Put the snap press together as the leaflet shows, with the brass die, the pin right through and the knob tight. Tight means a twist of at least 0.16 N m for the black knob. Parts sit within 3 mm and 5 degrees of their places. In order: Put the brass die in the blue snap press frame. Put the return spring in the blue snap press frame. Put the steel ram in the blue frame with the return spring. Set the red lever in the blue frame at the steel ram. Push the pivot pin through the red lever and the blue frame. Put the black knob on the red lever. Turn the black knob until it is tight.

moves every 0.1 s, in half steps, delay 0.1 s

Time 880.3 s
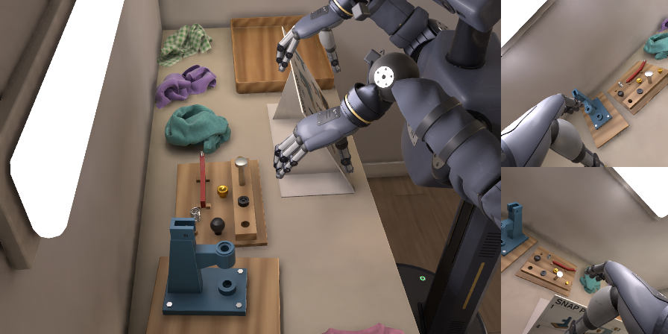C541 R532648507500600500400500509096t515488623i521606624m504606625r487607622l472604602e548618583 L529653431500600500600500491096t515512623i521394624m504394625r487393622l472396602e602631369

hold
R500496500 L500496500
R500486500e500486500 L500486500e500486500
R500474500e500472500 L500474500e500472500
R502462501e500462500 L502462501e500462500
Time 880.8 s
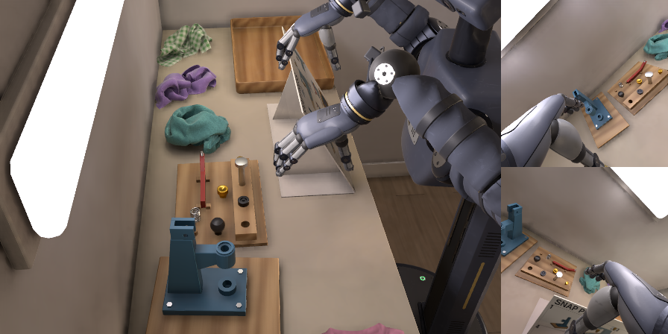C541 R532646507500600500400500509096t515488623i521606624m504606625r487607622l472604602e548617583 L529650431500600500600500491096t515512623i521394624m504394625r487393622l472396602e603629370

R502452501e503458499 L502452501e501454503
R500450500e503456499 L500450500e501454503
R500456500e500458500 L500456500e500458500
R500458500e500458500 L500456500e500458500
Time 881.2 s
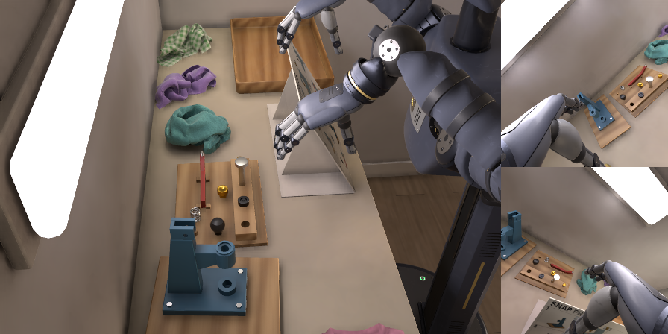C541 R532636507500600500400500509096t515488623i521606624m504606625r487607622l472604602e549608583 L529641431500600500600500491096t515512623i521394624m504394625r487393622l472396602e603620370

R500458500e500458500 L500458500e500456500
R500458500e500458500 L500458500e500456500
R502458501e500458500 L500458500e500458500
R502460501e500460500 L499458502e500460500
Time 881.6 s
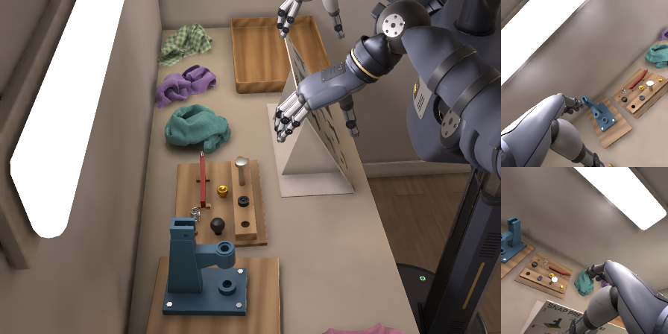C541 R532627507500600500400500509096t515488623i521606624m504606625r487607622l472604602e549599583 L529631431500600500600500491096t515512623i521394624m504394625r487393622l472396602e603611370

R500460500e500460500 L499462502e500460500
R499460502e500460500 L500460500e500460500
R500460500e500460500 L500460500e501462498
R500460500e500460500 L502460501e500462500
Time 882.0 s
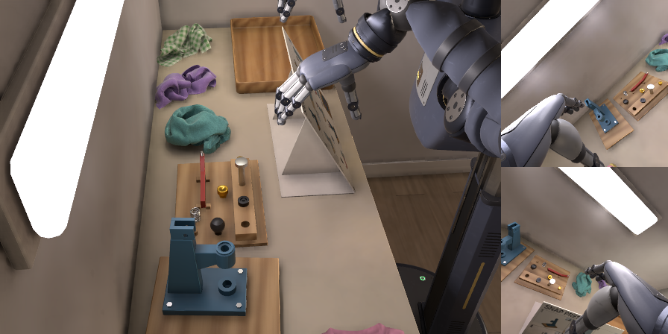C541 R532618507500600500400500509096t515488623i521606624m504606625r487607622l472604602e549590583 L529622431500600500600500491096t515512623i521394624m504394625r487393622l472396602e603602370

R500462500e500460500 L502462501e498462499
R500470500e497464501 L500470500e497466497
R500482500e497476503 L500482500e497478497
L500494500
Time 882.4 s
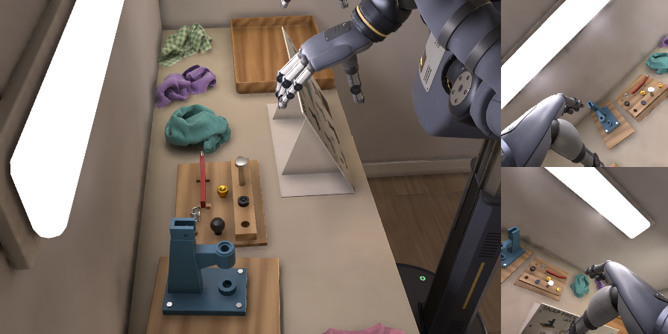C541 R532611507500600500400500509096t515488623i521606624m504606625r487607622l472604602e549582583 L529615431500600500600500492096t515512623i521394624m504394625r487393622l472396602e603594370

hold
hold
hold
hold
hold
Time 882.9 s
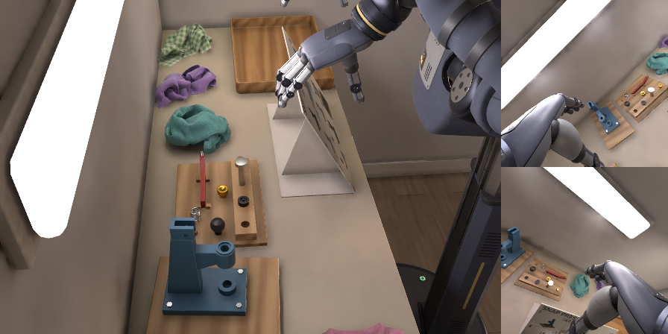C541 R532611507500600500400500509096t515488623i521606624m504606625r487607622l472604602e548581583 L529615431500600500600500491096t515512623i521394624m504394625r487393622l472396602e602593369

Li498500500m500512501r500507501l500501500
Li496500500m500543488r500533498l502518507
Li495500500m501558464r502561474l505549500
Lm502542455r502553453l507561474
Li498500500m502518467r504528453l505541454
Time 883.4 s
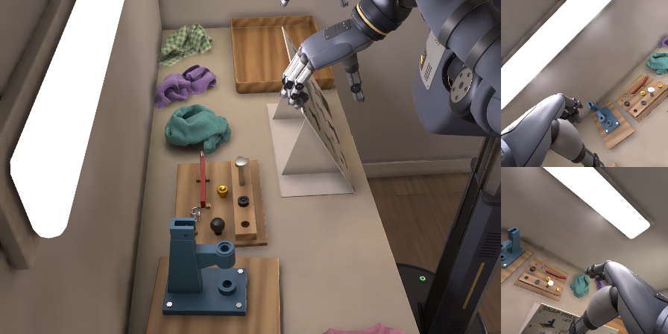C541 R532611507500600500400500509096t515488623i521606624m504606625r487607622l472604602e548581583 L529615431500600500600500491080t515512623i517394624m504439611r486433616l474420609e602593369

Lm501504487l503514463
Lm500501493r500501492l500500482
Lr500499495l501500494
Lm500500497l500499497
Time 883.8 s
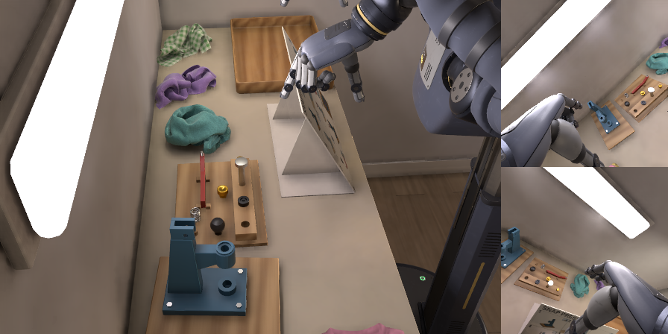C541 R532611507500600500400500509096t515488623i521606624m504606625r487607622l472604602e548581583 L529615431500600500600500491072t515512623i515395624m506456577r490461570l478462563e602593369

L497500497502500501500r500500498
L492500493504500500500r500500499l500500499
L488498487508500501500
R500500500 L483500478510500502500
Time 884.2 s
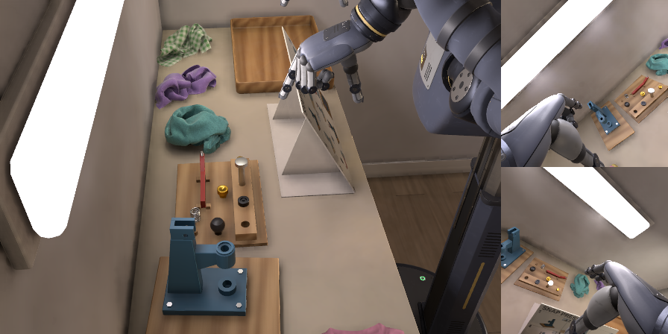C541 R532611507500600500400500509096t515488623i521606624m504606625r487607622l472604602e548581583 L528615430500600502600500491072t515512623i515394624m506456575r490460567l478461560e602595369

L477502472514502501500
L470506467517502500500e485554483
L464512465519504501500e482560486
L460518465522504500500
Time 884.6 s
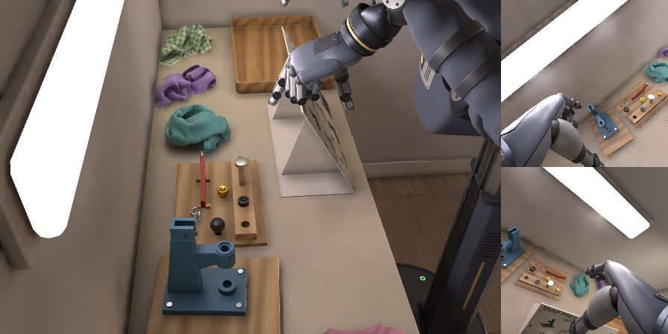C541 R532610507500600500400500509096t515488623i521606624m504606625r487607622l472604602e548580583 L524616425499599512600502491072t515512623i515394624m506456575r490460566l479461560e599605366

L453528467522506498500
L448538469522508498500
L442550478522510498500e450590502
L438560489523512496500e442594512
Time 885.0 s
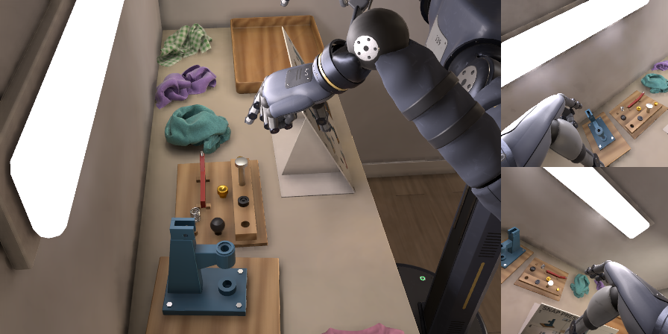C541 R532611507500600500400500509096t515488623i521606624m504606625r487607622l472604602e548581584 L514621418501596529599503486072t515512623i515394624m506456575r490460566l479461560e592621364

L433568502521514495500e436594522
L430576520519518495500e429590533
L429580539517522494500e425584544
L432584559515524495500e421580553
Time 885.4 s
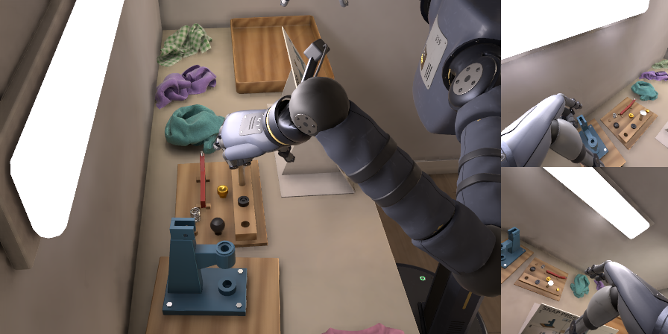C541 R532610507500600500400500509096t515488623i521606624m504606625r487607622l472604602e548580583 L500635419509590543597502476072t515512623i515394624m506456575r490460566l479461560e578641368

L435582578512526496500e420570561
L441578595510530495500e421560570
L448570611508532497500e422550579
L455564620505532498500
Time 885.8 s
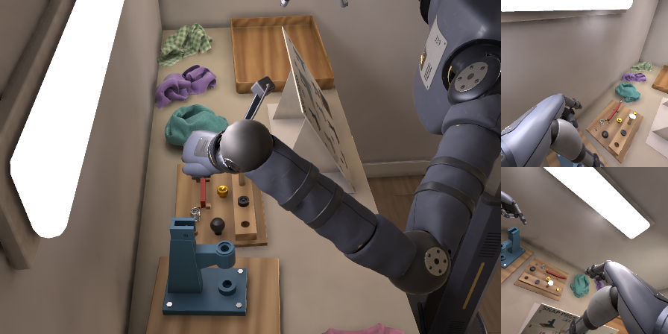C541 R532611507500600500400500509096t515488623i521606624m504606625r487607622l472604602e548580583 L486653435523584549590501456072t515512623i515394624m506456575r490460566l479461560e561657381

L466556626503532499500
L476548628500532500500
L486540625499532504500
L495532618498530506500
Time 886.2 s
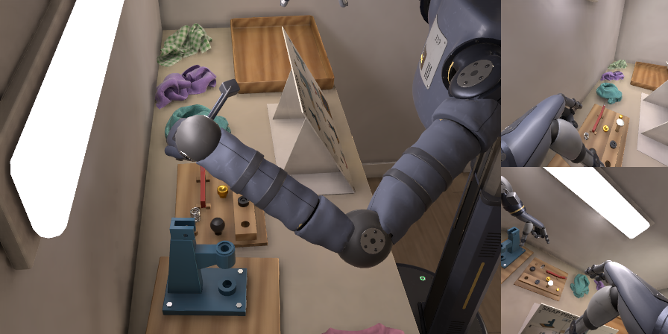C541 R532611507500600500400500509096t515488623i521606624m504606625r487607622l472604602e548580583 L479666461536582544576501435072t515512623i515394624m506456575r490460566l479461560e545663400

L501526608496528505500
L503522596494526504500
L506516584496522505500
L507512569497518503500
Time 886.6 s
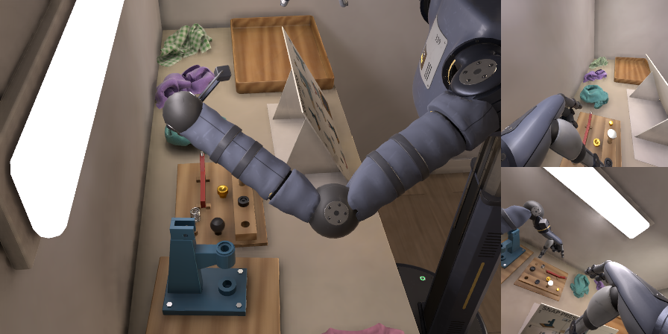C541 R532611507500600500400500509096t515488623i521606624m504606625r487607622l472604602e548580583 L478672485542585532560501420072t515512623i515394624m506456575r490460566l479461560e536664416

L508508552497514503500
L505504536499510504500
L505502519
L502502507
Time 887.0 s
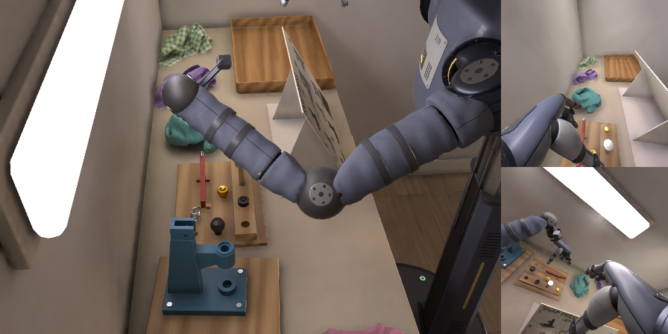C541 R532611507500600500400500509096t515488623i521606624m504606625r487607622l472604602e548580583 L480674497544586525550500414072t515512623i515394624m506456575r490460566l479461560e532663425

L500500500500500500500
hold
hold
R509500514e515492517 L502518501t500496501i500503501
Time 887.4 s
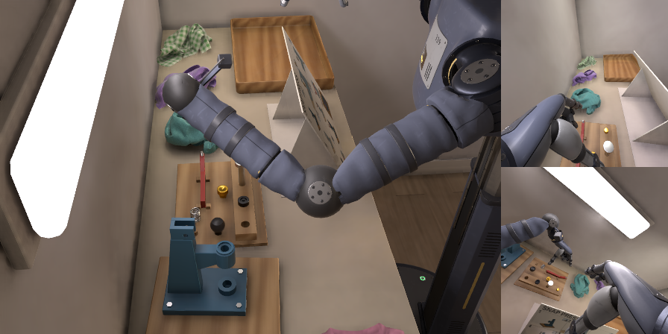C541 R532611507500600500400500509096t515488623i521606624m504606625r487607622l472604602e548580583 L480674497543586525550500413072t515512623i515394624m506456575r490460566l479461560e532663425

R522502532e532482538 L502542501t500494502i500506502m500500499
R535504552e552474559 L502568501t500498501i500502501m500500499
R545506567e568474574 L501584503t500492500i500508500m501500500
R550506575e578478580 L501600503t500488500i500511500m500500501
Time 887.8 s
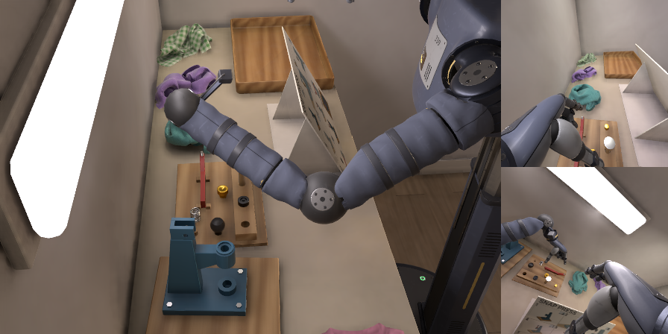C541 R537611515500600500400500509096t515488623i521606624m504606625r487607622l472604602e555577591 L480685497544586525550500413066t515508624i515399625m506456574r490460566l479461560e534667425

R551506573e570494574 L501604503t500489500i500511500
R544504562e551510563 L500604500i500512500
R534504550e535518548 L498602499t500496499i500512500
R522504537e525514535 L498588499t500490500i500511500
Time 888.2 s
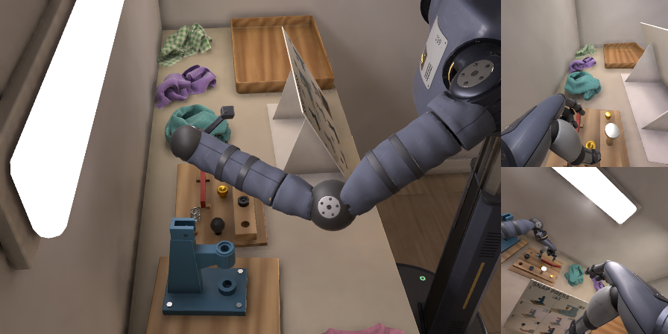C541 R547613530500600500400500509096t515488623i521606624m504606625r487607622l472604602e569576607 L480707498544586525550500413045t515496625i515415626m506456575r490460566l479461560e538674427

R515504523 L500572500t500489500i500505500
R508502512 L501552498t500490500i500504500
L501536496t500497499i500507499m500500499r500500499
L501516498t500488498i501518497m500500497r500500497l501499498
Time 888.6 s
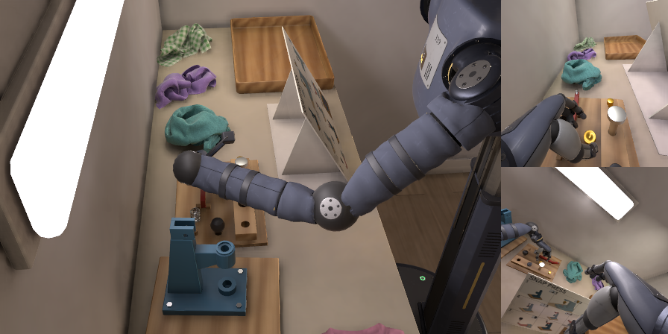C541 R550613535500600500400500509096t515488623i521606624m504606625r487607622l472604602e573578612 L480721498544586525550500413029t515484625i515424625m506456575r490460566l479461560e541678431

Lt500501500i499500500m500500499r500500501l501500500
Lt500500501i499493501m500500501r500500501l500500501
L500500500t500503501i499491501
L500502500
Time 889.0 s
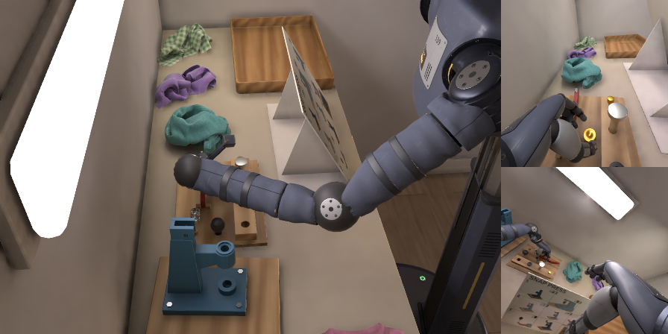C541 R550613534500600500400500509096t515488623i521606624m504606625r487607622l472604602e573578612 L480723497543586525550500413025t515482625i515426625m506457574r490460566l479461560e541679431

L500516500
L500532500
L500536500
L499530502
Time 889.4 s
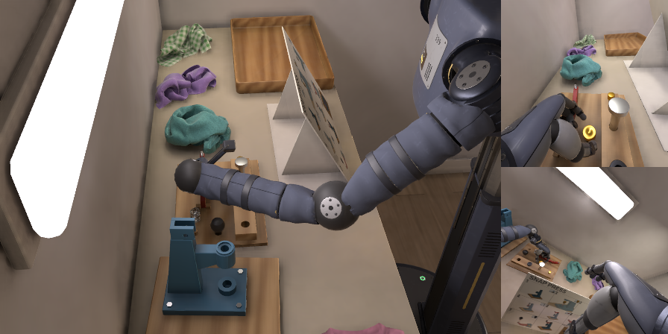C541 R550613534500600500400500509096t515488623i521606624m504606625r487607622l472604602e573578612 L480727497544586525550500413026t515482625i515425625m506457574r490460566l478461560e541679432

L499516502
hold
L501500498
Lt500494500i500504500
hold
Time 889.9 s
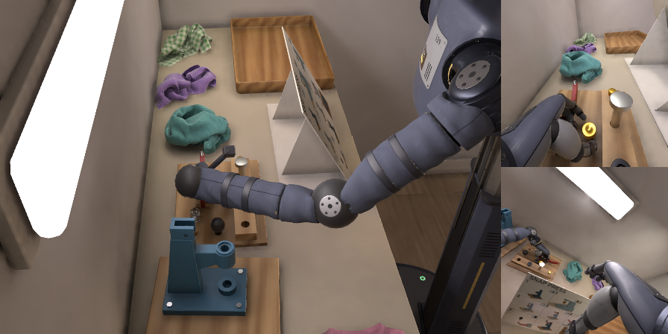C541 R550613534500600500400500509096t515488623i521606624m504606625r487607622l472604602e573578612 L480730498543586525550500413026t515482625i515425625m506457574r490460566l478461560e541680434

Lt500494500i500505500
Lt500495500i500504500
Lt500495500i500504500
Lt500495500i500505500
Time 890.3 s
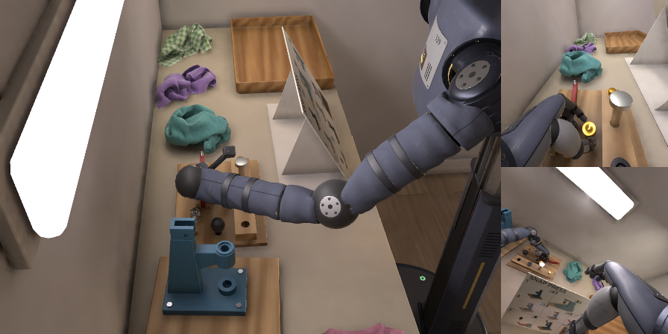C541 R550613534500600500400500509096t515488623i521606624m504606625r487607622l472604602e573578612 L480730497543586525550500413017t515475625i515430625m506457574r490460566l478461560e541680434

Lt500495500
Lt500499500i500501500
Lt500493498i501506499m500500499r500500499l500500499
Lt501486495i502513496m500500497r500500497l501500497
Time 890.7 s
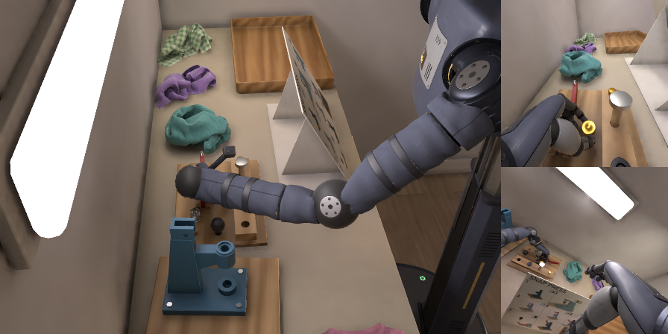C541 R550613534500600500400500509096t515488623i521606624m504606625r487607622l472604602e573578612 L480730497543586525550500413013t515472625i515432626m506457574r490460566l478461560e541680434

L500498500t501482494i502517494
L500486500t502484495i502517495m500500497r500500497l501499497
L500472500t502483495m500500497r500500497
L500462500m500500497r500500497l500500498
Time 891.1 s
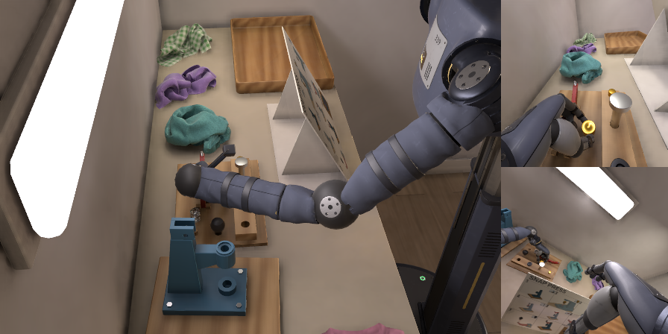C541 R550613534500600500400500509096t515488623i521606624m504606625r487607622l472604602e573578612 L480729497543586525550500413010t515470624i515434625m506456570r490460562l479460556e541680433

L500460500m500500497r500500497l500500498
L500466500
L500478500m500500497r500499497l500499498
L500488500
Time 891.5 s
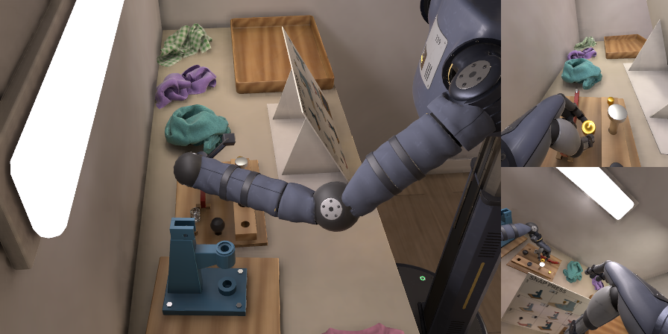C541 R550613534500600500400500509096t515488623i521606624m504606625r487607622l472604602e573578612 L480721497543587525550500413010t515470624i515434625m506456567r490460559l479460554e541679431

Lm500500497l500499498
Lm500499498r500499499
hold
L502496501500498500500
L503478499500494500500m500499499r499499499l500499499
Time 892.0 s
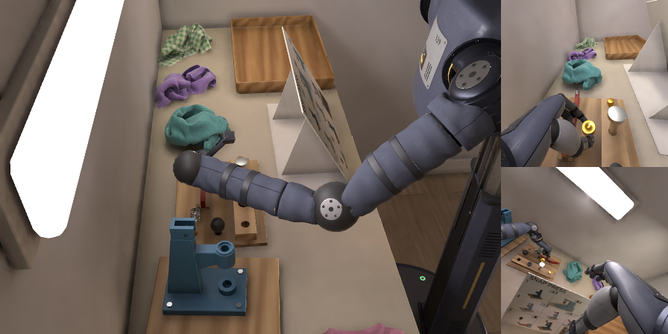C541 R550613534500600500400500509096t515488623i521606624m504606625r487607622l472604602e573578612 L480720497543586525550500413011t515470624i515434625m506456564r490458557l478459552e541678431

L501456496500488500500
L502426490500480500500
L505404487500472500500
L507390488500468500500
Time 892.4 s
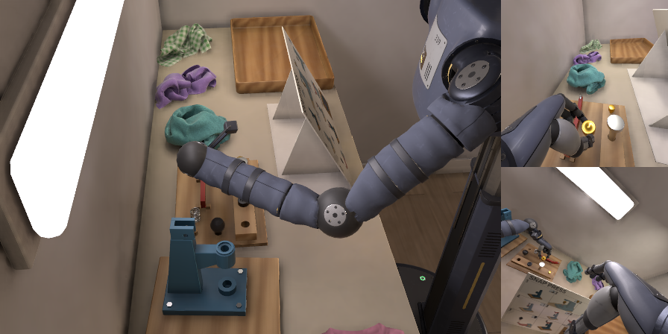C541 R550613535500600500400500509096t515488623i521606624m504606625r487607622l472604602e573578612 L480711497541587529558500418011t515470624i515434625m506455563r490458556l478458551e542679426

L507386488500468500500e500478455
L506386490500470500500
L506388490501468498500
L509400478501468498500
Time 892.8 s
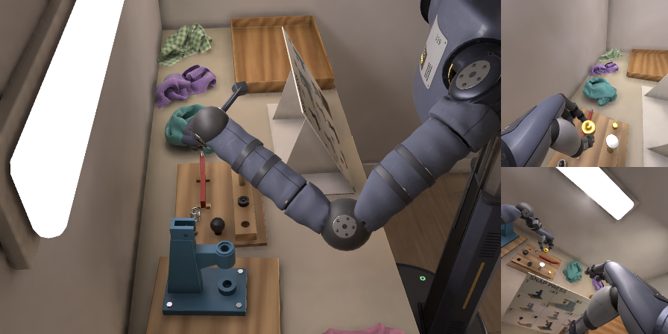C541 R550613534500600500400500509096t515488623i521606624m504606625r487607622l472604602e573578612 L481687494532587537575501434011t515470624i515434625m506455563r490458556l478458551e543675416

L512412458501466498500
L521442431501466498500
L527470408500468500500
L531488394500468500500
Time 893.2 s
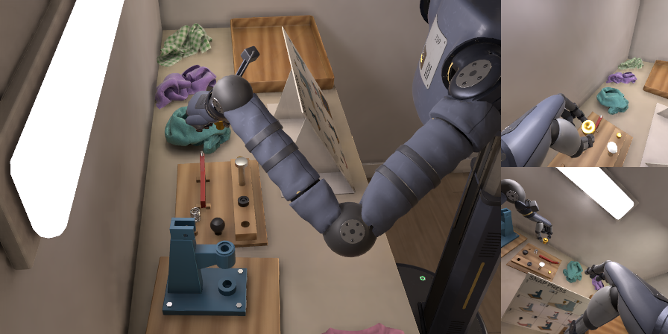C541 R550613535500600500400500509096t515488623i521606624m504606625r487607622l472604602e573578612 L483670488524587544588500452011t515470624i515434625m506455563r490458556l478458551e545670407

L532494390501468498500
L533498393501468498500
L533500393498470499500
L531500392498470499500
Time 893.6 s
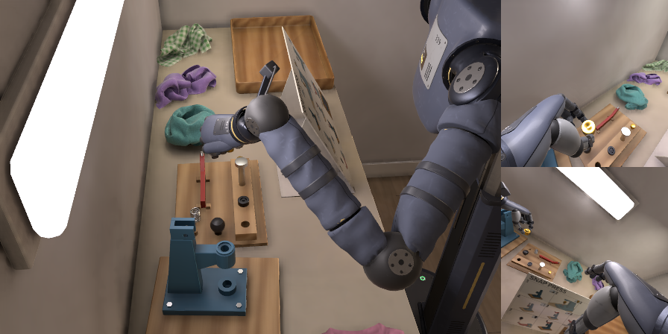C541 R550613534500600500400500509096t515488623i521606624m504606625r487607622l472604602e573578612 L490667463511586549598500478011t515470624i515434625m506455563r490458556l478458551e561669389

L532502390501468498500
L534502391501468498500e600468442
L533502393498468499500e595478460
L531512403498468499500e588504483
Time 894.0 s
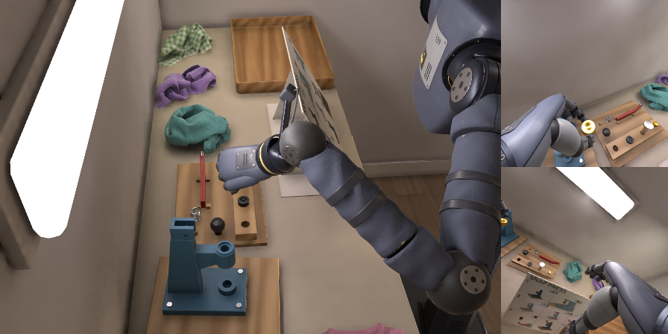C541 R550613534500600500400500509096t515488623i521606624m504606625r487607622l472604602e573578612 L497668439499586550600500502011t515470624i515434625m506455563r490458556l478458551e582663375

L527530414500468500500e580532503
L520562437500466500500
L514588458498466499500
L508606475499466497500
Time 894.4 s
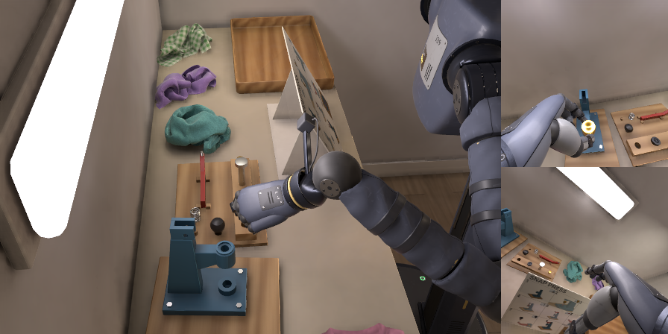C541 R550613534500600500400500509096t515488623i521606624m504606625r487607622l472604602e573578612 L502674421486586548596500526011t515470624i515434625m506455563r490458556l478458551e599668374

L505612487499468497500
L505614491500468500500
L505612493500468500500
L504600495498472499500
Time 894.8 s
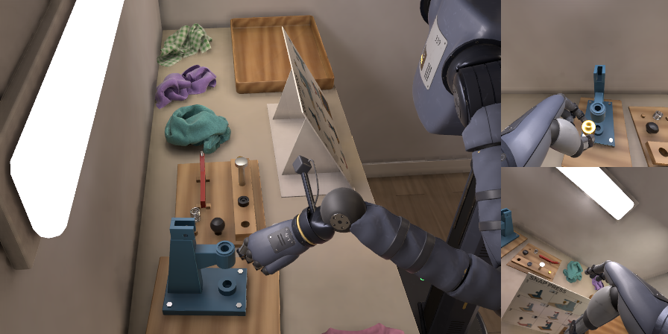C541 R550613534500600500400500509096t515488623i521606624m504606625r487607622l472604602e573578612 L503697417476587544587500549011t515470624i515434625m506455563r490458556l478458551e610681384

L497584497498476499500
L479558505500484500500
L460536514500490500500
L450520519
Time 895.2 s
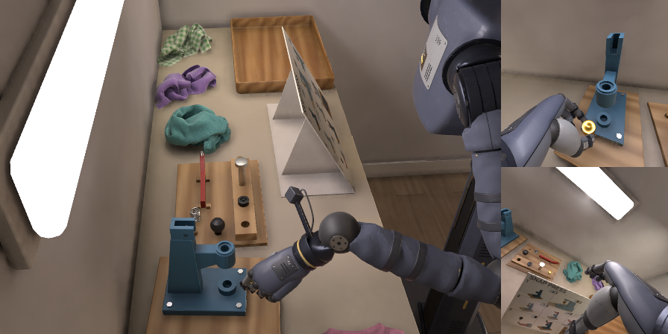C541 R550613534500600500400500509096t515488623i521606624m504606625r487607622l472604602e573578612 L501715416469587539578500563011t515470624i515434625m506455563r490458556l478458551e613691396

L447510520
L457504517
L469504514
L484502509
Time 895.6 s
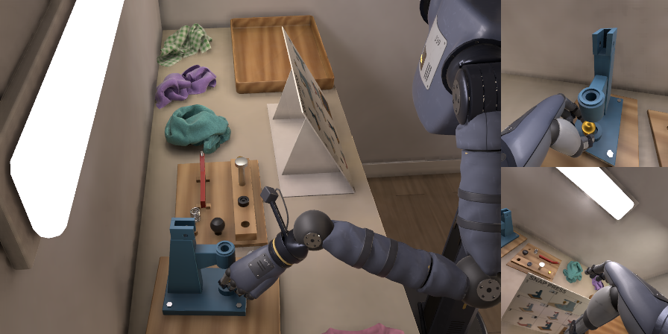C541 R550613534500600500400500509096t515488623i521606624m504606625r487607622l472604602e573578612 L491719420468587538576500565011t515470624i515434625m506455563r490458556l478458551e602695401

hold
hold
L501498498
L501498498501500503500
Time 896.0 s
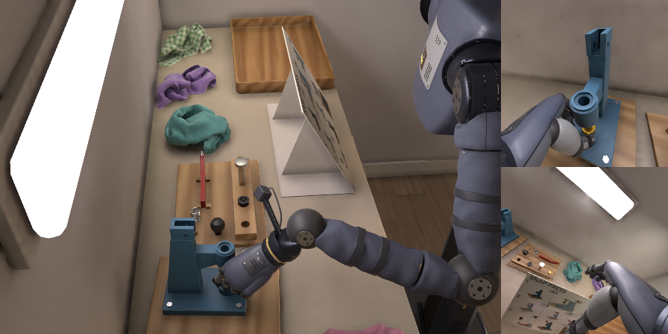C541 R550613534500600500400500509096t515488623i521606624m504606625r487607622l472604602e573578612 L489719421468587538576500565011t515470624i515434625m506455563r490458556l478458551e600696402

L501500498506500507500
L503500497513500511500
L505500498515500512500
L505500498511500511500
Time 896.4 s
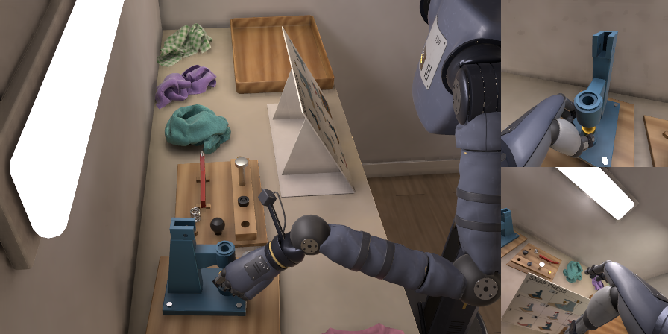C541 R550613534500600500400500509096t515488623i521606624m504606625r487607622l472604602e573578612 L488719421464584542576500565011t515470624i515434625m506455563r490458556l478458551e603696402

L503500499506500507500
hold
hold
L501506503492500510500
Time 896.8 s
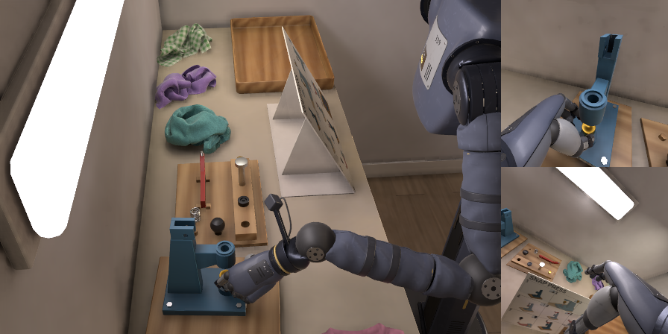C541 R550613534500600500400500509096t515488623i521606624m504606625r487607622l472604602e573578612 L489719420460579546576501565011t515470624i515434625m506455563r490458556l478458551e606696402

L503512503485500518500
L505514504488500515500
L504508501
L502506501
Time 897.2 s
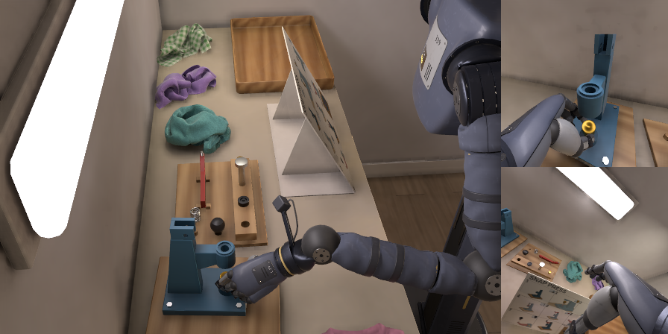C541 R550613534500600500400500509096t515488623i521606624m504606625r487607622l472604602e573578612 L489721421453579540576513564011t515470624i515434625m506455563r490458556l478458551e610698406

L504508501
L503506503501500496500
L505506504502500494500
L500506504505500493500
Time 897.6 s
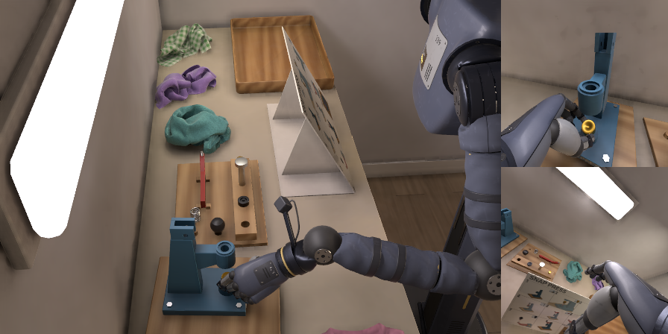C541 R550613534500600500400500509096t515488623i521606624m504606625r487607622l472604602e573578612 L490721421454579540576512564011t515470624i515434625m506455563r490458556l478458551e610698407

L497506501508500490500
L496504499511500489500t501485496i503518495r500499500e483488478
L497504497509500488500
L497506497505500493500
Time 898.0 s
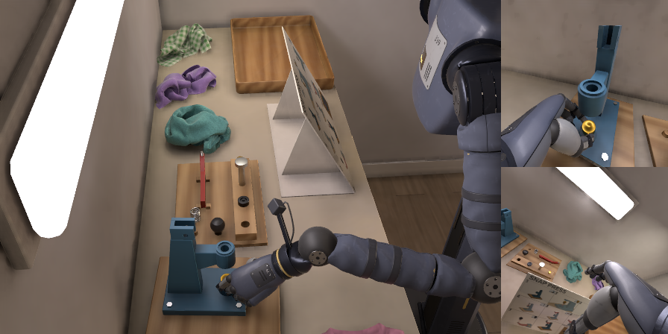C541 R550613534500600500400500509096t515488623i521606624m504606625r487607622l472604602e573578612 L489723421459579545576503565011t515470624i515434625m506455563r490457556l478458551e608697404

L498508499
L500508500
Lt502483495i502516495
hold
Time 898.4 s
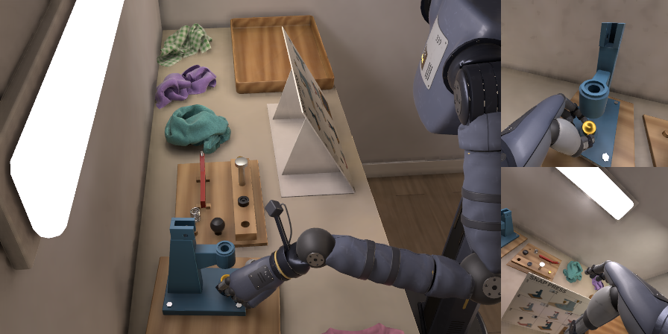C541 R550613535500600500400500509096t515488623i521606624m504606625r487607622l472604602e573578612 L489723420460579546576501565011t515471625i516435625m506455563r490457556l478458551e607697403

hold
Lt501491498i501508498
Lt500499500i501500500
Lt500501500i500498500
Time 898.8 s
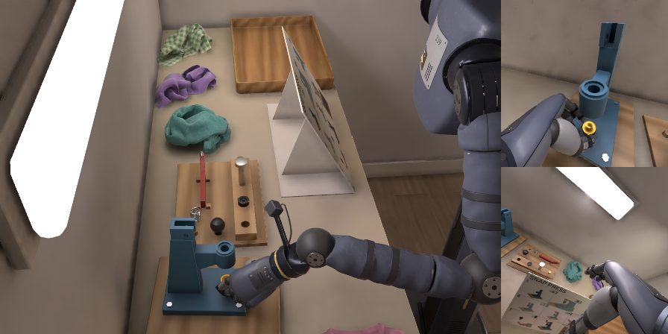C541 R550613535500600500400500509096t515488623i521606624m504606625r487607622l472604602e573578612 L489723421460579546576501565012t514472625i515435625m506455563r490457556l478458551e607697403

Lt500502500i500497500
Lt500504500i500497500
Lt500509499i500492500m500501503r500501502l500501501
Lt500510499i500491500m500501506r500500504l501503503
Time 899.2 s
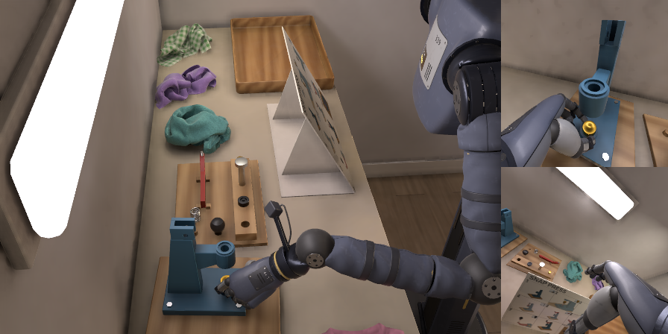C541 R550613534500600500400500509096t515488623i521606624m504606625r487607622l472604602e573578612 L489724421461580546576500565017t515475625i516431625m506455563r490457556l478458551e607697403

Lt500506500i499492500r500502506l500501503
Lt500501500i499499500m500500506r500501503l500500504
L500500500i499502500m500500505r500500502l501501505
L500492500i500503500m500501505r500500502l501500503
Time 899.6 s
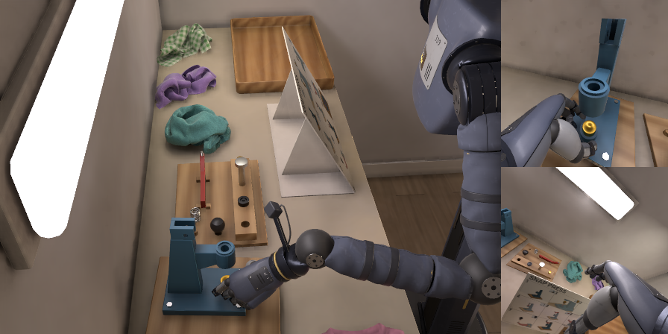C541 R550613534500600500400500509096t515488623i521606624m504606625r487607622l472604602e573578612 L489724421461580546576500565027t515482624i515423625m506456570r490459561l478460555e607697403

L500478500t500499500l500500502
L504470495r500500502l500500502
L516474487r500500502
L532484474
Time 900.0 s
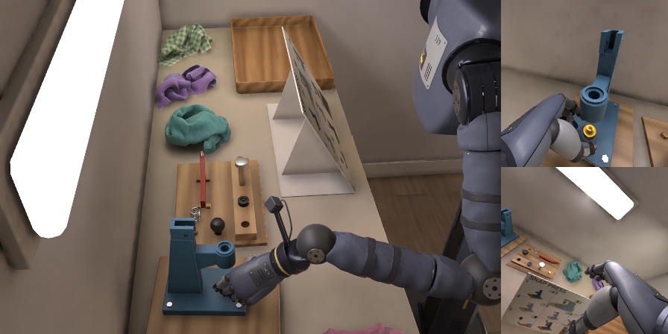C541 R550613534500600500400500509096t515488623i521606624m504606625r487607622l472604602e573578612 L490720420461580546576500565025t515481624i515425625m506457574r490459564l478460559e607696402

L548490459r500501501
L558494460500502500500r500501501
L560496478497508497500
L562496505493514495500
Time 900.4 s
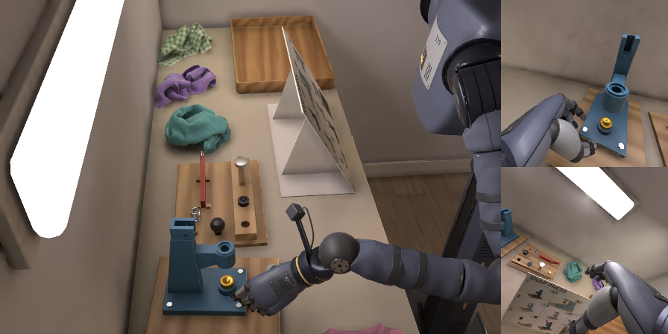C541 R550613534500600500400500509096t515488623i521606624m504606625r487607622l472604602e573578612 L501718413461580546577500564025t515481624i515425625m506457574r490460566l478460559e616691397

L569496533490522494500
L571496554486528492500
L569496565485532490500e532462474
L551496573485534490500e504472474
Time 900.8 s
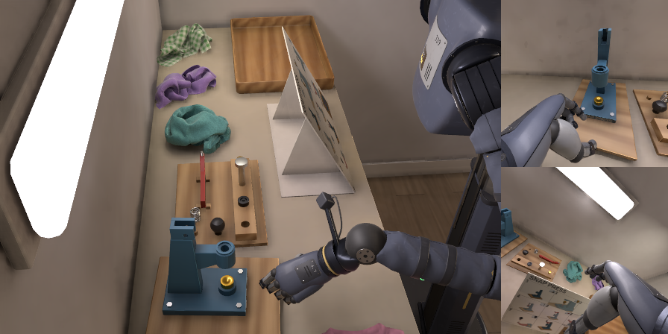C541 R550613534500600500400500509096t515488623i521606624m504606625r487607622l472604602e573578612 L516717420473586544587501550025t515481624i515425625m506457574r490460566l478460559e628684392

L517496582484534492500e465494480
L485496589483532493500t500501500e426516486
L462494592483532495500
L450494596483532495500
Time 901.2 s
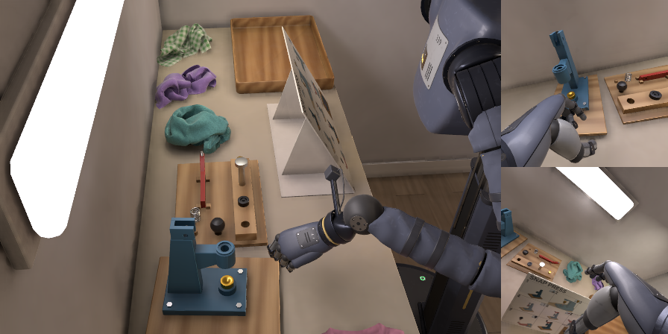C541 R550613534500600500400500509096t515488623i521606624m504606625r487607622l472604602e573578612 L518717438488592538596501527025t515481624i515425625m506457574r490460566l478460559e621682388

L445494597482532497500
L437496589482532497500i500499500
L429496578483532500500
L417496564482532502500
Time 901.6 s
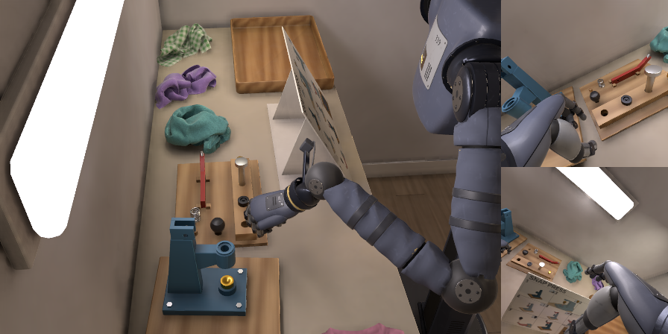C541 R550613534500600500400500509096t515488623i521606624m504606625r487607622l472604602e573578612 L506716457498597526600501503026t515482624i515425625m506457574r490460566l478460559e595690394

L406496554482532502500
L400496547483532504500
L401496545483532504500
L403496544485530505500
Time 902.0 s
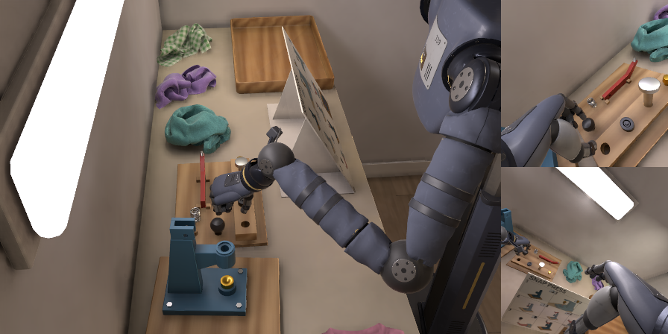C541 R550613534500600500400500509096t515488623i521606624m504606625r487607622l472604602e573578612 L486716468502599512598501479026t515482624i515425625m506457574r490460566l478460559e570690404

L411496541485528505500
L427504534488522504500
L447520526492516503500
L468530516497510503500
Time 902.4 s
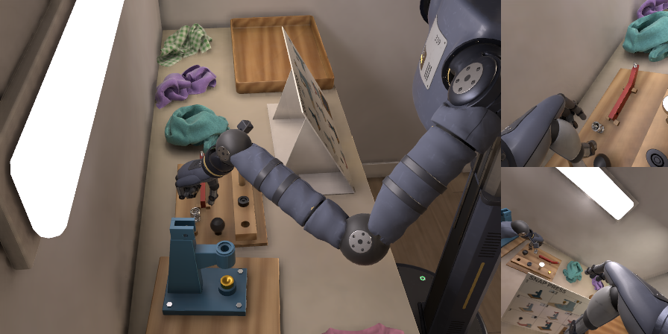C541 R550613535500600500400500509096t515488623i521606624m504606625r487607622l472604602e573578612 L469716476501600501592499461026t515482624i515425625m506457574r490460566l478460559e553684416

L487532506499504502500
L498524499
hold
L500504500
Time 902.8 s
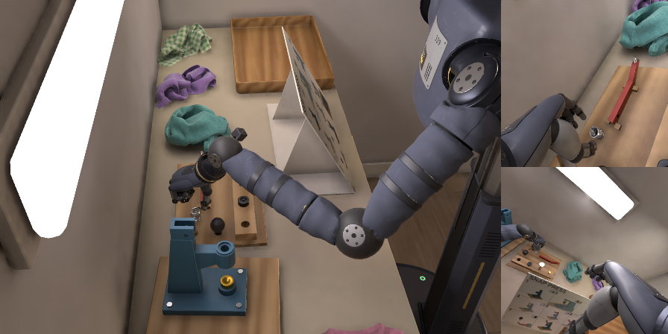C541 R550613534500600500400500509096t515488623i521606624m504606625r487607622l472604602e573578612 L466722477501600500591499458026t515482624i515425625m506457574r490460566l478460559e551684419

hold
L500500500
L500508500
L503526499
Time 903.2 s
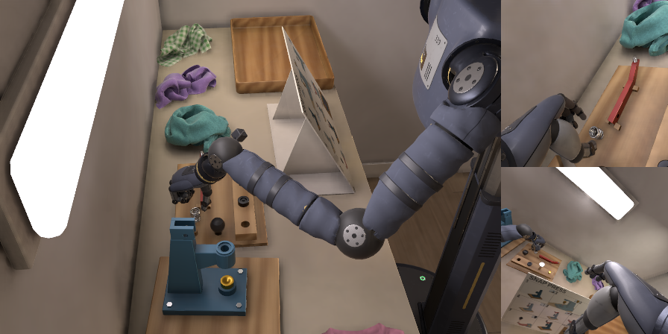C541 R550613534500600500400500509096t515488623i521606624m504606625r487607622l472604602e573578612 L466722477500600500591500458026t515482624i515425625m506457574r490460566l478460559e551685419

L504536501
L502534501
L500524500
hold
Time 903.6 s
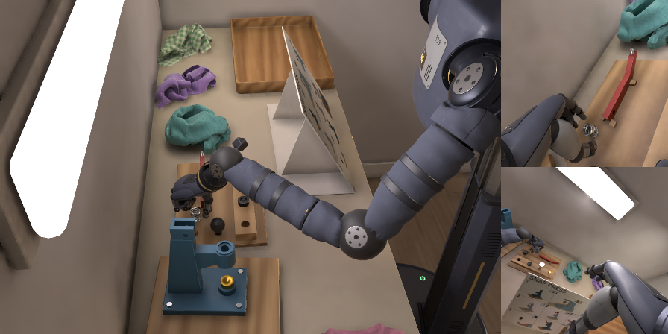C541 R550613534500600500400500509096t515488623i521606624m504606625r487607622l472604602e573578612 L466729477500600500591500458026t515482624i515425625m506457574r490460566l478460559e552686420

L500502500
Lt500496500i500504500
Lt500495500i500505500
Li500505500
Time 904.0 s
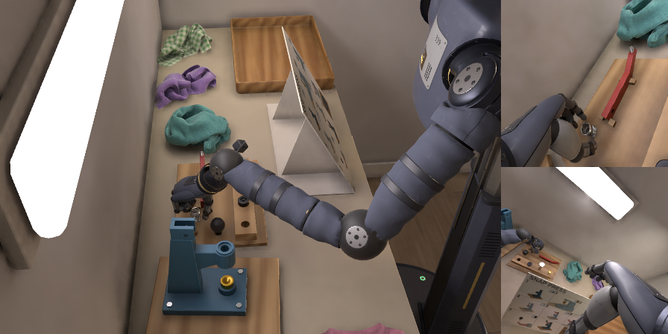C541 R550613534500600500400500509096t515488623i521606624m504606625r487607622l472604602e573578612 L466730477500600500591500458023t515480624i515427625m506457574r490460566l478460559e553687420

Lt500496500i500505500
Lt500496500i500505500
Li500505500
Lt500496500i500505500
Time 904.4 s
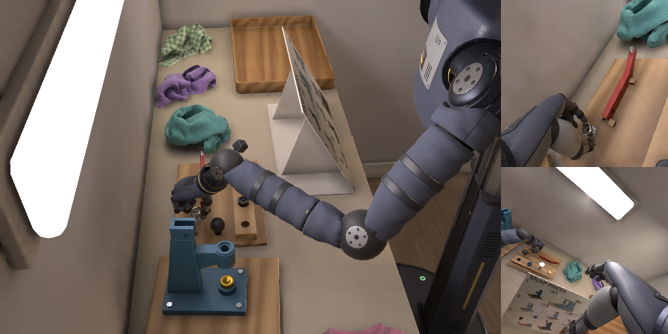C541 R550613534500600500400500509096t515488623i521606624m504606625r487607622l472604602e573578612 L466730477500600500591500458015t515475624i515433625m507457574r490460566l478460559e553687420

Lt500496500i500505500
Lt500496500i500505500
Lt500498499i500504499
Lt501492498i502509497m500500498r500500498l501500499
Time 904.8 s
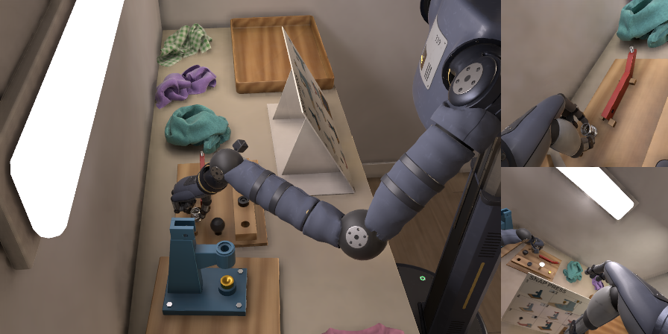C541 R550613534500600500400500509096t515488623i521606624m504606625r487607622l472604602e573578612 L466730477500600500591500458011t515472625i515436626m507457574r490460566l478460559e553687420

Lt501486496i502514495m500500497r500500497l501500497
L500498500t501484495i502514495m500500497r500500497
L500486500t501483495i502514495m500500497r500500497l500500497
L500474500m500500497r500500497
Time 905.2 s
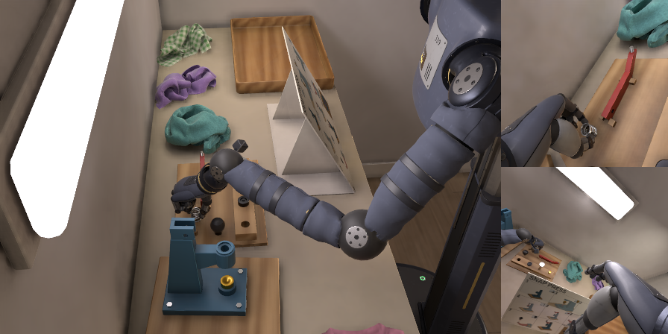C541 R550613534500600500400500509096t515488623i521606624m504606625r487607622l472604602e573578612 L466729477500600500591500458009t515471624i515438625m507457571r490460563l479460557e553687420

L500464500t501485496m500500497r500500497l500500498
L502460501m500500497r500499497l501499498
L500466500
L500476500m500500497r500499497l500499498
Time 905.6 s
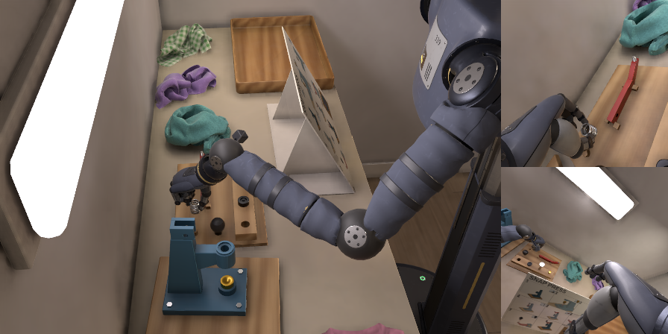C541 R550613534500600500400500509096t515488623i521606624m504606625r487607622l472604602e573578612 L466722477500600500591500458009t515471624i515438625m507456567r490459559l479460554e551685419

L500488500
Lm500500497r500499498l500499498
hold
hold
L511482494m500499499r499499499l500500499
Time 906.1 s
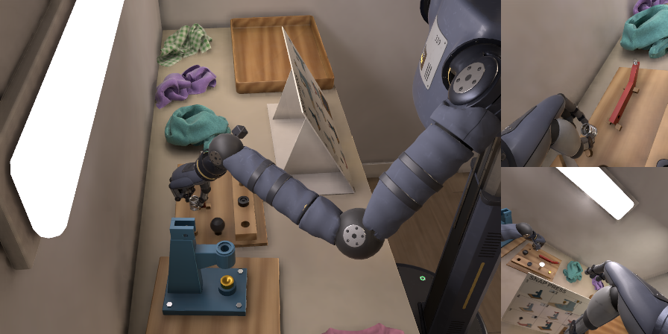C541 R550613534500600500400500509096t515488623i521606624m504606625r487607622l472604602e573578612 L466720477500600500591500458009t515471624i515438625m507456564r490458556l479458551e551684419

L523464485
L535442475500502500500
L545424472500502500500
L552412466
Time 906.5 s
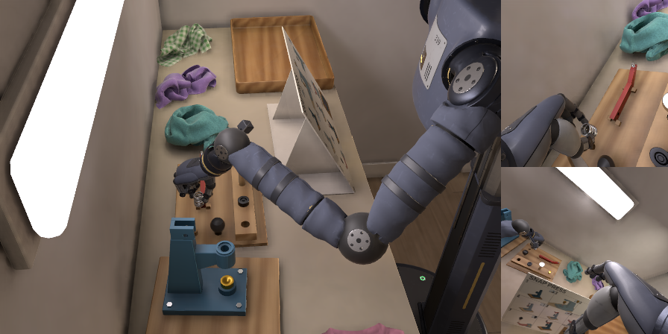C541 R550613535500600500400500509096t515488623i521606624m504606625r487607622l472604602e573578612 L470712475500600500591500458010t515471624i515438625m507455563r490457556l478458551e552683414

L552410465
L553410463
L555414459499502497500
L557432443
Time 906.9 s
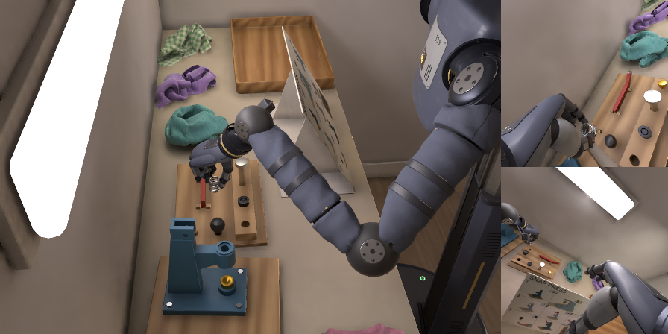C541 R550613534500600500400500509096t515488623i521606624m504606625r487607622l472604602e573578612 L481693467499600500590501457010t515471624i515438625m507455563r490457556l478458550e554679405

L556452423501502498500
L552474404
L547490396500502500500
L536498396
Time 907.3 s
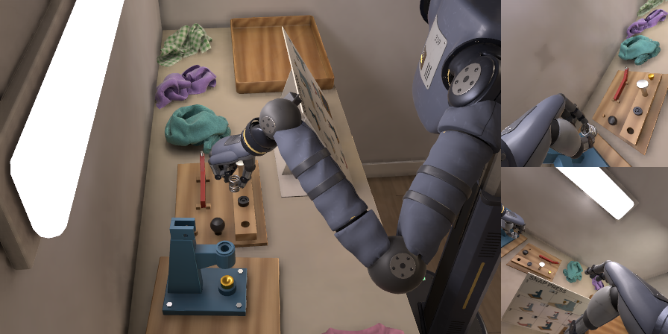C541 R550613535500600500400500509096t515488623i521606624m504606625r487607622l472604602e573578612 L493682452499600500590501456010t515471624i515438625m507455563r490457556l478458550e563673390

L521500401
L494500410499502497500
L469502419
L456514442
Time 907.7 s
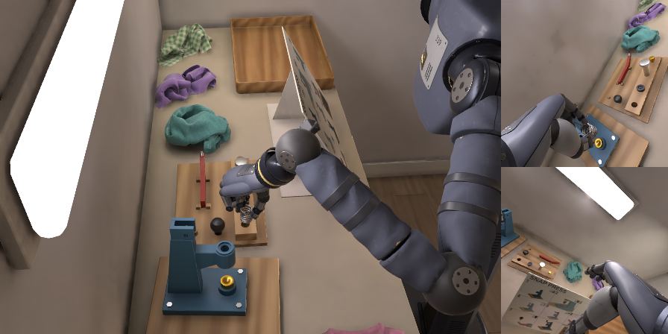C541 R550613534500600500400500509096t515488623i521606624m504606625r487607622l472604602e573578612 L497682431499600500589500455010t515471624i515438625m507455563r490457556l478458550e579665377

L455528466
L467532485
L478526496
L489514500
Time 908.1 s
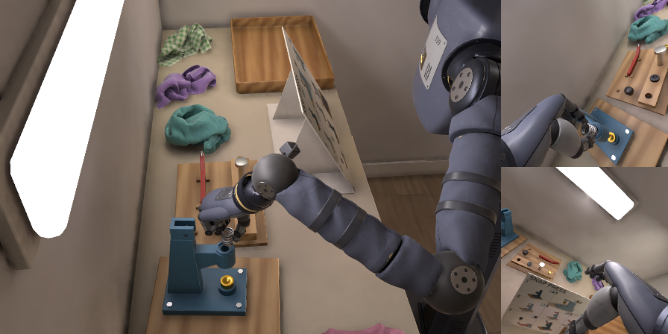C541 R550613534500600500400500509096t515488623i521606624m504606625r487607622l472604602e573578612 L489687422500600500589499455010t515471624i515438625m507455563r490457556l478458550e577665378

hold
hold
hold
L504504501508500514500
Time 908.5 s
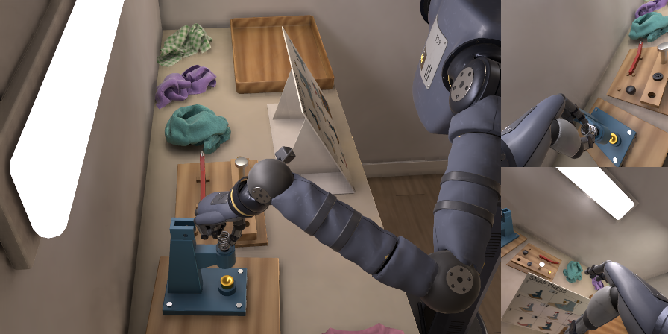C541 R550613534500600500400500509096t515488623i521606624m504606625r487607622l472604602e573578612 L487689422500600499589500455010t515471624i515438625m507455563r490457556l478458550e576666378

L506508500512500524500
L506510500509500516500
L503508499
L501506498
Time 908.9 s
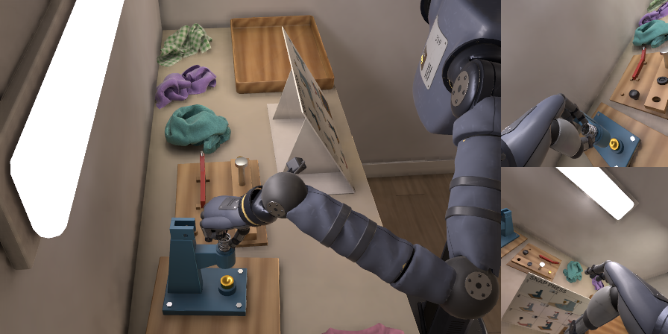C541 R550613534500600500400500509096t515488623i521606624m504606625r487607622l472604602e573578612 L488690422489599505589512455010t515471624i515438625m507455563r490457556l478458550e583668377

L503504499
hold
L504500500499500497500
L503502499497500492500
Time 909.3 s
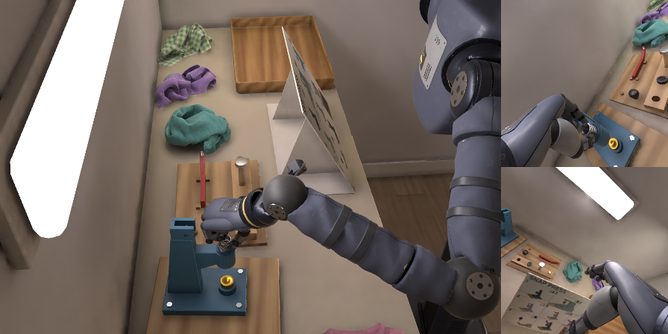C541 R550613534500600500400500509096t515488623i521606624m504606625r487607622l472604602e573578612 L488691422489599505589512455009t515471624i515438625m507455563r490457556l478458550e584668377

L497502501494500489500
L495504502492500486500
L494504504494500487500
L497502503497500492500
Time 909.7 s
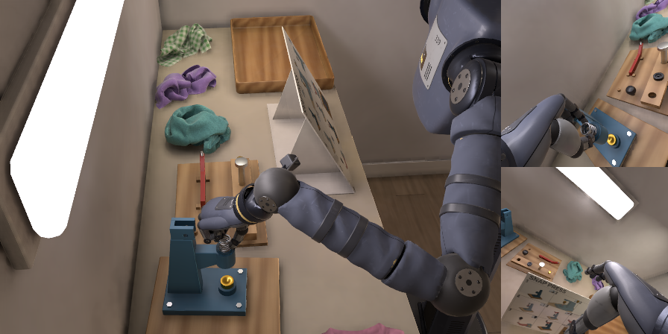C541 R550613535500600500400500509096t515488623i521606624m504606625r487607622l472604602e573578612 L488692422498600501589503455009t515470624i515437625m507455563r490457556l478458550e580667378

L497502501
hold
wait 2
Lt501492498i501508498
L500502500t500499500i500500501
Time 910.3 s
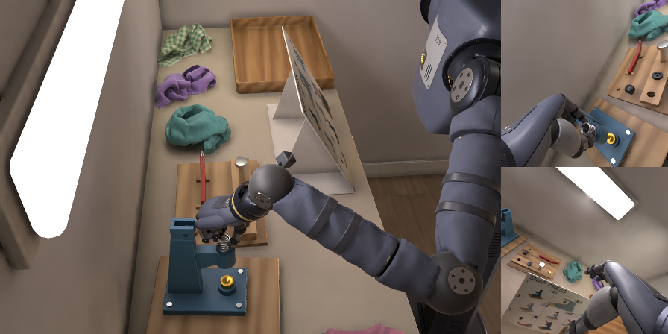C541 R550613534500600500400500509096t515488623i521606624m504606625r487607622l472604602e573578612 L488692422500600500589500455010t515471624i515436625m507455563r490457556l478458550e578667379

Lt500501500i500498500
Lt500503500i500498500
Lt500504500i500497499
Lt500506500i500494500m500501503r500501502l500501501
Li500494500m500501506r500502506l501502505
Lm500500506r500501505l500501504
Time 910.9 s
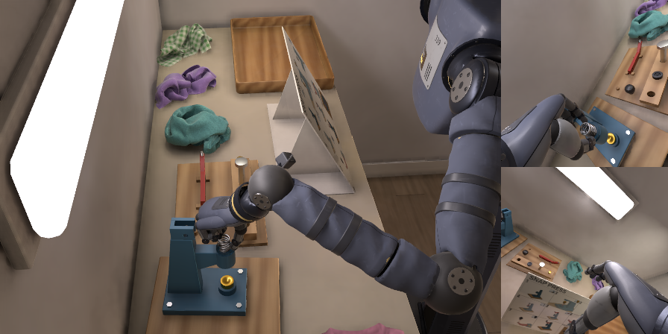C541 R550613534500600500400500509096t515488623i521606624m504606625r487607622l472604602e573578612 L487692422500600500589500455017t515476624i515432625m507456563r490458556l478459551e578667379

Li500498500m499500506l501502504
Lm499500505r500500502l500501504
L500490500m500500504l501500504
L500470500m500500502r500500502
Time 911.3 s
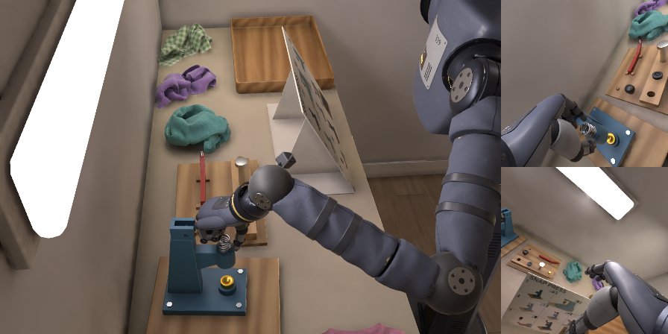C541 R550613534500600500400500509096t515488623i521606624m504606625r487607622l472604602e573578612 L488692422500600500589500455021t515479624i515428625m506457572r490459562l479461556e578667379

L502456507500502500500m500500501r500500502
L503456520500508500500m500500501r500500502l500500501
L505466543500516500500t500501500i500499500r500500502
L505480571500526500500
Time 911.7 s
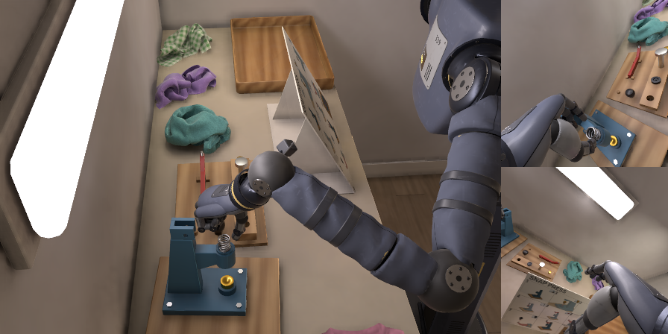C541 R550613534500600500400500509096t515488623i521606624m504606625r487607622l472604602e573578612 L488686423500600500589500454021t515479624i515428625m506457573r490459564l479461559e575665378

L506492590500532500500t500502500i500498500r500501501
L508498602500536500500
L508500606500536500500t500503500i500498500
L510500607500536500500
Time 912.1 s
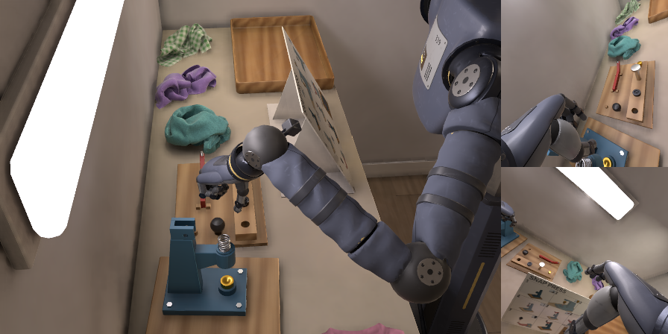C541 R550613534500600500400500509096t515488623i521606624m504606625r487607622l472604602e573578612 L489682442500600500575500434024t515480624i515426625m506456574r490460566l479461560e566668385

L511500605500536500500t500503500i500498500
L509500604502538501500
L509502604502538501500i500498500
L507506604500536500500
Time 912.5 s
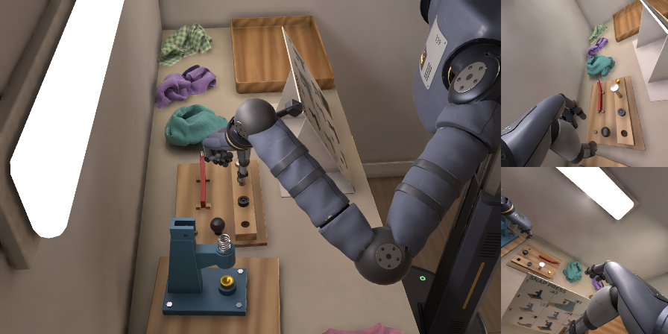C541 R550613534500600500400500509096t515488623i521606624m504606625r487607622l472604602e573578612 L491682464500600500555500416028t515483624i515424625m506456574r490460566l479461560e554671396

L508516602500536500500t501501500
L507530597500536500500
L508544591500536500500t500501500
L506554584502536501500
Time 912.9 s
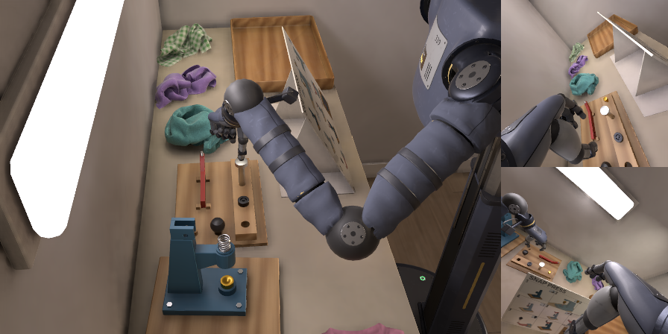C541 R550613534500600500400500509096t515488623i521606624m504606625r487607622l472604602e573578612 L493686486500600499530499405030t515484624i515422625m506456574r490460566l479461560e544673411

L505560569502530501500
L505560549500522500500
L502552529500514500500
L502538511
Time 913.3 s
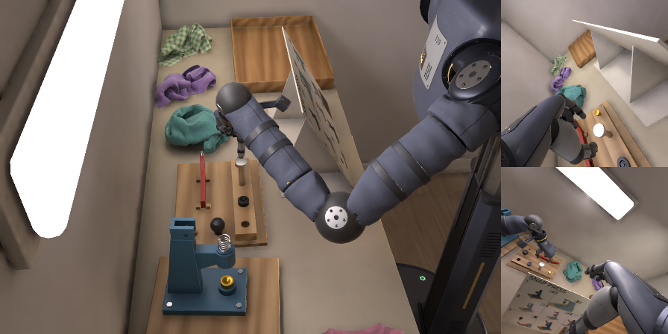C541 R550613535500600500400500509096t515488623i521606624m504606625r487607622l472604602e573578612 L494698501500600499507499400030t515484624i515422625m506456574r490460566l479461560e542676422

L501524503
hold
L500502500
hold
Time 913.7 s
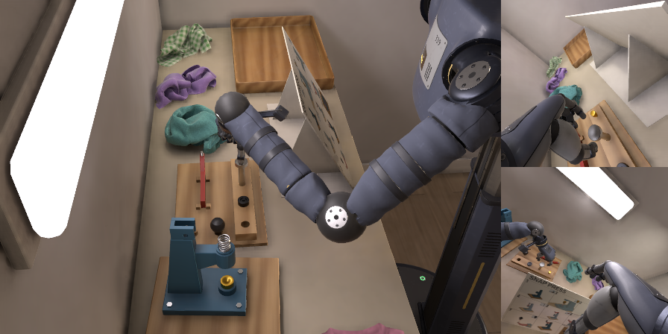C541 R550613534500600500400500509096t515488623i521606624m504606625r487607622l472604602e573578612 L494704503500600500505500400030t515485624i515422625m506456574r490460566l479461560e543678424

hold
L501518498
L501534498
L500536500
L500528500502500501500
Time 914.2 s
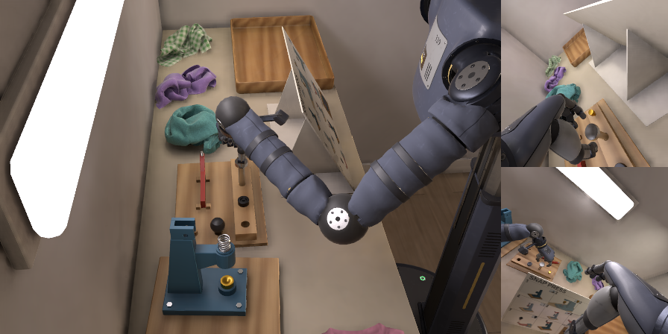C541 R550613534500600500400500509096t515488623i521606624m504606625r487607622l472604602e573578612 L494708503500600500505500400030t515485624i515422625m506456574r490460566l479461560e544680424

L500518500
hold
hold
Lt500496500i500504500
Lt500495500i500505500
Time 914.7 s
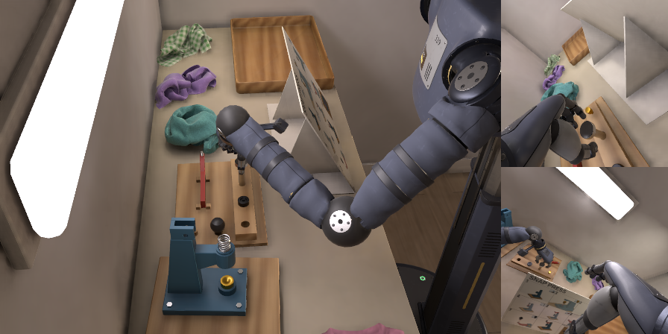C541 R550613534500600500400500509096t515488623i521606624m504606625r487607622l472604602e573578612 L494712503500600500505500400030t515485624i515422625m506456574r490460566l479461560e545681424

Lt500495500i500505500
Lt500496500i500505500
Lt500496500i500505500
Li500505500
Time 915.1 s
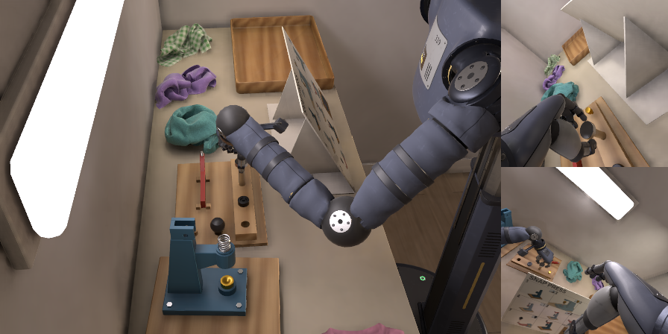C541 R550613534500600500400500509096t515488623i521606624m504606625r487607622l472604602e573578612 L494712503500600500505500400022t515479624i515428625m506456574r490460566l479461560e545681424

Lt500496500i500505500
Lt500496500i500505500
Lt500498499i500503499
Lt501491498i501510497m500500498r500499498l500500498
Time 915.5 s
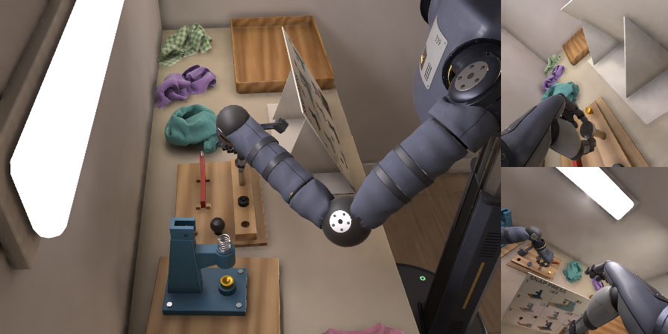C541 R550613534500600500400500509096t515488623i521606624m504606625r487607622l472604602e573578612 L494711503500600500505500400017t515477625i515433626m506456574r490460566l479461560e545681424

L500498500t501483496i502516495m500500497r500500497
L500486500t501481495i502517495m500500497l501500497
L500470500i503517495m500500497r500500497
L500456500t501481495i503518495m500500497r500500497l501499498
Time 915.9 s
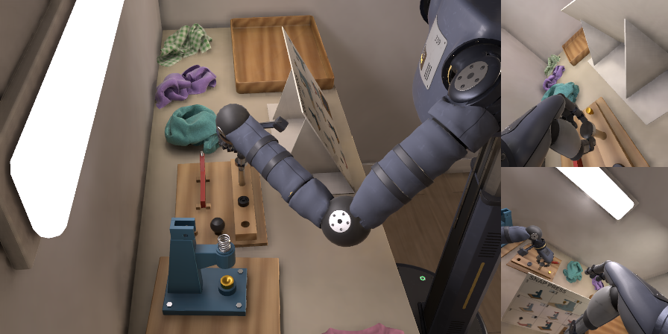C541 R550613534500600500400500509096t515488623i521606624m504606625r487607622l472604602e573578612 L494710503500600500505500400015t515475624i515434625m507456571r490460563l479461557e545681424

L500452500m500500497l500500498
L500460500i502518494m500500497r500499497l500500498
L500472500
L501486498t502482495m500500497r500499497l500499498
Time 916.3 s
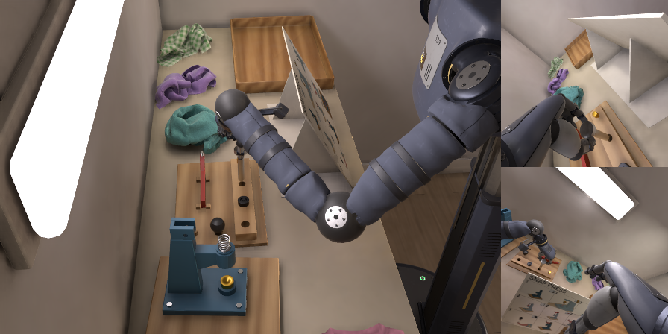C541 R550613534500600500400500509096t515488623i521606624m504606625r487607622l472604602e573578612 L493701503499600500505500400015t515475624i515434625m507456567r490459559l479460554e542678423

hold
L502498501m500500497r500499498l500499498
hold
hold
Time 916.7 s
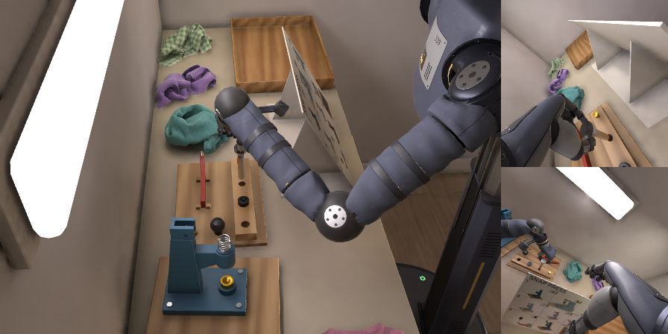C541 R550613534500600500400500509096t515488623i521606624m504606625r487607622l472604602e573578612 L494700503500600500505500400015t516475624i515434625m507456564r490458557l478459552e542677423

Lm500499499r500499499l500499499
L505494491500496500500
L516488476500492500500
L529478453500484500500
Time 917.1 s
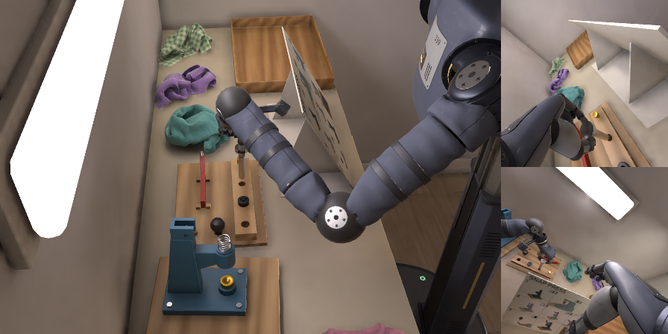C541 R550613535500600500400500509096t515488623i521606624m504606625r487607622l472604602e573578612 L494699502500600500507500400015t516475624i515434625m507455563r490457556l478458551e542677423

L543468433500476500500
L549460418500472500500
L547456411499470497500e549496423
L534454406499468497500
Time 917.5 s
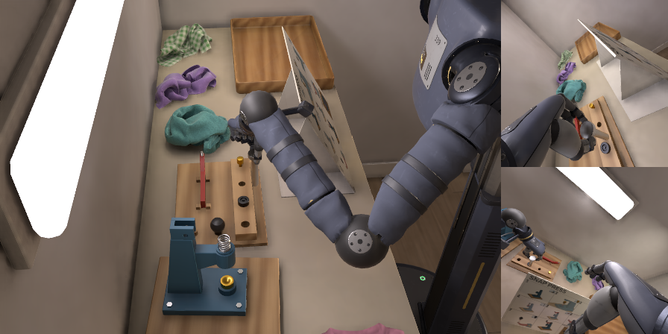C541 R550613534500600500400500509096t515488623i521606624m504606625r487607622l472604602e573578612 L503693487499600500525501403015t516475624i515434625m507455563r490457556l478458551e550678409

L518452404499468497500
L506450402498468499500t500481495
L498450400500468500500
L496450400501468498500
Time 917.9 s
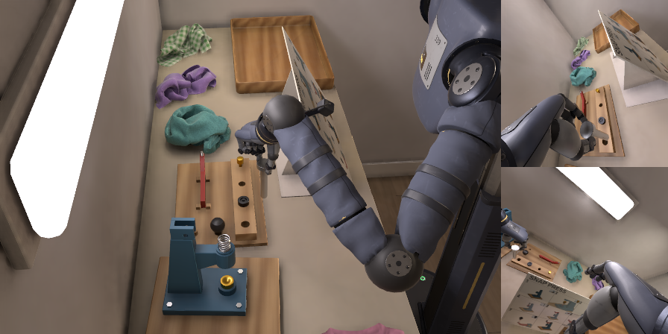C541 R550613534500600500400500509096t515488623i521606624m504606625r487607622l472604602e573578612 L507682466499600500547500412015t515475624i515434625m507455563r490457556l478458551e560673393

L494450399499468497500
L494450399498468499500
L496452400500470500500e547456450
L495452402500470500500e546458458
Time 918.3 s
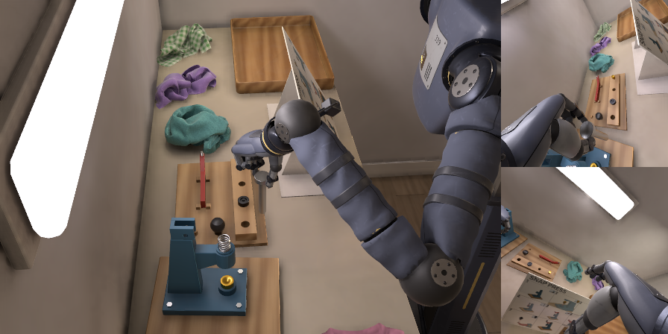C541 R550613534500600500400500509096t515488623i521606624m504606625r487607622l472604602e573578612 L506672444500600500567500426015t515475624i515434625m507455563r490457556l478458551e570664380

L492452405498470499500
L474456417498470499500
L449468437498470499500
L432480459500472500500
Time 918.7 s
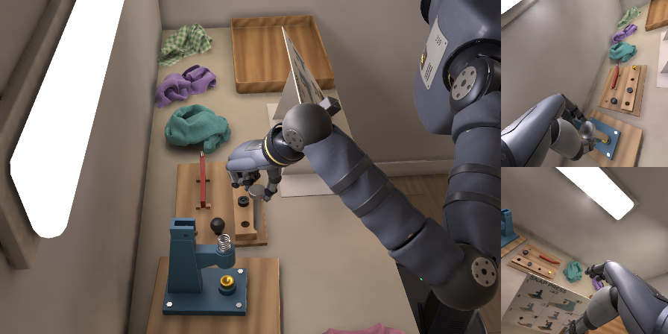C541 R550613534500600500400500509096t515488623i521606624m504606625r487607622l472604602e573578612 L502663425500600500582500442015t515475624i515434625m507455563r490457556l478458551e578655372

L429494479500478500500
L442508495498486499500
L464516505
L484514509499498502500
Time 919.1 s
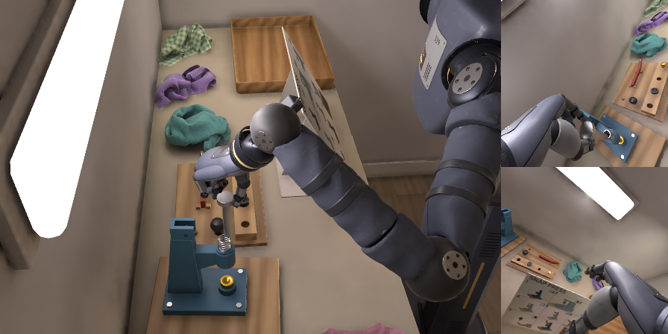C541 R550613534500600500400500509096t515488623i521606624m504606625r487607622l472604602e573578612 L489662421501600500589499454015t514475624i515434625m507455563r490457556l478458551e569655376

hold
hold
hold
hold
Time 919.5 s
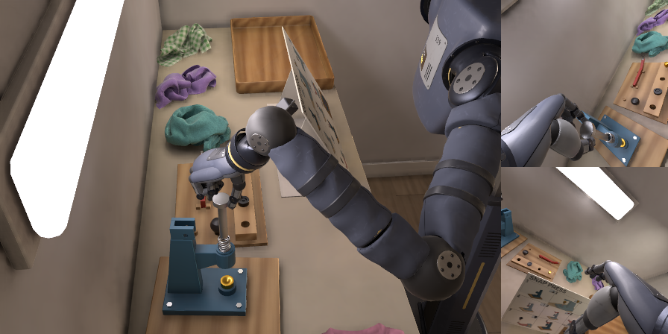C541 R550613534500600500400500509096t515488623i521606624m504606625r487607622l472604602e573578612 L487664422500600500589500455015t514475624i515434625m507455563r490457556l478458551e568656377

L500502500
L502506501502500501500
L502508501
L502508501
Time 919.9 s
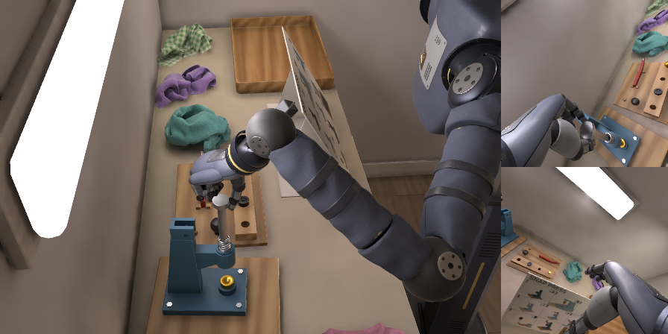C541 R550613534500600500400500509096t515488623i521606624m504606625r487607622l472604602e573578612 L487665422500600501589500455015t514475624i515434625m507455563r490457556l478458551e568656377

L499508502
L499508502
L502506501
hold
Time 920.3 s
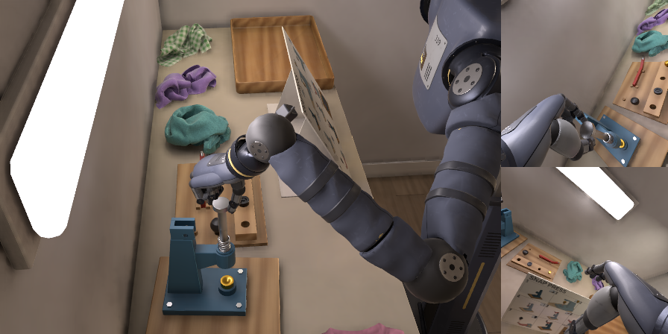C541 R550613534500600500400500509096t515488623i521606624m504606625r487607622l472604602e573578612 L487667422500600501589500455015t514475624i515434625m507455563r490457556l478458551e569657377

hold
hold
hold
L499506502
L499514502
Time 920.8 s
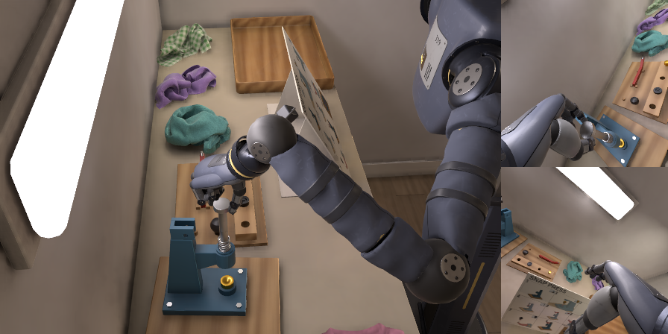C541 R550613534500600500400500509096t515488623i521606624m504606625r487607622l472604602e573578612 L487667422500600501589500455015t514475624i515434625m507455563r490457556l478458551e570657377

L501518503
L502520501
L502518501
L500514500
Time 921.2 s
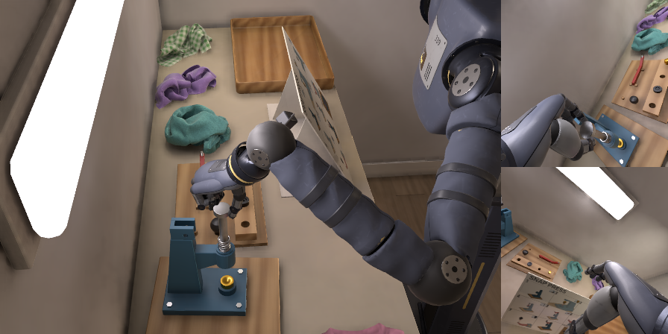C541 R550613534500600500400500509096t515488623i521606624m504606625r487607622l472604602e573578612 L487671422500600501589500455015t514475624i515434625m507455563r490457556l478458551e571659377

L500512500
L500512500
hold
hold
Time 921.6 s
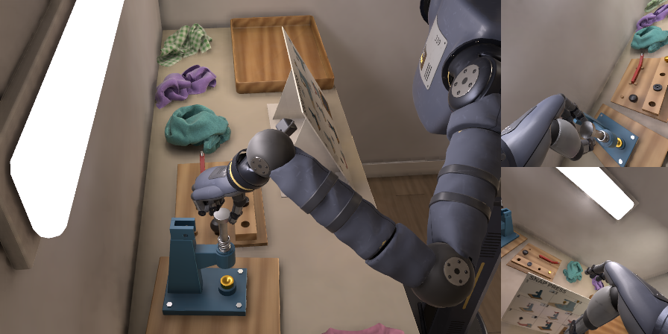C541 R550613534500600500400500509096t515488623i521606624m504606625r487607622l472604602e573578612 L487674422500600501589500455015t514475624i515434625m507455563r490457556l478458551e572660376

L502498501
hold
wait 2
L500506500
L500514500
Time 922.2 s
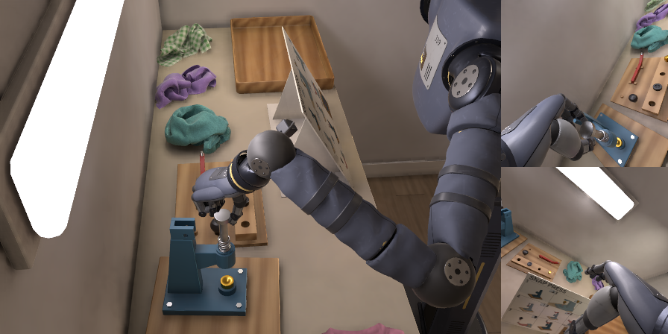C541 R550613534500600500400500509096t515488623i521606624m504606625r487607622l472604602e573578612 L487675422500600501589500455015t514475624i515434625m507455563r490457556l478458551e572660376

L502524501
L502532501
L502540501
L500542500
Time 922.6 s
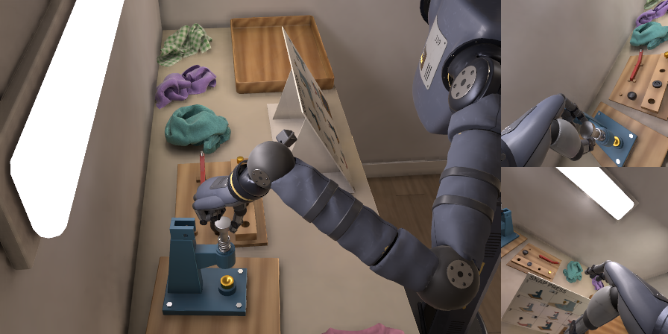C541 R550613534500600500400500509096t515488623i521606624m504606625r487607622l472604602e573578612 L487681422500600501589500455015t514475624i515434625m507455563r490457556l478458551e574661376

L500536500
L502526501
L502512501
L500502500
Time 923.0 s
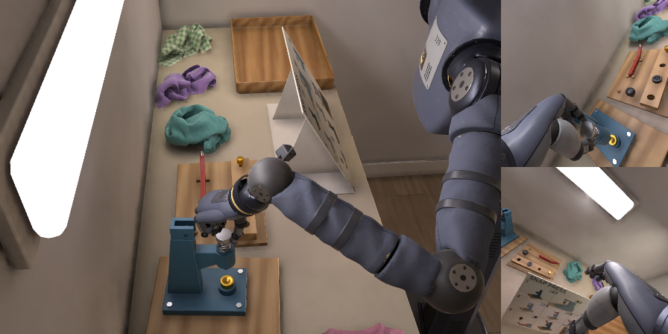C541 R550613534500600500400500509096t515488623i521606624m504606625r487607622l472604602e573578612 L488688422500600501589500455015t514475624i515434625m507455563r490457556l478458551e577664377

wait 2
L500500500t501486497i502513497
Lt501495499i501504499
Lt500501500i500499500
Lt500502500i500498500
Lt500503500i500497500
Lt500504500i500496500
Lt500506500i500493500m500501505r500500503l501502502
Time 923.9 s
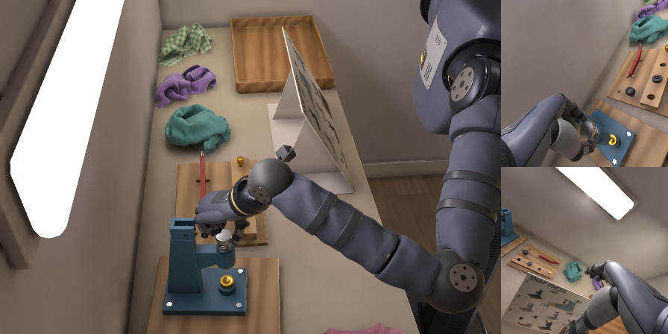C541 R550613534500600500400500509096t515488623i521606624m504606625r487607622l472604602e573578612 L487688422500600501589500455020t515478624i515431625m507455563r490457556l478458551e577664377

Lt500503500m500501506r500501504l500501503
Lm500500506r500502507l500502506
Lm500500506r500501504l500501504
L501496503m499500505r500500503l500500502
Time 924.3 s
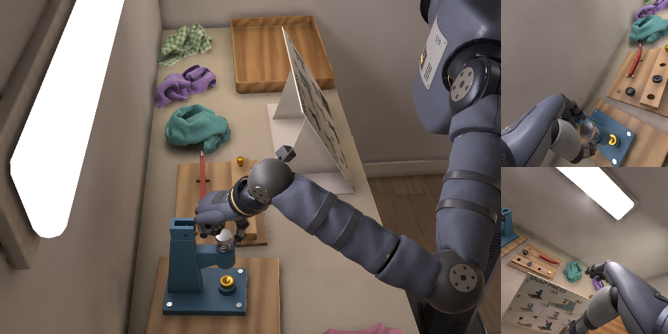C541 R550613534500600500400500509096t515488623i521606624m504606625r487607622l472604602e573578612 L487688422500600501589500455027t514482624i515425625m507456568r490459561l478460554e577664377

L501480503r500500502l501500502
L504462506500498500500m500500502r500501503
L512448524500496500500r500500502
L521440545500492500500t501499500i500501500r500500502l500500502
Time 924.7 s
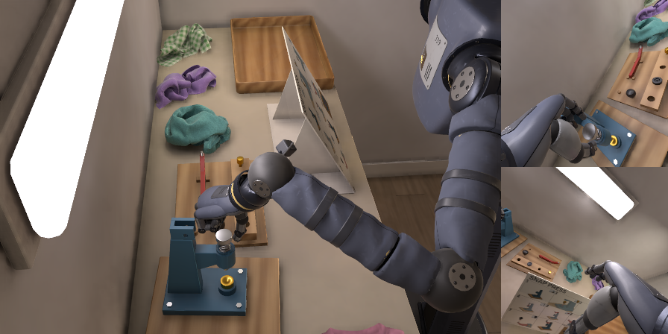C541 R550613534500600500400500509096t515488623i521606624m504606625r487607622l472604602e573578612 L488684423500600501589501455027t514482624i515424625m506456573r490459565l479461558e576663377

L529436563500490500500r500500501
L534438573501488498500
L527446586501486498500t500495499i500505499m500500499r500500499l500500499
L515456594500486500500t500498500i500502500m499500500r499500500l500501500
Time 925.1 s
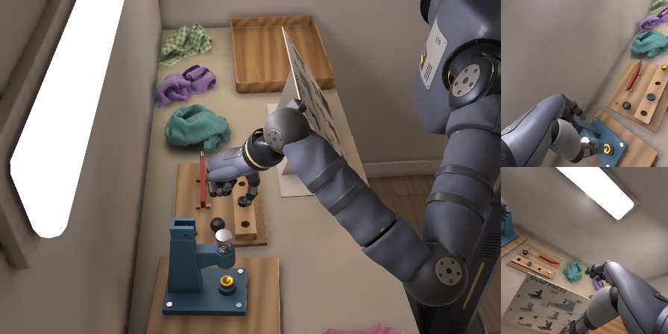C541 R550613534500600500400500509096t515488623i521606624m504606625r487607622l472604602e573578612 L494671435500600501592500462026t515482624i515425625m506456574r490460566l479461560e569661379

L501472601498488499500t500496500i500504500r500500499
L488486607498488499500t500499501i500500501m500500501r500500501
L479496610500486500500t500497500i500504500m501500500r500500499l500500499
L475500608500486500500t500499500i500501500r500500501l500499500
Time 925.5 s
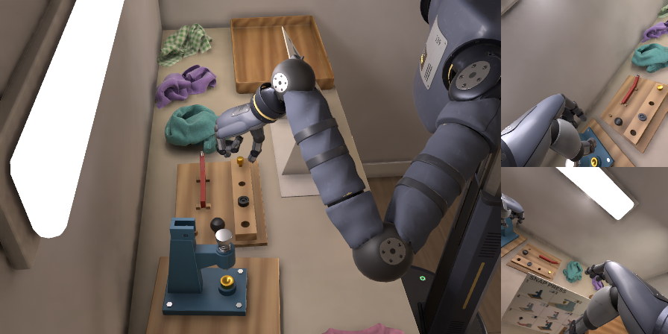C541 R550613534500600500400500509096t515488623i521606624m504606625r487607622l472604602e573578612 L494665456500600500596500471020t515478624i515428626m506457574r490460566l478461560e551663393

L475506604500488500500
L474514599500488500500
L472534588500486500500
L469556574500486500500i500501500
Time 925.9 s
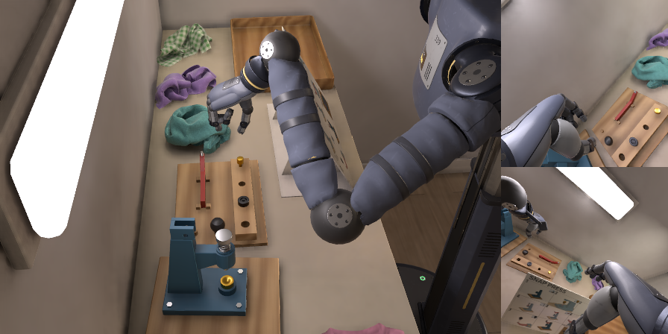C541 R550613534500600500400500509096t515488623i521606624m504606625r487607622l472604602e573578612 L489666479501600500598499481019t515477624i515429626m507457574r490460567l478461560e537664413

L466576555501486503500r500500499
L464590542501488503500
L465596536502488501500
L467596536500488500500
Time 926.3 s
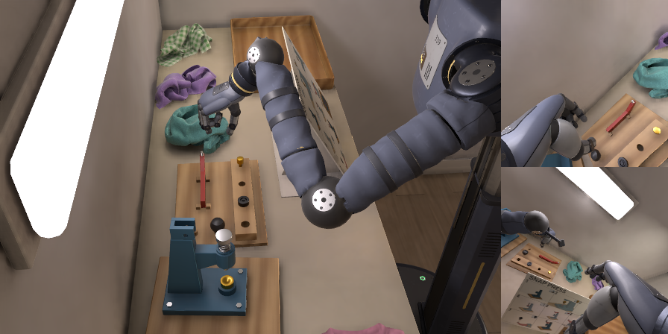C541 R550613535500600500400500509096t515488623i521606624m504606625r487607622l472604602e573578612 L481681492500600500600500491018t515477624i515430626m507457574r490460566l478461560e536670425

L467596536500486500500
L465596536499486502500
L465596536501488503500
L467594534502488501500
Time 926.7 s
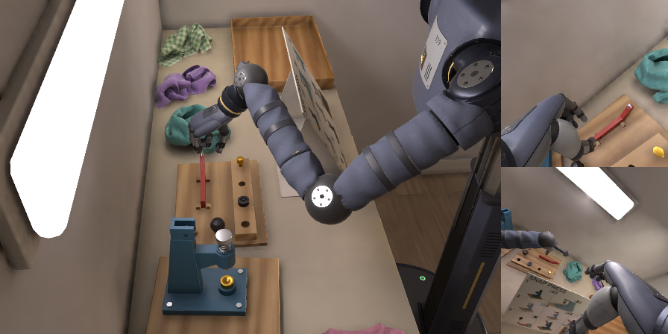C541 R550613534500600500400500509096t515488623i521606624m504606625r487607622l472604602e573578612 L474701500501600500600499501018t515477624i515430626m507457574r490460566l478461560e538676434

L475584525500490500500e508514535
L483570515e507510522
L492552505501498503500
L499538502
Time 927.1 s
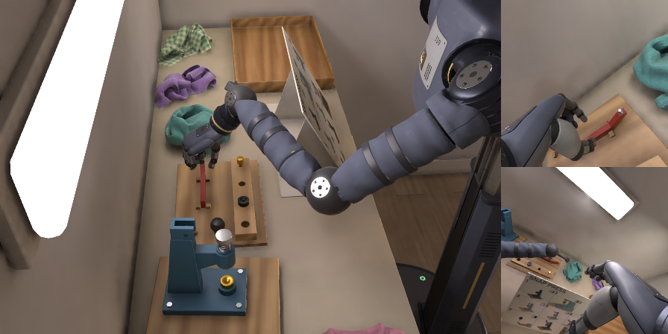C541 R550613535500600500400500509096t515488623i521606624m504606625r487607622l472604602e573578612 L468719506501600499600499507018t515477624i515430626m507457574r490460566l478461560e539679442

L503520499
L501506498
hold
hold
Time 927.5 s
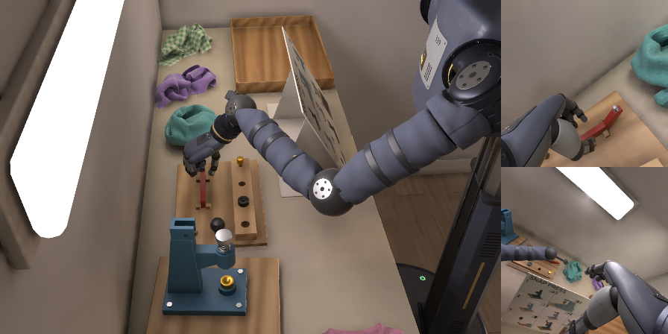C541 R550613534500600500400500509096t515488623i521606624m504606625r487607622l472604602e573578612 L468724507500600500600500508018t515477624i515430626m507457574r490460566l478461560e541681443

L501516498
L501532498500498500500
L500536500
L500530500
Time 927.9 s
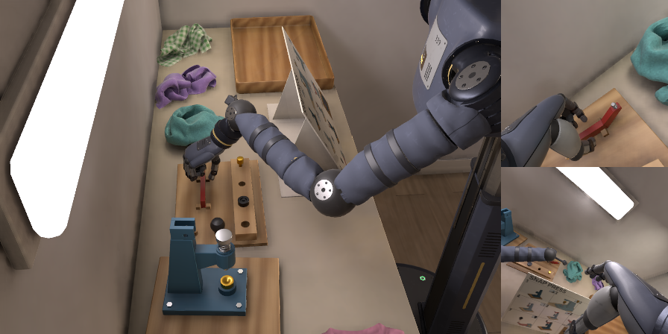C541 R550613534500600500400500509096t515488623i521606624m504606625r487607622l472604602e573578612 L468728506500600500600500509018t515477624i515430626m507457574r490460566l478461560e542682443

L502518501
hold
hold
Lt500497500i500505500
Lt500496500
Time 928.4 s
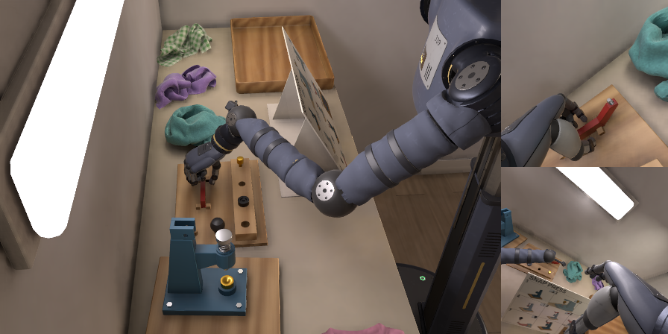C541 R550613534500600500400500509096t515488623i521606624m504606625r487607622l472604602e573578612 L468731506500600500600500509018t515477624i515430626m507457574r490460566l478461560e543683444

Lt500496500i500506500
Lt499496500i500506500
Lt499496500i500506500
Lt500496500i501506500
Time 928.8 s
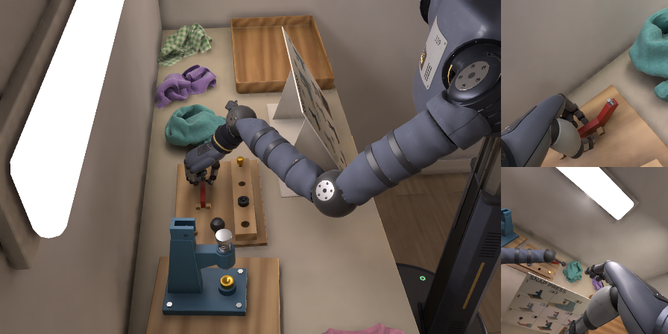C541 R550613534500600500400500509096t515488623i521606624m504606625r487607622l472604602e573578612 L468731506500600500600500509010t515472624i515437626m507457574r490460566l478461560e543683444

Lt500496500i501506500
Lt500496500i501506500
Lt500496500i500501499
Lt500499500i500504499
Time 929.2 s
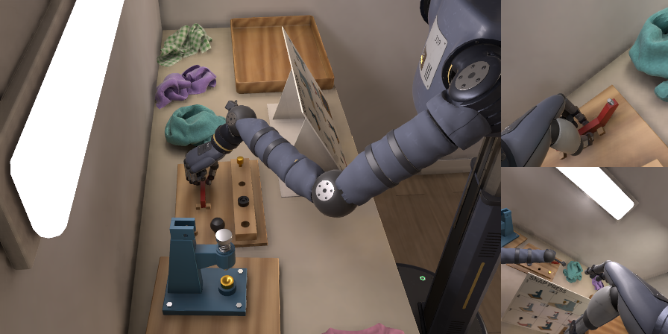C541 R550613534500600500400500509096t515488623i521606624m504606625r487607622l472604602e573578612 L468731506500600500600500509003t515467624i516442626m507457574r490460566l478461560e543683444

Lt501490497i502514495m499500499r500500499l501500499
Lt502480492i504524490m500500497r500500497l501500497
Lt503473488i506529485m500500497
L500500500m500500497r500500497l500500497
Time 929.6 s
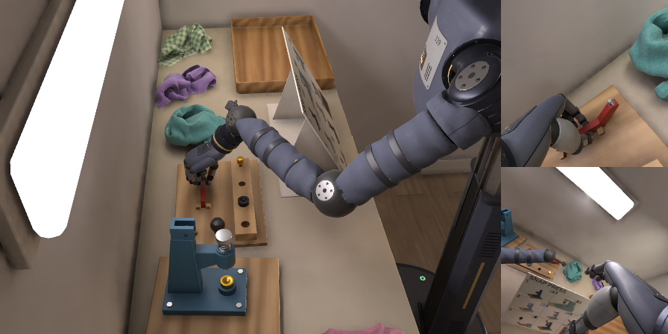C541 R550613534500600500400500509096t515488623i521606624m504606625r487607622l472604602e573578612 L468731506500600500600500509000t515466624i517444626m506457572r490460565l479461558e543683444

L500498500i505529486m500500497r500500497
L500486500m500500497l501500498
L500472500m500500497r500500497l501499498
L500460500
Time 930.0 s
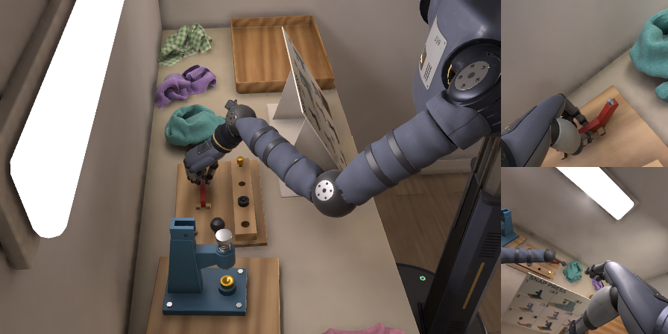C541 R550613535500600500400500509096t515488623i521606624m504606625r487607622l472604602e573578612 L468730506500600500600500509000t515465624i516445626m506456568r490460561l479460555e543683444

L502456501i506529485m500500497r500499497l500500498
L502462501
L500472500t504473489m500500497l500500498
hold
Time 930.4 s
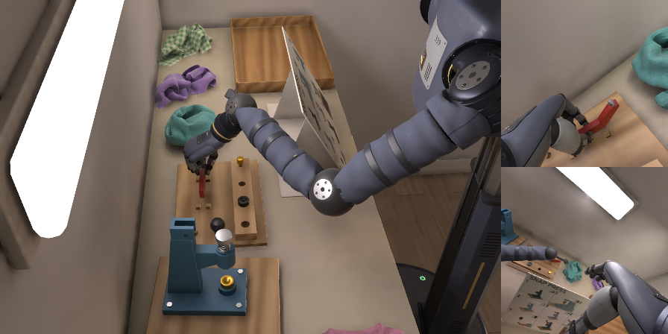C541 R550613534500600500400500509096t515488623i521606624m504606625r487607622l472604602e573578612 L468722507500600500600500509000t515466624i516445626m507456565r490459558l479460553e541681443

Lm500499498r499499499l500499499
hold
hold
L503478493502508501500r500499499l500499499e495492481
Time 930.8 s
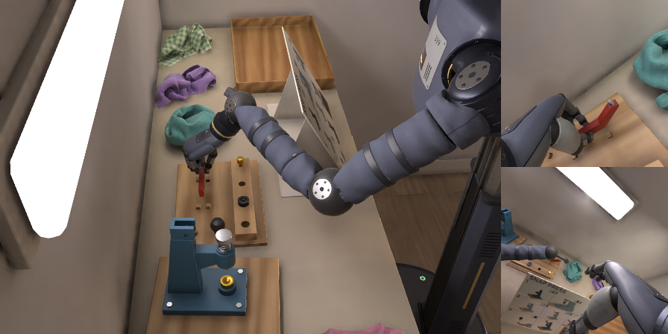C541 R550613534500600500400500509096t515488623i521606624m504606625r487607622l472604602e573578612 L468722506500600500600500509000t515466624i516445626m507455563r490458557l478459551e541681443

L504458484503516503500e494488459
L504434474504524506500e495486440
L507418464507532509500e498482428
L509406461509536510500e499476420
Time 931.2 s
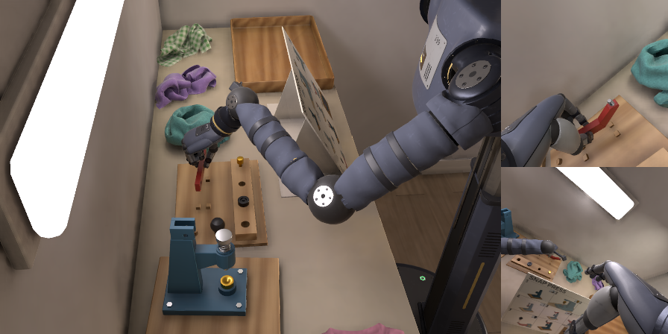C541 R550614535500600500400500509096t515488623i521606624m504606625r487607622l472604602e573578612 L469712503497600503600503495000t515466624i516445626m507455563r490458556l478458551e540679436

L510402459509538510500e498470422
L510400459507540509500e499464425
L510398459507540509500
L510398459510538508500
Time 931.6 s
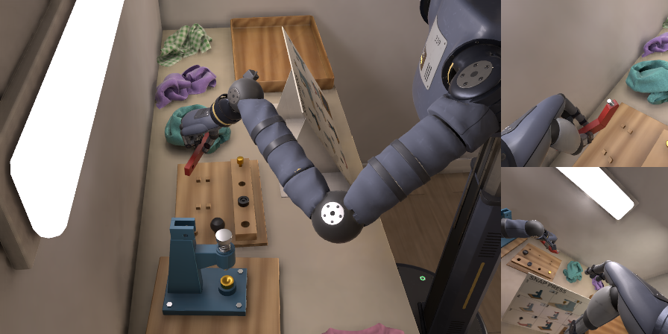C541 R550613534500600500400500509096t515488623i521606624m504606625r487607622l472604602e573578612 L470691494491599510594512468001t515466624i516445626m507455563r490458556l478458551e540673419

L509402454510540508500
L512416440510542508500
L515434424512542507500
L517462408513542505500
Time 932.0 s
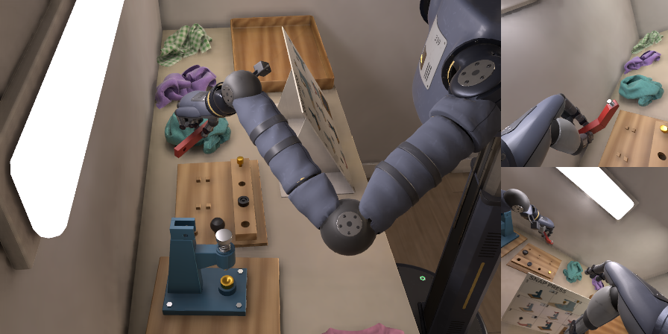C541 R550613535500600500400500509096t515488623i521606624m504606625r487607622l472604602e573578612 L473672483489597520579520442001t515466624i516445626m507455563r490458556l478458551e542664405

L517484395514540503500
L519496391514540503500
L518498393514540503500
L518498393513538501500t504472488i506527486r500499500
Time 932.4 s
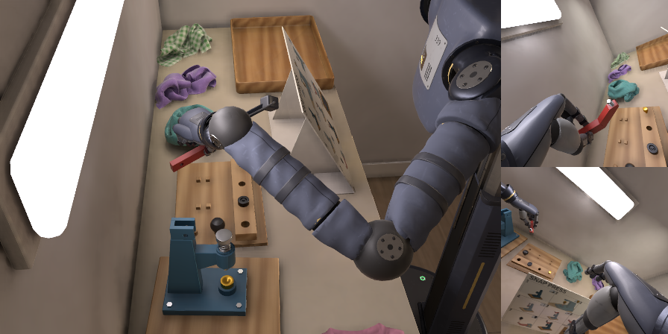C541 R550613534500600500400500509096t515488623i521606624m504606625r487607622l472604602e573578612 L477669462493595531558529424001t515466624i516446626m507455563r490458556l478458551e553661390

L516496393513538501500
L515492394513540501500
L516486397513540499500
L515482405511536498500
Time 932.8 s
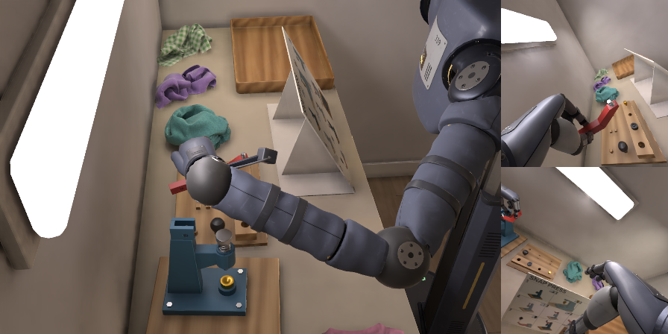C541 R550613534500600500400500509096t515488623i521606624m504606625r487607622l472604602e573578612 L481667440502591541534538414001t515466624i516446626m507455563r490457556l478458551e558659385

L515482418510532497500
L511494438508526497500
L510510457505518498500
L507522477503510497500
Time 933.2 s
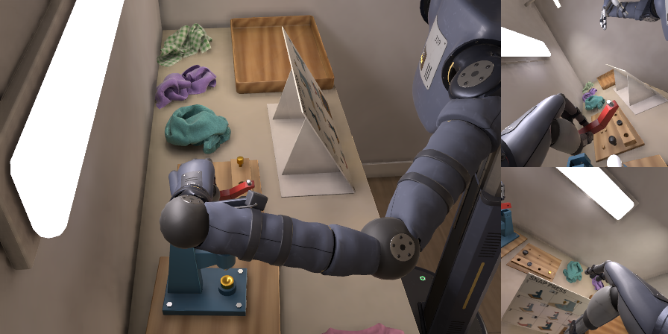C541 R550613534500600500400500509096t515488623i521606624m504606625r487607622l472604602e573578612 L484665424512588546516544412001t515466624i516446626m507455563r490457556l478458551e553655386

L502524488501504498500
L501516496
hold
hold
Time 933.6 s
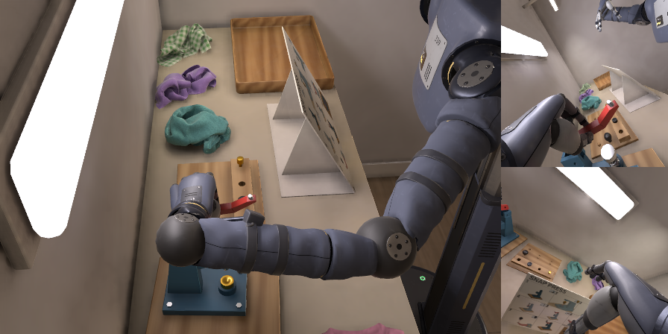C541 R550613534500600500400500509096t515488623i521606624m504606625r487607622l472604602e573578612 L485669422514587546514545412001t515466624i516446626m507455563r490457556l478458551e553656387

hold
hold
L502504501499496502500
L504508501500494504500
L504508500
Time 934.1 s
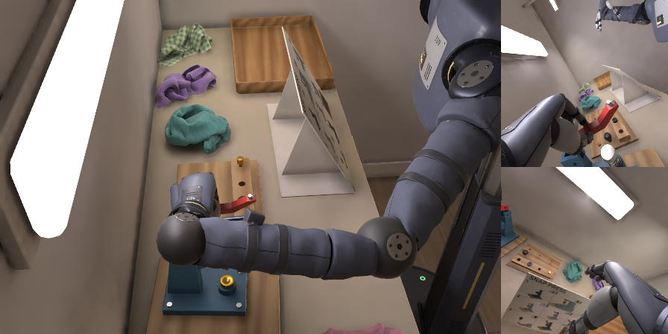C541 R550613534500600500400500509096t515488623i521606624m504606625r487607622l472604602e573578612 L485670422513588546514544411001t515466624i516446626m507455563r490457556l478458551e553656387

L501504496502498501500
L500504496
L500502496
L500502494
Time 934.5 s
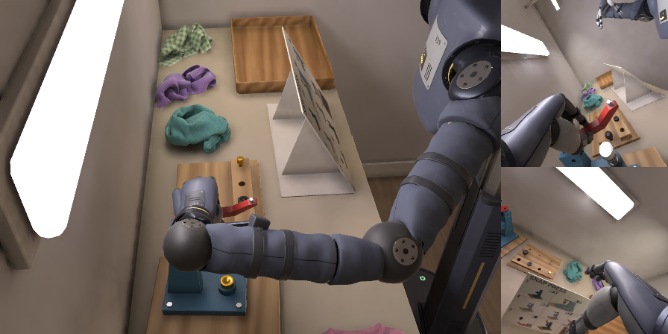C541 R550613534500600500400500509096t515488623i521606624m504606625r487607622l472604602e573578612 L485672422511587547516545412001t515466624i516446626m507455563r490457556l478458551e555658386

L502502494497500501500
L502500501485502501500
L502498507470506499500
L500500511463508501500
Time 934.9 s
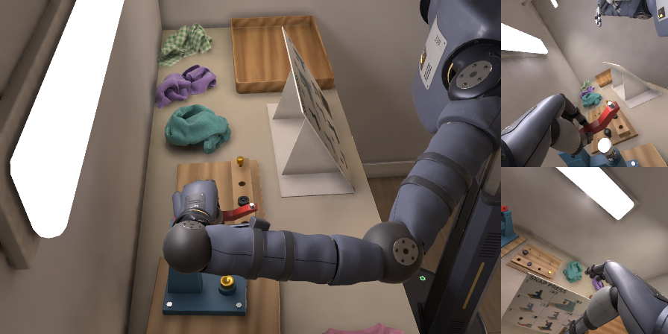C541 R550613534500600500400500509096t515488623i521606624m504606625r487607622l472604602e573578612 L485673421512589543515541410001t514466624i516446626m507455563r490457556l478458551e555657386

L501504513462508504500
L504508512463510507500e495482496
L505510510467510508500e497484497
L502506505478506507500
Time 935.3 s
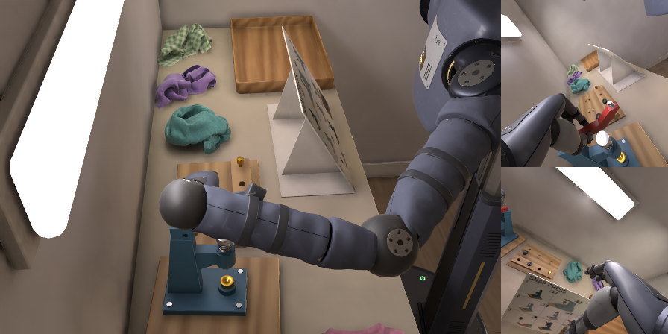C541 R550613535500600500400500509096t515488623i521606624m504606625r487607622l472604602e573578612 L485674422511598516508515402000t514466624i516446626m507455563r490457556l478458551e553653386

L501502503t506472488i505526487
hold
hold
L504512501501498509500
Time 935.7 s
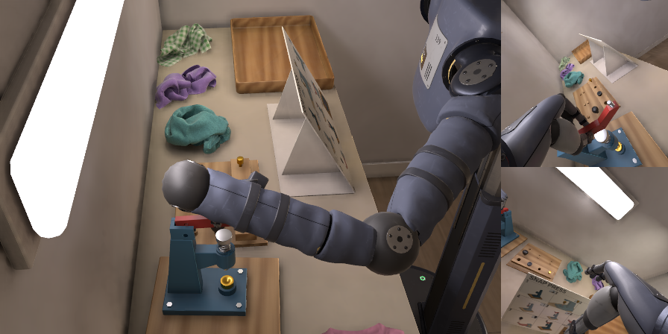C541 R550613534500600500400500509096t515488623i521606624m504606625r487607622l472604602e573578612 L485676422509599506505506400001t515466624i517446626m507455563r490457556l478458551e553652385

L506524500499496519500
L504528500499498519500
L500524500501500513500
L497516501
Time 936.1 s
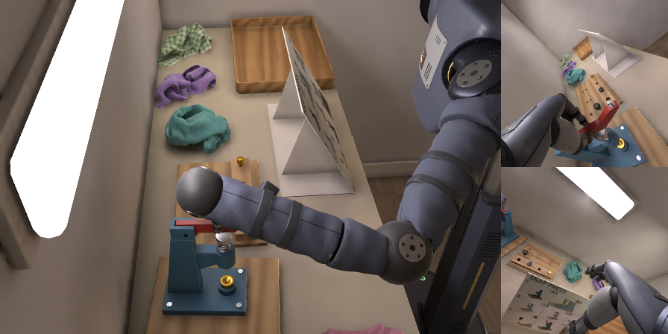C541 R550613534500600500400500509096t515488623i521606624m504606625r487607622l472604602e573578612 L485680422499600506506506400001t515466624i517446626m507455563r490457556l478458551e558654382

L495506502
hold
hold
hold
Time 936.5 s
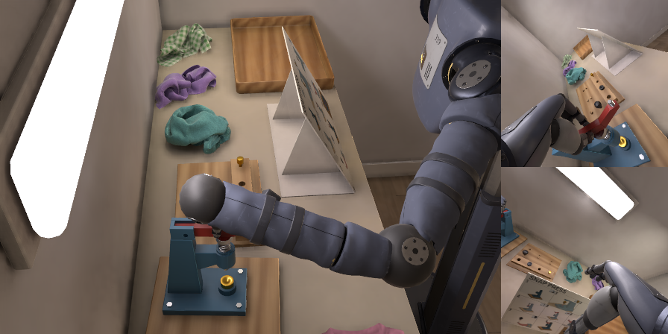C541 R550613534500600500400500509096t515488623i521606624m504606625r487607622l472604602e573578612 L485683423497600507506507400001t516466624i517446626m507455563r490457556l478458551e559655382

hold
L500500500t503478492i503520491
Lt501492498i501507498
Lt500501500i500499500
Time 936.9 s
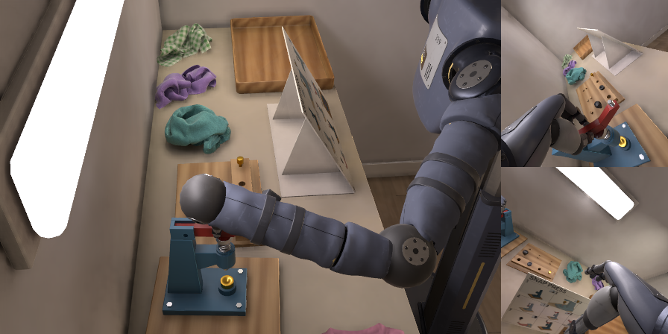C541 R550613534500600500400500509096t515488623i521606624m504606625r487607622l472604602e573578612 L485683422496600507506507400001t516466624i517445626m507455563r490457556l478458551e559655382

Lt500502500i499498500
Lt500503500i499497500
Lt500504500i499497500
Lt500509500i499489499m500501505r500502503l500502504
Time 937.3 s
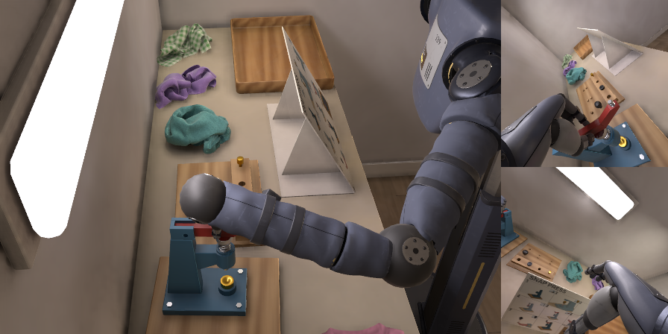C541 R550613534500600500400500509096t515488623i521606624m504606625r487607622l472604602e573578612 L485683422496600507506507400006t515469624i516442626m507455563r490457556l478458551e559655382

Lt500505500m500501504l500501503
Lt500502500m500501508r500502507l501502505
Lt500499500i499498500r500500504l501501503
L500496500m500499504r500500503
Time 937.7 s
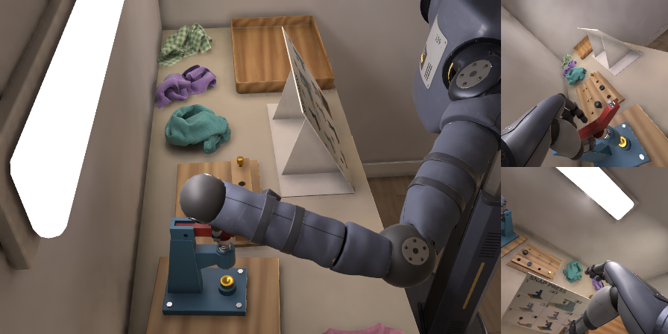C541 R550613534500600500400500509096t515488623i521606624m504606625r487607622l472604602e573578612 L485683423496600507506507400016t515475624i516432625m507457570r490459561l478460555e559655382

L499480502m500500502r500500502l500500502
L500460506499500502500m500500502r500500502
L503450525499504504500r500500502l500500502
L507450548499510508500m500500502r500500502l500500502
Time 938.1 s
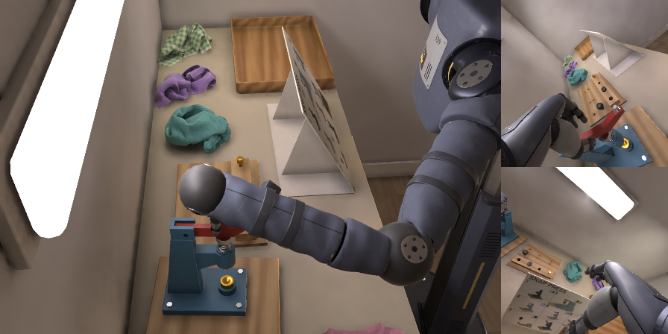C541 R550613534500600500400500509096t515488623i521606624m504606625r487607622l472604602e573578612 L484677423495600506506506400015t515475624i515432625m507457573r490459564l478461558e558654382

L510452575499516513500
L513454593499518514500t500501500i500499500r500501501
L513464604501520515500
L514472608502520518500i500499500e467504530
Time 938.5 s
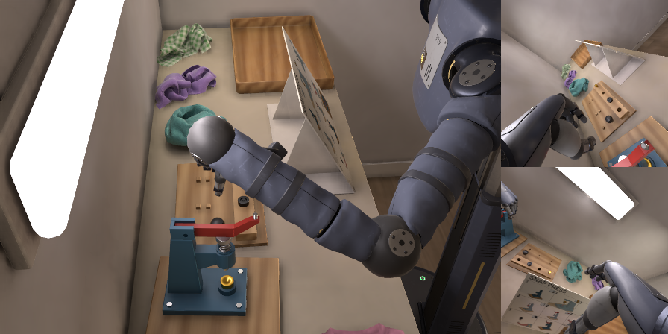C541 R550613534500600500400500509096t515488623i521606624m504606625r487607622l472604602e573578612 L486667440487599506493505400016t515475624i515431625m507457574r490460566l478461559e553654385

L513482610502520518500t500501500
L513490610502520516500t500501500i500499500
L512496612504520517500
L513500610504520517500t500501500i500499500
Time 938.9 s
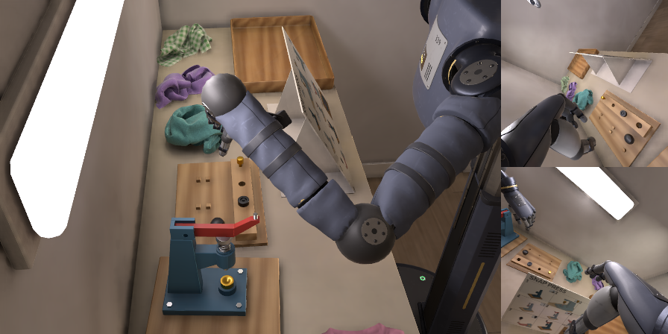C541 R550613534500600500400500509096t515488623i521606624m504606625r487607622l472604602e573578612 L489664464476597510478505403017t515476624i515430625m507457574r490460566l478461559e546656393

L513502610504520517500t500501500i500499500
L513504610504520517500t500501500i500499500
L512516608504520517500t500501500
L511534603506522517500
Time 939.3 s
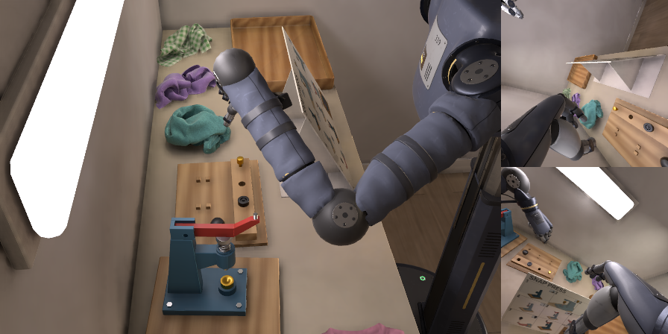C541 R550613534500600500400500509096t515488623i521606624m504606625r487607622l472604602e573578612 L491664489466593517463503407019t515477624i515429625m507457574r490460566l478461559e538659406

L512554595508522518500
L512570584508520518500
L509580576509520516500
L507584569507520516500
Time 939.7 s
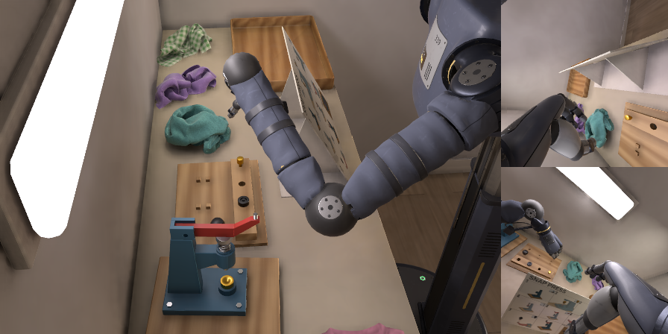C541 R550613535500600500400500509096t515488623i521606624m504606625r487607622l472604602e573578612 L493677509458587527448502414019t515477624i515429625m507457574r490460566l478461559e537667417

L506586556506516513500
L504588540505510508500
L501590520
L499590504
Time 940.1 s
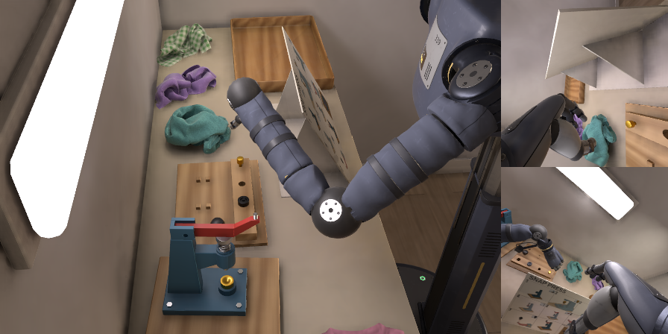C541 R550613535500600500400500509096t515488623i521606624m504606625r487607622l472604602e573578612 L494696520455582535440501420019t515477624i515429625m507457574r490460566l478461559e540676424

L499584497
L501576498
L502556501
L502536501
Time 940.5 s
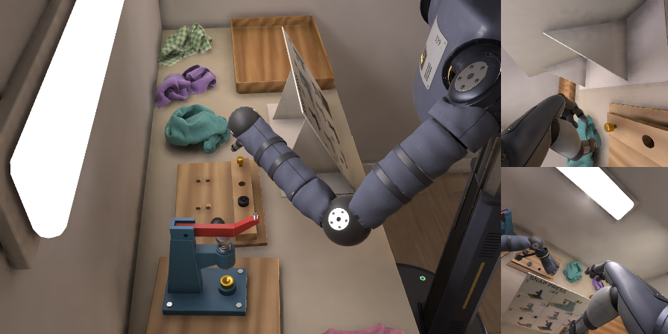C541 R550613534500600500400500509096t515488623i521606624m504606625r487607622l472604602e573578612 L493713520455582535440501420019t515477624i515429625m507457574r490460566l478461559e546682425

L500518500
L500506500
hold
hold
L501516496
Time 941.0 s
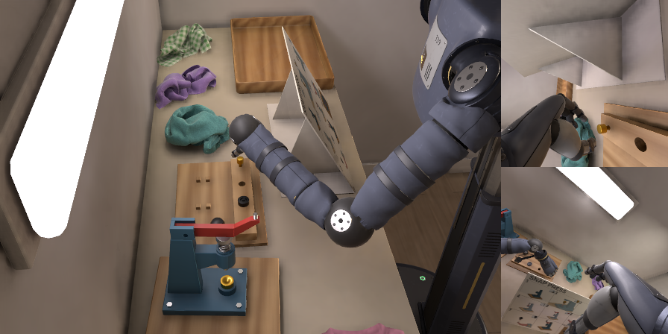C541 R550613534500600500400500509096t515488623i521606624m504606625r487607622l472604602e573578612 L494716520455582535440501420019t515477624i515429625m507457574r490460566l478461559e547684426

L501532496499500502500
L501538496
L501530498
L500518500
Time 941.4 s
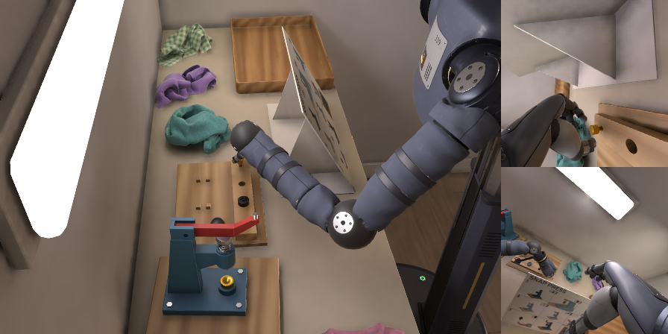C541 R550613534500600500400500509096t515488623i521606624m504606625r487607622l472604602e573578612 L494722520454582535440500420019t515477624i515429625m507457574r490460566l478461559e549685426

L500506500
hold
Lt500495500i500504500
Li500505500
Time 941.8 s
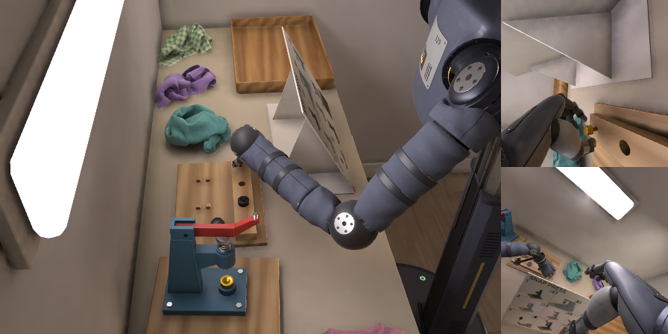C541 R550613534500600500400500509096t515488623i521606624m504606625r487607622l472604602e573578612 L494724520454582535440500420019t515477624i515429625m507457574r490460566l478461559e549686426

Lt500495500i500505500
Lt500495500i500505500
Lt500496500i500505500
Lt500496500i500505500
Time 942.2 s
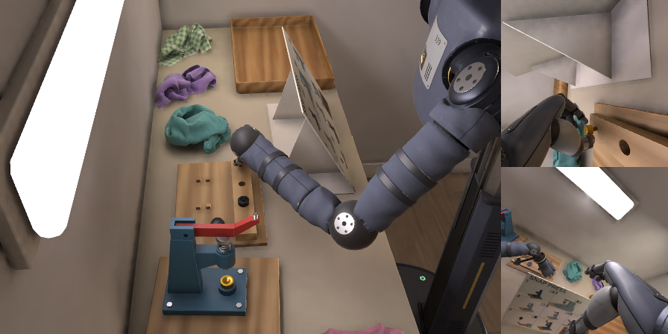C541 R550613534500600500400500509096t515488623i521606624m504606625r487607622l472604602e573578612 L494724520454582535440500420009t515470624i515436626m507457574r490460566l478461559e549686426

Lt500496500i501506500
Lt500498500i501504500
Lt500495498i501506498m499500499r500500499
Lt501489496i501510496m500500497r500500497l501500498
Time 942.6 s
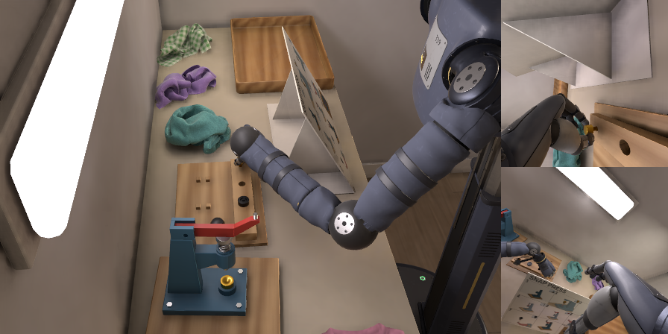C541 R550613534500600500400500509096t515488623i521606624m504606625r487607622l472604602e573578612 L494724520454582535440500420006t515469625i516439626m507457574r490460566l478461559e549686426

L500498500t501485495i502514495
L500486500i502513495m500500497r500500497l501500497
L500470500m500500497r500500497
L502458501m500500497r500500497l500500498
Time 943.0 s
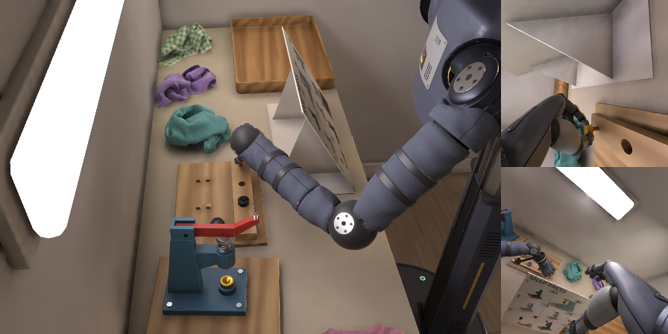C541 R550613534500600500400500509096t515488623i521606624m504606625r487607622l472604602e573578612 L494722520454582535440500420004t515468624i516440625m506457571r490460563l479461557e549686426

L500456500m500500497r500500497l500500498
L499462502
L499474502m500500497r500499497l500499498
L500486500
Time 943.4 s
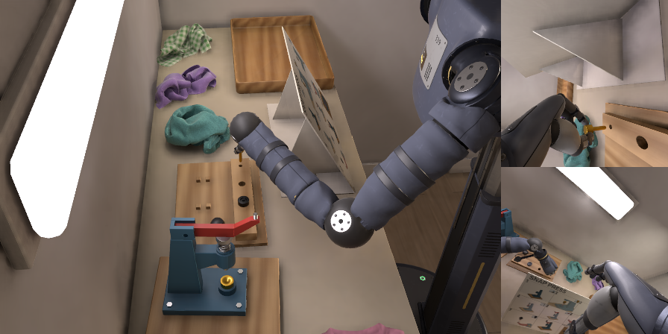C541 R550613534500600500400500509096t515488623i521606624m504606625r487607622l472604602e573578612 L494714520454582535440500420004t515468624i516440625m507456568r490460559l479461554e547683425

Lm500500497l500499498
hold
Lm500499498r500499499l500499498
L499498497
L494490487499498502500
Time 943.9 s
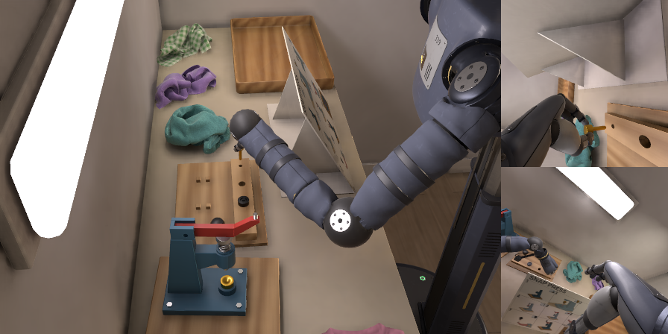C541 R550613534500600500400500509096t515488623i521606624m504606625r487607622l472604602e573578612 L494713520454582535440500420004t515468624i516440625m507456564r490459557l478459552e547683425

L488478470498494506500m500499499r499499499
L479464449496490511500
L470452433494488515500
L468448423493484519500
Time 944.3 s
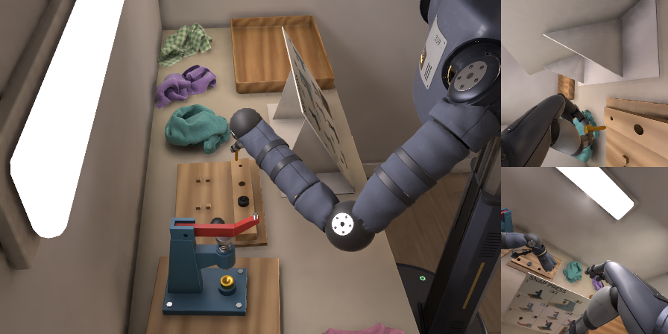C541 R550613535500600500400500509096t515488623i521606624m504606625r487607622l472604602e573578612 L491708514449580531443496418005t515468624i516440625m507455563r490458556l478458551e547681420

L469450419490478520500
L473460425487476523500
L476470435485474527500
L481480443485474527500
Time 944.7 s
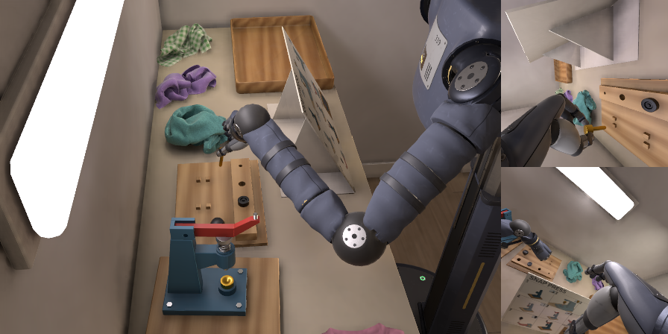C541 R550613534500600500400500509096t515488623i521606624m504606625r487607622l472604602e573578612 L484698496434573517458482411005t515468624i516440625m507454563r490458556l478458551e549676408

L484484449484474526500
L484486449482474525500
L481486450482474525500
L481486450484474526500
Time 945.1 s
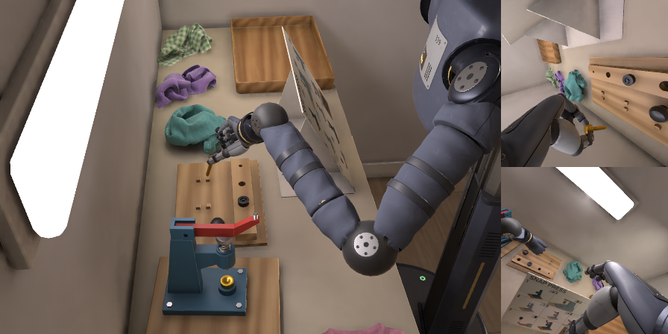C541 R550613534500600500400500509096t515488623i521606624m504606625r487607622l472604602e573578612 L479693483420560494481465408005t515468624i516440625m507454563r490458556l478458551e552675402

L482486448484472526500
L480486447484472526500
L481488450482474525500
L484490453480474524500
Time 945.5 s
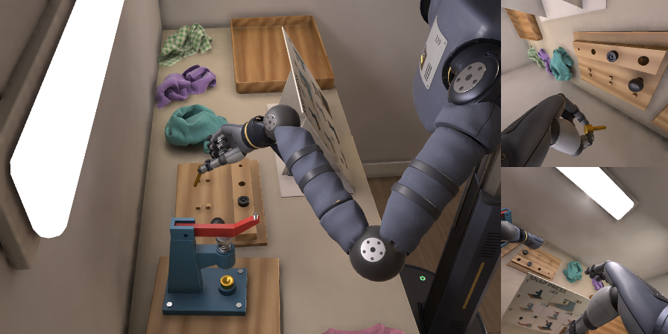C541 R550613534500600500400500509096t515488623i521606624m504606625r487607622l472604602e573578612 L474690471414542471507453412005t515467624i516440625m507454563r490458556l478458551e555676400

L486492458480474524500
L490494466479474522500
L494496472476474518500
L496498477474474518500t502486496i502513496r500499500
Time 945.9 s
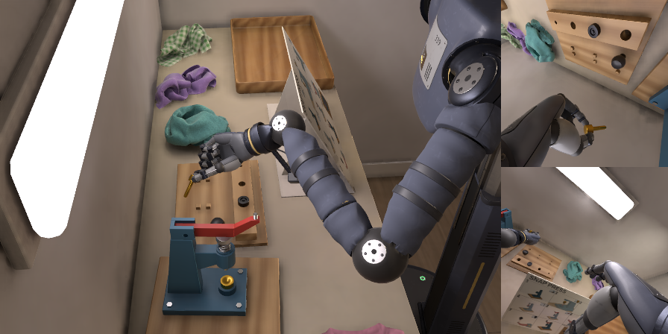C541 R550613534500600500400500509096t515488623i521606624m504606625r487607622l472604602e573578612 L471687461416521450531444423005t515467624i516440625m507454563r490458556l478458551e556678402

L497502480474472518500
L498504482475472516500
L498502484473474515500
L496500481473474515500
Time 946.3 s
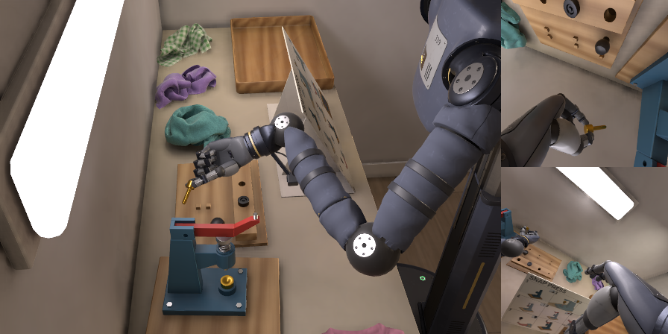C541 R550613534500600500400500509096t515488623i521606624m504606625r487607622l472604602e573578612 L471687456426500432552436443005t516467624i516440625m507454563r490457556l478458551e555682408

L496502481473474515500
L496502481473474513500
L496502481473474513500
L496502481475474516500
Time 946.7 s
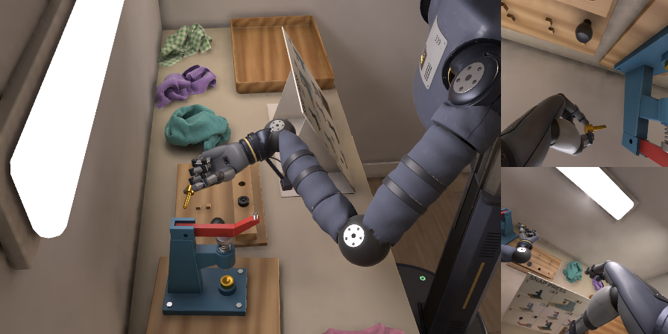C541 R550613534500600500400500509096t515488623i521606624m504606625r487607622l472604602e573578612 L471686451442477422568434469005t516467624i515440625m507454563r490457556l478458551e552684415

L497504480475476514500
L496502471479480511500
L497500464484484509500
L497500463
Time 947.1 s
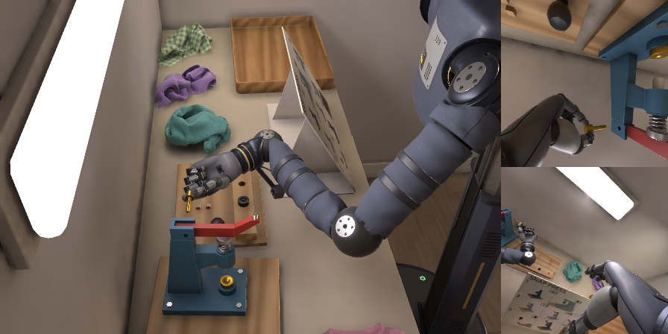C541 R550613535500600500400500509096t515488623i521606624m504606625r487607622l472604602e573578612 L471686446459458419578438493005t516467624i515440625m507454563r490457556l478458551e550684420

L499500470
L500500483500500500500
hold
hold
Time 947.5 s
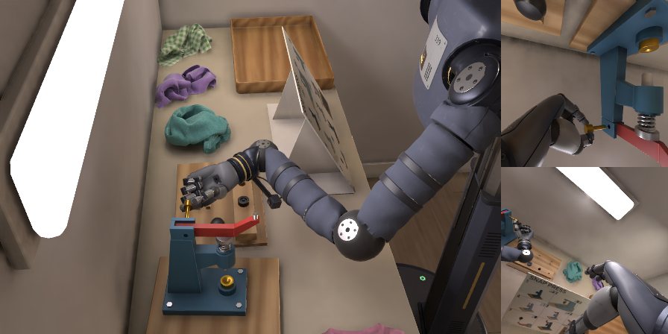C541 R550613534500600500400500509096t515488623i521606624m504606625r487607622l472604602e573578612 L470686440464454419579439499005t516467624i515440625m507454563r490457556l478458551e551683417

hold
L502498494
L504498491497500501500
L504500491
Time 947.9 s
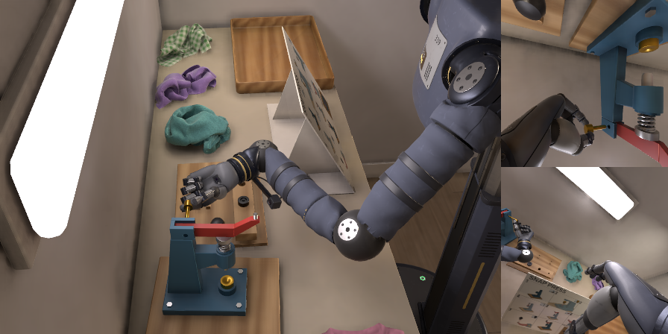C541 R550613535500600500400500509096t515488623i521606624m504606625r487607622l472604602e573578612 L470686440464454419579439499005t516467624i515440625m507454563r490457556l478458551e551683417

L502500494
L501500492
L500500489
hold
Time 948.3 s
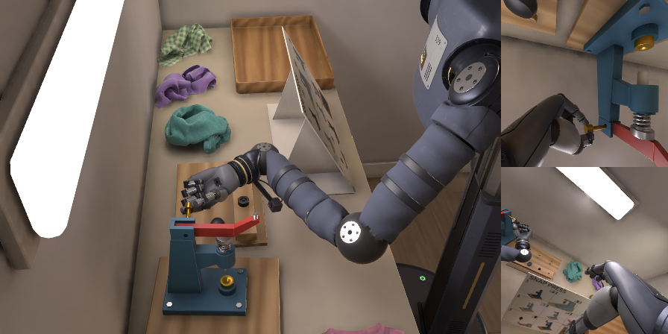C541 R550613534500600500400500509096t515488623i521606624m504606625r487607622l472604602e573578612 L471686438464453419580440499005t516467624i515440625m507454563r490457556l478458551e551683415

hold
hold
hold
L502500494
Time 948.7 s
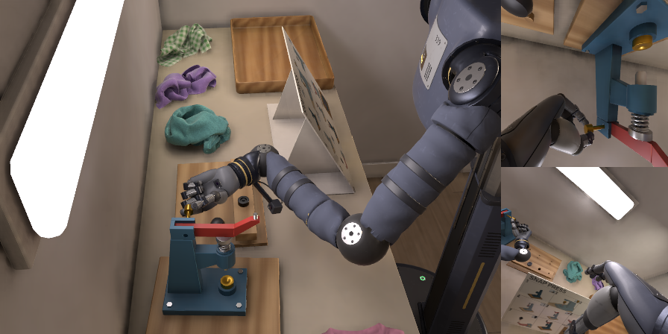C541 R550613534500600500400500509096t515488623i521606624m504606625r487607622l472604602e573578612 L471686437464453419580440499005t516467624i515440625m507454563r490457556l478458551e552683415

L502500488
L501500481t500487496i503515495
L500500478
L500500478
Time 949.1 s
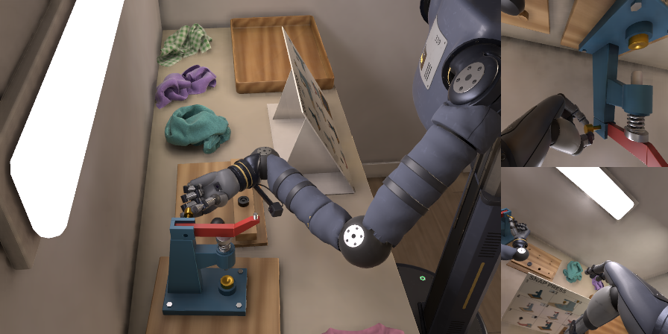C541 R550613534500600500400500509096t515488623i521606624m504606625r487607622l472604602e573578612 L471686434464453419580440499005t516467624i516440626m507454563r490457556l478458551e553683413

L500500478498498499500
L502498479
L500498483e499490485
L500498489
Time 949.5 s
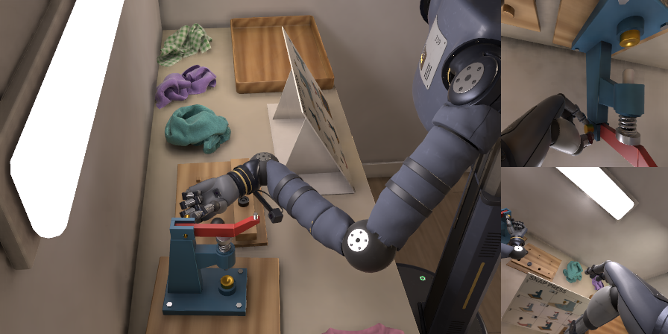C541 R550613534500600500400500509096t515488623i521606624m504606625r487607622l472604602e573578612 L471686430464453420579439500005t516467624i517440626m507454563r490457556l478458551e554682410

hold
hold
hold
Lt500490497i501511496
Lt500497499i500504499
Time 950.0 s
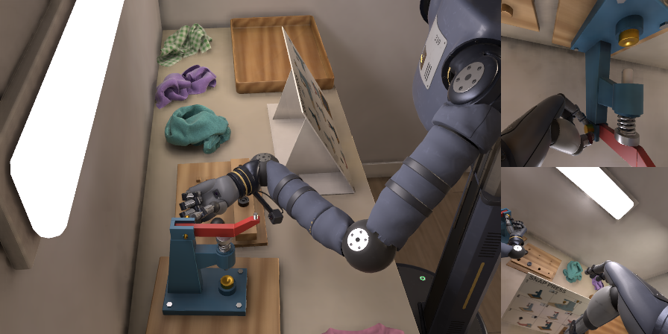C541 R550613535500600500400500509096t515488623i521606624m504606625r487607622l472604602e573578612 L471686429464453420579439500005t516467624i516440626m507454563r490457556l478458551e553681409

Lt500501500i500499500
Lt500502500i500498500
Lt500503500i500496500
Lt500504500i500495500
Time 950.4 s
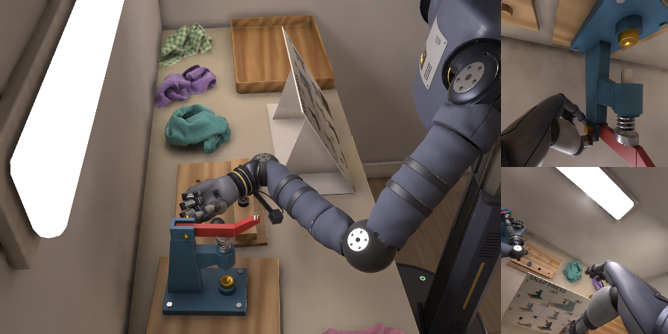C541 R550613535500600500400500509096t515488623i521606624m504606625r487607622l472604602e573578612 L471686429464453420579439500007t516469624i516439625m507454563r490457556l478458551e553681409

Lt500508500i500490500m500502504r500501502l500501504
Li499490500m500501504r500502506l500501503
Lt499503500i499490501m500500506r500501504l501502506
Lm500500506l500500503
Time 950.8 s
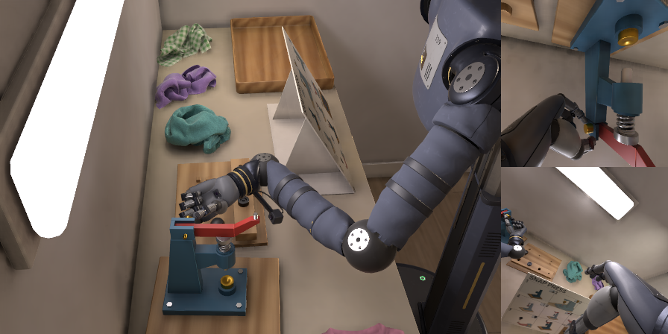C541 R550613535500600500400500509096t515488623i521606624m504606625r487607622l472604602e573578612 L471686429464453420580439500017t516476624i516432625m507456566r490459559l478459554e553681409

L500502500m499500506r500500502l500500503
L500502517m499501504l500500502
L501504535503500499500t500501500i500495500m500500502r500500502
L502506546514498492500i500501500m500500501r500500502
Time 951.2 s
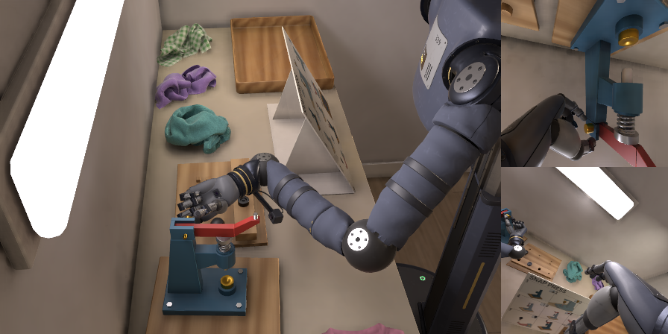C541 R550613534500600500400500509096t515488623i521606624m504606625r487607622l472604602e573578612 L471686430464453420580439500020t515477624i515426626m506456573r490459562l478460558e553681410

L504512545525496486500t500503500i500501500m500500501r500500502l501500501
L506514539532494484500r500500502
L507518533535494481500t500504500i500499500
L506518528538494480500r500501501l500501501
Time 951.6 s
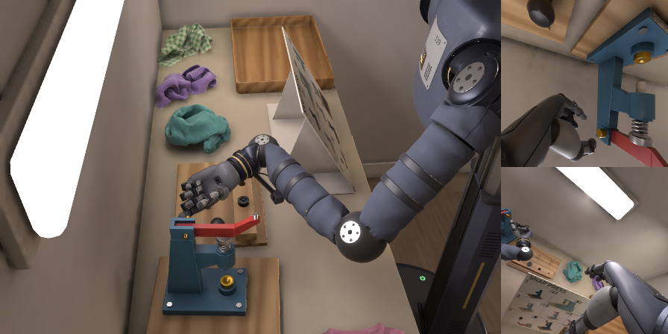C541 R550613535500600500400500509096t515488623i521606624m504606625r487607622l472604602e573578612 L472689439463469412575434492022t515479624i515426626m506456574r490459565l479460559e551684418

L507520526538492478500t500504500i500497500r500501501
L504518527538492480500
L504516529538492480500t500503500i500497500
L504516527538494480500t500503500i500497500
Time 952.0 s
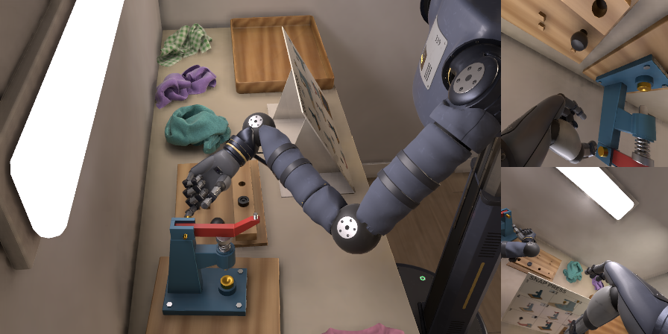C541 R550613534500600500400500509096t515488623i521606624m504606625r487607622l472604602e573578612 L473694445466500406565427477028t515483624i515423626m506456574r490460566l479461560e550686425

L505518526538494480500t500503500i500497500
L506518524538494480500
L506518524538492480500
L504520523538492480500
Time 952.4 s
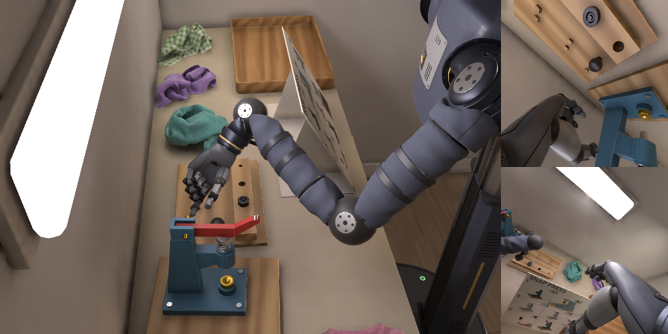C541 R550613534500600500400500509096t515488623i521606624m504606625r487607622l472604602e573578612 L474699451473531409555428459033t515486624i515420626m506456574r490460566l479461560e550687431

L505520521538494480500
L505522519538494480500e497500507
L507522520538494480500e493494495
L505520519537492482500e494494498
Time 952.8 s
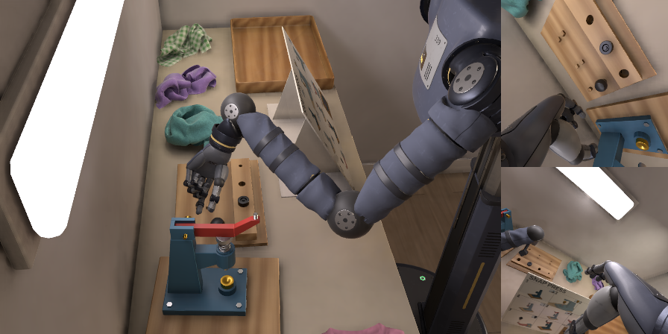C541 R550613535500600500400500509096t515488623i521606624m504606625r487607622l472604602e573578612 L476705456484558421548434442033t515486624i515420626m506456574r490460566l479461560e549688435

L505522519539492483500e497496497
L505522519540492481500e498496493
L506522517538494480500e499500497
L506522517538494480500e503502499
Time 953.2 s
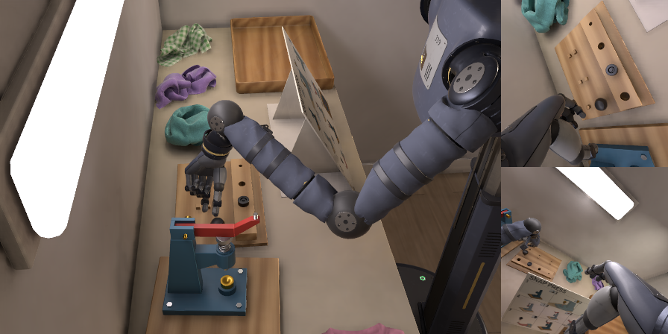C541 R550613534500600500400500509096t515488623i521606624m504606625r487607622l472604602e573578612 L478710461497580440543447427033t515486624i515420626m506456574r490460566l479461560e548687434

L506524517537494482500e502500490
L503526514532494484500e504500491
L504530512524494488500
L503532508516496493500
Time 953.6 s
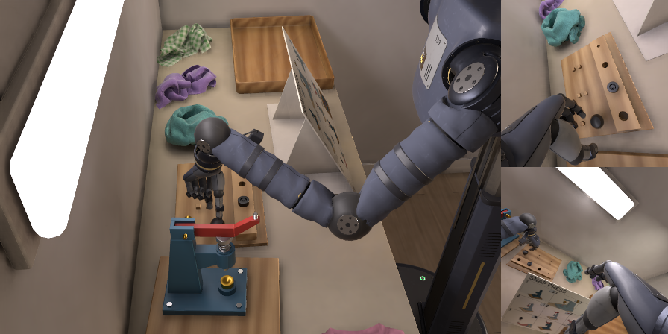C541 R550613534500600500400500509096t515488623i521606624m504606625r487607622l472604602e573578612 L479716466511592463540462417033t515486624i515420626m506456574r490460566l479461560e549687433

L500528504
L500518500
hold
hold
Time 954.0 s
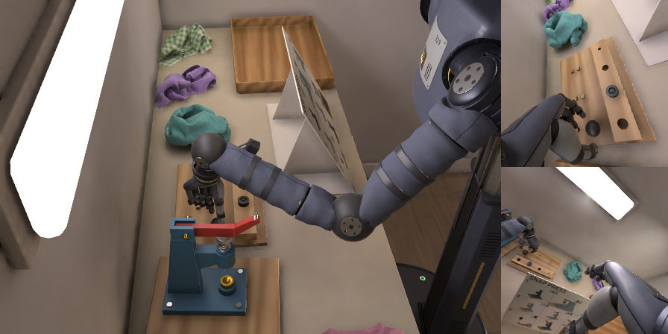C541 R550613534500600500400500509096t515488623i521606624m504606625r487607622l472604602e573578612 L480722467515594469540466415033t515486624i515420626m506456574r490460566l479461560e550688433

hold
L502516501
L502530501
L502534501500502500500
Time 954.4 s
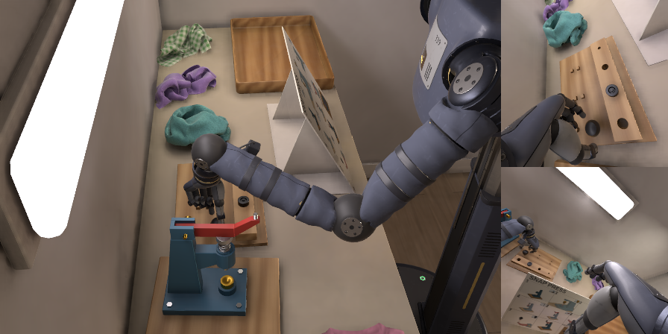C541 R550613534500600500400500509096t515488623i521606624m504606625r487607622l472604602e573578612 L480723467514594469540466415033t515486624i515420626m506456574r490460566l479461560e551689433

L500528500
L502518501
hold
L500500500500500500500
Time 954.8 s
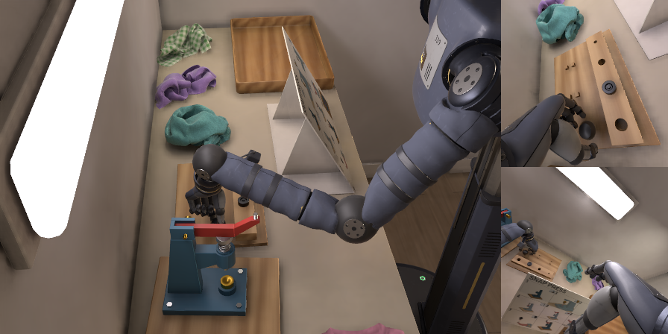C541 R550613534500600500400500509096t515488623i521606624m504606625r487607622l472604602e573578612 L480729467514594469540466415033t515486624i515420626m506456574r490460566l479461560e552690433

Lt501495500i500504500
Lt501494500i500505500
Lt500495500i500505500
Lt500496500i500506500
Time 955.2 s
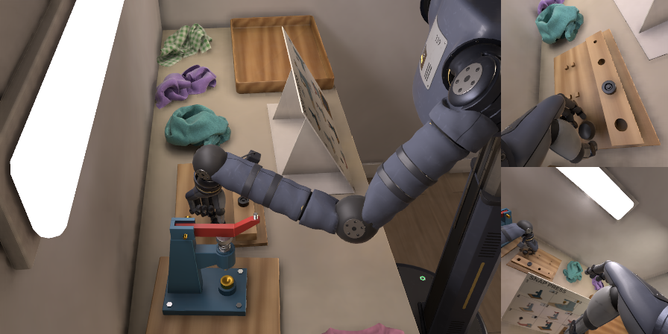C541 R550613534500600500400500509096t515488623i521606624m504606625r487607622l472604602e573578612 L480729467514594469540466415027t515482624i515424626m506456574r490460566l479461560e552690433

Lt500496500i500506500
Li500506500
Lt500496500i500506500
Lt500501500i500506500
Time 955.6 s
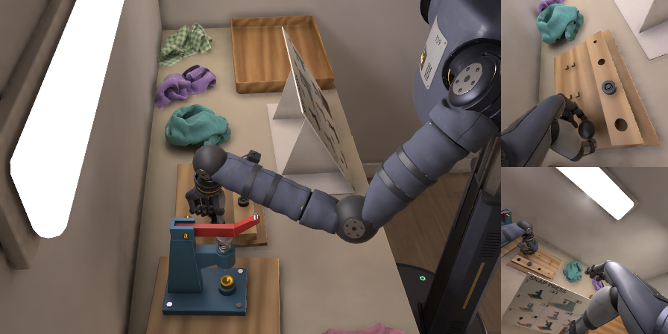C541 R550613534500600500400500509096t515488623i521606624m504606625r487607622l472604602e573578612 L480729467514594469540466415020t515478624i515430626m506456574r490460566l479461560e552690433

Lt500496499i500506498l500500499
Lt501487497i502512496m500500497r500500497l501500498
Lt502478495i503517495l501500497
Li503518495m500500497r500500497
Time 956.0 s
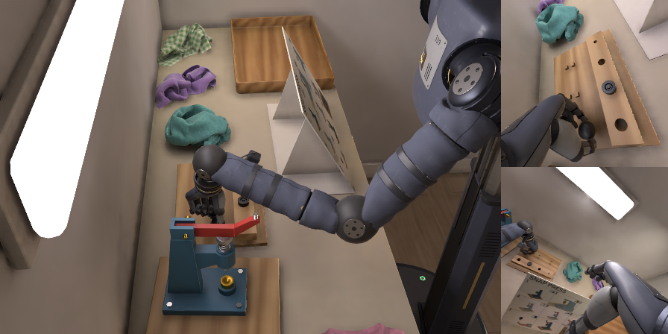C541 R550613534500600500400500509096t515488623i521606624m504606625r487607622l472604602e573578612 L480729467514594469540466415018t515478624i516433625m506456573r490460564l479461559e552690433

L500496500t502479495m500500497r500500497l501500497
L500486500i502520494m500500497r500500497
L500472500t502481495m500500497r500500497l500500498
L500462500m500500497r500500497l500500498
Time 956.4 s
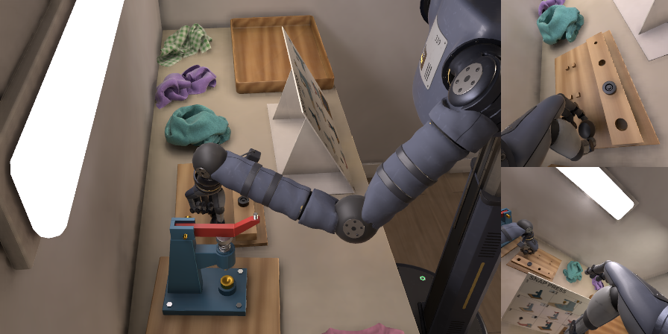C541 R550613534500600500400500509096t515488623i521606624m504606625r487607622l472604602e573578612 L480727467514594469540466415017t515477624i517432625m506456569r490460561l480461555e552690433

L500460500
L500468500m500500497r500499498l500499498
L500478500
L500488500
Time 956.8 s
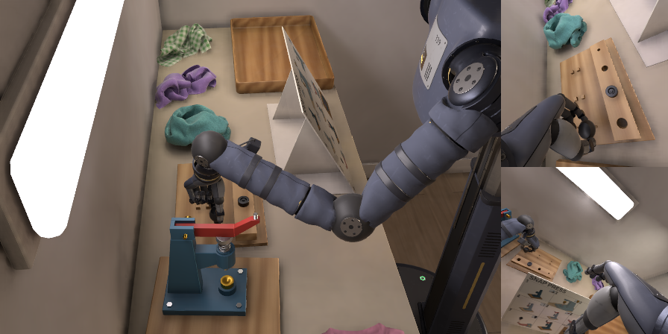C541 R550613534500600500400500509096t515488623i521606624m504606625r487607622l472604602e573578612 L480720467514594469540466415017t515477624i516432625m506456565r490460558l479461553e550688433

Lt503480495m500499498r500499499l500499499
hold
hold
L503480503500490500500i501519494r499499499l500499499
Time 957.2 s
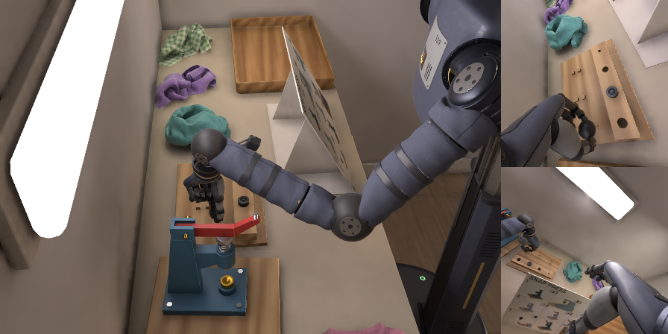C541 R550613534500600500400500509096t515488623i521606624m504606625r487607622l472604602e573578612 L480719467514594469540466415018t516477624i516432625m506455563r490459557l478459552e549688433

L508458507500478500500
L515432510500466500500e494494500
L521412512498456499500e487486495
L522398515500450500500e477478493
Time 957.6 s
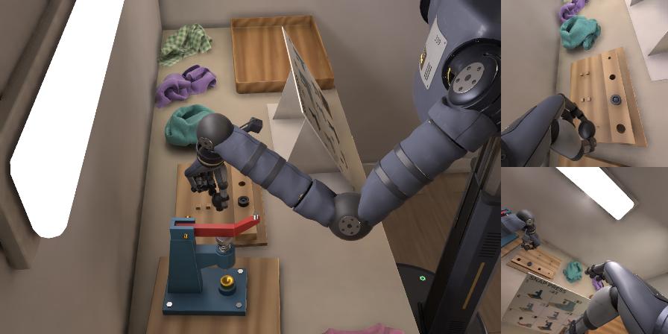C541 R550613534500600500400500509096t515488623i521606624m504606625r487607622l472604602e573578612 L482708469520594472555466424018t516477624i515433625m506455563r490458556l478459551e549687433

L520394514501448498500e467466485
L522396511501446498500e461454474
L520396504500442500500e454434452
L517402485500438500500e456410421
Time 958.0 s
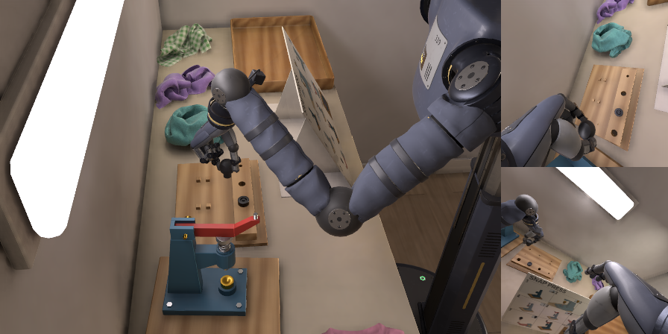C541 R550613535500600500400500509096t515488623i521606624m504606625r487607622l472604602e573578612 L487686472529594482580466451018t516477624i515433625m506455563r490458556l478459551e543681430

L513410466501436498500e464392405
L511424449501436496500t500480494i503519494r500499499e479392404
L511432438501434498500e494398410
L509436433501434498500e506400419
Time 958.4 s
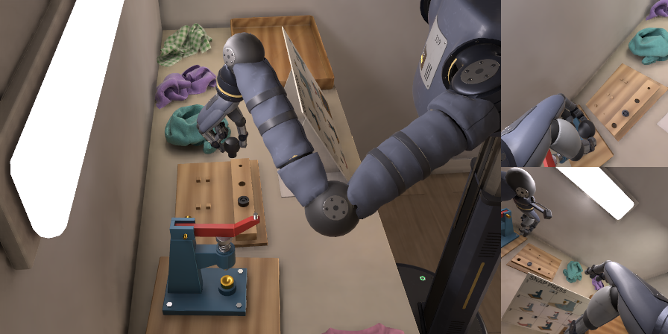C541 R550614534500600500400500509096t515488623i521606624m504606625r487607622l472604602e573578612 L491668465534594497594466493018t516476624i515432625m506455563r490457556l478459551e536660411

L508436430501436498500e516400427
L508440430500436500500e522402433
L509444433500434500500e527408442
L511456438500434500500e532420450
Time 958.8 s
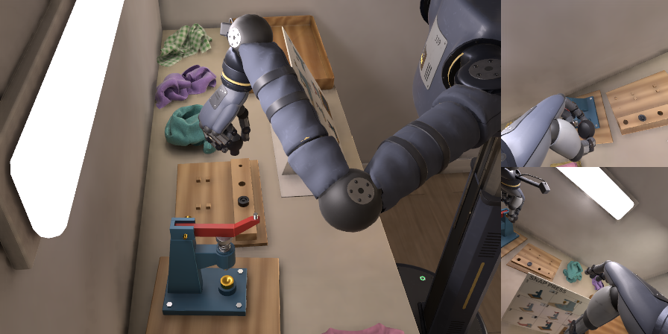C541 R550614534500600500400500509096t515488623i521606624m504606625r487607622l472604602e573578612 L492655451531594513586467538017t515476624i515432625m506455563r490457556l478458551e539639395

Re497494501 L514470443500436500500e533432459
Re497502501 L516490448500436500500e533450464
L519506452500436500500e533466470
L520514454500436500500e532472474
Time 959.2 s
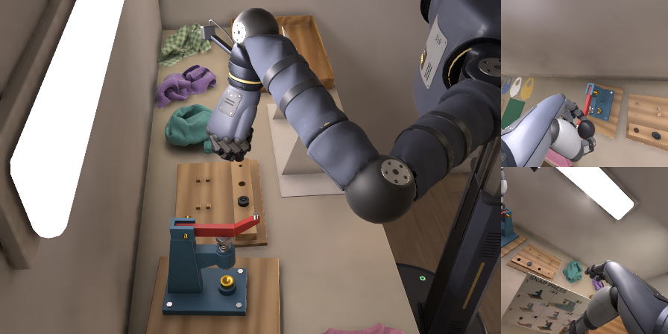C541 R550613534500600500400500509096t515488623i521606624m504606625r487607622l472604602e573578612 L495650439521594526559466574017t515476624i515432625m506455563r490457556l478458551e546624386

L519518456501436498500e528478479
L521518457500436500500e527478480
L521520457500436500500e530476479
L520518459500438500500e531472482
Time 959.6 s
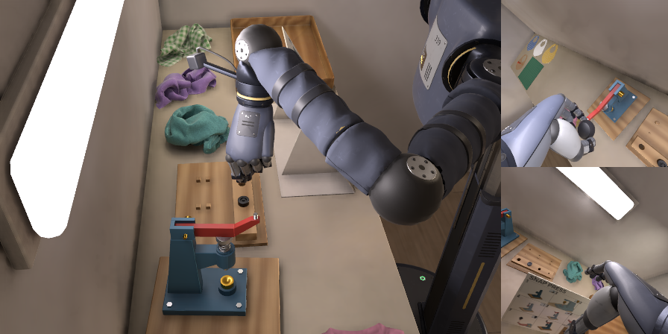C541 R550613534500600500400500509096t515488623i521606624m504606625r487607622l472604602e573578612 L499654430506594533518466592017t515476624i515432625m506455563r490457556l478458551e553619380

L521520463498442499500e527474485
L516526470498452499500e521484489
L511532476500464500500e517490489
L507534488500480500500e509502493
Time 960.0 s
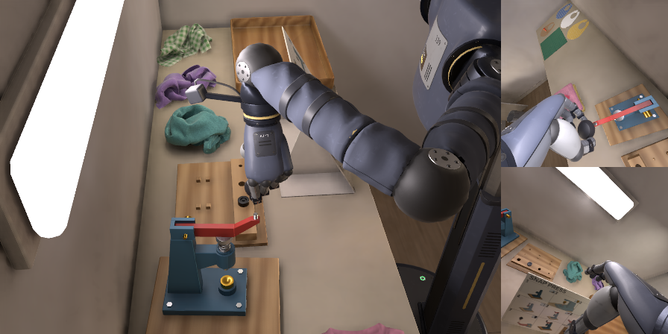C541 R550613534500600500400500509096t515488623i521606624m504606625r487607622l472604602e573578612 L503659422493594533481467592017t515476624i515432625m506455563r490457556l478458551e559614377

L502528494e503504497
L501518498
L500504500500500500500
hold
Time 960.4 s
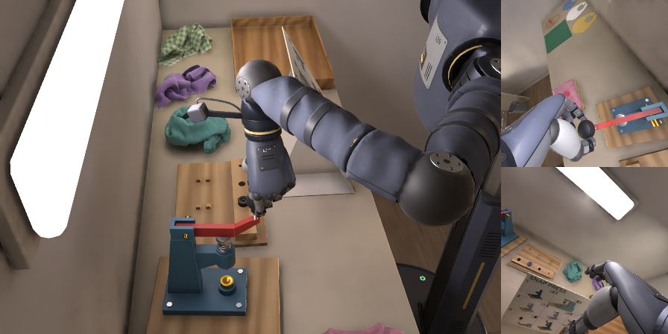C541 R550613534500600500400500509096t515488623i521606624m504606625r487607622l472604602e572578612 L503664421491594532476467591017t515476624i515432625m506455563r490457556l478458551e560614376

hold
L506502502500500511500
L512508502499500523500
L514510503501500526500
L512508502501500520500
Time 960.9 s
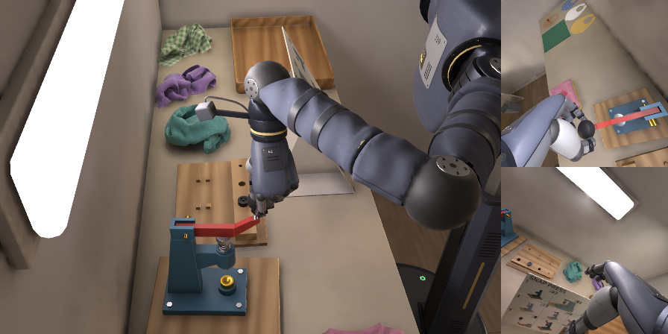C541 R550613534500600500400500509096t515488623i521606624m504606625r487607622l472604602e572578612 L504665421483593532478465591017t515476624i515432625m506455563r490457556l478458551e563616374

L506506502500500511500
L502506501
L497506501
L496504500
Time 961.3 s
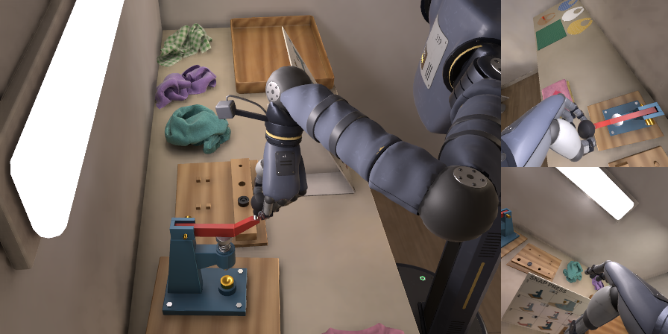C541 R550613534500600500400500509096t515488623i521606624m504606625r487607622l472604602e572578612 L505667422475591532482463591017t515476624i515432625m506455563r490457556l478458551e566617372

L496500500
L496500500
L494500500501500498500
L491502501501500492500
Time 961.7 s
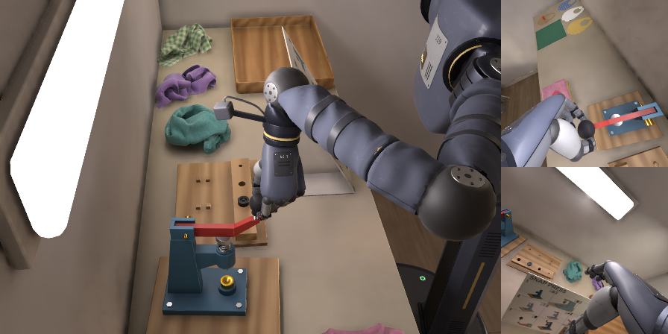C541 R550613534500600500400500509096t515488623i521606624m504606625r487607622l472604602e572578612 L504667422475591532482463591017t514476624i515432625m506455563r490457556l478458551e566617372

L491502501499500485500
L493502502499500480500
L496502500499500480500
L497504501499500485500
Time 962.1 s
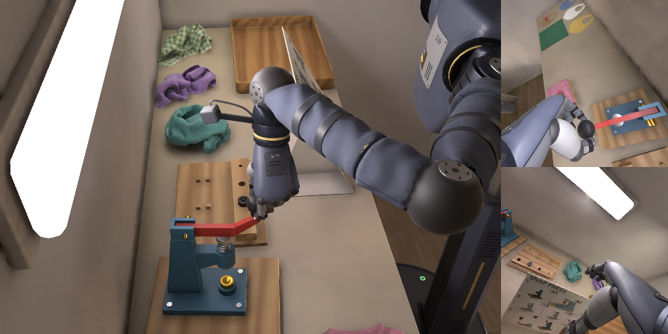C541 R550613534500600500400500509096t515488623i521606624m504606625r487607622l472604602e572578612 L503667422484593532478465591017t514476624i515432625m506455563r490457556l478458551e562616374

L500506500
L501506498
L501502498500500500500
hold
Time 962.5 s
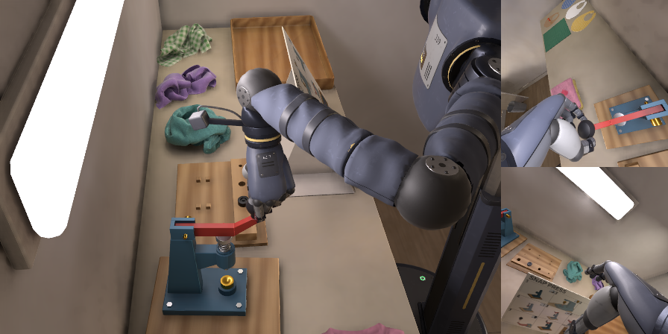C541 R550613534500600500400500509096t515488623i521606624m504606625r487607622l472604602e572578612 L503669422490594532476467591017t515476624i515433625m506455563r490457556l478458551e560616376

hold
L500502500500516500500
L498500499500536500500
L498500499500558500500
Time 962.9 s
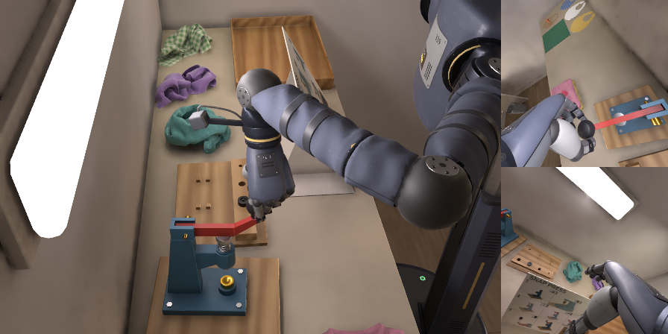C541 R550613534500600500400500509096t515488623i521606624m504606625r487607622l472604602e572578612 L503669422492594532480467592017t515476624i515433625m506455563r490457556l478458551e560616375

L496500500502578501500e522500487
L496500500502594501500e530502484
L495500502500604500500e533506481
L497500503500610500500e530510484
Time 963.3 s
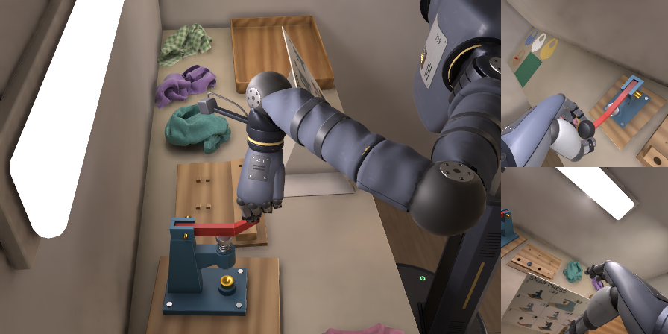C541 R550613534500600500400500509096t515488623i521606624m504606625r487607622l472604602e572578612 L503669421510594532530466589017t515476624i515433625m506455563r490457556l478458551e564617373

L496500505500612500500e530510484
L498500506502612501500e527510487
L500500506502612501500e523508490
L500500506502612501500
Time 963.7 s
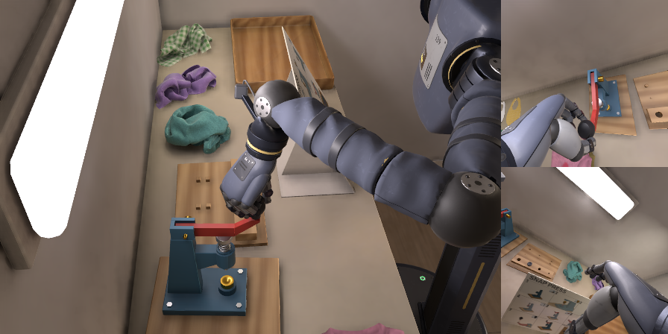C541 R550613534500600500400500509096t515488623i521606624m504606625r487607622l472604602e572578612 L503669422531594514586466538017t515476624i515433625m506455563r490457556l478458551e570619370

L502500505500610500500
L502500505500610500500
L502500505502612501500
L503498503502612501500
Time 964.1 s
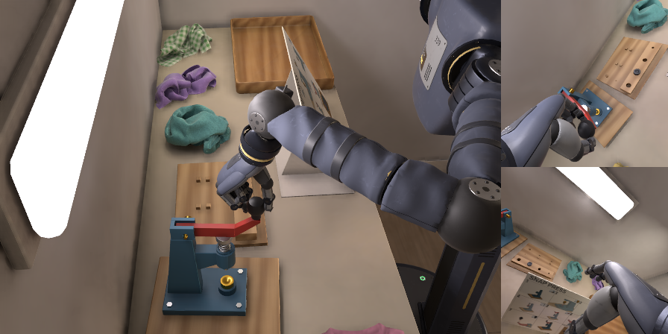C541 R550613534500600500400500509096t515488623i521606624m504606625r487607622l472604602e573579612 L503669422532594487587466463017t515476624i515433625m506455563r490457556l478458551e571620369

L503498503500612500500e479494509
L505500504500612500500e473490513
L506500502500612500500
L506500500500612500500
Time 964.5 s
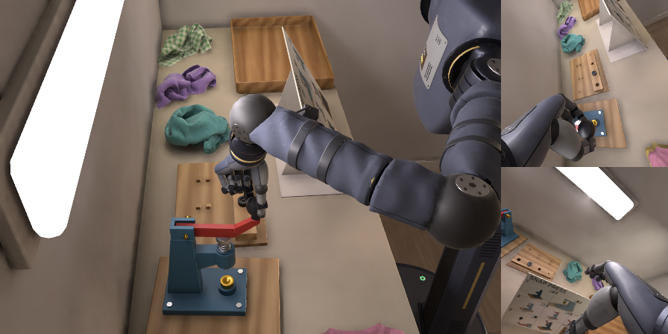C541 R550613534500600500400500509096t515488623i521606624m504606625r487607622l472604602e572578612 L503669422512594469531467411017t515476624i515433625m506455563r490457556l478458551e567619371

L504500500500612500500
L504500500500612500500e467494519
L505500498498612499500e469492520
L505500498498612499500t500481495e474492518
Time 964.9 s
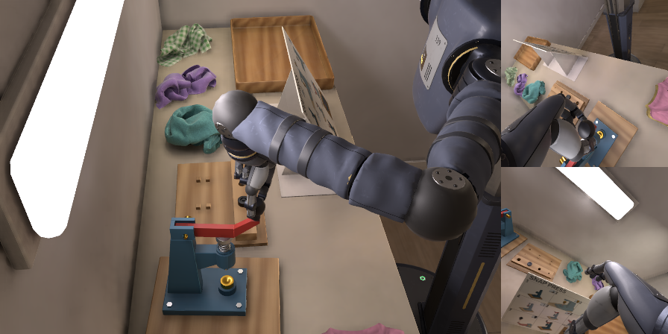C541 R550613534500600500400500509096t515488623i521606624m504606625r487607622l472604602e573578612 L503669422485594471456467417017t516476624i515433625m506455563r490457556l478458551e561619374

L504500495498608499500
L502500494498600499500
L500500496500588500500
L500500496500568500500
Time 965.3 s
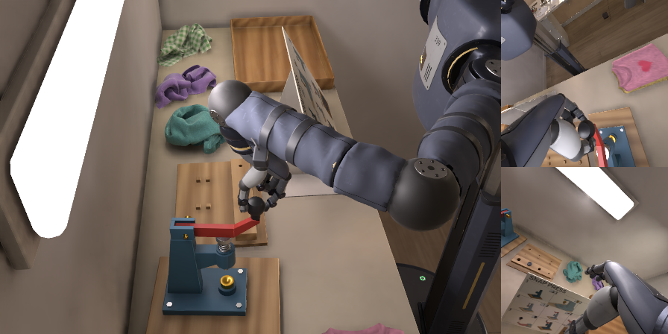C541 R550613535500600500400500509096t515488623i521606624m504606625r487607622l472604602e573579612 L503669422468594490410467473017t516476624i515433625m506455563r490457556l478458551e556619377

L499500497500546500500
L500500500498524499500
hold
hold
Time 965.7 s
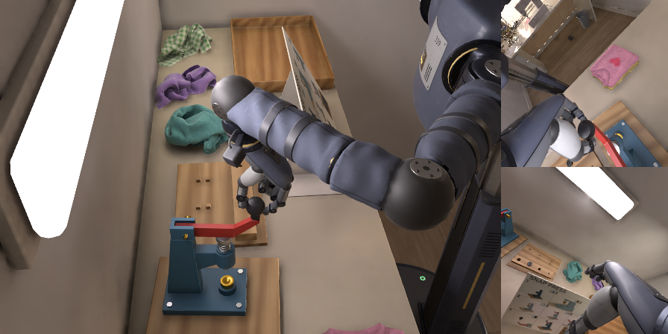C541 R550613534500600500400500509096t515488623i521606624m504606625r487607622l472604602e573579612 L503669422467594502406467508017t515476624i515433625m506455563r490457556l478458551e555619378

hold
Lt499486497i502515496
Lt500495499i501505499
Lt500501500i500499500
Lt500502500i500498500
Lt500503500i500497500
Lt500504500i500496500
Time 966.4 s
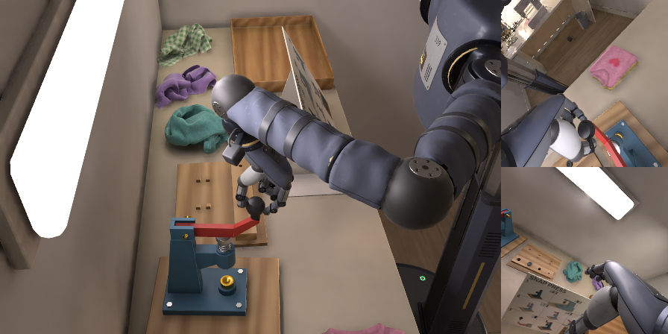C541 R550613534500600500400500509096t515488623i521606624m504606625r487607622l472604602e573579612 L503669422467594502406467508020t515479624i515431625m506455563r490457556l478458551e555619378

Lt500506500i500493500m500501505r500502504l500501504
Lt500503500m500502507r500501504l500501503
Lm500502507r500502507l501502506
Lm500500506l501500503
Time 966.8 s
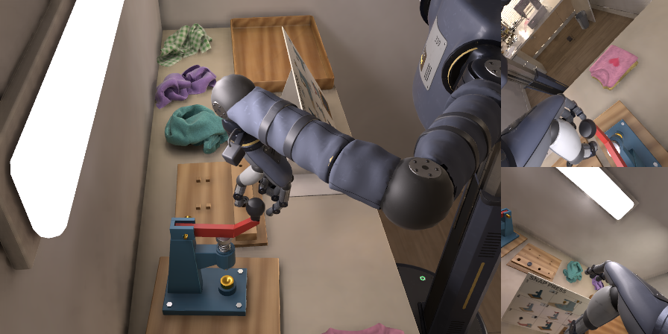C541 R550613534500600500400500509096t515488623i521606624m504606625r487607622l472604602e573579612 L503669422467594502406467508028t515484624i515424625m506457567r490459559l478459554e555619378

L500498500502498501500m500499504r500500503l500500503
L502496501501484503500m500499503r500500502l500500502
L504494501501466503500r500500502e508494495
L503496503501444503500r500500502e508494495
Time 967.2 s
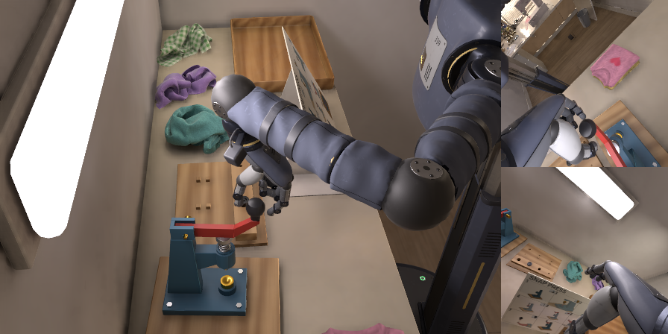C541 R550613534500600500400500509096t515488623i521606624m504606625r487607622l472604602e573579612 L503668422466594501406466503029t515484624i515423625m506457573r490459564l478460558e556619378

L500498504501422503500l500500501e508498495
L498500506499404502500e512502492
L495498507499394502500e514502491
L493498506499390502500e517500489
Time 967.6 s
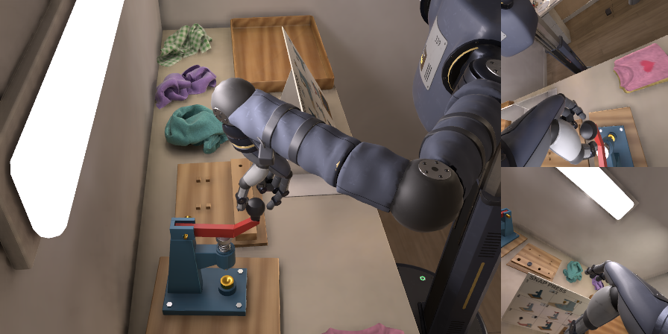C541 R550613534500600500400500509096t515488623i521606624m504606625r487607622l472604602e573579612 L504668422469594482418465454029t515484624i515423625m506456574r490460566l478460559e558619376

L494500504499388502500e523502485
L495498502499388502500e522500487
L493500502499388502500e525500486
L492500499498388499500e522502487
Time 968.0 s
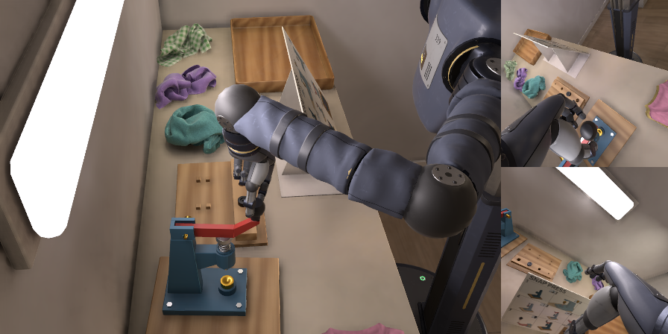C541 R550613534500600500400500509096t515488623i521606624m504606625r487607622l472604602e572578612 L503668422492593464479463409029t515484624i515423625m506456574r490459566l478460559e562618374

L493498497498388499500e519500490
L493500497498388499500e519500490
L495500496498388499500e519500490
L496500494498388499500e513498494
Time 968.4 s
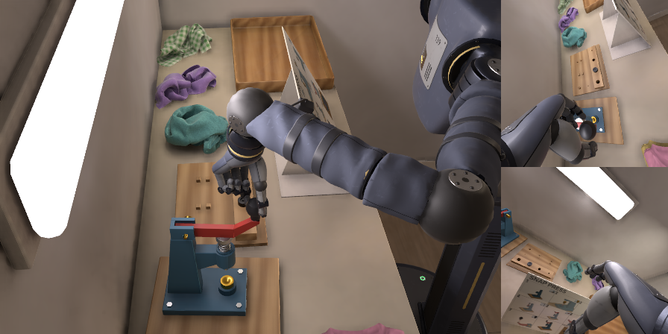C541 R550614534500600500400500509096t515488623i521606624m504606625r487607622l472604602e572578612 L502668422522592469552462424029t515484624i515423625m506456574r490459566l478460559e566619372

L496500494498388499500e510498495
L497500492500388500500e505498498
L499500491501388498500e503496499
L501502492501388498500e497496503
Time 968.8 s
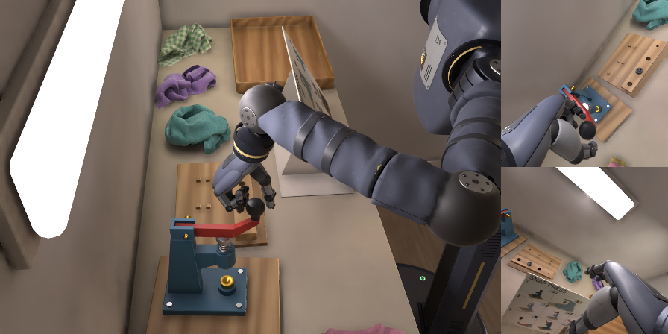C541 R550613534500600500400500509096t515488623i521606624m504606625r487607622l472604602e572578612 L502668422539592495591461488029t515484624i515423625m506456574r490459566l478460559e568618371

L503500493501388498500e494496504
L505498493501388498500e489494506
L507500494501388498500e486494508
L508502497501388498500e484494509
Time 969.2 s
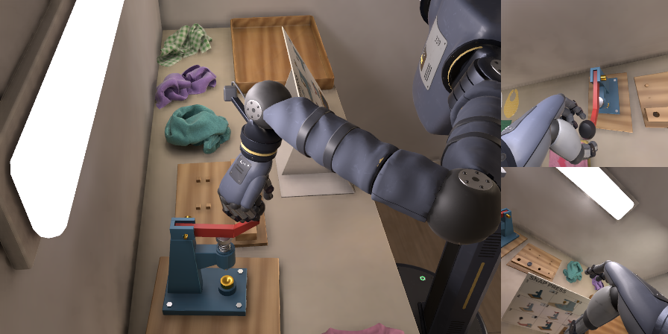C541 R550613534500600500400500509096t515488623i521606624m504606625r487607622l472604602e573578612 L502668421531591527570459559029t515484624i515423625m506456574r490459566l478460559e568617371

L508502497501390498500
L507500498503398499500
L507500498503412499500
L506500500501432498500
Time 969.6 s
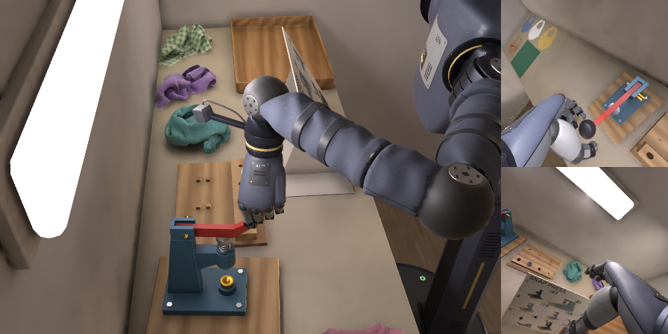C541 R550613534500600500400500509096t515488623i521606624m504606625r487607622l472604602e572578612 L503668421503591542506458591029t515484624i515423625m506456574r490459566l478460559e565617372

L504502501501452498500t500496500i501504500
L502502501500476500500t500495500i501505500
L500500500500492500500i500505500
Lt500497500i500504500
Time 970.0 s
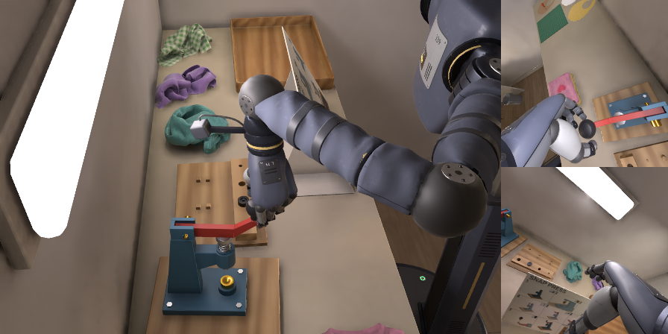C541 R550613534500600500400500509096t515488623i521606624m504606625r487607622l472604602e572578612 L503668421487591540473458586024t515481624i515426625m506456574r490459566l478460559e564617373

Lt500497500i500504500
Lt500497500i500504500
Lt500497500i500502500
Li500504499
Lt500490498i501511497m500500498r500500498l501500498
Lt501482496i502518495m500500497r500500497
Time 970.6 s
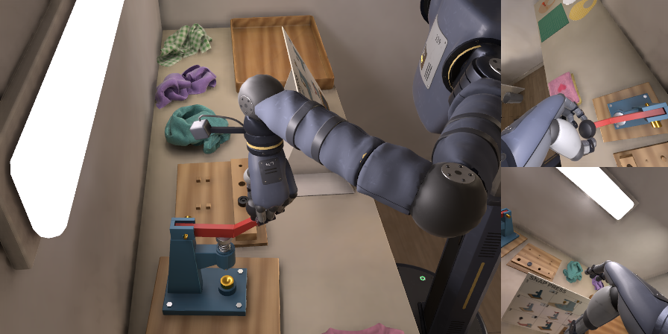C541 R550613534500600500400500509096t515488623i521606624m504606625r487607622l472604602e572578612 L503668421487591540472458586019t515477624i515430625m506456574r490459566l478460559e564617373

L500500500500504500500t501481495i502518495m500500497r500500497l501500497
L500500500500518500500t502480495i503519495m500500497r500500497
L498500499500536500500m500500497r500500497l500500498e505494498
L496500500500560500500t501481495m500500497r500500497l500500498
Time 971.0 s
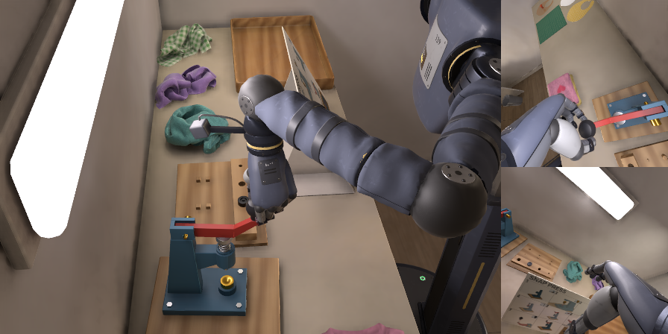C541 R550613534500600500400500509096t515488623i521606624m504606625r487607622l472604602e572578612 L503668421490591541477458588017t516476624i515431625m506456570r490460562l479460556e564617373

L493500502500580500500m500500497r500499497l500499498
L490500503499598502500
L490500503501610503500i502520494m500500497r500499497l500499498
L492500505502614501500
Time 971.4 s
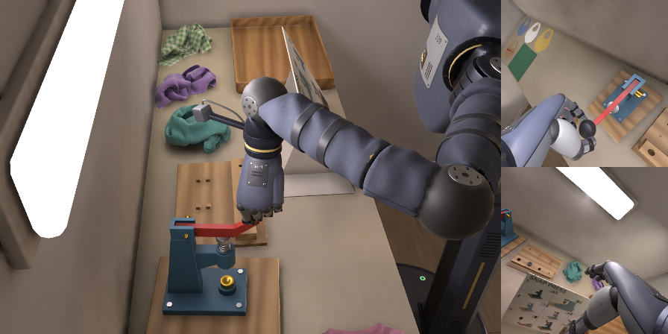C541 R550613534500600500400500509096t515488623i521606624m504606625r487607622l472604602e572578612 L503668421513591540527458586017t515476624i516431625m506456567r490459559l479459554e566617372

L491500507500616500500e508498497
L494500510500616500500m500499498r500499499l500499499e505496498
L496498511499616502500
L498500510499616502500
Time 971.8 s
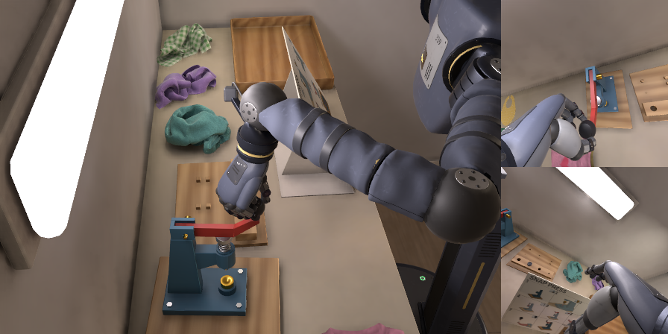C541 R550613534500600500400500509096t515488623i521606624m504606625r487607622l472604602e572578612 L502668421539590517583457536017t516476624i515432625m506456564r490458557l478459552e567618371

L500500511500616500500
L503500510502616501500e492498505
L503500508502616501500
L506500507500618500500
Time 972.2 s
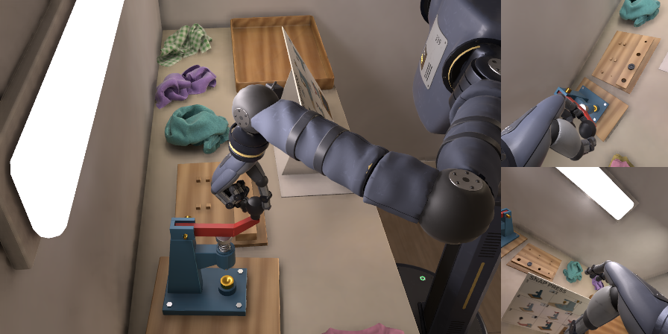C541 R550613534500600500400500509096t515488623i521606624m504606625r487607622l472604602e573578612 L502668422538590481581457460017t516476624i515432625m506455563r490458556l478458551e566618372

L509500505500618500500
L509500504500616500500e486498508
L510500502500616500500e486496508
L511500500500616500500e486498508
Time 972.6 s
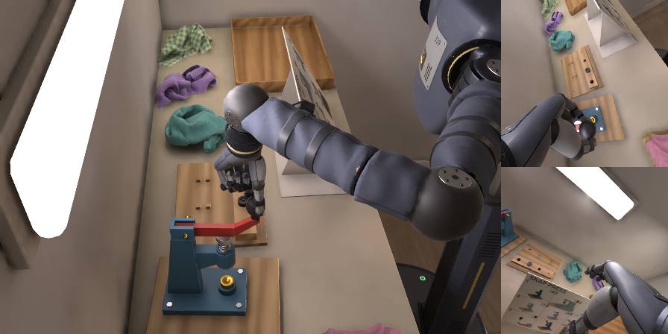C541 R550613534500600500400500509096t515488623i521606624m504606625r487607622l472604602e573579612 L503668422510591459523458412017t516476624i515432625m506455563r490458556l478458551e563618373

L511500500501616498500t499480495r500499499e486500508
L510500497501616498500e489502506
L508500495500616500500e492502505
L507500492500616500500e494500504
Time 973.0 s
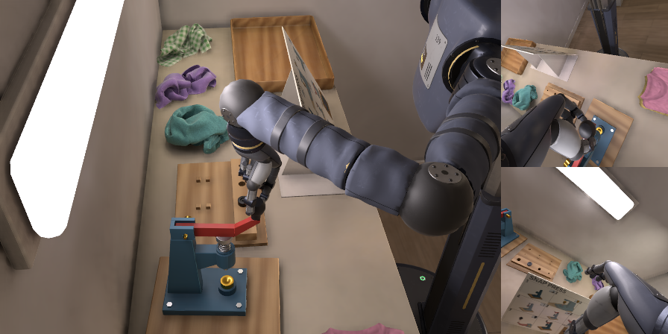C541 R550613534500600500400500509096t515488623i521606624m504606625r487607622l472604602e572578612 L503668422476591465448458426017t515476624i515432625m506455563r490457556l478458551e560618375

L505500491500614500500e497500501
L503500493500606500500e497502501
L501500492499592497500
L500500494498570499500
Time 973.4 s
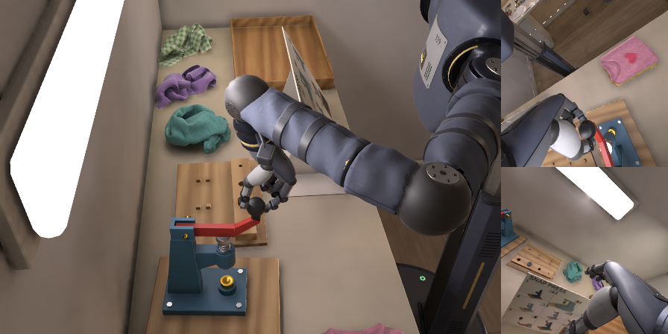C541 R550613534500600500400500509096t515488623i521606624m504606625r487607622l472604602e572578612 L504668422457590495410457488017t515476624i515432625m506455563r490457556l478458551e560619375

L499500497500548500500
L499500497500526500500
hold
L500500500
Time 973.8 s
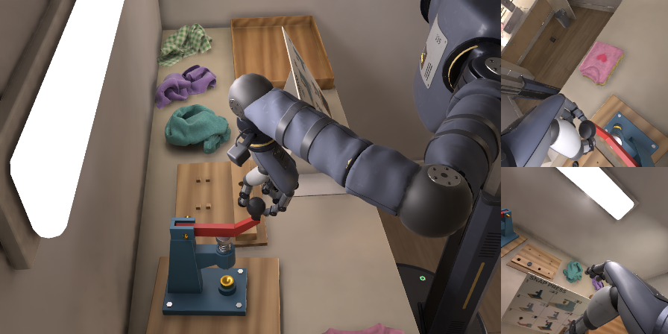C541 R550613534500600500400500509096t515488623i521606624m504606625r487607622l472604602e572578612 L504668421459591511412457523017t515476624i515432625m506455563r490457556l478458551e560619375

hold
Lt501485496i503514496
Lt500495499i501505499
Lt500501500i500499500
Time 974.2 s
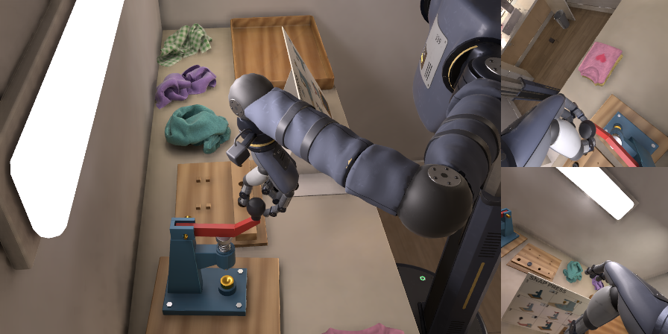C541 R550613534500600500400500509096t515488623i521606624m504606625r487607622l472604602e572578612 L504668421459591511413457523017t515476624i515432625m506455563r490457556l478458551e560619375

Lt500502500i499498500
Lt500503500i500497500
Lt500504500i500496500
Lt500506500i500494500m500501505r500502504l501502503
Lm500502507l500501503
Lm500501507r500502506l500502505
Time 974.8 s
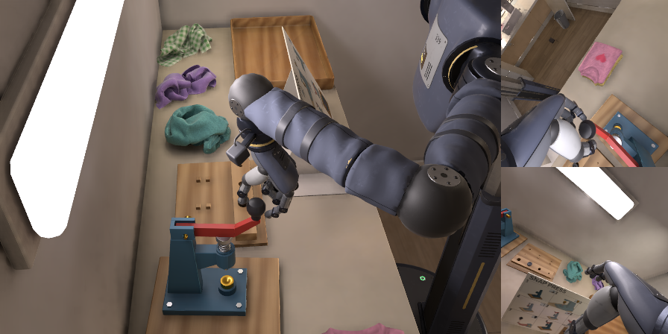C541 R550613534500600500400500509096t515488623i521606624m504606625r487607622l472604602e572578612 L504668421459591511413458523026t515481624i515426625m506456564r490458557l478459552e560619375

Lt500501500m500500506r500501504l500501503
L500500500500498500500r500500504l500500503
L501500503500482500500r500500502l500500502
L501498503500464500500m500500501r500500503l501501503
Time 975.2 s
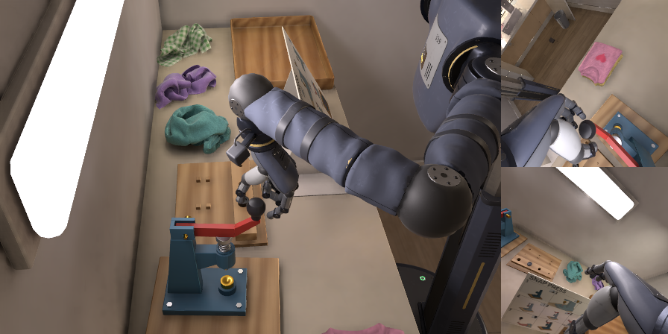C541 R550613534500600500400500509096t515488623i521606624m504606625r487607622l472604602e572578612 L504668421459591511412458523029t515484624i515423625m506457573r490460563l478460557e560619375

L500498504500440500500e497494503
L500500506500420500500e497492503
L496498509500402500500e497496503
L495498509500390500500
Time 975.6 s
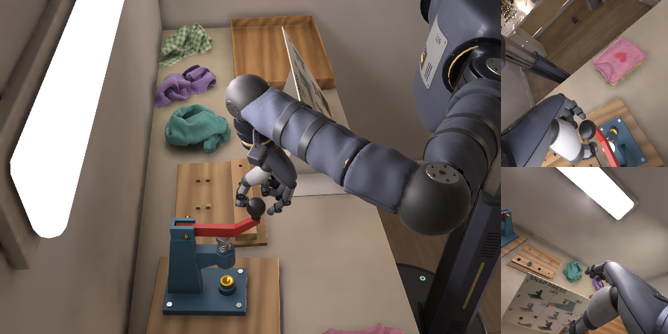C541 R550613534500600500400500509096t515488623i521606624m504606625r487607622l472604602e572578612 L504668422458591493411457485029t515484624i515423625m506457574r490460566l479461560e560618375

L495498509500386500500
L493498506502384501500
L492500503502384501500e511496494
L491500501500384500500e514492492
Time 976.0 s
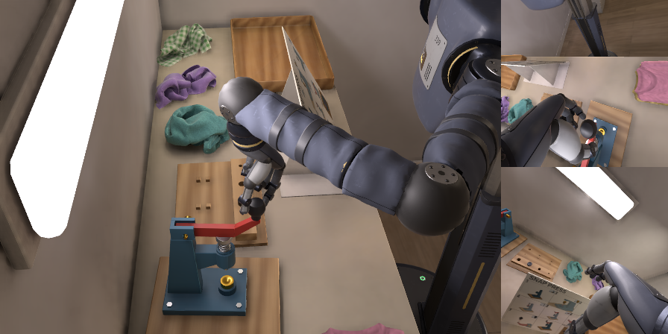C541 R550613534500600500400500509096t515488623i521606624m504606625r487607622l472604602e573578612 L503668422477591464451458424029t515484624i515423625m506457574r490460566l479461560e560619375

L491498501500384500500e514496492
L492500499500384500500e516500491
L493500497500384500500e519500490
L493500495499384502500e516500491
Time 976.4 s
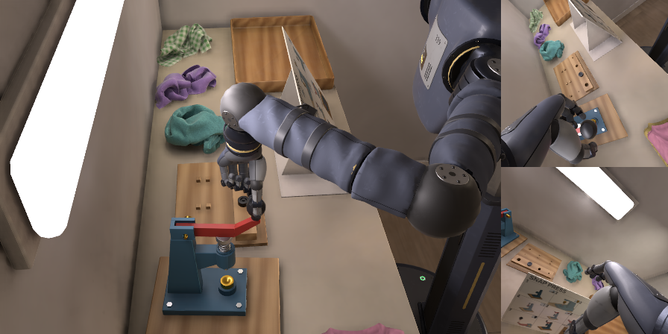C541 R550613534500600500400500509096t515488623i521606624m504606625r487607622l472604602e573578612 L502668422513591459526457413029t515484624i515423625m506457574r490460566l479461560e563618374

L494498493499384502500e516500491
L497498492500384500500e514498492
L497500492500384500500e510498495
L497500490500384500500e508498497
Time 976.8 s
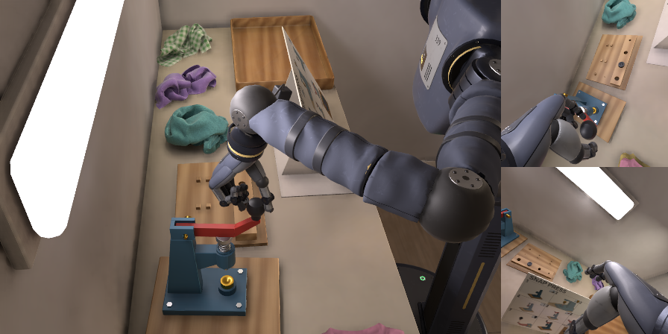C541 R550613534500600500400500509096t515488623i521606624m504606625r487607622l472604602e572578612 L502668422539590483583457463029t515484624i515423625m506457574r490460566l479461560e566618372

L502500490500384500500e505500498
L504500491500384500500e503496499
L505502493498384499500
L507500494498384499500
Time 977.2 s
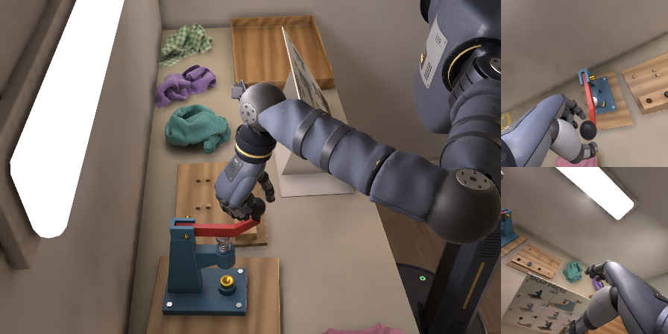C541 R550613534500600500400500509096t515488623i521606624m504606625r487607622l472604602e572578612 L502668421538590519582457539029t515484624i515423625m506457574r490460566l479461560e568617371

L508500497500384500500
L508502497500386500500e489494506
L508502497500396500500e486490509
L507500498498410499500
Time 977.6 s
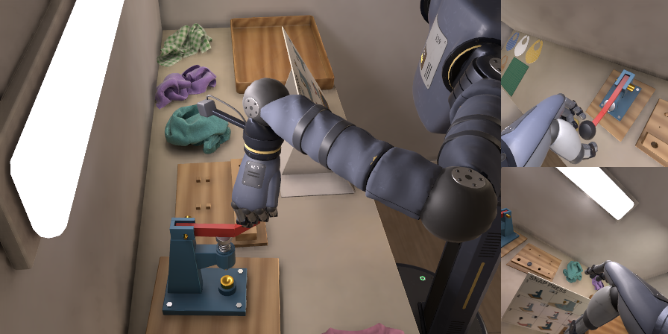C541 R550613534500600500400500509096t515488623i521606624m504606625r487607622l472604602e572578612 L503668421511590541524457587029t515484624i515423625m506457574r490460566l479461560e566617372

L506500500501430498500
L504502501501450498500t500495500i500504500
L502502501500474500500i500505500
Lt500495500i500505500
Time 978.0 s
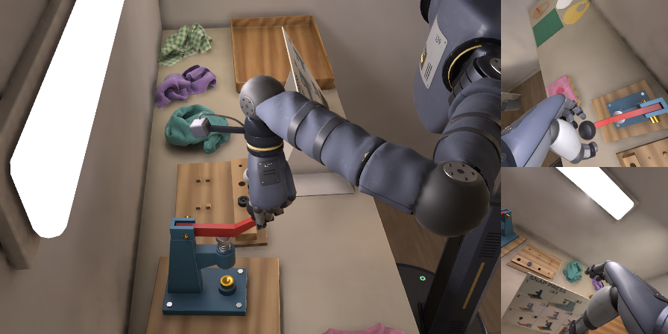C541 R550613534500600500400500509096t515488623i521606624m504606625r487607622l472604602e572578612 L503669421489591541475458587028t515483624i515424625m506457574r490460566l479461560e564616373

Lt500496500i500505500
Lt500496500i500505500
Lt500496500i500505500
Lt500499500i500501500
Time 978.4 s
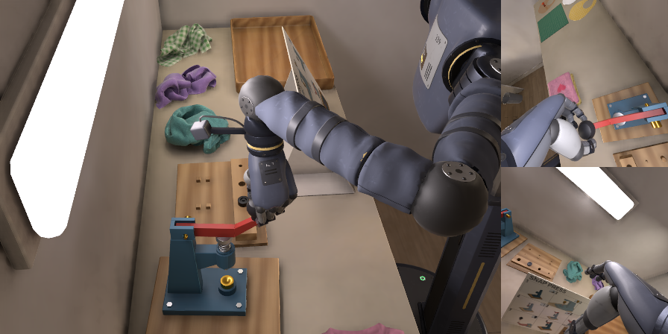C541 R550613534500600500400500509096t515488623i521606624m504606625r487607622l472604602e572578612 L503669421487591540473458586020t515478625i515430625m507457574r490460566l479461560e564616373

Lt501492498i501507498m500500499r500500499l500500499
Lt501485496i502515496m500500497r500500497l500500497
Lt502479494i503520494
L500498500500502500500m500500497r500500497l501500497
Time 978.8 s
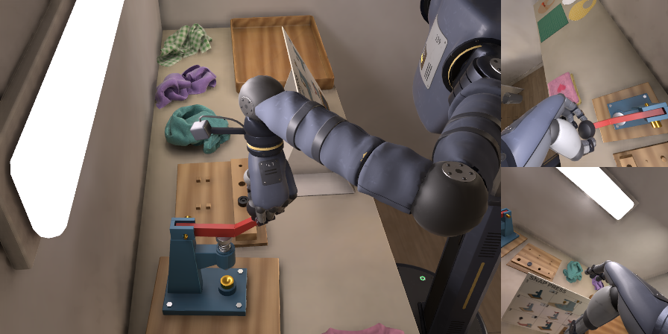C541 R550613534500600500400500509096t515488623i521606624m504606625r487607622l472604602e572578612 L503669421487591540473458586017t515476624i515432625m507457572r490460564l479461558e564616373

L500498500500516500500i503520494m500500497r500500497l501499497
L498498499500536500500t501481495m500500497
L496500500500560500500m500500497r500500497l500500498
L493500502500580500500m500500497l500500498
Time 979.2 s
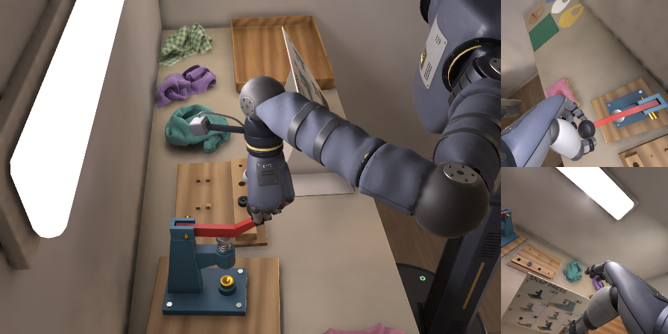C541 R550613534500600500400500509096t515488623i521606624m504606625r487607622l472604602e572578612 L503669421495591542489458590017t516476624i515432625m507457568r491460561l480460555e564617373

L492498503500598500500m500500497r500499497l500500498e513498494
L492498503500610500500e513498494
L492498505500616500500t500481495m500499498r499499498l500499499e511502494
L493500508500616500500e506504496
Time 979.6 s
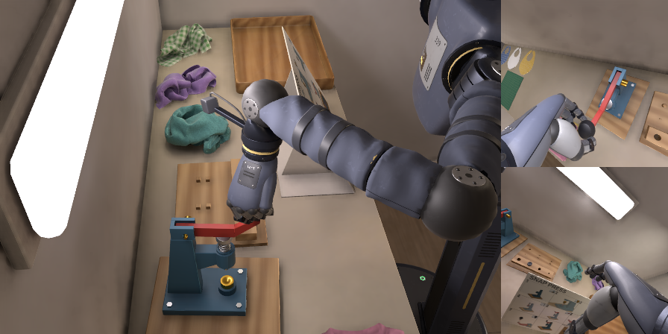C541 R550613534500600500400500509096t515488623i521606624m504606625r487607622l472604602e573579612 L502668421525590534552457574017t516476624i515432625m507457565r491459558l479460552e566617372

L495500509501616503500e505504498
L496500509502616501500m500499499r500499499l500499499e503504499
L498500510502616501500e497502501
L499500513500616500500
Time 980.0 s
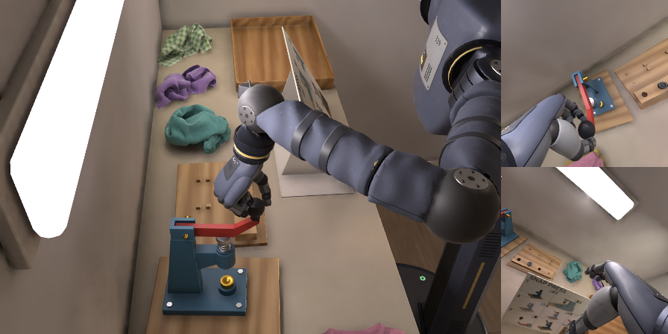C541 R550613534500600500400500509096t515488623i521606624m504606625r487607622l472604602e573579612 L502669422543590504590457508017t515476624i515432625m507455563r490458557l478459551e567618371

L502500511499616502500
L503500508502618501500
L506500507502618501500
L507500505500616500500e486496508
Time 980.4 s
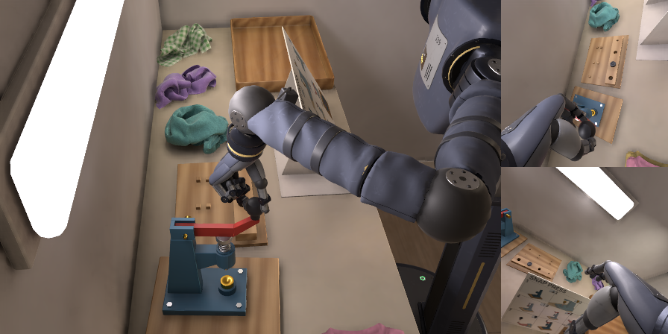C541 R550613534500600500400500509096t515488623i521606624m504606625r487607622l472604602e572578612 L502669422530591470564458436018t516477624i515432625m507455563r490458556l478459551e565619372

L509500504500616500500e483494511
L508500501500616500500e483498511
L508500501500616500500e484502509
L509500499501616498500e486500508
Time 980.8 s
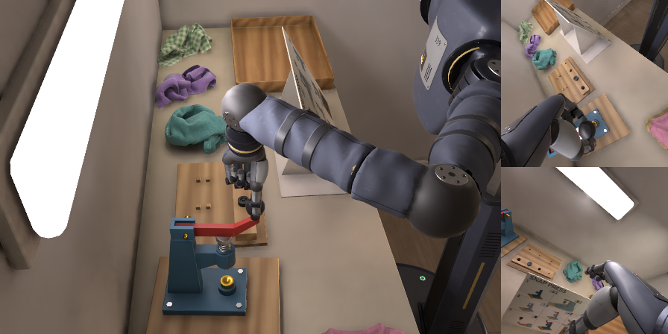C541 R550613534500600500400500509096t515488623i521606624m504606625r487607622l472604602e573579612 L503669423497591458494458410018t516476624i515432625m507455563r490458556l478459551e562618374

L510500495501618498500e489498506
L509500493498618499500e492500505
L507500492498616499500e492500505
L505500491498614499500e494502504
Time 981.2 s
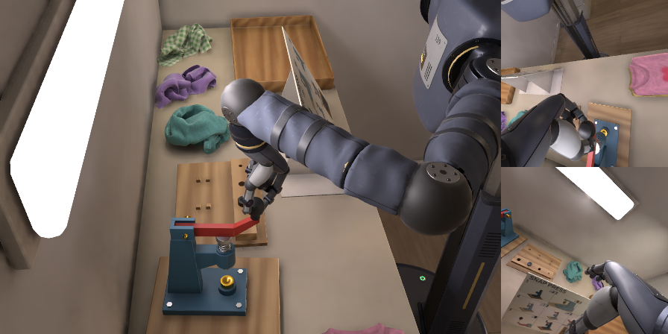C541 R550613534500600500400500509096t515488623i521606624m504606625r487607622l472604602e572578612 L504669422465590475427457446018t516476624i515432625m507455563r490458556l478459551e560618375

L503500493500606500500e497500503
L501498492501592498500t499480494r500499499
L500500494498570499500
L501500496498548499500
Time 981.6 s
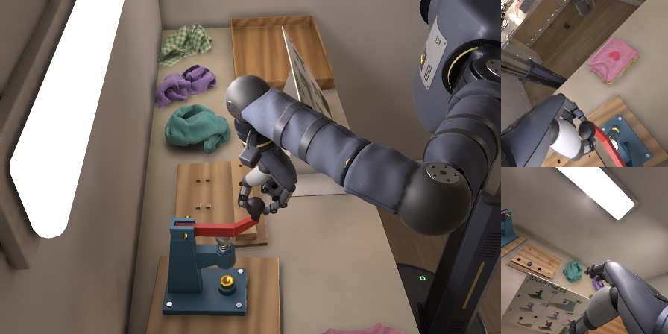C541 R550613534500600500400500509096t515488623i521606624m504606625r487607622l472604602e573579612 L504669422458591505410458508017t515476624i515432625m507455563r490457556l478459551e560619375

L501498498498526499500
hold
hold
Lt500485497i503515496
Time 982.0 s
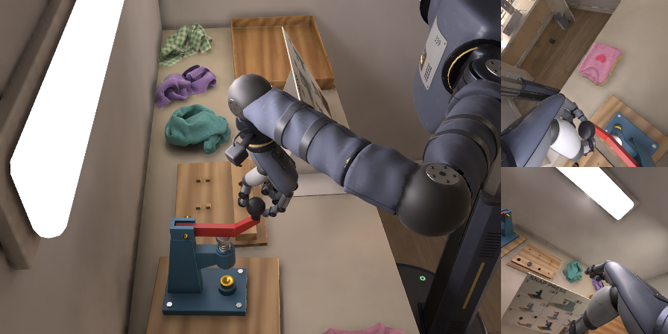C541 R550613534500600500400500509096t515488623i521606624m504606625r487607622l472604602e573579612 L504669422460591511412458524017t515476624i515432625m507455563r490457556l478459551e560619375

Lt500495499i501505499
Lt500501500i500499500
Lt500502500i499498500
Lt500503500i500497500
Lt500504500i500496500
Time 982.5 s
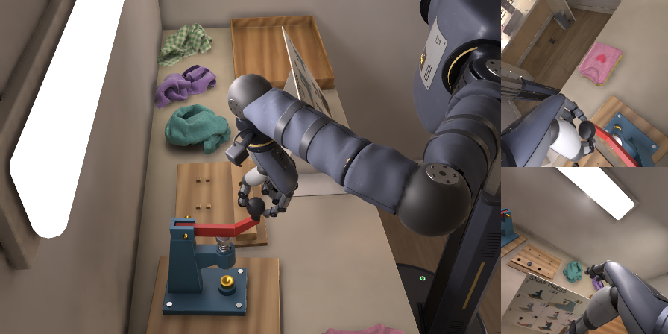C541 R550613534500600500400500509096t515488623i521606624m504606625r487607622l472604602e573579612 L504669422459591511412458523021t515478624i515430625m507455563r490457556l478459551e560619375

Lt500505500i500494500m500501505r500502504l500500503
Li500495500m500501506r500501503l500501503
Lm500500506r500502506l501502506
Lm500500506r500501504l500501503
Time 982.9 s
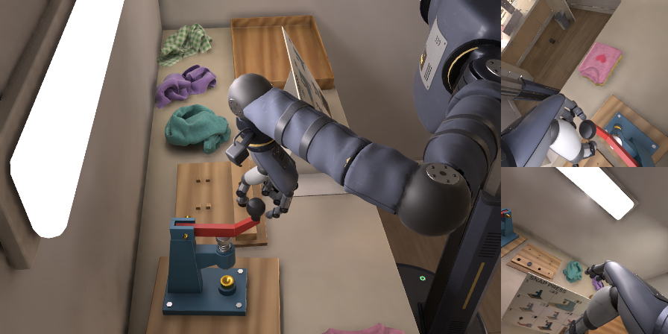C541 R550613534500600500400500509096t515488623i521606624m504606625r487607622l472604602e573579612 L504669422459591511412458524028t515483624i515424625m507456567r490459558l478459553e560619375

L500500500500498500500m500501505l500500503
L501500503500482500500r500500502l500500502
L500500504500464500500r500500502
L500498504500440500500r500500502l500500502
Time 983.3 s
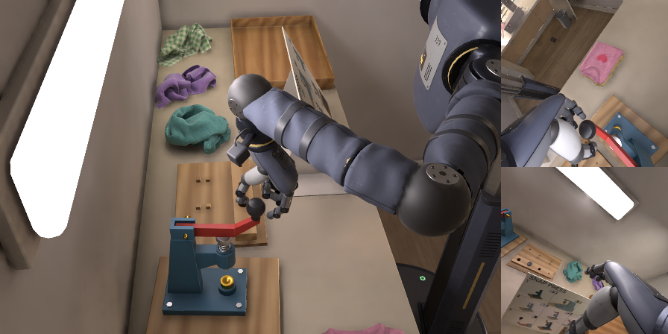C541 R550613534500600500400500509096t515488623i521606624m504606625r487607622l472604602e573579612 L504669422459591508411458519029t515484624i515423625m507457573r490460563l478460557e560619375

L500498506500420500500r500500502l500500501e500494500
L499500508502402501500r500500502e500496500
L496498509500390500500l501501501e503498499
L495498507500386500500e505498498
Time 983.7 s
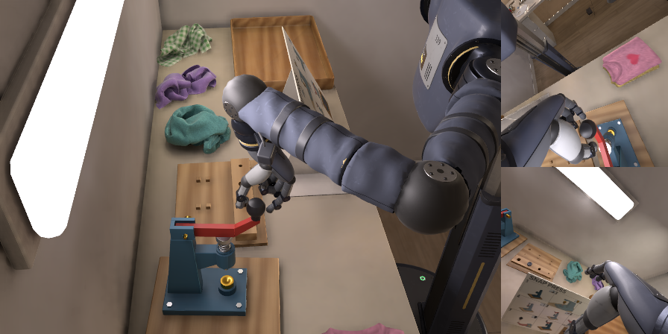C541 R550613534500600500400500509096t515488623i521606624m504606625r487607622l472604602e572578612 L504668422460591485415458468029t515484624i515423625m507457574r490460565l478460559e559618376

L493498506500384500500e508498495
L492500505500384500500e511496494
L490500503500384500500
L491498501499384502500
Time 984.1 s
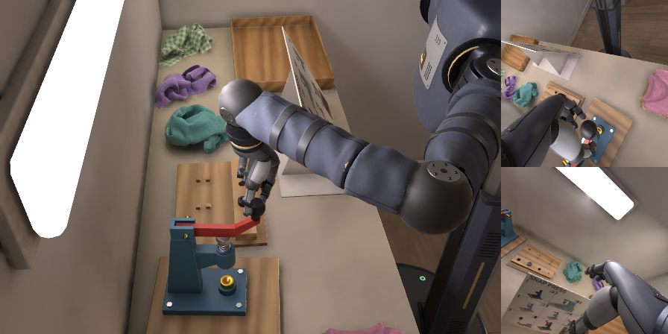C541 R550613534500600500400500509096t515488623i521606624m504606625r487607622l472604602e573578612 L503668423486591460468458415029t515484624i515423625m507457574r490460566l479461560e560618375

L492498499499384502500
L491500496500384500500
L491500495500384500500e516496491
L494500493499384502500e519494490
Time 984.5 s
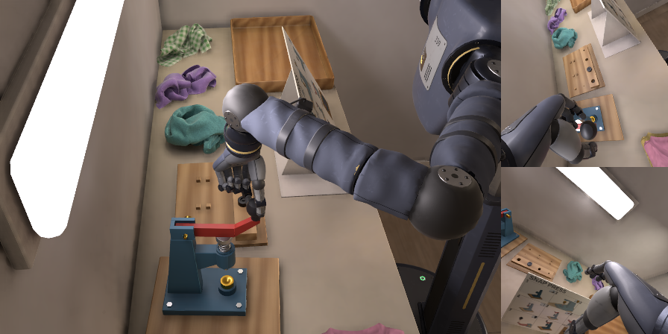C541 R550613534500600500400500509096t515488623i521606624m504606625r487607622l472604602e573579612 L502668422521590463544457421029t515484624i515423625m507457574r490460566l479461560e563619373

L497500492499384502500e516496491
L498500493500384500500
L499500491500384500500
L500500489500384500500
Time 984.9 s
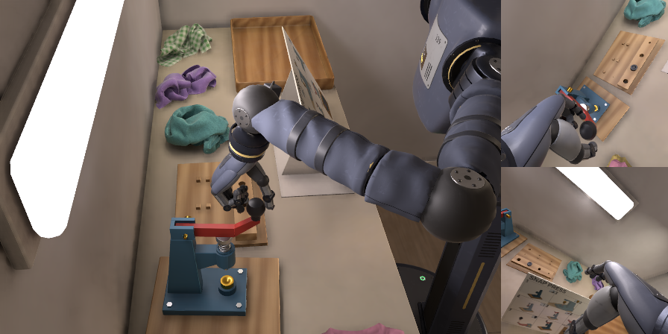C541 R550613534500600500400500509096t515488623i521606624m504606625r487607622l472604602e572578612 L502668422542590492589457482029t515484624i515423625m507457574r490460566l479461560e566618372

L502500490500384500500
L505500493500384500500e497492503
L507500494500384500500e494490504
L508500497500384500500e488492508
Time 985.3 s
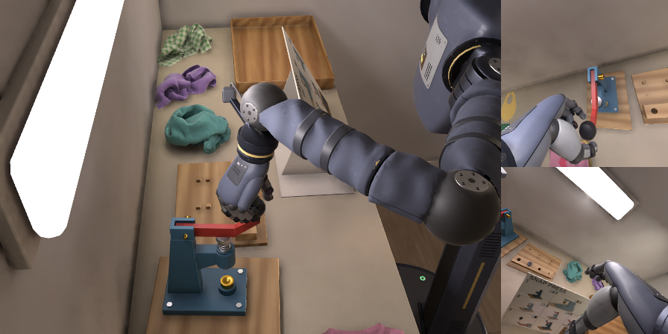C541 R550613534500600500400500509096t515488623i521606624m504606625r487607622l472604602e572578612 L502668421533590526571457556029t515484624i515423625m507457574r490460566l479461560e567618371

L510500497498386499500e486494508
L508500497498396499500e486496508
L506500500500410500500e486496508
L506502500501430498500e489498506
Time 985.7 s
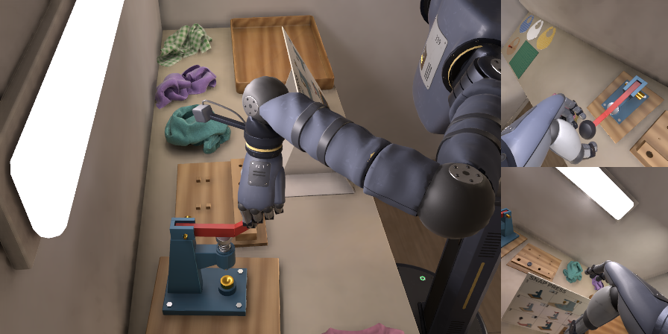C541 R550613534500600500400500509096t515488623i521606624m504606625r487607622l472604602e573578612 L503668421503591542507458590029t515484624i515423625m507457574r490460566l479461560e565616372

L504500501501450498500t500496500i500504500
L502500501500474500500t500495500i500505500
Lt500495500i500505500
Lt500496500i500505500
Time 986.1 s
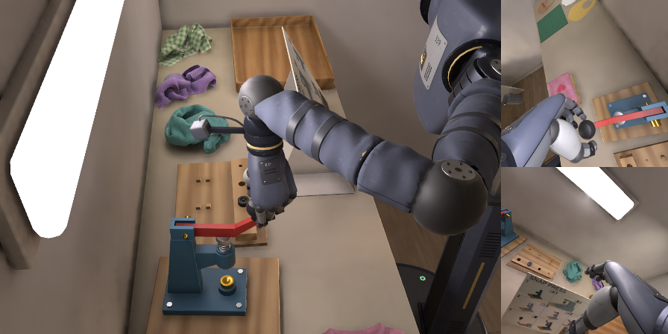C541 R550613534500600500400500509096t515488623i521606624m504606625r487607622l472604602e573578612 L503669421487591540473458586024t515481624i515426625m507457574r490460566l479461560e564616373

Lt500496500i500505500
Lt500496500i500505500
L500500500500502500500t500498500i500503500
L500502500500516500500t501491498i502510498m500500499r500500498l500499498
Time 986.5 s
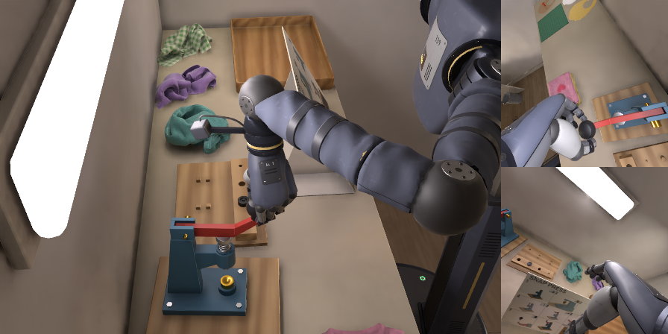C541 R550613534500600500400500509096t515488623i521606624m504606625r487607622l472604602e573578612 L503669421487591540473458586019t515478624i515430626m507457574r490460566l479461560e564616373

L497502501500536500500t502483496i503517495m500500497r500500497l500500497
L494500500500560500500t501480495i503519494r500500497
L492500499500580500500t501479495i503520494m500500497r500500497l501500497
L491500501500598500500m500500497r500500497e514500492
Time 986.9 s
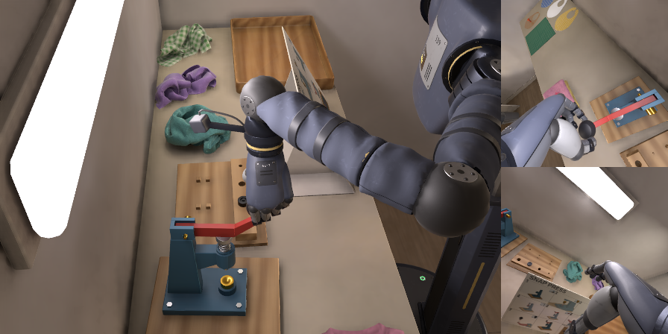C541 R550613534500600500400500509096t515488623i521606624m504606625r487607622l472604602e573578612 L503669421498591542495458590017t516476624i515432625m507457571r490460563l479461557e564617373

L492500503500610500500m500500497r500500497l501499498e514500492
L492500505500616500500t501480494m500500497r500500497l500500498e511502494
L491502507500616500500e508504495
L495500509501616503500i502520494m500500497r500499497l500500498e505504498
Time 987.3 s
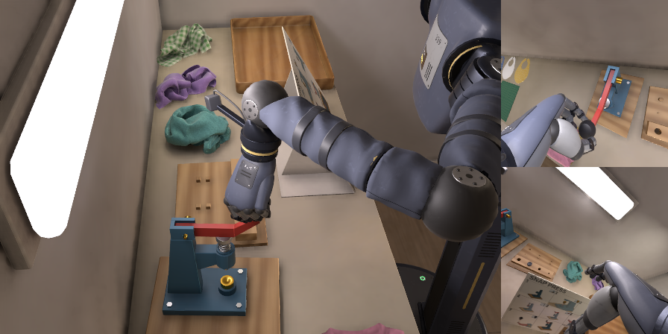C541 R550613534500600500400500509096t515488623i521606624m504606625r487607622l472604602e572578612 L502669421529590532560457567017t516476624i516432625m507457567r491460560l479460554e567617372

L496500509501616503500e503504499
L498500510500616500500e497502501
L500500511500616500500m500499498r499499499l500499499e492502503
L503500510502616501500e492502503
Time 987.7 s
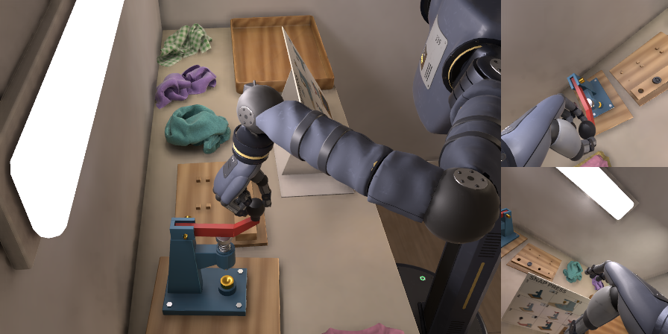C541 R550613534500600500400500509096t515488623i521606624m504606625r487607622l472604602e573578612 L502669422543590499590457498017t516476624i515432625m507457565r491459557l479460552e567618372

L503500508502618501500e490502505
L506500507500618500500m500499499r500499499l500499499e486502508
L506500507500616500500e484502509
L509500505500616500500e484500509
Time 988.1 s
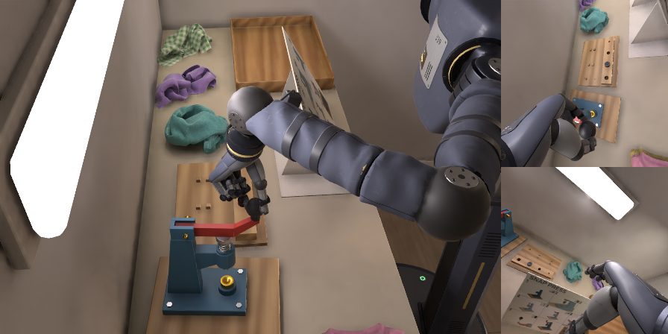C541 R550613534500600500400500509096t515488623i521606624m504606625r487607622l472604602e573578612 L502669422527590467557457430017t516476624i515432625m507455563r490458557l479459551e564618373

L510500502500616500500e486500508
L509500499500616500500e486502508
L509500499501616498500t499480494r500499500e486500508
L508500497501616498500e489500506
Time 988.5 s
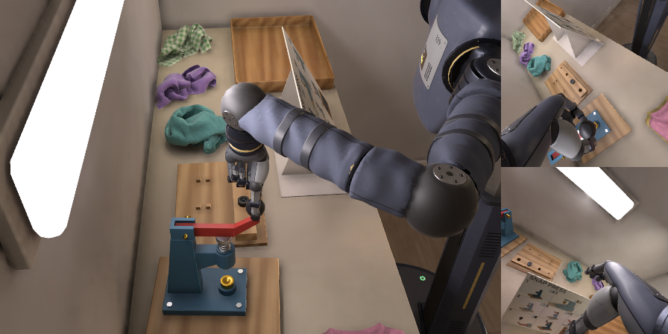C541 R550613534500600500400500509096t515488623i521606624m504606625r487607622l472604602e572578612 L503669423492590458484457411017t517476624i515432625m507455562r490458556l478458551e561618374

L508500495500618500500e492500505
L507500492500618500500e494500504
L505500491498614499500e497498503
L504500491498604499500
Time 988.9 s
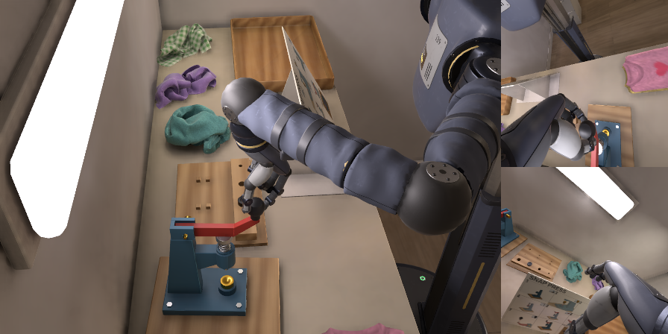C541 R550613534500600500400500509096t515488623i521606624m504606625r487607622l472604602e572578612 L503669423465591475427457446017t516476624i515432625m507455562r490457556l478458551e560618375

L501500492498592499500
L500500494499570497500
L500500496501548498500
L501500498500526500500
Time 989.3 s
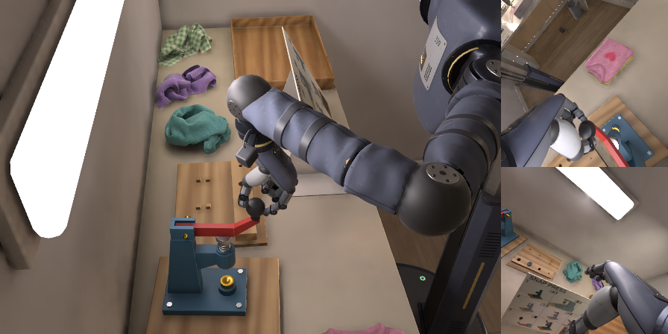C541 R550613534500600500400500509096t515488623i521606624m504606625r487607622l472604602e573579612 L504669422458591506410458513017t516476624i515432625m507455562r490457556l478458551e560619375

hold
hold
L500500500t498480495
Lt499485497i503515496
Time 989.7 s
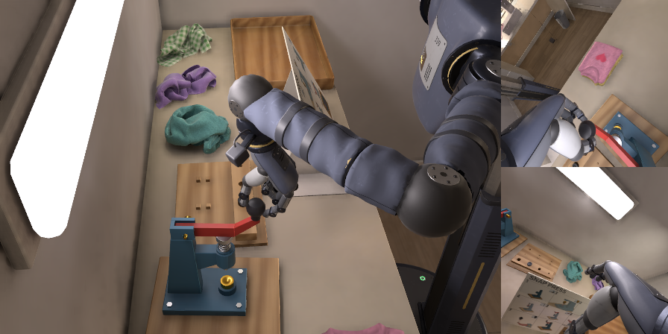C541 R550613534500600500400500509096t515488623i521606624m504606625r487607622l472604602e573579612 L504669422459591511412458523017t516476624i515432625m507455562r490457556l478458551e560619375

Lt500495499i501505499
Lt501501500i499499500
Lt501502500i499498500
Lt501503500i500497500
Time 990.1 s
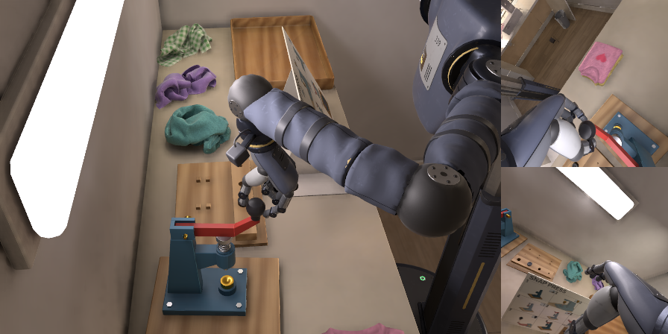C541 R550613534500600500400500509096t515488623i521606624m504606625r487607622l472604602e573579612 L504669422459591511412458523021t515478624i515430625m507455562r490457556l478458551e560619375

Lt500503500i500496500
Lt500506500i500493500m500501505r500502503l500500503
Lt500504500m500502507r500503504l500501503
Lt500502500m499501508r500500505l501502506
Lm499500506r500501504l500501503
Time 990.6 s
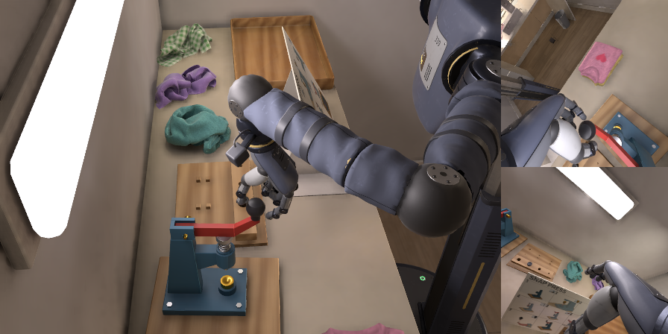C541 R550613534500600500400500509096t515488623i521606624m504606625r487607622l472604602e573579612 L504669422459591511412458523028t515483624i515424625m507456567r490459559l478459553e560619375

L500500500500498500500m500500504r500500502l500500503
L499500502500484500500m500500503r500500502l500500502
L500498504500464500500r500500502
L500498506500440500500l500500501e497494501
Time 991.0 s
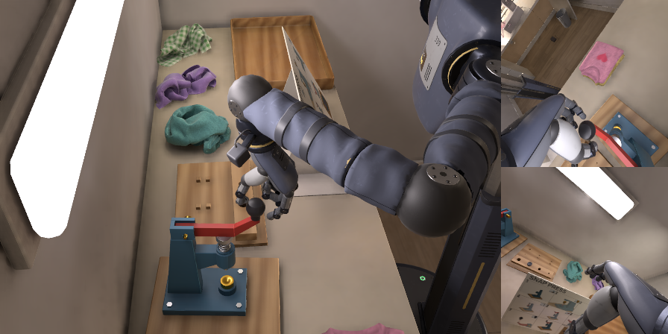C541 R550613534500600500400500509096t515488623i521606624m504606625r487607622l472604602e573579612 L504669422459591509411458519029t515484624i515423625m506457573r490459563l478460557e560619375

L500500506500420500500r500500502l500500501e497494503
L499500508500404500500r500500502e500496500
L497498507500392500500l501501501e503500499
L495498507500386500500e505498498
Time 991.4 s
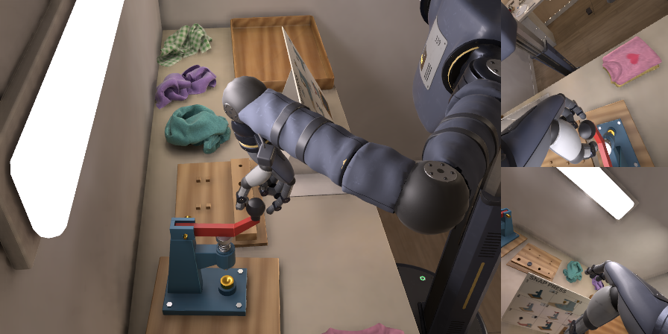C541 R550614534500600500400500509096t515488623i521606624m504606625r487607622l472604602e573578612 L504669422460591485415458469029t515484624i515422625m506457574r490459565l478460559e559618376

L493500506500384500500e508502495
L492498505500384500500e512500492
L490500503499386502500e514500491
L491500501499386502500e517500489
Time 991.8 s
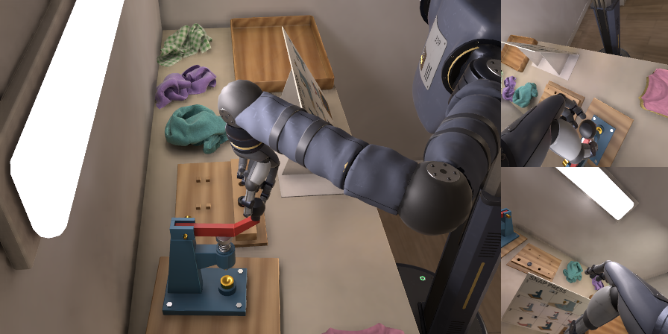C541 R550613534500600500400500509096t515488623i521606624m504606625r487607622l472604602e573578612 L503669423486591460467458415029t515484624i515422625m506457574r490459566l479461560e560618375

L492500499502384501500e516500491
L493498497502384501500e519498490
L493498495500386500500
L494498493500386500500
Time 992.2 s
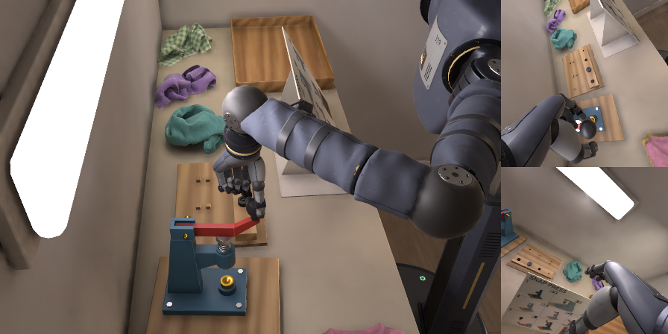C541 R550614534500600500400500509096t515488623i521606624m504606625r487607622l472604602e573579612 L502669422520591463543458420029t515484624i515422625m506457574r490459566l479461560e564618373

L494500493500384500500
L497500492500384500500
L499500491500384500500e510494495
L502500490498386499500e508492497
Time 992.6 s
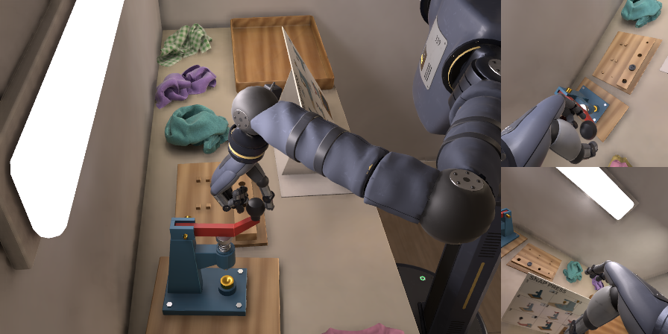C541 R550613534500600500400500509096t515488623i521606624m504606625r487607622l472604602e573578612 L502669422542590491588457480029t515484624i515422625m506457574r490459566l479461560e566619372

L502500490498386499500e503494499
L505500493498384499500e497496501
L507500494500384500500e494496504
L507500494500384500500e492496505
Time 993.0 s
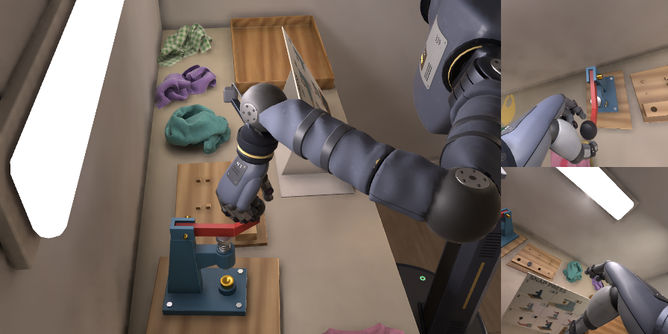C541 R550613534500600500400500509096t515488623i521606624m504606625r487607622l472604602e573578612 L502669421534590525573457554029t515484624i515422625m506457574r490459566l479461560e567617371

L508500497500386500500e486496508
L509500499498396499500e486494508
L508502501498410499500
L504502500500432500500
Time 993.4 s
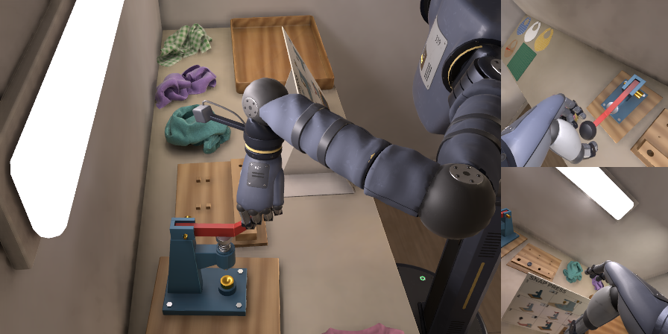C541 R550613534500600500400500509096t515488623i521606624m504606625r487607622l472604602e573579612 L503669421504591542510458590029t515484624i515422625m506457574r490459566l479461560e565616372

L504502501500452500500t500496500i500504500
L502500501501474498500t500495500i500505500
Li500505500
L500500500t500496500i500505500
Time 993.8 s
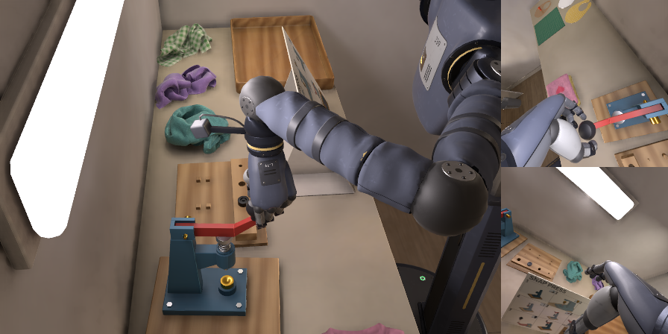C541 R550613534500600500400500509096t515488623i521606624m504606625r487607622l472604602e573579612 L503669421489591541476458587025t515481624i515425625m506457574r490459566l479461560e564616373

Lt500496500i500505500
Lt499500500i500505500
Lt500502500i500506500
Lt500494499i501506499
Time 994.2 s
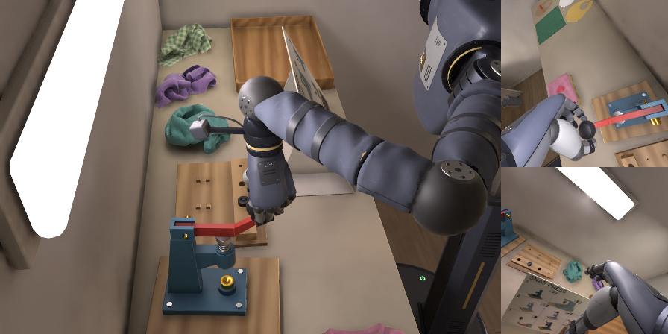C541 R550613534500600500400500509096t515488623i521606624m504606625r487607622l472604602e573579612 L503669421489591541475458587020t515478624i515430626m506457574r490459566l479461560e564616373

Lt501481496i502515496m500500497r500500498l500500498
Lt502470491i503524491r500500497l500500497
L500500500500502500500t503469490i504527489m500500497
L500500500500516500500t503469490i505529489m500500497r500500497l501500497
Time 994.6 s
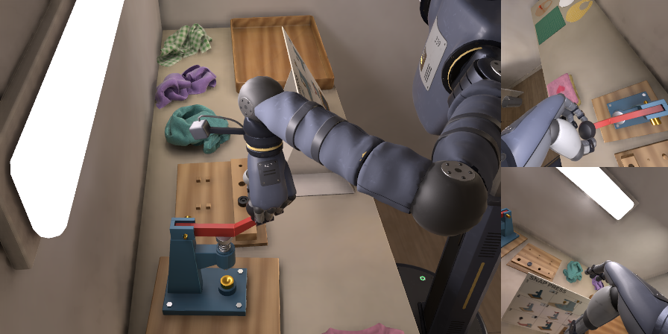C541 R550613534500600500400500509096t515488623i521606624m504606625r487607622l472604602e573579612 L503669421489591541475458587017t515477624i515433625m506456572r490459564l479461558e564616373

L498500499500534500500m500500497r500500497
L494500498500558500500m500500497l501499498
L494500500500578500500m500500497r500500497l500500498
L492500503499596502500e514500492
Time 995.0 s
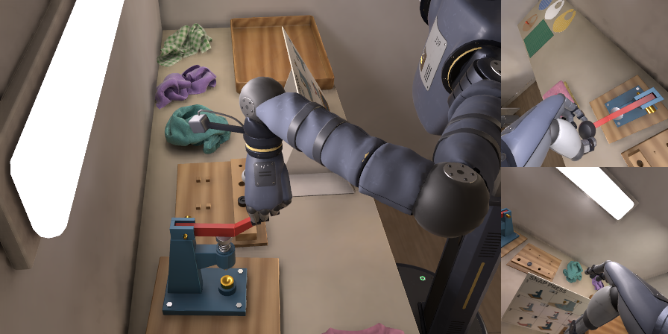C541 R550613534500600500400500509096t515488623i521606624m504606625r487607622l472604602e573579612 L503669421500591542498458591017t516476624i515433625m506456568r491460561l480461555e564617373

L492500505500608500500m500500497r499499497l500500498e511498494
L492500505500612500500e511500494
L493500506502614501500e508504497
L495500507502614501500m500499498r500499498l500499499e505504498
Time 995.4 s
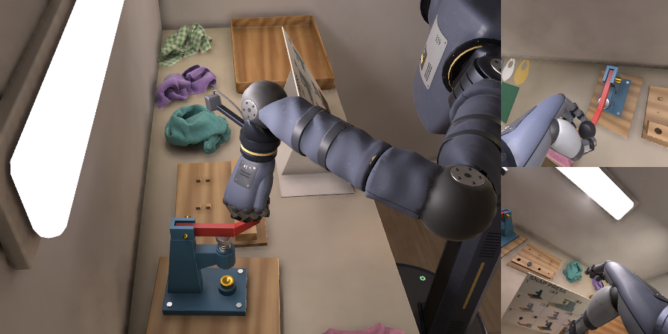C541 R550613534500600500400500509096t515488623i521606624m504606625r487607622l472604602e573578612 L502669421529590531561457567017t516476624i515433625m506456565r490459558l479460552e566617372

L496500509500614500500
L498500510499612502500
L500500511502612501500r500498499l500499499
L503500510502614501500
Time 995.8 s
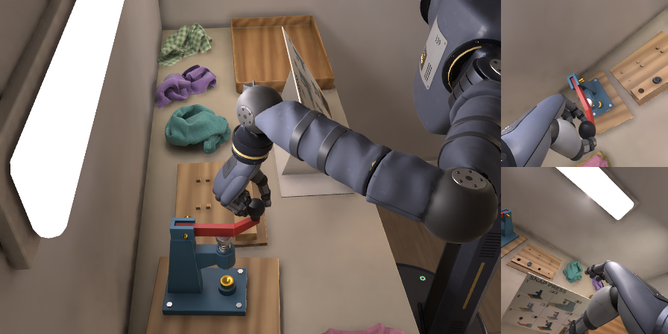C541 R550613534500600500400500509096t515488623i521606624m504606625r487607622l472604602e573578612 L502669422543590499590457499017t516477624i515433625m506455563r490458556l479460551e567618372

L503502508500614500500e490500505
L506500507500614500500e486494508
L506500507500614500500e486496508
L507500505500614500500e486500508
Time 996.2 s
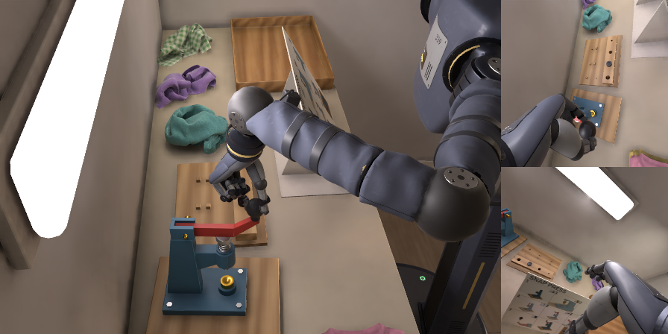C541 R550613534500600500400500509096t515488623i521606624m504606625r487607622l472604602e572578612 L502669422528590468559457432017t517476624i515433625m506455563r490457556l478459550e564618373

L508500501500614500500t500469489e486502508
L509500499501612498500e486502508
L509500499501612498500e486500508
L508500497500614500500e489500506
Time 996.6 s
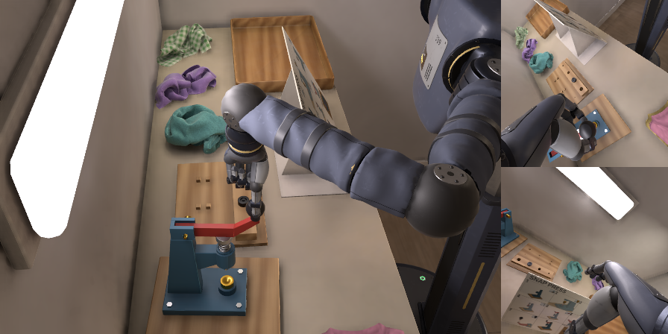C541 R550613534500600500400500509096t515488623i521606624m504606625r487607622l472604602e573578612 L503669423495591458489457410017t517476624i515433625m506455563r490457556l478459550e561618374

L508502495500612500500e492500505
L507502494498602499500e494500504
L505500493498592499500
L502500494499578497500t495470490i505529488
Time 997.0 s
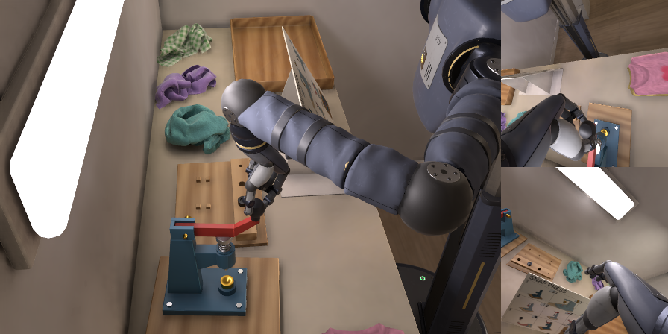C541 R550613534500600500400500509096t515488623i521606624m504606625r487607622l472604602e573578612 L504669422465590475428457445016t520476624i515433625m506455563r490457556l478459550e560618375

L502502494499564497500
L501502496498552499500t490471490
L501502498500540500500t496473490i494524490
L502502507501524498500t500473490i493516493
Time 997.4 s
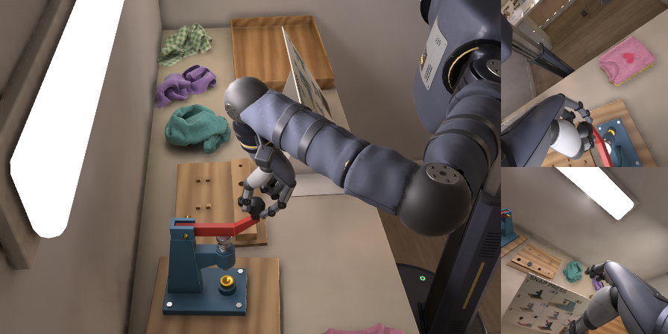C541 R550613534500600500400500509096t515488623i521606624m504606625r487607622l472604602e573579612 L504669421458590493411457486008t517472624i527443623m506455563r490457556l478459550e560619375

Lt503476491i496516492
Lt505474490i501519491
L500500522t505473490i503521491
R500500511 Lt499482493i503517493
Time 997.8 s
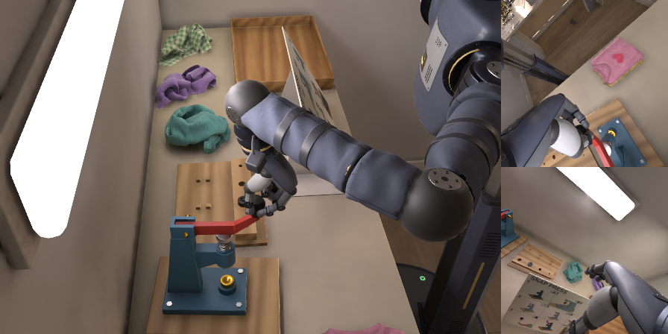C541 R550613533500600500400500509096t515488623i521606624m504606625r487607622l472604602e572579612 L504670420458591498409458495000t519461621i517447621m506455563r490457556l478459550e560619375

Li503518492
Lt498485494i504519491
Lt498485493i504520490
Lt497488495i503517492m500500501r500501501l500500501
L494498515t496503501i501503499m500500502r500501502
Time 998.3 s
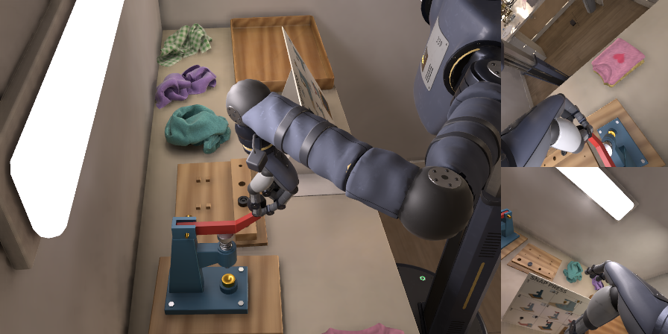C541 R551613534500600500400500509096t515488623i521606624m504606625r487607622l472604602e573579612 L505670420459591498409458495000t521456620i517447622m506455563r490457556l478459550e560619375

Lt494521504i498483502m500501507r500501505l501502505
L493498512t493529504i497475502m500503509r500502506l501502508
Lt493531503i497473502m500500504r500501504
Lt494520500i498486501m500499505
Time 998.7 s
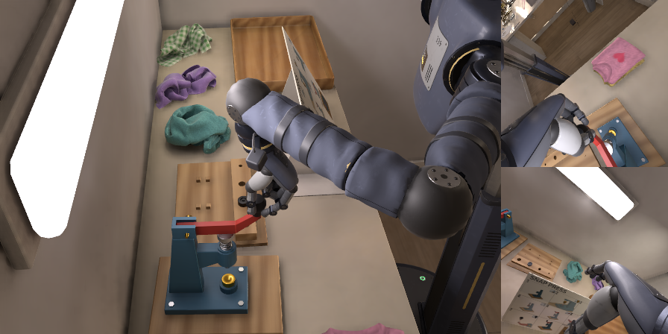C541 R550613534500600500400500509096t515488623i521606624m504606625r487607622l472604602e573579612 L504669421458591498409458495012t519472624i516432625m506457569r490458561l479461556e560619375

Lt499505500i500497500r500500502
R502498494 L504500495t500498500i500502500l500500501
Lt501495500r500500502
Lr500500502
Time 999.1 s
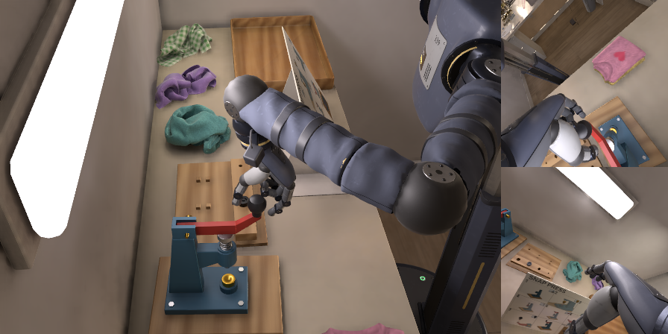C541 R550613535500600500400500509096t515488623i521606624m504606625r487607622l472604602e573579612 L504669422458591498409458495034t514488624i515420625m506456574r490459564l479461559e559619375

Li500501500
Lr500501501
R501500503 L499500502r500501501
L501500503500498500500t500498500i500503500
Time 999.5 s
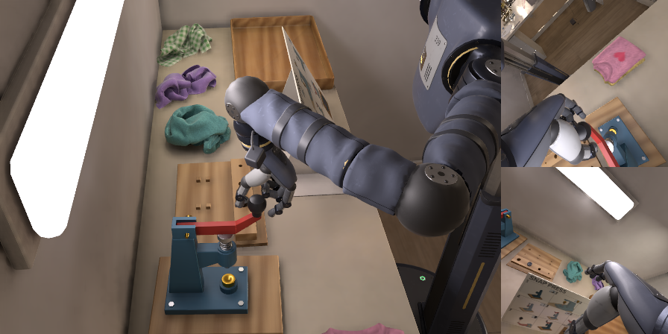C541 R550613534500600500400500509096t515488623i521606624m504606625r487607622l472604602e573578612 L504669422458591498409458495031t515485624i515422625m506456574r490459566l479461560e560619375

L503500508500494500500t501493500i501507500m500500498r500500498l500500498
L503500514500492500500t500498500i500502500m499500500r499500500l501500500
L501500513500492500500t500501500i500498500m500500501r500500501
L500500511500494500500t500503500m500500501r500500501l500500501
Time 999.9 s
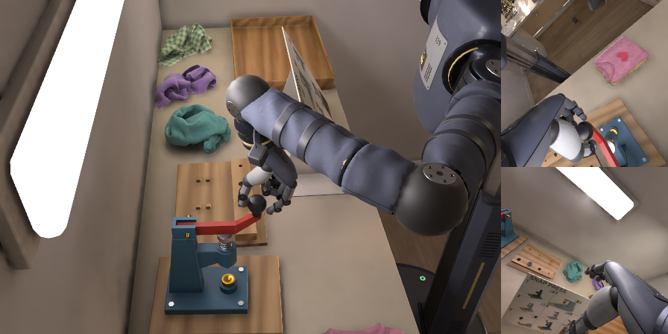C541 R550613534500600500400500509096t515488623i521606624m504606625r487607622l472604602e573579612 L504669423458591496410458492024t515480624i515426625m506456573r490460565l479461559e559619376

L500500504500496500500
hold
hold
Lt500495500i500505500
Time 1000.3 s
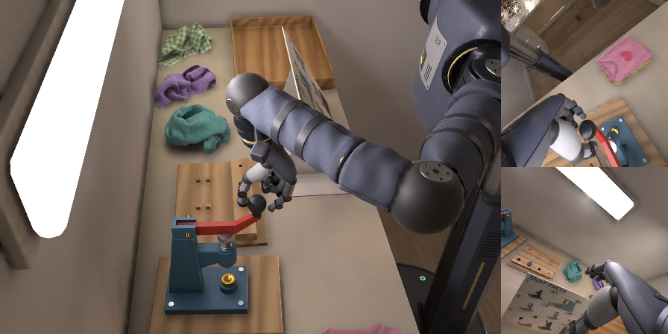C541 R550613534500600500400500509096t515488623i521606624m504606625r487607622l472604602e573579612 L504669425458591495410458489029t515483624i515423625m506456574r490460566l479461560e558619376

hold
Lt500495500i500505500
Lt500496500i500504500
Li500504500
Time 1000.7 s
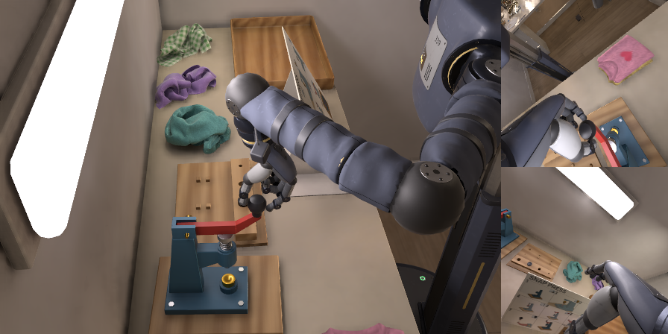C541 R550613534500600500400500509096t515488623i521606624m504606625r487607622l472604602e573579612 L504669425458591495410458489022t515479624i515428625m506456574r490460566l479461560e558619376

Lt500502500i500504500
Li500505500
Lt501490498i501508498m500500499r500500499l500500499
Lt501478495i502519494m500500497r500500497l501500497
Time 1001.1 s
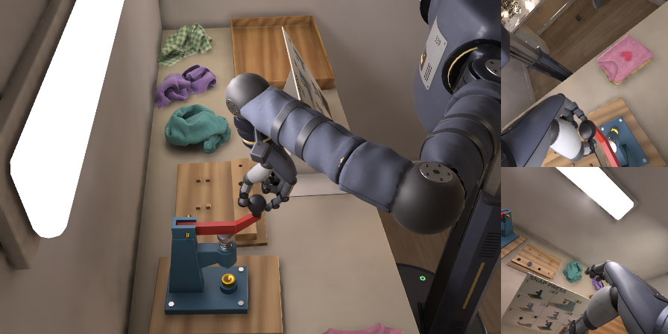C541 R550613534500600500400500509096t515488623i521606624m504606625r487607622l472604602e573579612 L504669425458591495410458489021t515480624i515431626m506456574r490460566l479461560e558619376

Lt502469490i504527489m500500497
L501498498500506500500m500500497r500500497l501500497
L501498496500516500500i505528490m500500497r500500497e503492499
L500498494500524500500t503471491m500500497r500500497l500500498
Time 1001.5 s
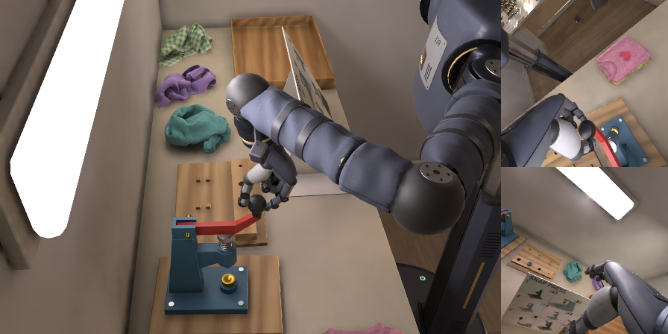C541 R550613534500600500400500509096t515488623i521606624m504606625r487607622l472604602e573579612 L504669424458591496410458492017t515476624i515433625m506456571r490460562l479461556e558619376

L500500494500528500500i504528489m500500497r500500497l500500498
L501500496500524500500
Lt496472490m500500497r500499497l500499498
hold
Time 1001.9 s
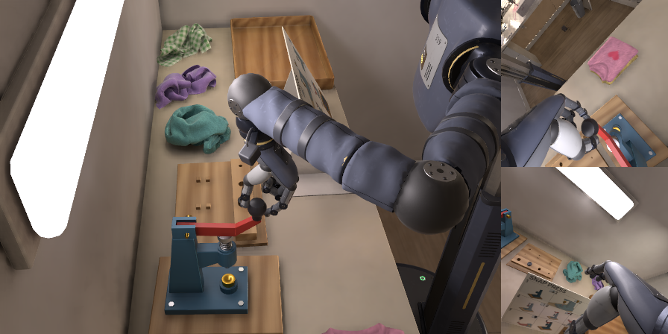C541 R550613535500600500400500509096t515488623i521606624m504606625r487607622l472604602e573578612 L504669424458591504410458507016t523476624i523432626m506456567r490460559l479461554e559618376

Lm500500497l500499498
hold
L500500496498506499500t493474492i496526490m500499498r499499499l500499499
L500500494498514499500t493476493i496524491l500499499
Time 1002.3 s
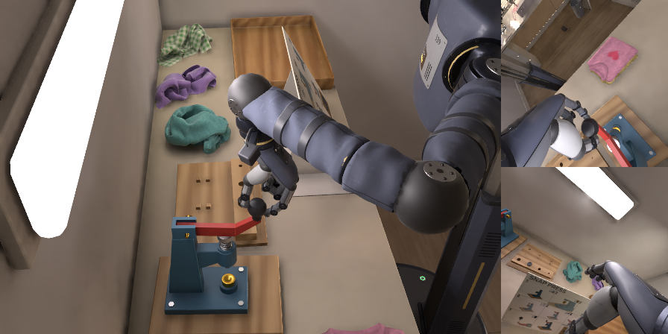C541 R550613535500600500400500509096t515488623i521606624m504606625r487607622l472604602e573578612 L504669424458591504410458507016t522476624i522432626m506456564r490459557l478459552e559618376

L500500494497520501500t494478494i499522492r500499499
L500500496499522502500i503521493r500498499
L500500496500520500500t496479494
Lt494480494i503520493
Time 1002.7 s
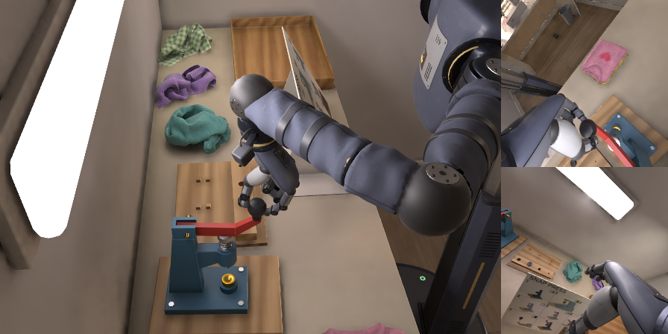C541 R550613534500600500400500509096t515488623i521606624m504606625r487607622l472604602e573578612 L504669423458590509412457519017t520476624i515432625m506455563r490457556l478458551e560619375

hold
L501500498t493481495i504520494
Lt492482495
L501500498500506500500t492479494i504524492
L501500498500514500500t492478493
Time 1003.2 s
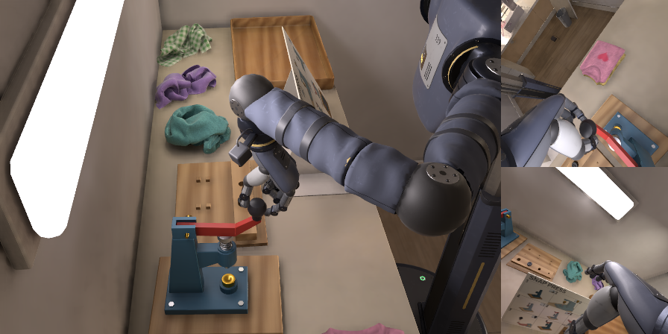C541 R550613535500600500400500509096t515488623i521606624m504606625r487607622l472604602e573578612 L504669423459591510412458521017t521475624i515432625m506455563r490457556l478458551e560619375

L500500496498518499500t491478493i504525492
L500500496498518499500
L500500496500514500500
L501500498
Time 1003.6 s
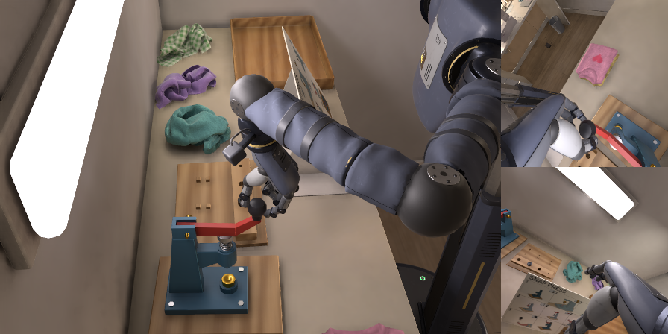C541 R550613534500600500400500509096t515488623i521606624m504606625r487607622l472604602e573578612 L504669422461591515415458531017t520475624i515432625m506455563r490457556l478458551e560619375

Lt490478493i505525491
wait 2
Lt495488497i502514496
Lt499499500i499501500
Lt500501500i499499500
Lt500502500i500497500
Lt500503500i500497500
Lt498505500i500494500m500501502r500501502l500501501
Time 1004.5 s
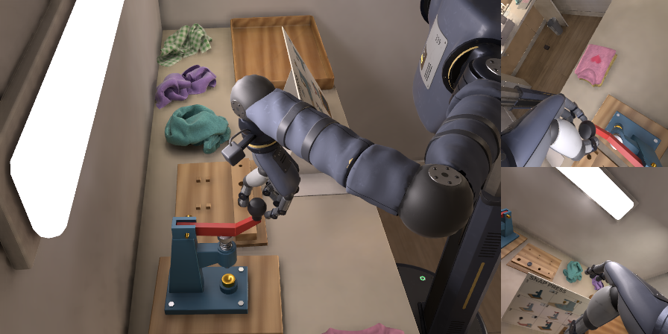C541 R550613534500600500400500509096t515488623i521606624m504606625r487607622l472604602e573578612 L504669422461591515415458532021t521478624i515430625m506455563r490457556l478458551e560619375

Lt496504500m500501506r500502504l500501504
Lt496502500m500502507r500501503l500501503
Lt497500500m500501507r500501506l501501505
Lt498500500m500500505l500500503
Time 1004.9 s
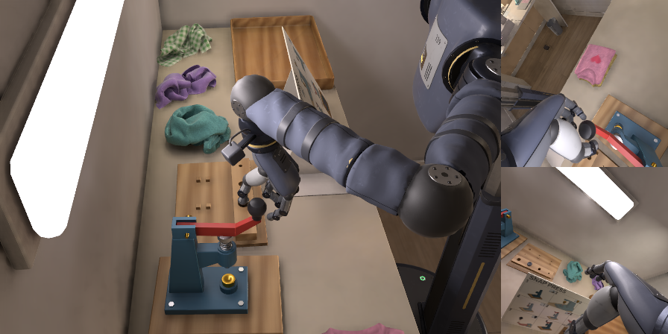C541 R550613534500600500400500509096t515488623i521606624m504606625r487607622l472604602e573578612 L504669422461591515415458532026t517482624i515424625m506457569r490459559l478460554e560619375

L499500502500490500500r500500504l500500503
L500500504500468500500m500499502r500500502l500500502
L500500504500448500500r500501502l501501502
L500498504500442500500e497494503
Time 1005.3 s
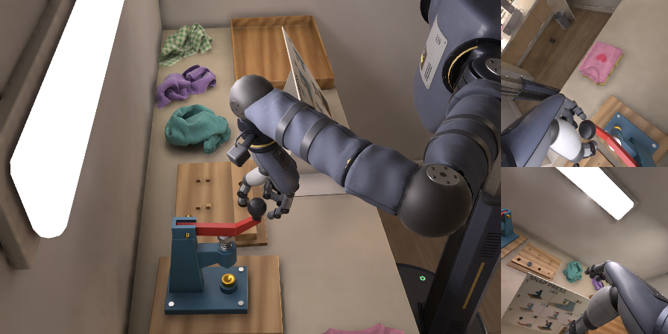C541 R550613534500600500400500509096t515488623i521606624m504606625r487607622l472604602e573578612 L504669422459591509411458519027t516482624i515424625m506457574r490459565l478460558e560619375

L500498504500442500500
L500500504500440500500
L500500506500440500500
L498500506500442500500
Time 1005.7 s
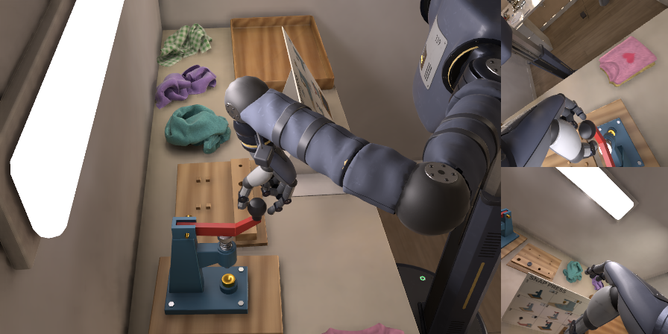C541 R550613534500600500400500509096t515488623i521606624m504606625r487607622l472604602e573578612 L504669422459591490412458479027t515482624i515424625m506456574r490460566l479461559e559619375

L499500504500442500500
L499500504500440500500
L499500504499440502500e505494498
L497500503499440502500
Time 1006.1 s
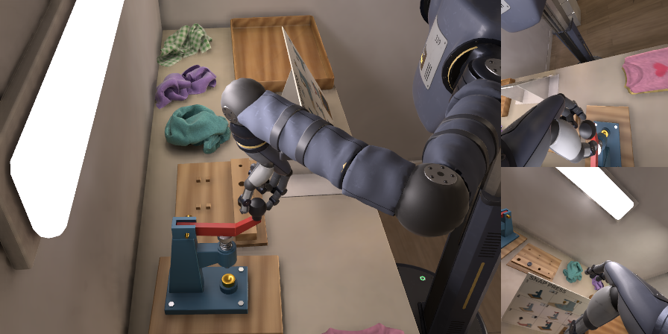C541 R550613534500600500400500509096t515488623i521606624m504606625r487607622l472604602e573578612 L504669423468591473429458443027t515482624i515424625m506456574r490460566l479461559e559619375

L499500504500448500500
L503502503500460500500
L505504504500474500500
L507506505500488500500
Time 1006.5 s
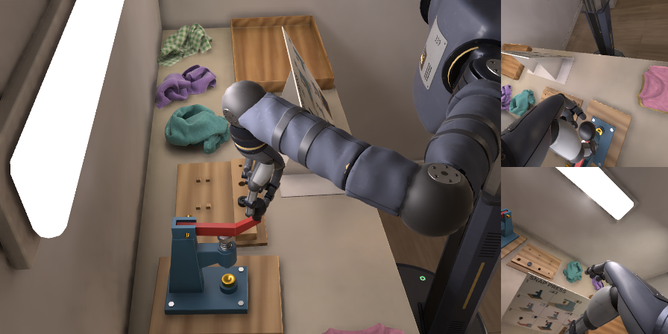C541 R550613534500600500400500509096t515488623i521606624m504606625r487607622l472604602e573578612 L504670423479590463454457422027t515482624i515424625m506456574r490460566l479461559e560619375

L509508505
L509508504
L509508504
L509508505
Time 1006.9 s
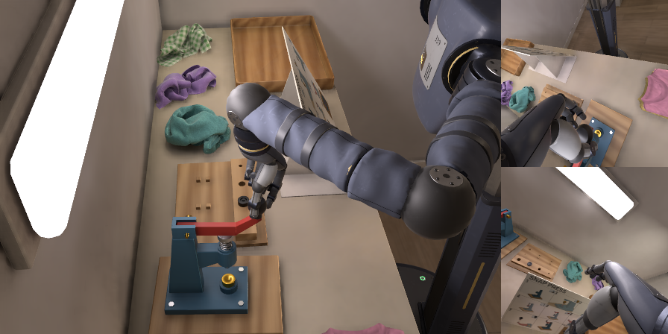C541 R550613534500600500400500509096t515488623i521606624m504606625r487607622l472604602e573578612 L506671424480590463456457421028t515483624i515424625m506456574r490460566l479461559e561619374

L507498503t500503500i500496500
L505476498
L510452497t500507500i500494500
L522436500t500505500
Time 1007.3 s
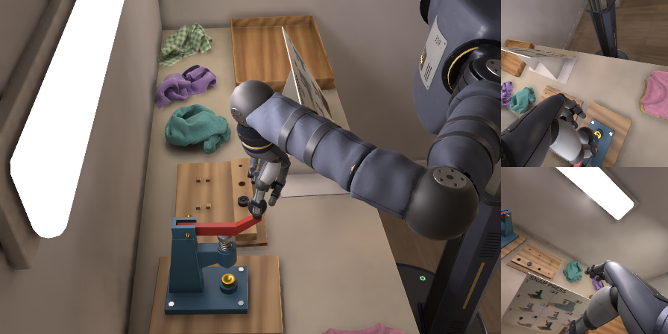C541 R550613534500600500400500509096t515488623i521606624m504606625r487607622l472604602e573578612 L508669424480591463456458421032t515486624i515421625m506456574r490460566l479461559e562619374

L535430503t500505500i500495500
L543432504e521480491
L542444503t500503500i500497500
L531460503
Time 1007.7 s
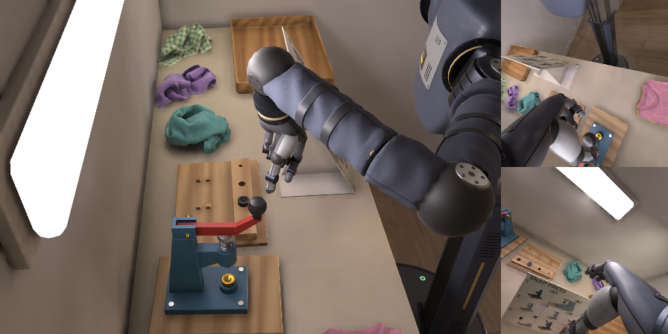C541 R550613534500600500400500509096t515488623i521606624m504606625r487607622l472604602e573578612 L515654425479590463456457421041t515491625i515415625m506456574r490460566l479461559e565616372

L518476503t500501500
hold
L500498500
hold
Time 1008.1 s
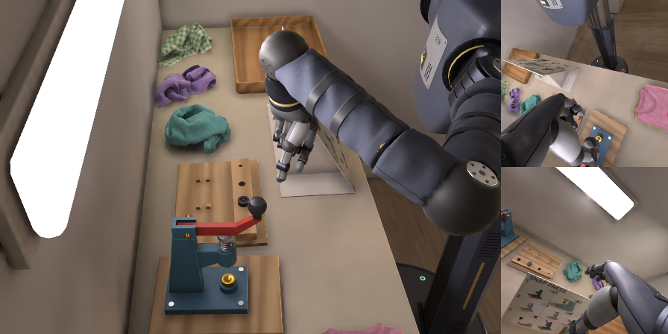C541 R550613534500600500400500509096t515488623i521606624m504606625r487607622l472604602e573578612 L519650425479590463456457421043t515493625i515414625m506456574r490460566l479461559e567615372

hold
hold
hold
hold
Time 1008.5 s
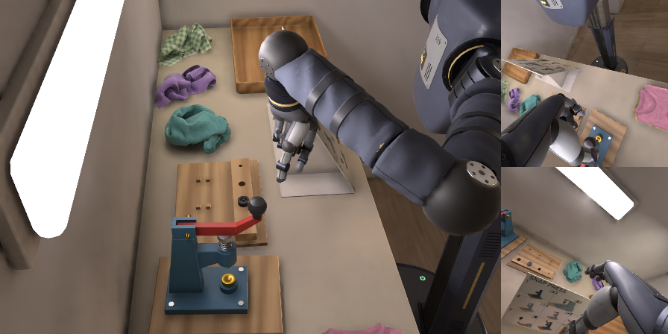C541 R550613534500600500400500509096t515488623i521606624m504606625r487607622l472604602e573578612 L519650425480591463456457421043t515493625i515414625m506456574r490460566l479461559e567615372

hold
hold
hold
hold
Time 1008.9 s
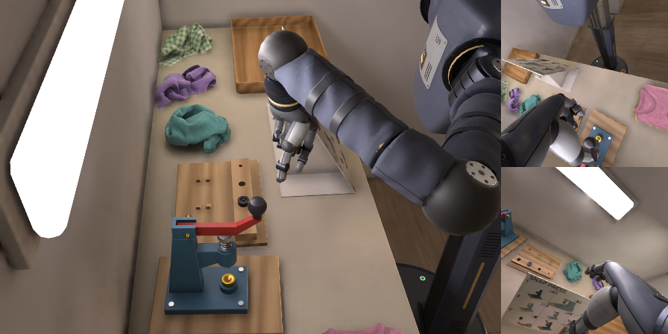C541 R550613534500600500400500509096t515488623i521606624m504606625r487607622l472604602e573578612 L518650425480591463456458421043t515493625i515414625m506456574r490460566l479461559e567615372

done
